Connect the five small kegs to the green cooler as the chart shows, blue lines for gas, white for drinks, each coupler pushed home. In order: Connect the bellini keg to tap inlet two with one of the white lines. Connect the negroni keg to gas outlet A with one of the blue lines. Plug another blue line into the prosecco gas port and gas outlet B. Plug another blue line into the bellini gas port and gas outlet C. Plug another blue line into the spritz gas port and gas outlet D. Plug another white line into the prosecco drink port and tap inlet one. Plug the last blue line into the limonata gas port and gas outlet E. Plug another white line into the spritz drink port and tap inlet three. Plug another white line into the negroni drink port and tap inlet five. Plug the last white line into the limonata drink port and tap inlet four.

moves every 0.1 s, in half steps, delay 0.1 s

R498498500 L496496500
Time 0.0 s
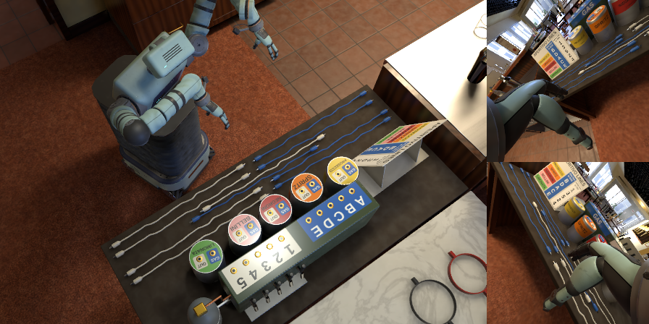C565 R469888477500600500581500441081t513490603i518589604m503590605e403833433 L518873550500600500419500558081t513510603i518411604m503410605e466840630

Lm500501500
Li498500500m500516499
Li497500500m500537488
R496496498 Li496500500m501547468
Li497500500m502536463
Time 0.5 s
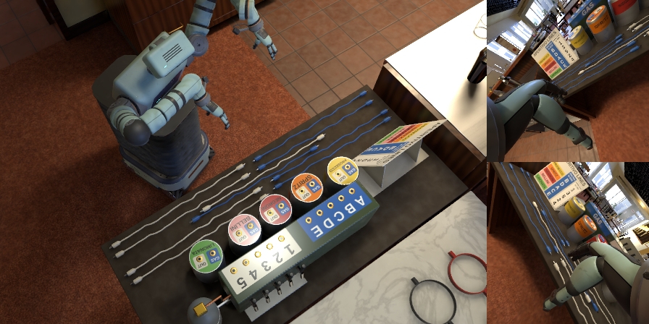C565 R469888477500600500581500441081t513490603i518589604m503590605e403833433 L518873550500600500419500558073t513510603i516411604m503437599e466840630

Lm501517473
Li499500500m501504488
Lm500502494
Lm500500496
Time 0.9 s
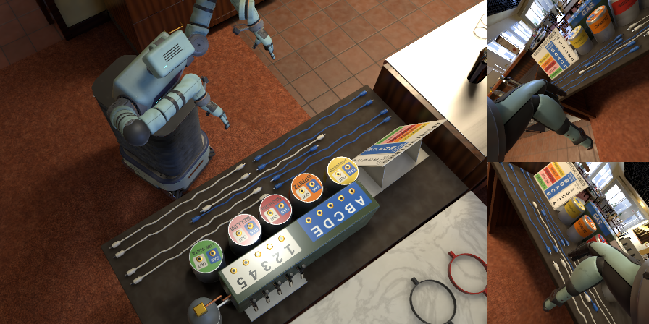C565 R469888477500600500581500441081t513490603i518589604m503590605e403833433 L518873550500600500419500558061t513511603i513411604m505463566e466840630

Rm500499500 Lm500500497
Ri498500500m500484499
Ri496500500m500463488
Ri496500500m501453468
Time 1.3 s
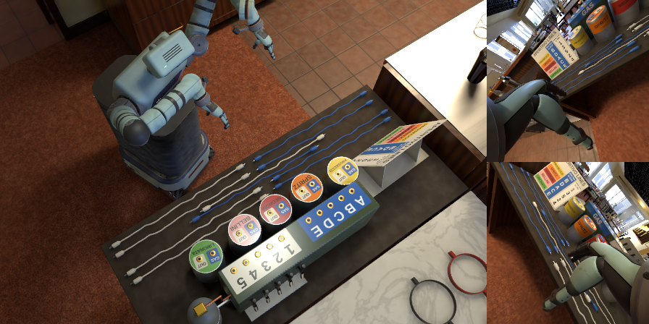C565 R469888477500600500581500441081t513490603i517589604m503580605e403833433 L518873550500600500419500558061t513511603i513411604m505463563e466840630

Ri497500500m502464463
Rm501483472
Rm501496488
Rm500498494
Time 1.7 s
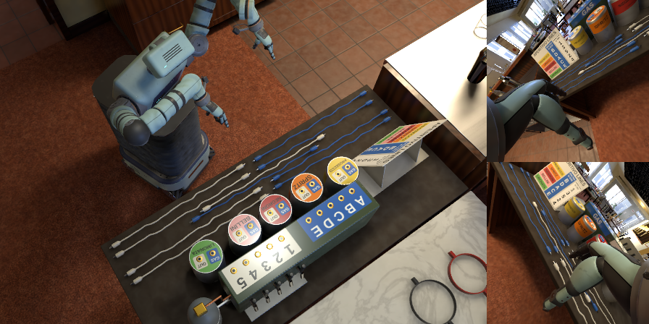C565 R469888477500600500581500441061t513490603i513589604m505537567e403833433 L518873550500600500419500558061t513511603i513411604m505463563e466840630

Rm500500496
R496492500m500500497 L496492500
R494480503500500498500e496486502 L494480503500500498500e498480498
R494466503e493470507 L494466505e494460501
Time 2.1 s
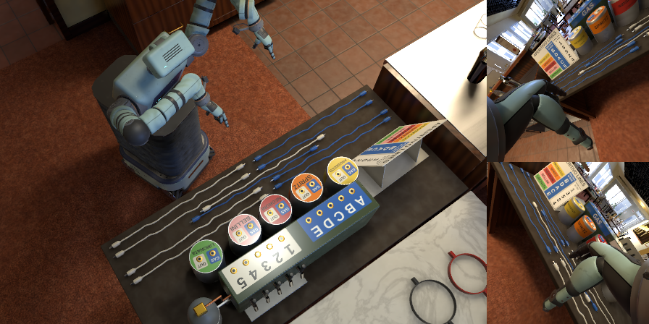C565 R469887477500600500581500441061t513489603i513589604m505537563e402833433 L518872550500600500419500558061t513511603i513411604m505463563e466840630

R492454503e491456511 L492454505e498446502
R494450503e489452511 L492450503e502442500
R498442500500500498500e487450513 L496442500498500498500e500440498
R498450498e489454511 L498448500e500444498
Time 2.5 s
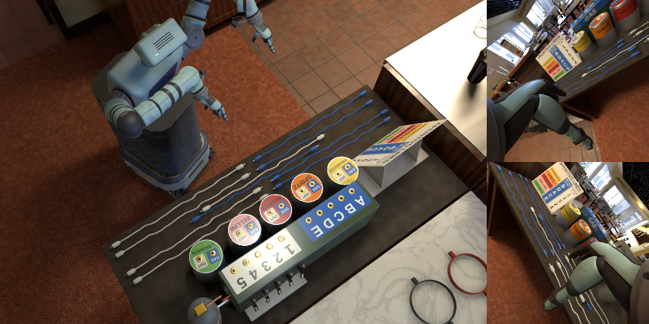C565 R468876478501600500581499442061t513489603i513589604m505537563e400824436 L517862551501600500419501558061t513511603i513411604m505463563e464829630

R498458498e491456509 L498456500e502448500
R498460498500500500500e493458509 L498458500e502448498
R498458498e491458511 L498458500e502446496
R498456500e491456511 L496458500e500446496
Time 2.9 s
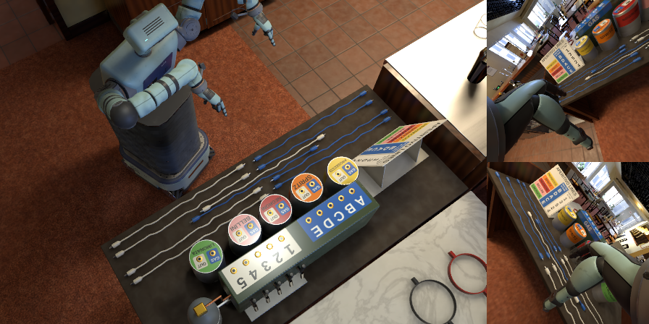C565 R468867478501600499581499441061t513489603i513589604m505537563e397813438 L517852551501600499419501558061t513511603i513411604m505463563e463817631

R498456500e493458509 L496456500500500500500e497444494
R498458498e493458509 L498456498e497444492
R498460496e493460509 L498460498e497446492
R498460498e493460509 L498460498e495448494
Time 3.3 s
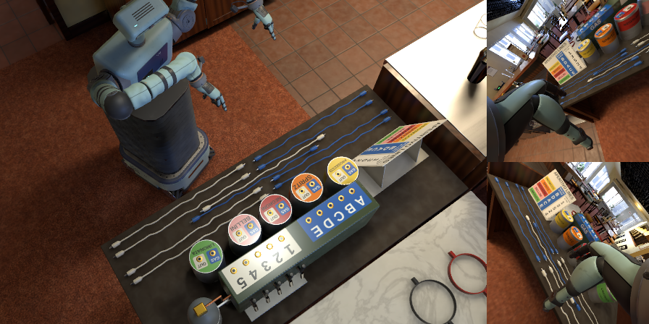C565 R468858478501600499581499441061t513489603i513589604m505537563e395803441 L517843551501600500419501558061t513511603i513411604m505463563e462805630

R498462500e495460509 L498460500e495448492
R498462498e495462509 L498460500e495448492
R498460498500500500500e495462509 L498460500500500500500e497448490
R498464498e497462508 L498462498e497448490
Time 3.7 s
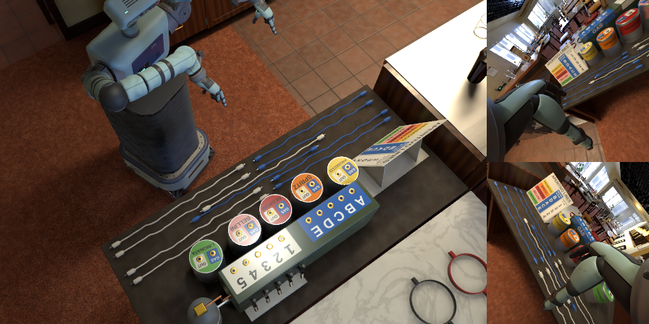C565 R469850478501600499581499441061t513489603i513589604m505537563e393794443 L517835551501600500419501558061t513511603i513411604m505463563e460793629

R500470498502500500500e499464506 L500470498500500500500e499448490
R500482498e500476504 L500482498e501464490
R498494498 L500492498500500500500
R498498498500500500500
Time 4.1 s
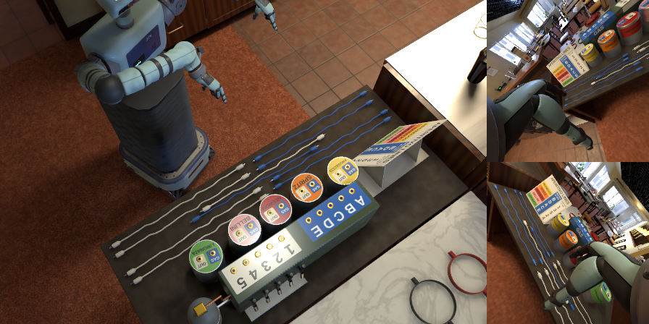C565 R469845478500600500581500441061t513489603i513589604m505537563e392786445 L518830550500600500419500558061t513511603i513411604m505463563e460783627

hold
L496494500
R496494500
hold
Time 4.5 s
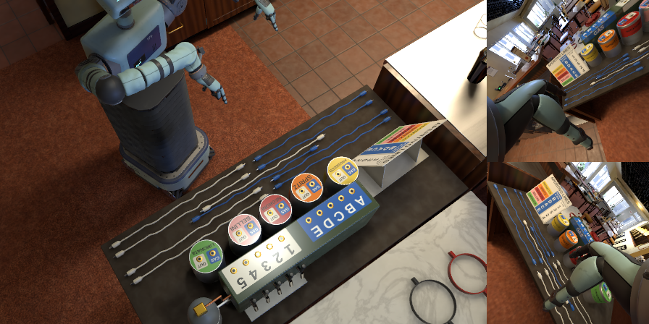C565 R469845477500600500581500441061t513489603i513589604m505537563e392786444 L518831550500600500419500558061t513511603i513411604m505463563e460783627

L497498508500498502500
L502508522499490506500
L506522540497482512500e509522525
L506538558498476518500e514536539
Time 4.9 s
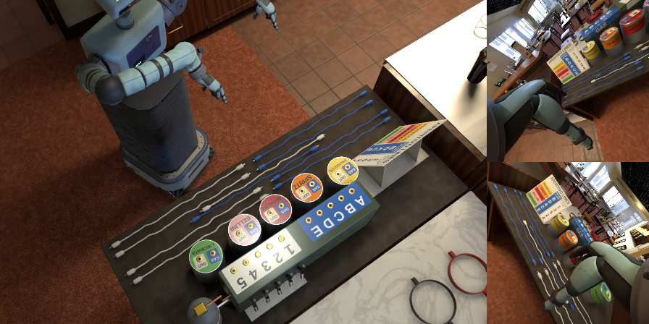C565 R469845477500600500581500441061t513489603i513589604m505537563e392786445 L519832552498600499417498555061t513511603i513411604m505463563e460784628

L504556570497470525500e517548544
L498578571497466530500e521562546
L485600560500466538500e531576543
L471620543505468544500e544590533
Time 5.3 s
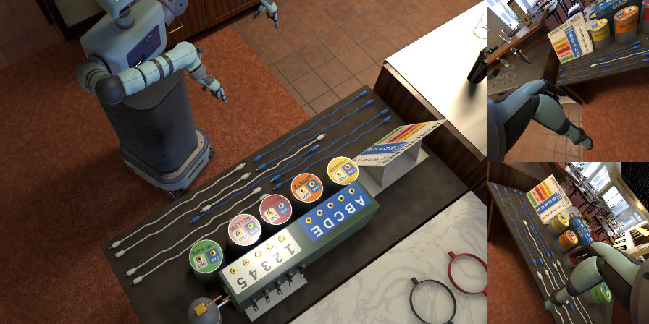C565 R469845478500600500581500441061t513489603i513589604m505537563e392786444 L519848568477597493408480534061t513511603i513411604m505463563e463795638

L452634519511472545500e555604520
L433640491519482544500e566616501
L418636467524492540500e577616469
L405622442532504531500e584610440
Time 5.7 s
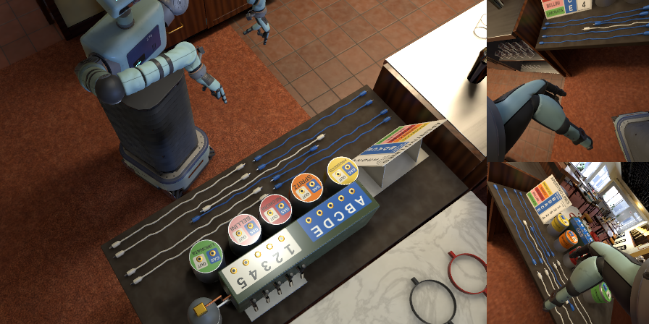C565 R469845478500600500581500441061t513489603i513589604m505537563e392786444 L507878570447585495416448514061t513511603i513411604m505463563e474816643

L396604435538514518500e583592412
L396584433541524504500e578572385
L403564440541534487500e568550368
L418546451537540472500e555526357
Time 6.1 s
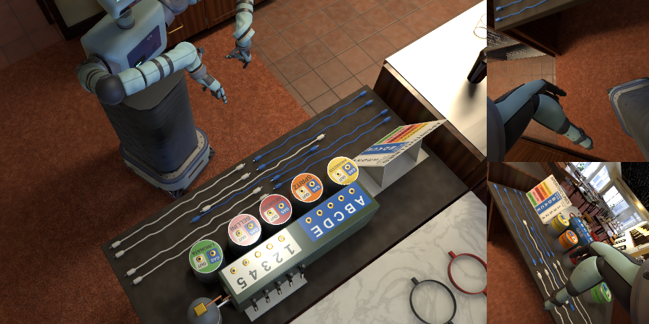C565 R469845477500600500581500441061t513489603i513589604m505537563e392786444 L488898558439576520423436508061t513511603i513411604m505463563e492837625

L437530461530542458500e538506353
L456516469523544451500e522488353
R496496500 L475502473516544448500e507474360
L489492477510544449500e494466374
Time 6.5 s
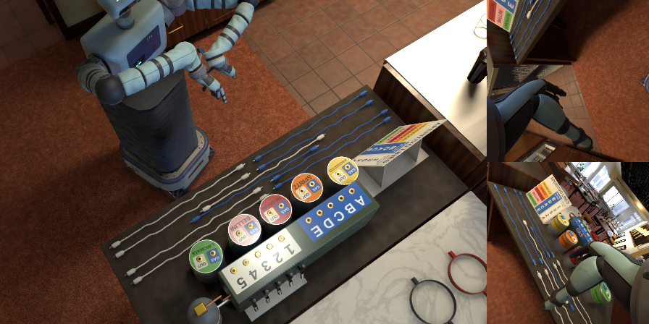C565 R469845477500600500581500441061t513489603i513589604m505537563e392786445 L475906549480580556411461524061t513511603i513411604m505463563e501838593

L500486478505540451500
L504482481501536458500
L506482485500530466500
L505484489499522476500
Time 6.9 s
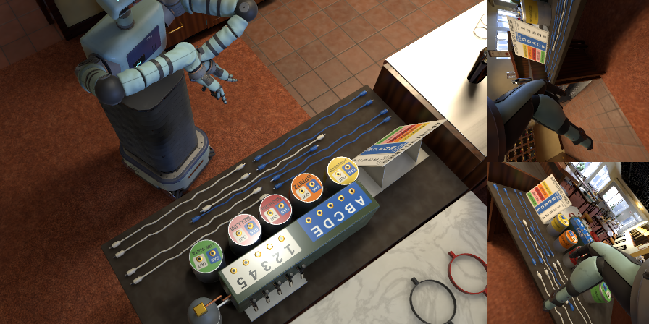C565 R469845477500600500581500441061t513489603i513589604m505537563e392786445 L477903544525577558414491549061t513511603i513411604m505463563e499830569

L503486492498514484500
L500492496499508492500
L498496500
hold
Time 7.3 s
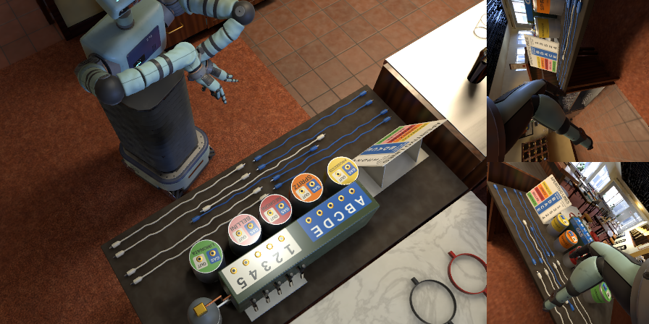C565 R469845477500600500581500441061t513489603i513589604m505537563e392786445 L478902543539574555418500558061t513511603i513411604m505463563e496826561

hold
hold
hold
L496496502
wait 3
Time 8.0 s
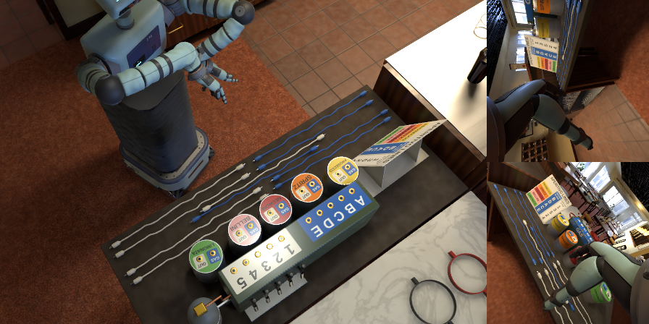C565 R469845477500600500581500441061t513489603i513589604m505537563e392786445 L478901543538574555418500557061t513511603i513411604m505463563e496826561

R498498502
R499504510506500501500
R498512522518500500500
R498520536530500499500e504520485 L498496500
R498528551542500499500e506528481
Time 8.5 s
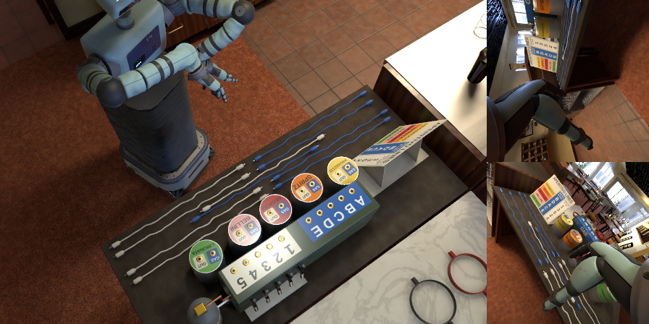C565 R469847481500600509581505442061t513489603i513589604m505537563e393788443 L478901543538574555418500557061t513511603i513411604m505463563e496826561

R497530565556504500500e507538475
R495526579570508500500e507550469
R492514589585512503500e504562463
R490498594597518507500e502572460
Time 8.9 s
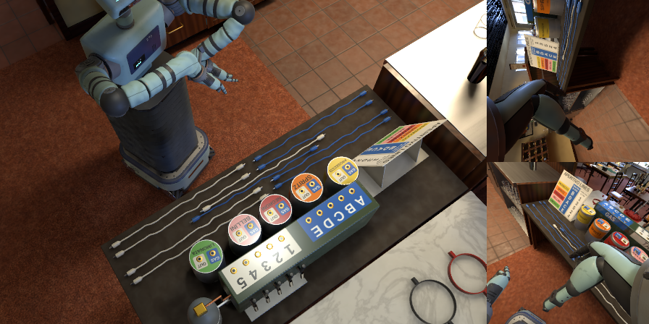C565 R469853495501589545579527445061t513489603i513589604m505537563e394795439 L478901543538574555418500557061t513511603i513411604m505463563e496826561

R494476591610526512500e500580460
R498450577621534519500e494584460
R504428550632540526500e486592461
R514412515640546533500e477604460
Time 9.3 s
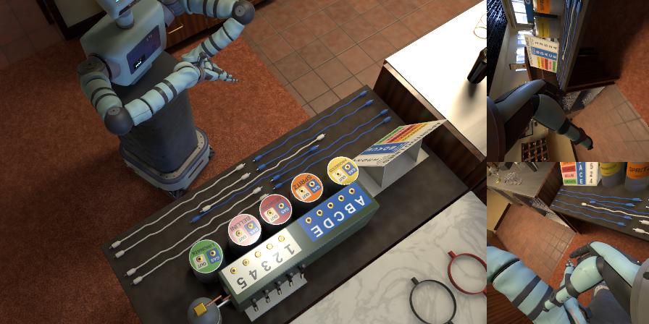C565 R468844517512520597562575477061t513489603i513589604m505537563e394810431 L478901543538574555418500557061t513511603i513411604m505463563e496826561

R523406469647550540500e470608465
R531416420652554544500
R534440373654556545500
R530476336656556545500e448618482 L496498502
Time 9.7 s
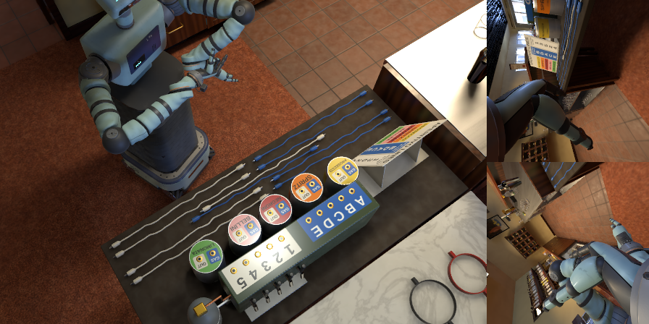C565 R475825509548443567542582539061t513489603i513589604m505537563e388829424 L478901543538574555418500557061t513511603i513411604m505463563e496826561

R517518307656558543500e438608489
R494562297653562537500e433598495
R468602298645568534500e430590504
R437632316632570530500e427582510
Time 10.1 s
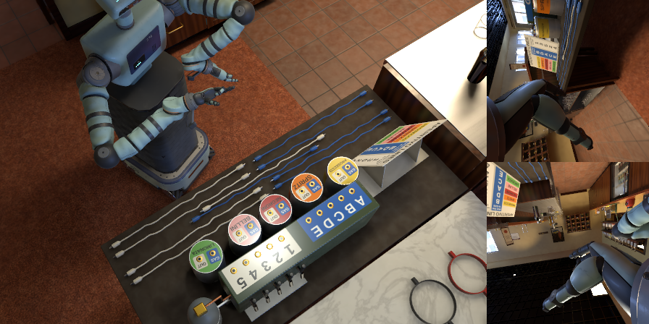C565 R479831460576456452557510582061t513490603i513589604m505537563e374851421 L478901543538574555418500557061t513511603i513411604m505463563e496826561

R410648341619574525500e427572514
R389654369607578520500e430562518
R372648401591578518500e432554522
R363634429575576520500e434546523
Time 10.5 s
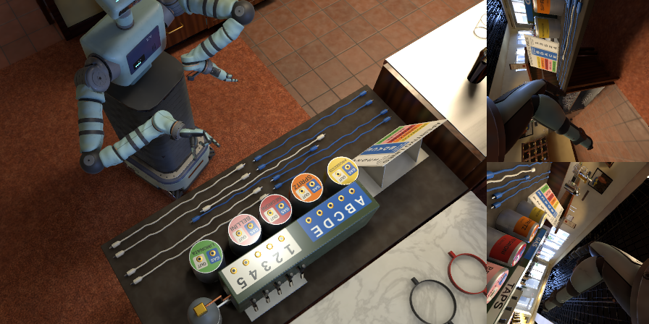C565 R458866425538531413591472530061t513490603i513589604m505537563e357865422 L478901543538574555418500557061t513511603i513411604m505463563e496826561

R362614451561572519500e440536523
R368594468546566519500e446530522
R377576481534558518500e452526521
R392558490526548515500e458520521
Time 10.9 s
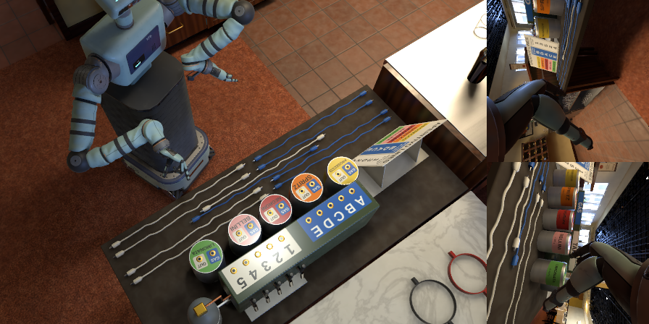C565 R431889416495566425596482478061t513490603i513589604m505537563e342872427 L478901543538574555418500557061t513511603i513411604m505463563e496826561

R409542496520540514500e466516518
R428528500513532513500e475512515
R446516502507524509500e485508510
R466508502503516508500
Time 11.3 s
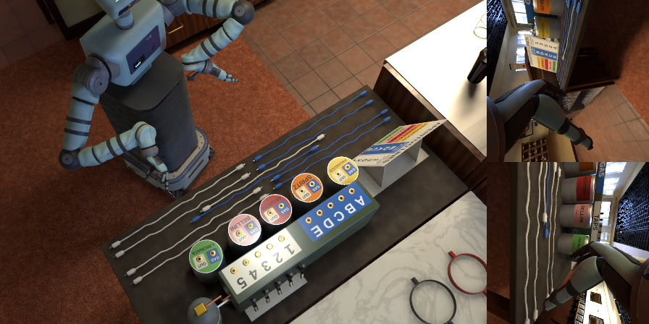C565 R408900414467575442585497447061t513490603i513589604m505537563e333875431 L478901543538574555418500557061t513511603i513411604m505463563e496826561

R482504502
hold
hold
R500496502
hold
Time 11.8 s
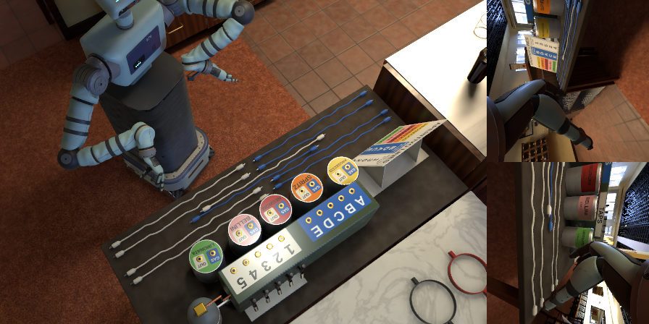C565 R405902414462574445582500443061t513490603i513589604m505537563e331876432 L478901543538574555418500557061t513511603i513411604m505463563e496826561

hold
hold
R498494504
R498492504
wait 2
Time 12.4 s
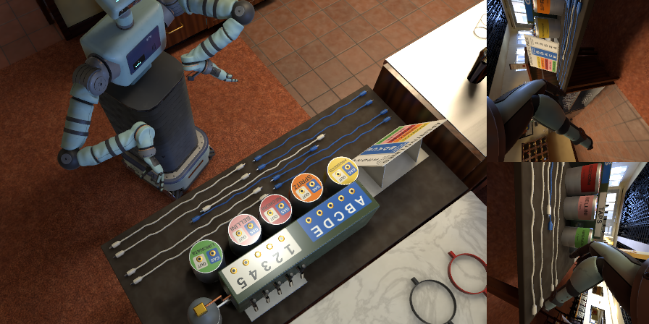C565 R405901415462574445582500443061t513490603i513589604m505537563e331876432 L478901543538574555418500557061t513511603i513411604m505463563e496826561

hold
B502499498
B510495491
B520489481
R503502494502500500500 B531484471
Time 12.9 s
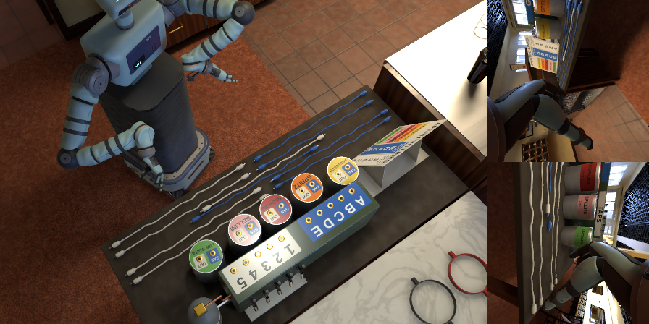C565 R404900414461574445582499442061t513490603i513589604m505537563e331876430 L478901541539574554419500558061t513511603i513411604m505463563e497826558

B541479462
B548474455
B552471450
R496498500 B554470448
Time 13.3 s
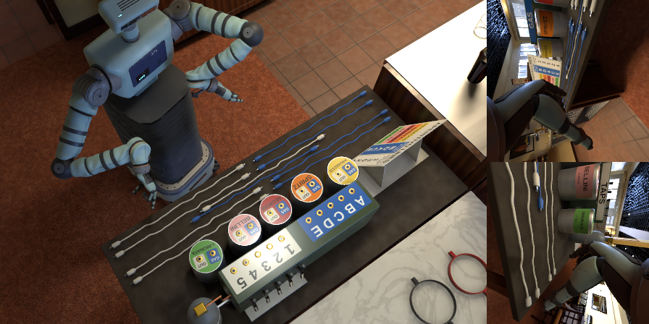C565 R397901394455574450575500434061t513490603i513589604m505537563e326876419 L485901512545574550426500567061t513511603i513411604m505463563e505826528

B555470448
B552471451
B547474456
B540478463
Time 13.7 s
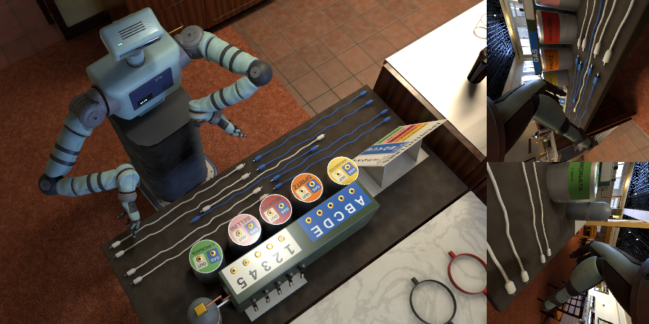C565 R383901367448574458564500423061t513490603i513589604m505537563e317876404 L489901470552574542437500578061t513511603i513411604m505463563e511826483

B531483471
B520490481
B509496491
hold
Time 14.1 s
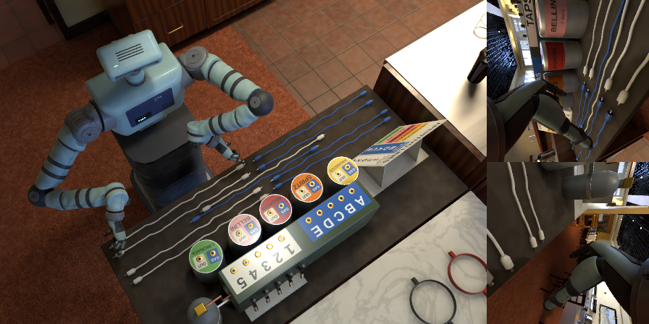C565 R373902353445575463556500417061t513490603i513589604m505537563e310876396 L487901446556574538444499583061t513511603i513411604m505463563e511826457

hold
hold
hold
hold
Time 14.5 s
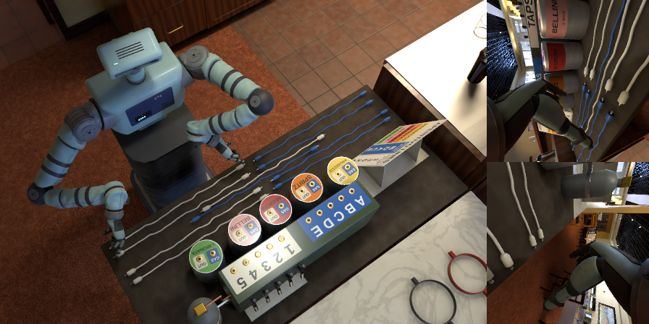C565 R373901354445574462556500417061t513490603i513589604m505537563e310876396 L487901447556574537445500583061t513511603i513411604m505463563e511826456

hold
hold
hold
R499520508t500505501i500496501 L511520491t500495501i500505501e509516505
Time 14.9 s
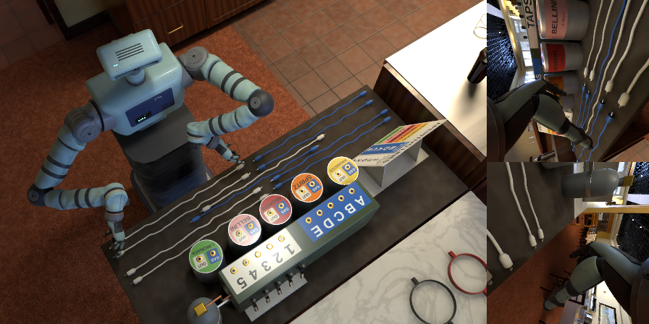C565 R373901353445574463556500417061t513490603i513589604m505537563e310876396 L487901446556574537445500583061t513511603i513411604m505463563e511826456

R498546514t500510501i500490501 L524546477t500490501i500510501e509530505
R497566525t500512501i500488501 L528568481500498500500t500488501i500511501e509548505
R492574533500498500500t500513500i500487500 L523578491t500487500i500513500
R486566538500496500500t500512500i500487500 L506570515498498500500t500488500i500513500
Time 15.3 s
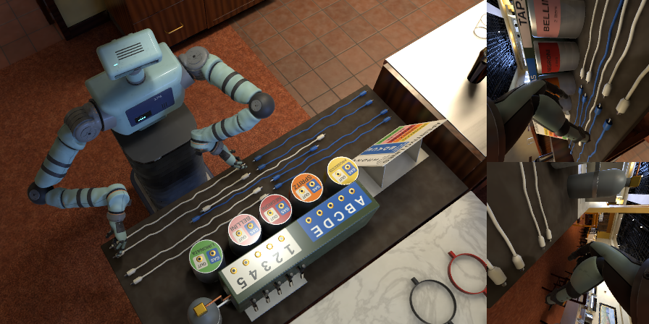C565 R372910356445574463556500417047t513498605i513579605m505537563e309878398 L491910442555574538444499583047t513502605i513421605m505463563e512832457

R484552538t500512500i500487500 L486554536t500488500i500513500
R487536530t500513500i500488500 L480536534t500487500i500512500
R492522519t500511500i500495500 L484520522t500489500i500505500
R497510510i500495500 L493510511t500492500i500505500
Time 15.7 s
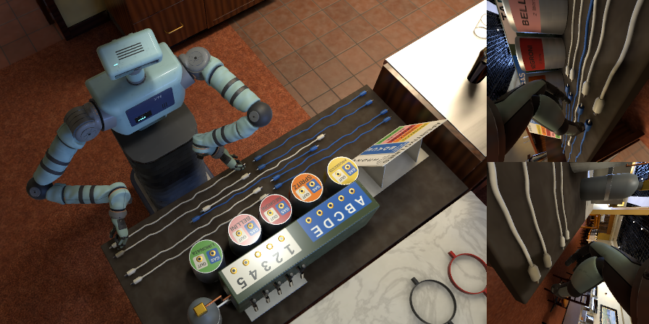C565 R369923363445574462557500418025t513513605i513564605m505537563e306880404 L490923447555574538443500582025t513487605i513436605m505463563e509843455

Rt500502500i500496500 Lt500498500i500504500
R500496502t500501499 Lt500499499
Rt501515496i501485496m500500498 Lt501486496i502515496m500500498
Rt500504499i500496499m500500499 Lt500496499i500504499m500500499
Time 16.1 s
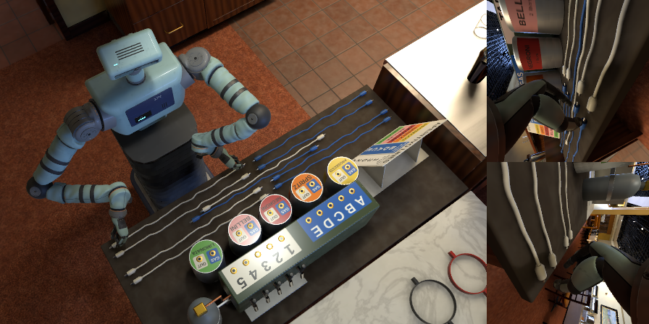C565 R369925364445574462557500418016t513519604i513559605m505537562e306881405 L489925448555574538443500582016t513481604i513441605m505463563e509844454

Rt501513497i502488497m500500498 Lt501487497i501512497m500500498
Rt499493502i499507502m500500501 Lt499506502i498493502m500500501
R500496500 Li499493502
hold
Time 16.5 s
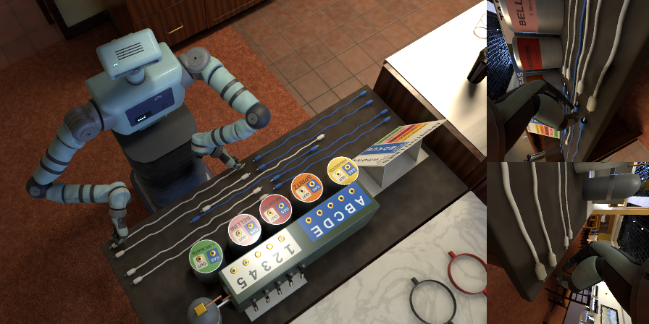C565 R369925364445574462557500418001t514529602i514549603m505537561e306881405 L489925448555574538443500582001t514471602i514451603m505463561e509844454

hold
hold
R497514506 L500516498500502500500
R493532509500502500500e502506504 L499534494498506500500e503540512
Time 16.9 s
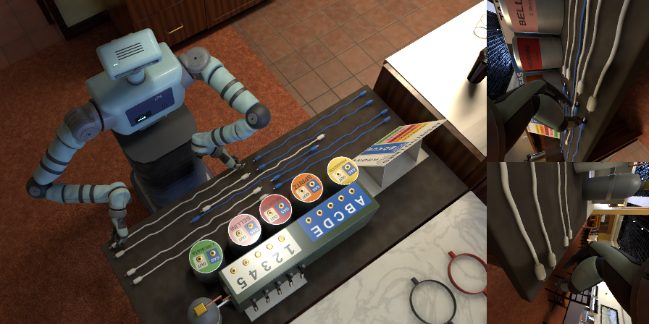C565 R369924364445574462557500418014t512521605i513557605m505537562e306880405 L489925448555574538443500582013t512479605i513443605m505463562e509844454

R495540507e504508502 L499542494e504546514
R496538504498502500500t500504500i500498500e506510501 L500540498t500496500i499503500
R498528504t500506500i500495500 L500530502500502500500t500494500i500505500
R500516502 L500518502i500506500
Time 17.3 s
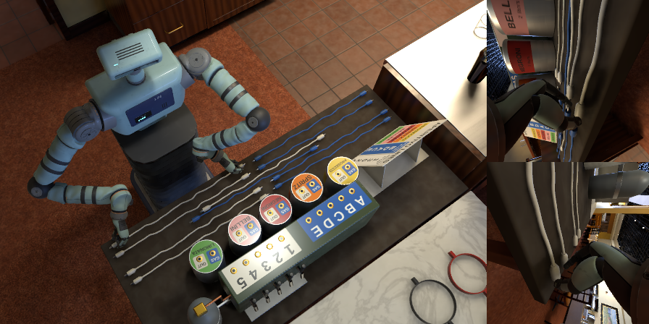C565 R367933365444574462556500417014t512521605i513557605m505537562e306882406 L489933446556574537445501583013t512479605i513443606m505463562e508853456

R500506502t500505500i500495500 Lt500495500i500506500
Rt500505500i500495500 Lt500499499i500502499
Rt501505498i501495498 L500498504t501493498i501508497m500500499
Rt502511496i502489496m500500498 Lt502487496i503513495m500500497
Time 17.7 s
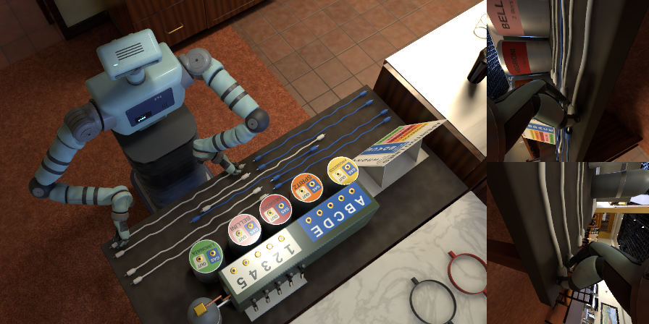C565 R367936365444574462556500417007t512526605i513553606m505537562e307883406 L489936446556574536446500584007t512474605i513447606m505463562e508855456

Rt502516494i503484494m500500497 Lt502483494i503516494
Lm500500497
Rm500500497 Lt502485495m500500497
hold
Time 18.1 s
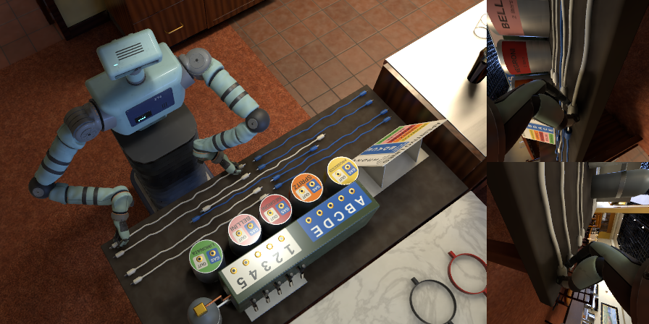C565 R367936365444574462556500417005t512527604i514552605m505537560e307883406 L489936447556574536446500584004t512473604i514448605m505463559e508855457

Rm500500497 Lm500500497
hold
R500492502505500493500 L500494502495500507500
R498484500512500483500t503515495m500500498 L500486502488500517500m500500498
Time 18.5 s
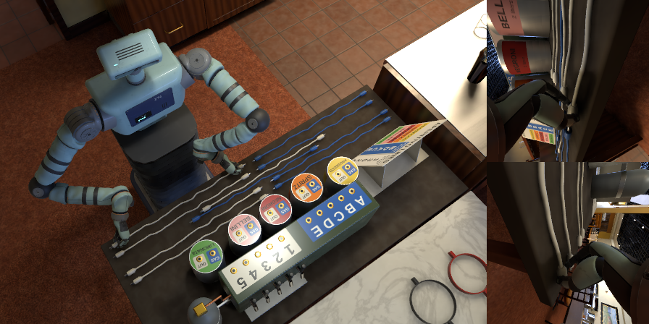C565 R367936365445575463556500417005t512527604i514552605m505537556e307883406 L489936447556575536446500584005t512473604i514448605m505463556e508855457

R498480502517500474500 L502480504485500526500
R498478502517500472500 L502478504483500528500
R500478502517500472500m500500498 L500480504481500528500m500499498
R500480502519500472500 L500482502481500528500
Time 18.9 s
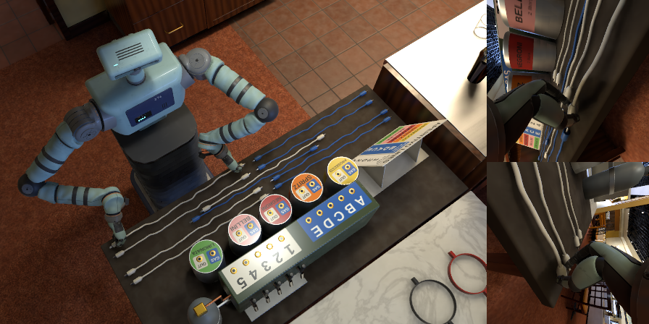C565 R367932365460587472556499417005t513527604i514552605m505537555e301874404 L489933446541588526445500584005t512473604i514448605m505463554e516851465

R500484502519500472500 L500484502481500528500
R500484502517500472500e479442492 L500486502481500528500e534488571
R500486502517500472500 L498486502481498528500e532492573
R502486504519500472500 L500486502481500528500
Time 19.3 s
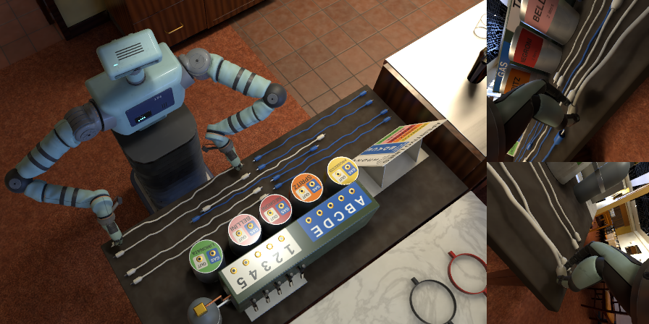C565 R368930365477596484556499417005t513527604i514552605m505537553e295862403 L488930446523596515445500584005t512473604i514448605m505462553e524846478

R502488504519500472500 L498488500481500528500
R502488502517500472500 L496490500481500528500
R502490504517500472500 L496490500481500528500
R503490506519500472500 L496490500481500528500t503485495
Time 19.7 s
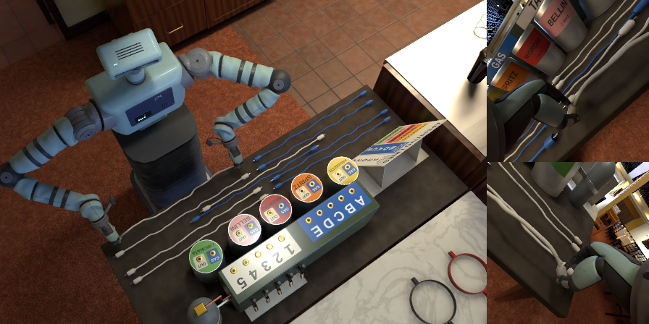C565 R370928366500600499556499417005t513527604i514552605m505537553e292852403 L487928445500600499445501583005t512473604i514448605m505462553e529843491

R504490504519500472500 L496492498481500528500e507488546
R505490506517500472500 L496492498481500528500e505488542
R505492506517500472500 L496492496481500528500
R507492505519500472500 L494492497481500528500
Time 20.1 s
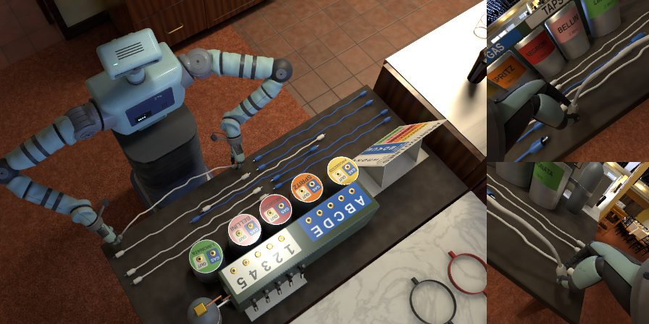C565 R371926368521597513556499417005t513527604i514552605m505537553e291845404 L485927444479597485445501583005t513473604i514448605m505462553e531840501

R507492507519498472500 L494492499481500528500
R509490507517498472500 L494492499481500528500e499512548
R509490507517500472500 L492492497481500528500e498522553
R509490507519500472500 L491492495481498528500e493530549
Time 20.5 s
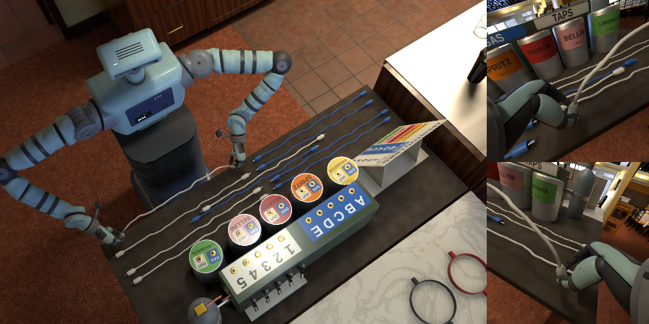C565 R374925369540588527556499417005t513527604i514552605m505537553e292840402 L483925442460587472445501583005t513473604i514448605m505462553e531841511

R520480516517500474500 L481482488483498526500e492532539
R540460530512500481500 L459462474486500520500e494532519
R548440531509504487500 L458438468491500513500e497516508
R542420519505512491500 L481416470495496509500e501484506
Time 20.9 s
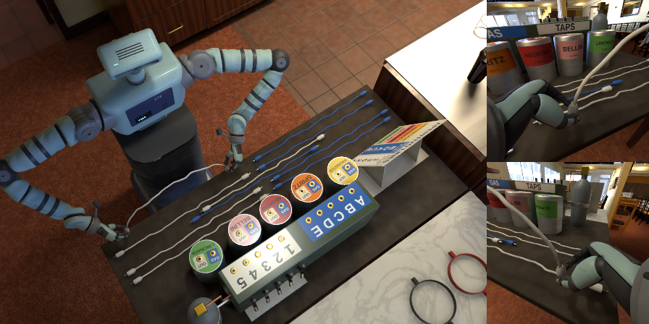C565 R379920372553577535556499417005t513527604i514552605m505537553e295837399 L478921439447577464444500583005t513473604i514448605m505462553e530847519

R547416509503516494500 L506410467496496504500e506452497
R560424499501520494500 L525412451496498502500e506440481
R575436488501524494500 L535422436498498502500
R587448482501526494500 L540432425
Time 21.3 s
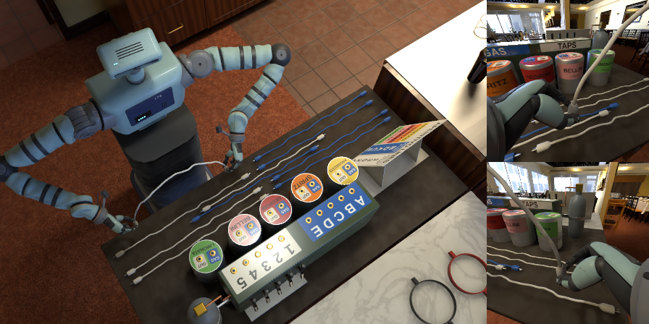C565 R393902374562573530544499410005t513527604i514552605m505537553e290845406 L479900428445573461442500582005t513473604i514448605m505462553e530839518

R595456483502526496500 L544438421498496500500
R599462485502526496500 L546442421498494500500
R601466487499528494500 L544444423496492502500e497466452
R603468489499528494500 L540444423494486505500e494472448
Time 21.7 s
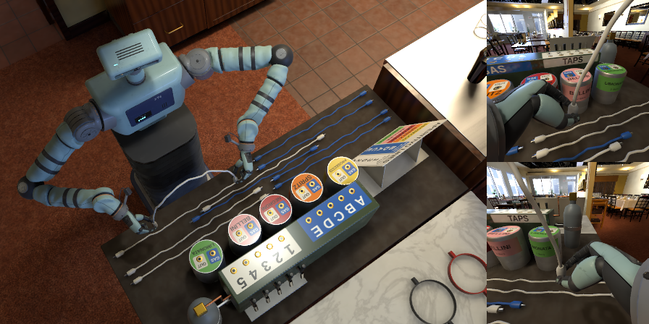C565 R414893369569570518525500403005t513527604i514552605m505537553e302872401 L489888410445573459440500580005t513473604i514448605m505462553e531830509

R603470489502526496500 L542446423494482505500
R603472489500522496500 L546452422494480505500
R602474491500518496500 L552460422494480505500
R598474491500512498500 L557464419496484504500
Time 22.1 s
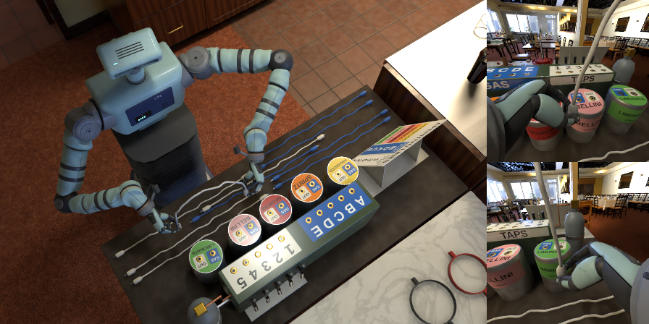C565 R437887366574567506508500400005t513527604i514552605m505537553e331887392 L499877393448569449430500572005t513473604i514448605m505462553e530824499

R598476493500508500500 L559468419496490502500e483476436
R596478493 L559474419498492500500e476470430
R586482495498504500500 L554478428
R568486496 L542482441498496500500
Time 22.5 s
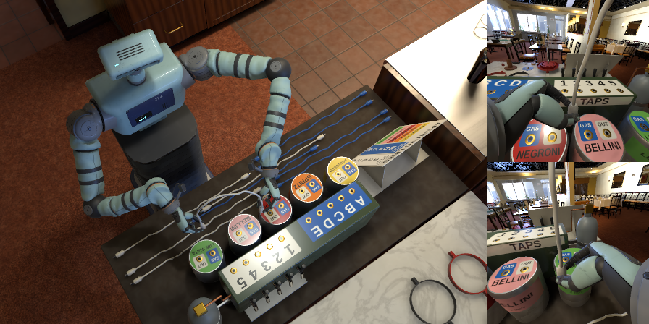C565 R458882364574567502502501400005t513527604i514552605m505537553e357889388 L512871374450566445426499567005t513473604i514448605m505462553e526819486

R554492498 L531488454
R550494496500502498500e548482495 L527492457e457466434
R560498495e554478496 L530492444500496496500e474514443
R572500494e564476501 L533492434e493576454
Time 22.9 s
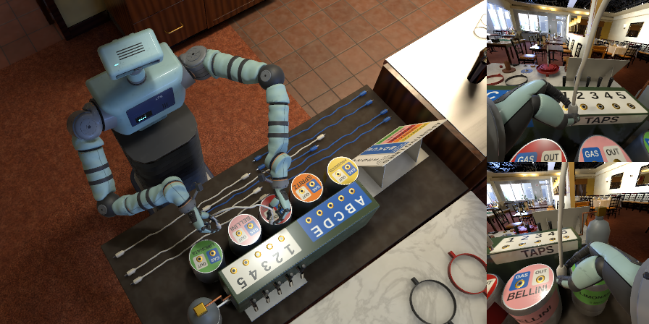C565 R472881363575566500500500400005t513527604i514552605m505537553e371886388 L520868363450566443425500566005t513473604i514448605m505462553e519812473

R564506497498502500500e555480504 L522508447e494580460
R544510499 L509516469500500502500e488552467
R520508500 L498510486
hold
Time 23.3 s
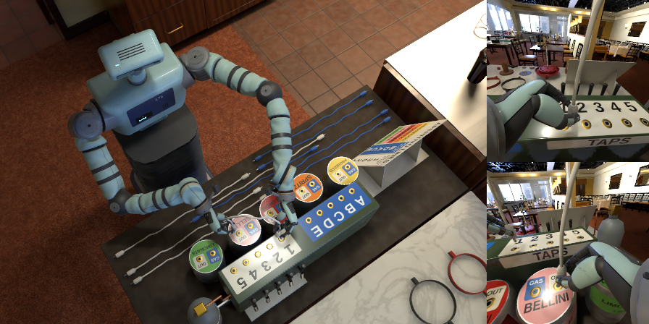C565 R485883362575566499499500400005t513527604i514552605m505537553e382882389 L524870352450566444425499566005t513473604i514448605m505462553e517824465

L492498503
hold
hold
hold
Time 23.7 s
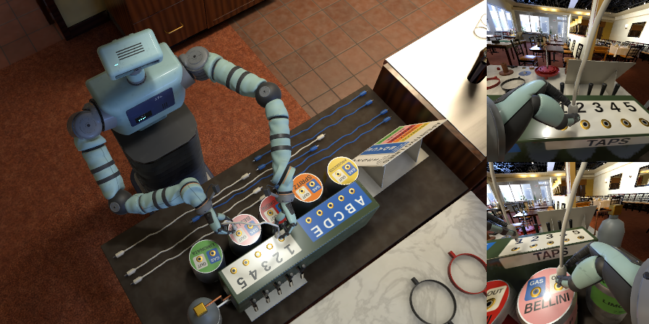C565 R484883362575566499499500400005t513527604i514552605m505537553e382882389 L524870352451566443424500565005t513473604i514448605m505462553e517825464

hold
hold
R496498502
hold
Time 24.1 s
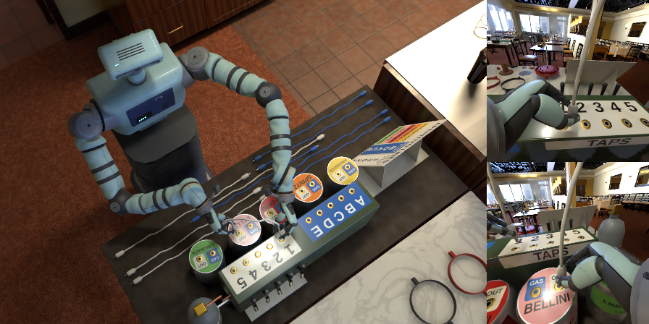C565 R484883362575566499499500400005t513527604i514552605m505537553e382882389 L524870352451566443424499565005t513473604i514448605m505462553e517825464

hold
R498496500
hold
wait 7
R504502500500500504500 L487502493500500498500
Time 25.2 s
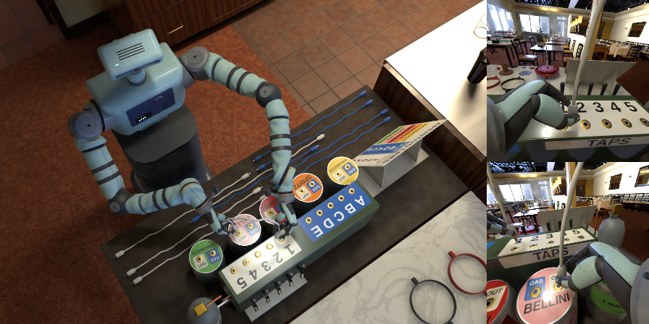C565 R484883362575566499499500400005t513527604i514552605m505537553e382882389 L524870352451566443424499565005t513473604i514448605m505462553e517825464

R510506499501500506500 L476506485502500496500
R510506499501500508500 L474508481501500494500
R510504497499500508500 L476506483
R508504497499500506500 L476506487502498496500
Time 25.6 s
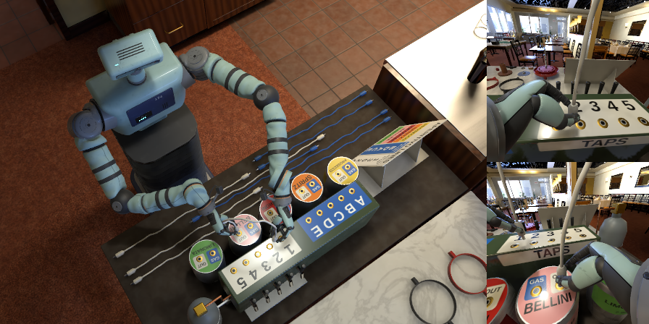C565 R486885362572569500499500400005t513527604i514552605m505537553e385881389 L521872349452567444424501565005t513473604i514448605m505462553e514825460

R508504499498500504500 L479504488
R504508500 L485508494500500498500
R498512502500500502500 L492514501
R498514502 L496514504
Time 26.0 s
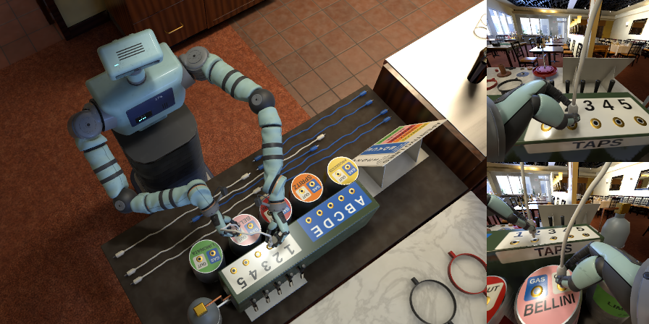C565 R488887361570572499499499400005t513527604i514552605m505537553e387880389 L517874346454569444424502565005t513473604i514448605m505462553e511825457

R498512502 L496510504
L496506504
R498502500
hold
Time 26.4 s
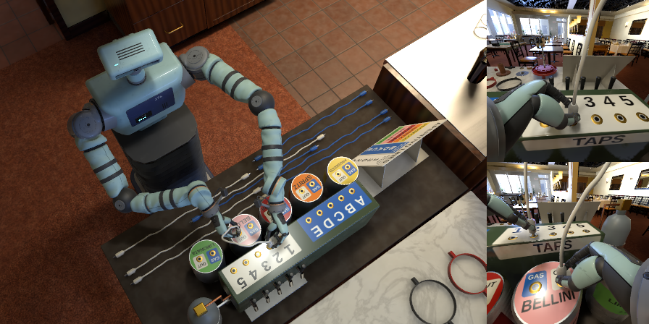C565 R488889361569572499499500400005t514527604i514552605m505537553e386881390 L517877346454568444424502565005t514473604i514448605m505462553e511826456

hold
hold
hold
hold
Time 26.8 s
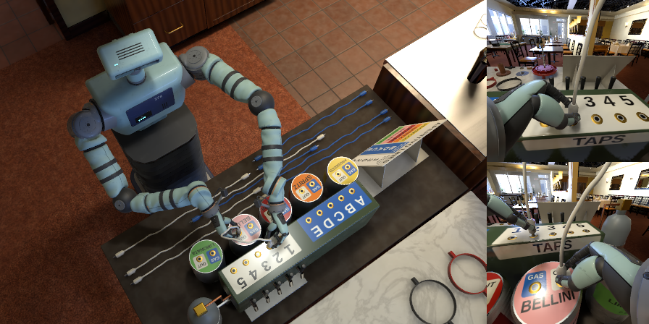C565 R488889361569572499499500400005t514527604i514552605m505537553e387881390 L517877346454568444424502565005t514473604i514448605m505462553e511827456

hold
hold
hold
hold
hold
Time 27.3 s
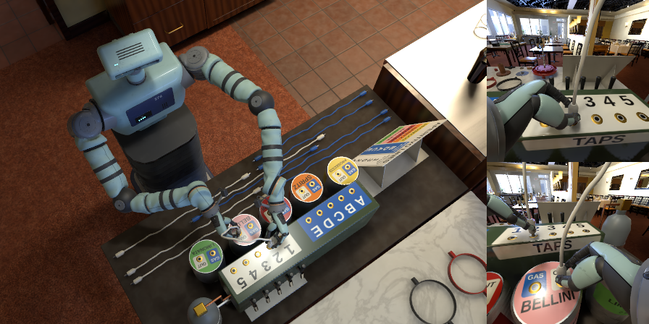C565 R488889361569572499499500400005t514527604i514552605m505537553e387881390 L517877346454568444424502565005t514473604i514448605m505462553e511827456

hold
R498508502t500517494i502482493m500501500 L496508502t500482493i502518493
R498518504t501522491i504477489 L496518504t501477490i503522490
R500526502t501523490 L496526504t501476490i504523490
R500532502t501524490i505476489 L494530503t501477490
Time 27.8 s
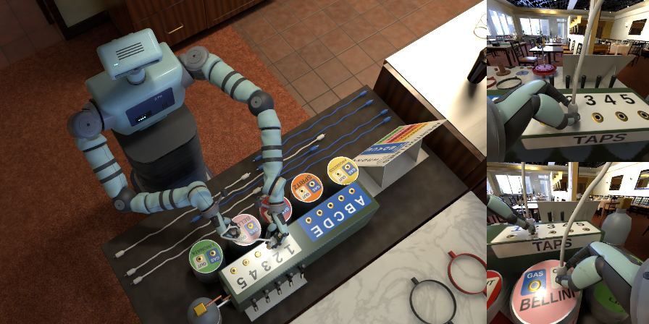C565 R488891361570572499499499400004t514527604i513551605m505538553e386881390 L517879346454568443424502565004t515472604i514448605m505462553e511827456

R500528502 L496526500
Rt500523490
R504516500 L498518500t500479491
hold
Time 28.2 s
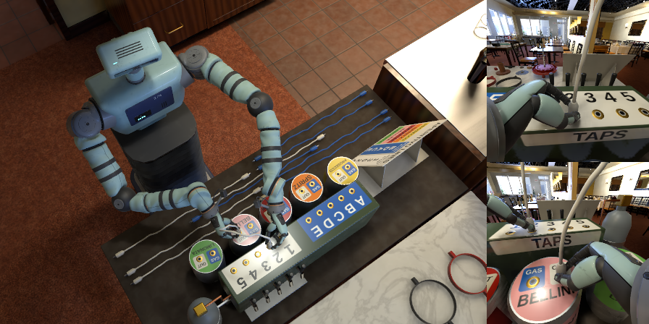C565 R488893362570572499499499400004t518528604i513551605m505538553e386882391 L517880346454568443424503565004t515471603i515447605m505462553e510829455

Li502525489
hold
hold
hold
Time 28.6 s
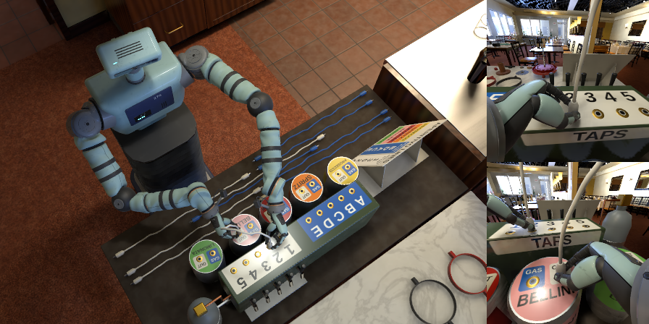C565 R488893362570572499499499400004t519528604i513551605m505538553e386882391 L517880346454568443424503565004t516471603i515447605m505462553e510830456

hold
hold
hold
hold
R504510500t498518494i503482493 L498510498t500484494i501520492
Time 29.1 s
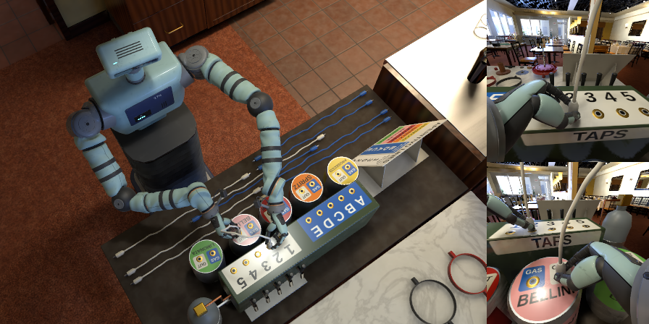C565 R488893362570572499499499400004t519528604i513551605m505538553e386882391 L517881346454568443424503565004t516471603i515447605m505462553e510830456

R504504500t499506498i501494498 L498506498t500494498i500507498
R502504500t500499500i500501500 L498504498t500501500i500499500
R502502502t500499500i500501500 L496504500t500501500
R502500500500500500500t500499500i500502500 L496500500t500501500i501498500
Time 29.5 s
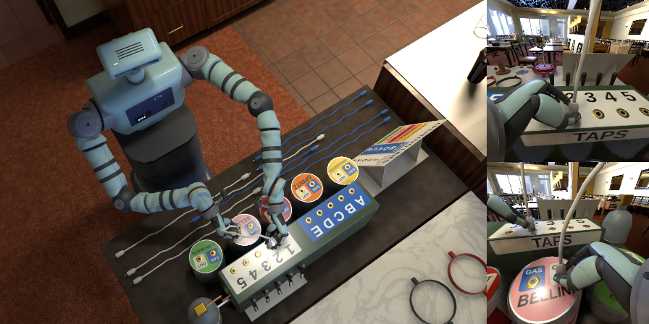C565 R488893362569572499499499400006t519527604i513553605m505538553e386882391 L517881346454568444424502565006t516473604i515447606m505462553e511829456

R496490502t500499500i500502500e497492494 L499490506t500501500i501497500
R470472503t499495500i500506500m500500501e481496488 L511472525500500498500t499505500i500494500m500500501
R446452504500500502500t497492500i500506500m500501503e466502486 L523454546t498507500i498494500m500501505
R428440506498498504500t495492500m500498506e458504483 L517448564504500496500t497507500m500502506
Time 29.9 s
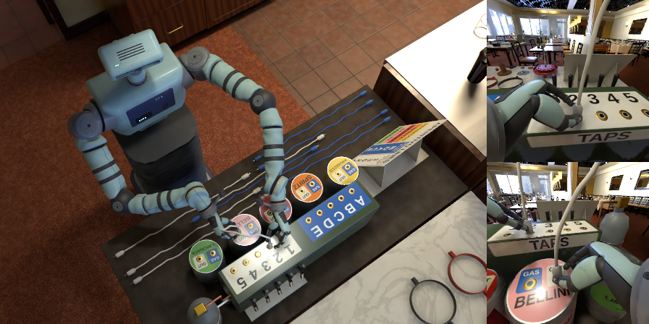C565 R484890361569572499499499400012t518523604i513557605m505538554e384882390 L520878349454569444424502565013t516477604i516442606m505462553e512826457

R418438507498498504500t496496500i500503500m500499506e452502483 L504452576506502495500i498498500m500501506
R414454505498498504500t497499500m500499506 L489478582506502495500m500500505e529454563
R418476503499498506500 L477504585506502497500i499500500e542494572
R418488503499498508500 L476518589506502495500m500500502e545514576
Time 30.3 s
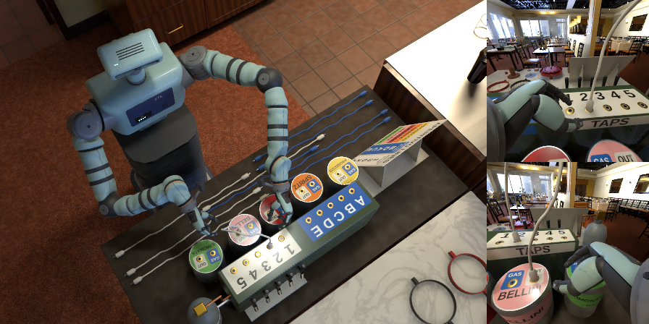C565 R469880362568574499500498400019t514517604i513561605m505537560e373883386 L521870362456572446424503565019t513483604i514439606m505464560e518813470

R414490505499498510500e466502500 L481526597509502491500m500500501e534510575
R410492508498496514500e441506494 L487530602513502487500m500500501
R412492508494494519500 L495532603516504484500
R420488507495492525500t500503500i500497500 L505530602520506480500t500497501i500503500
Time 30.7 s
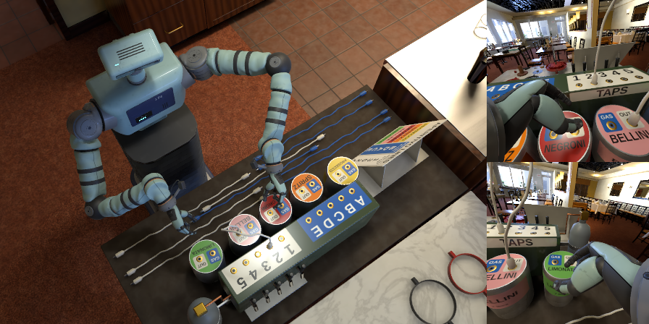C565 R448878363561579498503496400019t513517604i513561605m505537562e360886385 L518877385462579451425505566019t513483604i513439606m505464562e526815488

R431492510495492529500t500506499i500495499 L515532601524506477500t500495500i500507499
R443496516493490531500t500501500i500500501 L523532600525506475500t500499500i500502500
R454500523491490531500t500502500i500498500 L529530597527506473500t500496499i500505499
R465506528492490533500t500511498i501489498m500500498 L533530597527506473500t499500500i500499500e497488549
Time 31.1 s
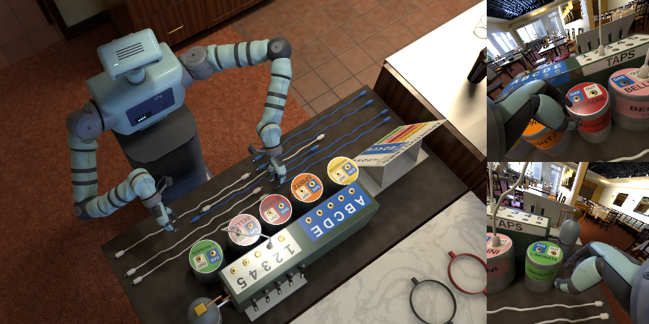C565 R434877366543590497511492401015t513521604i513559605m505537562e351882383 L523884407476591467429507570014t513480604i513443605m505464562e527812502

R475514533492490535500t500501500i500497499m500500501 L535532595527506473500e497492547
R486520538492490535500t500498501i500502501m500500501e514472480 L536532593527504473500e497498545
R495524543492488535500e517456472 L538532592525504473500e497504545
R501530546492488535500e524438465 L540534592525506473500e498514551
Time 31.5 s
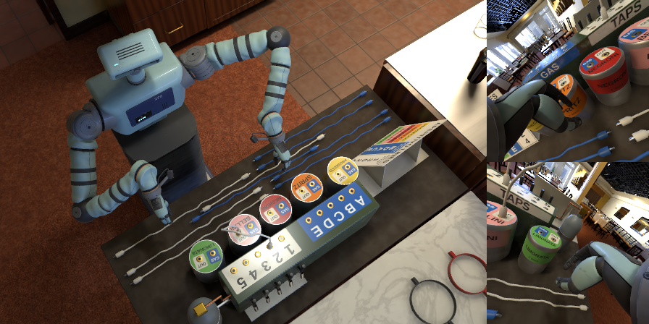C565 R429881373520598493521488403011t513523604i513556605m505537562e352878380 L531891428494599485433507574014t512480604i513443605m505464562e527811514

R507536549492490535500e538420460 L542534592525504473500
R512540553492490535500e556410464 L542534592525504473500
R514544557492490535500e578410473 L542534590525504473500e495520545
R517546559494490535500e595416489 L542536588523504475500e492520541
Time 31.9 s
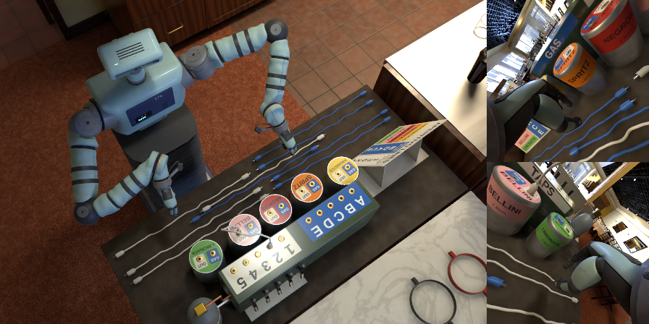C565 R430890383495599485532488406014t513521605i513558606m505537563e361861372 L541899449514599503437506577014t512480604i513443605m505464562e526814525

R521550560494488535500e609430506 L542536588523504475500
R523552560494488535500e616448525 L542538588523504473500
R523556560494490535500e619462541 L540540586523504473500
R523558562492490533500e619474557 L539540584521504475500
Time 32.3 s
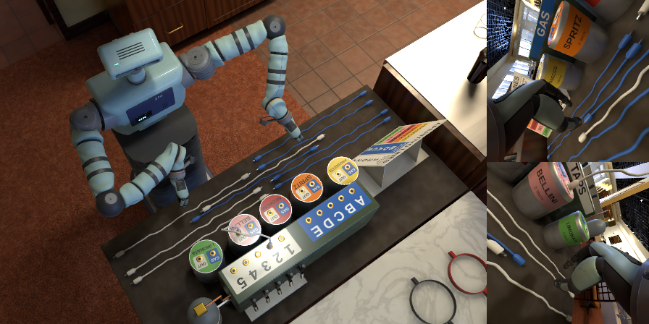C565 R434901394474594478541490409014t513521605i513558606m505537563e384845373 L550907466530594517440505580014t512480604i513443605m505464562e524817534

R525564562492488533500e613490572 L539544582521504475500
R524564556494488533500e597504580 L535548577521504475500e508526495
R521564548495490529500e579518578 L529548563522504477500
R516556536494492523500e558524566 L521544548518502480500
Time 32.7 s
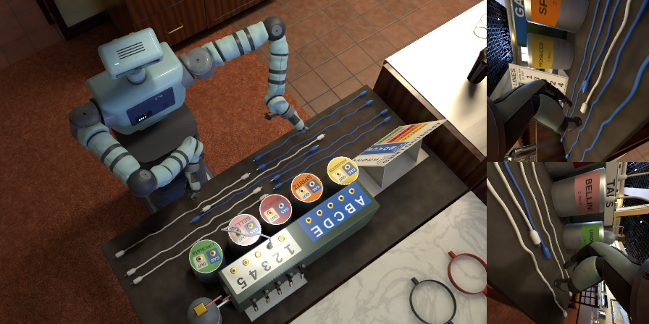C565 R439917408450580467551497414014t513521605i513558606m505537563e409841389 L561919487549581532444501583014t512480604i513443605m505464562e524821535

R508542521498494516500e533524545 L511534525511502487500
R501526510499496508500e513522523 L503520510505502493500
R498510504500498502500 L498506504504500496500
L496498502
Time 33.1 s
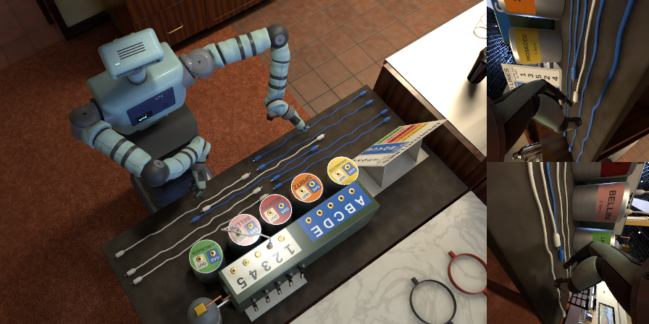C565 R441925412443573463554500416014t513521605i513558606m505537563e418846400 L564925492556574537445500584014t512480604i513443605m505464562e527826531

hold
hold
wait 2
L498496498
hold
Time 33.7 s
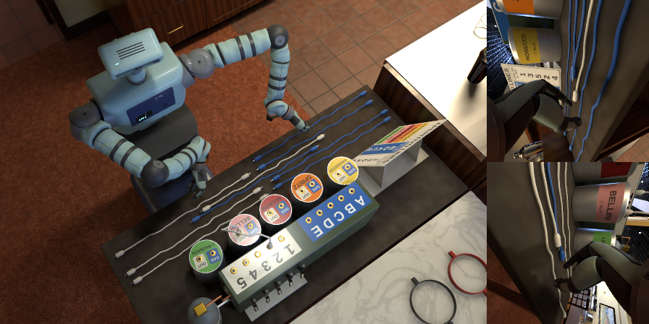C565 R441925412443574464554500416014t513521605i513558606m505537563e418847400 L563925492557573538445500583014t512480604i513443605m505464562e527827531

hold
hold
B500502500
B500509500
B500519500
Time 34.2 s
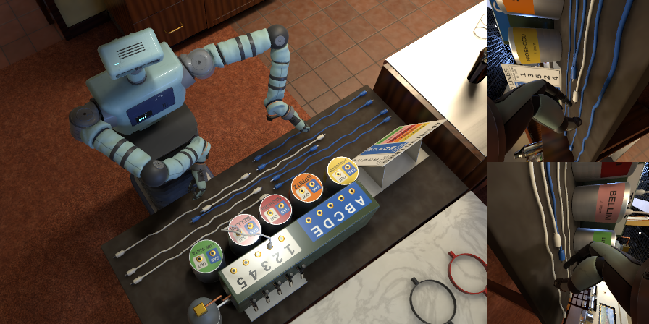C565 R441925412443574464554500416014t513521605i513558606m505537563e418847400 L564925492557573538445500583014t512480604i513443605m505464562e527827531

B500530500
B500540500
B500548500
B500555500
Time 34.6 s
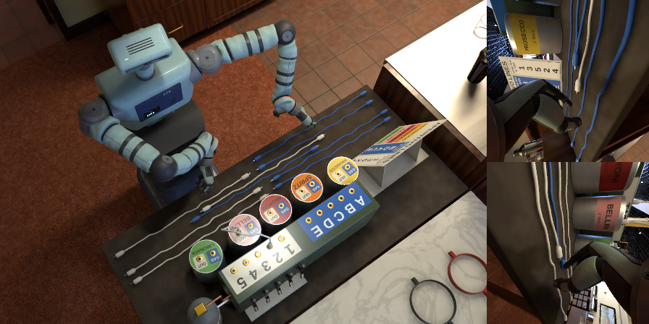C565 R451925418443574464554500416014t513521605i513558606m505537563e429847407 L573925498557573538445500583014t512480604i513443605m505464562e537827537

B500560500
B500563500
B500565500
B500566500
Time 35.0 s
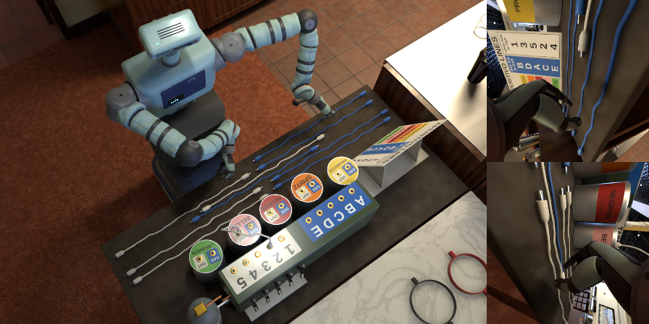C565 R473925433443574464554500416014t513521605i513558606m505537563e450847421 L596925512557573538445500583014t512480604i513443605m505464562e559827551

B500563500
B500559500
B500553500
B500545500
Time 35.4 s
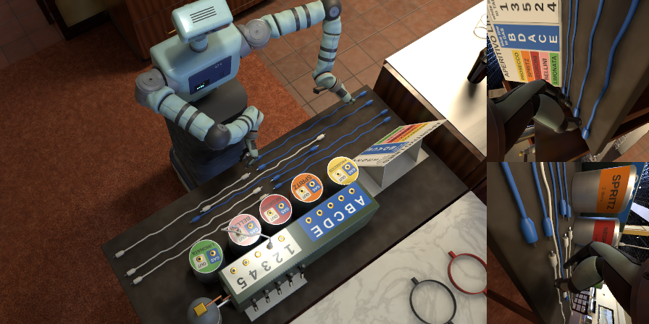C565 R494925446443574463554500416014t513521605i513558606m505537563e473846436 L617926526556574538445500583014t512480604i513443605m505464562e582827566

B500537500
B500527500
B500517500
hold
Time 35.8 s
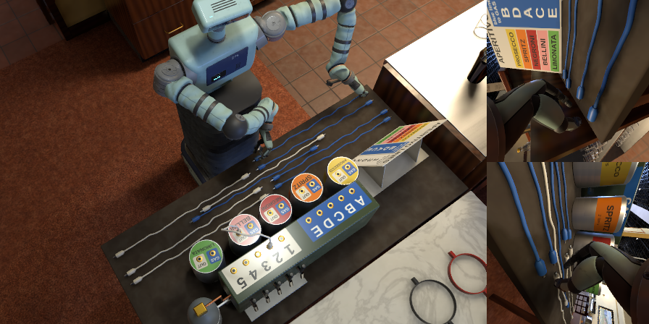C565 R511925457443574463554500416014t513521605i513558606m505537563e487846445 L633926537556574538445500583014t512480604i513443605m505464562e596827575

hold
hold
hold
hold
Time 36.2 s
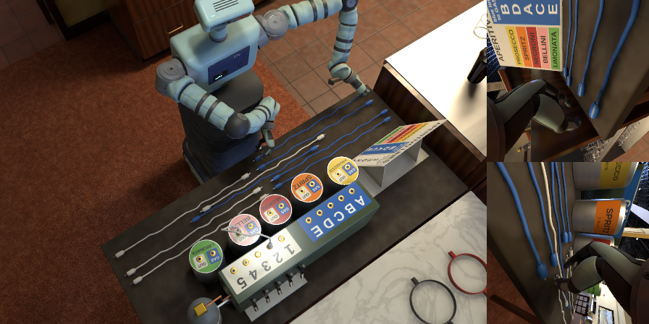C565 R511925457443574464554500416014t513521605i513558606m505537563e488846446 L634925537557573538445500583014t512480604i513443605m505464562e598827576

hold
hold
hold
R496500500 L496498500
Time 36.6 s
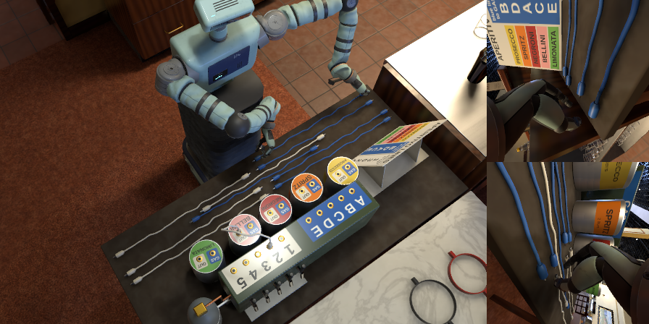C565 R512925458443574464554500416014t513521605i513558606m505537563e489847446 L634926538557573538445500583014t512480604i513443605m505464562e598827576

R492514503 L495514507498502500500
R488528503500498498500 L493530513498504502500
R490536503e496518502 L495536511e505530491
R496536502t500504500i500496500e492540505 L496534504t500497500i499502500
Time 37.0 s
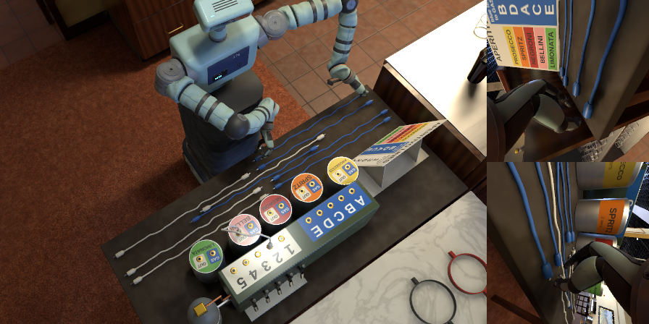C565 R511929458444574463555500416014t513521605i513558606m505537563e488849446 L633929539557574536446500584014t512480604i513443605m505464562e598829575

R498528502t500506500i500494500 L496526500t500495500i499504500
R496516500t500506500i500494500 L496516498i500504500
R496506500t500506500i500493500 L496506500t500496500i500505500
Rt500502499i500497499 Lt500496500i500505500
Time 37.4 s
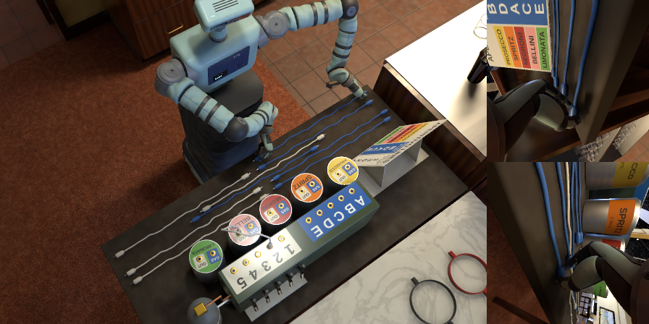C565 R511935458444574463555500416007t513525605i513554606m505537563e487855447 L633936539556574536446500584009t512476604i513445605m505464562e599834573

Rt501507498i501491497m500500499 Lt500496500i500503500
Rt502513495i503485494m500500497 L498496500t501496499i501505499
Rt502517494i503483493 Lt501490497i502511496m500500497
Rm500500497 Lt502485495i503516494
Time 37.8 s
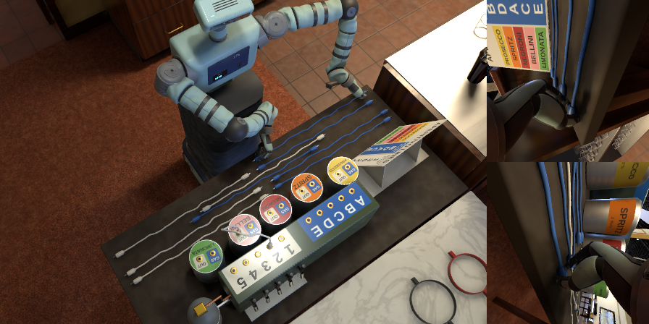C565 R511935458444574463555500416005t513526605i513552606m505537562e487856447 L633936539556574536446500584006t512474605i513447606m505464562e599835573

Rm500500497 Lt502485495
Ri503484494 Lt502484494i503516494m500500497
Rm500500497 Li502516494
Lm500500497e496510517
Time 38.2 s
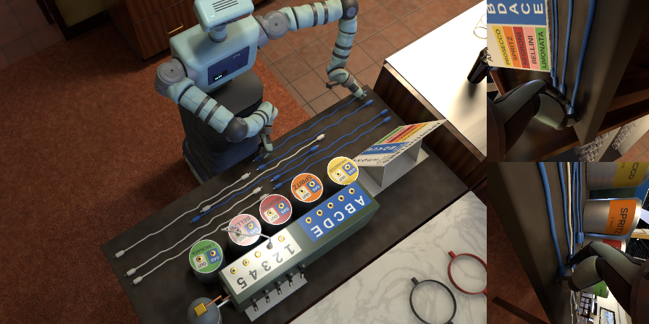C565 R511935458444574463555500416005t513527604i513551605m506537558e487856447 L633936539557574536446500584004t513473604i514449605m505463559e599835573

Le492516533
Rm500500498 Lt502484495m500500497e491516531
Le491516529
Le489518531
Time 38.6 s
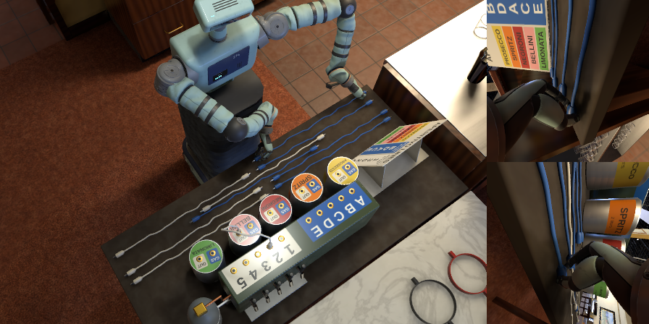C565 R511935458444574463555500416005t512527604i514551605m506537556e487856447 L633936539556574536446500584005t513473604i513449605m506463556e598837578

Rm500501498 Lm500499498e489520529
Le489520527
Le487522530
Le485522532
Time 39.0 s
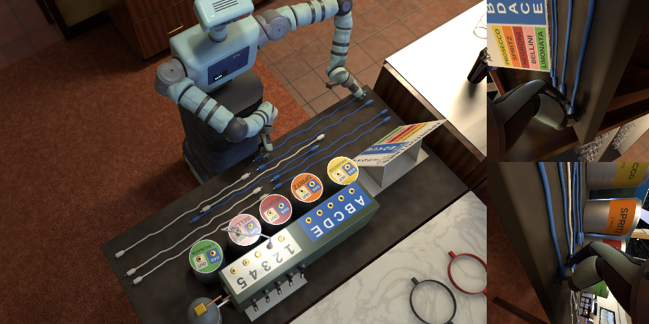C565 R511935458444574463555500416005t512527604i514551605m506538553e487856447 L633936539556574536446499584005t513473604i513449605m506462553e595841585

L498496500498502498500e485528528
R498498500502500498500 Le483526530
R496492498507500491500 L498488500493500509500
R494482499514500480500 L500480502486500520500
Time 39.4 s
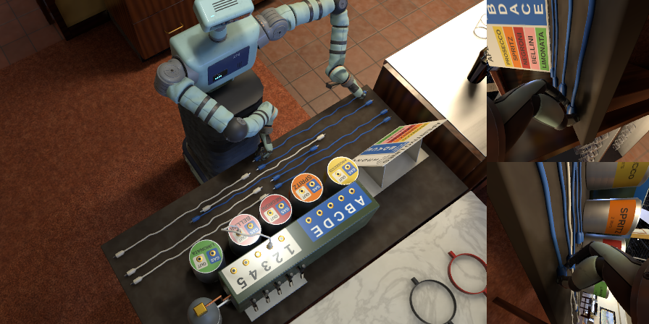C565 R511935458445575463555500416005t512527604i514551605m506538553e487856447 L633936539557574535447500585005t513473604i513449605m506462553e592846591

R494478499517500474500 L498478498483500526500
R494480497517500472500 L496478498483500528500
R494482497517500472500t503516494 L496478498483500528500
R494482499517500472500e455502457 L494480499483500526500
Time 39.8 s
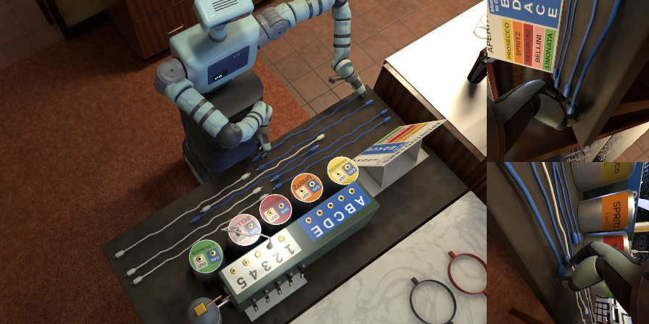C565 R510932458459587473555500417005t512527604i514551605m506538553e480852438 L633933539542587526447500584005t513473604i513449605m506462553e592837592

R492484499517500472500 L492482499481500526500
R492486497517500474500 L492484497481500528500
R491486495517500474500 L490484497483500528500
R492490497517500474500 L489486495483500528500
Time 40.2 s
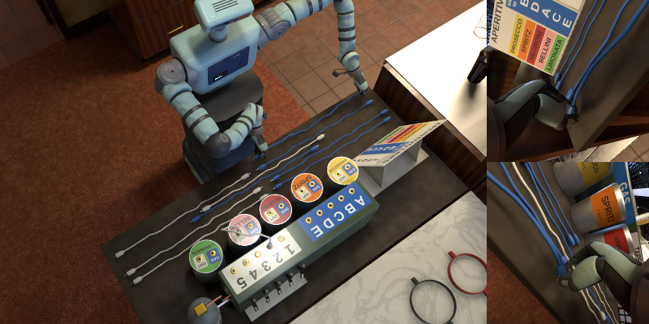C565 R510929458478596485555500417005t513527604i514551605m506538553e470852429 L631930538523596514446501584005t513473604i513449605m506462553e591829593

R492490497517500472500 L487488493483500528500
R490490497517500472500 L485488496483500526500
R490490497517500472500e433516475 L483488494481500526500
R489490495517500472500e421528481 L481490492481500528500
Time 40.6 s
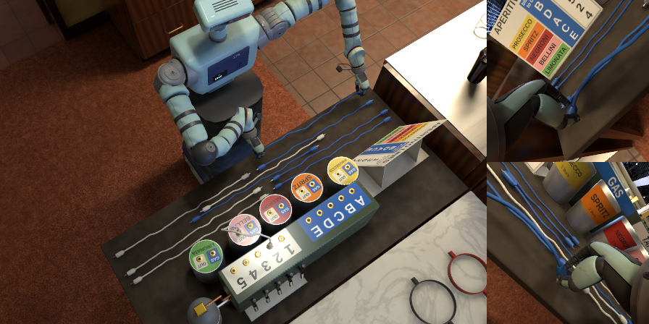C565 R509928457498600498555500417005t513527604i514551605m506538553e458854422 L628928536503600501446501584005t513473604i513449605m506462553e590827593

R489492495519500472500e416534487 L481490490483500528500
R489494495519500472500e415534491 L479490490483500526500
R489494495517500472500e415532497 L477490489481500526500
R489492495517500472500e418528501 L477490489481500526500
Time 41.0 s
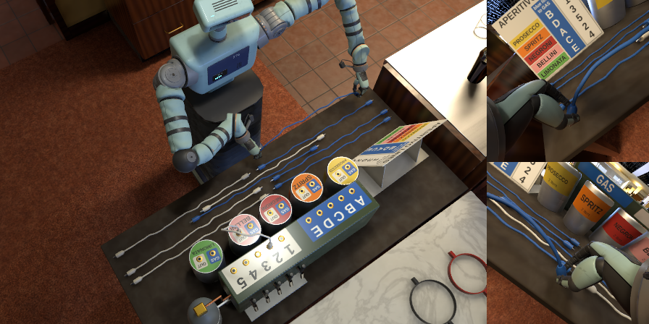C565 R508926457519597512555500417005t513527604i514551605m506538553e440860418 L624927533482598487446501584005t513473604i513449605m506462553e589830595

R487492495517500472500e424516502 L476490487483500528500
R487494493517500472500 L474492487483500528500
R489492495519500472500 L472492485483500526500
R490490497519500472500e429518514 L470490483483500526500
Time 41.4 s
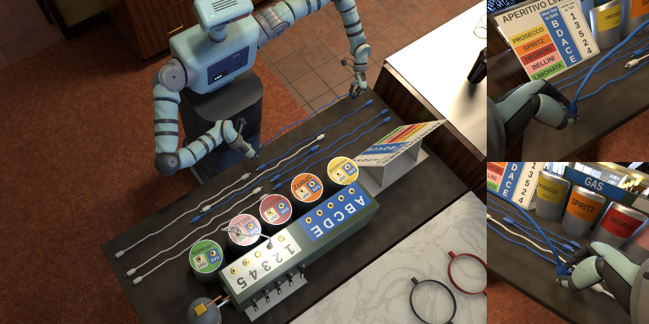C565 R507925456538589524555500417005t513527604i514551605m506538553e423864419 L618925529463589475446501584005t513473604i513449605m506462553e589834596

R505482506515500474500e450528518 L461480476485498524500
R526470517512500479500e482534518 L448466469486498520500
R536450518510502483500 L446450466488496515500
R533432506507506487500 L446436464491492513500
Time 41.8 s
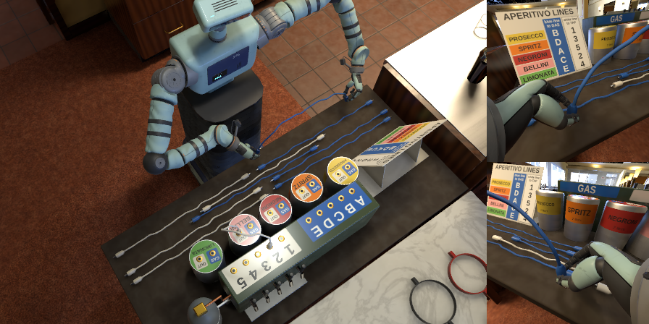C565 R509921458553578535555500417005t513527604i514551605m506538553e414869422 L610921523448578464445501583005t513473604i513449605m506462553e589835597

R522430477505508491500 L440438452493488509500
R508438447502506496500 L433448437495486507500
R496448428502506498500e477432478 L430458429497488506500
R489454421502504498500e468428483 L430462427496488504500
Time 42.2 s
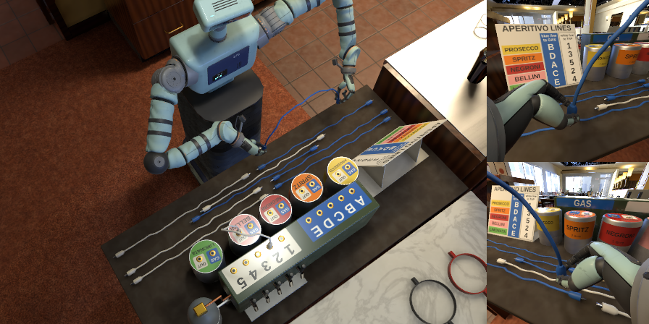C565 R515907453559573535551499414005t513527604i514551605m506538553e414864420 L597909512446572456438502578005t513473604i513449605m506462553e588826596

R485460417500504498500e461432492 L433466425496490504500
R479462418500504498500 L437468422496490504500
R471466419500506498500 L441470418496492504500
R465470421502508496500 L444470416496492502500
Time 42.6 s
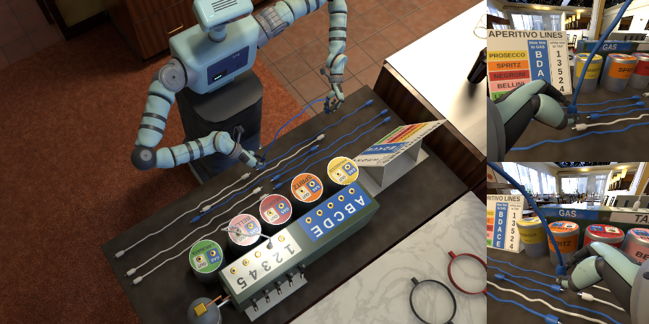C565 R512898435561572533549499413005t513527604i514551605m506538553e406848417 L583902495448569450431500573005t513473604i513449605m506462553e588838598

R458472426502510496500 L448466411496492502500
R448474431502512496500 L454464409496494502500
R440478444503514494500 L466462415498496500500
R437482461503516494500e445474528 L478462424498496500500
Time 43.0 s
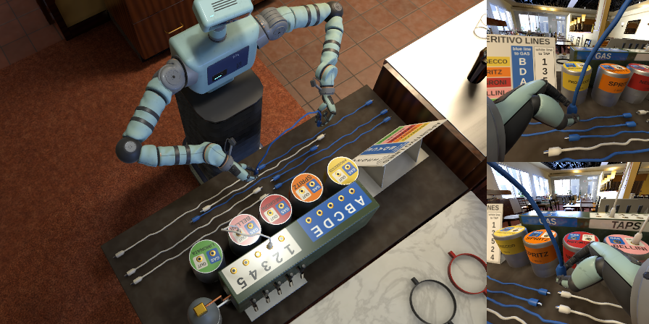C565 R504892418565570530542499409005t513527604i514551605m506538553e395840421 L572896475449567446428500569005t513473604i513449605m506462553e591860588

R449486477503514494500e460478523 L486468443
R463490490502510496500e472484517 L494476464
R480494498e485494510 L500486484
R492496503500502500500
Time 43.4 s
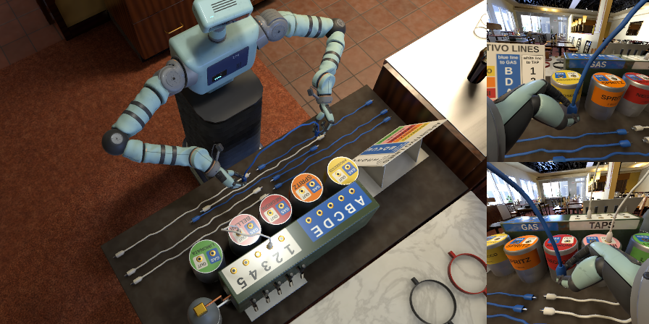C565 R493890411571566525533500406005t513527604i514551605m506538553e385835426 L569890462449566445427500568005t513473604i513449605m506462553e594866574

L500498502
hold
hold
hold
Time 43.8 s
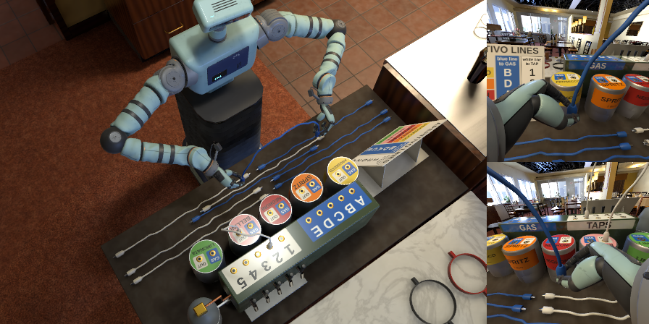C565 R492889411571566524532500405005t513527604i514551605m506538553e384835426 L569889461450566445427501568005t513473604i513449605m506462553e594866573

R500496502
L500498504
hold
hold
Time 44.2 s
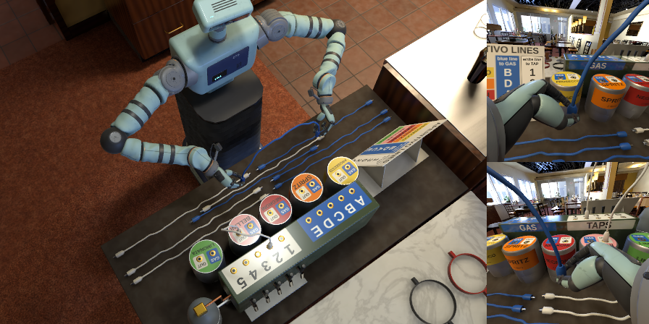C565 R492889411571566524532500405005t513527604i514551605m506538553e385835426 L569889461450566445427501568005t513473604i513449605m506462553e594866573

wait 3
B503504500
B511515500
B520526500
B524532501
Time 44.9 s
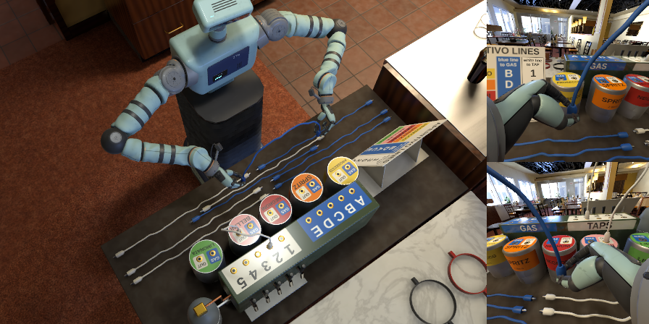C565 R494889411572566524532500405005t513527604i514551605m506538553e388835426 L571889461450567445427501568005t513473604i513449605m506462553e597866573

B523530501
B516520500
hold
hold
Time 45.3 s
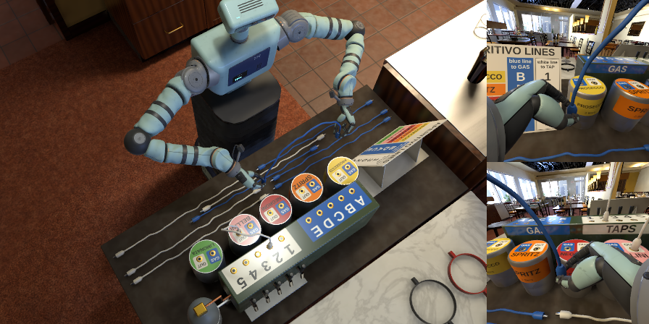C565 R514890410570567524532501405005t513527604i514551605m506538553e403835425 L591891460449566445426500568005t513473604i513449605m506462553e612866572

hold
R498498502
hold
hold
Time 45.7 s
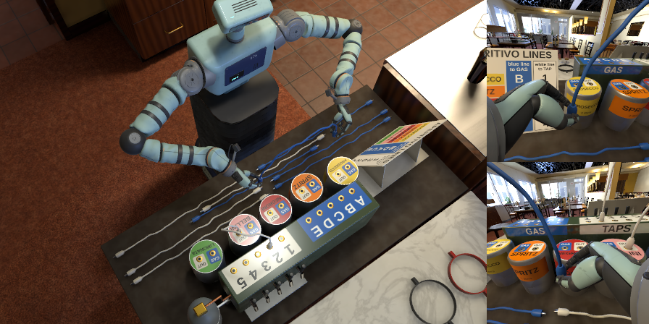C565 R509889410571566524532500405005t514527604i514551605m506538553e403835425 L586889460450567445426501568005t513473604i513449605m506462553e612866572

hold
hold
hold
hold
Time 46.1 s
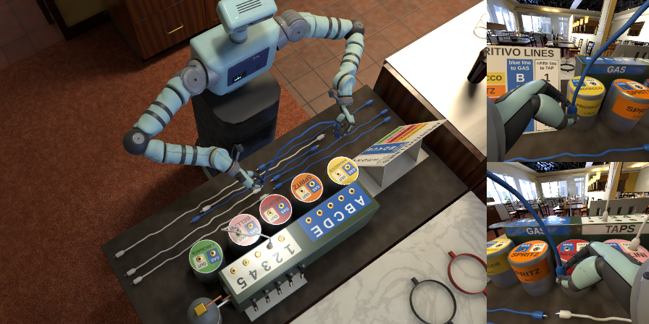C565 R511889410571566524532500405005t514527604i514551605m506538553e403835425 L588890460450566445426501568005t513473604i513449605m506462553e612866572

hold
hold
hold
hold
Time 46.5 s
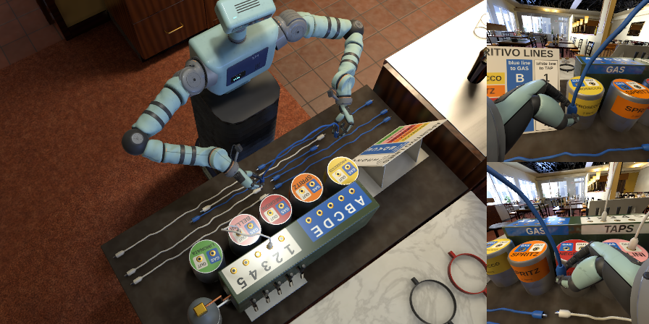C565 R511889410571566524532500405005t514527604i514551605m506538553e403835425 L588889460450566445426501568005t513473604i513449605m506462553e612866572

hold
hold
hold
hold
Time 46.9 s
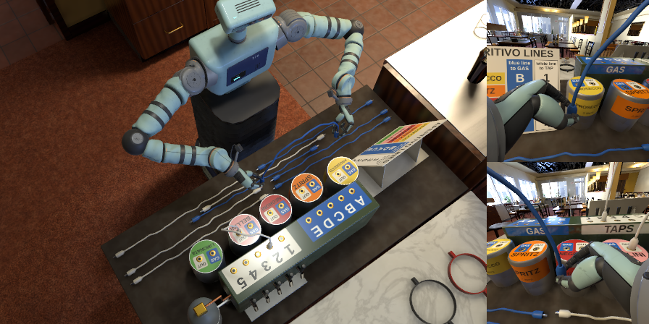C565 R511889410571566524532500405005t514527604i514551605m506538553e403835425 L588889460450566445426501568005t513473604i513449605m506462553e612866572

hold
hold
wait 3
R498468500500502500500 L502466496
R500438498500504500500 L504436485
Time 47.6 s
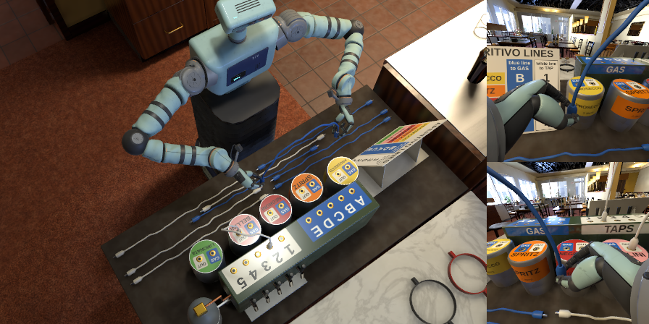C565 R511889410571566524532500405005t514527604i514551605m506538553e403835425 L588889460450566445426500568005t513473604i513449605m506462553e612866572

R499430492500504500500 L508426465
R498436486500504500500 L514430444
R498452480500506500500 L518440426
R499466476500506500500 L521452417
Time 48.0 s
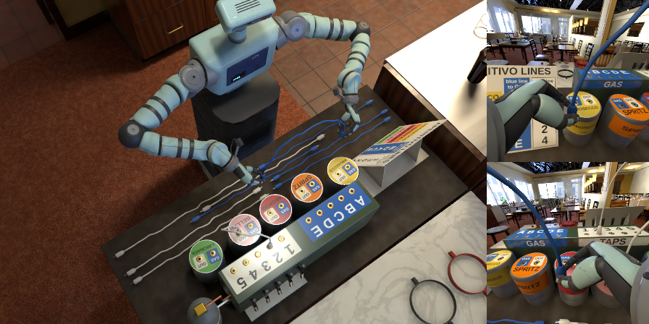C565 R511875407572566521528500404005t514527604i514551605m506538553e402826427 L591874450450566445426500568005t513473604i513449605m506462553e616860563

R499476472500506500500 L523462413
R499484470500506498500 L522468411
R502492464500508498500 L522472409
R507500457500510500500 L522476409500498500500
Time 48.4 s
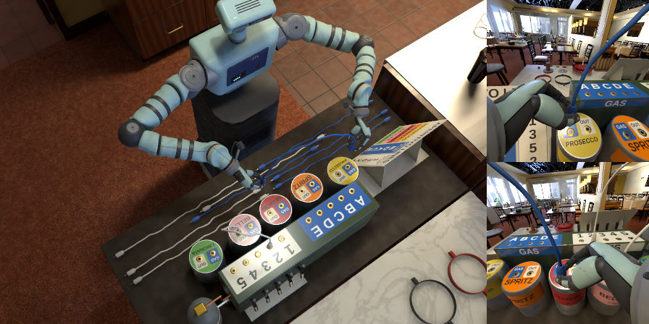C565 R511871401573566519524500403005t514527604i514551605m506538553e402824427 L595867433449566445427500568005t513473604i513449605m506462553e617858544

R517514450498512500500 L520486409
R525530449498512500500e539526472 L516500410
R532538462500508500500 L505514419498496498500
R536538478500506500500 L495522436
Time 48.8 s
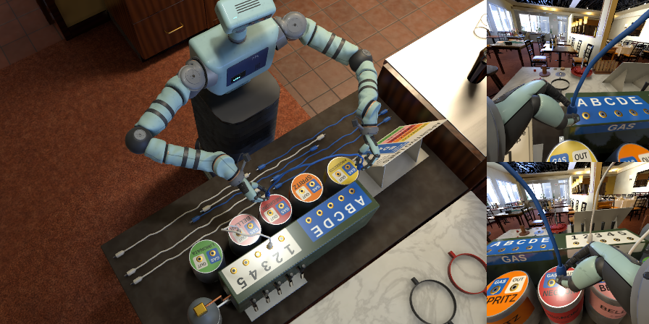C565 R515876389574566512516500401005t514527604i514551605m506538553e408827423 L600865410449567446427499568005t513473604i513449605m506462553e612856524

R529532493 L489522459
R522518502 L490516479
R513506505 L493508495
hold
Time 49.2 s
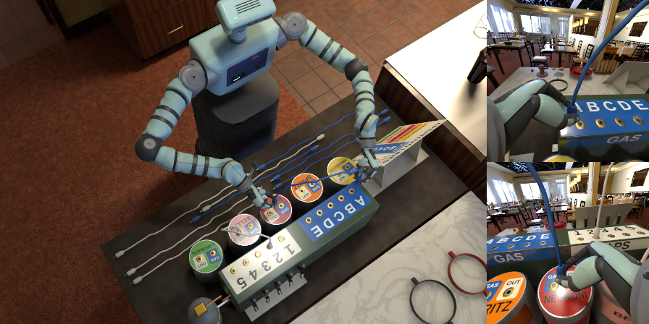C565 R522882387574566511514501401005t514527604i514551605m506538553e415834419 L598870401450567445426500567005t513473604i513449605m506462553e607858515

hold
hold
hold
hold
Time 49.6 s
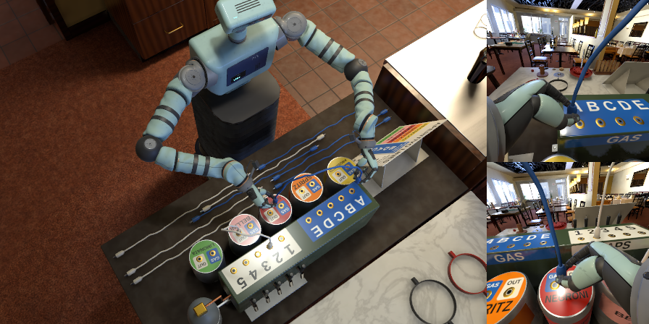C565 R522883387574566511514500401005t514527604i514551605m506538553e415834418 L598870401450566444426500567005t513473604i513449605m506462553e606858515

hold
hold
hold
hold
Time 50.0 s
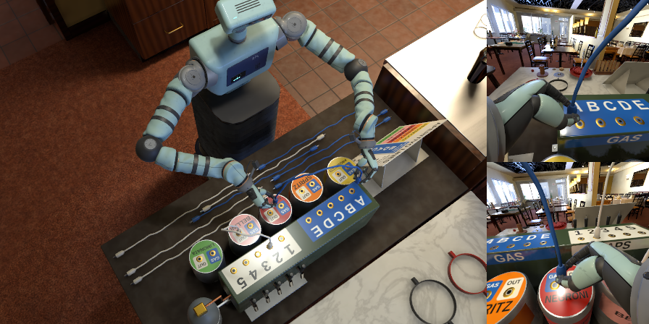C565 R522883387574566511514500401005t514527604i514551605m506538553e415834418 L598870401450566444426500567005t513473604i513449605m506462553e606858515

hold
hold
hold
R512504503498500500500 L491504491
R525512503496500502500 L484510482
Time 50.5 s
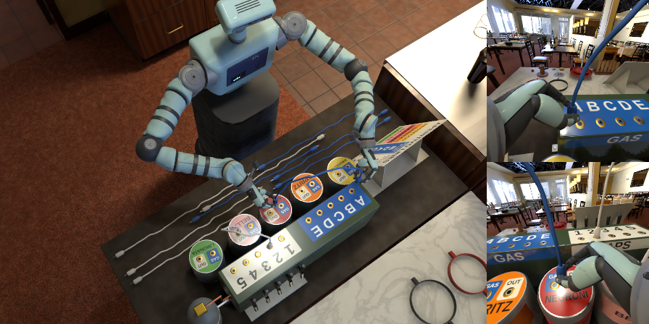C565 R522883387574566511514500401005t514527604i514551605m506538553e415834418 L598870401450566444426500567005t513473604i513449605m506462553e606858515

R528514503496500502500 L481512478
R525512503496500502500 L486510481
R515512504 L489512491
R505514506 L496514500
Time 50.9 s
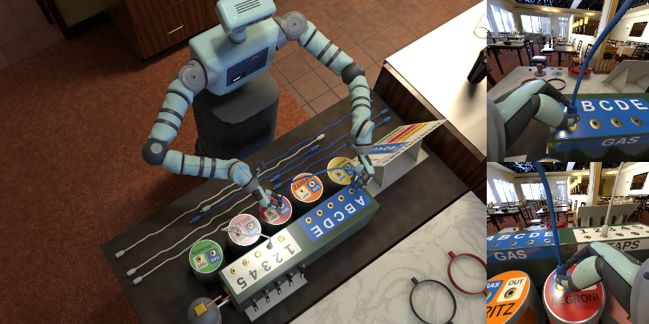C565 R527886387573567510514499401005t514527604i514551605m506538553e421838416 L595873397450566444426500567005t513473604i513449605m506462553e603859510

R498514504 L498514504
R498512502 L498510504
L498506502
L500502502
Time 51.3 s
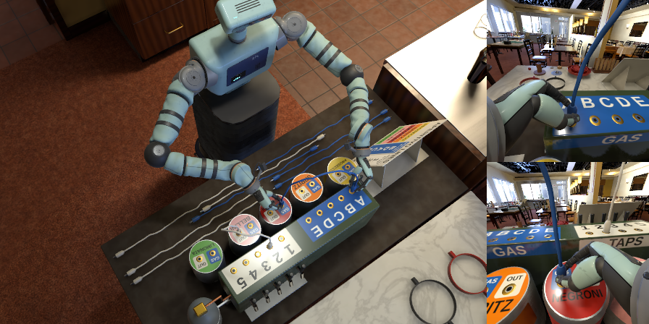C565 R528889387573568509514498401005t514527604i514551605m506538553e421841416 L594876396450566444426500567005t513473604i513449605m506462553e602861510

R500500502
hold
hold
hold
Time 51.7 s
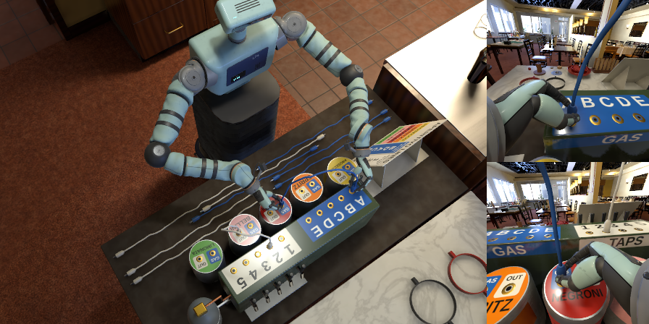C565 R528890387573568509514498401005t514527604i514551605m506538553e421841416 L594877396450566444426500567005t513473604i513449605m506462553e602861510

hold
hold
hold
hold
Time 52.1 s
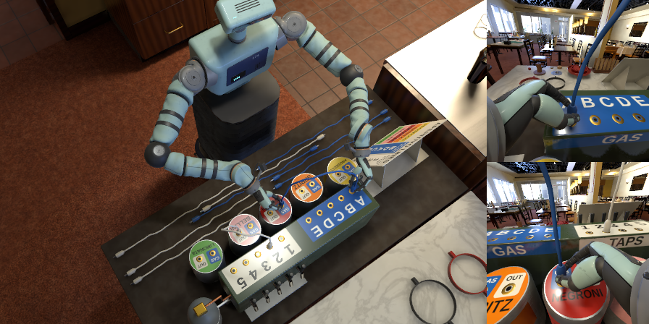C565 R528890387573568509514498401005t514527604i514551605m506538553e421841416 L594877396450566444426500567005t513473604i513449605m506462553e602861510

R500508504t502518493i503481492 L498508504t501481493i503518492
R500516504t502523491i504476489 L498518504t502477490i505523489
R500524502 L500526502t502476490i505524489
R500528502i501475488e510514497 L500528502
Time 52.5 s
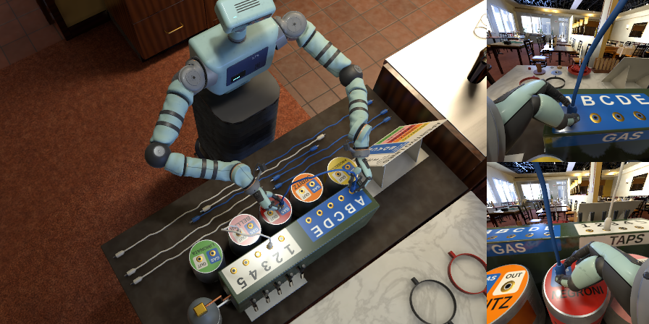C565 R527891387573568509514497401005t515528604i515551605m506538553e422842416 L594878396450566444426501567004t513473604i513449605m506462553e602862510

R502526502t501523490e508512497 L500526502
R504518502t499523491 L502520500
Rt497523490
Ri505476489
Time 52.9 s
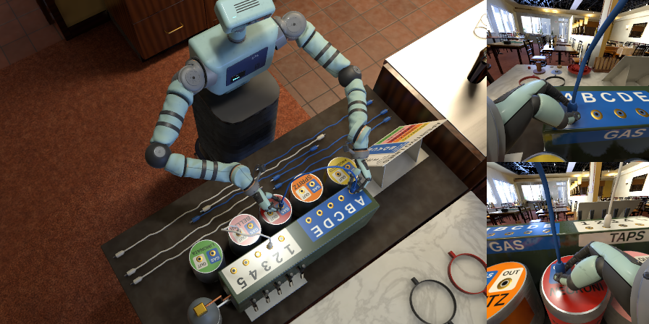C565 R527893387574567508514497401004t519528604i513551605m506538553e422844416 L594881397450566444426501567004t516471604i513448605m506462553e601864510

hold
hold
hold
hold
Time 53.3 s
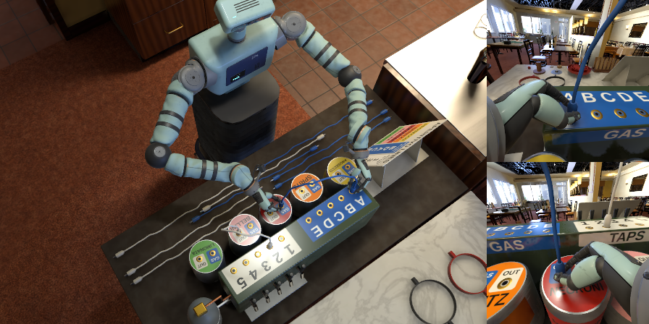C565 R527893387574567508514497401004t519528604i513551605m506538553e422844416 L594881397450566444426501567004t516471604i513448605m506462553e601864510

R504508504t497517494i503483493 L500506502t498484494i503518493
R504504504t499505499i501495499 L500502502t500495499i501506499
R502502504t500499500i500501500 L500500502t500501500i500499500
R502500504t500499500i500501500 L500498502t500501500i500499500
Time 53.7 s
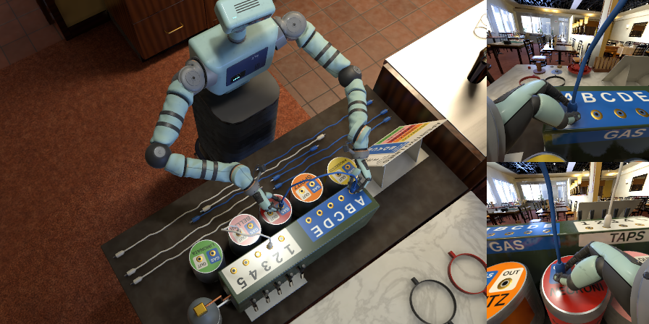C565 R527893387573567509514497401005t519528604i513552605m506538553e422844416 L594880397450566444426501567004t516472604i513448605m506462553e602864510

R504498504t500498500i500501500 L500496502t500502500i500498500
R498490502t500498500i500502500 L503490506t500502500i500498500
R476472503t499494500i500506500m500500502 L517472522502500500500t499506500i500494500m500500502
R454452501498500502500t496492500i500508500m500498503 L529452543502500498500t498508500i500494500m500502503
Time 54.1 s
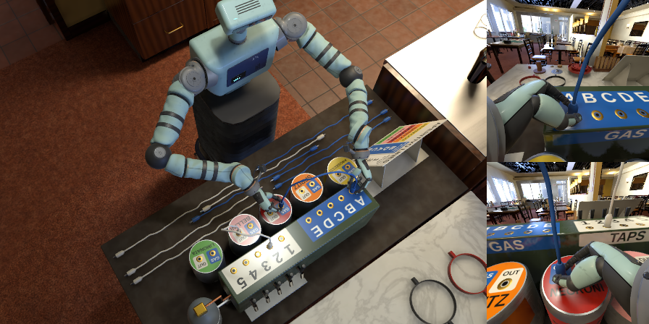C565 R527893387573568509514498401009t519524604i513554605m506538553e422843416 L595880397450567444426500567009t516476604i513445606m506462553e602864511

R451434507495498511500t495494500i500506500m500500505 L531438561505502491500t497508500m500502506
R457430515494496517500m500500505 L526436574513504487500t498504500m500501506
R470446523492494523500t497499500m500500505 L520458588518504480500t498501500m500500505
R481468530491494529500m500499504e504452504 L515484599523504475500m500499503e537460564
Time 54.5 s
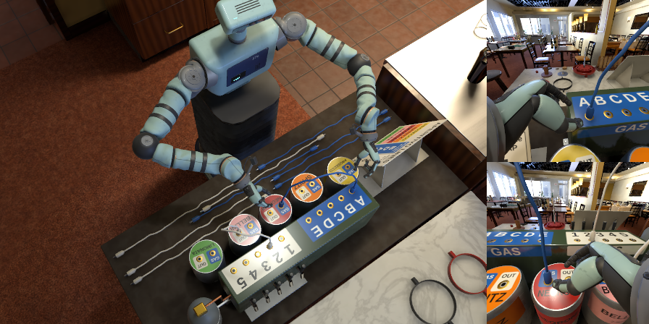C565 R517880389567574507516495401019t514518604i513561605m506537558e413831419 L601868411455574449426502568019t514483604i513439606m506464559e610857519

R492486533490494533500 L515506601525506473500m500499502e532464567
R496494533490492533500m500500502 L517520599525506473500e525472566
R497500530490492533500 L521530596525506475500
R499502530490494533500t500503500i500497500 L525532596523506475500t500498500i500503499
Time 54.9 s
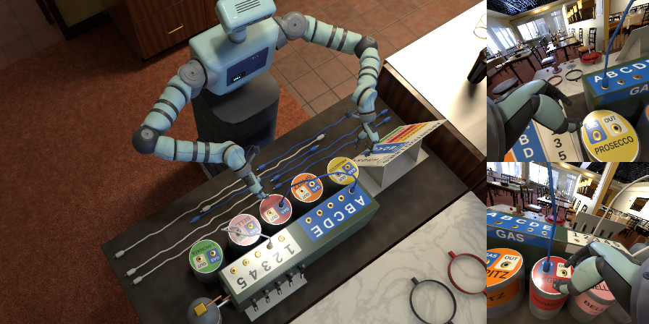C565 R514878395547588504523492403019t513517604i513561605m506536562e415823420 L605871433471589464429505570019t513483604i513439606m506463562e617850535

R504506532490494533500t500504499i500496499 L526534594523506475500t500496500i500505499
R506510534489494531500t500512498i501488498m500500498 L528538591523504475500t501489498i501512497m500500498
R504514538489494531500t500502500i500498500m499500500 L530540591523504475500t500499500i500501500m500500501
R505518542489494531500t500509498i501491498m500500499 L530540591522504477500t501491498i501507498m500500499
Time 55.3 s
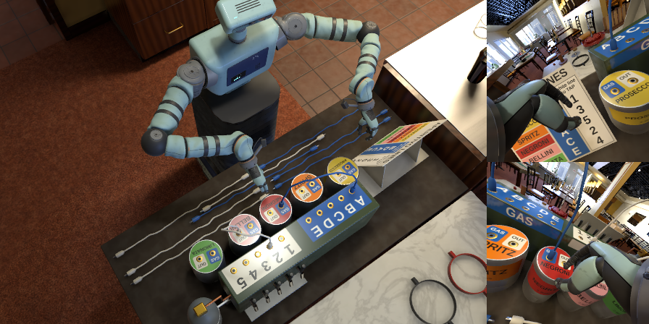C565 R514880402525597497529490405008t513524603i513554604m506537561e423821417 L612879453487597480432506573009t513476604i513447604m506463561e620845550

R503524546489494531500t499495501i499505501m500500501 L530542591522504477500t499504501i499495501m500500501
R503528548489494531500 L530542591521504475500i499496501
R506534552491494531500t500494501 L532542589521504475500
R506538556491494531500e588502492 L530542589524504477500
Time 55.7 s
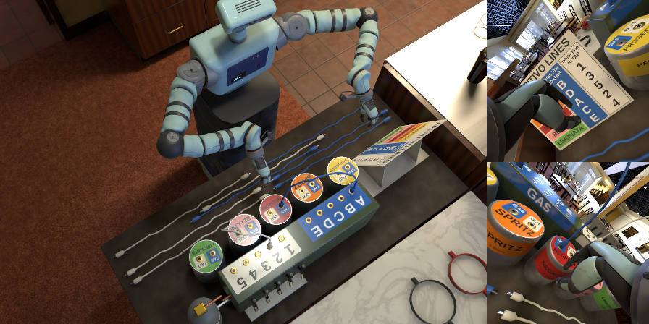C565 R514887411502599490536490407012t512522604i513557605m505537562e436821414 L619889473505600495436507576012t513478604i513443605m506463562e619841565

R504540558489494529500e597502499 L530542587522504477500t500501500
R505542560489494529500 L530544587521504475500
R505544562491494529500 L530544587521504475500
R505548562491494529500 L528544587521504475500
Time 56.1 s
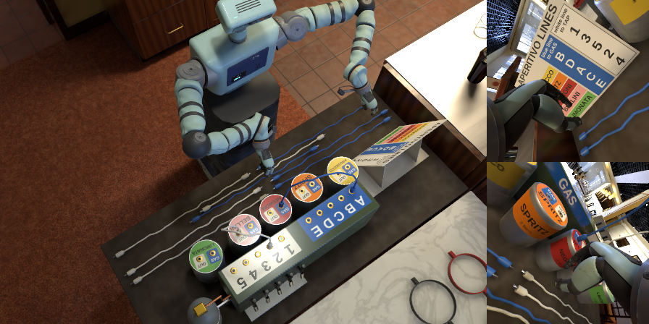C565 R515896424480596481543492410014t513521604i513558605m505537562e456822414 L627899493523597511439505579014t513479604i513442605m506463562e616835576

R503552562491494529500 L528546587521504475500
R503556564491494529500 L528548585521504475500
R505558564489494529500 L527552583521504475500
R505560562491494529500 L525554580519502476500
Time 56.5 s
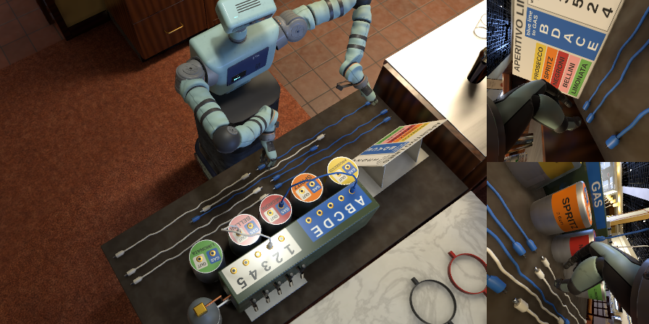C565 R516908437460588473548495413014t513521604i513558605m505537562e481826421 L634909512540588525443503582014t513479604i513442605m506463562e613832583

R504562554493496527500 L522554570520502478500
R501560544493496525500e560558552 L516552555518504480500
R499546528494496517500e536552536 L508542535512502485500
R498532514497496510500 L502530516507500489500
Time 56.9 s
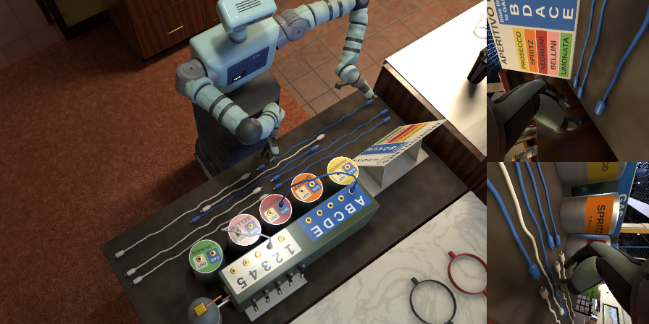C565 R516921448445576465552499415014t513521604i513558605m505537562e499836434 L639922527554577535445501584014t513479604i513442605m506463562e612837586

R499516506 L499514506504500496500
hold
L496496500
hold
R496500500 L498500500
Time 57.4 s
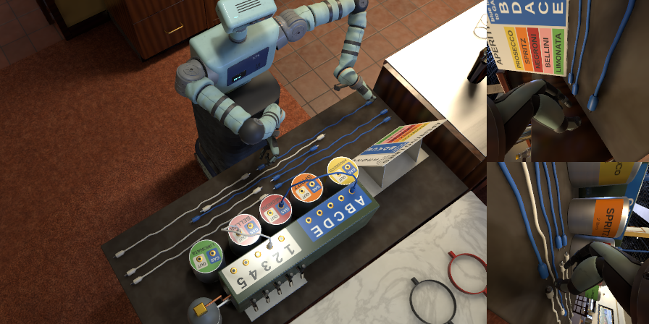C565 R516925449443574464553500415014t513521604i513558605m505537562e502841437 L639925528556574536445500584014t513479604i513442605m506463562e612841587

R494514497500498500500 L496516496500504500500
R489528495502496498500 L495534492500506500500
R492538497502496498500 L495540494
R494538499t500502500i500497500 L496538496500502500500t500498500i500502500e501534488
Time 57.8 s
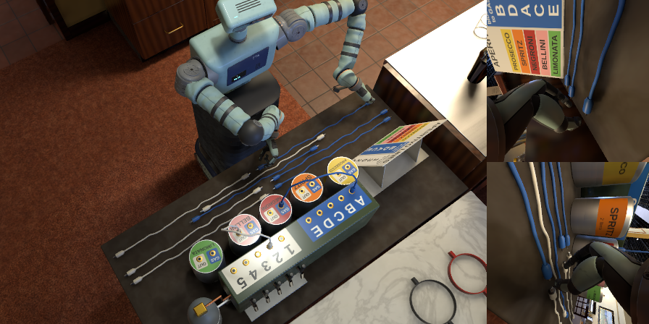C565 R515928448444574464554500416014t513521604i513558605m505537562e501844436 L639929527557574535447500585014t513479604i513442605m506463562e612845586

R496530500t500504500i500495500 L496528498t500495500i500504500
R498518502 L498518500i500504500
R498508502t500504500i501495500 Lt500496500i500504500
Ri501495500 L496500500t500496500i500504500
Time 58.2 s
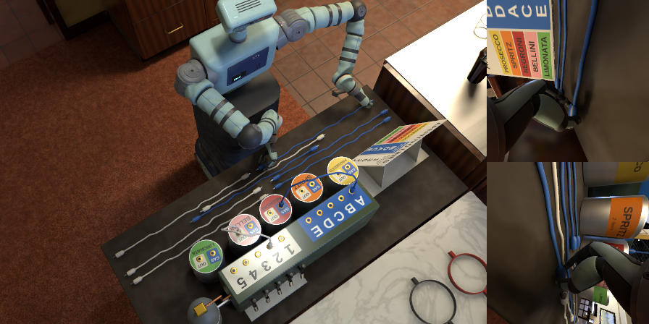C565 R515935448444574463555500416009t513524604i513554605m505537562e500850437 L639936527557574535448500585009t513476604i513445605m506463562e612851584

Rt500503500i500498500 Li500505500
Rt500504499i500495498 Lt501497499i501504499
Rt501510497i502489496m500500498 Lt502492497i502510496m500500498
Rt501515495i502484494m500500497 Lt502486495i503515494m500500497
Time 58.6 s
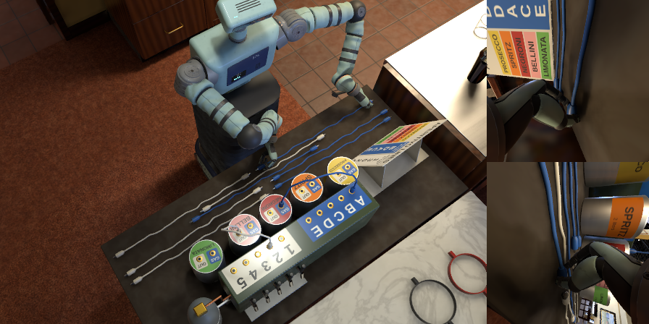C565 R515936448444574463555500417007t513525604i513552606m505537562e500851437 L639936527557574535448500585007t512474605i513447606m506463562e612851584

Lt502485495
Rt501515495m500500497 Li502514495m500500497
R498496500502500498500 L498496502
R498488498507500487500i503485495m500500497e479496476 L498488502493500511500m500500497
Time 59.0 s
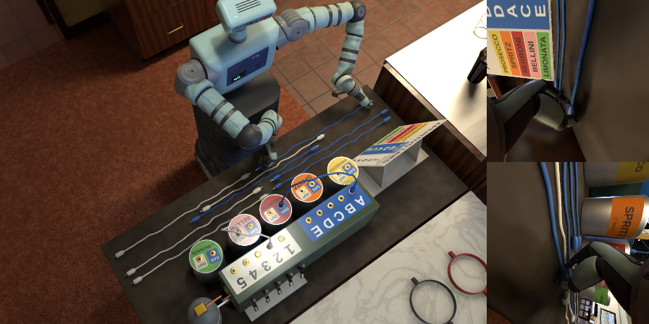C565 R515936448444574463555500417005t513526604i513551605m506537559e500851437 L639936527557574535448500585005t513473604i513449605m506463559e612851584

R496480498513500476500 L500480500487500524500t501490497i501509497
R494478499517500472500 L498476500483500528500t501494499i501505499m500500497
R492480497517500472500i502485494m500500498 L496476498481500528500t501493498i501507498
R492482499517500472500 L496478498481500528500t501494499i501506499m500500498
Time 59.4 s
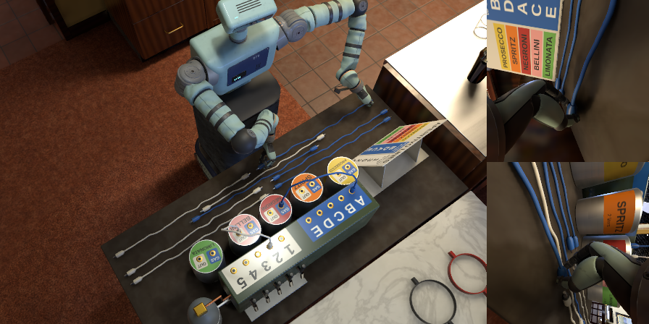C565 R515933448456585471555500417005t513526604i514551605m506537556e493848430 L639934527546584528448500585005t513474604i513448605m506463556e612843586

R494484499517500472500 L496480498483500528500i501506498m500499498
R496484496517500472500m500500498 L494484499483500528500
R494486497519500472500 L492484497483500528500
R492488499519500472500 L490484497483500528500
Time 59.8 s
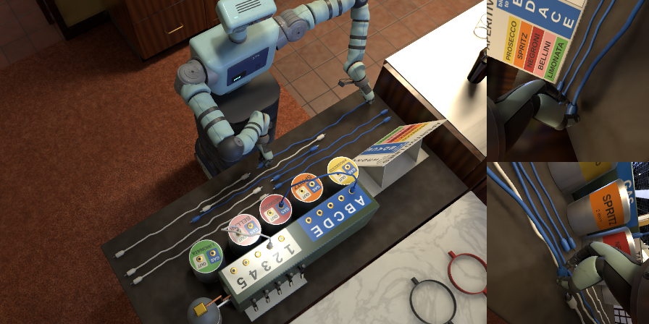C565 R515930448475595483555499417005t512526604i514551605m506537555e482846422 L637931525527595516448501585006t513474604i513448605m506462553e611834588

R492488497517500472500e422514472 L489486495483500530500
R492490497517502472500e411526476 L487488495481500530500
R492490497519502472500e407528482 L487488493481500528500
R492490497519500472500t503515495m500501499e408524488 L485488494483500528500
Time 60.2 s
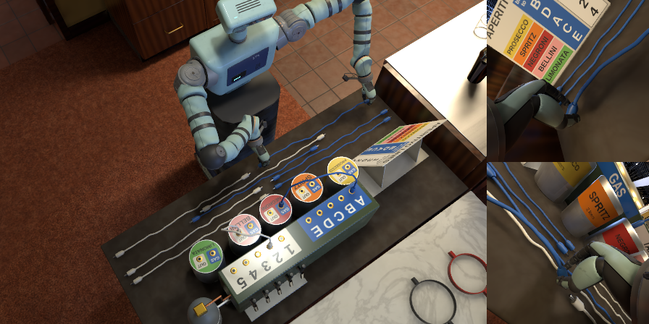C565 R514928448493600495555500416005t512526604i514551605m506537553e465849415 L635929524508600505448500585006t513474604i513448605m506462553e610829589

R492492497517500470500e417514493 L483490492483500528500
R492492497517500470500e419512499 L481492490481500528500
R492492497517500470500e418514503 L479492492481500528500
R489494495517500472500e424510506 L479492490483500528500t501493498
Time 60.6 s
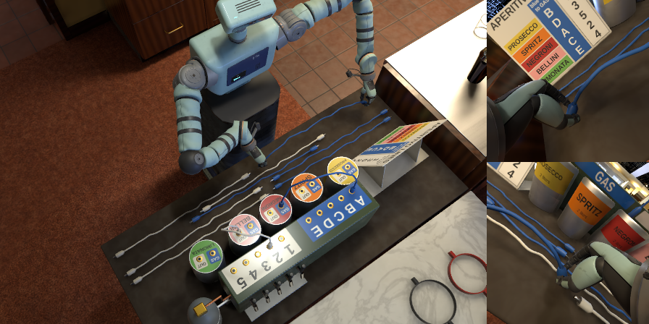C565 R514926447517598510554500416006t513526604i514551605m506538553e447853414 L631927521484598489448501585006t513474604i513448605m506462553e610829590

R492492497519500470500 L479492488483498528500
R492492497519500470500 L476490487483498528500
R490492497517500470500e428514520 L474490487481500528500t501494498
R489492495517500470500e422522527 L472490487481500528500
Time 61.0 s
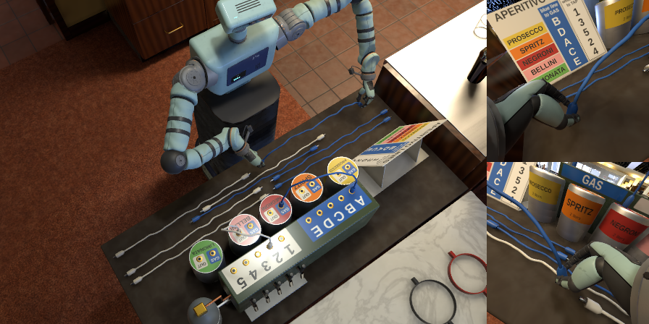C565 R513925447537590523554499416006t514526604i514551605m506538552e431854415 L626926518464590477447501585006t513474604i513448605m506462553e609832592

R494490499517500472500e433524530 L468488485483500526500
R520472514516500478500e466532522 L457470475486500522500
R545450525510502483500e507526505 L446450468490500517500
R542428515507504487500e523494489 L461440476493498511500t501493498i501507498
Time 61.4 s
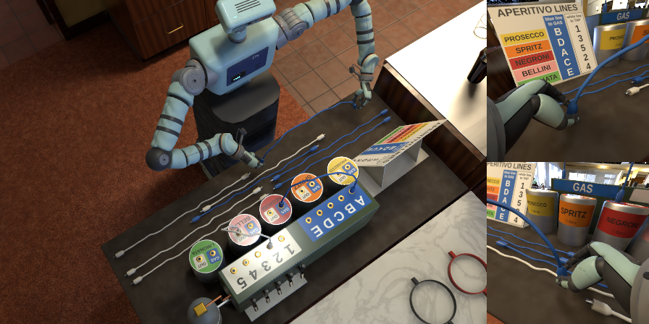C565 R514921448553578533554499416006t514526604i514551605m506538552e419859420 L618922513448578466447501584006t513474604i513448605m506462553e609835593

R532408496503504494500 L481434488496496504500t501491498i501508498
R530402479502504496500 L487436495498496502500t501490497i502510497
R535402470502504496500 L487442495498496502500t501488496i502512496
R538404466502504498500e530428481 L487448491498496502500t501487496i502513496
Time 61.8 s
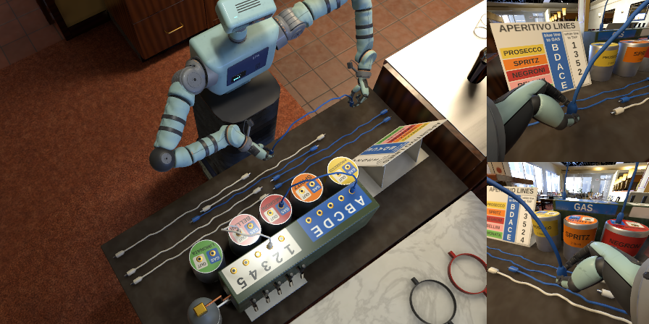C565 R523903447559574534551499414006t514526604i514551605m506538552e423853417 L613909509445574462444501583006t513473604i513448605m506462553e608824592

R544406461500506498500e534424482 L487452489496496502500t501486495i502515495
R548410458500506498500e533430488 L489456487498496502500e491450473
R548410458502504498500e531434493 L486458485498494502500t501488497i501512496e491452471
R546412459502504498500e530438497 L484460484498494502500t501490497i501511496
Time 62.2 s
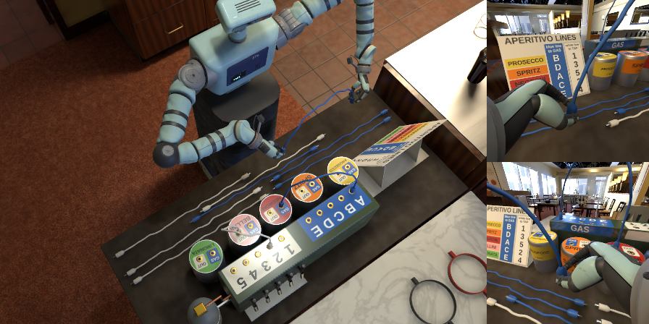C565 R532886440561573533548499412006t514526604i514551605m506538552e430837414 L611900507445573460442501581005t513473604i513448605m506462553e606811586

R548410458500506496500e530438499 L484460482498496502500t501488497i502512496
R548410460500506496500e530444501 L483460478498496502500t502486495i503514495
R548410462500506498500 L485460473496494502500
R546408463502506498500 L482460464496494502500t502487496i502513496
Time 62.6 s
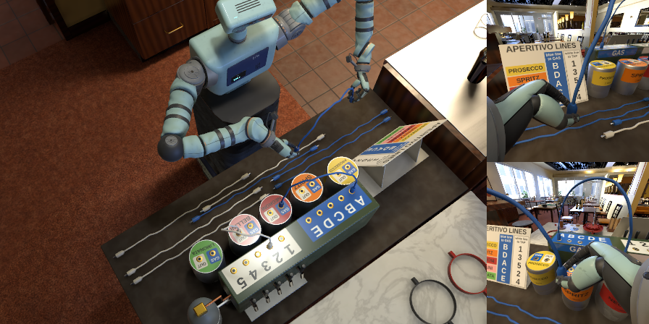C565 R544864430563571531545499411006t514526604i514551605m506538552e436824413 L608891502446572457438501579005t513473604i513448605m506462553e604803582

R543410467502508496500 L483462458498494502500t501486495i501515494
R531430474 L486470463498496502500
R518454484500504498500 L491480471498496502500t502486495
R513464489500504498500 L493484473t502488496i502512496
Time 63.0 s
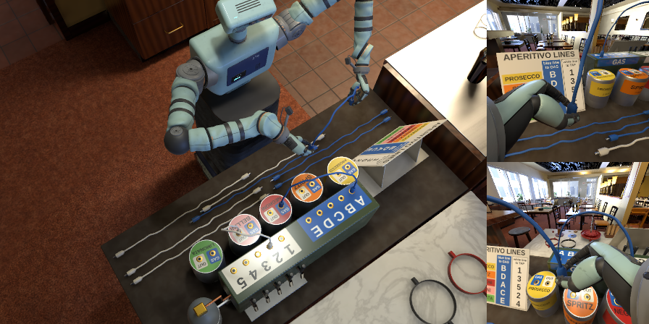C565 R554847422566570529541500409006t514526604i514551605m506538552e443814415 L605884493446570453435501576005t513473604i513449605m506462553e603803582

R511464491500504496500 L493484475498498500500t501493498i501507498
R511466491500504498500 L494484479t501494499i501505499e511546523
R516458484500506498500 L490482463498496500500e523574524
R527438471502508496500 L490480431498494500500t500494498i501506498e539618506
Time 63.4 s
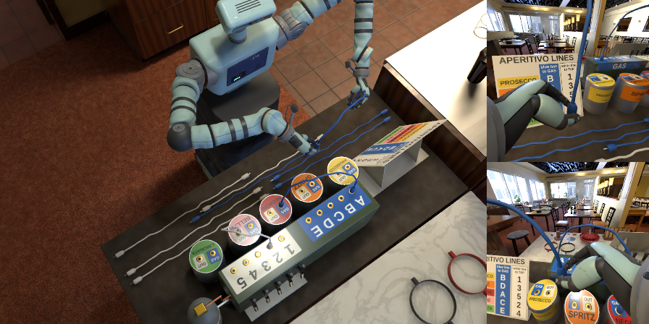C565 R558839420567569527538500408006t514526604i514551605m506538552e446811416 L604881487446569452434501575006t513474604i513448605m506462553e606809586

R537426454502508496500 L494482406498492502500t500493498i501508498
R543426437500506496500 L492482392498494502500t500491497i501510497
R544440425500506498500 L497490398t501489496i502511496
R541454417502506498500 L497492404498496500500t501488496i502512496
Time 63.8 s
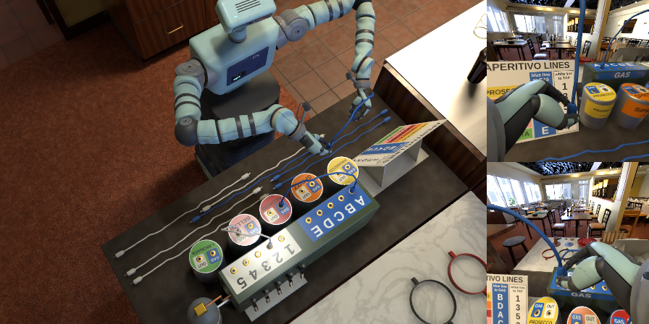C565 R566825410570567525534500406006t514526604i514551605m506538552e453807417 L603878469447568449430500572006t513473604i513448605m506462553e615837581

R540472411 L498494412498494500500t501486496i502514495
R540500411 L501496417498494500500t501486495i502514495
R536534422498502496500 L500500428498494500500
R522572443e536546496 L500502442
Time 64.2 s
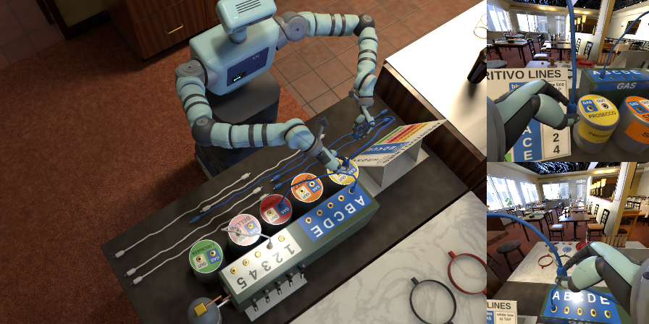C565 R576820391570567524532501405006t514526604i514551605m506538552e467809419 L604877448448567447429499570005t513473604i513448605m506462553e618852562

R509596469498504498500 L497502456498496500500
R497604488 L494502468
R490606503 L493506477498496498500t501488496i502513495
R489606511 L492508481t500493498i501508497
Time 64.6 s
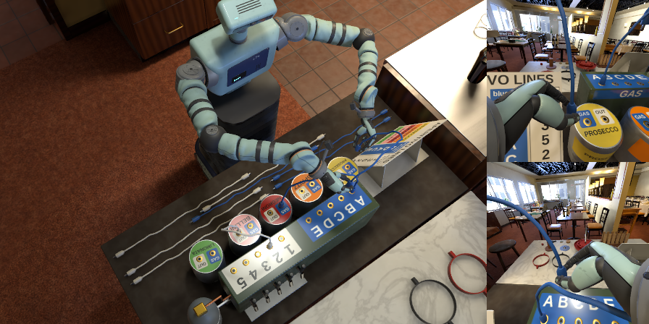C565 R580836383571566523531500405006t514526604i514551605m506538552e470819417 L604878438449566446427499568005t513473604i513448605m506462553e617857551

R487604513 L490510483t500495499i501506498
R488594515 L488510485
R490576515e494538497 L489508489500498500500
R491552513 L491506493
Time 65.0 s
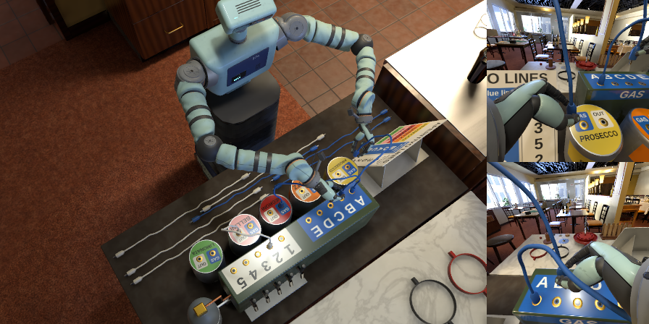C565 R578859385571566522530500405006t514526604i514551605m506538552e467831415 L602881434450566445426500568006t513474604i513448605m506462553e616861547

R491530509 L494502497
R495512507 L496500500
hold
hold
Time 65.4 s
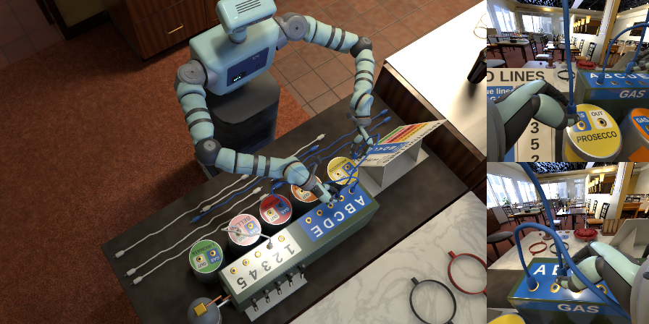C565 R577870387571566522530500405006t514526604i514551605m506538552e466835414 L601882432450566444426500567006t513474604i513448605m506462553e616862546

hold
hold
L496496500
L494496501
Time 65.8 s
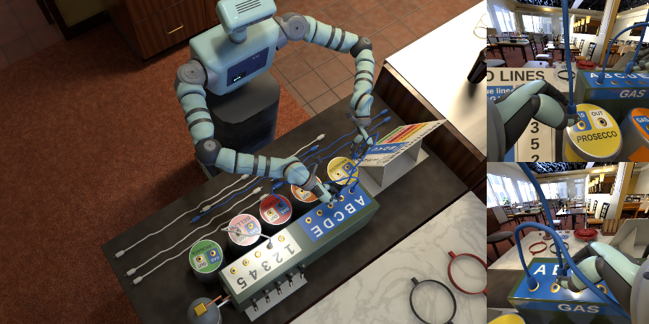C565 R577870387571566522530500405006t514526604i514551605m506538552e466835414 L601883432450566444426500567006t513474604i513448605m506462553e616862546

hold
hold
hold
hold
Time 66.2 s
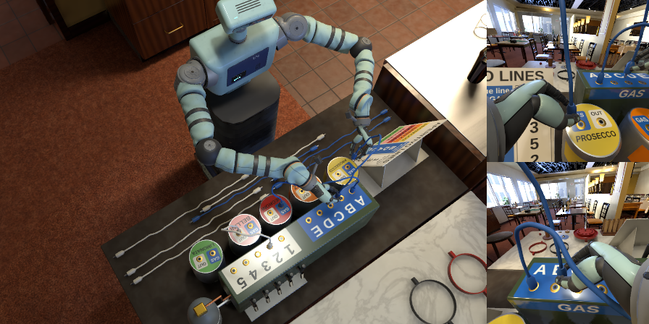C565 R577870387571566522530500405006t514526604i514551605m506538552e466835414 L601883432450566444426500567006t513474604i513448605m506462553e615862546

hold
hold
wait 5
R509504505 L487504489504500496500
R519510510498500500500 L477510478507500491500
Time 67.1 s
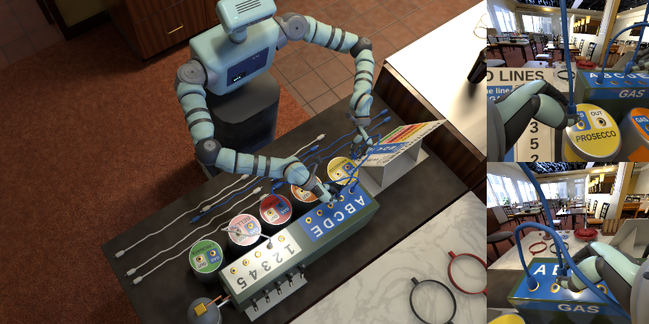C565 R577870387571566522530500405006t514526604i514551605m506538552e466835414 L600883432450567445426500567006t513474604i513448605m506462553e615862546

R523512511496500500500 L475512475507500489500
R519510508496500500500 L480512480505500491500
R509512507 L487512489
R500514504 L494514499500500498500
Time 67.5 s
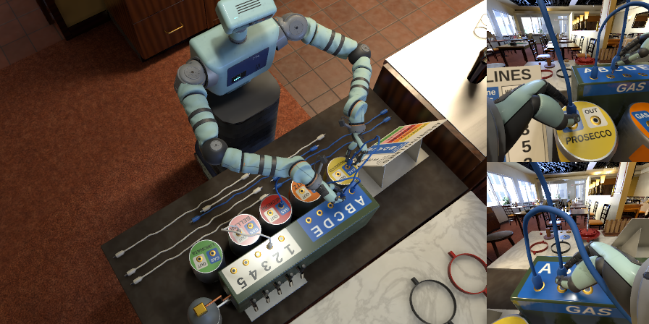C565 R582873388571567521531498405006t514526604i514551605m506538552e471837416 L596887427455572448426502567006t513474604i513448605m506462553e614864539

R496512502 L496514502
R496510502 L498510502
R498506502 L498506500
hold
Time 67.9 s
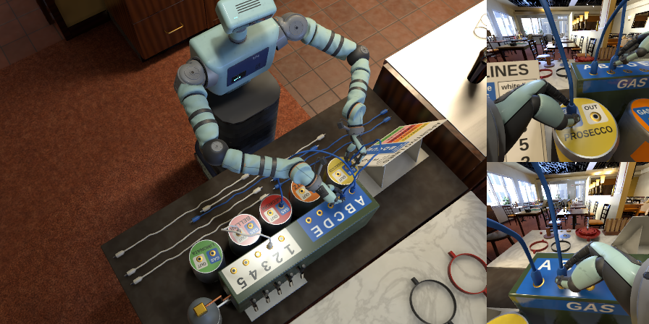C565 R582876389571567521530498405006t514526604i514551605m506538552e471839416 L596890427455572448426502567006t513474604i513448605m506462553e613866538

Lt499492498i501507498
Rt500515495i502484494 Lt499490497i501509497
Lt500489497i502510497
Lt500487496i502512496
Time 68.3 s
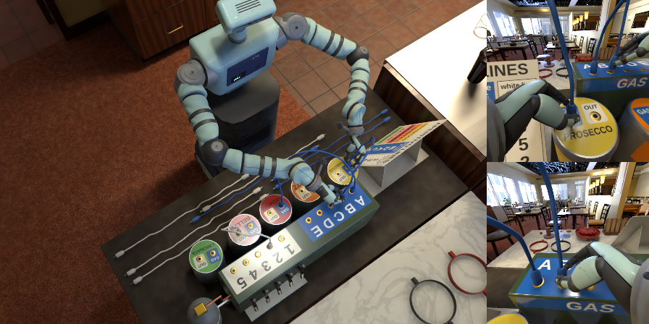C565 R582876388571567521530498405006t514526604i513551605m506538552e471839416 L596890426455572448426502567006t513473604i513448605m506462553e613867538

Lt500486495i502513495
Rt500517494i503483493 Lt500486495i502514495
R498506502500500502500t501523491i504477490
R498514504500500504500i505476489
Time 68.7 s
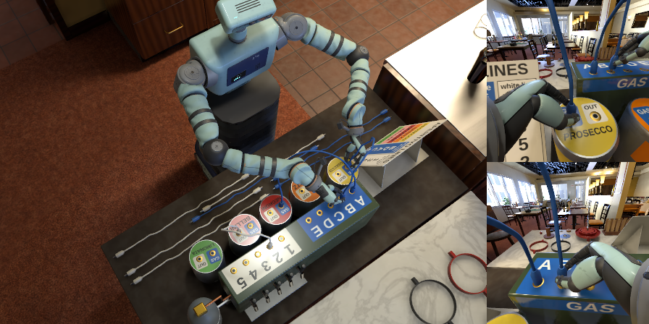C565 R582877388571567521530498405006t514526604i513551605m506538552e471839416 L596890426455572448426502567005t513473604i513449605m506462553e613867538

R498524504t501524491
R500528502t501524490
R500528502 Lt500488496i502513496
Lt500490497i501510497
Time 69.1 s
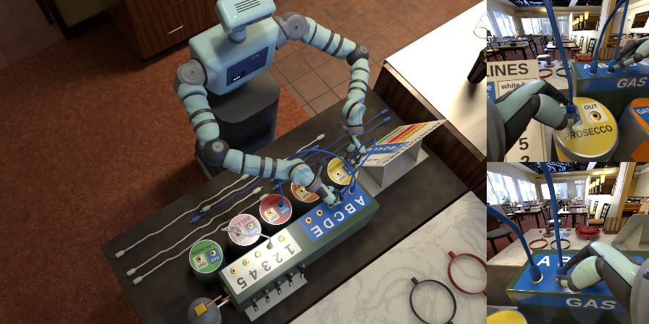C565 R582880389571568521530498405005t516527604i513550605m506538552e472841417 L596890427455572448426502567005t513473604i513448605m506462553e613867538

Lt501489496i502512496
Lt501487496i503514495
R500516502500500504500 Li503515495
Lt501484495i502516494
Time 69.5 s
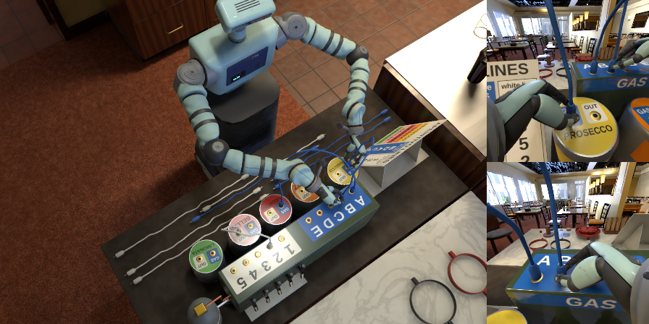C565 R582880389571568521530498405005t517527604i513551605m506538552e472842417 L596890427455572448426502567005t513473604i514448605m506462553e612867538

L500504500500500502500t503473488i504526487
R500514502 L500514500500500504500t505465480i506533479
L500524500t505465480i508534479
L500528500i508535478
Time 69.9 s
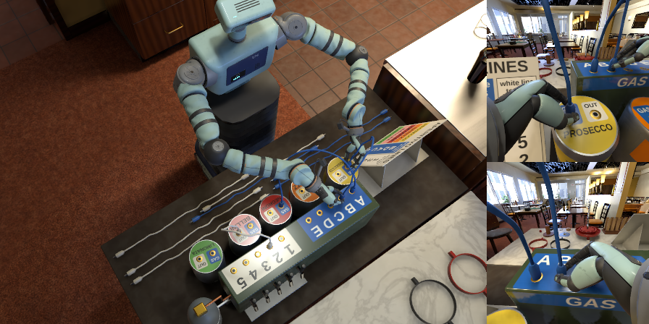C565 R582880389570568521530498405005t517527604i513551605m506538552e472841417 L596891427454571447426501567003t514471603i514449605m506462553e612867538

L500526502
R500514502 Lt501474484i506527482
hold
Li506527481
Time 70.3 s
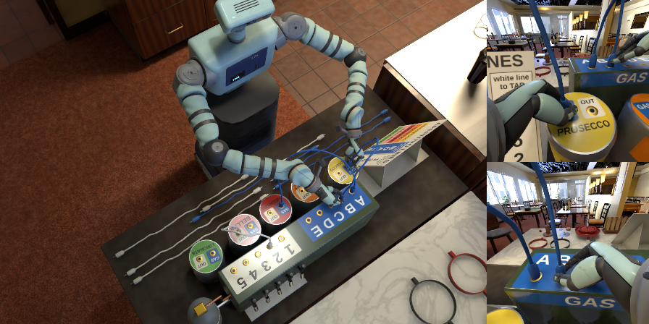C565 R582880388570568521530498405004t518527604i513551605m506538552e472842417 L595894426454571448426501567000t519461600i515457602m506462552e611869538

Li507528480
hold
hold
L509500507t499484492i504519490
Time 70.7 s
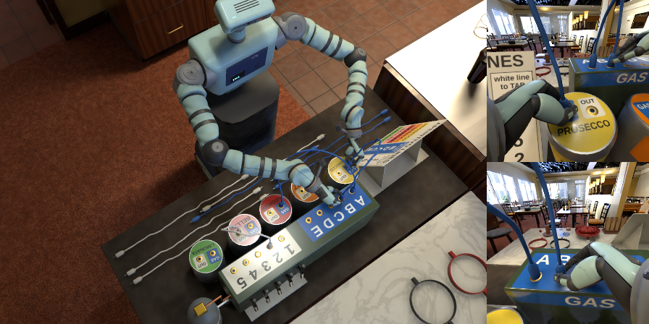C565 R582880389570568521530498405004t518527604i513551605m506538552e472842417 L595894426454571448426502567000t519461600i515457603m506462553e611869538

L509494507t500497499i501504499
L507490505t500501500i500499500
L507486505t500501499
L507484505t500501499i500499499
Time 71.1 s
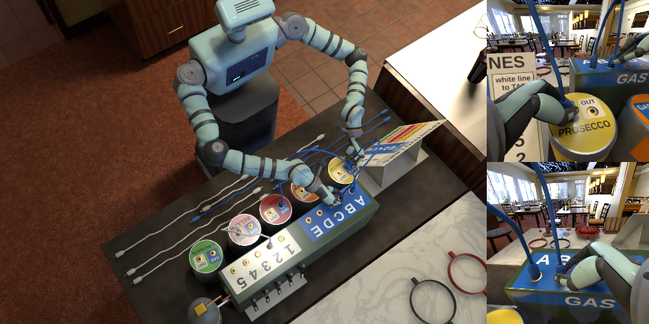C565 R582880388570568521530498405005t518527604i513551605m506538552e472841417 L595893426454572448426501567000t520463601i515454604m506462553e612869538

L507482505t500501499i500500499
Lt497509502i499494500m500500502
Lt495513503i499492500m500500505
Lt492515503i498491501
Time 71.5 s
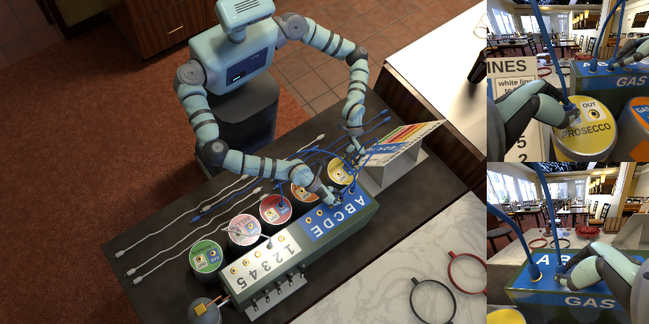C565 R582880389570568521530498405005t518527604i513551605m506538552e472841417 L595891426454572448426501567000t520468601i514449604m506462553e612867538

Li499492501m499500505
Lt497504501i499498501m499501504
L500498498t499500500i500501500m500500502
Lt500498500m500500502
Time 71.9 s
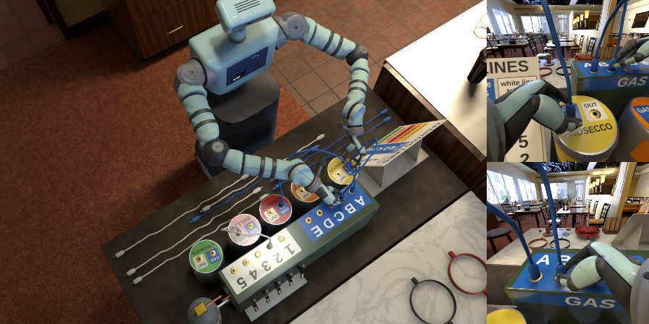C565 R582880389570568521530498405004t518527604i513551605m506538552e472841417 L596891427454572448426501567018t512481604i512439605m505463560e612867539

L502500496
Lm500501502
hold
hold
L502490502
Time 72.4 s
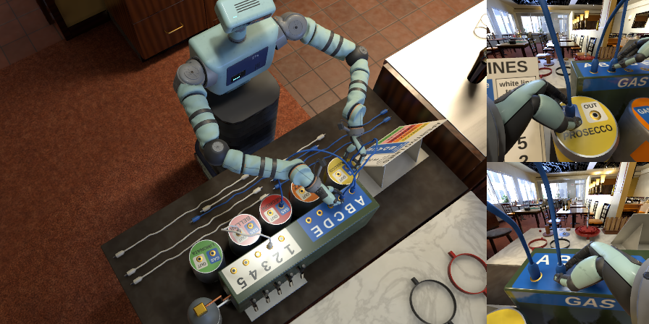C565 R582880389570568521530498405004t518527604i513551605m506538552e472841417 L596891426454572448426501567015t512480604i513441605m505463562e612867538

L505480506
L507478505
L507480505
L502486504
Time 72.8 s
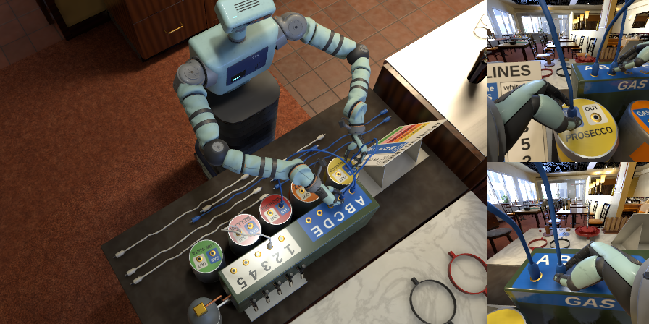C565 R582880389570568521530498405004t518527604i513551605m506538552e472841417 L597888427454572448426501567015t512480604i513441605m505464562e613865539

hold
hold
Lt500498500i500502500
Lt500496500i500505500
Lt500496500
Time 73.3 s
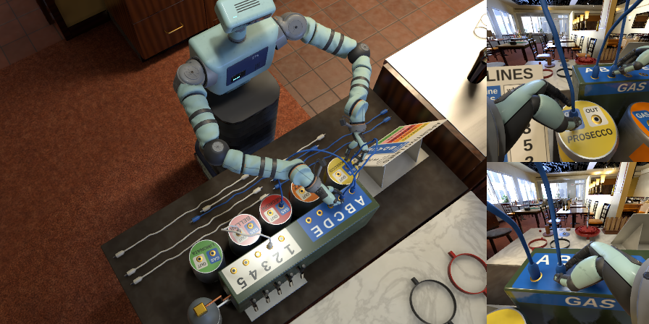C565 R582880389570568521530498405004t518527604i513551605m506538552e472841417 L597886428454572448426501567014t513479604i513442605m505464562e614864539

Lt500496500i500505500
Lt500496500i500505500
Li500505500
Lt500496500i501505500
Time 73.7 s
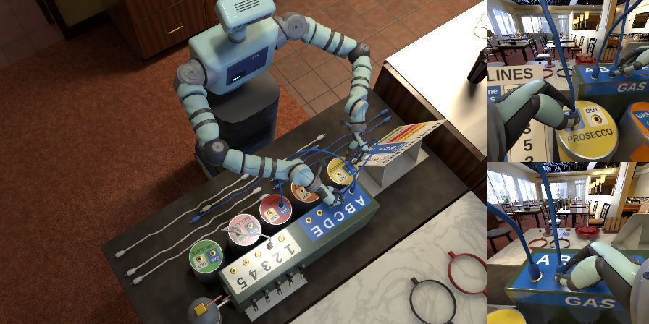C565 R582880389570568521530498405004t518527604i513551605m506538552e472841417 L597886428454572448426501567007t513475604i513447605m505464562e614864539

Lt500496500i501505500
Lt500499500i500501500
Lt501495499i501506498
Lt501490496i502512495m500500497
Lt502485494i503516493
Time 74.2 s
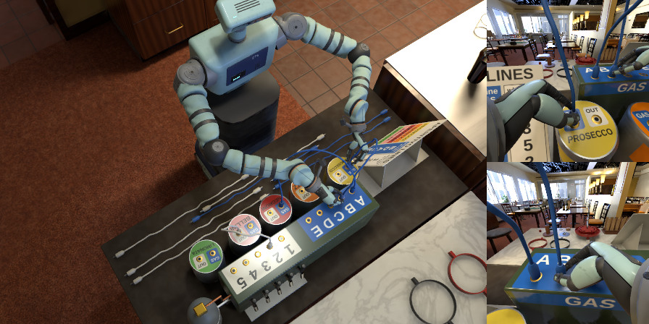C565 R582880389570568521530498405004t518527604i513551605m506538552e472841417 L597886428454572448426501567003t513472605i513450606m505464562e614864539

Lt501485494
Lt501484494i502515494m500500497
hold
Li502516494m500500497
L500502500i503516493m500500497
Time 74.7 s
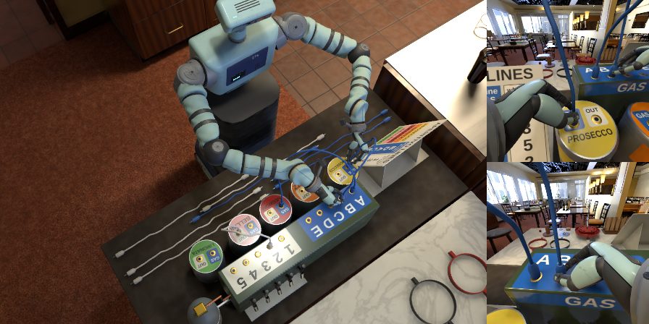C565 R582880389570568521530498405004t518527604i513551605m506538552e472841417 L597886428454572448426501567000t513471604i514452605m505463558e614864539

L500508500t502484494
L500514498i501517493m500500498
L500522498t501483494i501516493m500499498
L500528498
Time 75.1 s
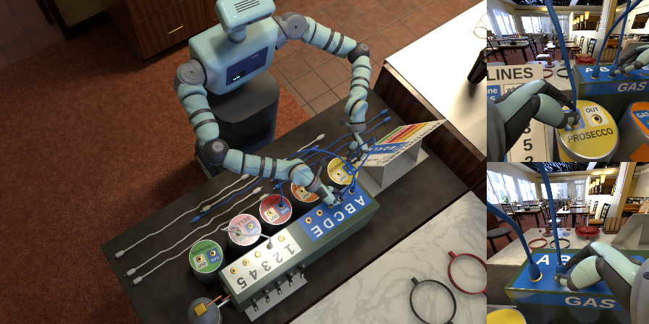C565 R582880389570568521530498405004t518527604i513551605m506538552e472841417 L597887428454572447426501567000t515471604i518453605m505463555e613865539

L500524498
L500520498
hold
hold
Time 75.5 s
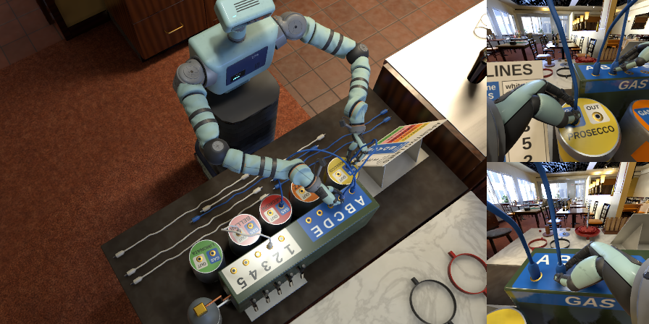C565 R582880389570568521530498405004t518528604i513551605m506538552e472842417 L597889428454571447426502567000t517470604i521452606m505462553e613866539

hold
hold
hold
hold
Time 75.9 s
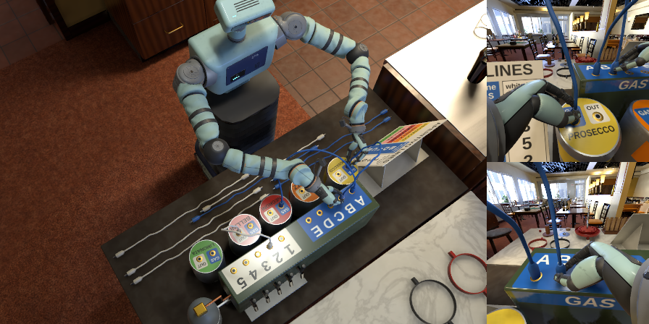C565 R582880389570568521530498405004t518528604i513551605m506538552e472842417 L597889428454571447426502567000t517470604i521452606m505462553e613866540

R502508502t497517494i504481492 L498510496t498485494
R502504502t499506498i501493498 L498506496t497491497i495511495m500500501
R502500502t500499500i498500500 L500504498t496503500i493498499m500501506
R504496504t499499500i493501500 Lt497511501i494488500
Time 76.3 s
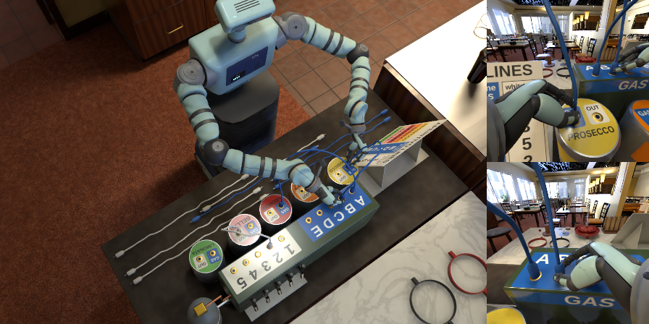C565 R582880389570569521530498405006t519526604i518552606m506538552e472842417 L597888428454571447426501567001t516471604i518452605m505462554e613866539

R502496504t499499500i497501500 L498504500t497512500i496486500m500500505
R496490502t500499500i499502500e500488498 L498496502t497511500i498487500m500500502
R475468497t499495500i499506499m500500501 L510480517t498505500i499495500m500500502e509480513
R455442491t497492500i500508499m500500502 L520468532t500501500m500500503
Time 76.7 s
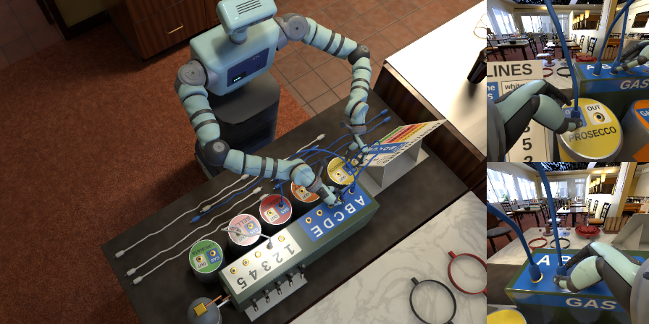C565 R582880388569569521530498405009t518524604i513554606m506538552e472840417 L598889427454572448426501567018t513482604i513439605m505463560e613866539

R455414493t496493500m500499506 L520464534t500499500i500501500
R467400496t496497500i500503500m500500505 L517468528502500498500i500501500
R483392496m500500505 L514474521504502498500t500499500
R494390497m500500505 L512480515504502498500
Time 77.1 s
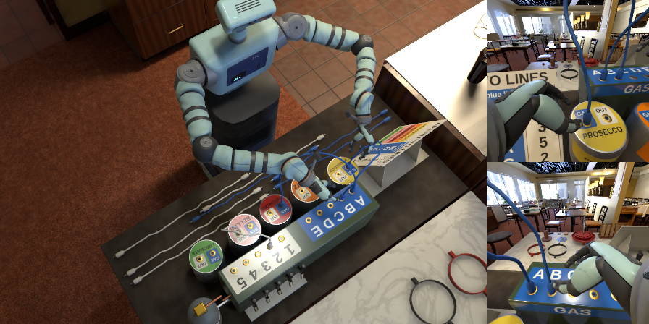C565 R574863387570569521530498405019t514517604i513561605m506537557e464830414 L602882434454572448426501567020t512483604i512438605m505463562e616859546

R498390500e507444509 L509484513502500498500
R496388502e508442513 L506486513502500496500
R492388505 L504490516504502496500
R487390506498500502500t499502500i500498500 L502492518504502496500t500498500i500503500
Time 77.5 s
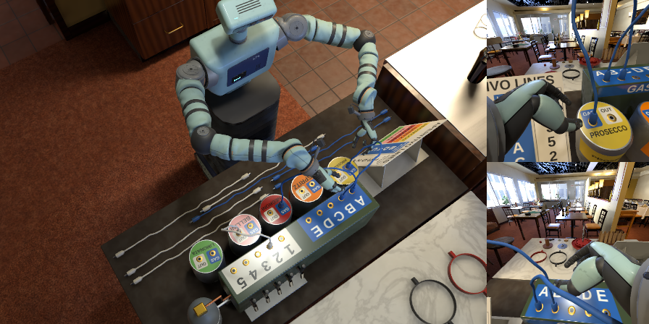C565 R574836386569569521530498405019t513518604i513561605m506537562e463817416 L605879437456575450426502568019t513483604i513438605m505463562e618856549

R469400509497498506500t500503500i501497500 L503498524505500493500
R447416516497498508500t500511498i501489498m500500498 L501504528507500491500t501492499i501508499m500500498
R422456519495498511500t500501500i500499500m499500500 L496512533509502489500t500499500i500501500m499500500
R404500521494498515500t501509498i501491498m500500499 L488518534511504487500t501493499i501507499m500500499
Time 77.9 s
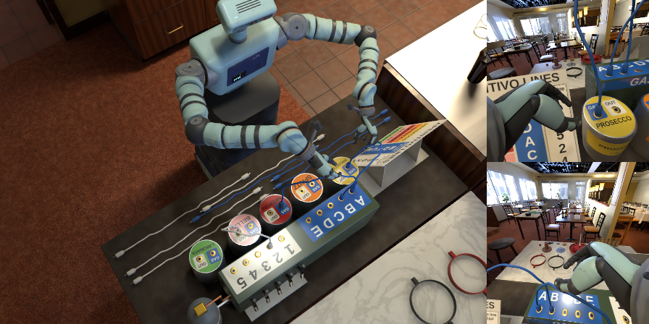C565 R566817388566572520531498405010t513523603i513555604m506537561e460807418 L606880443460579454427503568013t513478604i513443605m506463561e618853552

R398530519494498517500t499496501i499504501m500500501 L484522534512504485500t500502500i500498500m500500501
R401546517494498519500 L481526532514502484500
R407556514494498521500t499495501 L481530532516502482500t499503501
R411562514492496521500e426508508 L480530534518504480500
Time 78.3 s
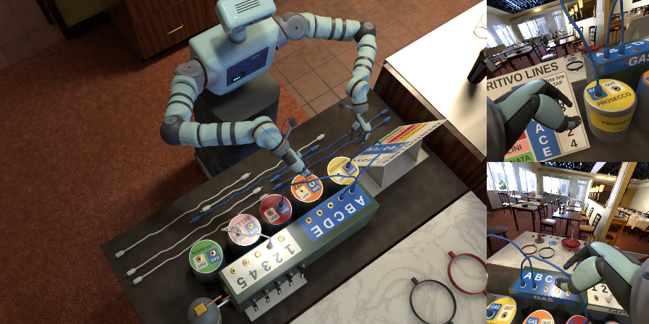C565 R544824392557581516533496406012t513522604i513557605m506537562e441805418 L603886450469587462429504570013t513479604i513443605m505463562e619852556

R415566511490496523500i500501500e435506511 L477532533520506478500
R417570509491496527500 L473532531522506477500
R418572509491496529500 L473530529521504475500
R420574507489496529500 L475530527523504473500
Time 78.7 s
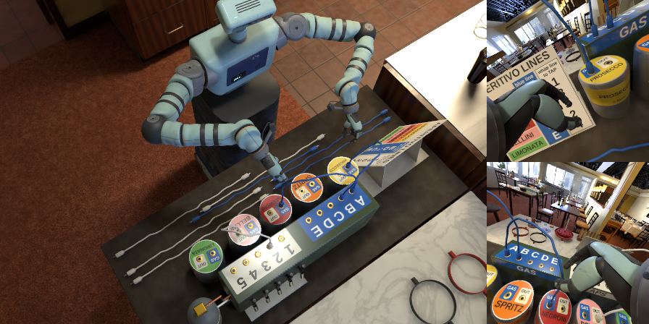C565 R525839394541590511536495407014t512521604i513558605m506537562e426807420 L599894458483596477432506573014t513480605i513442605m505463562e619852555

R424578506489496531500 L475530525523506473500
R426578506487496532500 L474528523523506473500
R428578506488496534500 L474528523523504473500
R428578506488496534500 L476526523523504473500
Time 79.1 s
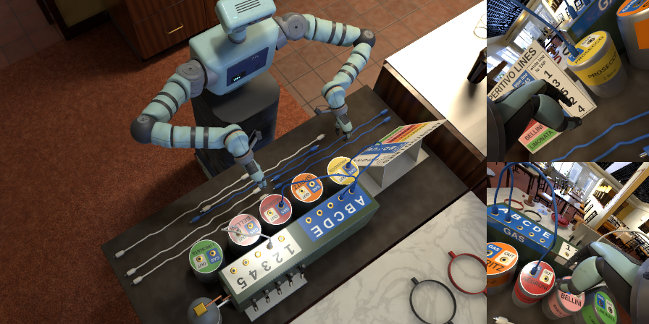C565 R508856394520598502540494408014t512521604i513558605m506537562e416810422 L594901463502600494436506577014t513479605i513442605m505463562e618855549

R430580508486496534500 L476526519521504475500
R432582507486496534500 L478526517519504476500
R434580505486496534500 L480524516519504476500
R434582505486496536500 L482524518520504478500
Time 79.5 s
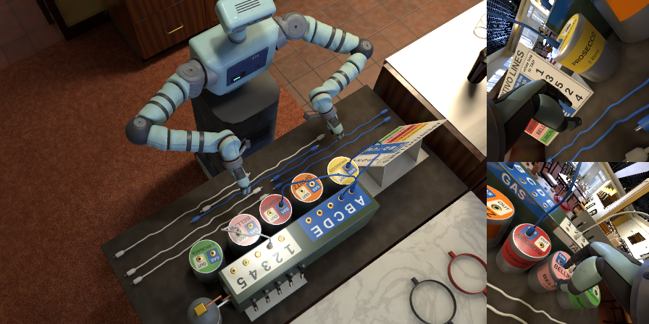C565 R492874395495600492544494410014t512521604i513558605m506537562e411814424 L590907468521597509440506580014t513479605i513442605m505463562e616859540

R434584505486496536500 L482524516520504478500
R436584505486496534500e507528489 L482526516520504478500e481520460
R438584507486496534500e513530487 L481526514518504480500
R440586507486496534500 L483528514518504480500
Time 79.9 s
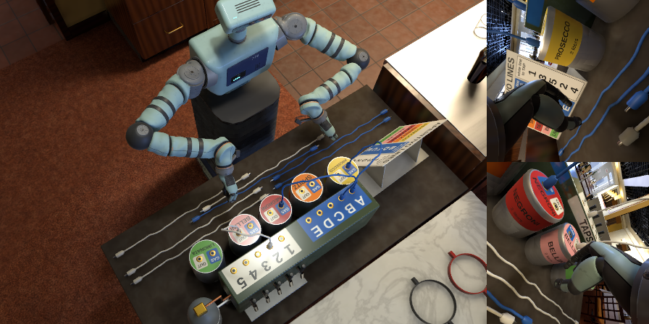C565 R477893395471593480548496412014t512521604i513558605m506537562e410820422 L587913471538590522443504582014t513479605i513442605m505463562e612864532

R442590506485496532500 L483530514518504480500
R446590506485498532500 L485530512516504480500
R454586505487498528500 L487532509514504482500
R466576504490498523500e530552485 L489532509512502485500
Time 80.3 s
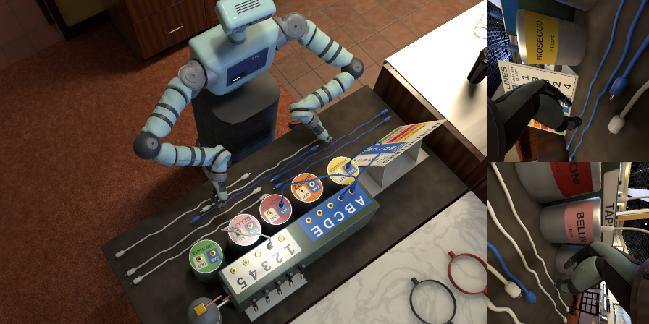C565 R464913395450581470551499414014t512521604i513558605m506537562e414831419 L584920474551580531446501584014t513479605i513442605m505463562e607871526

R478556504494498515500 L493524507509502489500
R490536503497498508500 L496516504505502493500
R496518504 L498508504
hold
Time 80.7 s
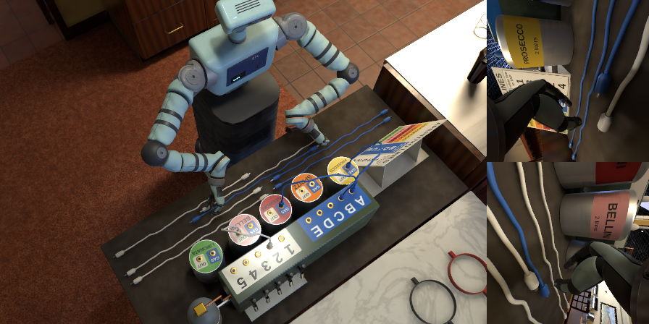C565 R460925395442574466552501415014t512521604i513558605m506537562e419840417 L583925474557574536447500585014t513479605i513442605m505463562e603875524

R500496502
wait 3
L498496504
L499496508
hold
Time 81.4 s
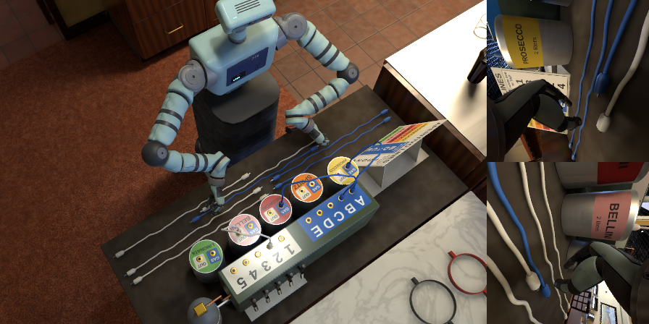C565 R460925395443574466552501415014t512521604i513558605m506537562e419841417 L583925475557574536447500585014t513479605i513442605m505463562e603875524

hold
hold
B498498500
B491490501
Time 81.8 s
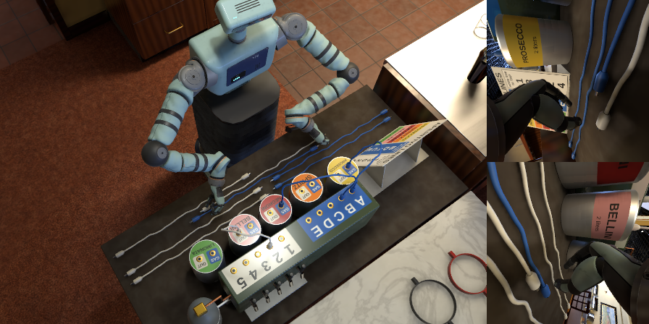C565 R460925395443574466552501415014t512521604i513558605m506537562e419841417 L583925475557574535448500585014t513479605i513442605m505463562e603876524

R498496502498500500500 B482478501
B476470501
B475471501
B481479501
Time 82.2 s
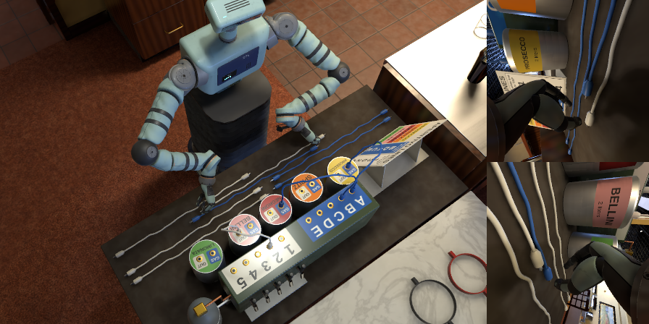C565 R451925397442574465552501415014t512521604i513558605m506537562e409841418 L573926477557574535447500585014t513479605i513442605m505463562e593876526

R508498501 B492490501
hold
hold
hold
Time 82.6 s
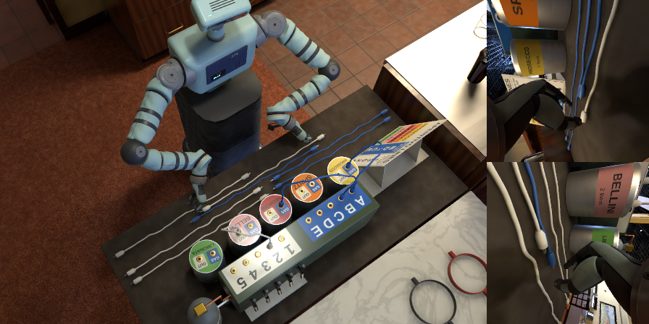C565 R443925397443574465553500415014t512521604i513558605m506537562e403841418 L565925478557574536447500585014t513479605i513442605m505463562e585875527

hold
hold
hold
hold
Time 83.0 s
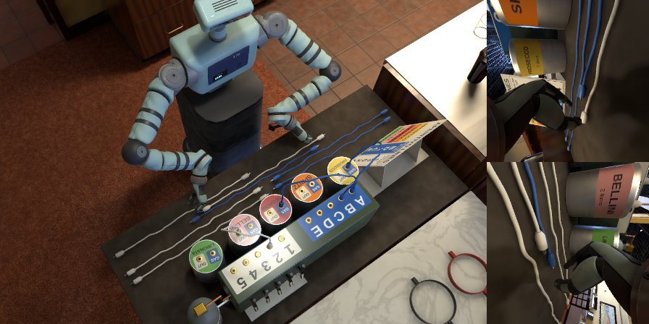C565 R442925397443574465553500415014t512521604i513558605m506537562e402841419 L565925478557574536447500585014t513479605i513442605m505463562e585876527

hold
hold
R503496494 L509496487
R506496485 L515496472
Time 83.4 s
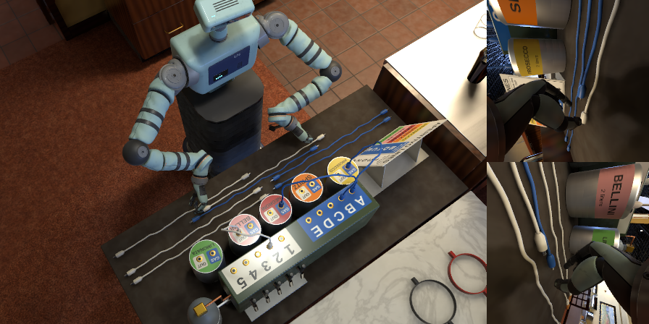C565 R443925397443574465553501415014t512521604i513558605m506537562e402841418 L566925477557574536447500585014t513479605i513442605m505463562e585876527

R512496481 L520496466
R514496478 L520496466498502500500
R510496483 L515496474
R507496489500500498500 L510494485
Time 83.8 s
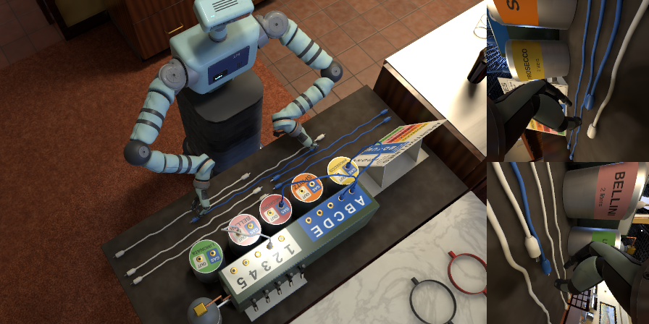C565 R446925392443574465552501415014t512521604i513558605m506537562e404841418 L570925470557574535447500585014t513479605i513442605m505463562e586872523

L506494495
hold
hold
hold
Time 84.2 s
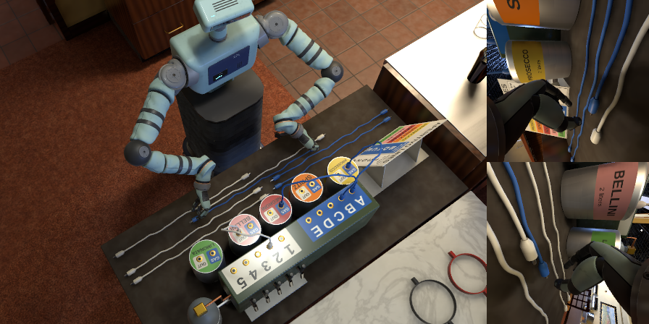C565 R446925391443574465552500415014t512521604i513558605m506537562e404841418 L571925468557574535448500585014t513479605i513442605m505463562e586871523

R498514500 L498518500500502500500
R496530496 L496536500
R498536498 L498540500
R500536502t500502500i500498500 L498536502t500496500i499501501
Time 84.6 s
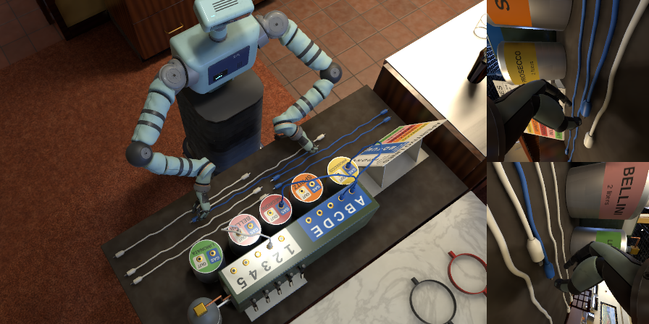C565 R446930390443574465552500415014t512521604i513558605m506537562e405843418 L571930468558574535448500586014t513479605i513442605m505463562e585873522

R500526502t500504500i500496500e518518498 L498528502498502502500t500493500i499503501e495502494
R498516502i500496500 L500518504i500504500
R500506502t500504500i500495500 L500506504500500500500t500494500i501507500
Ri500495500 Lt500495500i501507500
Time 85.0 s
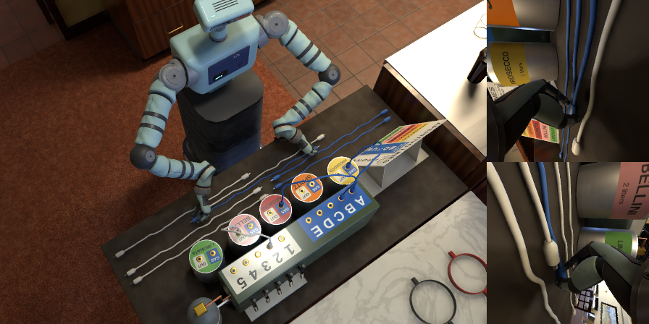C565 R446935390443574465552500415009t513524604i513555605m506537562e408847417 L571936468558574534449500586007t513474605i512444606m505463562e584874521

Rt500503500i500495500 Lt500499499i500503499
Rt500502500i500497499 Lt501491497i501509497m500500499
Rt501508498i501492497m500500499 Lt501485495i502515495m500500497
Rt502514495i503486494m500500497 Lt502481494i503518494
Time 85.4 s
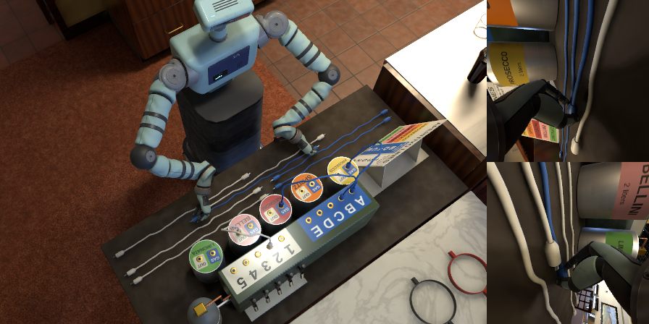C565 R446936390443574465553500415007t512525604i513552606m506537562e408847417 L571936468557574534449500586005t512473605i513447606m505463562e583874521

Rt502515495i503486495 Lm500500497
Rt502516495i503485495m500500497 Lm500500497
R500494502i502485495m500500497 L500496502498500502500t502483494
R498488502507500489500t502515495 L502488502491500513500m500500497
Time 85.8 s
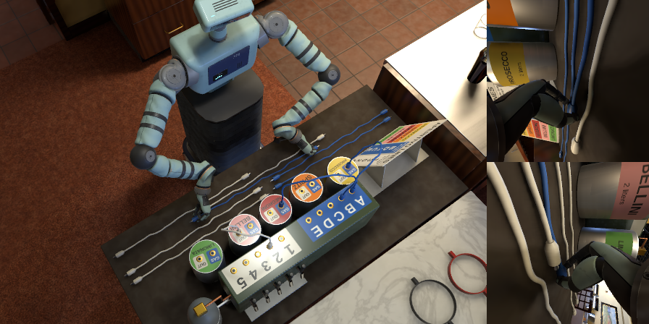C565 R446935390443574465553500415005t513527604i514551605m506537559e408847417 L571936468557574534449500586004t512472605i513447606m505463558e583874521

R498480500513500476500m500500497 L502480502487500524500
R498476500517500472500 L500478504483500528500
R498478502517500470500 L500478504483500528500m500500498
R498480502517500470500m500500498 L502482504483500528500
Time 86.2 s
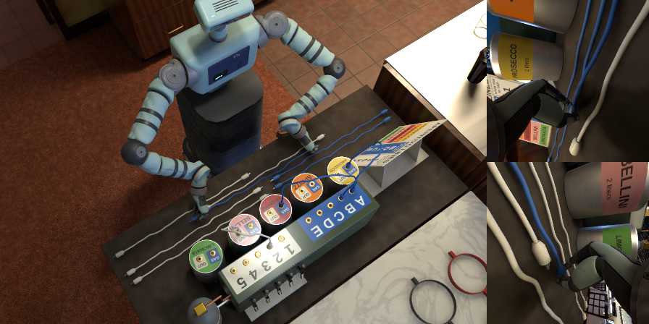C565 R446932390456586473552500415005t513527604i514551605m506537555e401842419 L571933468544586526449500586004t512472605i513447606m506463556e588870526

R498482502517500472500 L502484502483500528500e526470533
R500484502517498472500 L500484500483500530500m500499498e524472534
R502484502517498470500 L498484500483498530500e522478538
R502486502517500470500 L498486502481498528500e518482538
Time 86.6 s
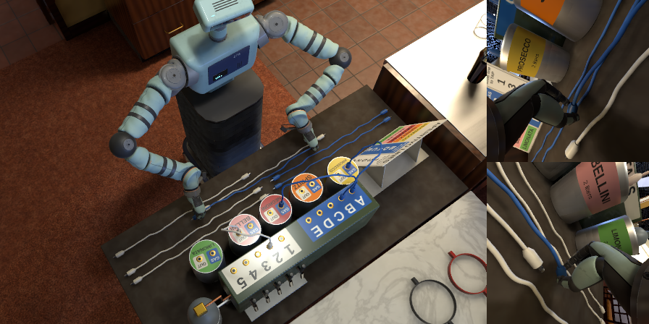C565 R446930391474595483553500415005t513527604i514551605m506537554e392835423 L570931467526595516449500586004t512472605i513447606m506463554e594864534

R500486502517500472500 L498488502481500528500
R500486504517500472500 L498488500483500530500
R502488504517500470500 L498488500483500530500
R504490504517500470500 L496490500483500528500
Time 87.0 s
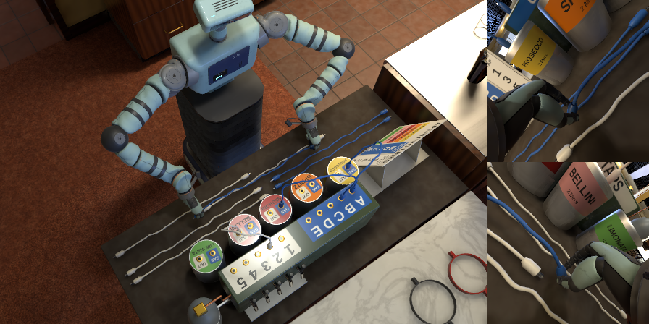C565 R448927392498600498553500415005t513527604i514551605m506537554e386832427 L569928467502600501448500585005t512472605i513447606m506462553e598860543

R504490504517500472500 L496490498481500528500
R505492506517500472500t503514495m500501499 L496492498481500528500
R505492506517500470500 L496492500483500528500
R507492505517500470500 L494492499483500530500
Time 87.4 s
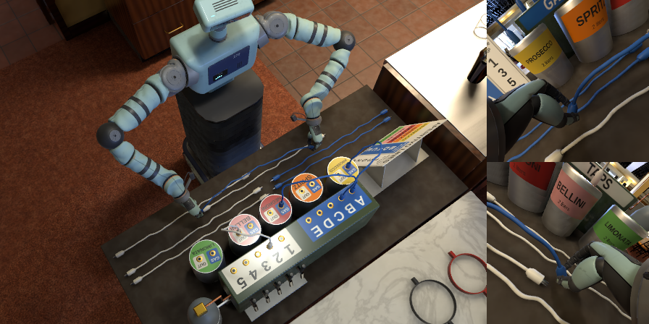C565 R449926393516598509553499415005t513527604i514551605m506537553e382831430 L567927466484598489448501585005t512472605i513447606m506462553e599859551

R507492505517498470500 L492492499481500530500
R507492507517498470500 L492492497481500528500
R507490507519500472500 L492492497483500528500
R509490507519500472500 L492492497483500528500
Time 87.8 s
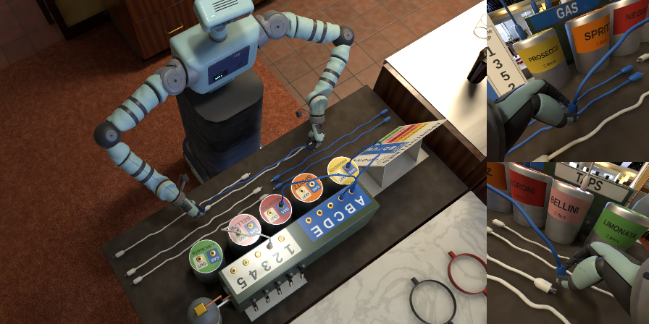C565 R452925394539589524553499415005t514527604i514551605m506538553e378835432 L565925464461589475448501585005t512472605i513447606m506462553e599860558

R513488511515500472500 L487488493481498528500
R532470521511500477500 L468470483485498524500e496514498
R548450531510502483500 L451448473490498517500
R537440524505512489500 L463424474493488509500
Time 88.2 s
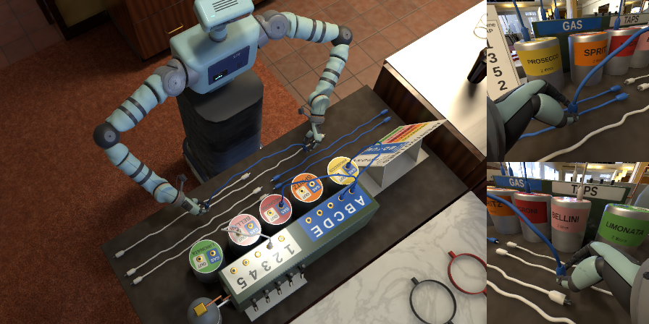C565 R458920398555577533553499415005t514527604i514551605m506538553e376839434 L559920461446576465447501585005t512472605i513447606m506462553e598862561

R518438514501520494500 L484406482494478505500
R505446509502526496500 L498396484494472505500
R505456508502532496500 L502394478494468505500e505480475
R507466505500534496500e473528529 L503394470494468503500
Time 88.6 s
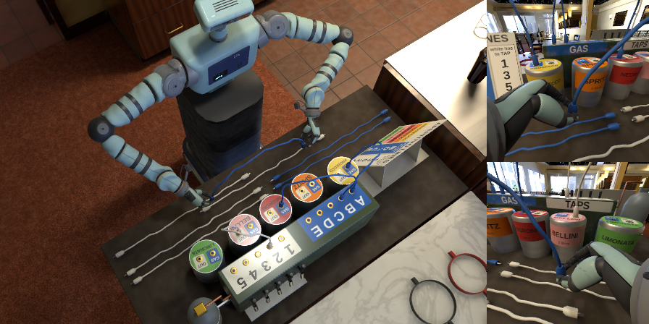C565 R462908400563574525538499408005t514527604i514551605m506538553e371836439 L556900455449572453433501574005t512472605i513447606m506462553e598861559

R508472503500534496500e482534522 L504396465494470503500
R512476503499536494500e488544517 L506398463496470502500
R515478504497538494500 L506396463496472502500
R517482504498538496500 L502396464496474502500
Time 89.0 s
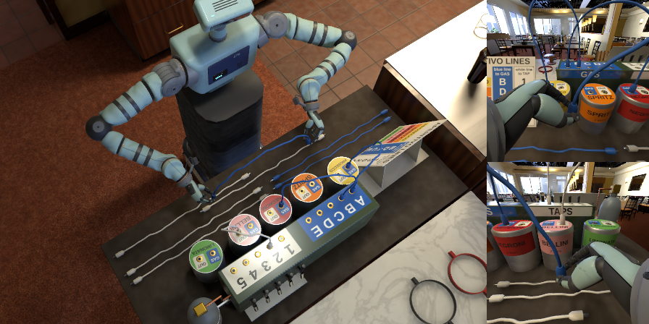C565 R464902400569572507512498401005t514527604i514551605m506538553e367843444 L558877447460570440418502557005t512472605i513447606m506462553e600856548

R519482504500536496500 L500396466496476502500
R525482503500536496500 L499396470496480502500e493444438
R530482501500536496500 L499394472496484502500e490434445
R538476498500534498500e555590484 L499394470498488502500
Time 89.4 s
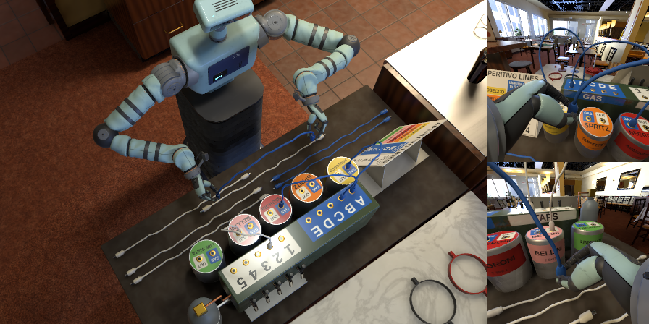C565 R469899400571570488484498401005t514527604i514551605m506538553e369857445 L558855439469567433409501542005t512472605i513447606m506462553e599846534

R546470495500530498500e569598484 L498396468498490502500
R549462493498522498500e583598487 L504398459498490500500
R551458488498516500500e592588492 L509404451498488500500
R549458485500510500500e589566490 L515416438498484500500
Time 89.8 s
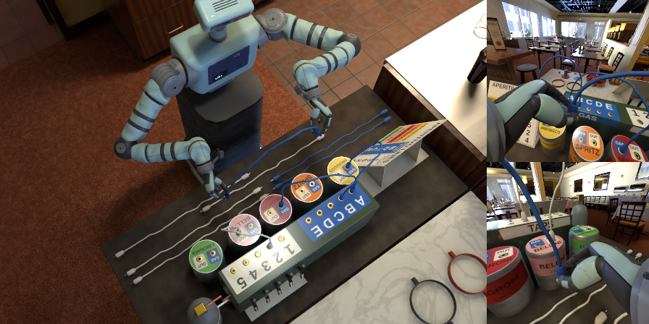C565 R479892397568568474465499406005t514527604i514551605m506538553e383877442 L559833430474567430406500535005t512472605i513447606m506462553e595832522

R543460485500506500500e574534482 L520426427498482500500
R536464484498506500500e559512473 L525440417498478500500
R532466480498506498500 L530452410498476498500
R525468475500506498500 L532470406498474498500
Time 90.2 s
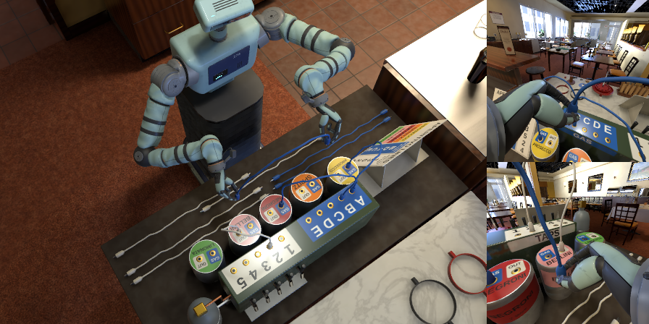C565 R488885393567568470460499408005t514527604i514551605m506538553e400886438 L564818413484567427402499521005t512472605i513447606m506462553e586822508

R521470474500506498500 L534486404498472498500
R515474470498510498500t503514496 L532516410498472498500
R508478465498514498500 L530546422496472498500
R502486466500516498500e535504492 L524576447496478498500
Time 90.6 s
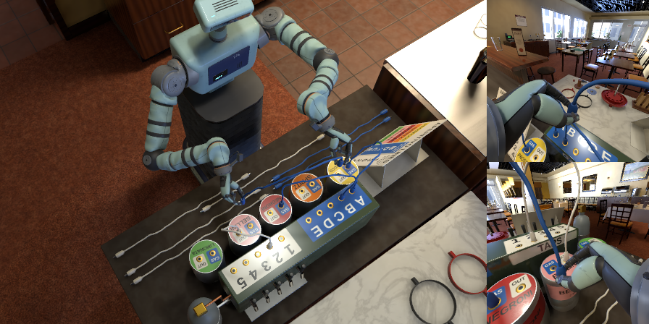C565 R492879386565568466454499411005t514527604i514551605m506538553e409885434 L572819392499567426400499501005t512472605i513447606m506462553e569818493

R501492470500514498500e536514502 L515596472498486496500
R503496475498512500500 L509606493498490498500
R504500479498512500500 L504608504e512558501
R502506482500510498500 L499608512498496498500e517558506
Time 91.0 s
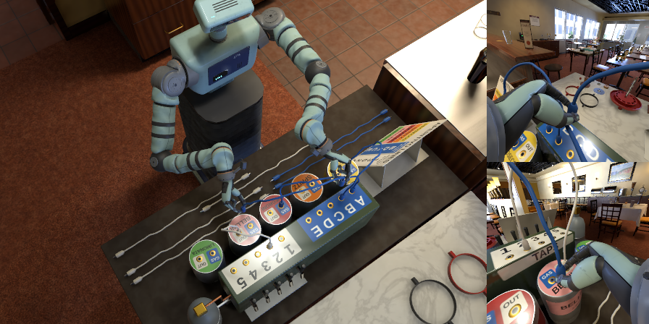C565 R493879379562567459445500416006t515527604i514551605m506538553e416887434 L575840386507566425400500491005t512472605i513447606m506462553e562826488

R504506481500508498500 L494606517e517556508
R506508485500506500500 L492596517
R509508489498504500500 L494584517e507558507
R509506493 L494562515e501552506
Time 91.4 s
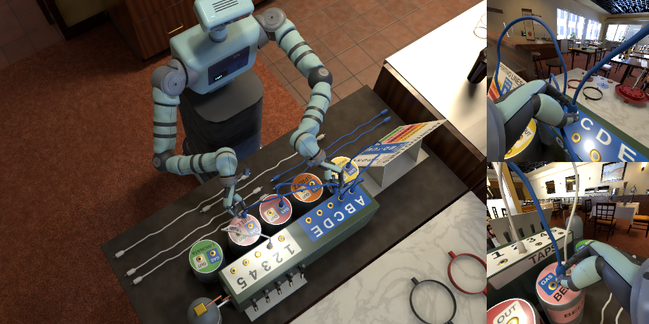C565 R493881374560567456441500419006t515527604i514551605m506538553e418887433 L573862388509566425401501489005t512472605i513447606m506462553e566838490

R506502497500502500500 L495538513500500502500e496544504
R502500502t500515495 L499516508e494526501
hold
hold
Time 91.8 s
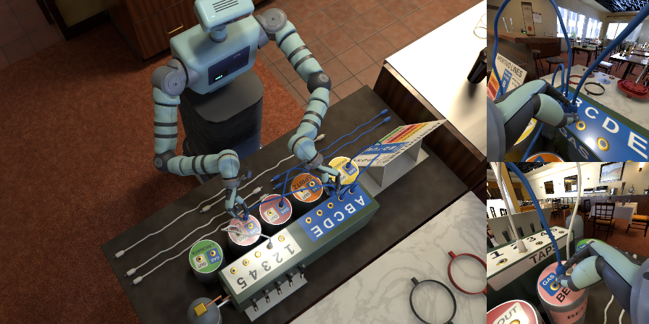C565 R495882373559567455440500420006t515527604i514551605m506538553e419887433 L573870389508566425401500489005t512472605i513447606m506462553e567848491

L498498504
hold
L500496504
hold
R504498500498500500500 L500498500
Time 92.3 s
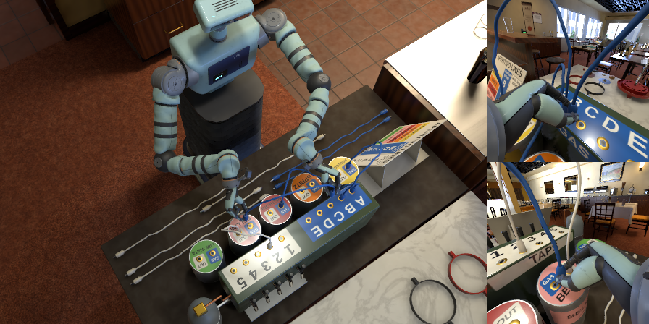C565 R495883373559567455440500420005t514527604i514551605m506538553e419887433 L573870389508566425401500489005t512472605i513447606m506462553e567848491

R511504493494500501500 L500506486500500502500e476508487
R517510488492500503500 L499512476498500502500e464510482
R519512486494500503500 L499514476496500502500e466504482
R515510490494498503500 L500510482
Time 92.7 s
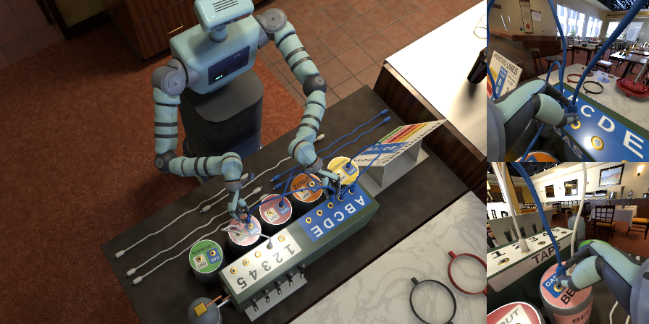C565 R497885371559566453440496420005t514527604i514551605m506538553e420886432 L573872385507566425401499489005t512472605i513447606m506462553e563849489

R508512497e506506503 L499512494
R502512502e507514509 L498512502
R500512504e507514511 L500514504
R500510504e507512509 L500510504
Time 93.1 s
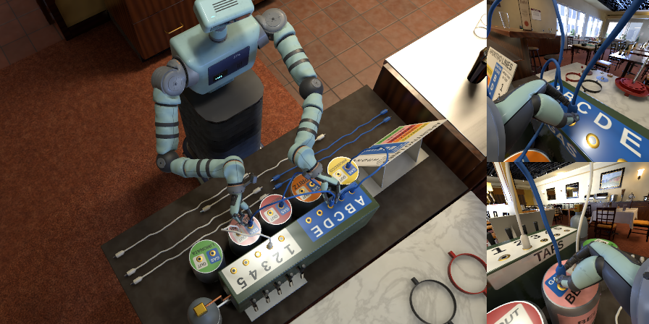C565 R499888369558566452440494420005t514527604i514551605m506538553e422887433 L572876383507565424401498489005t512472605i513447606m506462553e559850487

Re505506506
hold
hold
L500500504
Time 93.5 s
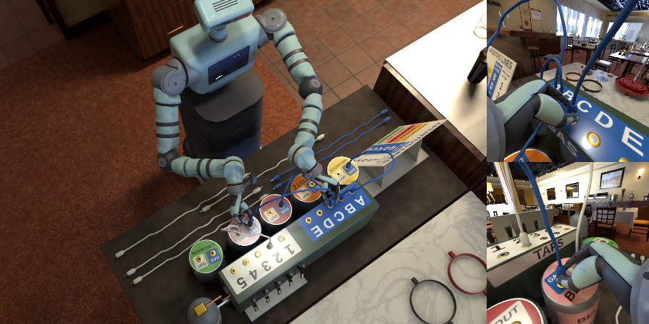C565 R499889369558565452440494420005t514527604i514551605m506538553e422889434 L572877383507565424401498489005t512472605i513447606m506462553e559850487

hold
hold
hold
hold
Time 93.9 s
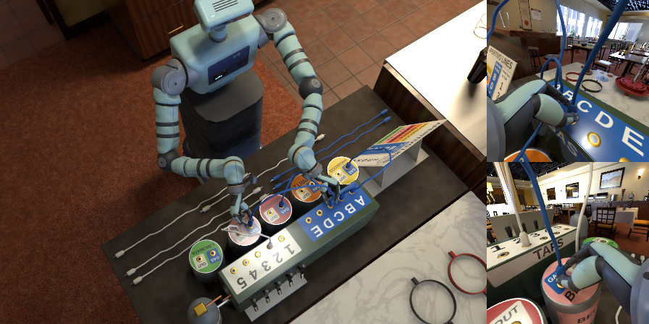C565 R499889369558565452440494420005t514527604i514551605m506538553e422889434 L572877383507565424401498489005t512472605i513447606m506462553e559850487

hold
hold
hold
hold
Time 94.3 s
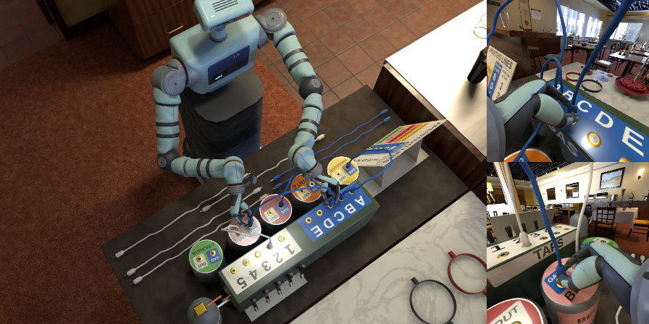C565 R499889369558565452440494420005t514527604i514551605m506538553e422889434 L572877383507565424401498489005t512472605i513447606m506462553e559850487

hold
R500506502502502500500t501517493i502482492 L500508502504500504500t503480492i504521492
R500516502504502500500t501522491i503477489 L500516500509500507500t503475489i505525489
R502526502t501523491 L502524500t502474488i503526488
R502528502 L502526500
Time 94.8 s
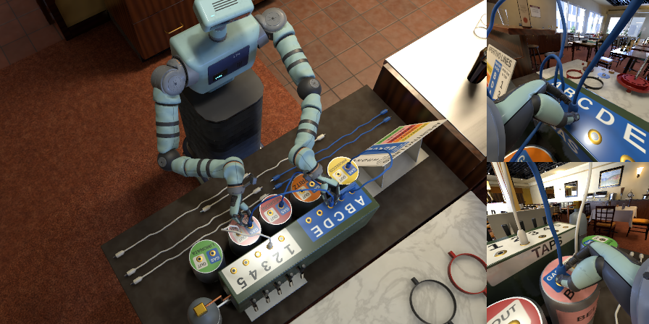C565 R498891370558566452440495420005t516527604i514551605m506538553e422889435 L572879383505567426401496489004t513471604i515447606m506462553e557850487

R504526500t499522491i503477489 L502526500t502475489
Rt498522491
Ri503476489
R504510500502498500500
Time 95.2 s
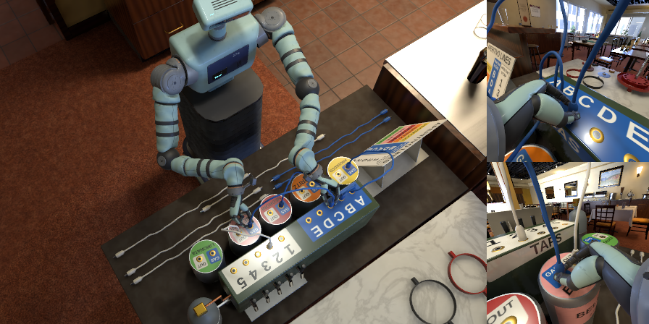C565 R498893370558565452439495421004t519528604i515551605m506538553e422890436 L572880383505567426401496489004t515471604i514447606m506462553e556851486

L500514500
hold
hold
hold
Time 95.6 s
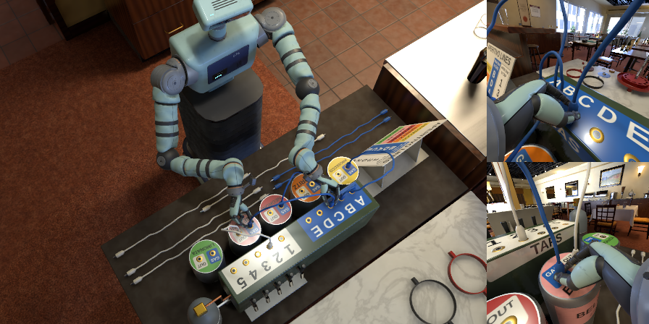C565 R498893370559565452440496420004t519528604i513551605m506538553e422890436 L572880383505567426401496489004t516471604i514447606m506462553e556851486

hold
R506506499502500502500t497512496i502487495 L500508500t500477490i503524489m500500501
R506500497t500501500i500499500 L500504500t499489496i501513495m500501504
R506498497t500499500i500501500e501494494 L500502500t497505500i499499499m500501507
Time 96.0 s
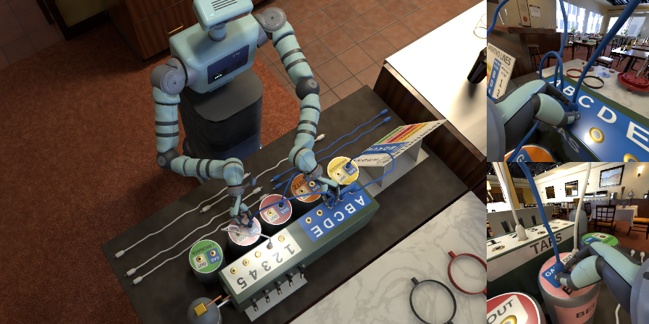C565 R498893370558566452440496420004t519528604i513551605m506538553e422890436 L572880383505567426401496489004t515471604i514447606m506462553e556851486

R504498500t500499500i500501500 L500502500t497512500i499493500m500501505
R502496502t500499500i500502500 L500500502t497512500i498492500m500500505
R499490506t500498500i500502500 L499490508i499492500m500501503
R486476518t498492500i500508500m500500502 L497466528t500503500i499494500m500501503
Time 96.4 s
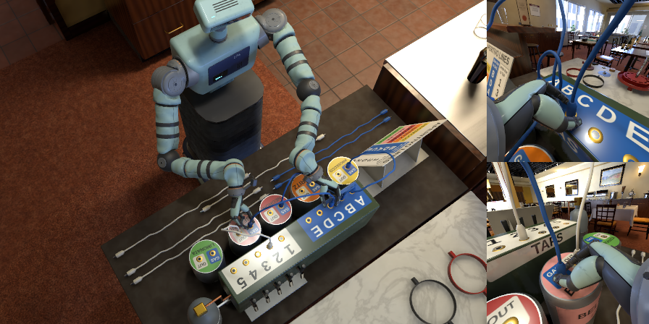C565 R499893369558566453440496420008t519525604i513554605m506538553e422890435 L573881383505568427401496489017t513481605i513440605m506463560e557851486

R473464529t496492500i500507500m500499505 L497442547m500500502
R473456531500498504500t495494500i500505500m500498506 L499416546e536498520
R481456530501498506500m500499506 L500400534
R491462525499496508500t497499500m500500505e504494496 L500392518
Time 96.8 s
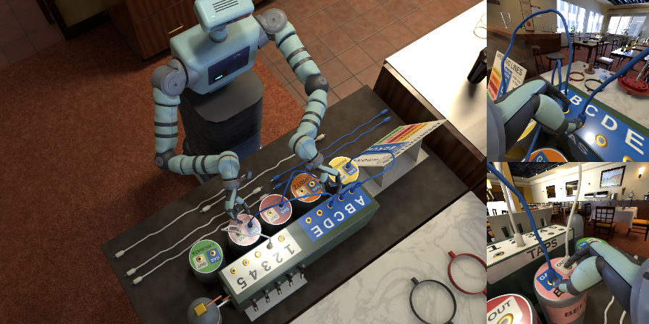C565 R494886375558567454441495419018t515518604i513561605m506536558e419891436 L572867390505568427401496489020t513483604i512436605m506464562e565851490

R498468522499496508500e509494493 L499390508i501501500
R505472526501494510500e518496496 L498388502
R511476531501494512500e526500497 L500388502502502500500i501503500
R518478536502494514500 L505388508502504500500m499500500
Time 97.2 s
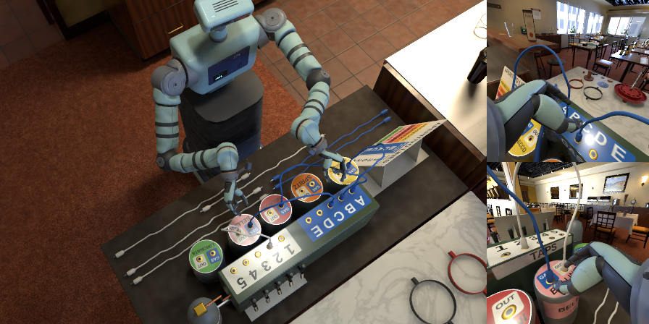C565 R493880380555571456445491417019t513517604i513561605m506537562e421890436 L572843391505568427401496490020t513483605i513437605m506463563e565841489

R525482542502492516500t500503500i500497500 L508392517500508500500t500497500i500503500
R534486551500488520500t500504500i500496500 L514404539500516498500i500503500
R541492558501488524500t500512498i501489498m500500498e555506510 L521424562502526498500t501489498i501510498m500500498
R543500560502488522500t500502500i500497500m499500500e556506514 L529460583502532498500t500498500i500503500m501500500
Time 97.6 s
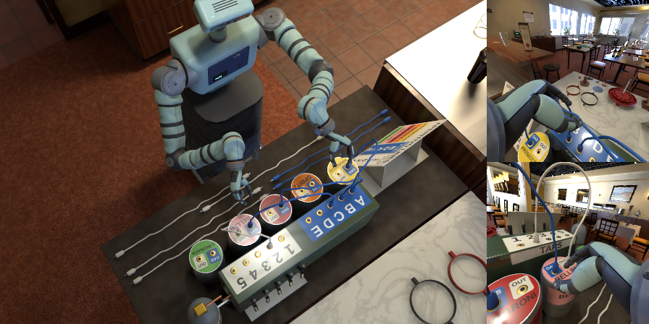C565 R499877389548578460452485413015t513520604i513558605m506537562e430892437 L573822397498569428400496499016t513480604i513440605m505464562e566829489

R542508554502490520500t500499500i500502500e548508517 L537498597504534498500t501490497i501511497m500500499
R537512546502492518500 L539524600508534495500t499504501i499497501m500500501
R533516541502492514500m500500501 L537538597509532493500e574550586
R528520535501492512500e531514527 L536546591511528491500e564544589
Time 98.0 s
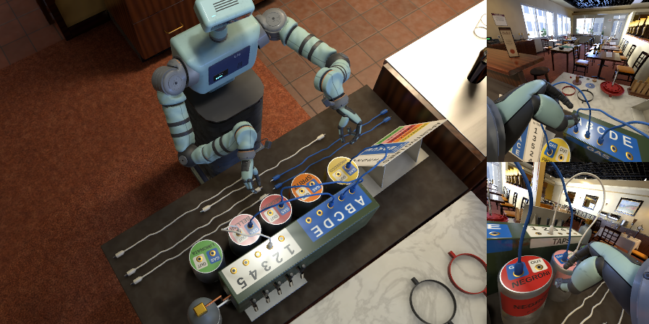C565 R507879400538585464461480410013t513521604i513557605m505537562e441894441 L581822417483572432403500524008t513475604i513446605m505464562e583837504

R526522533502492514500 L538550586513526489500e552542589
R526526533502490516500 L541554584517524486500t500501500e539544584
R526528533500490518500 L545558580518520482500e531538583
R524530532500488522500 L546560573518518480500e525534582
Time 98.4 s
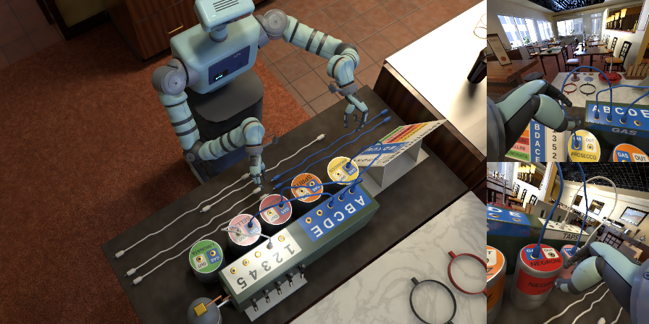C565 R513885408531589467470476408014t513521604i513558605m505537562e446896446 L590833436479579443409506541014t512480605i513442606m505464562e595846523

R523528530503488524500 L546562571520516478500e519532578
R521528530503486526500 L548564569521514475500
R521528530503484528500 L548562567523510475500
R519528528503484528500 L547562563523508475500
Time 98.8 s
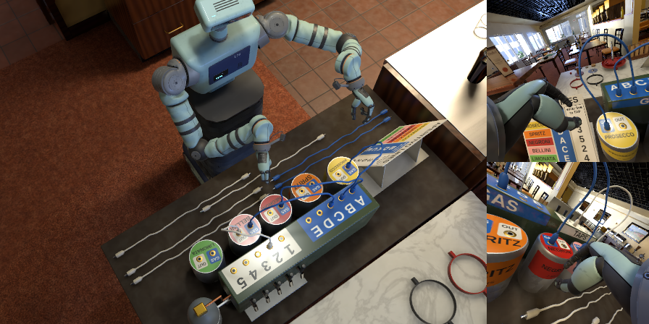C565 R518893414516594470484473405014t513521604i513558605m505537562e450897449 L601848452489590457416515553014t512480605i513442606m505464562e599853542

R517528526503484528500 L549562561523508475500
R517526526503484530500 L551564563523508475500
R517524524503484530500 L549564563525508475500e492520559
R515524525503484528500 L549564561525508475500
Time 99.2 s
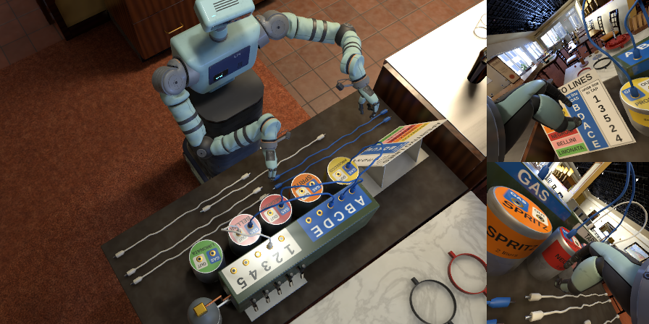C565 R522899420497596473502473404014t513521604i513558605m505537562e455897452 L613863466504596474423520561014t512480605i513442606m505464562e600857558

R513524523501484528500 L551564559525506475500
R513524523501484528500 L551566559525506475500
R514524521503486526500 L551564559526506477500
R512524519503486526500 L551566559528506479500
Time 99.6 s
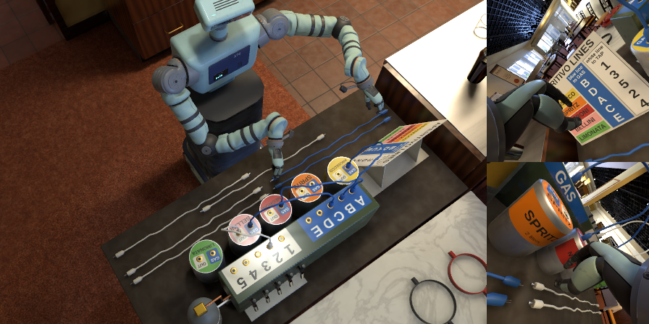C565 R525905425480594472519476405014t513521604i513558605m505537562e459895453 L625878480521597492431521569014t512480605i513442606m505464562e597860570

R512524521503486526500 L551568559528506479500
R510524519503486526500e520488496 L549568557526506479500
R510524519503486526500 L549568557528506479500
R510524517503486526500 L548570555528506479500
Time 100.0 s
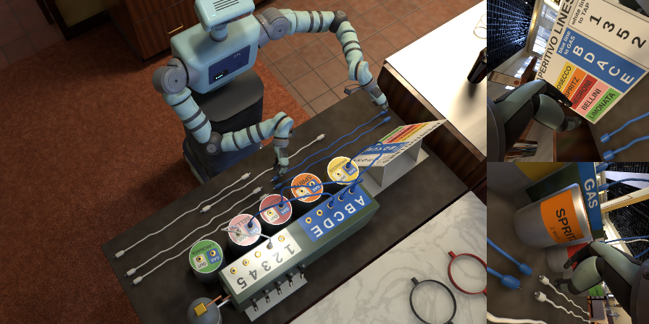C565 R528911429464588471533483407014t513521604i513558605m505537562e463893454 L637893493536593510437516576014t512480605i513442606m505464562e595861579

R508526517503486524500 L546572555528506481500
R508528517503486524500 L544576555528506481500
R508530517503486524500 L544576551526506483500
R508530515502488522500 L537572542525506485500
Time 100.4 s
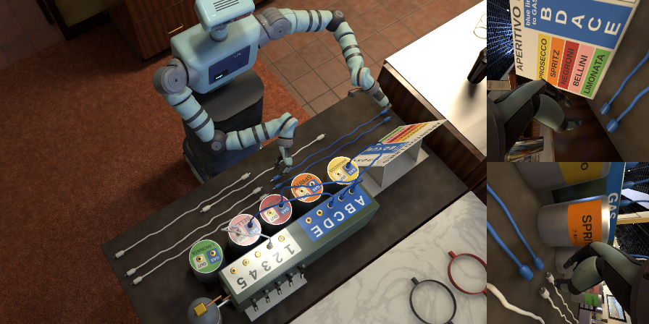C565 R530918433450580467545492411014t513521604i513558605m505537562e467891455 L648910506549583527443508582014t512480605i513442606m505464562e592863583

R505528509502488518500 L528568533521504488500
R501524506503492512500 L514552521513504491500
R498516502503496508500 L505532509508502495500
R496508502 L500514504504500498500
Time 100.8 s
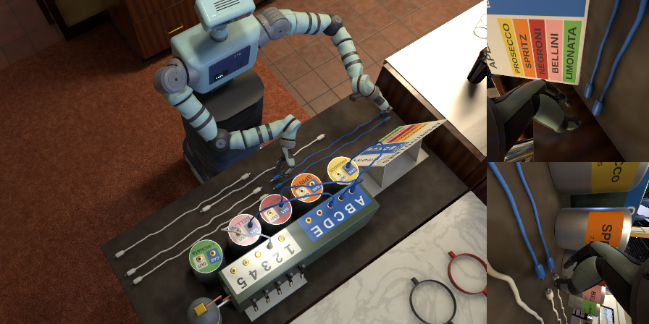C565 R531924435443574465552499415014t513521604i513558605m505537562e470889455 L654924513557574536446501584014t512480605i513442606m505464562e591869583

L498502500
hold
R498496500
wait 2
L496494500
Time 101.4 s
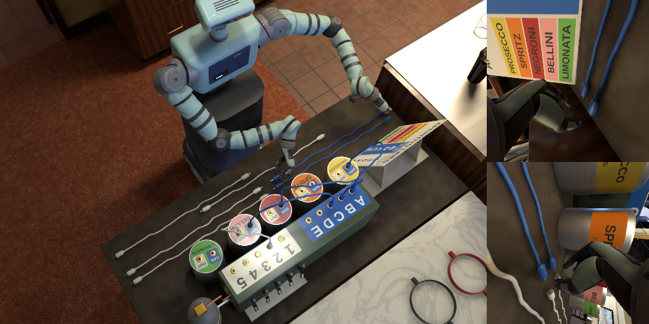C565 R531925435442574465552500415014t513521604i513558605m505537562e471889455 L655925513557574537446500584014t512480605i513442606m505464562e590870582

L494494499
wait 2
R496496500
hold
Le494512499
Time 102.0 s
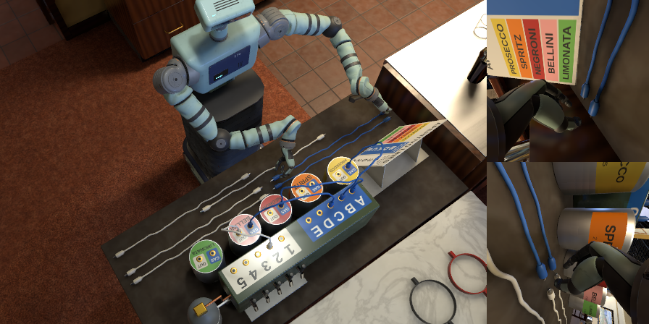C565 R531925435443574465552500415014t513521604i513558605m505537562e471889455 L654925512557574537446500584014t512480605i513442606m505464562e590870582

R496498502 Le480540498
L498496500e465562496
Le458570488
Le454570481
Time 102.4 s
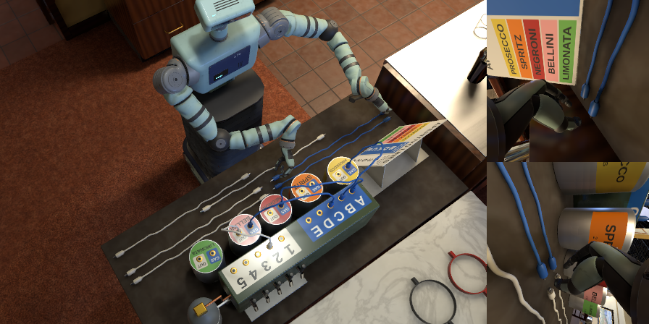C565 R531925435442574465552500415014t513521604i513558605m505537562e470889455 L654925512557574536446500584014t512480605i513442606m505464562e586878582

Le453570473
Re503494494 Le461554474
hold
hold
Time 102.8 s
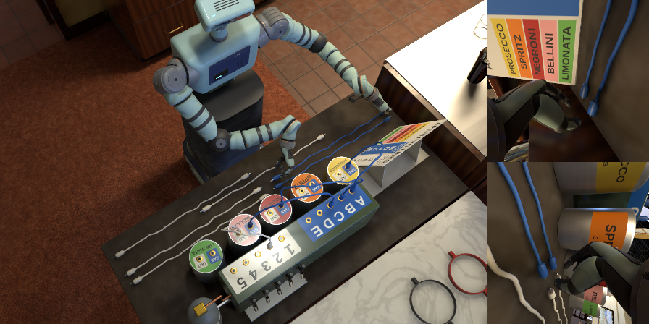C565 R531925435442574465553500415014t513521604i513558605m505537562e471889455 L654925512556574536446500584014t512480605i513442606m505464562e577891577

R498496500
hold
hold
R494510501 L498508504500502500500
R490526501 L499526506500504500500
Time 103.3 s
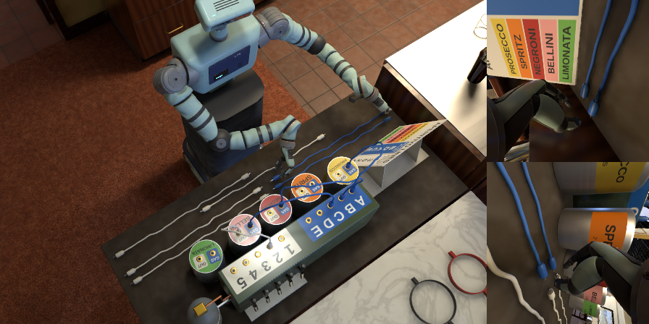C565 R531925435442574465552500415014t513521604i513558605m505537562e471888455 L654925512557574537446500584014t512480605i513442606m505464562e576892577

R492534501500498498500 L497536506498504500500
R494536501 L496538504t500498500i500502500
R496530500t500504500i500496500 L498530502t500495500i500506500
R498520500 L498518500t500495500
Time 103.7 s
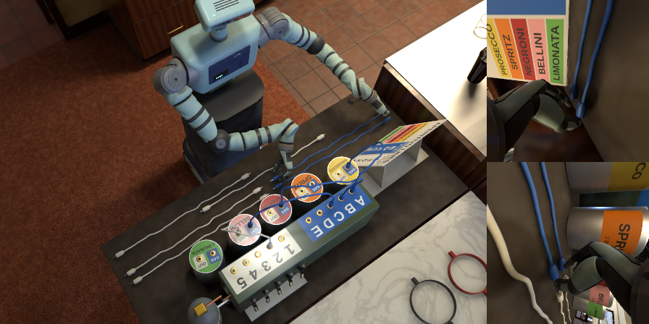C565 R530932435443574464553500415014t513521604i513558605m505537562e470889454 L654933513557574535448501585014t512479605i513442606m505464562e575893578

R498510502502500500500 L496508500t500495500i500506500
Rt500503500i500496500 Lt500495500i500506500
Rt500503500i500496500 Lt501496499i501505498
Ri500496500 Lt502490497i502511496m500500498
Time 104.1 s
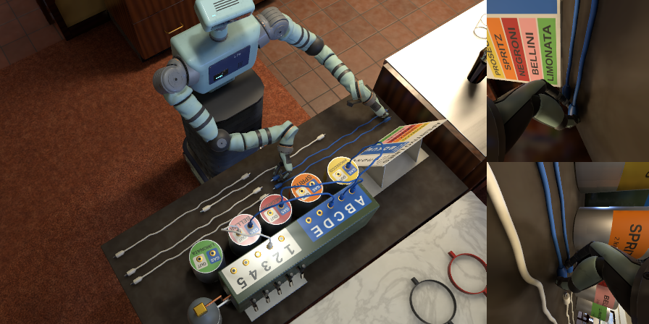C565 R530935435443574464553500415008t513525604i513554605m505537562e470889455 L654936513557574534448501585007t512475605i513448606m505464562e574894577

Ri500497499 Lt502485494i503516493m500500497
Rt501508498i501492497m500500498 Lt502484494
Rt501514495i502486495m500500497 Lt502483494i503516494m500500497
R496496500t501515495i502486495 Lm500500497
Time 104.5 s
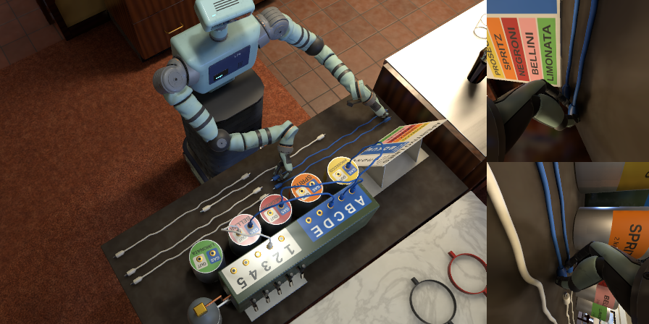C565 R530935435443574465553500415006t513525604i513552605m505537562e470889455 L654936513557574535448501585005t513474604i513449605m505463560e574894577

Rt501516495i502486495m500500497
Rt501515495 L498496500t502484495m500500497
Rm500500497
R498490500505500491500 L498490500495500509500
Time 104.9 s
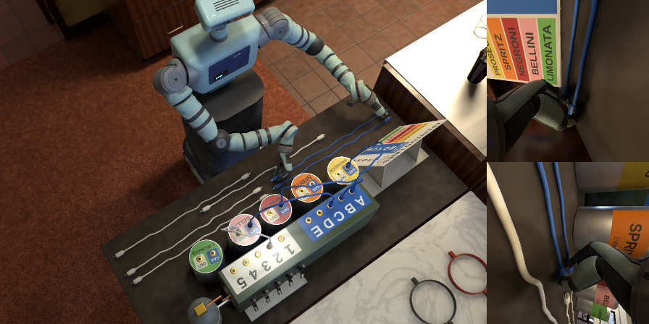C565 R530935435443574465553500415005t513527604i513551605m505537558e470889454 L654936513557574535448501585005t512474604i515449605m505463557e574894577

R496482498512500479500 L498482502488500519500m500500498
R494478499515500472500m500500498e466500466 L498476502485500526500
R492480499517500472500 L496476500483500528500
R492482497517500472500 L496478498483500528500t503484495m500499498
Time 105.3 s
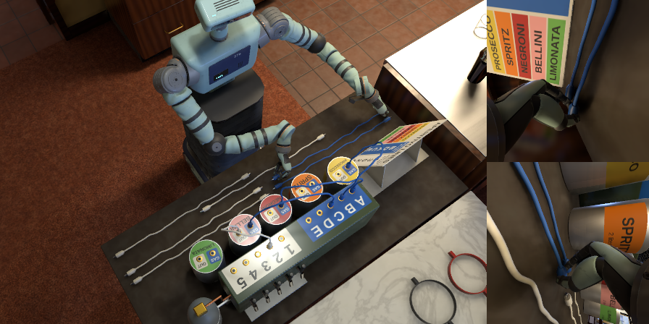C565 R530933435453583470553500415005t513527604i513552605m505537556e465889450 L654934513548583529448500585005t512474604i515449605m505463554e577891579

R494482497517500472500m500500498 L496480498483500528500
R494482497517500474500 L494482497481500528500
R492484497517500474500 L492482497481500528500
R492486497517500472500 L489484495483500528500
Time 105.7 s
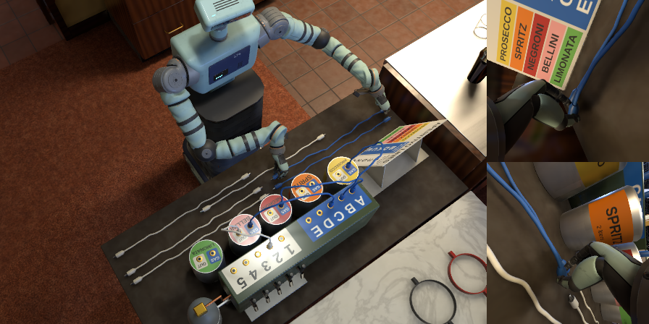C565 R529930435472594482553500415005t513527604i513552605m505537554e456890444 L653931512529594517448501585006t513474604i515449605m505462552e581886580

R492488497517500472500e457494473 L487486493483500528500
R492490497517500472500e457494475 L487486493483500528500
R491488495517500472500e454496481 L485486494483500528500
R489488495519500472500e452498485 L483488492483500528500
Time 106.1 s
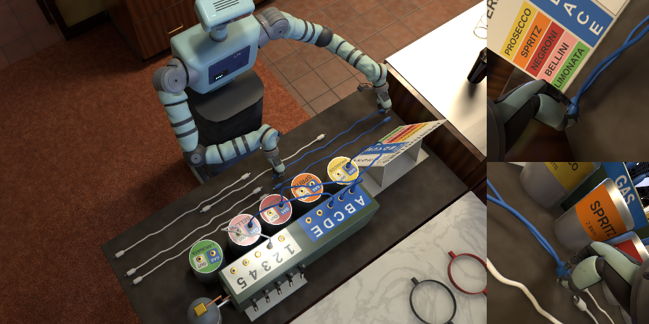C565 R529928434493600495554499416005t512527604i513552605m505537553e446889438 L650929510508600504447501585006t513474604i515449605m505462552e583883580

R489490495519500472500e450498487 L483488492483500528500
R489492495517500472500e451500489 L481490490481500528500
R489492495517500472500e451500493 L479490488483500528500
R489492495517500472500e451500495 L479490488483500528500
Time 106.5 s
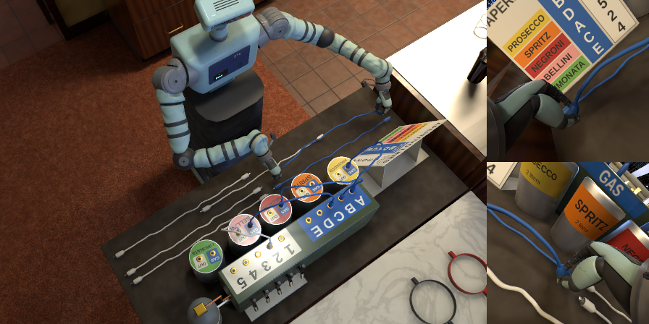C565 R528926434514599508554500416005t512527604i513552605m505537553e435889435 L646927508487599490447501585006t513474604i515449605m505462552e584882578

R489492495517500472500 L476490487483500528500
R487492493517500470500 L474492487483500526500
R487492493517500470500 L472492487483500526500
R487492493517500472500 L470490485483500528500
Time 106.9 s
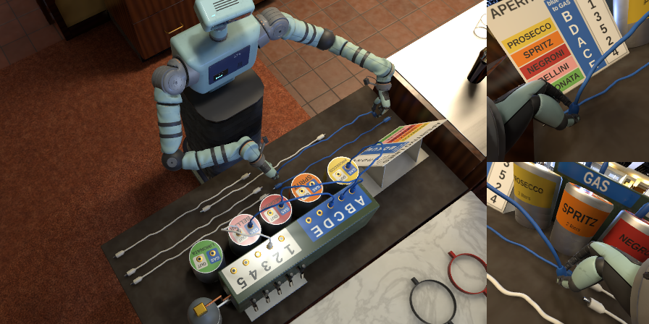C565 R527925433534592521553499415005t512527604i513552605m505537553e424890435 L641925504467592478447501585006t513474604i515449605m505462552e584883576

R489492495517500472500 L470488481483500528500t504484495
R507480505515500474500 L461480476485500526500
R530464521514500478500 L448464469488500519500
R535440522508502485500 L453448473491494513500
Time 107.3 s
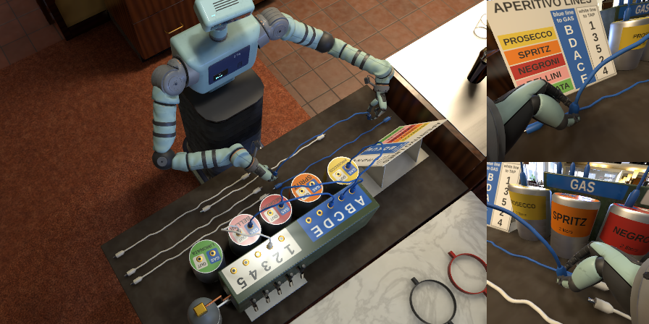C565 R526923432550581531553499415005t512527604i513552605m505537553e417891437 L635923500451581468447501585006t514474604i515449605m505462552e583885574

R526416513505502491500e528486481 L466434482493488509500e491502527
R514402498504504496500e525470469 L474432485494482505500e491498529
R508398485502506496500e524462465 L474438483496478502500e493496529
R507396475502508496500e526456463 L471444477498476502500
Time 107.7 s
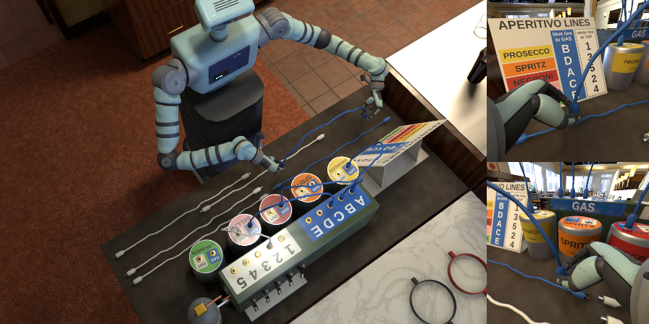C565 R533906435558574535552500414005t512527604i513552605m505537553e422888434 L625910494447574459440501580006t515474604i515449605m505462552e581885580

R509396471502508498500 L467452471498476502500
R511394469502506498500 L462456468496478500500
R510396467502506496500 L460458464496478500500
R510396465502506496500 L455460461496478502500
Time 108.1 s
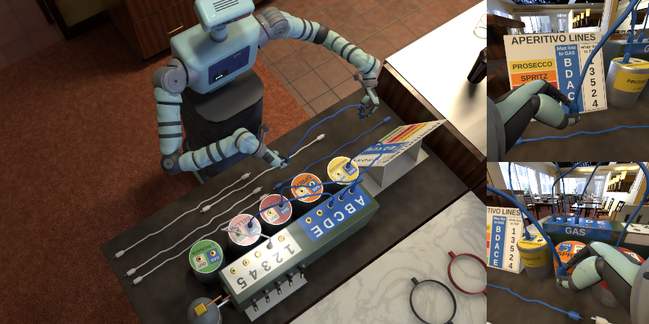C565 R535886430561572532547500412005t512527604i513552605m505537553e428878426 L620901489454573450428501569006t515474604i515449605m505462552e580884585

R510396465502508496500 L451464455496478502500t500484494e498512480
R508398465502508496500 L448466451498476500500e496520466
R506398465502508496500 L444466448498476500500e497524456
R506396463500508496500 L440466444496476502500e498526442
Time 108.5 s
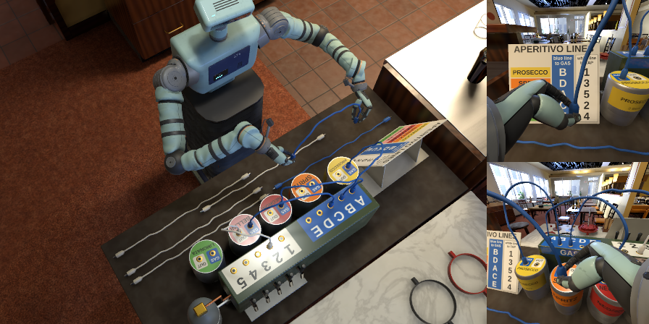C565 R539861421565570530542500409005t512527604i513552605m505537553e434865420 L610893478464572441416502554005t515474604i515449605m505462552e580886582

R506398463500508498500t503515495m500501499 L437466441496478502500e496528428
R506398459502508496500 L435468437498478500500
R507402455502508496500 L432468433498478500500
R510408447502506496500 L430470431498480500500
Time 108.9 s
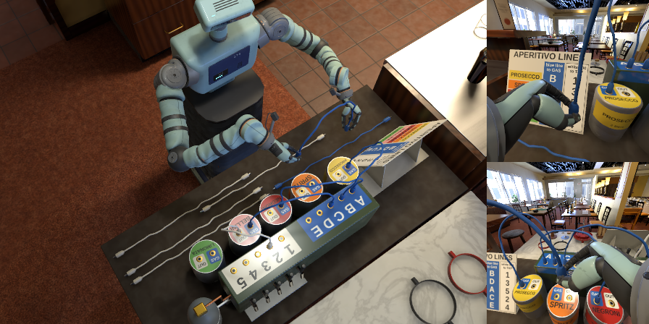C565 R541839412568568527537500407005t513527604i513552605m505538553e440850416 L597886464475571434407502538005t514474604i515449605m505462552e579892567

R515416438500506496500 L430472431498482500500
R524428427500506498500 L432476435498484502500
R529442418500506498500 L437478439498484502500
R536460411 L439482440498482500500
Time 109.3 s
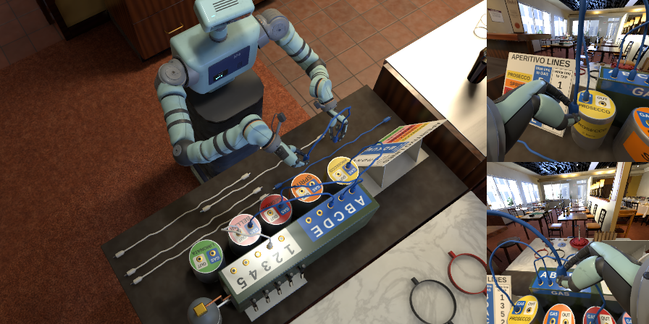C565 R545821398570567525533501406005t513527604i513552605m505538553e447837416 L583881449484569430403502524005t514474604i515449605m505462552e573896544

R540480407 L439484440498480500500e448500409
R538510411 L439488442498476502500e442496414
R535540420 L439492442496472502500e432494417
R526570441498504498500 L446494448496472500500e436490429
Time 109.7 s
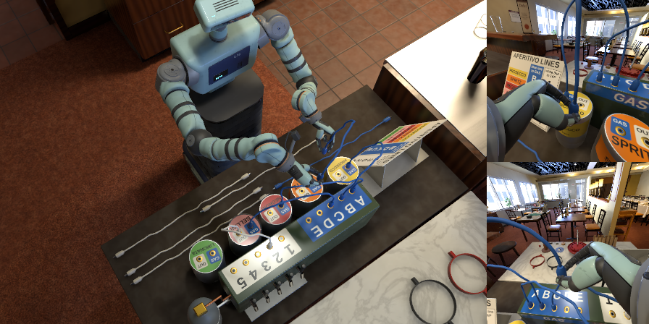C565 R554817378570567525532501405005t513527604i513552605m505538553e460828421 L570878435495569427400501508005t514474604i515449605m505462552e561897524

R514592464 L455498457498474500500e443486442
R504604483 L464502464498478500500
R500606500 L472504469498482500500
R495606511 L481506474498486500500
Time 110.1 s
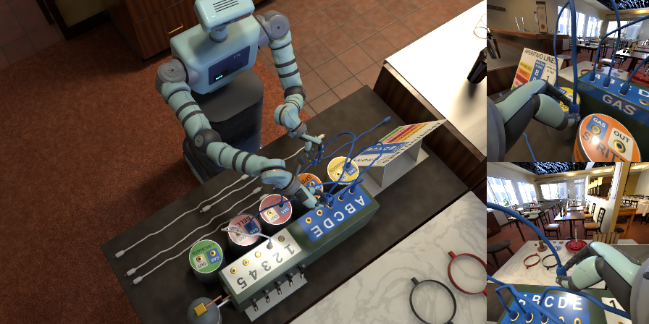C565 R558836369571566524531501405005t513527604i513552605m505538553e464834423 L561878424509567427401500489005t514474604i515449605m505462552e548895511

R494606517 L487508477498488500500
R492598519 L494510481498492500500
R490584517 L498510482498494500500
R492564515 L501506488
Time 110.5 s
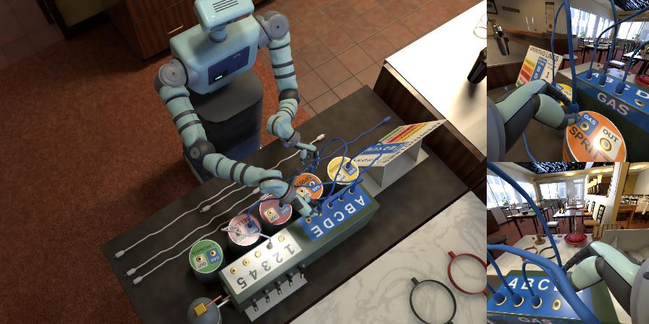C565 R557856370571566523531500405005t513527604i513552605m505538553e458851422 L558880419515567427402500480005t514474604i515449605m505462552e543893506

R493544513 L499504494
R497522510 L500502498500500500500
hold
R500498504
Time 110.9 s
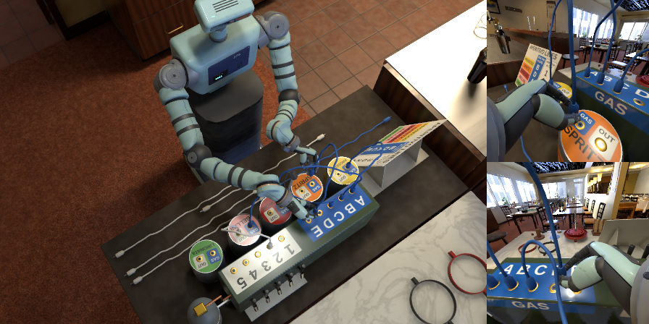C565 R556870373571566523531500405005t513527604i513552605m505538553e455859422 L558882416517566427402500478005t514474604i515449605m505462552e543892505

hold
hold
hold
R498496504 L500496504
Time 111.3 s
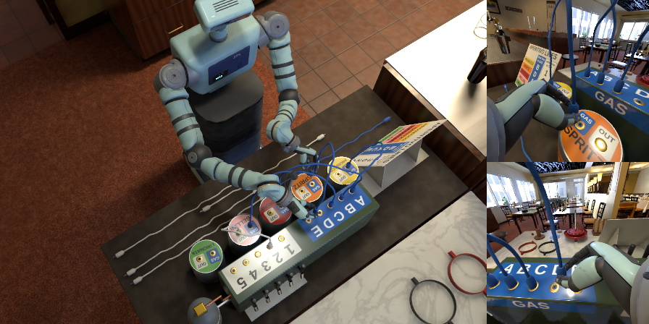C565 R556870373571566523531500405005t513527604i513552605m505538553e455859423 L558882416517566427402500478005t514474604i515449605m505462552e543892505

R499496506 L503498506
hold
hold
hold
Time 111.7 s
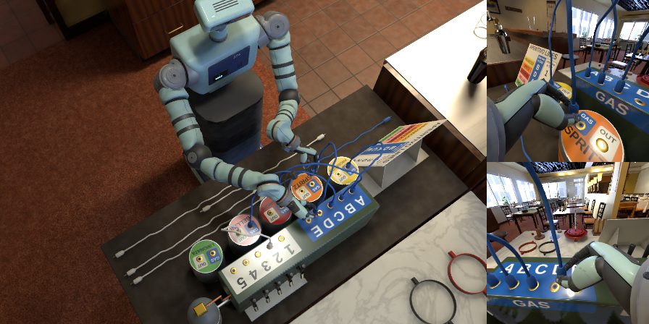C565 R556870373571566523531500405005t513527604i513552605m505538553e455859422 L559883416517566427402500478005t514474604i515449605m505462552e543892505

hold
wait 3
R511502507498500500500 L501504490504498500500
R523510511 L504514477510498497500e508478479
R526512513496500498500 L505514473510500497500
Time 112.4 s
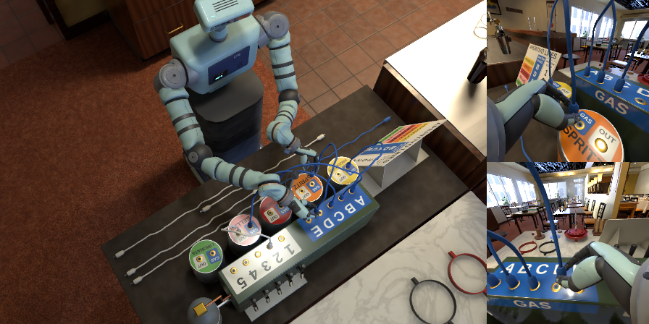C565 R557871374571567523531500405005t513527604i513552605m505538553e456859423 L559884414518568429403501477005t514474604i515449605m505462552e543891504

R519510510 L506514479508502497500
R511510509 L503514490
R503512506 L500512500
R498512504 L498512504
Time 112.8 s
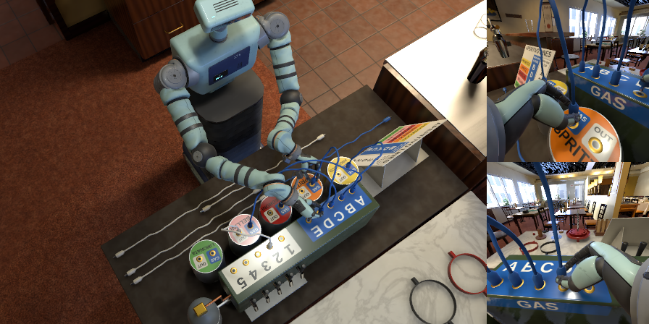C565 R561874375572566522531498405005t513527604i513552605m505538553e459860425 L560888410519571432403504478005t514474604i515449605m505462552e544888501

R498512504 L498512502
L500506502
hold
R500500502
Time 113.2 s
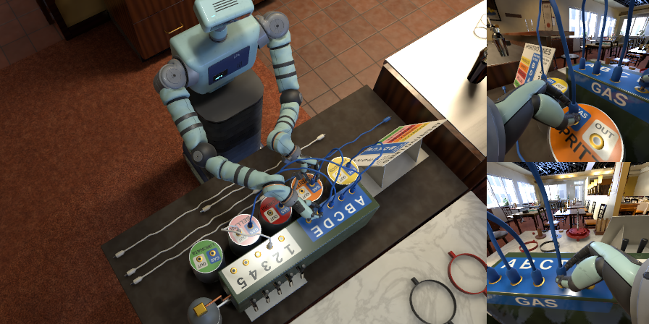C565 R561876375572566522531498405005t514527604i513552605m505538553e459861425 L560890410518571432403504478005t514473604i515449605m505462552e544888502

hold
hold
hold
Rt500515495i503485495
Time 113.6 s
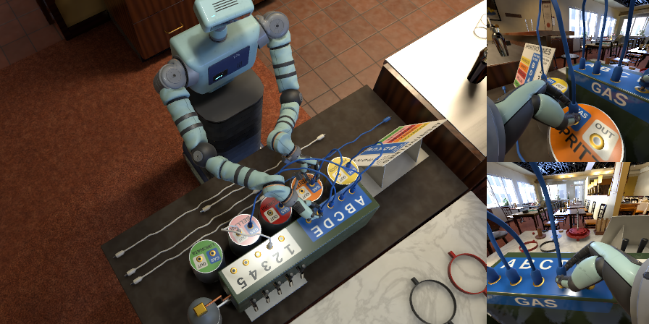C565 R561877375572566522531498405005t514527604i513552605m505538553e459861425 L560890410518571432403504478005t515473604i515449605m505462552e544888502

R500504504t501521492i504479491 L500504502502500502500t502478492i503523490
R500512504t501523491i504477490 L500512500t502477491i503525488
R498520504t501523490 L500522500502500502500
R500526504i504476489 L500528500502500502500
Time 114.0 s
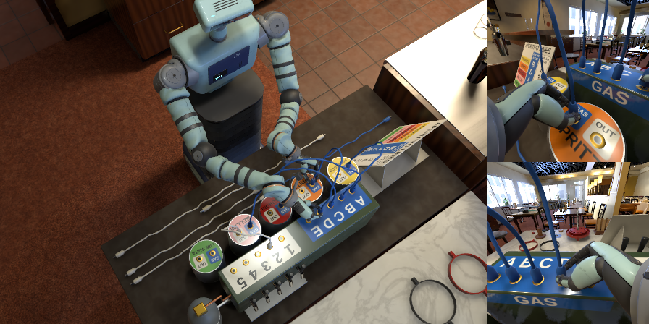C565 R561878375572566522531498405005t514528604i513551605m505538553e459861425 L560891410518571432403504478005t515473604i513449605m505462552e544888502

R500528502500500502500 L500528500
R502526500i503476489 Lt497477491
hold
Rt500521491 Lt496477490
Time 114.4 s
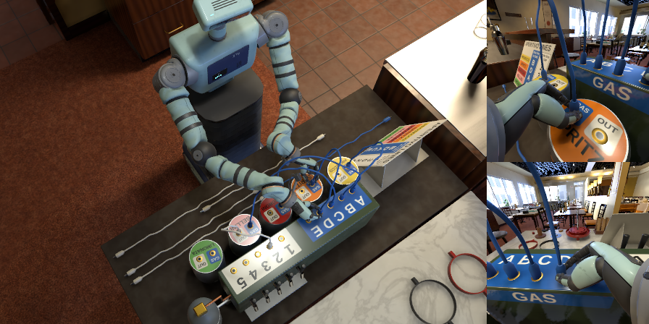C565 R561880375572566521531497405004t516529603i514552605m505538553e459863426 L560894411518571432403504478004t520473604i514449605m505462552e544889503

hold
hold
hold
hold
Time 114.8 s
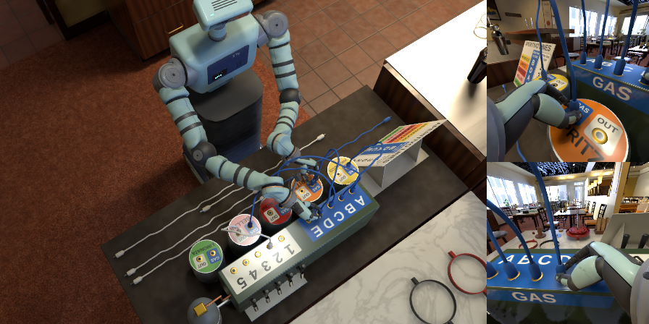C565 R561880375572566521531497405004t517529603i514552605m505538553e459863426 L560894411518571432403504478004t520472604i514449605m505462552e544889503

hold
hold
hold
hold
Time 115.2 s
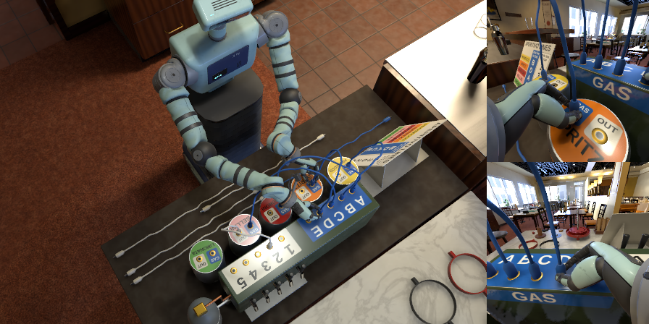C565 R561880375572566521531497405004t517529603i513552605m505538553e459863426 L560894411518571432403504478004t520472604i514449605m505462552e544889503

Ri504477490 Lt497478491i504524489
R502510502t499510497i501488496 L502508498t498489497i502512496
R502506502t500499500i501500500 L502504498t500501500i500500501
R504502502i501501500 L500502498i500499500
Rt500498500i501501500 L500500498t500501500i500499500
R502494504t500499500i500502500 L500496500t500502500i500499499
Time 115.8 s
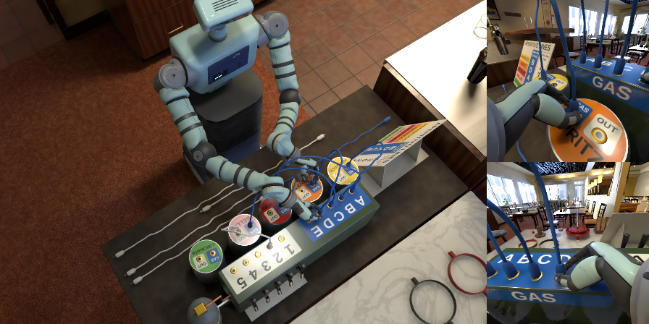C565 R561881375572566522531498405007t517527604i514554605m505538553e459863426 L560894410518572433403504478007t520474604i514447606m505462552e544889503

R494488505t500498500i500504500 L499492506t500503500i500497500
R476468499t498493500i499506500m500499504 L494478523t497508500i500492499m500501504e503504506
R459444492t497491500m500500505e466482480 L490464539502500500500t495507500i499493500m500501505e499510512
R459418492t497494500m500500505 L491458543504502498500t494505500m500500505
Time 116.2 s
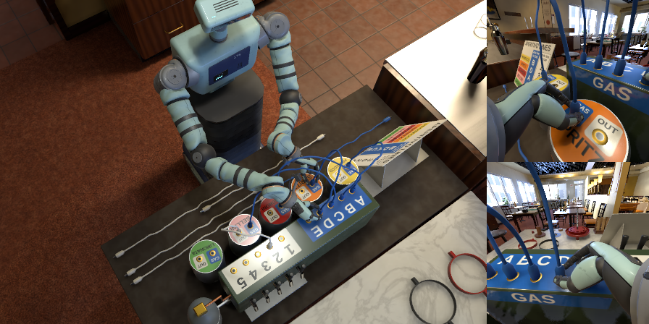C565 R559878374571567521531498405012t516523604i513557605m505538553e457863425 L559892412517572433403503478012t519477604i514444605m505463553e544890503

R469400495i500502500m500500505 L494458541506504497500m500500505
R484392500i500501500m500499504 L502464538508504497500m500500505
R496392500500500502500m500499504 L508472535510506497500
R500392504498498504500 L512480535513508494500
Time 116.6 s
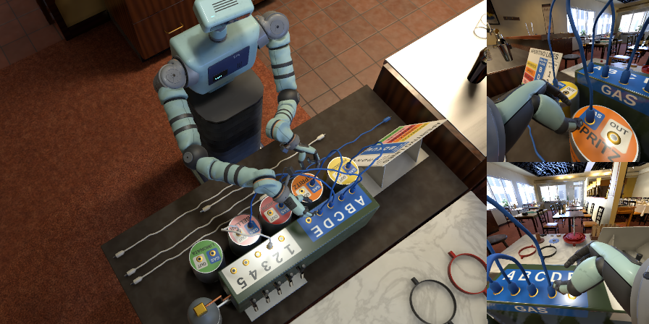C565 R553861373572566521530498405019t514517604i513561605m505537559e452854420 L558885419517574435402505480018t514482604i513439605m505463559e542893506

R498390504 L516486536515508492500m500500501
R495388509496500504500 L519494544519510492500m500500501
R485394514495500509500t499502500i500497500 L524500552523514491500t499498501i500503500e523512526
R466414524493498513500 L529508561527516489500t499497500i500504499e532516535
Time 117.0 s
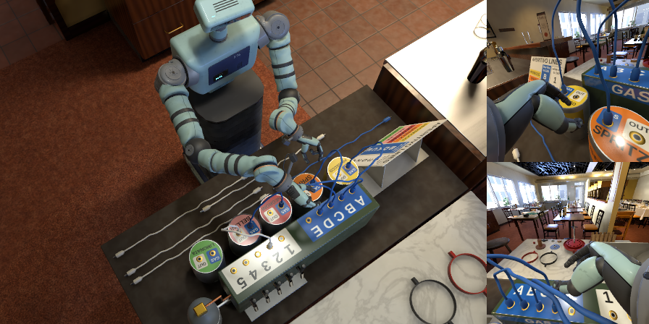C565 R552835373570569521531497405019t513517604i513561605m505536562e456839419 L561881429516581444401512489019t514482604i513439605m505463562e543895509

R445438532492498517500t500510499i501489498m500500499 L532516567529518489500t500489498i501512497m500500498e531520543
R424474537490498523500t500500501i500499500m500500501 L530522567527516491500t500497500i500503500m499500500e529522547
R412508540489496527500t501508499i501491498m500500499 L525524564523514491500t501491498i501508498m500500499
R412536538489496529500t500498501i499504501m500500501 L520524556519512492500t499504501i499495501m500500501
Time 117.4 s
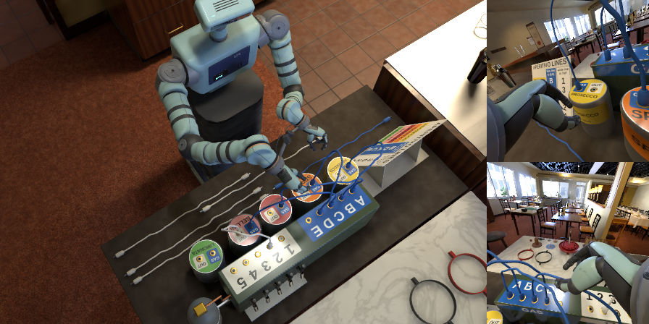C565 R541822379560578517533495406010t513523604i513554604m505536562e450832417 L568885443516590459402520505008t513476604i513447604m505464561e550899518

R415550536489496529500 L518524550519510494500
R421560535489494531500 L517526546519510494500m500500501
R425566534489494531500 L515526545521512492500
R431574530488496534500 L513526541523514491500t500501500
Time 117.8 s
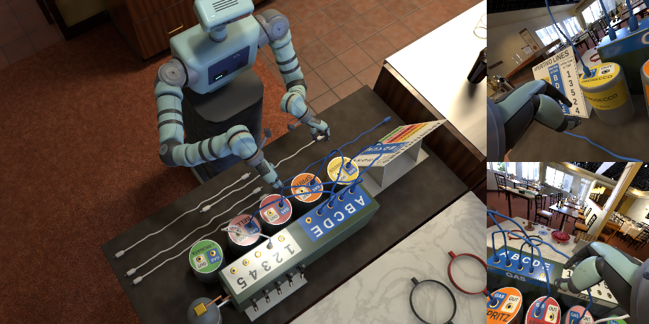C565 R524830385545589511535493407012t513522605i513557605m505536562e434836414 L572890453518593469404524515012t513478604i513443605m505464562e554903529

R435578527488496534500 L510528539527516491500
R436580525490496533500 L508528535529518489500e530498533
R436582523490496533500 L507526531529518489500e534494530
R438584523488496534500 L509528529529518489500
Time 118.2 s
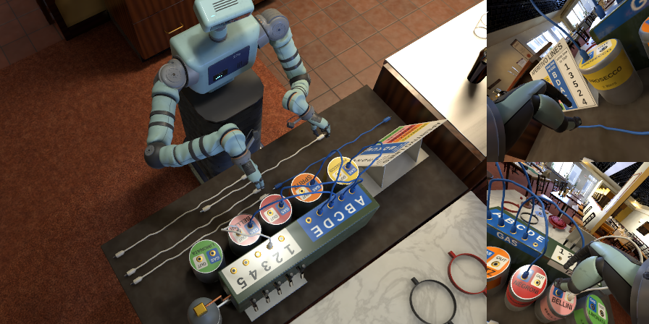C565 R506849391520598501540493409014t513521605i513558605m505536563e420840414 L575898463523596487410526533014t512479604i513442605m505464562e559904537

R438584521487496532500 L507526529529518491500
R438586521489496531500 L507524527529518491500
R440584519489496531500 L505524524529518489500
R439584517487496532500 L504526522527518489500
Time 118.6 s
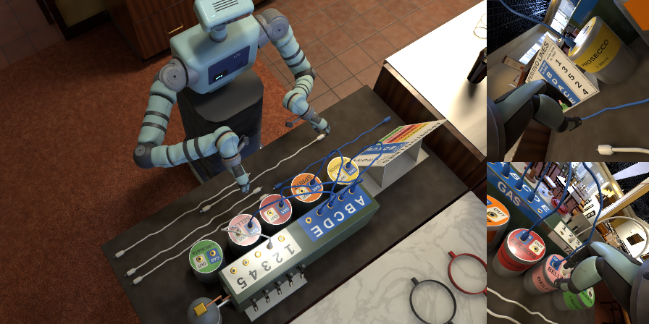C565 R492868395497600491544493411014t513521605i513558605m505536563e410844416 L577904470530595504418524551014t512479604i513442605m505464562e564903543

R439584517487496532500 L504526522527518491500
R442584519487496532500 L504526522527516491500
R444586518487496532500 L504526522525516491500
R443586516487498532500 L504526520525516491500e527482511
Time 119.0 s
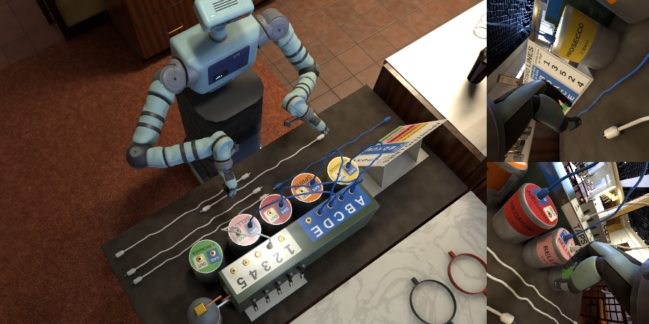C565 R478887397475595481548495413014t513521605i513558605m505536563e403850419 L578910475539590519427518566014t512479604i513442605m505464562e568901547

R443588514487498530500 L504528518525516491500
R447590514487496530500 L504530516525516491500
R449590514489496527500 L502532516523514491500
R459584513490498523500 L502532514521512492500
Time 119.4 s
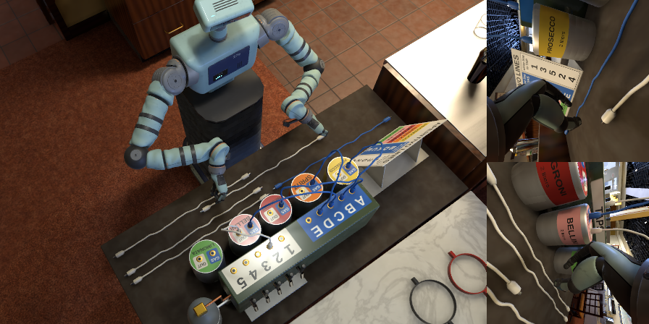C565 R465906400455584471551498414014t513521605i513558605m505536563e399859423 L579917479549582531437509577014t512479604i513442605m505464562e573897550

R469574509492498519500 L501530510517512494500
R481556506493498513500 L501524506512508497500
R491536505497498508500 L500518504508506497500
R496516504498500504500
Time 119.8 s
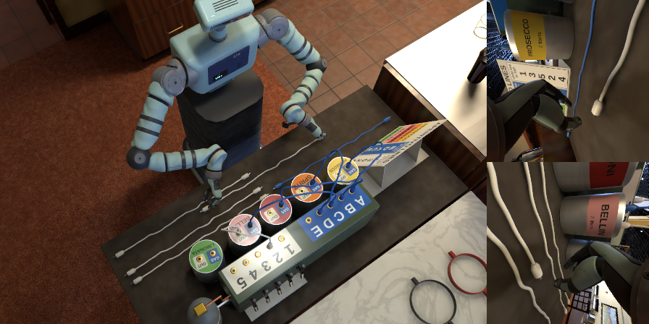C565 R458923401444575465553500415014t513521605i513558605m505536563e399867426 L580923481556575537444501583014t512479604i513442605m505464562e576895551

R500502502
hold
hold
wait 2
L498498500
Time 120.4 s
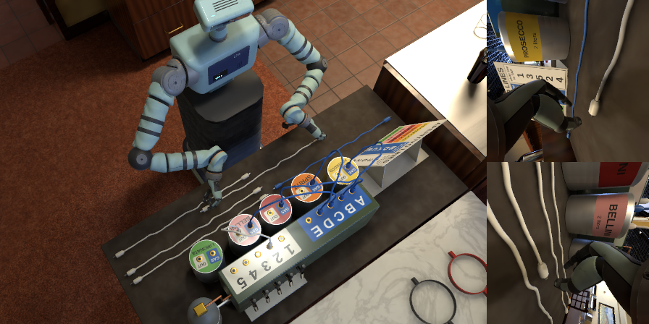C565 R457925401442573464553500415014t513521605i513558605m505536563e400869427 L580925481557574537445500584014t512479604i513442605m505464562e576895551

R500498500
hold
hold
hold
R496512502500494498500 L498516504e510490501
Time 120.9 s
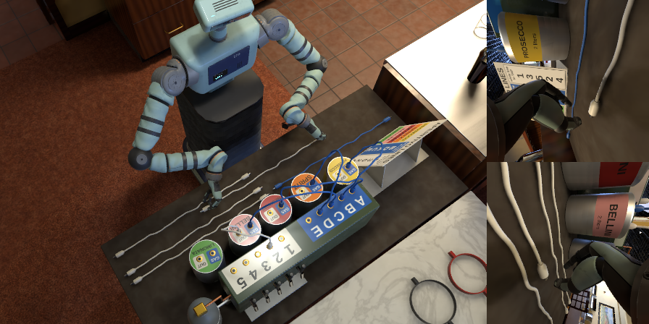C565 R457925401442573464553500415014t513521605i513558605m505536563e400869427 L580925481557574537445500584014t512479604i513442605m505464562e576895550

R494528503502492498500 L499536506498502502500e514486502
R494534503502494498500 L499540506
R496536504t500504500i500497500e506508501 L498538504t500497500i500501500
R498528502t500507500i500495500 L500528502500502500500t500495500i500503500
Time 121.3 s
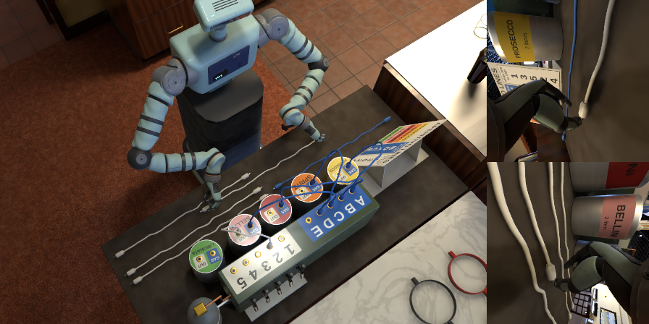C565 R457930401444574463556500417014t513521605i513558605m505536563e399869427 L579930482556574536446500584014t512479604i513442605m505464562e578894551

R500518502i500494500 L500516502
Rt500506500i501494500 L498506502t500496500i500504500
Rt500502499i500498499 L498500502t500496500i500504500
Rt501508497i501493497m500500499 Lt500496500
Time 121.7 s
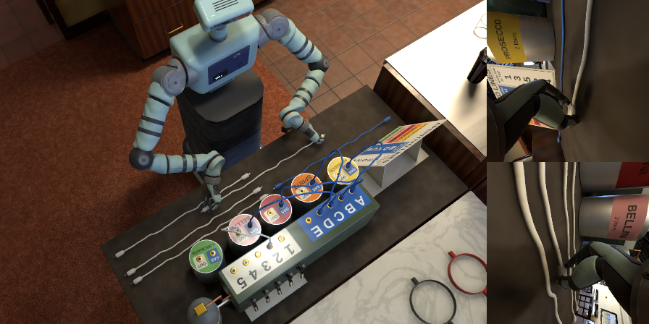C565 R457935401445575462557500418006t512526605i513554606m505536563e400871428 L579936482557574536446500584008t512475604i513445605m505464562e578893551

Rt502513495i502487495m500500497 Lt500498500i500501500
Rt502517494i503484494 Lt501493498i501507498m500500499
Rm500500497 Lt502487495i503513495m500500497
Rt502515495m500500497 Lt502485494i503515494
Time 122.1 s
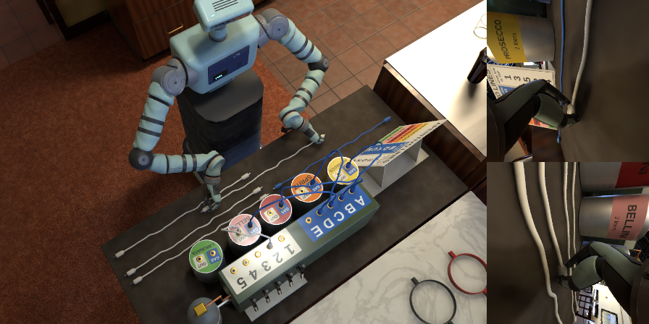C565 R456936401445575462557500418004t513528604i513553605m505537560e400871428 L579936482557574536446500584006t512473605i513446605m505464562e578893551

Lt502485495i503516495m500500497
Rm500500497 Li502515495m500500497
R500496502500500498500 L500496502498500502500i501515495
R498490500507500489500 L500490502491500513500t502485495m500500497
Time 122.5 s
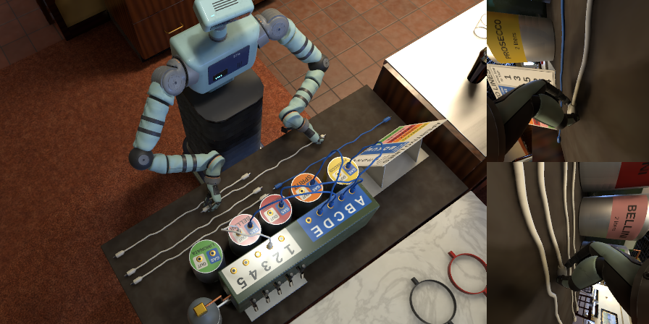C565 R456935401445575462557500418004t513528604i513552605m506537557e400870428 L579936482557574536446500584004t513472604i515447605m505463558e578893551

R498480500516500478500i502485495m500500498 L500482502485500524500
R498476500517500472500 L502478504483500528500
R498478502519500470500 L502478504483500528500m500500498e531468525
R498480502519500472500m500501498 L500480502483500528500
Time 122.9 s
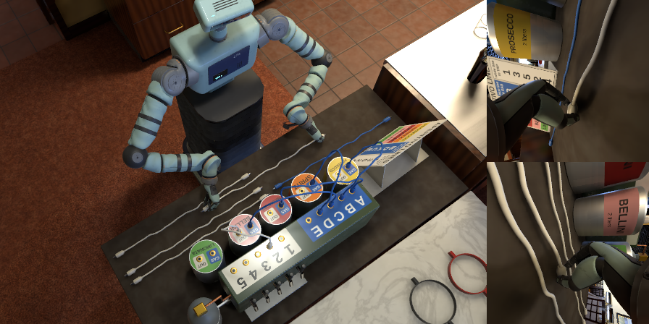C565 R457933401456585470557500418004t513528604i513552605m506537555e394864427 L579934482545585528447500584004t513472604i513447605m505463555e582890555

R500482500519500472500 L500482502481498528500
R500484500519500472500 L500484502481498528500m500499499
R500484502517500472500 L498486502481500528500
R500486504517500472500 L498486500481500528500
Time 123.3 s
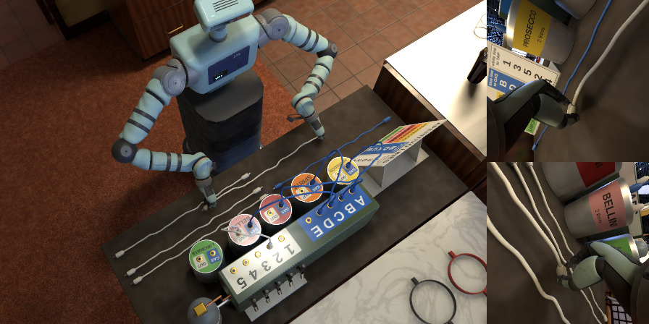C565 R457930402473594481556500417005t513528604i513552605m506538553e387855428 L579931482528594518446500584004t513472604i513447605m505463554e587883562

R500486504519500472500 L498486500481500528500
R500488502519500472500e479466508 L498488500481500528500
R502490502519500470500 L496490500483500528500
R504490504519502470500 L496490498483500528500e509474527
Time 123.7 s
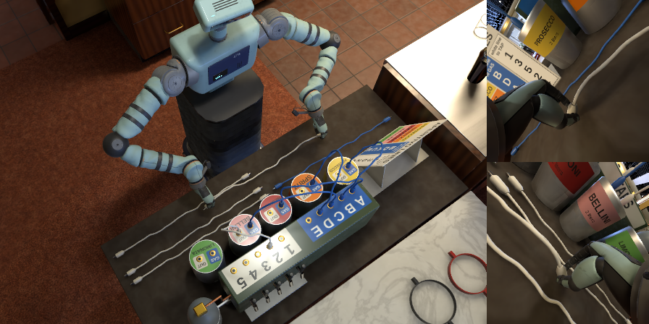C565 R458928403496600496556499417005t513528604i513552605m506538553e381848431 L577929481505600502446501584005t513472604i513447605m505462553e589878569

R505490506519502472500 L496490498481500528500
R505490506519500472500 L496492498481500528500
R505492506517500472500t503516495 L494492499481500530500
R505492506517500472500 L494492499481500530500
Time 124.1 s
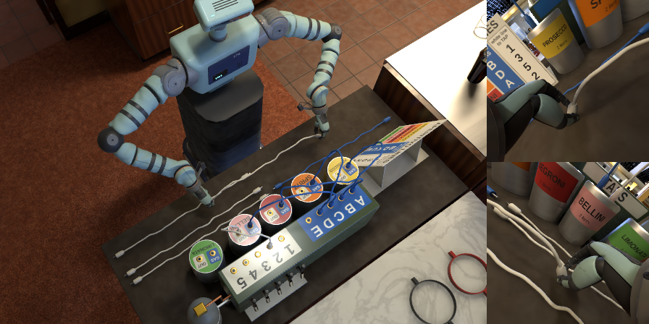C565 R460926404517598511556500417005t513528604i513552605m506538553e378845433 L576927479484598489446501584005t513472604i513447605m505462553e590873576

R505492506519500470500 L494492497481500528500
R507492505519500470500 L492492497481500528500
R509492507517500472500 L490492497481500528500
R511490511517500472500 L487490493481500528500
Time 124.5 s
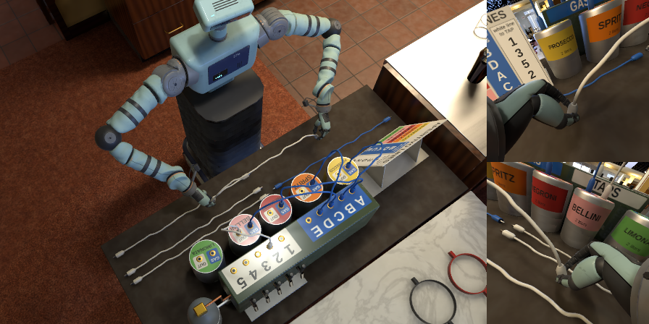C565 R462925405538589524555499417005t514528604i513552605m506538553e376844434 L574925478463589475446500584005t513472604i513447605m505462553e590871580

R518484514517500474500 L481484490483500526500
R533464523514502478500 L466466480486498520500
R546442531510504483500 L453446471490498515500
R533418525505516489500 L466432480493490509500
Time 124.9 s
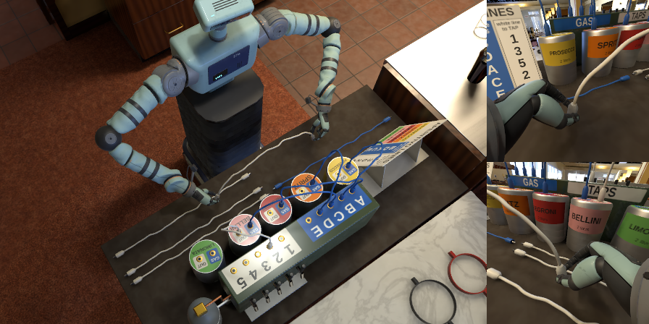C565 R468920408554577534555499416005t514528604i513552605m506538553e376844435 L568921475447577465445501583005t513472604i513447605m505462553e589872581

R515398508501528494500 L489426491494478505500
R508390499501534494500e473482527 L500428498496472502500
R511390493501536492500e487474513 L505434493496470500500
R516392484501536492500 L509444487496468500500
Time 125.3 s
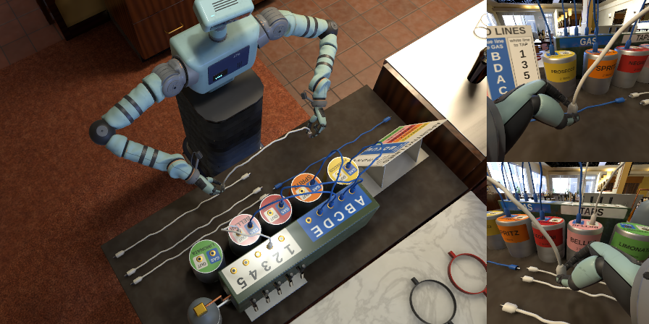C565 R473900411564573526539499408005t514528604i513552605m506538553e370843441 L564906471450573455434501575005t513472604i513447605m505462553e587876581

R522394477501532494500 L508454483498468502500
R525396471501528494500 L506462481498468502500
R527396467501524494500 L506464479496468500500
R528398463500522496500 L504468479496468500500
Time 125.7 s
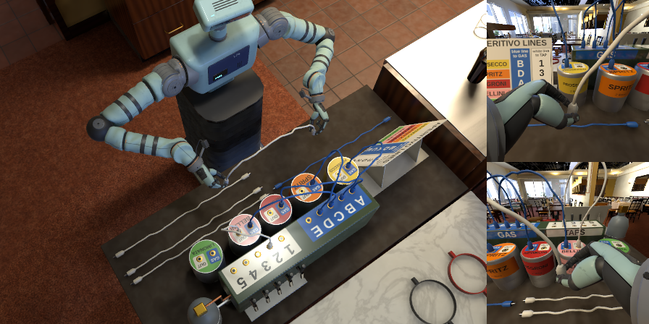C565 R478877405571569510515499401005t514528604i513552605m506538553e371836439 L567896467461572442418501557005t513472604i513447605m505462553e584883576

R530402458500520496500 L504472479498468500500e483534441
R535406454500518496500 L502476478498470500500e481532438
R541412449500518498500 L499478476496470500500e475532436
R546418445500520498500 L501478476496472500500
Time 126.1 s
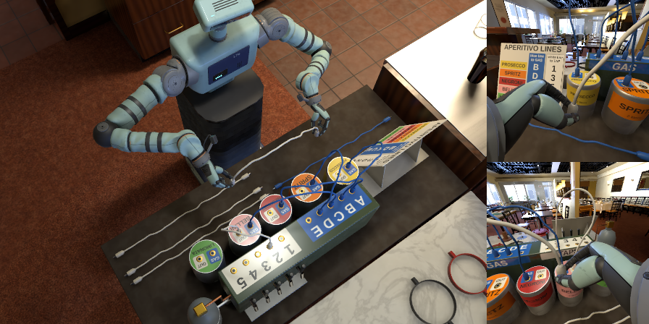C565 R483859397574568500502499400005t514528604i513552605m506538553e379835432 L568890463474571434408502539005t513472604i513447605m505462553e581891564

R554422444500520498500t500515494 L502480478498474500500
R560428443500522498500 L502480478498474500500
R564434441498526498500 L502482478498474500500
R568442438498528500500 L505484475498476500500
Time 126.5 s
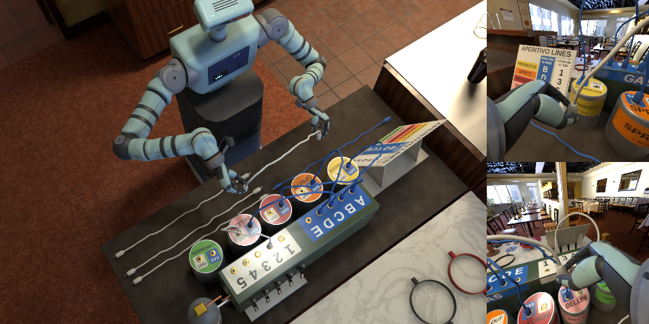C565 R496840382574567489485500401005t513528604i513552605m506538553e398836420 L569886456490569428401502516005t513472604i513447605m505462553e574897550

R572452438498530500500 L509482471496478500500
R575462433498534498500 L512482466496478500500
R577474431498536498500t503515495 L516482462498478500500e461504438
R571504436498536498500 L525480453498478500500
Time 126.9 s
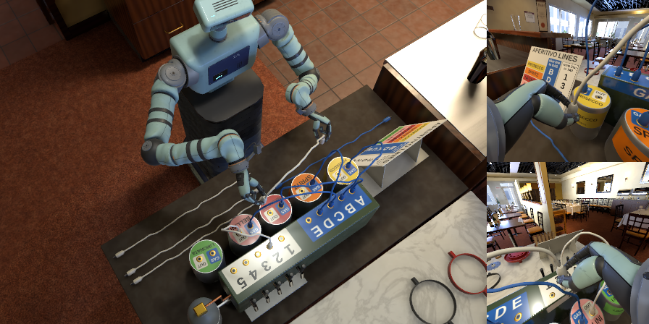C565 R512829367569567474464501407005t512528604i513552605m506538553e424832414 L572883449502567426400501498005t513472604i513447605m505462553e566899537

R560538443496534498500 L532482444498478500500e476484432
R536574462496526498500 L534488442498482500500e483482441
R510598481498516500500 L531492448498488500500
R492608497498510500500e492556501 L523496457498492500500
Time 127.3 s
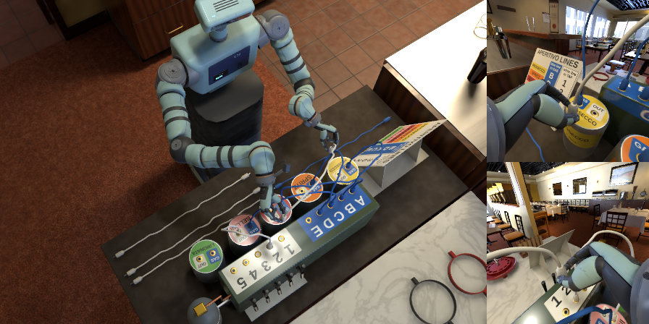C565 R525837355561567458444500417005t512528604i513552605m506538553e445833416 L579880437513567427401500483005t513472604i513447605m505462553e560897523

R485608510e480554500 L518500464498494500500
R485598514e478552500 L515504472498496498500
R488584515e484556504 L510508481
R491564513e493558509 L507508487498500500500
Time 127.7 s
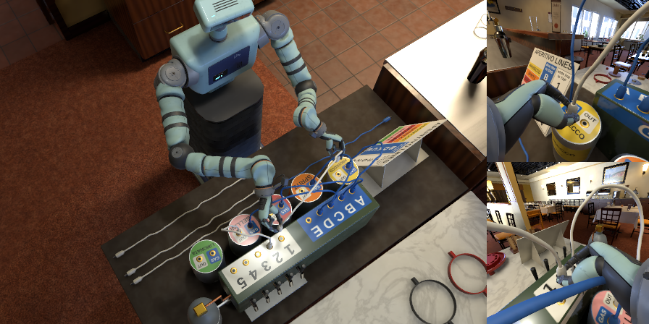C565 R523860355560567455440500420005t512528604i513552605m506538553e441845415 L583881428517567427402500478005t513472604i513447605m505462553e561893517

R493540511e499544510 L505504491
R495518509e501524506
hold
hold
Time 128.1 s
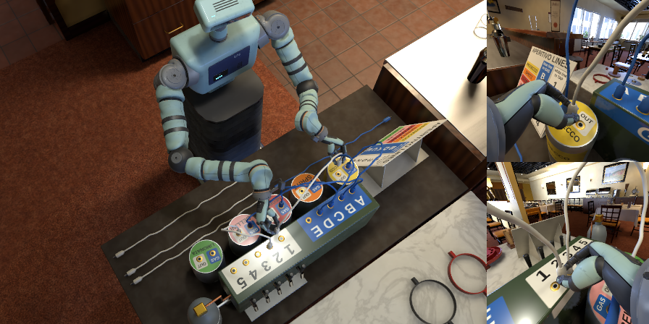C565 R521870357559567455440500420005t512528604i513552605m506538553e439854417 L585883426517566427403500478005t513472604i513447605m505462553e562892517

hold
hold
L498498502
hold
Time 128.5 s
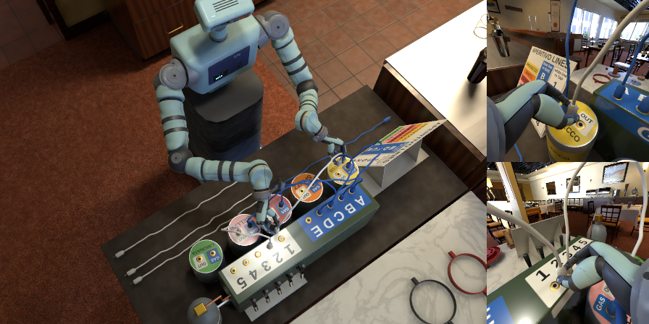C565 R521870357559567455440500420005t512528604i513552605m506538553e439854417 L585883426517566427402500478005t513472604i513447605m505462553e562892517

hold
R509504493499500494500e515512506 L503504490
R519510486499500492500e527520509 L505512475498498500500
R519512486501500492500e527514507 L505514473
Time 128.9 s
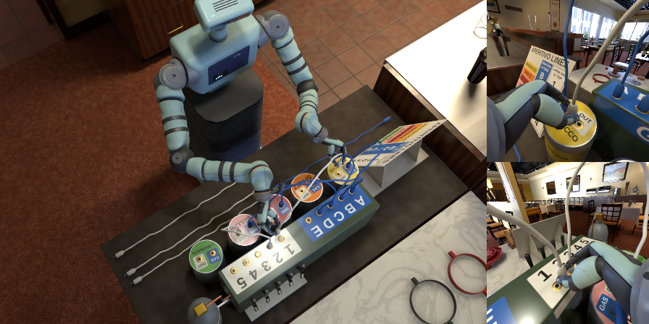C565 R523871355561565455440501420005t512528604i513552605m506538553e440855417 L585884424517566427403500477005t513472604i513447605m505462553e563891516

R515512488501500494500 L504514477498500498500
R508512495500500496500 L501512488
R500514502 L498514500
R498512504 L498512504
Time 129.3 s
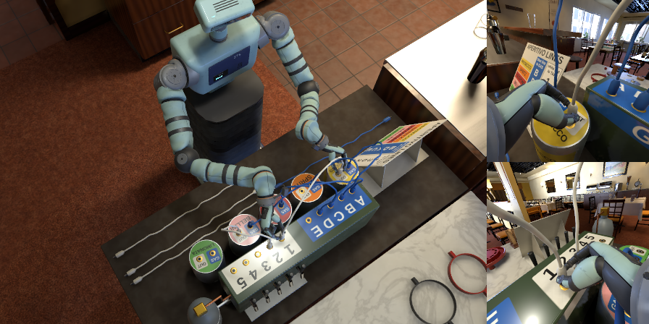C565 R526875353563564456440504420005t512528604i513552605m506538553e444857419 L586888419518565426403500477005t513472604i513447605m505462553e563890514

R498510502 L498510502
R498506502 L500506502e494504501
R500502502 L500502502
hold
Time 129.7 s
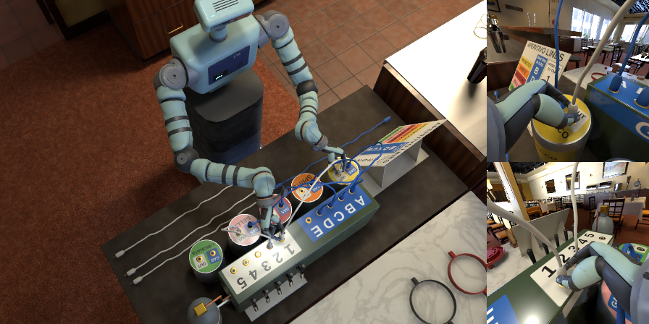C565 R526877353563564456440504420005t513528604i513552605m506538553e444859419 L586890420518565426403501477005t513472604i513447605m505462553e562891515

hold
R502508502t502519493i503482493 L498508500t502482493i503517494
R502516502500500500500t502523490i504477490 L498518500t502477490i504522491
R500526502t502524490i504476489 L498526500t502476490i504523490m500500499
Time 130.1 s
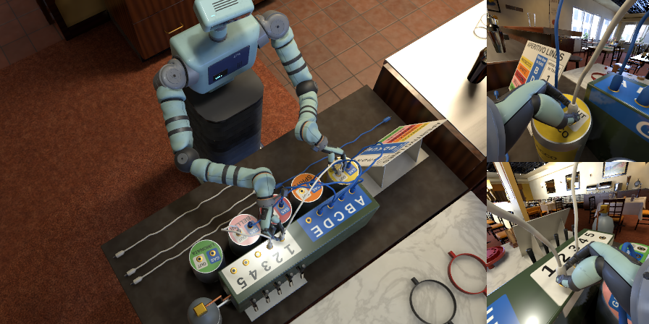C565 R526878353563564456440503420004t513528604i514552605m506538553e444859419 L586890420518565426403501477004t514472604i513447605m505462553e562891515

R500530502e509526511 L500530500
R502528500e509524509 L500526498
Re506512503 Lt499478490
Rt501522490i504478490 Lt499477490
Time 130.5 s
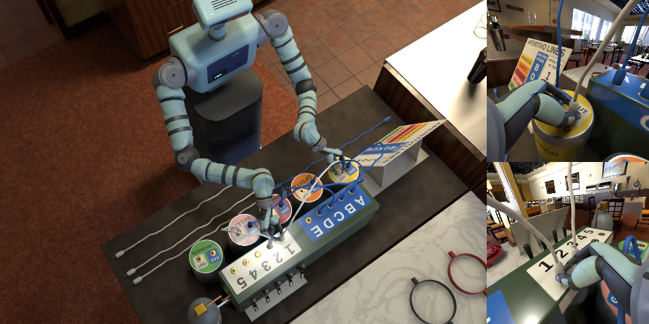C565 R525881354563563455440503420002t515530604i513550604m506538553e445862421 L585893420518564425403501477004t517471604i516447605m505462552e562892516

hold
hold
hold
hold
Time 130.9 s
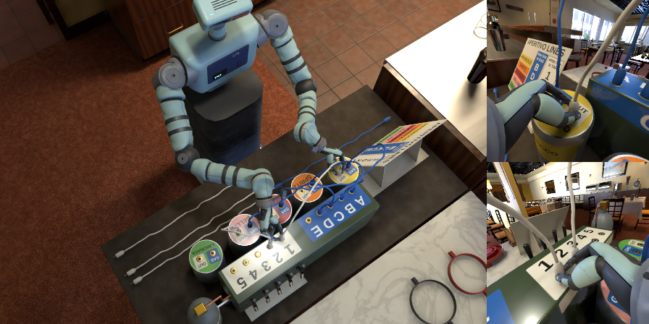C565 R525881354563563455440503420002t515530604i514551605m506538553e445863421 L585893420518564425403501477003t517471604i516447605m505462552e562892516

hold
R508504497502500502500t500517493i502483493 L502510498t499483493i501519492
R508500497t500506498i501494498 L502504498t500494498i500507498
R506498497t500499500i501500500 L502502498t500501500i499500500
R506496497t501499500i501501500 Li499499500
Rt501499500i501502500 L500498498t500501500i500498500
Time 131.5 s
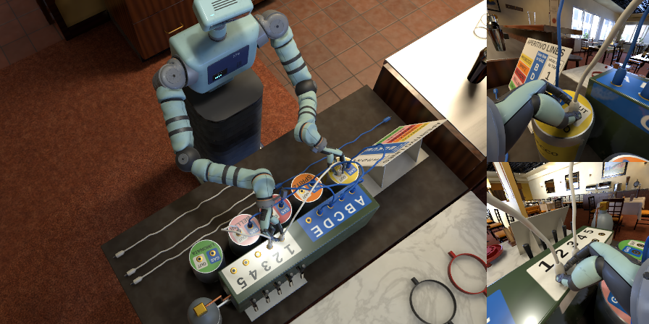C565 R525881354562564455440503420004t515528604i513552605m506538553e445863421 L585893420518565426403501477005t517472604i516446605m505462552e562892516

R500492504t501499500i500502500 L498492502t499501500i500498500
R482468518t501494500i500505500m500500501 L494478523t499507500i500494500m500500502
R465440530t499491500i499508500m500499505e474512499 L488462542500502500500t497510500i498494500m500501505
R465414528m500500505e484502498 L487454546504502500500t497508500i498496500m500501507e501506512
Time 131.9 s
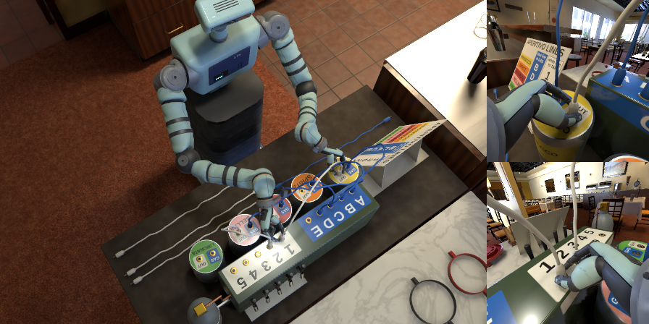C565 R525878354562564456440503420009t515525604i514555605m506538553e443863420 L585892421518565426403500477010t517475604i516443605m505462553e561893517

R474396521t498496500i499503500m500500505e497480492 L488454540506504497500t497504500i497499500m500501506
R487390511m500500505e511460489 L491460531508504495500i498500500m500500505
R496390504500498502500e521450488 L495468527511506495500
R500388504500496504500e525442489 L493472527513508494500
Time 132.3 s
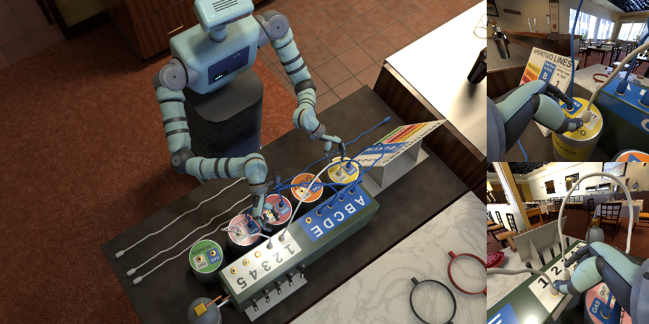C565 R519858358563564456440504420019t513518604i513561605m506537559e441859419 L583883430517567428402503480019t514483604i513439605m505464560e561894519

R501388508499494506500m500500501e525440491 L491476531517510494500m500500501
R498394518499484508500e515444492 L490478537521512492500
R497408528499476510500t500502500i500499500e505452493 L490484539525514489500t500497500i500503500
R494438539499470512500t500503500i500498500 L494490537525514489500t500496500i500504500
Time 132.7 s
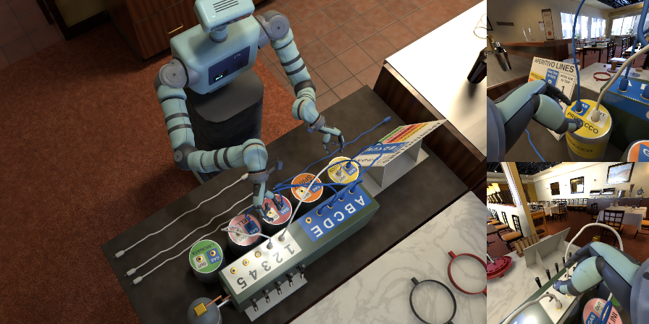C565 R519835360563567460445501416019t513518604i513561605m506537562e445847417 L581878436515575436401510489019t513483604i513439605m505464562e560895519

R493468545498466514500t500510498i501491498m500500499 L498496534523514489500t500488498i501512498m500500498
R493492547498466514500t500501500i500498500m500500501 L501498530523514491500t500499500i500502500m500499500
R493506549498466514500t500507499i501493499m499500500 L505498528521512492500t499501500i499498500m500500501
R494518553498466516500t499497501i499503501m500500501 L507500527521512492500i499495501
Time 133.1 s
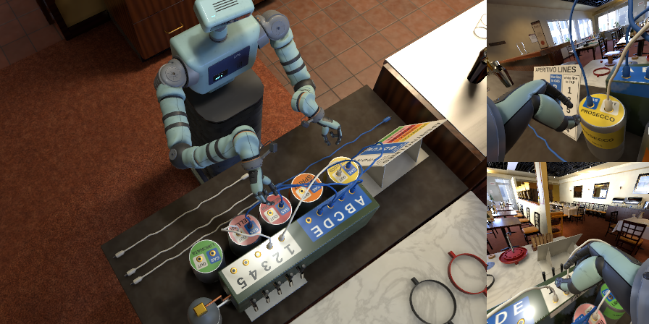C565 R518827369563573474467495406010t513524603i513556604m506537561e442844415 L580877444515585449402518502007t513475603i513447605m505464561e561896521

R496526555496466519500t500505499i500496499m500500499 L511502529521512492500
R500536556494466519500t499496501i499503501m500500501 L515504530521512492500
R503542560492468521500t500497501 L522504534523514489500e529494525
R507552562492470523500m500500501 L530508537525516489500e538490534
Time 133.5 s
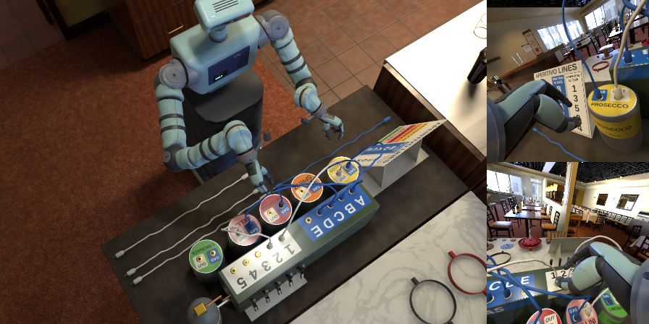C565 R517833381558580486493488401008t513525604i513555604m505537562e436848415 L583879450516591462404523515013t513479604i513442605m505464563e563896524

R511560563491474525500 L539514540527516489500e543490542
R517568564489478527500t500499500 L547520545529516489500e550486551
R521572562487480530500 L556524548529518489500
R523576558487484530500 L564528549531518489500
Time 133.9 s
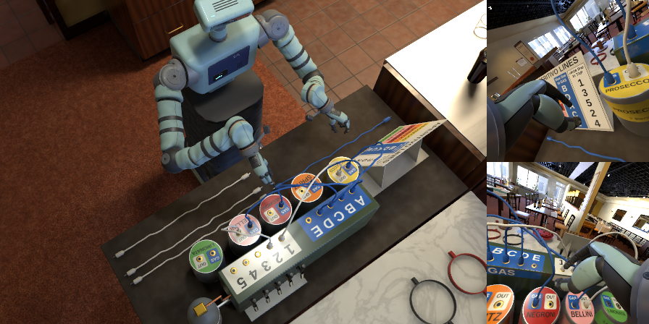C565 R519846394545589489515481403013t513521605i513558605m505537563e434854416 L591882459521595479409527531013t512479604i513442606m505464563e572894533

R522576556487488532500 L570532553531518487500
R522576550486490534500 L574534554529518487500e560454586
R521576546486492534500 L576536554529518489500e551448583
R521574542488494534500 L578538552529518489500
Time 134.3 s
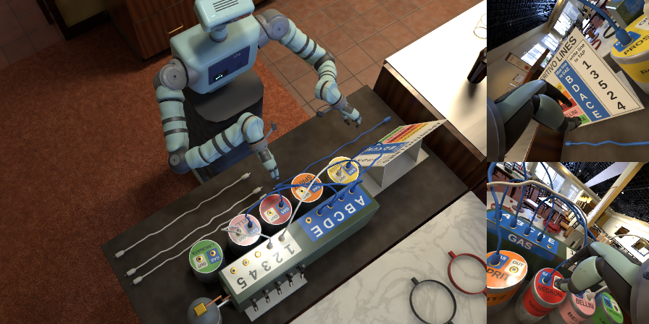C565 R523862405527595484528476407014t513521605i513558605m505537563e440859418 L605889470527596495416526548013t512479604i513442606m505464563e584887551

R519572540488496536500 L578538550527516489500
R516572536490496537500 L576540548523516489500
R516570532490496535500 L572538546523516489500
R515570528492498535500 L569538545523514489500
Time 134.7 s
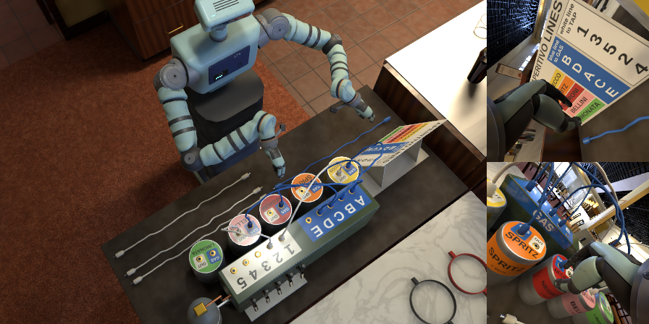C565 R527881414498596474540476411014t513521605i513558605m505537563e450864423 L625899483537592513426520565013t512479604i513442606m505464563e591877566

R513572529494498537500e549516529 L567540543523514489500
R513572527494498537500 L565540541521514490500
R513572525494498537500 L563542541521514492500
R511576525496498537500 L561544540521514492500
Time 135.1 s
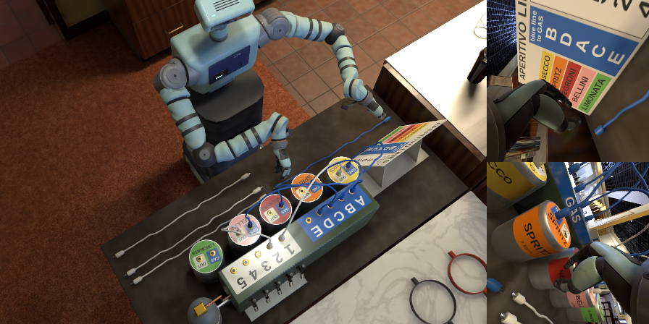C565 R530897420472590467547483413014t513521605i513558605m505537563e460868429 L640909493545586525435513575013t512479604i513442606m505464563e593871573

R511580523498496534500 L558544536521514490500
R508580519500496532500 L548544531519512490500
R506574513501496528500 L537542524517510492500
R503556510500496518500e529500525 L522534514513508494500
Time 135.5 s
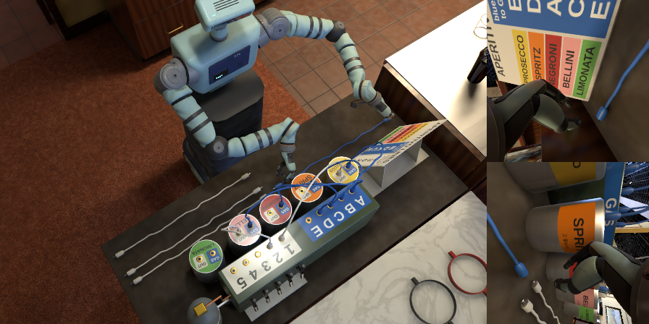C565 R532915424449578465552495415014t513521605i513558605m505537563e470873439 L654919501554578533444504583013t512479604i513442606m505464563e593869574

R499536506501498508500 L507520505508506495500e501502490
R496516502 L498508502
R496502500
hold
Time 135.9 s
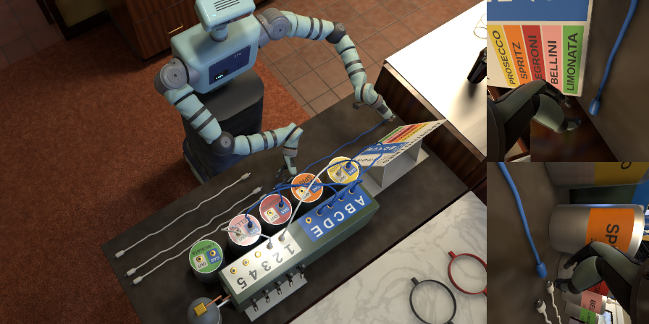C565 R533924425442573464553500415014t513521605i513558605m505537563e475873443 L657925503558573536448500585013t512479604i513442606m505464563e593869573

hold
hold
L498496500
R496496500
R494496501 L496494498
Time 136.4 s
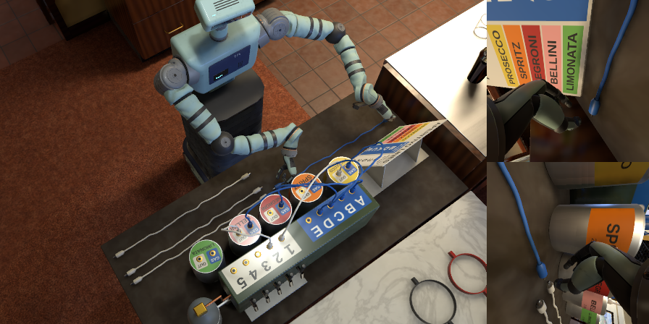C565 R533924425443574464553500415014t513521605i513558605m505537563e474873443 L657925503558574536448500585013t512479604i513442606m505464563e593870573

hold
hold
hold
R494516501 L494514503
R490534501500502498500 L491532505498500500500
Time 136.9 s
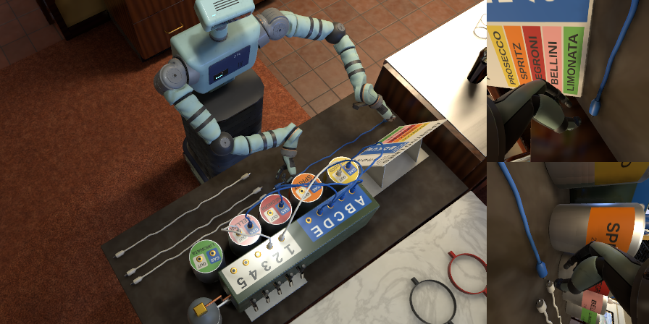C565 R532924425443574464553500415014t513521605i513558605m505537563e474873442 L657925503558574536448500585013t512479604i513442606m505464563e593870573

R492538501 L492538503
R496536500t500503500i500497500 L494534503t500498501i500504500
R496526502t500506500i500495500 L496526502t500496501i500506500
R496516502 L496516502t500496500i500506500
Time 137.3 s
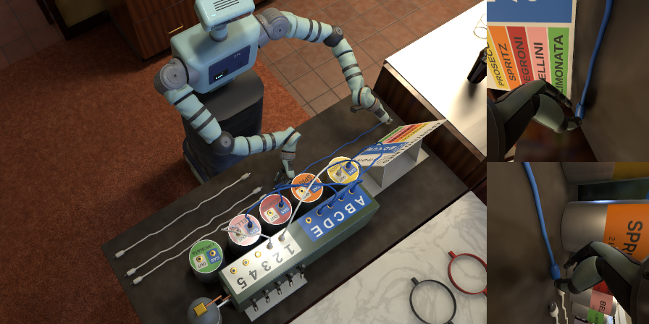C565 R531933425443574465552500415013t513521605i513557605m505537563e474876445 L656933503557574535448500585013t512479604i513443606m505464563e591874571

R498506500t500505500i500495500 L496506500t500494500i501506500
R498500500t500505500i501495500 Lt500494500i501506500
Rt501505498i501494498m500500499 Lt501495499i501505499m500500499
Rt502511496i502489496m500500497 Lt502490497i502511496m500500498
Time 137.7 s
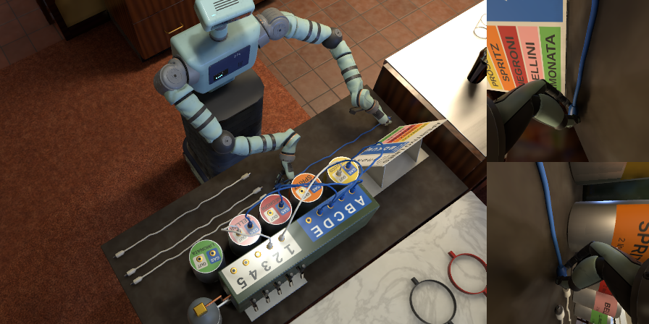C565 R531935425443574464553500415006t512526605i513553606m505537563e475876446 L656936503557574535448500585007t512475605i513448606m505464563e590875571

Rt502516494i503484494 Lt503484494i503516493m500500497
Rm500500497 Lt502483494i502516493
Rm500500497 Lt502482494i502517494m500500497
Lm500500497
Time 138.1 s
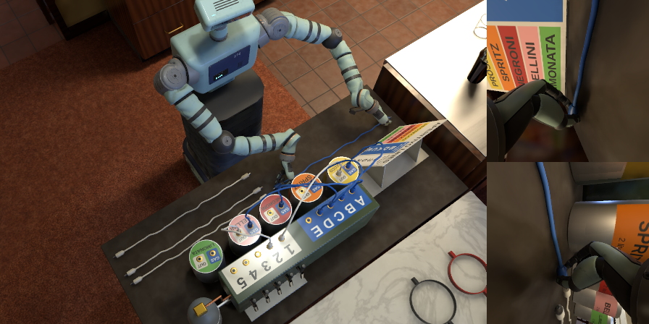C565 R531935425443574464553500415004t512527604i514552605m505537560e475876446 L656936503557574535448500585005t512474605i513450605m506464560e590875571

R496496500502500498500t503515495m500500497 L498494502498500502500i503517494
R494488503509500487500 L496488504493500513500m500500497
R491480505513500476500 L495480507487502524500
R489478505515500472500m500500498 L492476505483502528500
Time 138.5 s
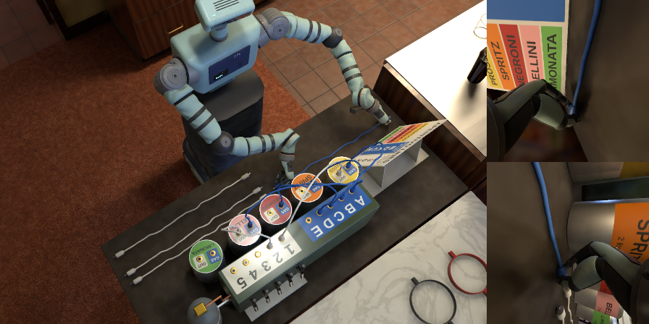C565 R531935426446577467553500415004t513527604i514552605m506537556e473876444 L656935504554577533448500585005t512474605i513450606m506463557e591874572

R488480503517500472500e459492460 L492476505483500528500i503517493m500500498
R490480501517500472500 L492478503483500528500
R492482501517500472500m500501498 L492480501483500528500
R492484501517500472500 L490482501483500528500t503482494m500499498
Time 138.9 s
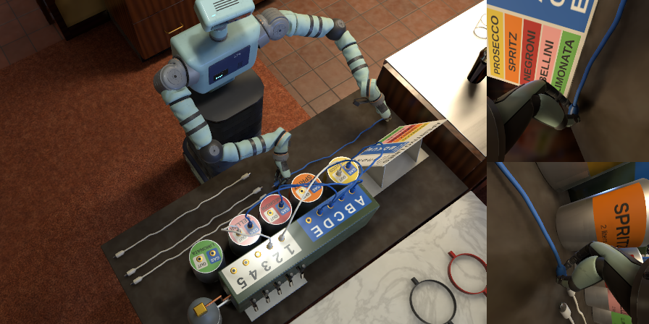C565 R530931427464590477553499415004t513527604i514552605m506537554e463875435 L654932504537590522448500586005t512474605i513450606m506463555e594867576

R490486501517500474500 L488484501483500528500
R490486499517500472500 L488484499481500528500
R490486499517500472500 L486486498481500528500
R488488497517500472500 L485486496483500528500
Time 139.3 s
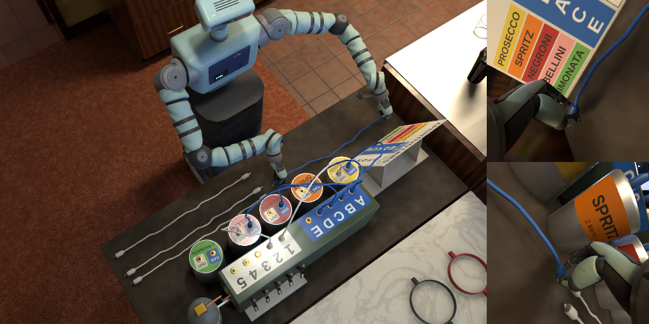C565 R529929427484598489553499415005t513527604i514552605m506538553e452875429 L652929503517598509448501586006t513475605i513450606m506462553e595861578

R490490497517500472500e450496483 L483488494483500528500
R490492497517500472500e450496485 L481488492483500528500
R490490497517498472500t503515495 L481490492483500528500
R490492497519498472500 L479490490483500528500
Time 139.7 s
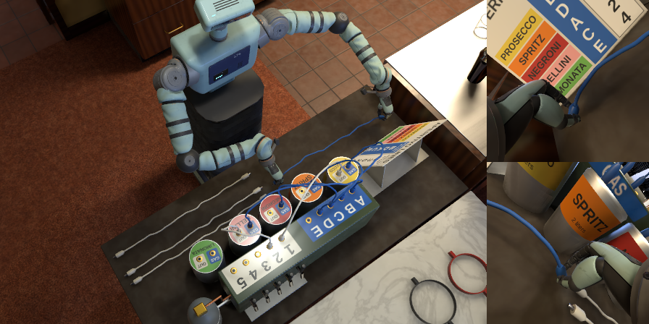C565 R528927427505600502553499415005t513527604i514552605m506538553e441875426 L648927502496600496448501585006t513475605i513450606m506462553e595860578

R490492497519500470500 L477490490481500528500
R487492495517500472500 L477490489481500528500
R487490495517500472500 L476490487483500528500
R489492495517500472500 L474492487483500528500
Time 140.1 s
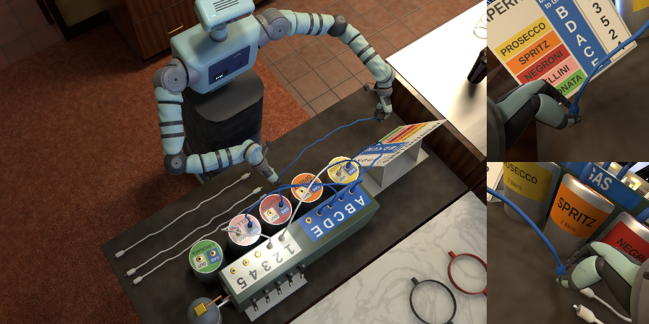C565 R527925426526595515553499415005t513527604i514552605m506538553e430876425 L643926499475595483448502585006t513475605i513450606m506462553e594865577

R489492495517500470500 L472490485483500528500
R487492493517500470500 L470490485483500528500
R492488497517500472500e464504506 L468488483483500528500
R515474510515500476500e494504503 L457474475487500524500
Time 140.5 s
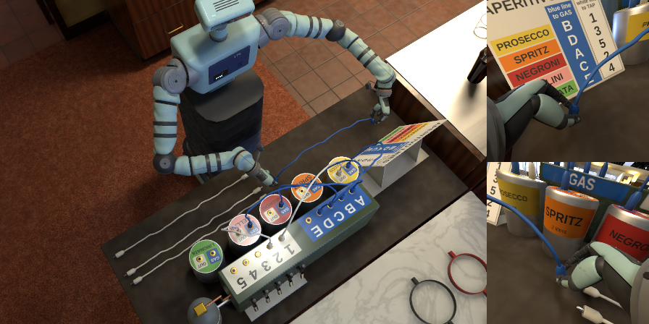C565 R526924425545585527553499415005t514527604i514552605m506538553e419878427 L637924495456585471447501585006t513475605i513450606m506462553e593869575

R537460524512500481500 L444458468490498519500
R533440525506506485500 L440438468491494513500e504472532
R516428516505510489500 L438428469493490509500e506456538
R488432501505512491500 L426432466495488507500e508450533
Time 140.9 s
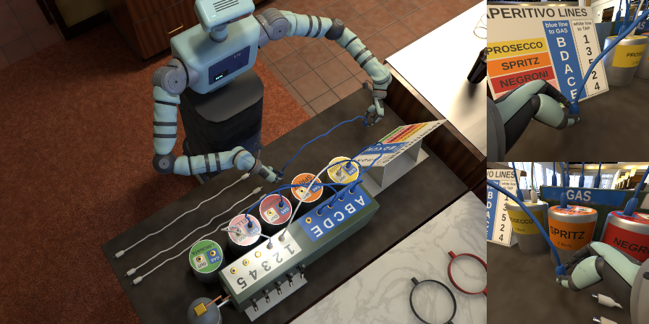C565 R532915429557575533551499414005t514527604i514552605m506538553e420879427 L626916488445575463445501584006t513475605i513450606m506462553e592868579

R462446488503512494500t503515495 L415442463494488505500
R445456480503510494500 L407452460496490504500
R437460475503510494500 L405458458498492504500
R432464471502510496500 L403462458498492504500
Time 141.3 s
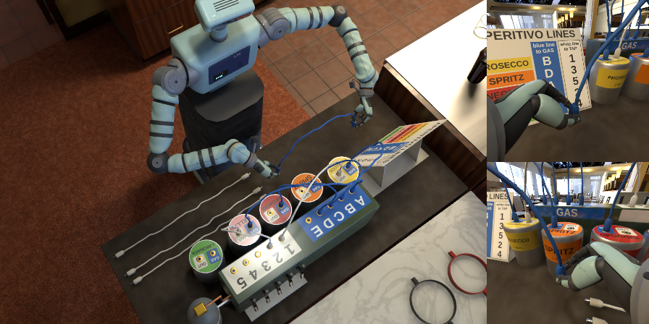C565 R526903427564571530544499410005t514527604i514552605m506538553e413876426 L609904479446572456438501578006t513475605i513450606m506462553e594855584

R426466468502508498500e428452502 L401464461496492504500
R420466467502508496500e422442505 L399464463496492504500
R418466467502508496500 L402462465496490504500
R422470470502506498500 L414464467494488505500
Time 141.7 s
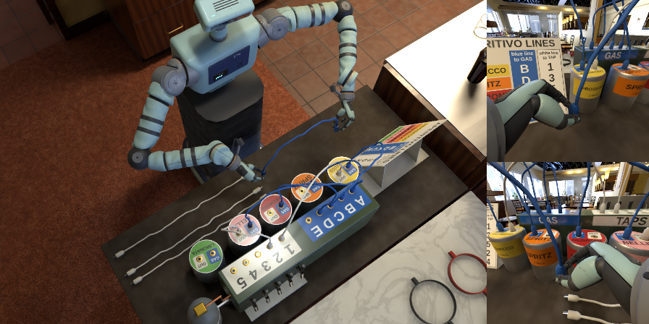C565 R510896420568568527537499407005t515527604i514552605m506538553e397867427 L588896470447570452433500575006t513475605i513450606m506462553e597848581

R431470473502506498500 L426466472494488505500
R447478480502504498500 L447474480496490504500
R466484486502502498500 L466482488
R483490494 L481490494498498502500
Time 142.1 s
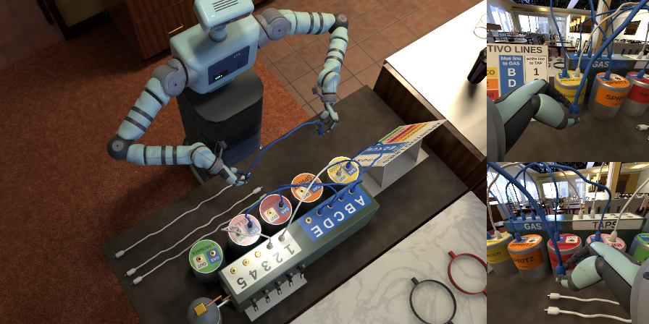C565 R495890414570567525533500406005t515527604i514552605m506538553e383855431 L572890464449567445427501569006t513475605i513450606m506462553e595862576

hold
hold
hold
hold
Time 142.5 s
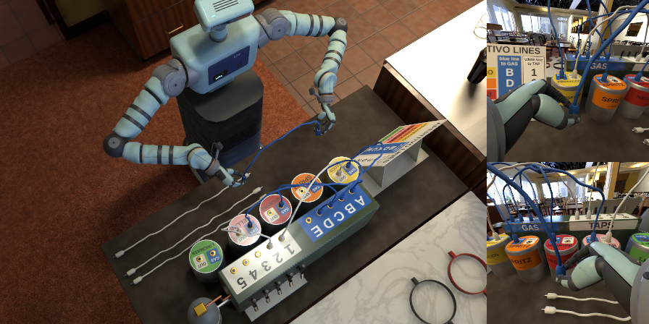C565 R493889413571566525533500406005t515527604i514552605m506538553e381852432 L570889463449566445427500568006t513475605i513450606m506462553e595864575

hold
L500500504
R500498502
hold
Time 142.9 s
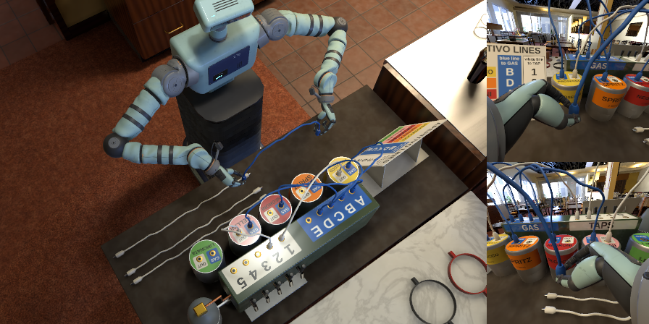C565 R493889413571566525533500406005t515527604i514552605m506538553e381852432 L570889463449566445427500568006t513475605i513450606m506462553e595864575

hold
Lt501482494
hold
hold
B500498500
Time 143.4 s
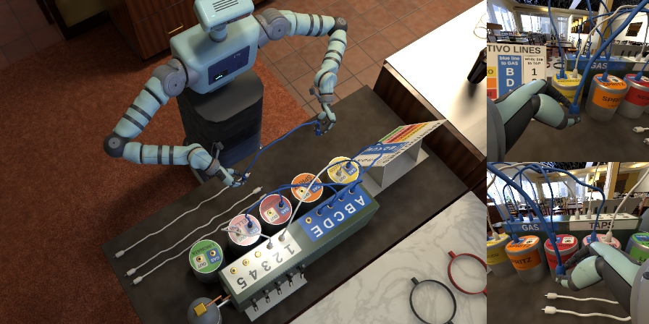C565 R493889413571566525533500406005t515527604i514552605m506538553e381853432 L570889463449566445427500568006t513475605i513450606m506462553e595864575

B501492500
B502481500
B504470500
L487494493502500498500 B505460499
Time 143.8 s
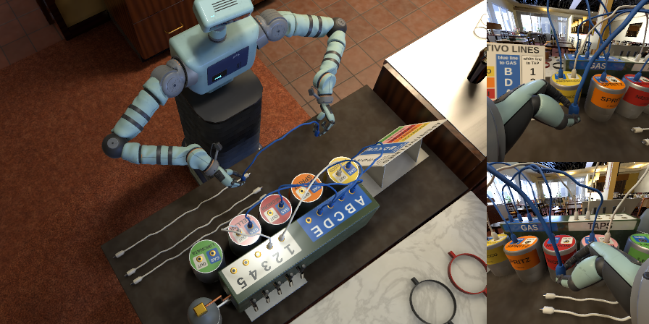C565 R492889411571567524533500406005t515527604i514552605m506538553e378853429 L569890461449565444427500568006t513475605i513450606m506462553e592864572

B506452499
B507445499
L498498502 B508439499
B509435499
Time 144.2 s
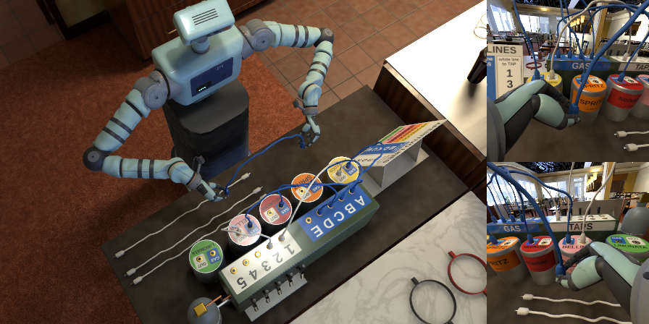C565 R474889397571566524533500405005t515527604i514552605m506538553e362853416 L551889447449566445427500568006t513475605i513450606m506462553e576864558

R496498500 B509435499
B508435499
B508438500
B508443500
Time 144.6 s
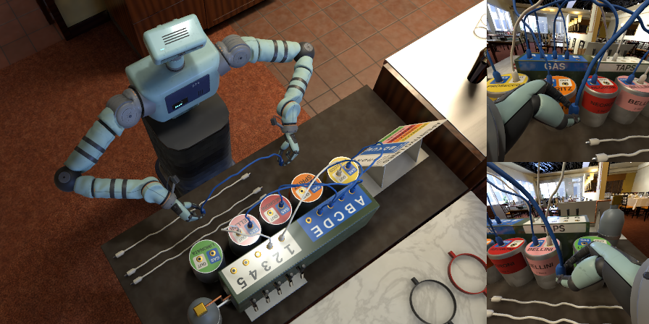C565 R452889378571566524532500405005t515527604i514552605m506538553e340853398 L529889427449566445427500568006t513475605i513450606m506462553e555864540

B507449499
B505457499
B504467500
B503477500
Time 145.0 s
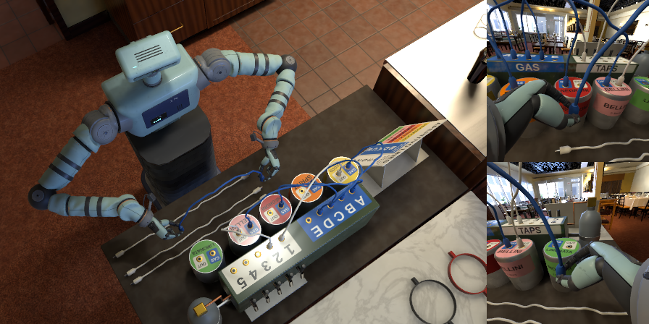C565 R434890363571566524532500405005t515527604i514552605m506538553e323853383 L511889412449567445427500568006t513475605i513450606m506462553e537864525

B502488500
hold
hold
hold
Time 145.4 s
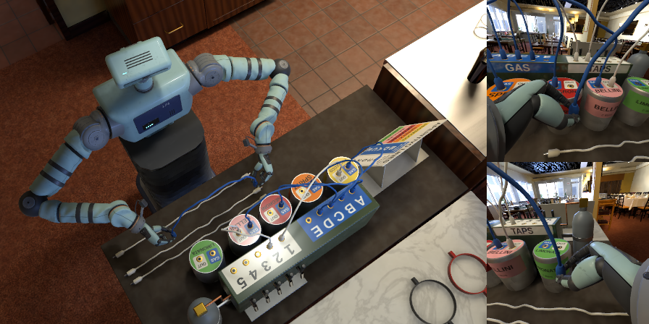C565 R430889359571566524532500405005t515527604i514552605m506538553e318853379 L507889408449566445427500568006t513475605i513450606m506462553e533864521

hold
hold
hold
hold
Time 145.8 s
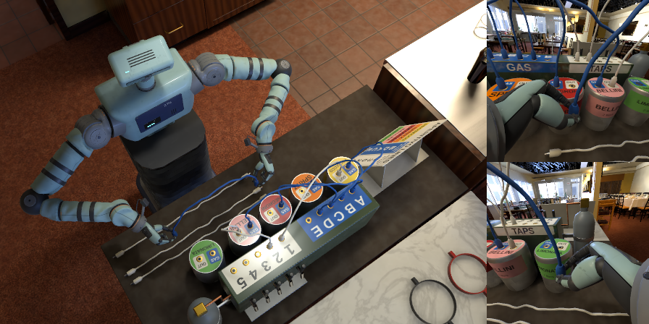C565 R430889359571566524532500405005t515527604i514552605m506538553e318853379 L507889409449566445427500568006t513475605i513450606m506462553e533864520

hold
hold
hold
hold
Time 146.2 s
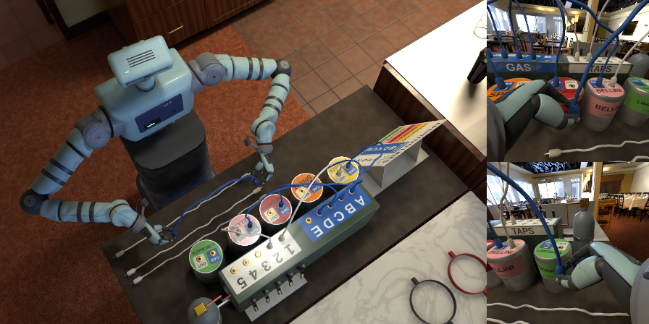C565 R430889359571566524532500405005t515527604i514552605m506538553e318853379 L507889409449566445427500568006t513475605i513450606m506462553e533864520

hold
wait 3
Rt500515495i501484494
R498490502 L500486502500498500500
R500468500500504500500 L502454502500492500500
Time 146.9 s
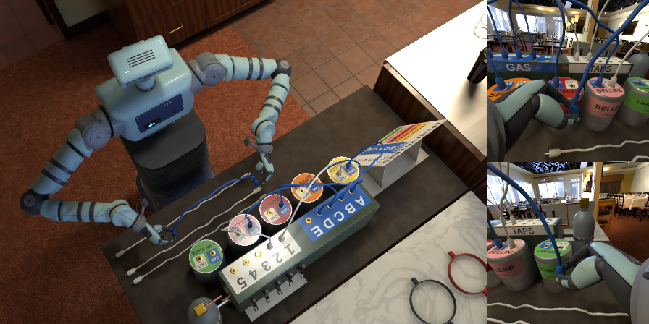C565 R430889359571566524532500405005t515527604i514552605m506538553e318853379 L507889409449566445427500568006t513475605i513450606m506462553e533864520

R502446500500506500500 L504422500500488500500
R504440498500508500500 L514404496500488500500
R508444495500510500500 L521396494500490500500
R511454493500512500500 L529396491500492500500
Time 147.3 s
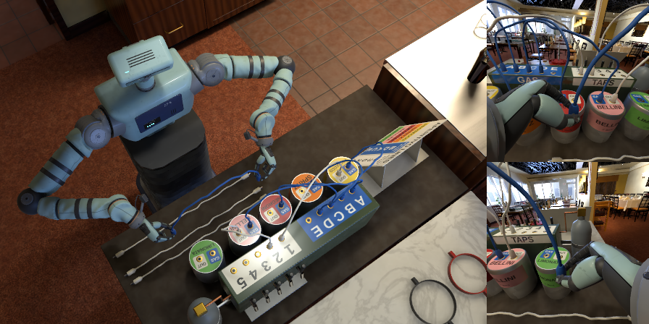C565 R431879358572566520527500404005t514527604i513552605m506538553e318848377 L510872408454566441422500562006t513475605i513450606m506462553e536857518

R515464490500512500500 L535396488500492500500
R517474488500512500500 L537398488498492500500
R517482488498514500500 L535398488498488500500
R517488488498514498500 L537398486500482500500
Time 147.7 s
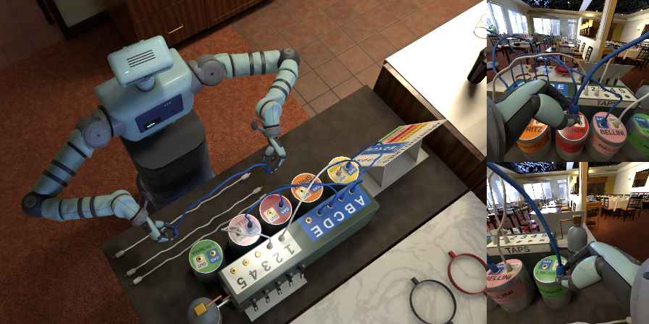C565 R435872355573566514518500402005t514527604i513552605m506538553e323847374 L518850405457566438418500557006t513475605i513450606m506462553e538842515

R517492488500514498500 L538402480500478500500
R515494490500514500500 L543410467498472498500
R515496492500512500500 L548418457498468498500
R515498492500510500500 L552430446500466500500
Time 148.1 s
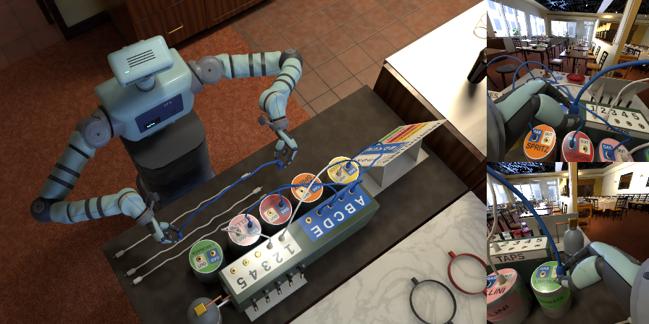C565 R438871352575566506508500400005t514527604i513552605m506538553e329851371 L528830399470566431409500541006t512475605i513450606m506462553e540833506

R517500492500508500500 L555444436500464500500
R517502490500508500500 L559460429498464498500
R519506490500508500500 L562478427498462498500
R525508489500506500500 L561506429498462498500
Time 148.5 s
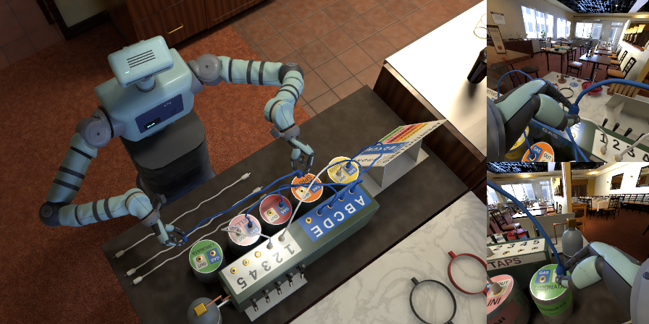C565 R443872350575566501501500400005t514527604i513552605m506538553e335854369 L541820384487566426401499516006t512475605i513450606m506462553e538828486

R531512487498506500500 L555538436498466498500
R533514488 L540572457498474498500
R531514491 L524594479500482498500
R529514493500502498500e530512495 L512604497500488498500
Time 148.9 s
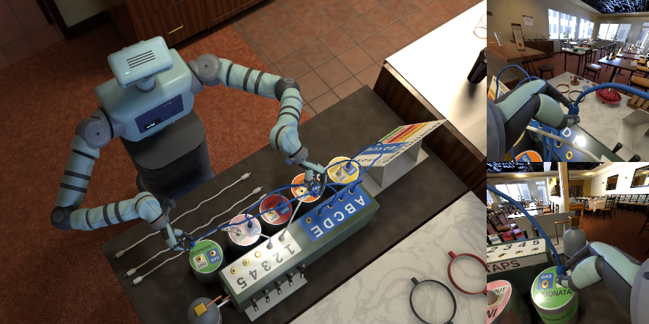C565 R449876346575567498498500400005t514527604i513552605m506538553e343859367 L553830372504566425400499494006t511474605i513450606m506462553e534830472

R526514495e530510497 L503606508498492498500
R524512495e528514499 L498606514
R522512496 L492600517500498500500
R520514498 L490592515
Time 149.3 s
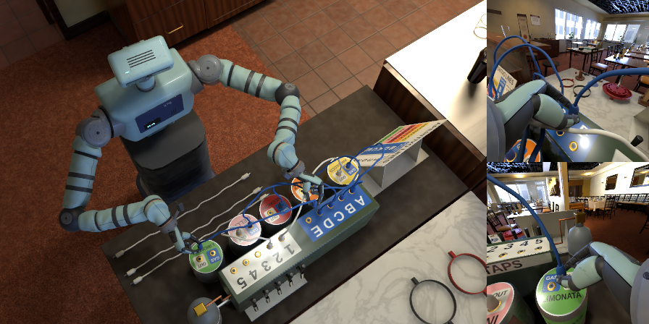C565 R455879345575566498497500400005t514527604i513552605m506538553e349862367 L553854373508566425401500489006t511474605i513450606m506462553e535842475

R516512498 L489578513
R510508499 L491554511
R506504501 L495532509
hold
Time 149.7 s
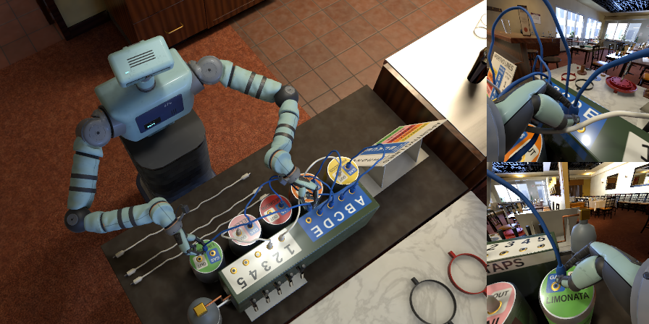C565 R459882344575566498497500400005t514527604i513552605m506538553e353864367 L552869376508566425401500489006t511474605i513450606m506462553e535851479

L496500502
hold
L498498502
Rt500514495i503484494
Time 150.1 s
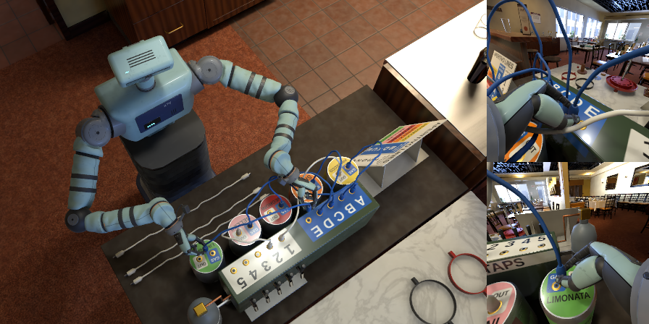C565 R459882344575566498497500400005t514527604i513552605m506538553e353865367 L552870376508566425401500489006t511474605i513450606m506462553e535852479

R498496502
hold
hold
hold
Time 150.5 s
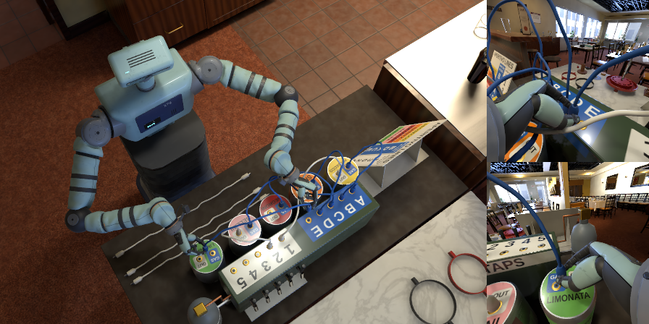C565 R459882344575566498497500400005t513527604i513551605m506538553e353865367 L552870376508566426401500489006t511474605i513450606m506462553e535852479

hold
hold
R500498502 L498498498
R510504499 L501504488496500502500e496500486
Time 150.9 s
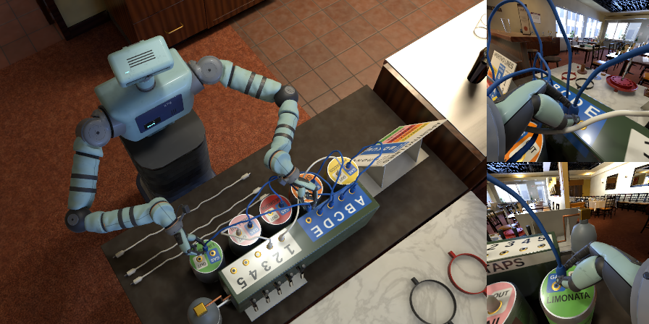C565 R459882344575566498497500400005t513527604i513551605m506538553e353865367 L552870376508566426401500489006t511474605i513450606m506462553e535852479

R520512498500500498500 L501512476494500505500e494502479
R522514498500500496500 L501514472494500505500
R518512498500500496500 L501510476494500503500
R508512501 L500512486
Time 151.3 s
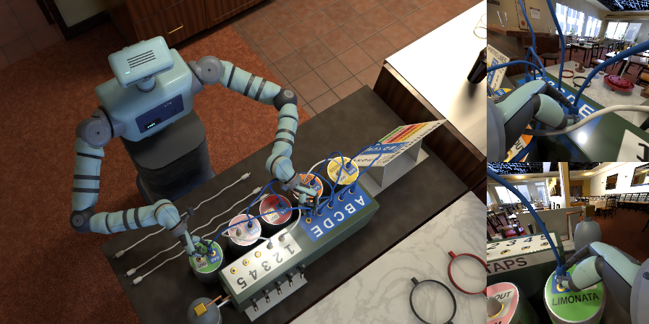C565 R463885343576565498497500400005t512527604i513551605m506538553e356867367 L552873372506564424401497489006t511474605i513450606m506462553e534852476

R500514502 L498514498498500500500
R498514502 L498514502
R498512502 L498510502
L498506500
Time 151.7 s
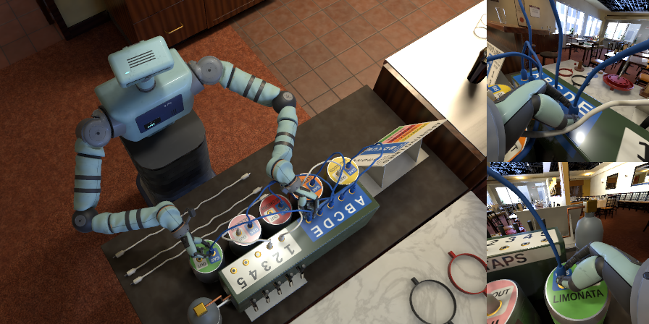C565 R464889343576564498497500400005t513527604i513551605m506538553e357869368 L552876370506563423401496490006t512475605i513450606m506462553e533854475

L498502500
R500500500
hold
hold
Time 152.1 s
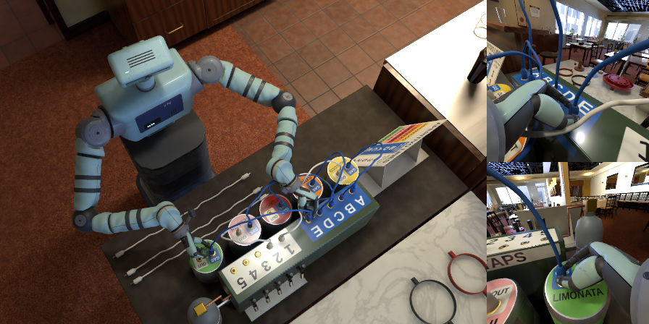C565 R464889343577564498497500400005t513527604i514551605m506538553e357870369 L552877370506563422401496490006t512475605i513450605m506462553e533855475

R500508500502502502500t503518494i503482493 L498508500t503479493i504520492
R500516500t503523491i504477489 L496516500t503474489i504524488
R500524500502500502500 L496524500t503473489i505525488
R500528500t502524490i503476488 L498528498
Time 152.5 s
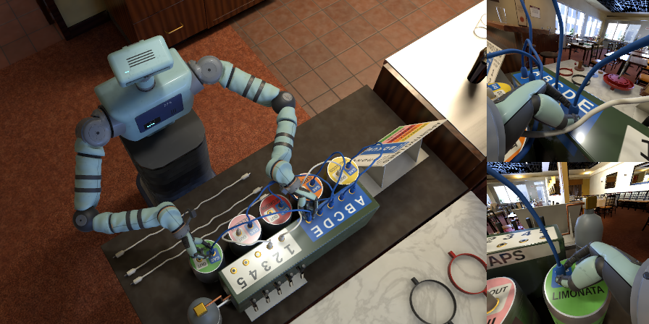C565 R464891343576565498496500400005t515527604i514551605m506538553e358871369 L552878370506563422401496490005t513474605i513450605m506462553e533856475

R502526502t501524490i504477489e504504502 L500526498e491520495
Rt499524490e504500500
Rt497524490 Li504526487
Rt498525490i504478490
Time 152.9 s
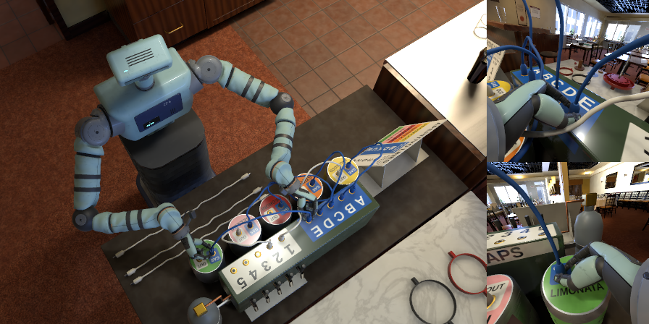C565 R464893343576565498497500400004t517527604i513550604m506538553e357871369 L552880370506562422401497490005t515474605i514450606m506462553e532858475

hold
hold
hold
R504508502t499513496i501488496 L498508498t500476490i503523489m500500501
R504502502t499500500i499500500 L500502496t499489496i501510496m500501504
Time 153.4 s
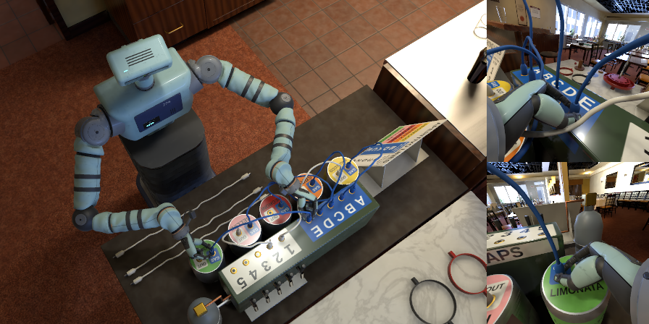C565 R464893343576565498497500400004t518528604i514551605m506538553e357871369 L552880370506562422401497490005t516474605i514450606m506462553e532858475

R504500502t500499500i500501500 L500500498t498503499i499495499m500502507
R504500502t500499500i501501500 Lt497509500i498490500m500500505
R502496502t500498500i501501500 L498498500t497509500i498489500m500500505
R496490502t500498500i500502500 L499490506t498509500m500500502
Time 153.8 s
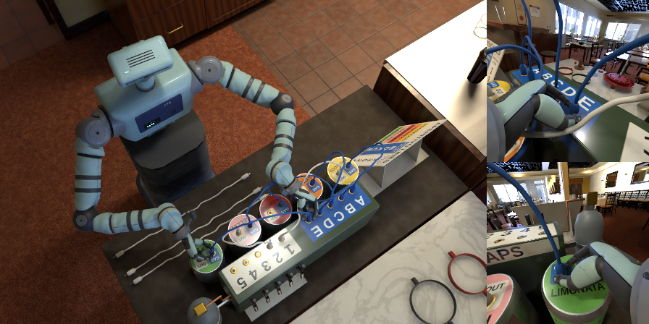C565 R464894343576565498497501400008t518525605i514553605m506538553e358871369 L552881370506563423401496490009t514477604i514446605m506464558e532858475

R478478504t498492500i499508500m500499503 L497466527i500494500m500500502
R460464504500500502500t497492499m500500505 L497442545t499504500i500495500m499500502
R456456505t496495500i499505500m500500505 L495416543i500499500
R462456504498498504500m500500505 L496396533t500501500i500502500e516450514
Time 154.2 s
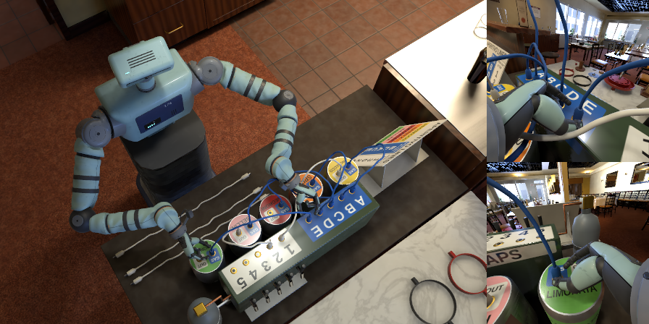C565 R460889343575566498497501400017t516519605i514559605m506537555e353868368 L552874374506563422401496489022t512485604i513437605m506464561e534856479

R468462502498498504500m500500504 L496388519502500500500t500499500e510442499
R472470499498498504500m500499504 L497388506t500498500e505444487
R474474501499498506500 L498386502502502500500t501497500
R474480501499498506500 L496386502504506498500
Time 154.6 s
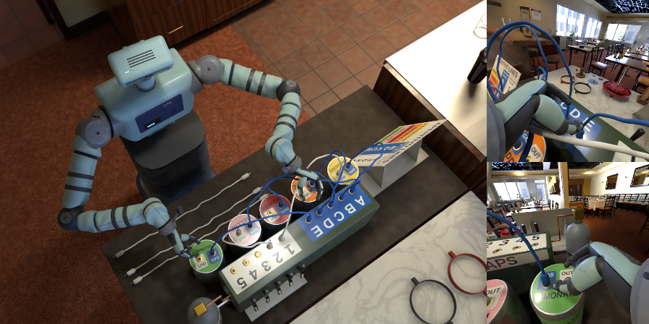C565 R453882344574567498497500400019t513517605i513561605m506537560e347862367 L551855379506563423401496489022t512486604i513438605m505464562e537844481

R470484501499498508500t499500500 L493384507506510497500
R466488502497496510500t499503500i499498500 L487390511508516495500t500498500i500503500
R466492500495496513500t500505499i500497500 L478410517509524493500i500502500
R466496500496496517500t501513497i501489498m500500498 L472436523511532493500t501491499i501510498m500500499
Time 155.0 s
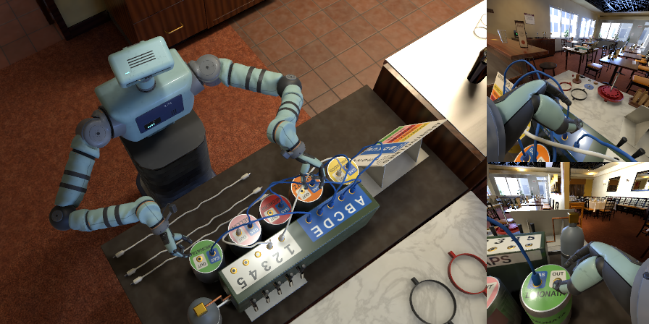C565 R446879343569572499500498400018t513518605i513560605m506536562e342857367 L550828379501567425400499497019t513483604i513439605m505464562e536832478

R472498499496494519500t500503500i500498500m499500500 L469464528511534493500t500497500i500502500m501500500
R476500499496494519500t500509498i501491498m500500499e490472499 L467486528511534491500t501492499i501508498m500500499
R478502498494494521500t499495501i499504501m500500501 L463502528513534489500t499501501i499497501m500500501
R480500498494494523500 L455514527515534486500
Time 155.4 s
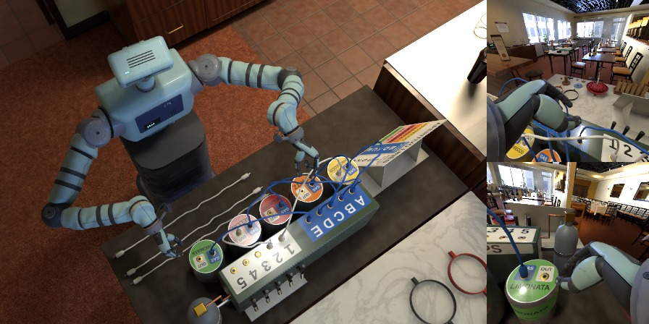C565 R439879343560580498504495400007t513525604i513554604m505536561e338851367 L543819385489573433402504521011t513478604i513445605m505464562e537828482

R478504500495492525500i499506501 L449526526516532484500
R474506501493492527500 L442536523518528482500t500502500
R468510504491490529500 L436548521520526480500
R462514506492490533500 L430558520520524478500
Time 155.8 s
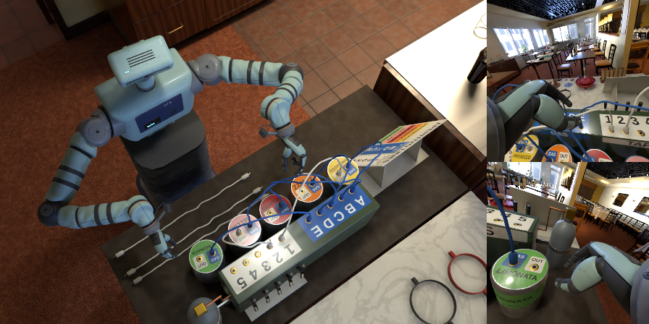C565 R434881342544590497511491401013t512521604i513558605m505536562e337847367 L532825390484582445411512544013t513479605i513442605m505464562e538829487

R457518509492490535500 L428564520521520475500
R453522511490490535500 L430570522523516475500
R445526514490490535500 L434576525523512475500
R441530517490490535500 L441580529523510473500
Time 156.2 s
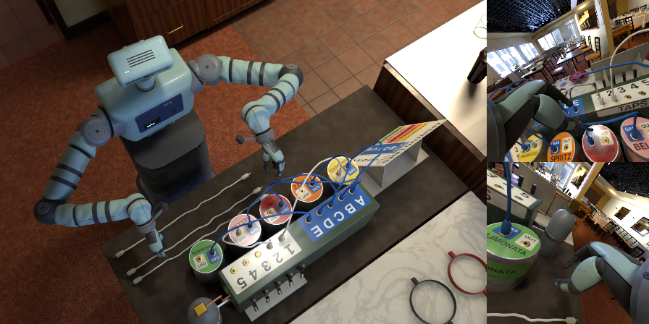C565 R424886344520598492521488403014t512521604i513558605m505536562e335844367 L517840395493592461422519560014t513480604i513442605m505464562e538831486

R438534519492490535500 L447582532525508473500
R434536519492490535500 L452584536527506475500
R432538522492490533500 L458586541527506475500
R434540521491490531500 L465586546527506473500
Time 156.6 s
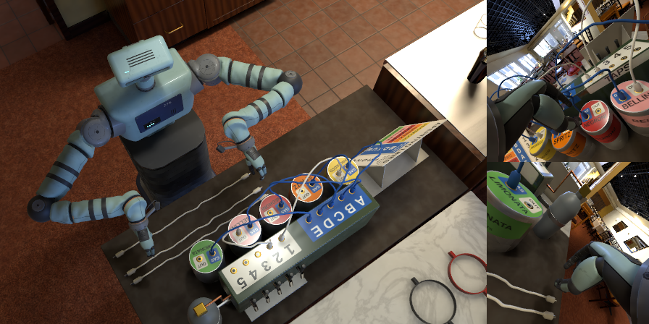C565 R410893347495599486532488406014t512521604i513558605m505536562e330843370 L506859402510597479430522568014t513480604i513442605m505464562e537832480

R436540521491490531500 L469588550529504475500
R438538523493492531500 L473590551530502477500
R438540521493492529500 L477590551530502477500
R440540521493492527500 L479590551532504476500e476488442
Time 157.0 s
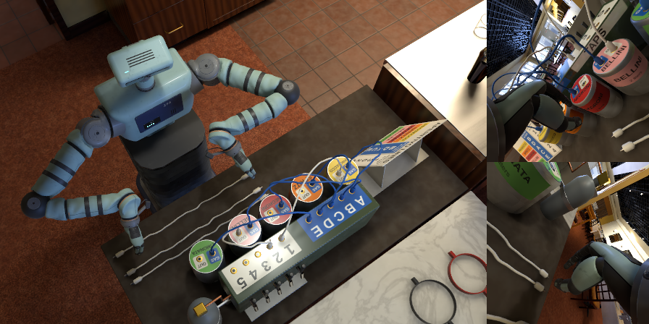C565 R395903351474594478542490410014t512521604i513558605m505536562e324843373 L499879413529596499437520575014t513480604i513442605m505464562e534835472

R442540521493494527500 L482592552532502478500e464474430
R444542520493494527500 L486592554532500480500e451480423
R448544520493492525500 L488592552532502482500e443494422
R452544519495492525500 L491594549530502483500e444520430
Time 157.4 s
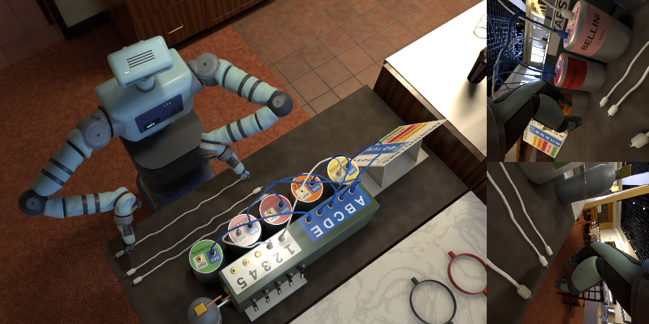C565 R383911354459587472548494412014t512521604i513558605m505536562e320847376 L496897423543589517441514580014t513480604i513442605m505464562e526832457

R460544517494494523500 L493588543527502487500
R469540513494496519500 L494580535523502489500
R483530510497496512500e508518499 L496562523515502494500
R492518505499498508500 L499538512508502497500
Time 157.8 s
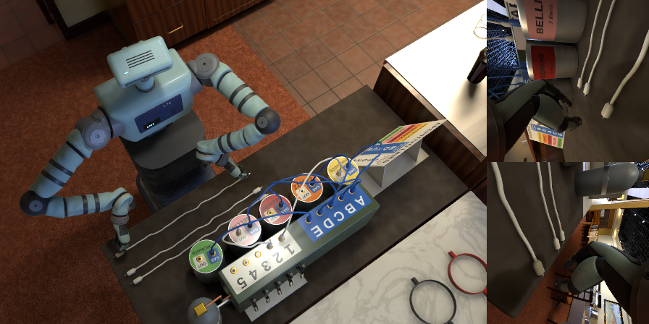C565 R372922357445576465553499415014t512521604i513558605m505536562e319853378 L495919434555576535444503583014t513480604i513442605m505464562e516841445

R498508502 L501518506
hold
hold
hold
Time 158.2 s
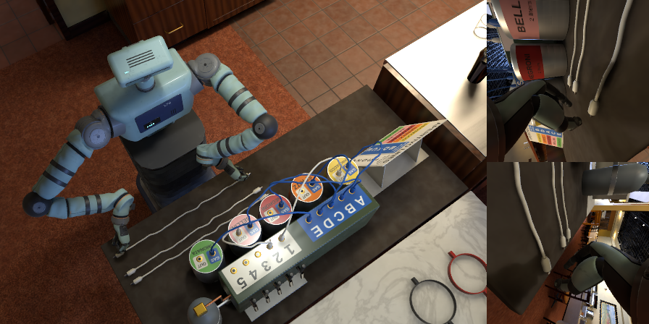C565 R370925358443574464554500416014t512521604i513558605m505536562e320854378 L495925435557574537445500583014t513480604i513442605m505464562e515846444

hold
hold
R502496502
hold
R502496502
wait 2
R506512495500498500500 L503516506500502502500
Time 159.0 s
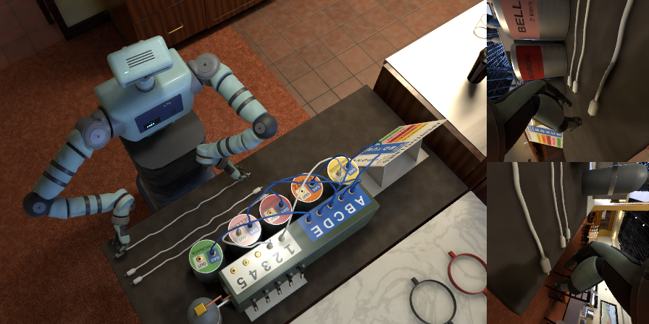C565 R371925357443574464554500416014t512521604i513558605m505536562e320854378 L495925435556574537445500583014t513480604i513442605m505464562e515846445

R509526489 L505536508500504502500
R509534491500498498500 L505542508
R504536498t500502500i500498500 L502536504498502500500t500497500i500504500e502540514
R500528502t500505500i500496500 L500526502t500495500i500506500
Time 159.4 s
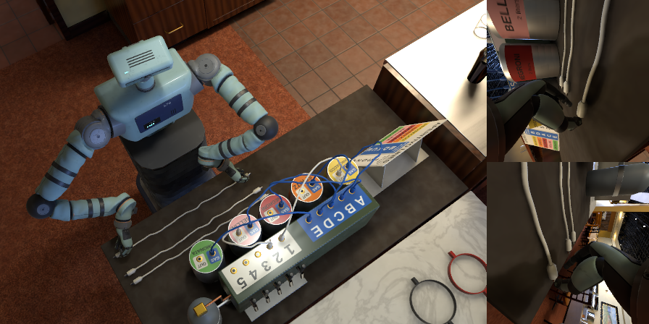C565 R372931355444574463555500416014t512521604i513558605m505536562e322857377 L495932436557574536446500584014t513480604i513442606m505464562e515851447

R500516502i500496500 L498518504t500495500i500506500
R500506502t500504500i500496500 L498508504t500495500i501506500
R500500502t500503500i500496500 Lt500496500
Rt500504500i500495500 Lt501495499i501506498m500500499
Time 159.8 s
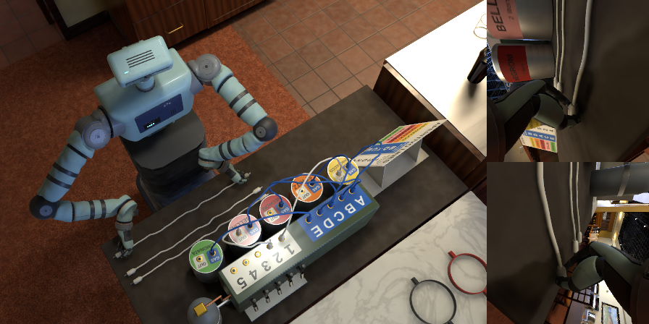C565 R372935355444574463555500417007t512526604i513554605m505536562e323860378 L495936436557574536447500585007t513475605i513448606m505464562e515856448

Rt501502499i501497499 Lt501489496i501512495m500500498
Rt501508497i501492497m500500498 Lt502484494i503517493m500500497
Rt502514495i503486495m500500497 Li503515494
Rt502515495i503486495 Lt502484495i503515495m500500497
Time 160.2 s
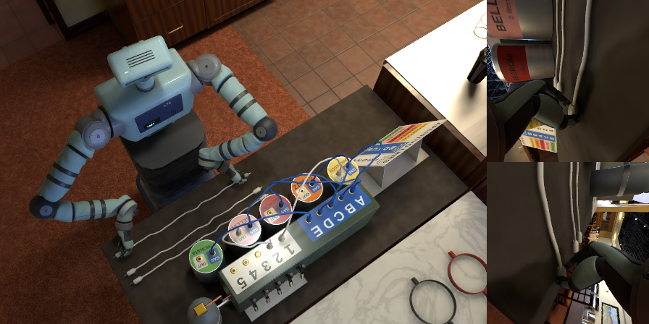C565 R372935355444574463555500417005t513527604i513552605m505536561e323860378 L495936436557574536447500585005t513474604i514449605m505464560e515856448

Rm500500497 Lm500500497
R500496502500500498500i502486495m500500497 L500496502498500502500i501516494
R500488502507500489500 L502490502493500511500m500500497
R498480502514500478500m500500497 L502482504486500522500
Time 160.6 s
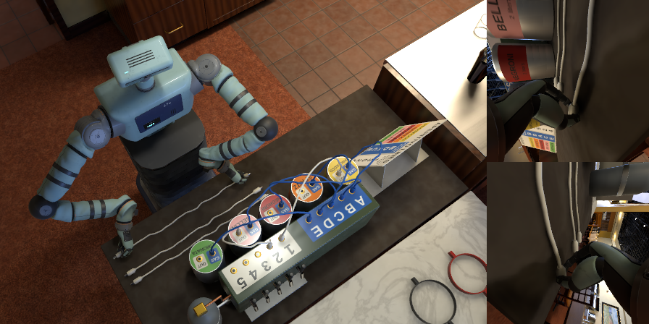C565 R372935355445576464555500417004t512527604i515552605m506536557e323860378 L495936436555576535446500584005t513474604i513449605m505464557e516856448

R498478502517500474500 L502480504483500526500
R500480502517500474500 L502480504483500528500m500500498
R500480502517500472500m500500498 L500482502483500528500
R500480500517500472500 L500484502483500526500
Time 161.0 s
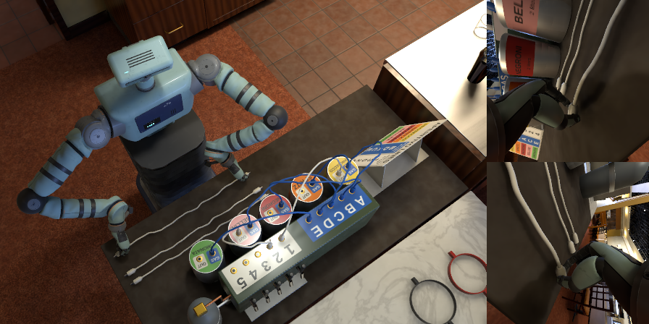C565 R372932356461588474555500416004t512527604i515552605m506536555e317850379 L495932436539589525446500584005t513474604i513449605m505464555e525852457

R500484502517500474500 L500484502483500526500m500499499
R500486502517500474500 L500486502483500528500
R500486502517500472500t503514496m500501499 L500488502481500528500
R502484504517500472500 L498488502481500526500
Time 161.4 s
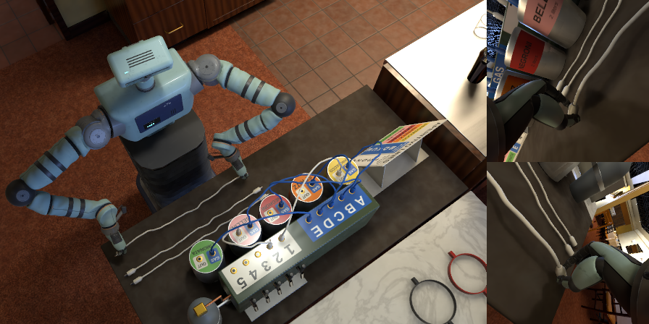C565 R373929356480597487555500416004t512527604i515552605m506537554e312840382 L494930435520597513446500584005t513474604i513449605m505463553e532847468

R502486504517500472500 L496488502483500526500
R502488504517500472500 L496488500483500528500e517478544
R502490504517500474500 L498490498483500528500
R504490504517500472500 L498490500483500526500
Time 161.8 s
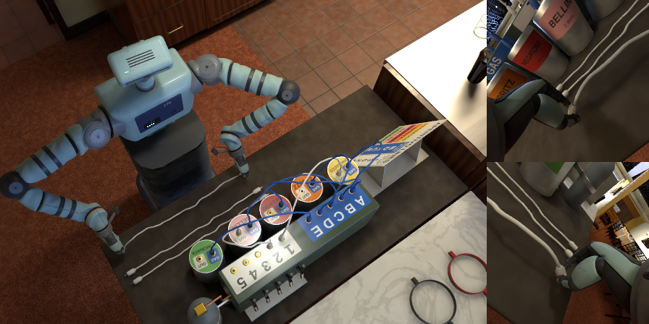C565 R375927357500600500555499416005t513528604i515552605m506537553e309833386 L493928434500600499446500584005t513474604i513449605m505463553e537843479

R504492504517500472500 L496490500481500526500
R505492506517500472500t503514495i500486495 L496492498481500528500
R505490506517500472500 L496494498483500528500
R507492505517500472500 L494494499483500528500e504498538
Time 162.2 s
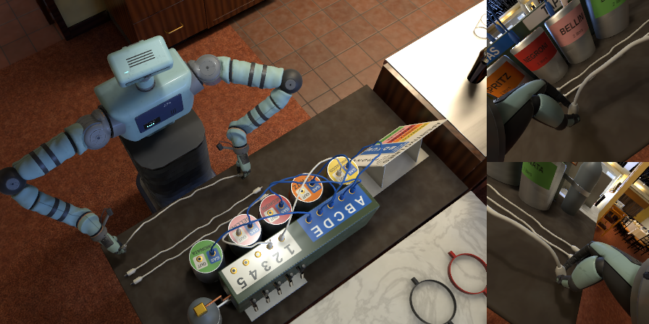C565 R376926358518598511555499416005t513528604i514552605m506537553e307830388 L492926433482598488446501584005t513474604i513449605m505463553e539842490

R509492507517498472500 L492492497481498528500
R509494507517498474500 L492492497481498528500
R507494507517500474500 L494492497483500528500e500520552
R509490509517502474500 L491490495483500526500e498526553
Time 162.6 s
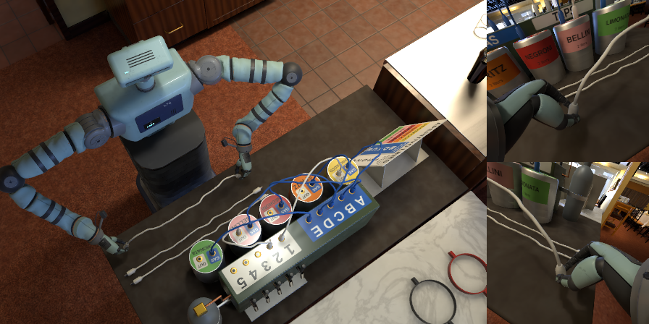C565 R379924359539588526556500417004t515528604i513552605m506537553e304833392 L489925432461588474445501584005t513474604i513449605m505463553e540842499

R518480516515502474500 L479484490483500524500e496530537
R533472523511500477500 L468474481484500522500e494532521
R545454527510504483500 L463454474488496517500e495526511
R555438528509508487500 L470434467491494511500e497516506
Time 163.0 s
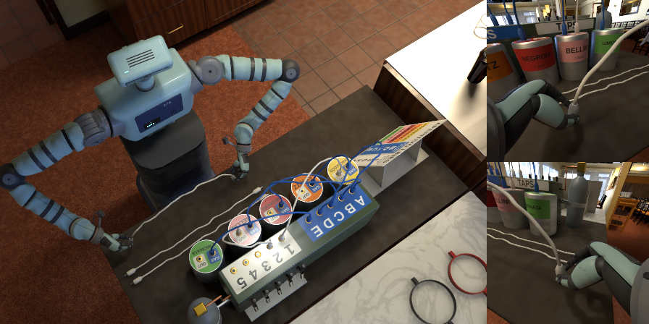C565 R384919363554577534554499416004t515528604i513552605m506537553e299841397 L483920428447577464445501583006t513474604i513449605m505463553e539848507

R571442524505514489500t499514495 L497430458495494507500e502492498
R586452517505518489500 L529436451496494504500
R594462510505518491500 L551444450496494502500
R597468507503518494500e548526444 L563450455496492502500
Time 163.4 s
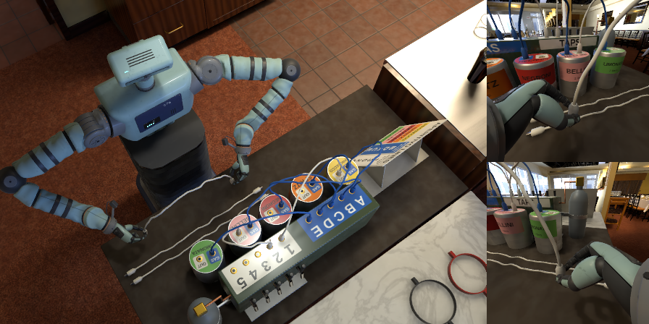C565 R401908367563571531545500410004t514528604i513552605m506537553e303838393 L485906418445573459441501581006t513474604i513449605m505463553e539846506

R595462508501516494500e550530446 L567450466496490504500
R587452506501512494500 L563448485496488504500
R565440505502510496500 L546450513494482505500
R541432504502506498500 L530454533495480507500
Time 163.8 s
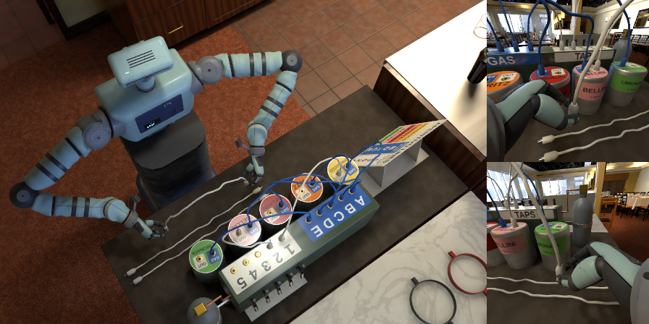C565 R421900368569567526535500406004t514528604i513552605m506537553e313844381 L499896412446570453435501576005t513474604i513449605m505463553e540836508

R518442502500504498500 L512464535495484507500
R504460502 L501476528496488504500
R500480500 L498488516
R500492500 L498496504
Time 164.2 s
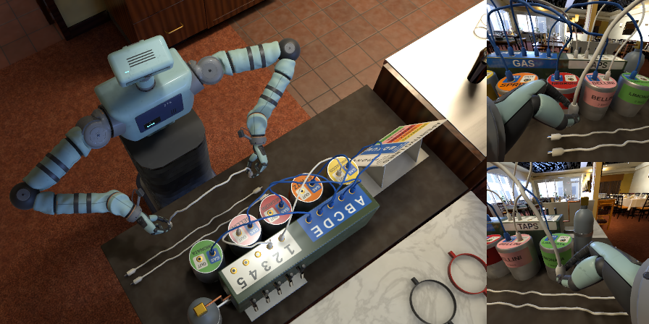C565 R425889368570567524532500405004t514528604i513552605m506537553e316840379 L502889418449566445426500568006t513474604i513449605m505463553e538831518

hold
hold
R498496502
hold
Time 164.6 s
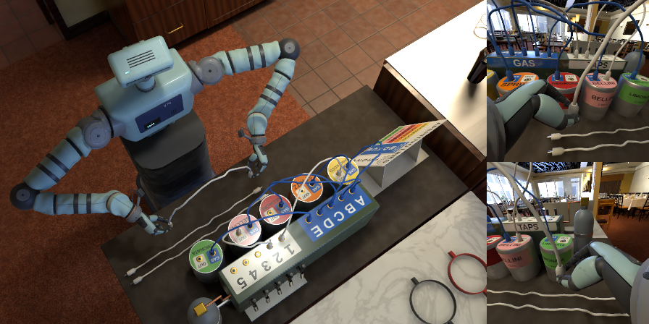C565 R425889368571567524532500405004t514528604i513552605m506537553e316839379 L502889418449566445426500568006t513474604i513449605m505463553e538831518

R496496502
Rt499513495i503485494 L498496502
hold
L498498502
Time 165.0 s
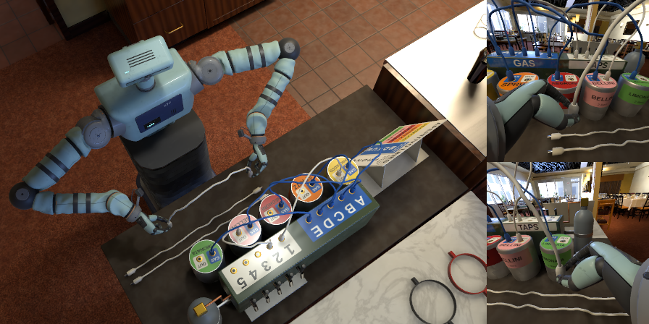C565 R425889368571567524532500405004t513528604i513552605m506537553e316839379 L502889418449566445426500568006t513474604i513449605m505463553e538831518

L498498502
hold
hold
Rt503515495i502487495 B500498500
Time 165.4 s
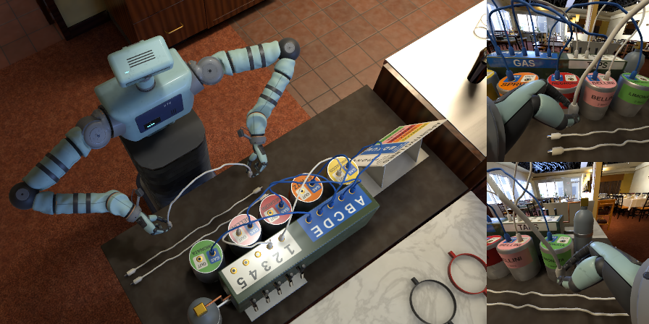C565 R425889368571567524532500405005t511527604i514551605m506537553e316839379 L502889418449566445426500568006t513474604i513449605m505463553e538831518

B501488500
B501473500
R489500495 B502459500
B502451500
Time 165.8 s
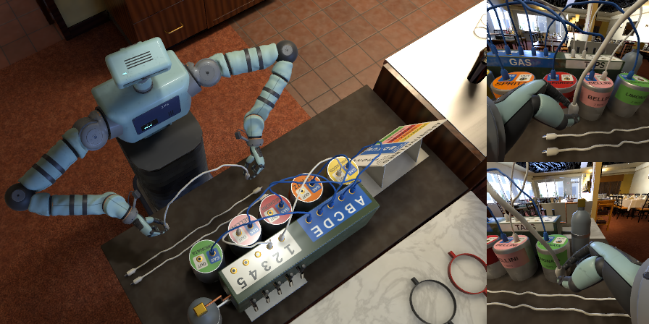C565 R420889365570567524532500405005t512527604i515551605m506537553e311839376 L497890415449566445426500568006t513474604i513449605m505463553e533831515

B502450500
B502456499
B501470499
Rt504515495i500487495 B501486500
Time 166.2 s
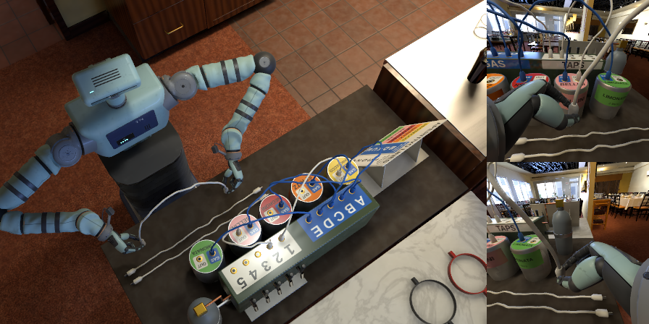C565 R400890351571566524532500405005t512527604i515551605m506537553e294839364 L477889401450567445427500568006t513474604i513449605m505463553e516831503

hold
hold
hold
hold
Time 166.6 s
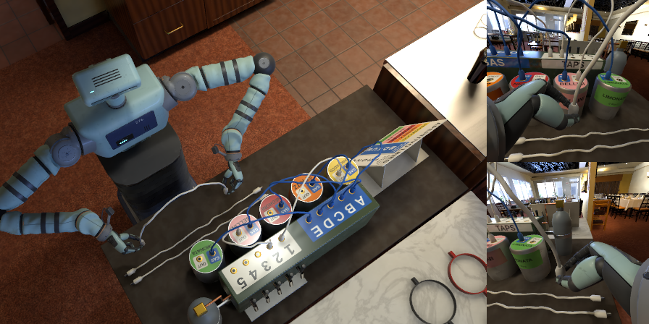C565 R401889351570567524532500405005t514527604i513551604m506537553e292839361 L479890401449566445426500568006t513474604i513449605m505463553e513831501

hold
hold
hold
hold
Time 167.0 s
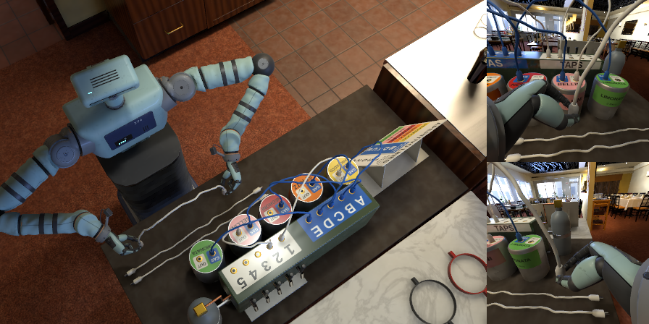C565 R400889351571567524532500405005t514527604i513551604m506537553e291839362 L477889400449567445427500568006t513474604i513449605m505463553e514831501

hold
hold
hold
hold
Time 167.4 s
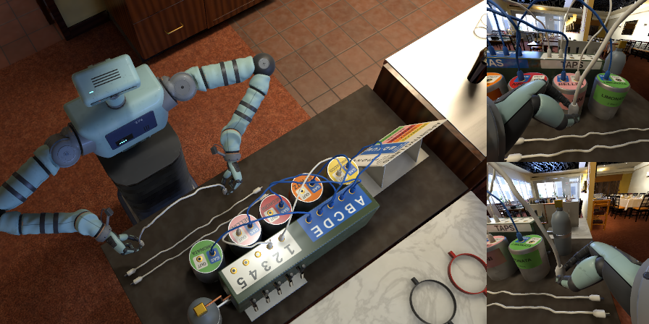C565 R401889351571567524532500405005t514527604i513551604m506537553e291839362 L478889401449566445427500568006t513474604i513449605m505463553e514831501

hold
hold
hold
hold
Rt500515495
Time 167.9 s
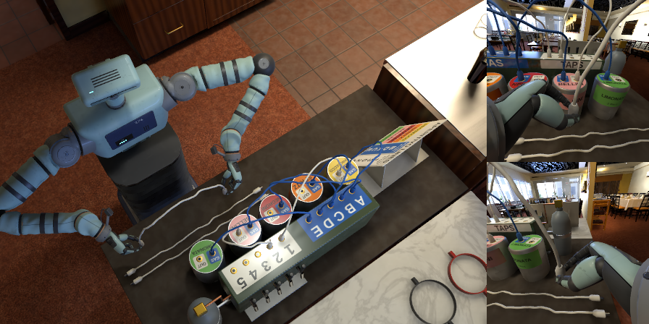C565 R401889351571567524532500405005t514527604i513551604m506537553e291839362 L478889401449566445426500568006t513474604i513449605m505463553e514831501

hold
hold
hold
hold
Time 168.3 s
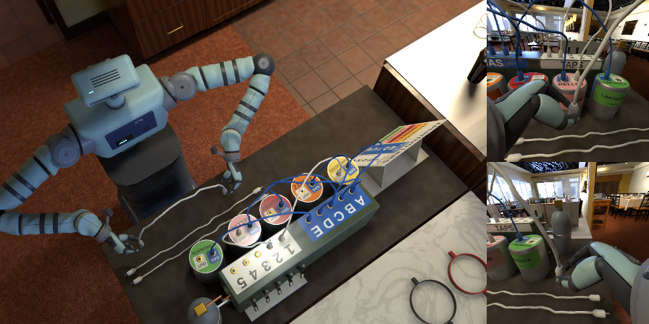C565 R401889351571567524532500405005t513527604i513551604m506537553e291839362 L478889401449566445426500568006t513474604i513449605m505463553e514831501

hold
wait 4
R508462499500502500500 L504472504500496500500
R522428496500504500500 L510448503500490500500
R541416491500504500500 L523440506500490500500
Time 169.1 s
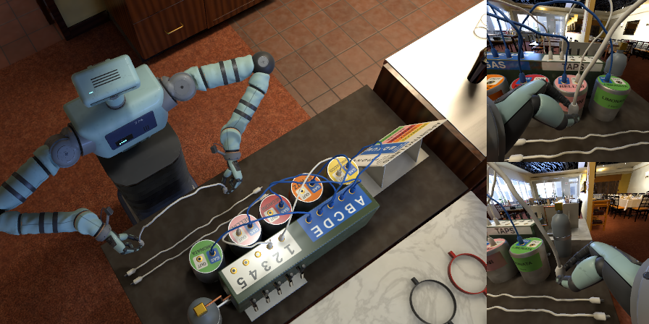C565 R402884350571567523531500405005t513527604i513551604m506537553e292837361 L479886401451567444425500566006t513474604i513449605m505463553e513830501

R559418487 L535442506500492500500
R572424482 L543446505498492500500
R580432479 L551452506498494500500
R586438478 L557458508500496500500
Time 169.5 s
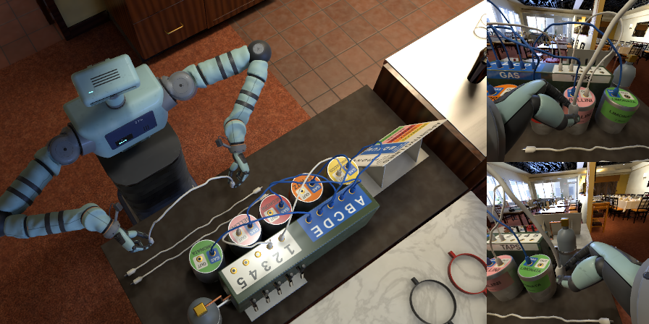C565 R416867347571567522530501405005t513527604i513551604m506537553e302834354 L487874402454566441421500561006t513474604i513449605m505463553e510821507

R586440480e590492462 L559460508500496500500
R587442482498502498500 L565458509500494500500
R589444484498504498500 L574458510500492500500
R589444486500506498500 L582456513500488498500
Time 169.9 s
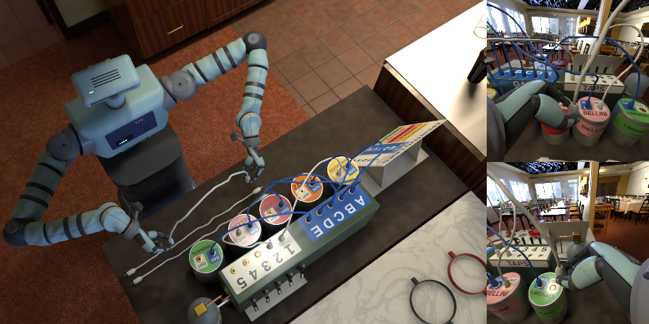C565 R433857343571567522530500404005t513527604i513551604m506537553e321833346 L499867403456566439419500558006t513474604i513449605m505463553e506816514

R589446490500510498500 L586454515500484498500
R592450492498514498500 L576456514498476500500
R595456489498518498500 L562462515498470500500
R595464485500520498500 L544476515500468500500
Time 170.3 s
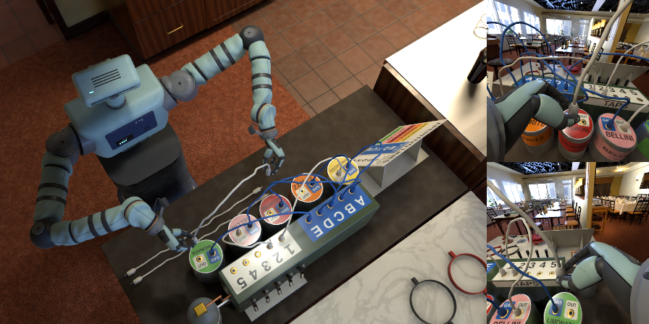C565 R456844340572567517522500402005t513527604i513551604m506537553e344829343 L519857406466566433411500545006t513474604i513449605m505463553e503813518

R597470481500520498500 L532490513500470500500
R598476475498518496500e610484532 L527502511500470498500
R598484473498518496500 L528514513500470498500
R598496475498516498500 L538532516500470498500
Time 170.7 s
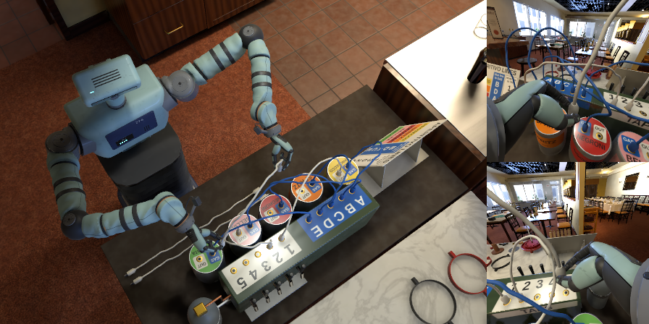C565 R479839336574567508510501400005t513527604i513551604m506537553e368825349 L528856409482566427403500524006t513474604i513449605m505463553e503813518

R597508481498516498500 L548546517500470500500
R578532493498514498500 L556562516500470500500
R553554506498510496500 L560570513500470500500
R528578515498508496500 L551568504500476498500
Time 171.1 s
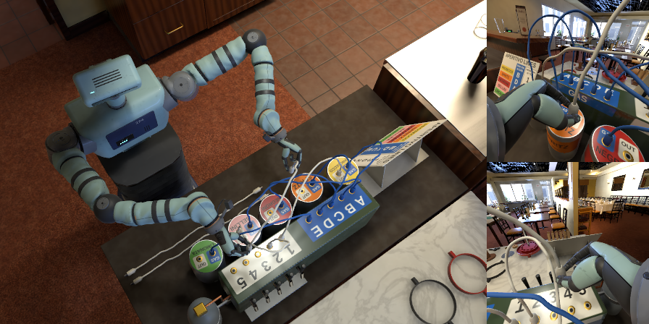C565 R498843333574567500500501400005t513527604i513551604m506537553e390825361 L540868412499566425400500501006t513474604i513449605m505463553e505815515

R506594521e513548511 L538560496502482498500e522526459
R494592523e502544500 L523544489502488500500
R488580519 L513526489500494500500
R490558515 L505516491
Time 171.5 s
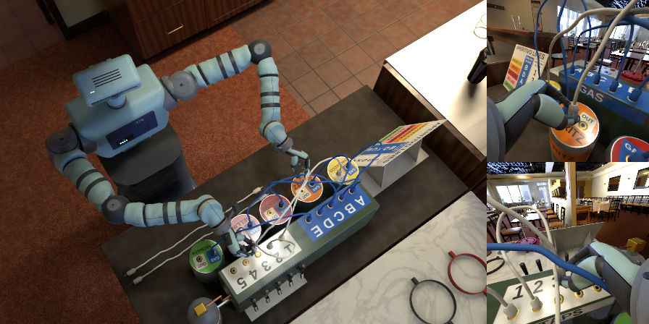C565 R501863337575566498497500400005t513527604i513551604m506537553e394834364 L549881411507566425401500490006t513474604i513449605m505463553e510821508

R493536511 L501506494500498498500
R495516507
Rt501510497i502491497
Rt500506499i501495499
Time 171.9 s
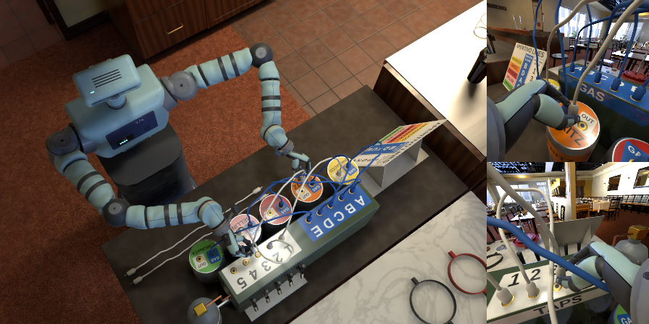C565 R500870339575566498497500400005t513527604i513551604m506537553e393840363 L550883410509566425401500489006t513474604i513449605m505463553e511823506

hold
hold
Ri501493498
R496498500 L496496498
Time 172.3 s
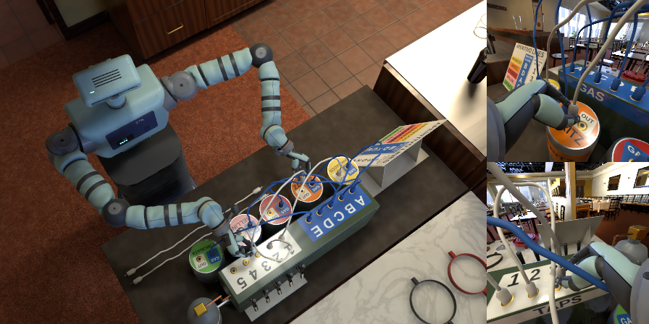C565 R500870339575566498497500400005t513527604i513552605m506537553e393840363 L550883410509566425401500489006t513474604i513449605m505463553e511823506

R494498501
hold
hold
L496496500
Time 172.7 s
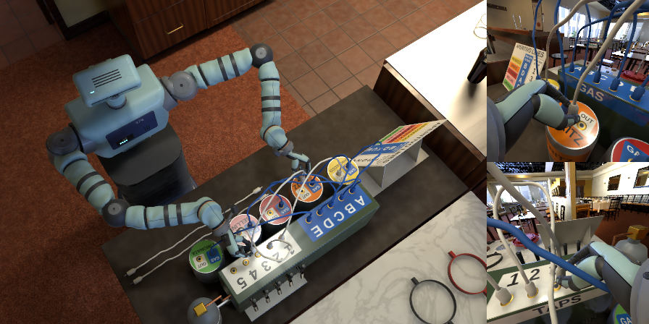C565 R500870339575566498497500400006t513527605i513552605m506537553e392840363 L549883409509566425401500489006t513474604i513449605m505463553e511823505

hold
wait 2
R508502499503500506500 L496504486
R518506498507500511500 L497512474
R520506498507500511500t501507498m500500501 L499514472500500498500e513530472
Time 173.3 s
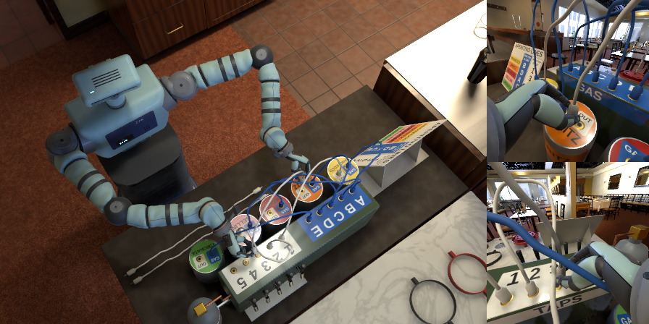C565 R501871339573569499497501400006t513527605i513552605m506537553e394840364 L549884407508566425401500489006t513474604i513449605m505463553e512824504

R514508498505500509500t501509497i501491497 L499514476e511532477
R504510502t501511497i501489497 L498514486e504526483
R498514502t501508497i501491497m500500499 L496512496e503522492
R496512500500502500500t500506498i501493498 L496510500500500498500e502520496
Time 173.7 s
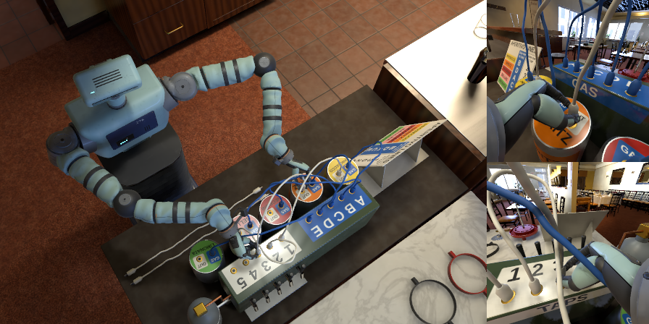C565 R504874339569573502497505400005t513527604i513552605m506537553e400840371 L550888403509566425401501489006t513474604i513449605m505463553e514829500

R494510501t500507498 L496508500e502518498
Rm500500501 L498504502
hold
R498500502t501509498i502491498
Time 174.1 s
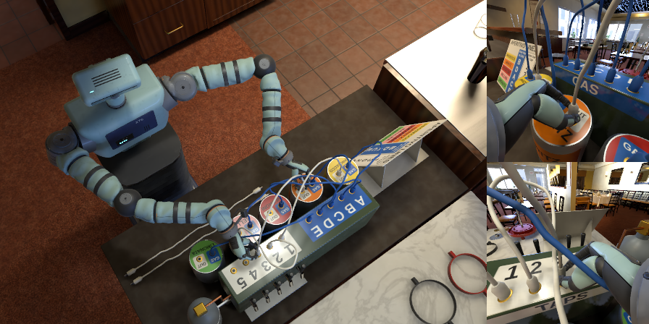C565 R504876338569573501496505400005t513527604i513552605m506537553e400840372 L550890403510566425401502489005t513474604i513449605m505463553e514832500

Rt501510497i502490497
Rt501512496i502488496m500501499
Rt501514495i501486495
Rt501515495i502485495
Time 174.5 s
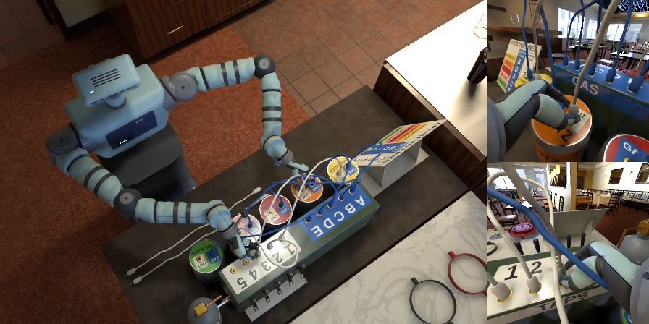C565 R504876338568573501496505400005t513528604i514552605m506538553e401841372 L550890403510566425401502489005t513474604i513449605m505463553e514832500

Rt502515495
Ri503484494
R496500502t502519493i503481492 L496500500t502480493i503519492
R496508502t503523490i504477489 L496508500t503476490i504523489
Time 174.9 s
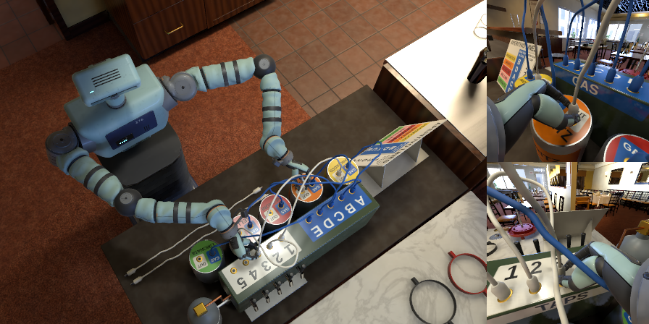C565 R504876338568573501496505400005t513528604i514551605m506538552e401841372 L550890403510566425401502489005t513474604i513449605m505463553e514832500

R496518502t503524490i504476489 L496516498i505523489
R498526504 L496526498m500500499
R498528504 L496528500t502476490i504524489e502526496
R500524502 L498524500e502522496
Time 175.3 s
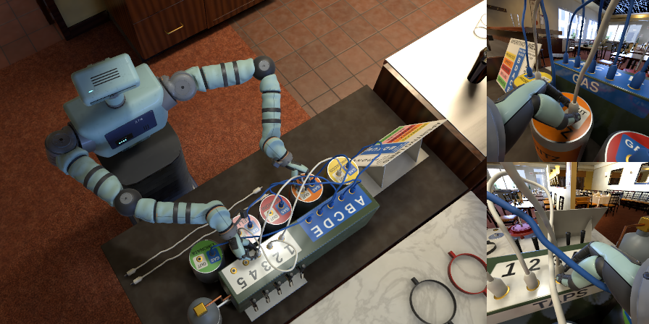C565 R503879339569573500496504400000t514531603i514548604m506538552e401842372 L549892403510565425401502489004t516473604i513449605m505463553e514834499

Rt502515493i503483492 Lt499478491e501516494
R511506505500498500500t503508497i502489496m500499501
R509502507t503503500i501494498m500499502 L498512498
Rt501491504i498506502m500499505
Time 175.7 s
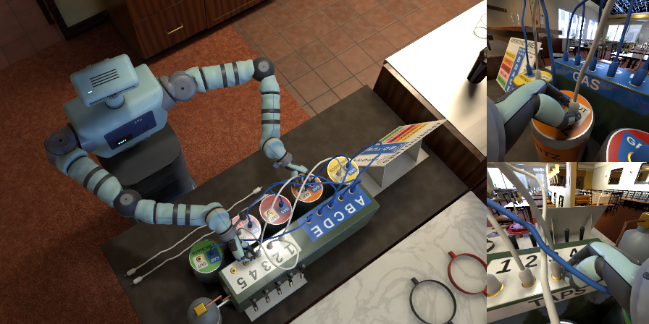C565 R503882338568573501496504400000t511538601i515545604m506538553e401844372 L549893403510565425401503489004t517472604i513448605m505463552e514836500

Rt502496504m500499509
hold
Rt502497503 Lt497478491i504526488
Rt502498503
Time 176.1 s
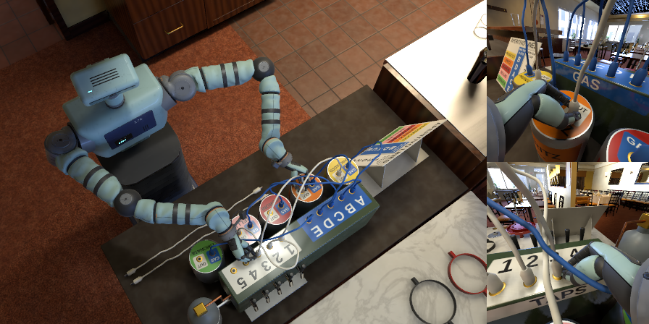C565 R503881339568573501497504400000t510540602i513551605m506536561e401844372 L549893403510565425401503489004t517472604i513448605m505463552e514836500

Rt502498502
Rt503499502
Rt504503499i502491497
Rt504512494i503481493m500500497
Rt506519490i505475489
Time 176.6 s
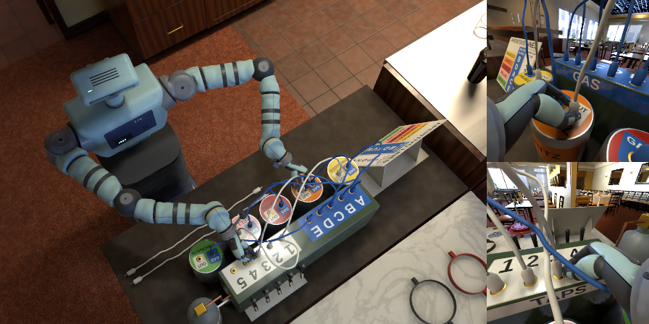C565 R503881339568573501497504400000t510542603i513552606m506537562e401843372 L549894403510565425401502488004t517472604i515448606m505463552e514837499

R508504499t505517492i504479491m500500498
R506498499t504505498i502488496
R506492501t503488501i500502499m500500501 Lt496479491
R506488501t503480501i499510500m500500502
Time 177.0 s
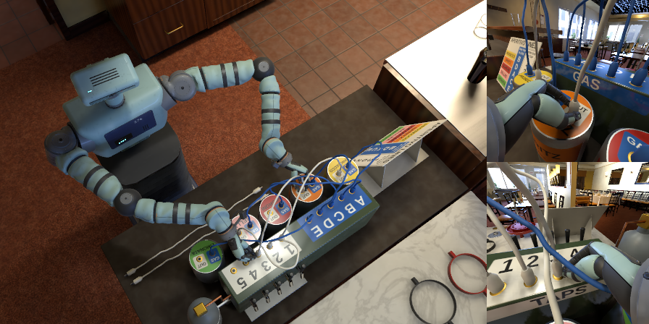C565 R503881339568573501497504400000t509542603i513548605m506537560e401843372 L549894403510565425401502488004t517472604i515448606m505463552e514836500

R506484503t504478501 Lt499478491
R504482504t506480501i499510501
R500484502i500504500m500499501
Rt501497500i500501500
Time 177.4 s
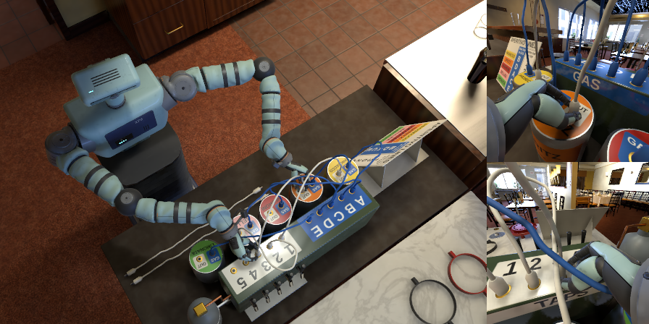C565 R504878339568573501497504400013t512522604i512558605m506537562e401842373 L550894403510565425401502489004t518473604i515449606m505463552e514836500

Rt499502501
hold
hold
Rt500501500
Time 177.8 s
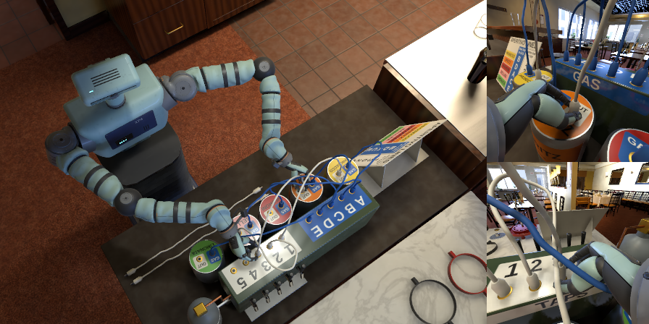C565 R504877339569573501497504400016t513519605i513559605m506536563e401842372 L550894403510565425401502489004t518473604i515449606m505463552e514836500

hold
R500500498
hold
R498500498
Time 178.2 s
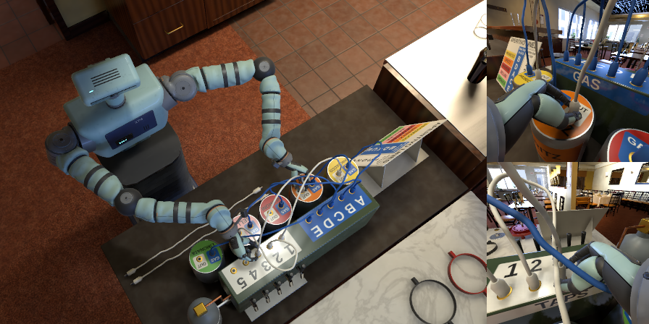C565 R504878339569573501497504400015t513520605i513559605m506536563e401842372 L550894403510565425401502489004t518473604i515449606m505463552e514836500

R498500498
hold
hold
R503498490
R507496475t500501500
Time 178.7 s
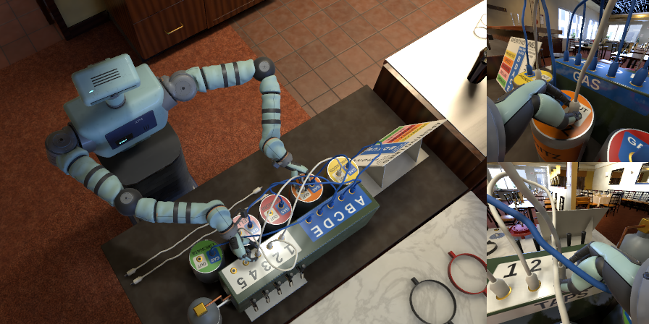C565 R504878339568573501497504400015t513520605i513559605m506536563e401842372 L550894403510565425401502489004t518473604i515449606m505463552e514836500

R508496479t500505500i500496500
R503498490t500501500
Ri500496500
Ri500495500
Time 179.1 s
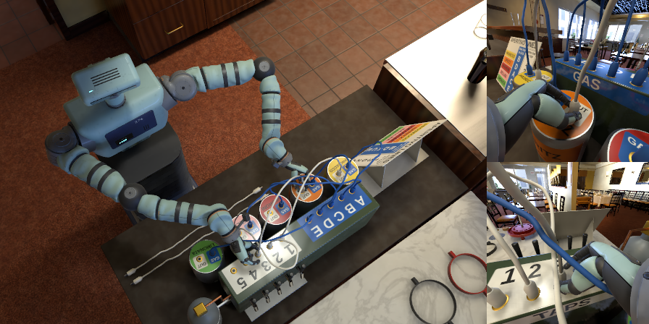C565 R506877336568573501497505400017t511517605i513556605m506536562e404841377 L550894403510565425401502489004t518473604i515449606m505463552e514836500

hold
Ri501495500 Lt497477490i503525488
Ri501495500
Ri501495500
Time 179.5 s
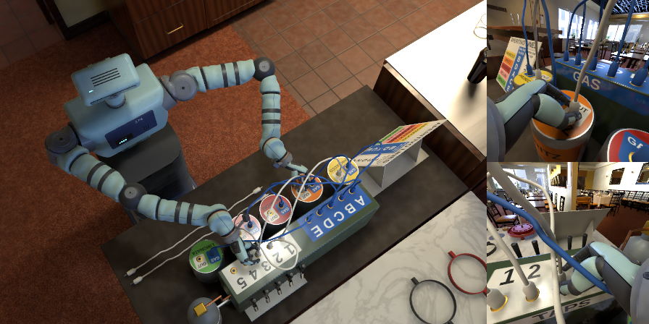C565 R506877335569573501497505400016t511515605i513552605m506536562e404841377 L550894403510565425401502489004t518473604i515449605m505463552e514836500

Ri500495500
Ri500495500 L498512498
Ri500495500
Ri501495499
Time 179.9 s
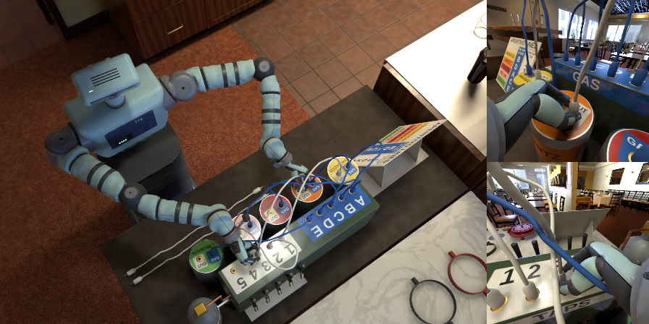C565 R506877335569573501497505400013t511515605i514546606m506536562e404841377 L550894403510565425401502489004t517473604i514449605m505463552e514836500

Ri501494498
Rt502508499i501496499
Rt502517497i502490496m500500498
Rt503525495i503484493m500500497
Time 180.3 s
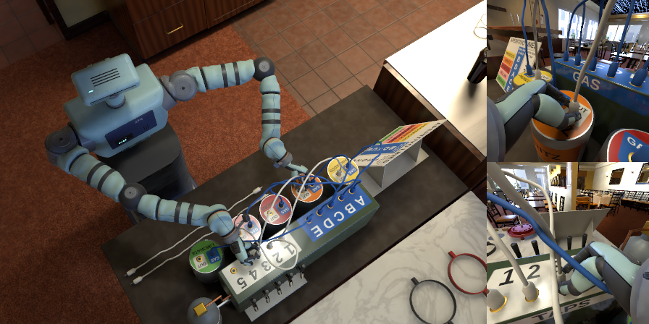C565 R505878335569573501497505400012t511514605i514541605m506536562e404841377 L550894403510565425401502489004t517473604i514449605m505463552e514836500

Rt503526493i503482491
Rm500500497
Rt503526493i503482491m500500497
hold
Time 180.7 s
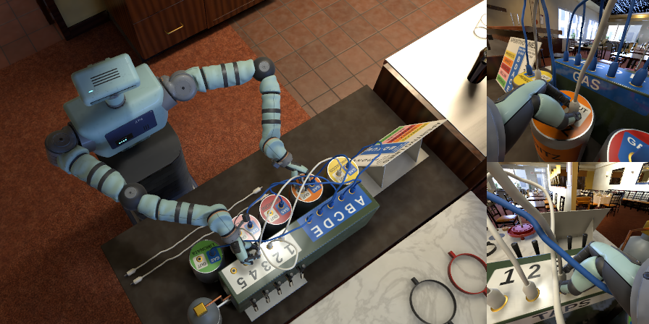C565 R506877335569573501497505400009t511517605i514541605m506536559e404841377 L550894403510565425401502489004t517473604i514449605m505463552e514836500

Rm500500497
hold
R498504498 Lt496477490
R498512498m500500498
R498518496
R500524498
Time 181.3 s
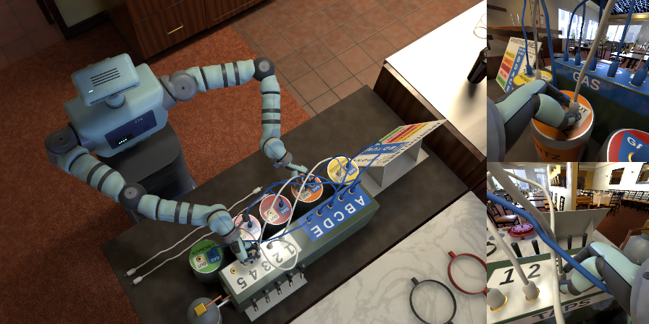C565 R505878335569573501497505400009t512517605i515540605m506536555e404842377 L550893403510565425401502489004t517473604i513449605m505463552e514836500

R500524498m500501499
hold
hold
hold
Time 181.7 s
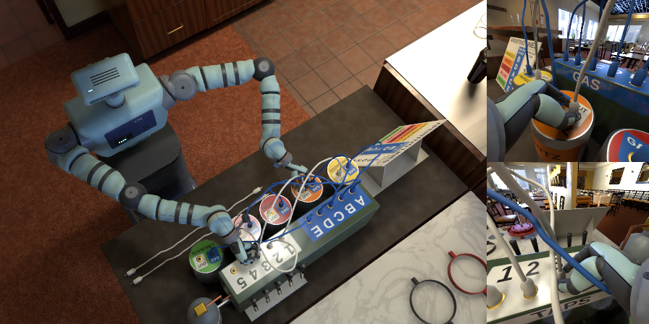C565 R505880335569572501497505400010t516516605i515540605m506537553e404843377 L550893403510565425401502489004t517473604i513449605m505463552e514837499

hold
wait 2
R500506498 L498508498t497482494i503520492
R500500498t498520496i501491496m500500501 L498504498t499494498i501507498
R500498498t497509498i499508500m500500505 L498500498t500501500i499500500e500504500
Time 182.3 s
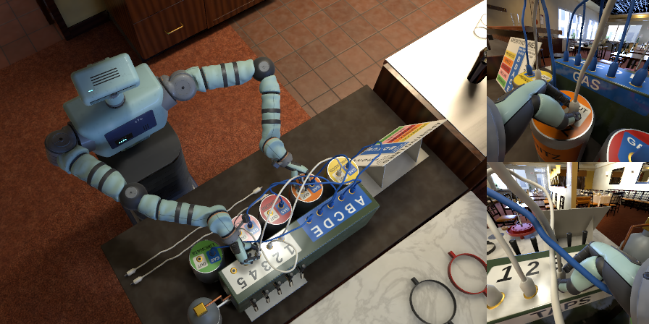C565 R505880335569573501497505400010t516516605i515540605m506537553e404843377 L550893403510565425401502489004t517473604i514449605m505463552e514836500

Rt497502499i498522501m499501506 L496498498502500502500t500501500i499499500e499512506
R498498496t498501499i498521500m500500505 Lt499501500i499498500
R492492497m500500503 L496494502t500502500i500498500
R472472499500500500500i500505500m500500502 L494478519t499505500i500494500m500500502e494496523
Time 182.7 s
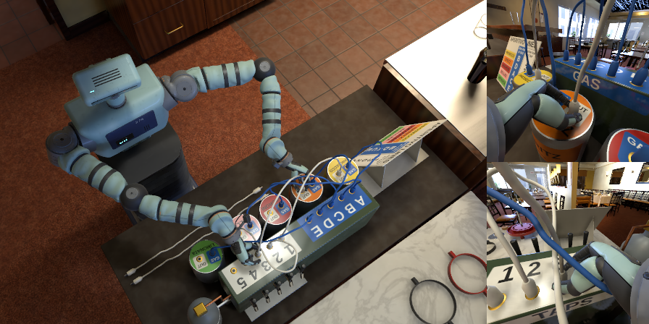C565 R506880335568573501497505400020t513515605i513556605m505538559e404842377 L550894403509566426401501489008t517475604i513447606m505463552e514838501

R452444499t499505499e446472430 L490460535502502498500t498509500i500492500e490482539
R447416498m500500501e449458439 L484446538504504498500t497506500i500494499m500501507
R460402498t500503500i500499500e468452465 L479436532508504497500
R477394496500498502500t501500501 L472426519513506494500m500501506
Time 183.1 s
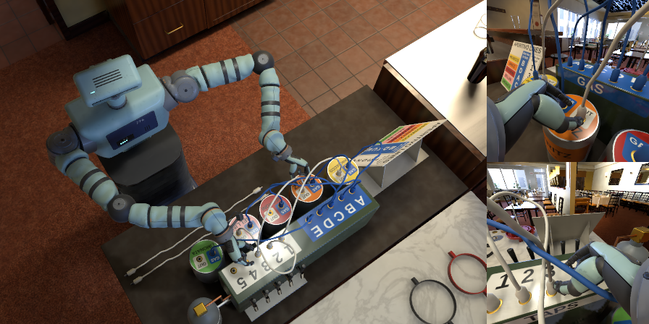C565 R499869334569573501497504400019t512518604i513562605m505538561e395837365 L548887409509567427401502490018t515482604i513440606m505463555e512832507

R485400496500498504500m500499501 L460420504519510492500t499500500m500500504
R473420495499494506500 L447424492525514489500
R455444495495488511500 L438434485529518487500
R427466496494484517500m500500501 L438450483531518487500
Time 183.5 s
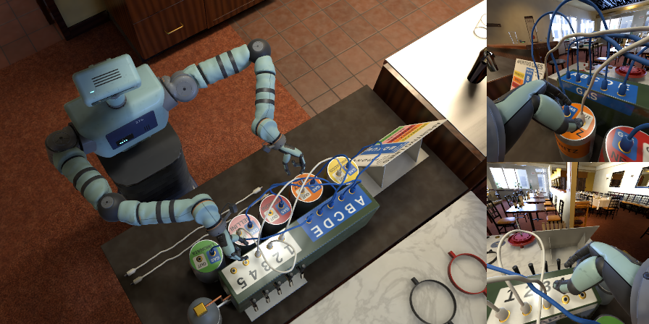C565 R495849333566575502499504400019t513518605i513561605m505537562e391827362 L540871411509576436400509498019t513483604i513439605m505464562e509822510

R406484502492480521500t500503500i500497500 L442468486531516487500t499498500i499501500
R396500507493480525500t500506499i500495499e414490453 L451486491529516487500t499497500i499503500
R394512510491480527500t500502500i500498500e415488461 L459500496525516489500
R396522509489480527500i500499500 L468512504525514489500t501494499i501505499
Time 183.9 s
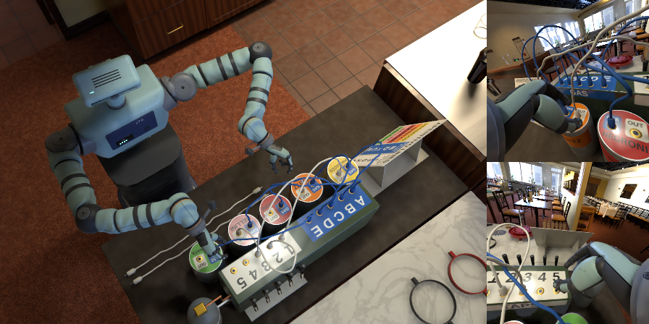C565 R476845333555584505512498401015t513520605i513559605m506537562e375823352 L528865408510588453403518513017t513481604i513439605m505464562e511822506

R400530509489480527500 L473522507525514489500t500499500i500500501
R402540509489482529500 L473532507527514489500t501495499i501504499
R404548509489484531500 L473540507527514487500t501487497i502513497m500500498
R408556506487486532500 L475546509529514487500t500498500i500503499m500499500
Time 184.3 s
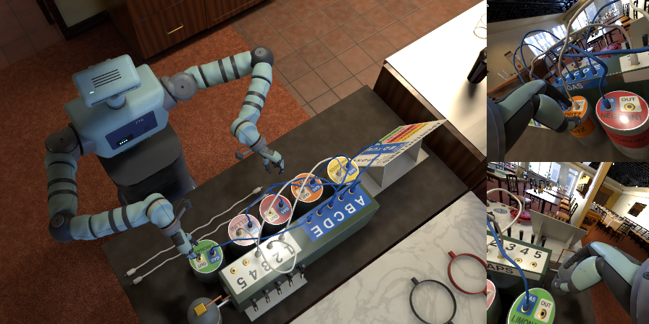C565 R454852335537593503527492404014t513520605i513558605m506537563e358823346 L522870410513594470406522528012t513478604i513442605m505464562e512825502

R412560506485488532500 L475550511529516487500t499505501i499496501m500500501
R418564507486490534500 L475552511529516487500t499509502
R422566507488492534500 L477554511531516487500
R424568506487492532500 L479554510531516487500
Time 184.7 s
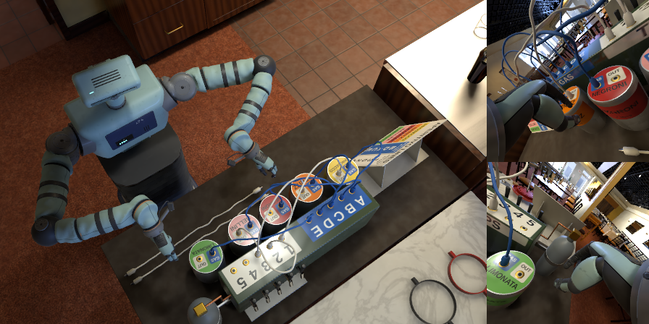C565 R435865336515599495538489408014t513520605i513558605m506537563e346824344 L517881412521597489413524543011t513477604i513444605m505464562e514831497

R424570506485492532500 L479554510531516487500
R426572506486494534500 L477554509531516487500
R426572504488496534500 L479554508529516487500
R426574504488496534500 L481554508529516487500e500536464
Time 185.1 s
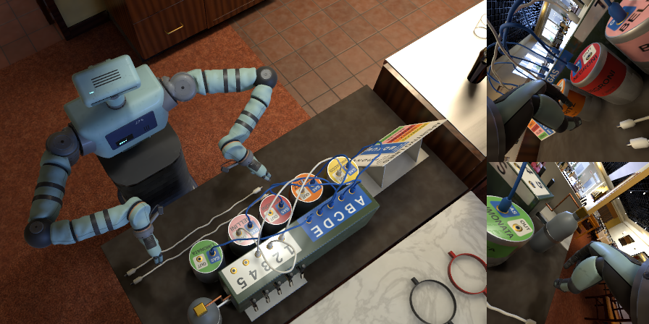C565 R418881336492598484545489412014t513520605i513558605m506537563e340828343 L513894415530595508422520559014t512479604i513442605m505464563e515839490

R426574506486494534500 L481556508529516487500e498536464
R426576506488496536500 L481554508529516487500
R430578506488496534500 L481554508527516487500
R434580505488496534500 L483556506527514487500
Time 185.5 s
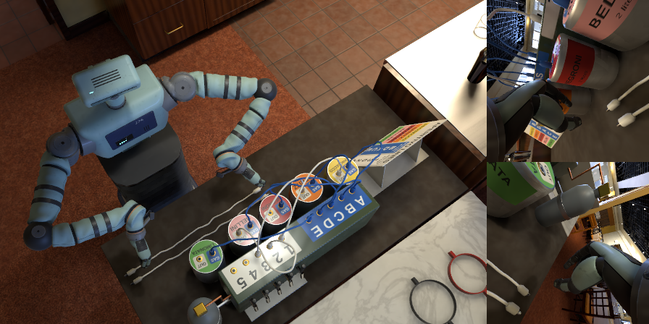C565 R402897336468591473551493414014t513520605i513558605m506537563e337834343 L510907417542588524432513572014t512479604i513442605m505464563e515848483

R438582505489496531500 L485556506527514489500
R450580504491496527500e512546503 L487552506523512489500
R462572504492496523500 L488546503517510492500
R476554505496498515500 L492534503511508495500
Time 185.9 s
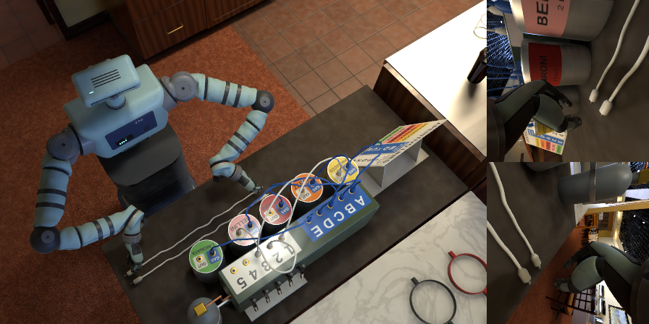C565 R388915337450579464555498417014t513520605i513558605m506537563e338844344 L507919419552577536440503580014t512479604i513442605m505464563e513857477

R490534503499498506500 L496522502508506497500
R496516502 L498510502
R498504502500500502500 L498500502
R498498502
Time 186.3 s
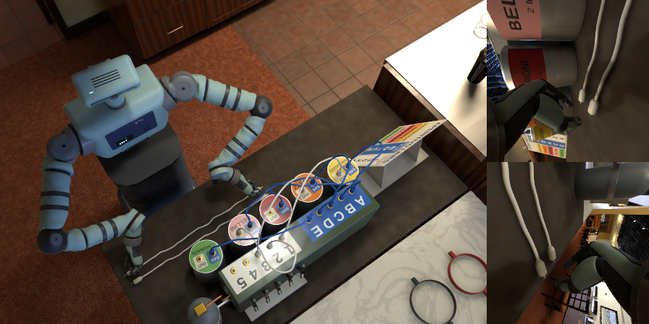C565 R385924337445574462556500417014t513520605i513558605m506537563e340850345 L507925419556573539444500583014t512479604i513442605m505464563e511861475

hold
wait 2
R500496502
R500496504 L500498502
hold
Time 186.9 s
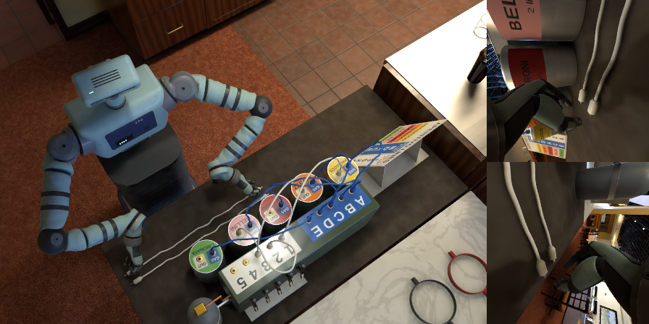C565 R385924337444574462556500417014t513520605i513558605m506537563e340851345 L507925419556574538444500583014t512479604i513442605m505464563e512861475

hold
hold
R500514502500498498500 L500516502498502500500e499502494
R500532504 L500534504498504500500
R500538504500498498500 L500538504
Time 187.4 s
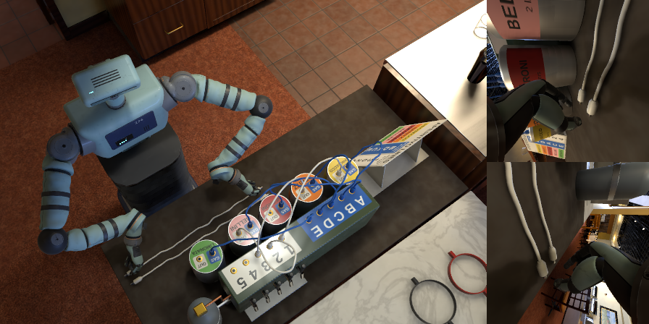C565 R385926337445574462557500418014t513520605i513558605m506537563e340852345 L507927419556574538444500583014t512479604i513442605m505464563e512861475

R498536502t500504500i500498500 L500536502t500497500i500501500
R498528502t500506500i500496500 L500528502t500495500i500503500
R498518502i500495500e508508503 L498518502t500495500
R498506502t500506500i500495500 Lt500495500i500503500
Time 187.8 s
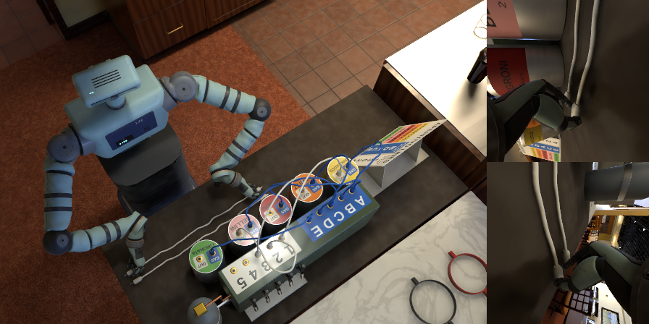C565 R385934338445574462557500418011t513523605i513557605m506537563e341857346 L507935419556574537445500584011t513477604i513443605m505464563e510865474

Rt499506500i500495500 Lt500496500i500503500
Rt500502499i500499499 Lt500496500i500504500
Rt501507498i501493498m500500499 Lt500498499i500502499
Rt501513495i502487495m500500497 L498498500t501492497i501508497m500500498
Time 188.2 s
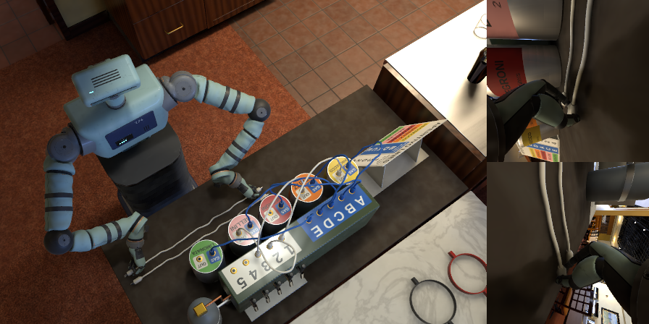C565 R385935338445574461557500418006t512527605i513554606m506537563e342857346 L507936419556574537445500584006t512473605i513446605m505464563e510865474

Rt502516494i503484494 Lt502486495i502513495m500500497
Rm500500497 Lt502485495i502514496
Ri503484495m500500497 Lm500500497
R500496500502500498500 L498494502498502502500m500500497
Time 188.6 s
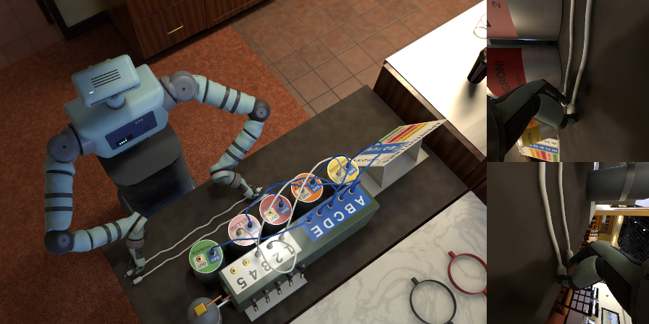C565 R385935338445574461557500418004t513528604i513552605m506537560e342857346 L507936419556574537445500584004t513472604i513447604m505464560e510865474

R498490500509500489500m500500497 L500488502491500511500
R496482500514500478500 L502480502484500522500i502513495m500500497
R496478500517500472500 L500478502483500528500
R496478500519500472500m500500498 L498478502483500528500
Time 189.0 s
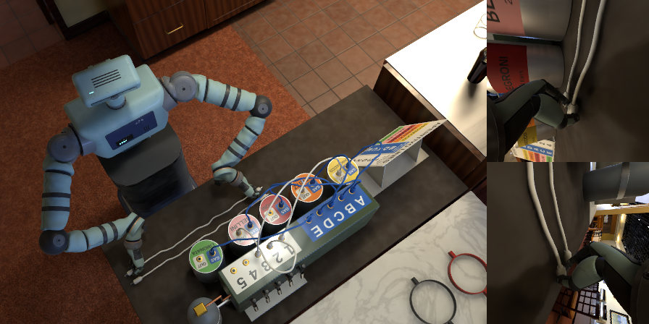C565 R385934337452581466557500418004t513528604i514552605m506537556e338854345 L507934419550581532446501584004t513472604i513447605m506464557e512861477

R498480500519500472500 L498480502481500526500m500500498
R500482502519500472500 L500482502481500528500e510460533
R500484502519500474500t503516495m500501498e458472505 L500484500481500528500e507460531
R500486500517502472500e460472506 L498486500481500528500m500499498
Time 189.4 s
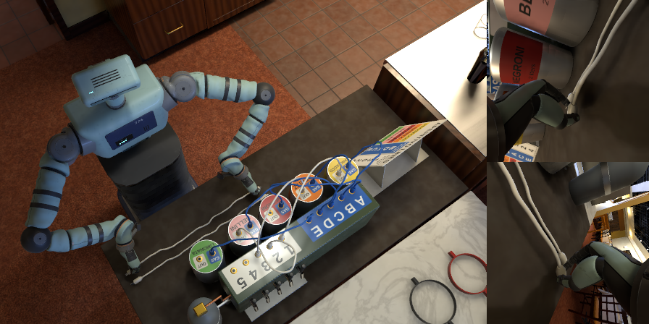C565 R386930338470593479557500418004t513528604i514552605m506537554e327847345 L507931419532593520445501584004t513472604i513447605m506463554e514853486

R500486502517502472500 L496486502483500528500
R498486504519500472500 L496486502483500528500
R500488502519500472500 L498488500481500528500
R500490502519500472500 L498490498481500528500
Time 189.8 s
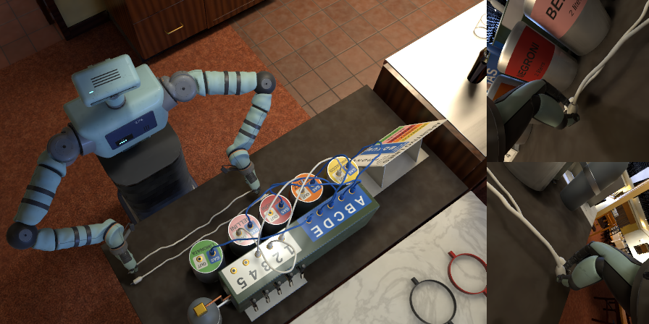C565 R387928339490599492557499417004t513528605i514552605m506538553e317842347 L506929418511599507445501584005t513472604i513447605m506462553e515846493

R502490502517500472500 L496490498481500526500
R502492504517500472500 L494490499481500526500
R502490504519500472500 L494490499481500528500
R503492506519500472500 L494490499481500528500
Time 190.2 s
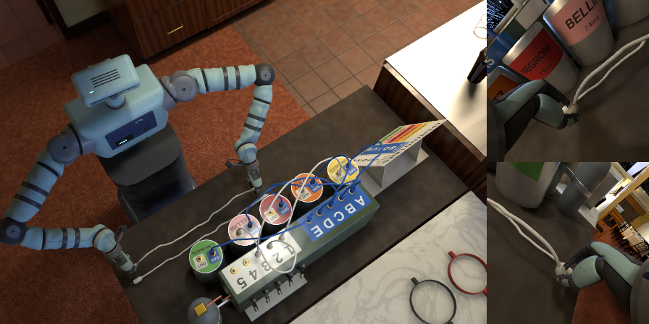C565 R388926340511599506556499417004t513528605i514552605m506538553e309841350 L504927417491599492445501583005t513472604i513447605m506462553e514843499

R505492506519500472500 L494492499481500528500
R507492505519500472500 L494492497481500528500
R507492505517500472500 L491492495481500528500
R507492505517502472500 L491492495481500528500
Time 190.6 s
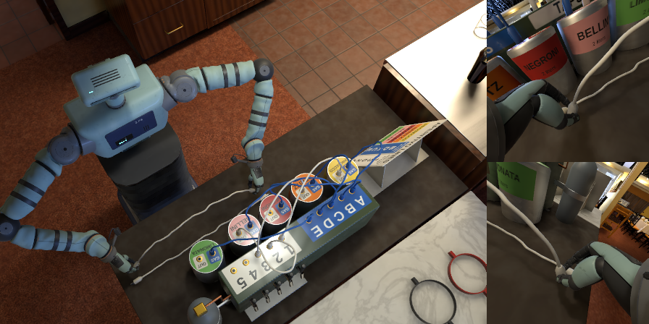C565 R390925341531593520556499417004t513528605i514552605m506538553e303841353 L502926416470593479445501583005t513472604i513447605m506462553e513842504

R507492507519502472500 L489492495481500528500
R511488511517500472500 L485488494483500526500
R526474521513500476500 L470474483484500522500
R543454529512500483500 L455456473488498517500
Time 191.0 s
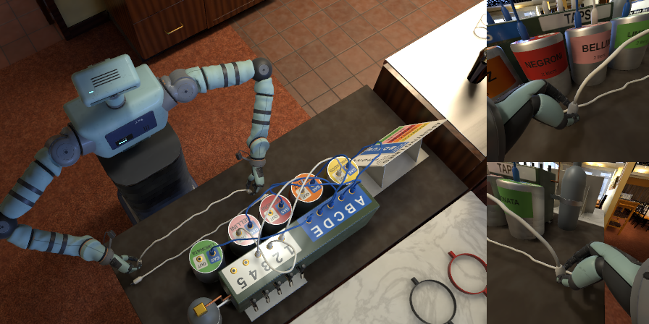C565 R393923343549581532555499417004t513528605i514552605m506538553e298846357 L500924414452581467444501583005t513472604i513447605m506462553e512845507

R543430521507504487500e513476489 L464434480491490511500
R535412508503510492500e509456489 L481422490494478505500
R540406496503514494500 L494430501494470503500e491486527
R551410486502516496500 L502444504494466503500e491496525
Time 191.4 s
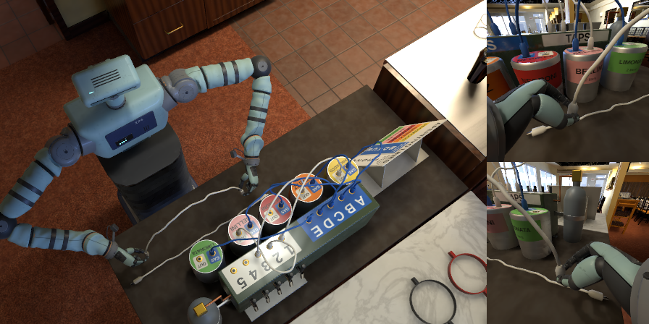C565 R402909347558574535552499415004t513528605i514552605m506538553e300842356 L493911409449574457437502578005t513472604i513447605m506462553e511845511

R564418481502516496500 L506460503496464502500
R574424478502516496500 L510472501496464502500
R578430473502516496500t503515494 L514478498494466503500
R580434473502516496500 L518480498496466502500
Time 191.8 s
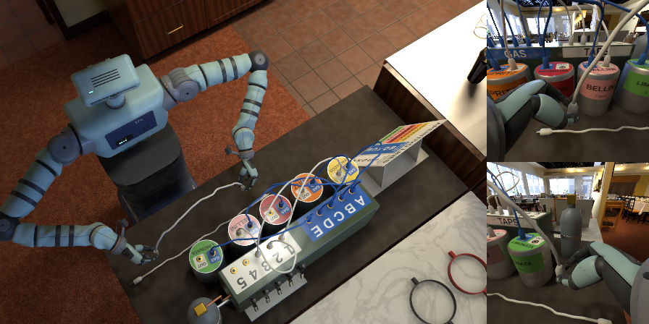C565 R416891343564571528541499409004t513528605i514552605m506538553e308836351 L495902409461572443419502559005t513472604i513447605m506462553e509845515

R582436475502514496500 L521476494496468500500
R582436475500514496500e580480477 L525468489496470500500
R582436473500514496500 L532460482496470500500
R583440473500514496500 L538452476496472500500
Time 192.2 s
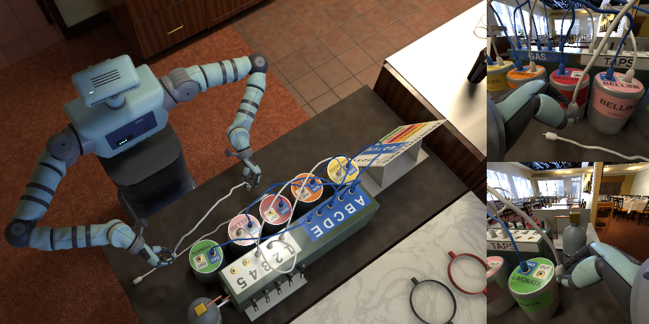C565 R434877336569569522531500405004t514529604i514552605m506538553e324833345 L500897407475570433407502537005t513472604i513447605m506462553e509849515

R587446472500512496500 L543446471498470502500e512504462
R589456470500512498500 L545444467498468502500
R593472468500512498500 L540446461496466500500e508542445
R595490469500512496500 L536456460496466500500e501572434
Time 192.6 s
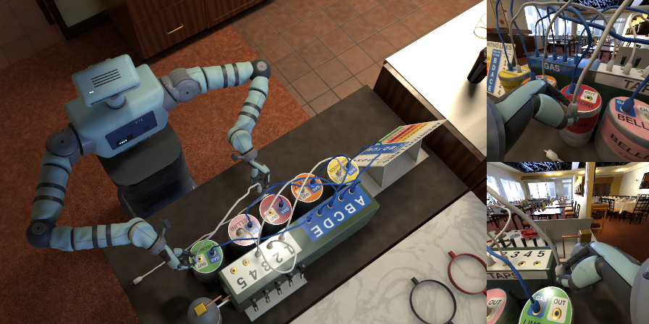C565 R452867331571568517524500403004t514529604i514552605m506538553e343829343 L509887402488568428402501518005t513472604i513447605m506462553e511850507

R588506474500510496500 L526476459496470500500e492582428
R574520482500508496500 L515494458496476500500e484580427
R551520492 L506504465498484498500e479568442
R530518499498504498500 L501508476500492498500e479554460
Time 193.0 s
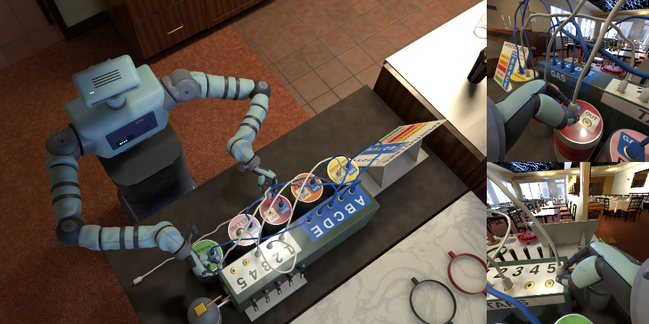C565 R474867324574567513516501401004t514529604i514552605m506538553e364832346 L518881391505566425400500493005t513472604i513447605m506462553e510866493

R510510501 L497504488e485532477
Le495512491
R496498500 L496498500
hold
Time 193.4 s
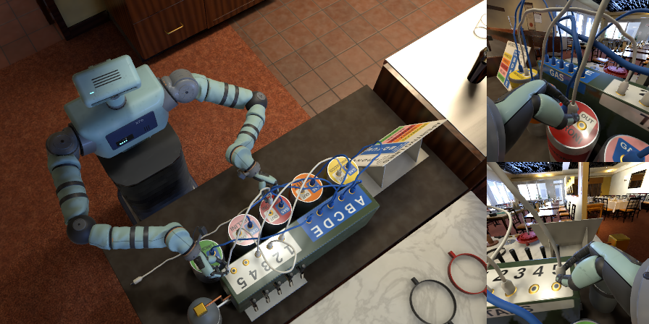C565 R479870324574566511515500401004t514529604i514552605m506538553e369834348 L518882388508566426401501489005t513472604i513447605m506462553e507873488

hold
hold
Lt500486495
R494496501
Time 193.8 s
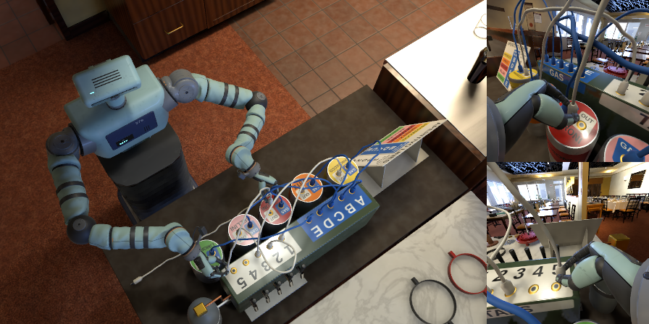C565 R479870324574566511514500401004t514529604i514552605m506538553e369835348 L518883388508566426401501489005t513472604i513447605m506462553e507873488

hold
hold
hold
hold
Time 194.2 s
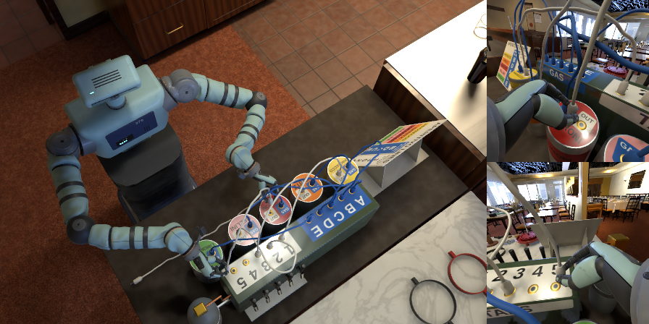C565 R478870324574566511514500401004t514529604i514552605m506538553e368835348 L518883388508566426401501489005t511472604i513447605m506462553e507873488

R506504503498500500500 L498504486500500502500e490518481
R517510504494500501500 L499512472502500502500t503486495e480536464
R519512504492500501500 L499514470502500502500e476538460
R517510504494500499500 L497512474502500502500e476534466
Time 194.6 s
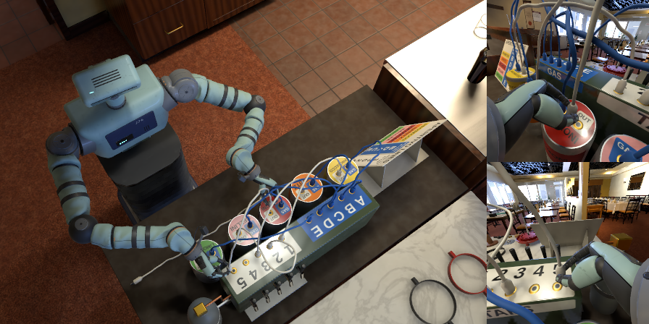C565 R480872324574567509515498401004t514529604i514552605m506538553e371836349 L519884385508567426401500489005t511472604i513447605m506462553e505877485

R508510503 L498512486e484522482
R498514502t502509498i501488496 L498514498
R496514502t501505499i500492498 L496514502
R496510502 L496510502
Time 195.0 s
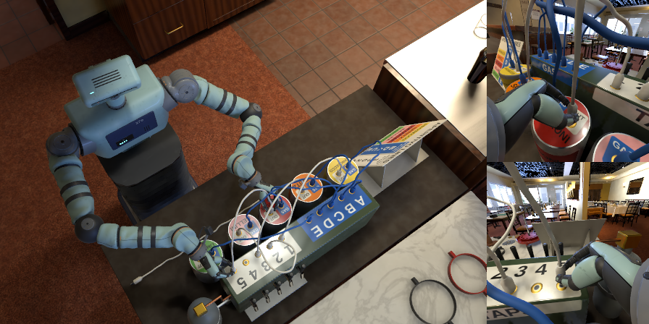C565 R483875324574567508515495401004t514528604i514552605m506538553e373838350 L519888381507568427401499489005t512472604i513447605m506462553e502882481

R496506502t500507498i500493498 L496504500
Rt500508497 L498502500
Rt500510497i501491497
R500500500t500511497i502489496
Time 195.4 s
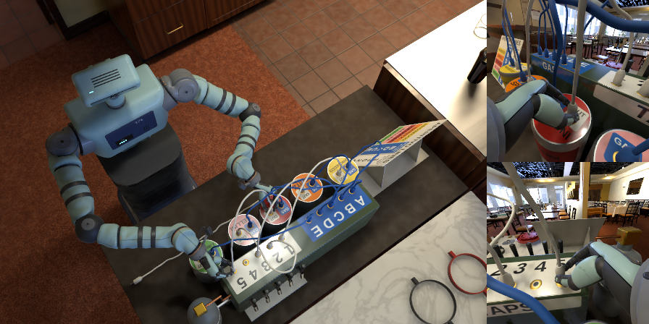C565 R483877325574566508515495401005t515527605i513552605m506538553e373840350 L518890381507568427401499489004t513472604i513447605m506462553e501883482

Rt499512496i502488495
Rt499514496i502486495
Rt500516495i503485495
hold
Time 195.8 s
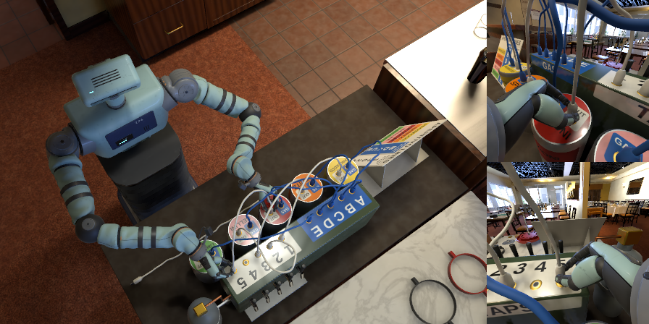C565 R483877325574566508515495401004t515528604i513551605m506538553e373840350 L519890381507568427401499489004t513472604i513447605m506462553e501883482

R498504500t501522491i504479491 L498502500t502480492i504520492
R498512502t501523490i504477489 L498510498t502478491i504522491
R498522502t500524489i504475488 L498520498
R498528502t500524490 L500528500i500522490
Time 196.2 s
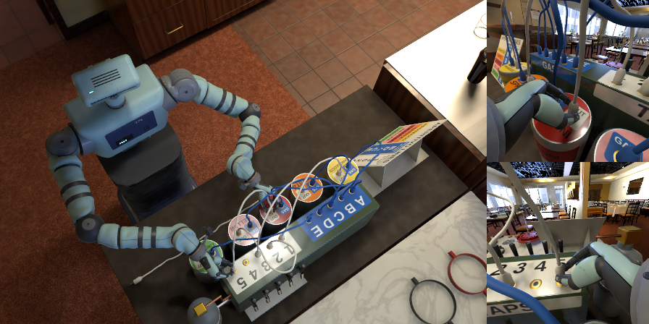C565 R483878325574566508515495401003t515529604i513551605m506538553e373840350 L518891381507567427401499490004t513472604i517448605m506462553e501883482

R500528502i505476489e506512503 L500526500
R506518503500500502500t501517492i503482491 L500522498t502478490
Rt502509496i502489495 L500514498502500502500t501479491
Rt501507497i501490496m500500501 Lt501479491
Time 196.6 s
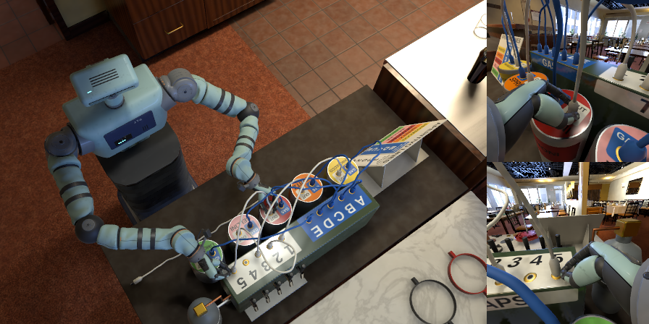C565 R481882324574566507514495401000t513538601i514545603m506538553e373842351 L518893381508567426401500489003t514470603i516447605m506462553e500884482

Rt499496503i499501502m500499510
hold
Rt500487503i499506501m500500505
R509498505t500478502i499511500m499500502
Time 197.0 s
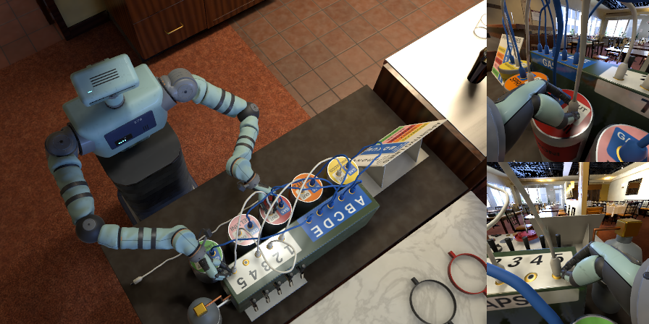C565 R481882324574567507514495401000t513539602i513548605m506536560e373842351 L518893382508567427401500489003t515470603i517446605m506462553e500884482

R509490505t500474502i499512499
R506486503t501475502i500509500
R502486500t500492500i500503500
R500486500t500502500
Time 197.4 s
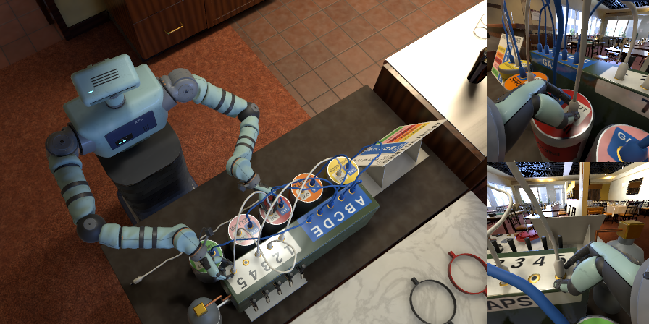C565 R483880325574567507514495401019t513516604i513559605m505536562e374841351 L518893382508567427401500489003t515471603i517447605m506462553e500884482

R500484500t500507500i500499500
hold
hold
hold
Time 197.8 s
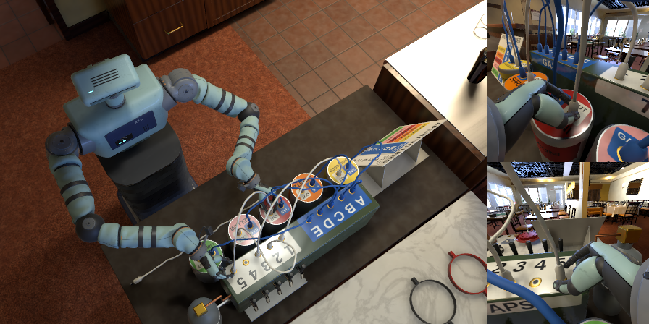C565 R483878325574567507514495401017t513519604i513559605m505536562e374840350 L518893382508567427401500489003t515470603i517447605m506462553e500884482

hold
hold
hold
R502500498
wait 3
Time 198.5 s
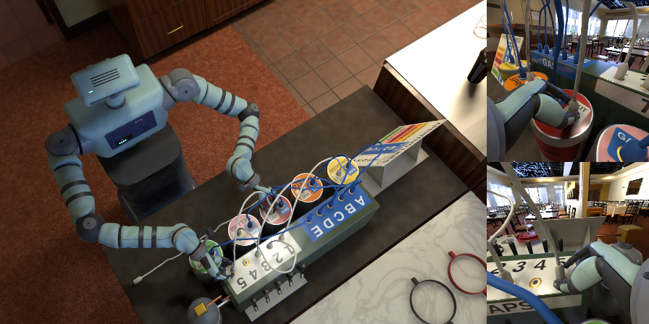C565 R483878325574567507514495401016t513520604i513559605m505536562e374840351 L518893382508567427401500489003t515470603i517447605m506462553e500884482

R506484499
R512474497t500502500i500498500
R510482499t500504500i500496500
R504492500i500496500
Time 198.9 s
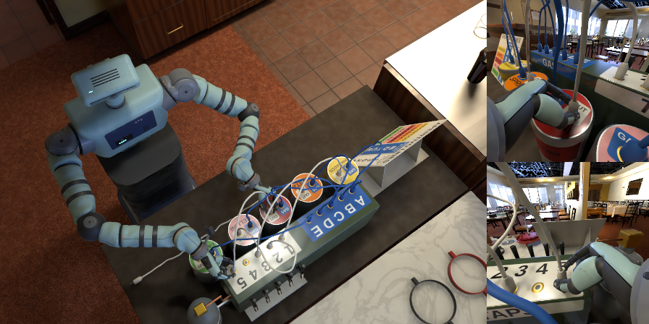C565 R484875324574567507514495401015t513520604i513558605m505536562e375839351 L518893382508567427401500489003t515470603i517447605m506462553e500884482

Rt500504500i500496500
Rt500504500i500496500
Rt500504500i500496500
Rt499504500i500495500
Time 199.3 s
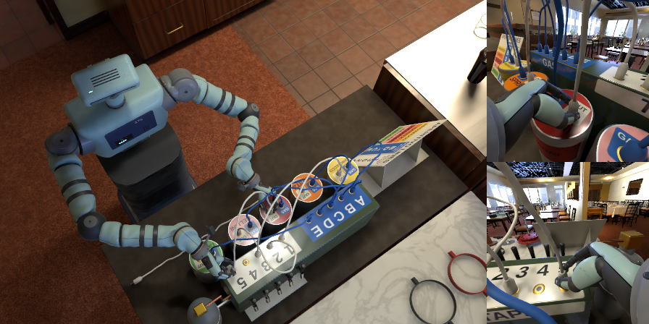C565 R485875324574567507514495401008t513525605i513554605m505536562e376838351 L518893382508567427401500489003t515470603i517447605m506462553e500884482

Rt499499500i500495500
hold
Rt500506498i500495498
Rt501513497i501492497m500500498
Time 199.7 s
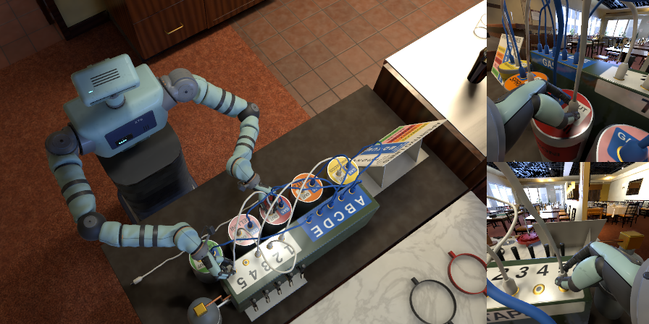C565 R484874324574567507514495401006t513524605i513550606m505536562e376838351 L518893382508567427401500489003t515470603i517447605m506462553e500884482

Rt501516495i502490496m500500497
Ri502489496
Rt501515495i502488495m500500497
Ri502487495
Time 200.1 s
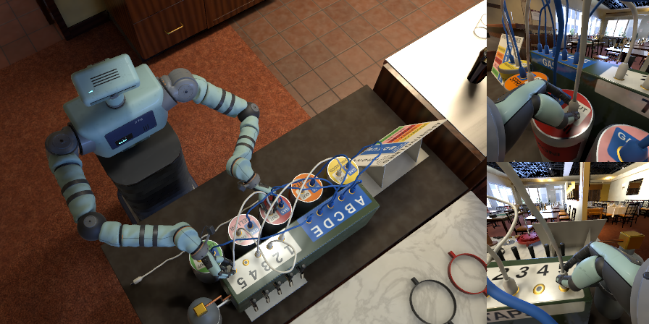C565 R485874325574567507514495401003t513528604i513550605m505537560e376838351 L518893382508567427401500489003t515470603i517447605m506462553e500884482

Rm500500497
R500502500t501515495
R500508500i502487495m500500497
R500514500t501516494i503486494
R500522500500500500500t501518494i503484494m500500498
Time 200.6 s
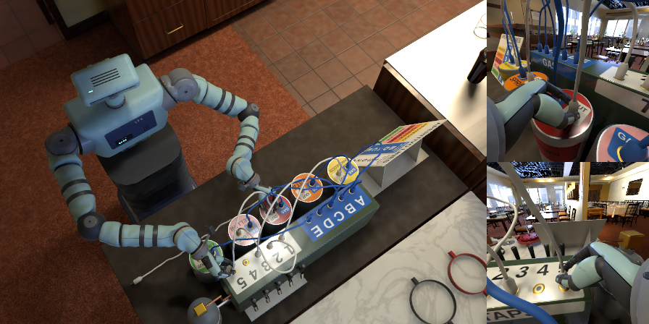C565 R484875325574567507514495401003t514528604i513549605m505537556e375839351 L518893382508567427401500489003t515470603i517447605m506462553e500884482

R502526498t499517494m500500498
R502522498
hold
Ri500483493m500501499
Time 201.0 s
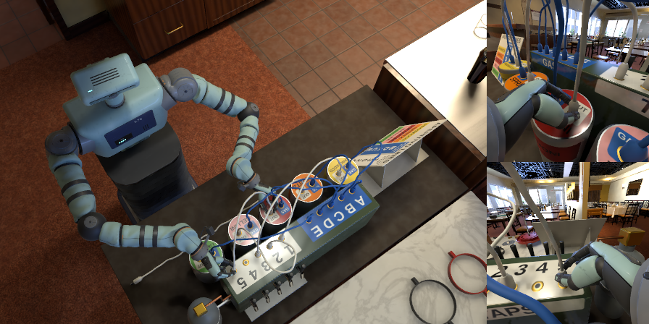C565 R484877325575566507514494401002t516529604i516550605m505537553e375840351 L518893382508567427401500489003t515470603i517447605m506462553e500884482

hold
hold
hold
R502510500t499513496i501487495e504496502 L500508496t500484494i500519493
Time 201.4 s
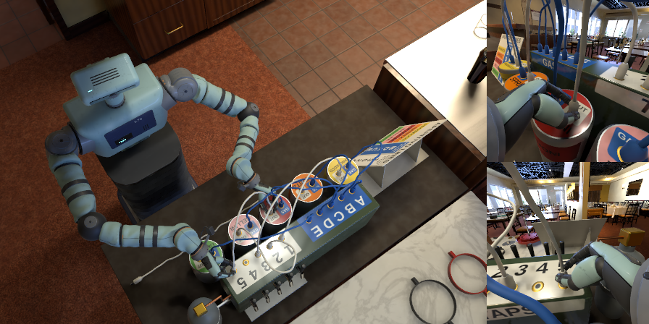C565 R484876325575566507514494401003t516529604i514550605m505538553e375840351 L518893382508567427401500489003t516470603i517447605m506462553e500884482

R502506500t500504499i501495499 L500502496t500494498i499506498
R502504498t500499500i500501500 L500500496t500501500i500499500
Rt501499500 L500500496t500501500i500499500
R502500500t500499500i500502500 L500498498t500502500i500498500
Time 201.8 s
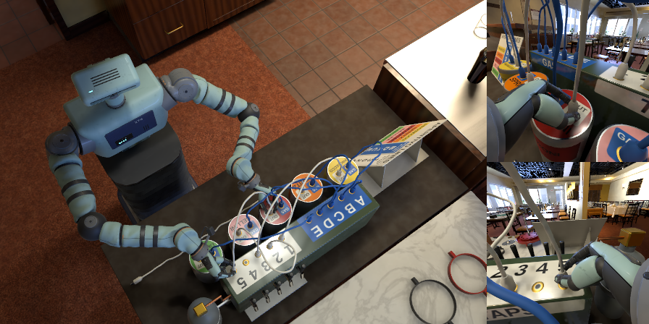C565 R484877324574567507514495401006t516526605i514551605m505538553e375839351 L518893381507568427401499489006t515472604i516445605m506462553e500884482

R496494500t499499500i500503500 L498492504t500502500i500498500
R472476501t498496499i500506500m500500501 L495472527t500506500i500495500m500500502e510486519
R448458500498500502500t497492499i499508500m500500502 L491452549504502498500t499509500i498496500m500501505
R436448503495498511500m500498506 L490440555513508494500t498508500i497497500
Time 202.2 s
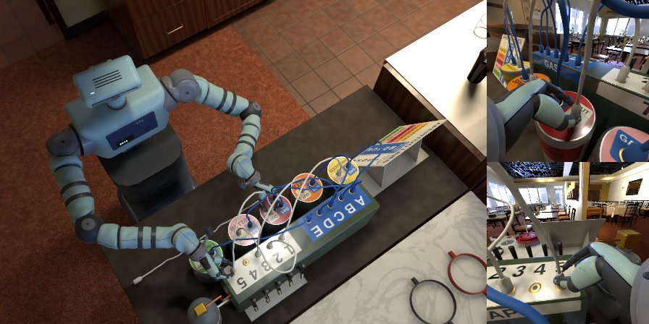C565 R481874324574567507514495401011t515523604i514556605m505538553e373838350 L518890385507568427401499489012t515476604i517442605m506463554e501883484

R436448507494496519500t498496500i499504500m500498506 L490440551521512490500t498504500m500500505
R445458510493494525500m500499506 L494460539527514487500i498499500m500500505
R453474513493494527500m500501504e478452498 L497482528531516487500t499500501
R453488515493494527500m500501503e480456500 L496498523531518487500m500500503
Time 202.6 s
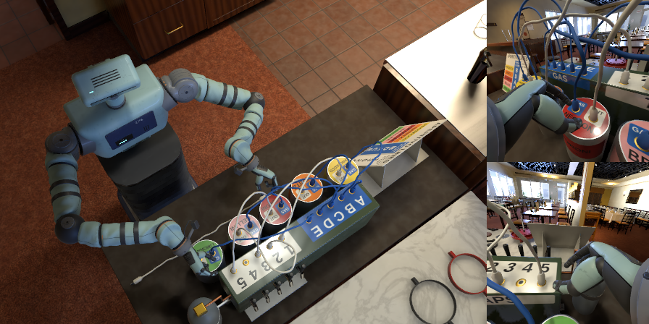C565 R468865325563577505518491402019t513517604i513561605m505536560e363828347 L517881395507579439400508499018t513482604i513440605m506463560e505876489

R451494515493494527500 L494506521531518487500
R445498516491494527500 L492510521531516487500
R436506517491494529500t500502500i500497500 L492512521531516487500t500497500i500502500
R425518516491494529500 L492518519530518485500t500495499i500503500
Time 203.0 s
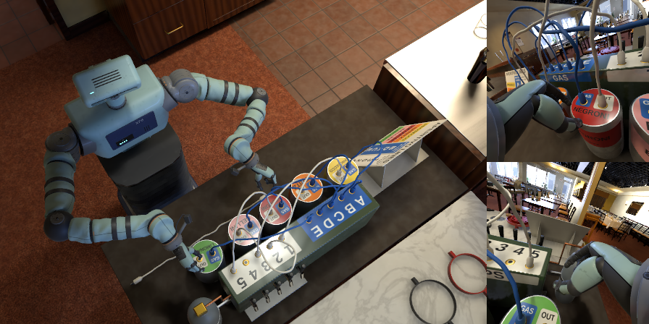C565 R457865328547588501524489404019t513517604i513561605m505537562e357820346 L516883400509590458403517515018t513482605i513439605m506463562e508871491

R419530513491494529500t500508499i501491498m500500499 L492522517529518487500t501487497i501511498m500500498
R417542509491494531500t499500500i500498500m500500501 L494526515529516487500t500498500i500501500m499500500e506486497
R416550507492494533500t500506499i501493499m500500499 L493528513531516487500t501492498i501508498m500500499
R420554507492494533500t499499501i499503501m500500501 L495530509531518487500t499506501i499496501m500500501
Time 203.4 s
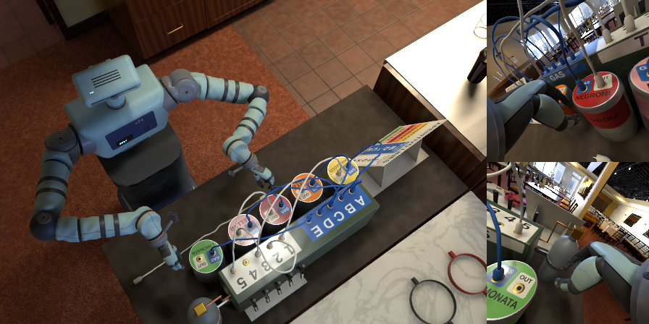C565 R440873330527596496530487406012t513521604i513556605m505537562e348817346 L515889404515596477408522532008t513475604i513445604m505463561e509867492

R426556504490494533500t500499501 L497532508529518487500m500500501
R432556504490492535500 L497532508529516487500
R436556505490492535500e496504498 L497532508531516487500
R438558503490494533500 L495534507529516487500
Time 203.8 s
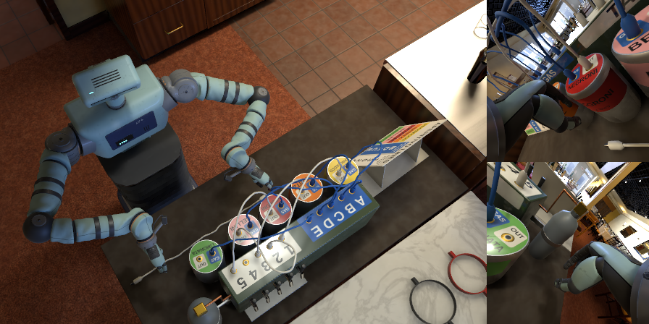C565 R425884330506599490538488408014t513521605i513557605m505537562e343818345 L515896406522597494414522546013t512478604i513443605m505463562e510867490

R440558503488494534500 L497534506529518487500
R444556502488494536500 L497534506528518485500
R446558502490494535500 L497536506528516485500
R448560504490494533500 L497538506531516487500
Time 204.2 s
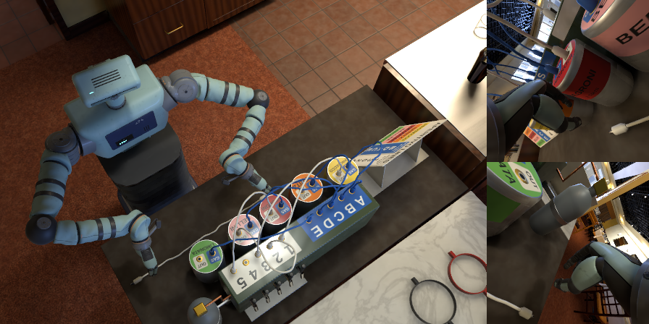C565 R410898330479596479546491412014t513521605i513558605m505537562e344821344 L515905408534593515425518563014t512480604i513442605m505463562e509869487

R448560504490494533500 L497540506531518487500
R452562501490494533500 L497542506529518487500
R454564501489494531500 L497544506529516487500
R460562502489494529500e536540502 L497544506527514487500
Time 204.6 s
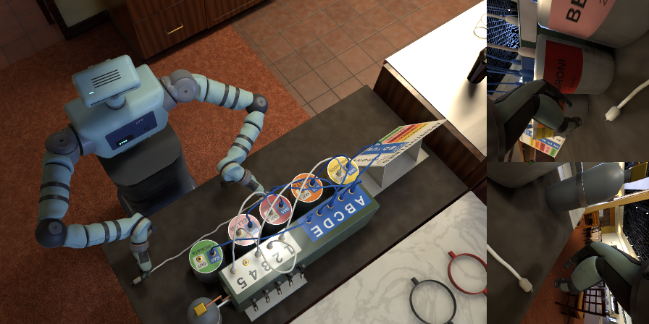C565 R399912330457585470552496414014t513521605i513558605m505537563e348828344 L515914410546584530435509576014t512480604i513442605m505463562e508872484

R470556503491494525500 L496544504523514489500
R482544504494496519500 L498538504515510492500
R490532503495498513500 L498526502509506495500
R494514501 L498512502e501498490
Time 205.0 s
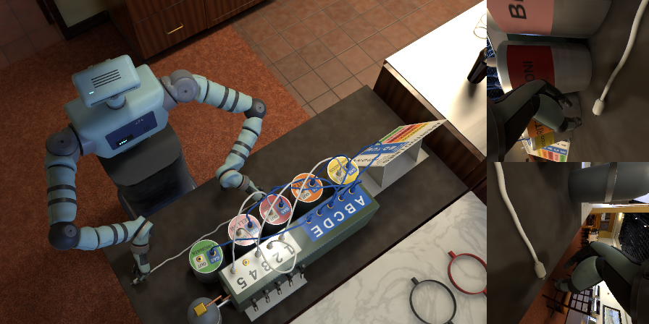C565 R393923330446576464555500416014t513521605i513558605m505537563e354837344 L515923411554575537442502581014t512480604i513442605m505463562e506875481

Le503494494
R498498502 L498496500500500500500
L496496500
hold
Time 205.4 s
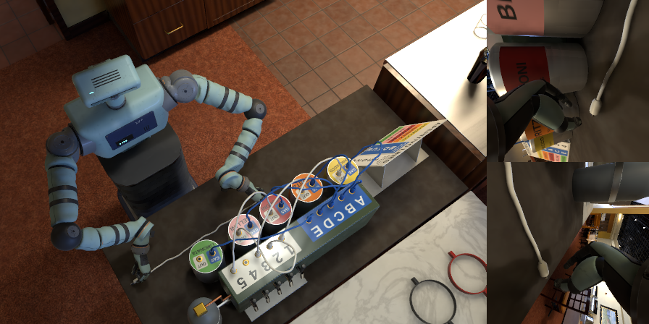C565 R392925330444574463555500417014t513521605i513558605m505537563e355839344 L515925411556574538443500582014t512480604i513442605m505463562e506874480

hold
hold
R498496502
hold
R496496502
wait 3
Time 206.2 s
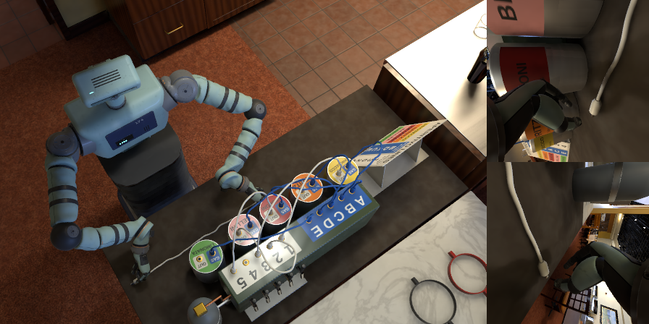C565 R392925330444574463555500417014t513521605i513558605m505537563e355838344 L515925411556574538443500582014t512480604i513442605m505463562e506875480

Le491516505
L498498500e472546517
Le458566523
Le448572522
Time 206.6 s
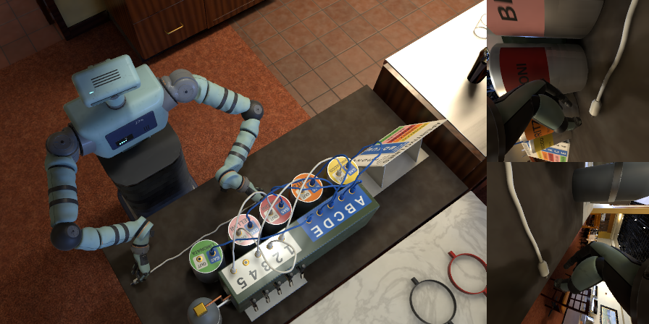C565 R392925330444574463555500417014t513521605i513558605m505537563e355838344 L515925411555574538443500582014t512480604i513442605m505463562e504879482

Le442570519
Le439564513
Le448550506
L498498502
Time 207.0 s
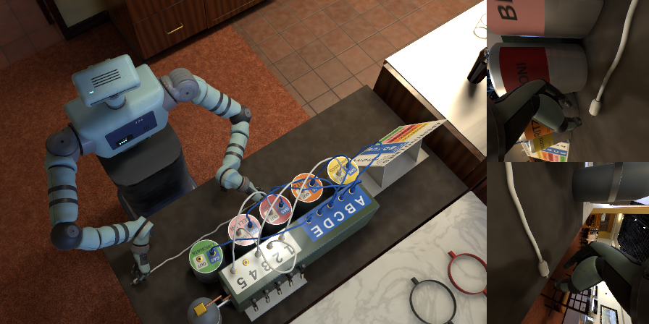C565 R392925330444574463555500417014t513521605i513558605m505537563e355838344 L515925411555574538443500582014t512480604i513442605m505463562e491894486

hold
hold
R500514500500496500500 L496516504500504500500
R500532498500494500500 L495534507498506502500
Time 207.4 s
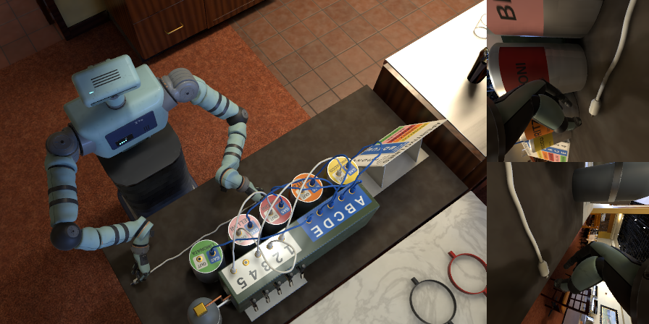C565 R392925330444574463556500417014t513521605i513558605m505537563e355838344 L515925411556574538443500582014t512480604i513442605m505463562e488897487

R500538498 L494540505
R498536500t500504500i500496500 L496536502t500498500i500502500
R498528502t500506500i500494500 L498528502500502500500t500495500i500505500
R498516502t500506500 L500518502
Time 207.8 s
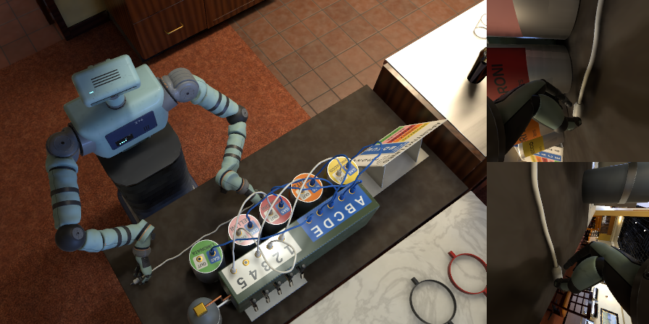C565 R392934329445574462557500418012t513522605i513556606m505537562e356845345 L514934411556574537445500584013t512479604i513443605m505463562e488897489

R498506502t500506500i501494500 Lt500496500i500505500
Rt500501500i500497500 Lt500497500i500505500
Rt501507498i501492498m500500499 Lt500499499i500503499
R498498500t502513496i502487495m500500497 Lt501493498i501508497m500500498
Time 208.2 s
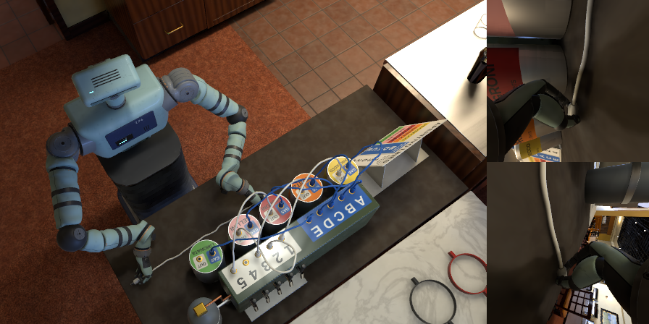C565 R392935329445574461557500418007t512526605i513553606m505537562e357847346 L514936412556574536446500584007t512475604i513447606m505463562e488897489

Rt502517494i503483493 Lt502486496i503513495m500500497
Rm500500497 Lt502484495i503514495
Rt502518494i503483494m500500497 Lm500500497
Li501514495m500500497
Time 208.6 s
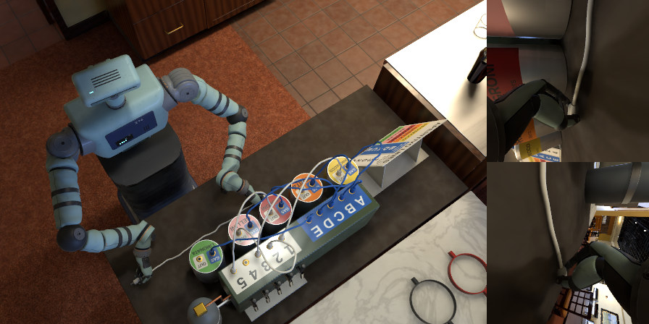C565 R392936329445574462557500418005t512527605i513551605m505537559e357847346 L515936412556574536446500584005t513474604i515449605m505463560e488897489

R498496502502498498500m500500497 L498496502498500502500t501488497i500512496
R494490505509498487500 L496488504491500511500t501493499i500508498m500500497
R491482507516500478500 L495480509486500522500t501494499i501506499
R491478509517500474500t503517494m500500498e451468491 L493476513483498526500i501506498m500500498
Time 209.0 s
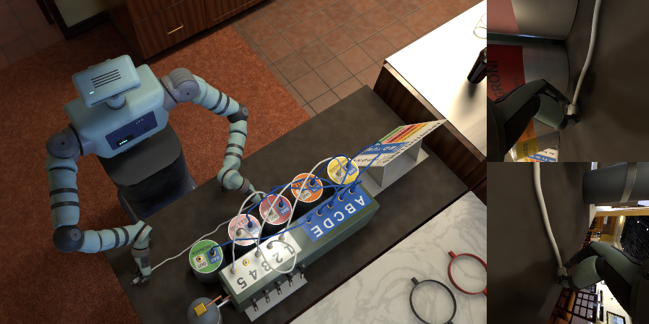C565 R392935330450579465558500419005t512527605i513551606m505537556e354845345 L514935412552579533446500584006t512475604i513449605m505463556e488897490

R491478509517500472500e449468494 L493478513481498528500m500500498
R493480507519502472500 L495482509481500528500m500499498
R495482507519502472500m500501498 L497484506483500528500
R495484507519500472500 L497484506483500528500
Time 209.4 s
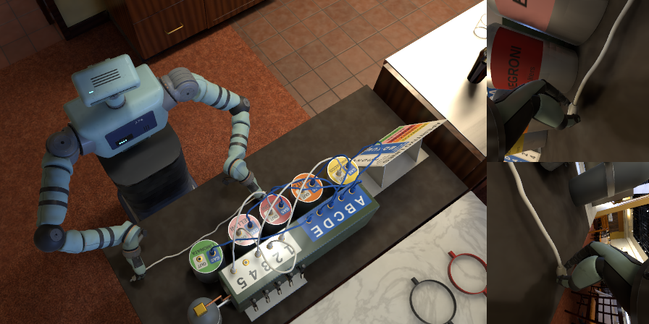C565 R391931332467592477557500418005t513527605i513551606m505537554e343839343 L512932414533592521445500584007t513475604i513448605m505463554e490894497

R497486506519500472500 L495484507481500528500t501492498i501507498
R497486506519500472500 L493486507481500526500
R497486506517500472500 L494486505483500526500i501508498m500500499
R499488506517500472500 L494488503483500528500
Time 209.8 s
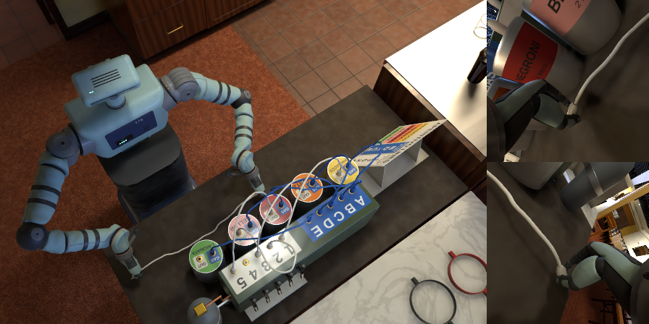C565 R391929334487599491557499418005t513527605i513551606m505538553e330836344 L511929414513599508445501584007t513475604i513448605m505462553e492890504

R501490506519500472500e461490508 L494490501481500528500t501491497
R501490506519500472500e463494510 L494490501481498528500
R501490506519500472500 L494490501481500528500i502509497
R503492506519500472500 L494490501481500528500
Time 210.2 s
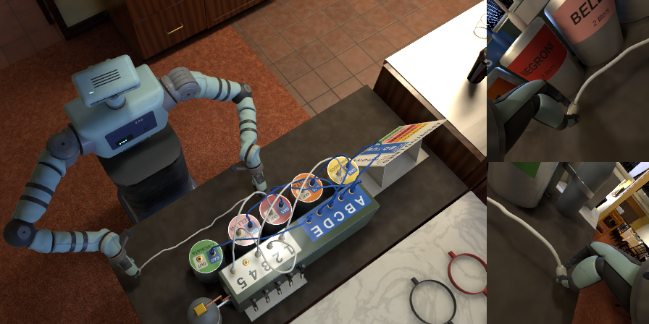C565 R392927335508600504557499418005t513527605i513551606m505538553e321834346 L509927414492600494445500583006t513474604i513448605m505462553e493888509

R503494506519500472500 L492492501483500528500
R505492506519500472500 L492492499483500526500t501491497i501509497
R505492506519500472500 L492492497481500526500
R505492508517500472500 L492492497481498528500
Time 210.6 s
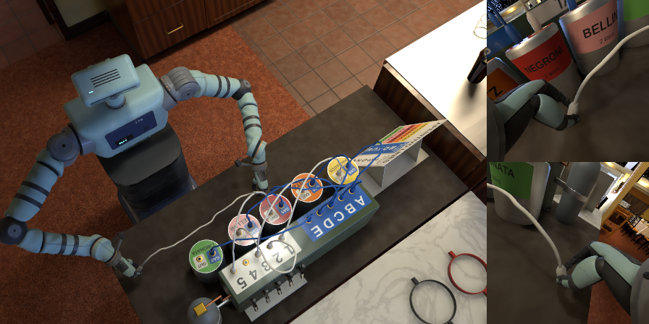C565 R394926337528594519557499418005t513527605i513551606m505538553e312837349 L507926413472594481445500583006t513474604i514449605m505462553e492886513

R507492507517500472500 L492492497481498528500
R507492507519500470500 L491492495481500528500
R511488509519502472500 L487488493483500526500
R528472521514502478500 L468470481486500522500
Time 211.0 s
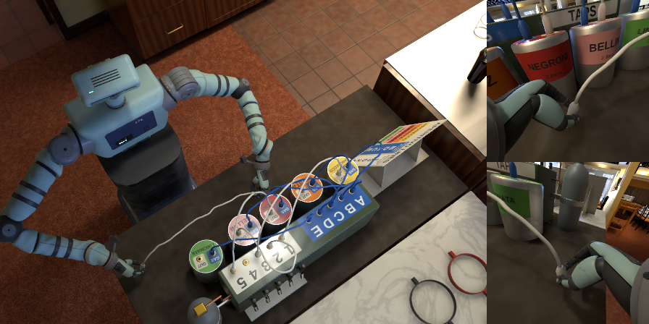C565 R396924339547582531557499418005t513527605i513551606m505538553e305843352 L504924411453582468444500583006t513474604i513449605m505462552e491886515

R544454531510502483500 L452452469488498517500
R535442524507506487500 L459428472491490511500t501490498i501510497
R518438514503510492500e498470498 L472408479494480505500t501488497i502511496
R505444508502514496500e494470501 L475400477494474503500t501486496i502513495
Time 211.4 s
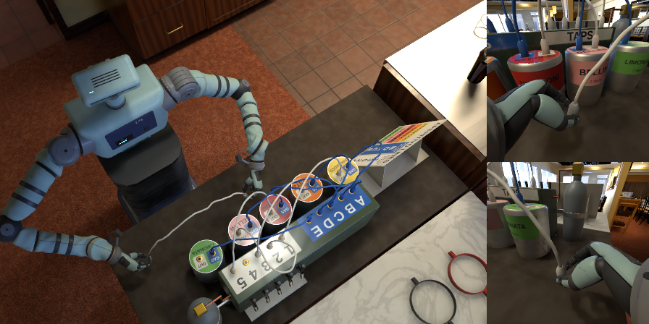C565 R404914343557574535553499415005t513527605i513551606m505538553e304845353 L496912405447574459439500580006t513475604i513449605m505462552e491887514

R499456506502516496500e492480503 L474400469494472503500t501485495i502514495
R498466504502516496500e491492505 L471402459496470502500t502485495
R500472502502518496500e492500505 L469404455496472504500
R500478502500518496500 L465406454494474505500
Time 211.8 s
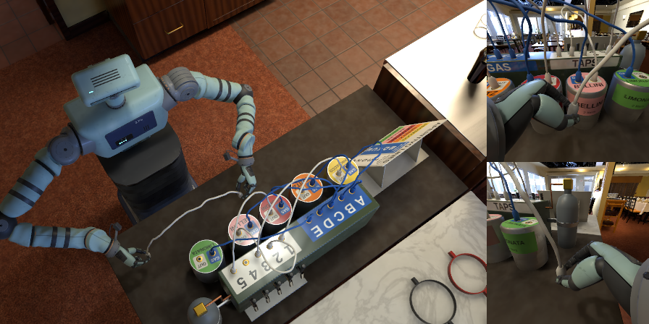C565 R404906344562573529544498410005t513527605i513551606m505538553e302840354 L492893398455572448426502567006t512474604i513449605m505462552e494887507

R502484504500518496500 L465408454494474505500
R504484504502518496500 L465406454496476502500
R504486502502518496500 L465404456496478502500
R504488502502518498500e504520500 L465402460496482504500
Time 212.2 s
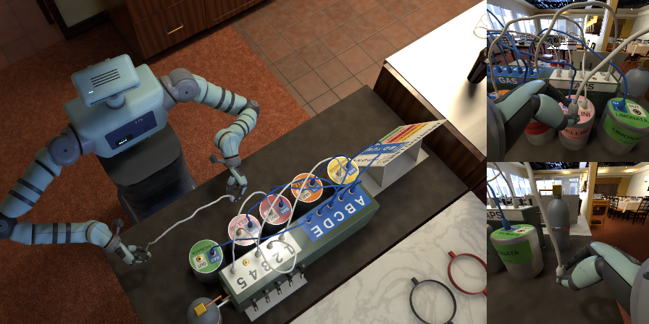C565 R405902344568570520530498404005t513527605i513551606m505538553e301841355 L484870386465569437413502549006t513474604i513449605m505462552e500884486

R508486501500518498500e506524497 L466402464496484504500
R512482499500516496500e509520495 L472400467498488502500
R516478498500512496500e513518494 L476398468498490502500
R522474496500508498500e515512492 L484394468498492502500
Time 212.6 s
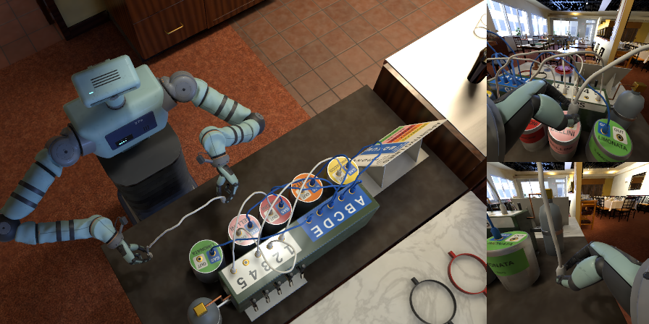C565 R408899343572569511517498402005t513527605i513551606m505538553e302845354 L478849377471567432408500539006t513474604i513449605m505462552e505871462

R525468493e521504490 L492394465498492500500
R531462491 L503404457500488500500
R535460490500498500500 L516412446500484500500e479428438
R537460490 L529426432498480500500e469446437
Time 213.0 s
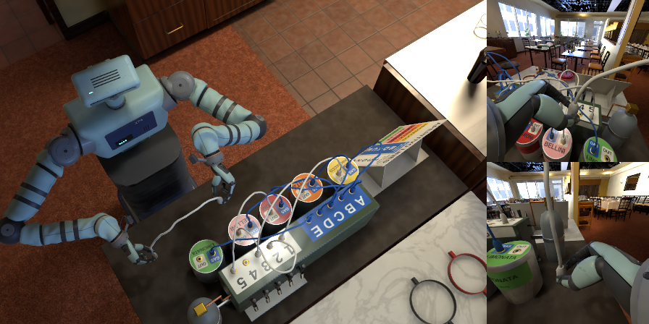C565 R414892341572568510515498401005t513527605i513551606m505538553e307846352 L477828367477567430405500531006t513474604i513449605m505462552e505850446

R539462492500498500500 L536442424498476500500e461456438
R542464493 L543462417498472500500
R546464495 L547480412498470498500
R550468498500506498500 L547510418496470498500
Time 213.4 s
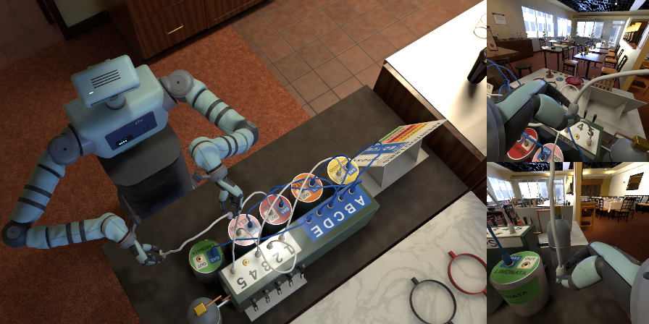C565 R423885339572569511516499401005t513527605i513552606m505538553e314844349 L486817349489567427401499513006t513474604i513449605m505462552e497839433

R554470500500512498500 L544540429496470498500
R555478504500514498500 L537572450498476498500
R551486506500514498500 L525596473498484498500
R543492507500514498500e556538498 L515606494496490498500e508558513
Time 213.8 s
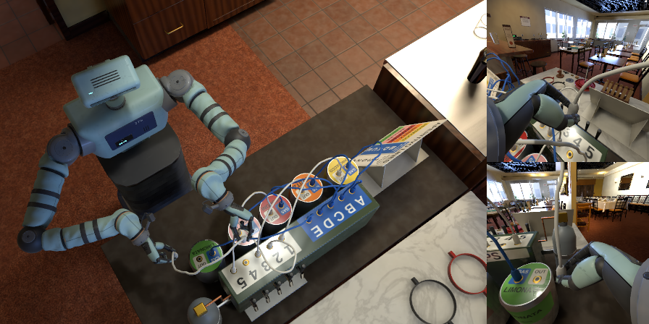C565 R435880338574568505508499400005t514527605i513552606m505538553e326845345 L495828335504567426400500494006t513474604i513449605m505462552e490838426

R537496508500512498500e549552503 L505608506498494500500
R533500506500510496500e543552507 L498608514500496500500e496582517
R529506505500508496500e539550510 L496604517t502485495i503516494e482600516
R525506503500506498500e533542510 L494594517500498500500e474594519
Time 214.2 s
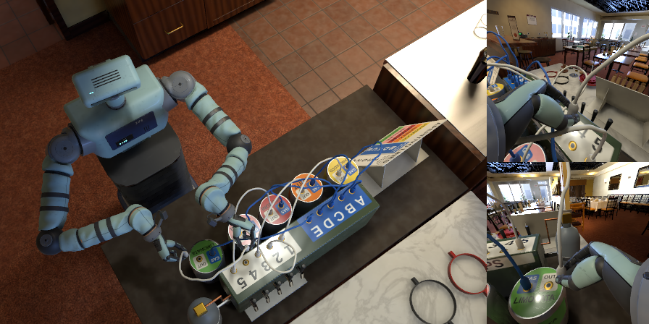C565 R443880339575566500500499400005t514527605i513552606m505538553e337854345 L496852336507566426401500490006t513474604i513449605m505462552e491853429

R520508502500504500500e527534509 L492584515e472582519
R514506502e519526508 L491560513e475560515
R508504503498502498500e511522507 L493538511e479542510
Re507512505 L497516506e488520503
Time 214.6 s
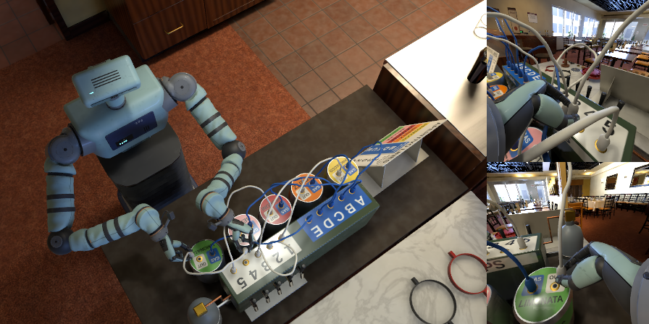C565 R447882339575566498497500400005t514527605i513552606m505538553e343862348 L495868339508567426401500489006t513474604i514449605m505462552e485871433

hold
R498498502500500500500
hold
hold
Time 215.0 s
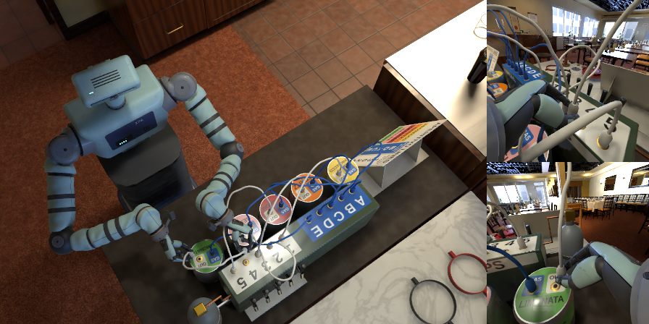C565 R447883339575566497497499400005t514527605i513552606m505538553e343864348 L495870339508567426401500489006t513474604i514449605m505462552e484874434

hold
hold
R512502501496500504500e517516506 L501508490494500499500
R524508499495500507500e532528513 L501516476490500499500
R526510501493500507500e534520512 L503518473490500499500e489502493
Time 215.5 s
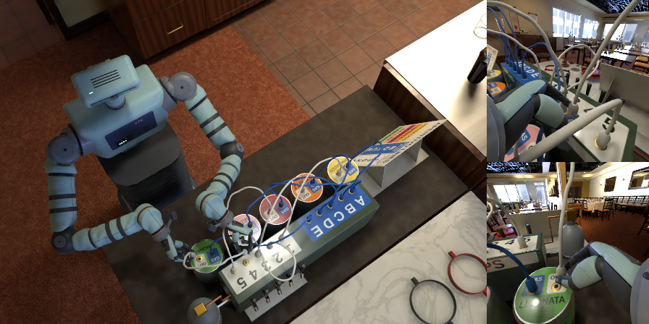C565 R449884339574567496497498400005t514527605i513552606m505538553e345865349 L495872337508565424401500489006t513474604i514449605m505462552e484874434

R522510502493500507500 L504516477490500499500e483510494
R512512503 L501516488e488510499
R502514502 L498516498
R498512502 L498514502
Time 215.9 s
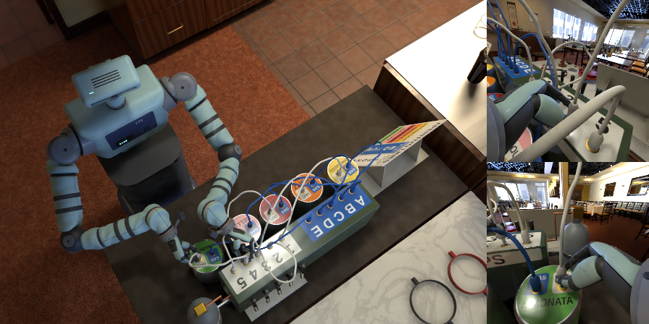C565 R453887338571570494497494400005t514527605i513552606m505538553e350868351 L496876332509561421401500489006t513474604i514449605m505462552e481876433

R498512502 L498512502
L498506502
R500502502
Rt500516494i503482493
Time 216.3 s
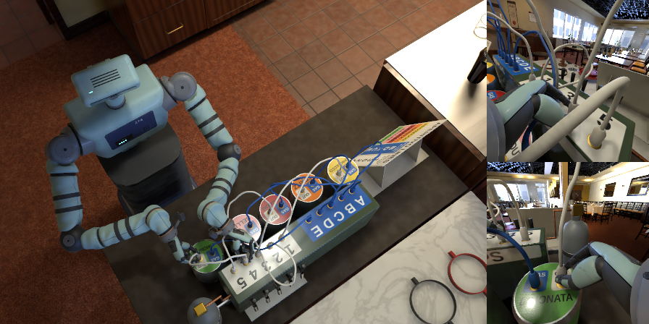C565 R453889338571570494497494400005t514527605i513552606m505538553e350869351 L496878333509560421401500489005t513474604i514449605m505462552e481877434

hold
hold
hold
hold
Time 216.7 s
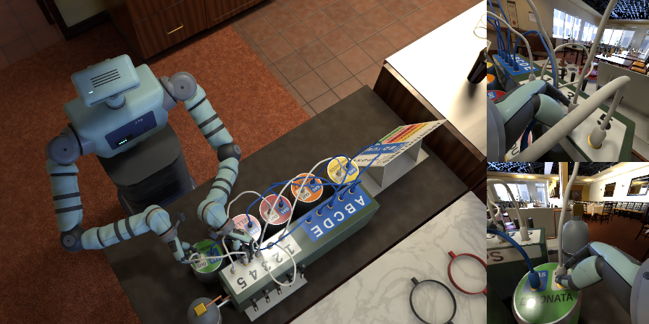C565 R453889338571570494497494400005t514527604i513551606m505538553e350869351 L496878333509560421401500489005t513474604i514449605m505462552e481877434

R500502502
R500508502t500523491i504476489 L500508502t502478492i503522490
R500516502t501524490i505474488 L498516500t502477491i504524489
R500526502t501525489i505474487e499524510 L498526500
R500530502e500534516 L500530500t502477490
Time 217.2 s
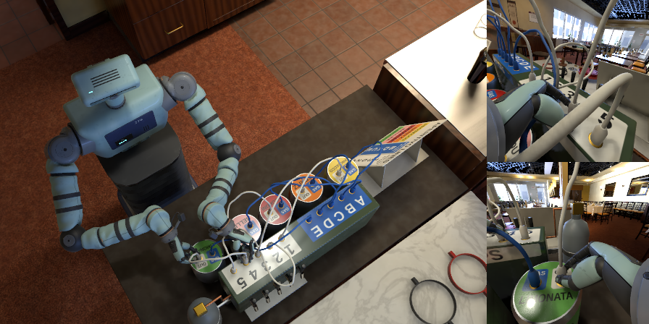C565 R453890338572570493497494400005t514527604i513551606m505538553e350870352 L496879333509560421401500489005t514473604i514449605m505462552e481877434

R502526502t499524490e500528514 L500528500
R504518502t500524489i505474488 Le492510501
hold
hold
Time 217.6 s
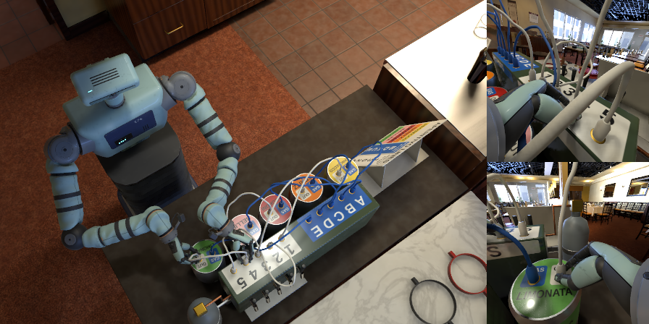C565 R452893339572569493497493400004t517528604i513551605m505538553e349874354 L495881333509560420401501489004t518472604i513449605m505462552e480878435

L500512498
hold
hold
hold
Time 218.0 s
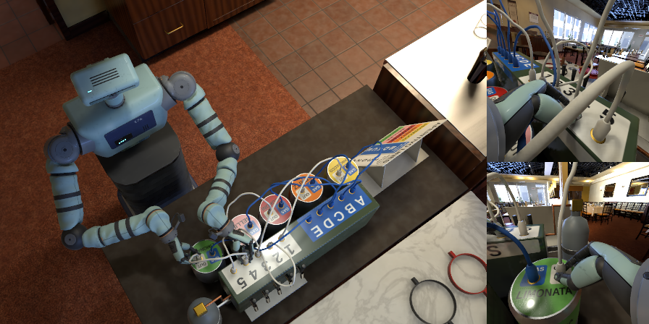C565 R452893339572569493497493400003t519529604i513552606m505538553e349875354 L495882333509560420401501489004t518472603i513448605m505462552e480879434

hold
hold
hold
R504508500t498521491i504476489 L500508498t498477491
R504504500t499510497i502489497 L500504498t497482493i504521491m500500501
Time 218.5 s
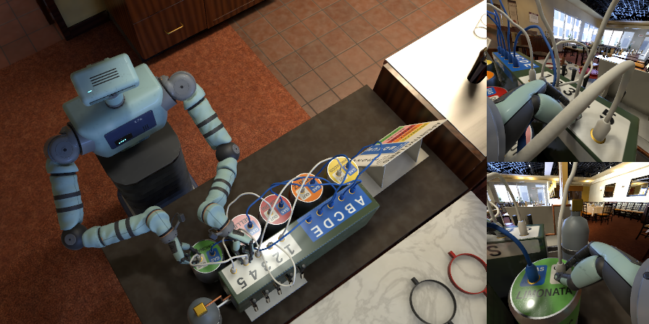C565 R452893339572569493497493400003t519529604i513552606m505538553e349875354 L495882333509560420401501489004t518472603i513448605m505462552e480879434

R504502502t501500500i500501500 L500502500t496495498i502507497m500500503
R504500502t500499500 L500500500t495507501i500494500m500502506
Rt500499500i499502500 L500500500t495510501i500491500m500501505
R498494502t500499500i500502500 L498494504t495511501i499490501m500500504
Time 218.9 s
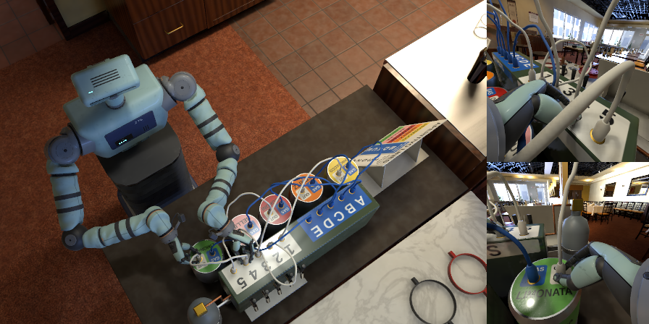C565 R452893339571570494497494400007t519527604i513554606m505538553e349875354 L496881333509560421401500489006t517474604i514447605m505463555e480879434

R480480504t500498500i500504500 L497470525t498506500i499491500m500500503
R462466506t497492500i500507500m500498503 L495442545i499493500m500500507
R459458509500498500500t495491500m500500505 L495418543i500499500m500500505e506494501
R462458506t495494500m500500506 L495402531t500499500i500502500m500499504e504476485
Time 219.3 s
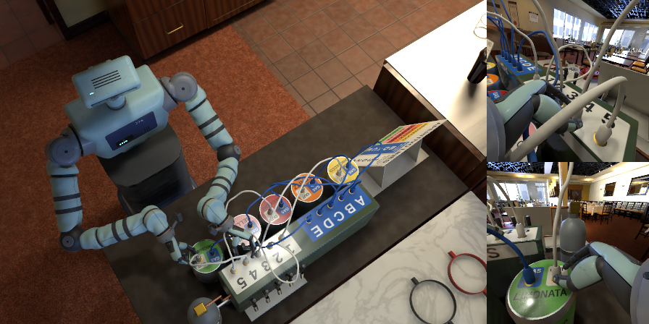C565 R449890339571570494497494400012t518523604i513558606m505537553e346874353 L495876337509560421401500489020t512483604i513437605m505464561e480880436

R468464502500498500500m500500505 L498394516e499464470
R474470499502498500500t498500500m500499504 L499392506i500502500m499500500e494454460
R476474499502496500500m500499503 L498392500m500500498e491446459
R476476501m500500502 L498390500e491440459
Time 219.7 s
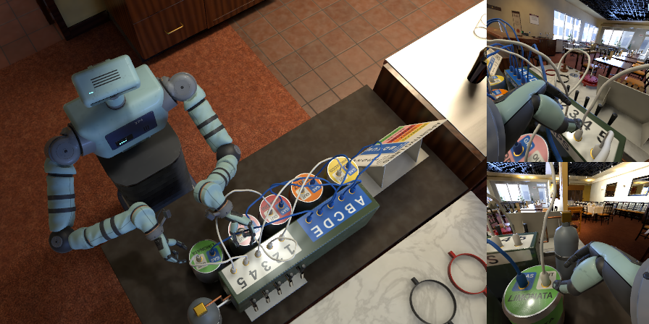C565 R442882339572570495498495400019t514517604i513561606m505537560e340870351 L495854341509561421401500489019t512482604i513438605m505463565e480874430

R474478501500496500500 L496392504500502500500e492438463
R470480499500494500500 L493392507500506500500e492436467
R466480500502494500500 L486394516498510500500e491440473
R460482498502492500500 L477404531498514500500e490456479
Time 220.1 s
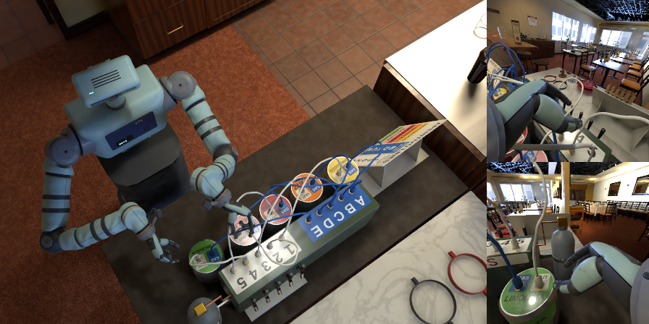C565 R436877338572570498502495400019t513518604i513562606m505537562e333866350 L494830341507561421400499491019t512482604i513439605m505463563e478860422

R456484499502492500500 L466438554500522500500e487494489
R453488497500494500500 L456478575500530498500e480534498
R462490498 L457512585500534498500e473562507
R468492500 L461540585500534500500e463574514
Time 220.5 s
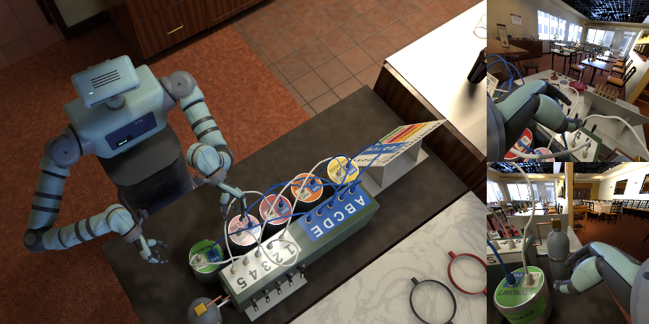C565 R428875338572569502507496400019t513518604i513562606m505537562e321862350 L487817349496560420400499505019t512482604i513439605m505463563e474858419

R472494499 L469560580502532500500e475580529
R474496501 L478570575502530500500e510578551
R476500501 L490578570504530500500e551576579
R474502503 L501588562504530500500e557576596
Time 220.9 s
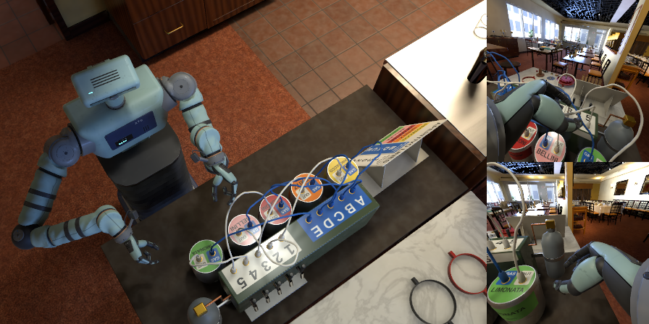C565 R419874337572569502507496400019t513518604i513562606m505537562e313858352 L478828368475560424405501532019t512482604i513439605m505463563e470875425

R471502507500498500500 L510592557504528502500e527580598
R467504512502496500500 L516592553504526500500e496580593
R461506514502494500500 L520592552504522500500e482574591
R458510517502490500500 L522590554506520499500e473566587
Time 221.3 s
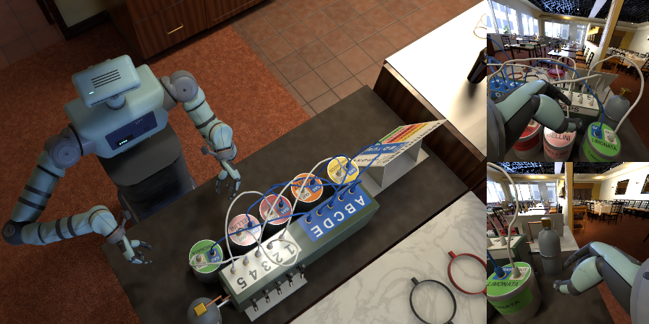C565 R413875338572569504509496400019t513518604i513562606m505537562e305856355 L479848381461562432414501550019t512482604i513439605m505463563e476892446

R454514523504484500500 L523584558506518497500
R451518526504482498500 L521580564504514498500
R451524528504482498500e444454538 L516578569504512498500e479540605
R455530527504480500500 L512576569506512497500
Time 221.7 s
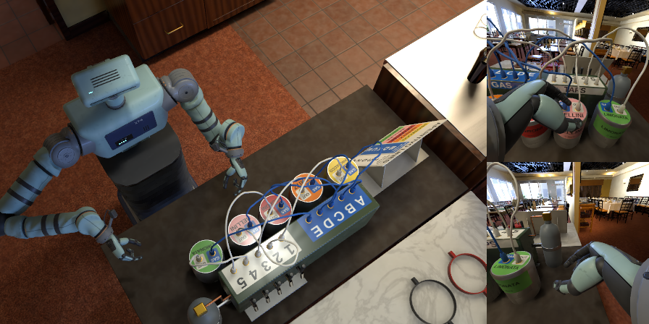C565 R404878342572569511517498402019t513518604i513562606m505537562e292849362 L483865392454564438420501560019t512482604i513439605m505463563e469905465

R466536522504482500500 L508574557506510499500e463526585
R475538515502488500500 L504570540504506500500e464518574
R485532508502492500500 L500554520502504500500e469512552
R494520503 L499536508502504500500e476508523
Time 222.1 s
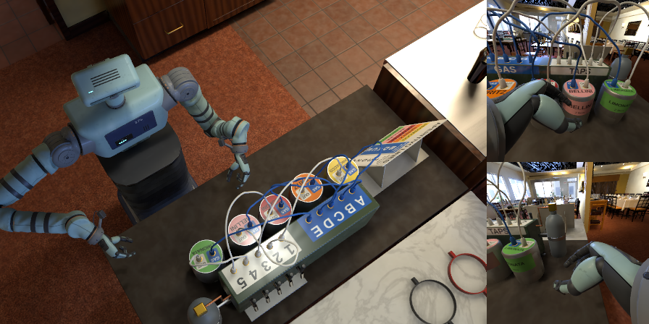C565 R395886347570567523531500405019t513518604i513562606m505537562e285843368 L485884406450566444425500566019t512482604i513439605m505463563e462911485

R500508502 L500518504
R500502502
hold
hold
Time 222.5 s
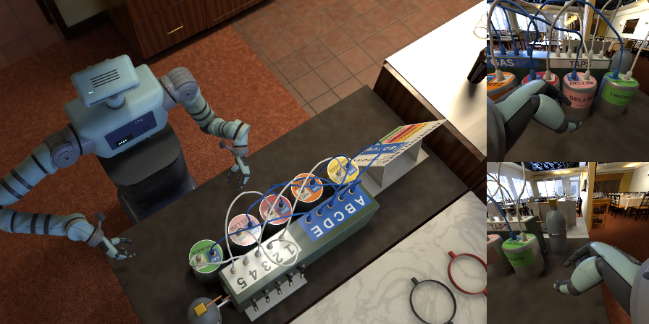C565 R394889347570567525533501405019t513518604i513562606m505537562e284844368 L485889407449567446426499568019t512482604i513439605m505463563e459912489

hold
hold
hold
R500496504
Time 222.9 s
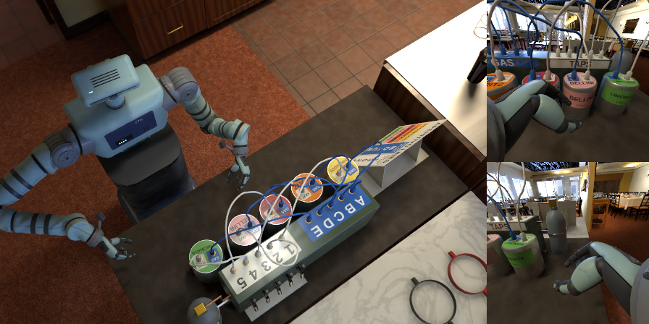C565 R394889347570567525532501405019t513518604i513562606m505537562e284844368 L485889407449567446426499568019t512482604i513439605m505463563e459912489

hold
hold
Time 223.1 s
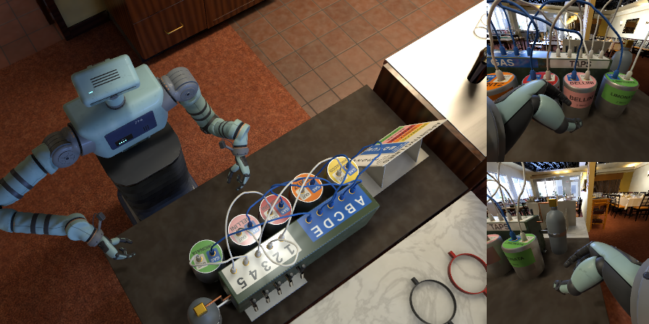C565 R394889347570567525532501405019t513518604i513562606m505537562e284844368 L485889407449567446426499568019t512482604i513439605m505463563e459912489

hold
hold
hold
hold
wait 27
done
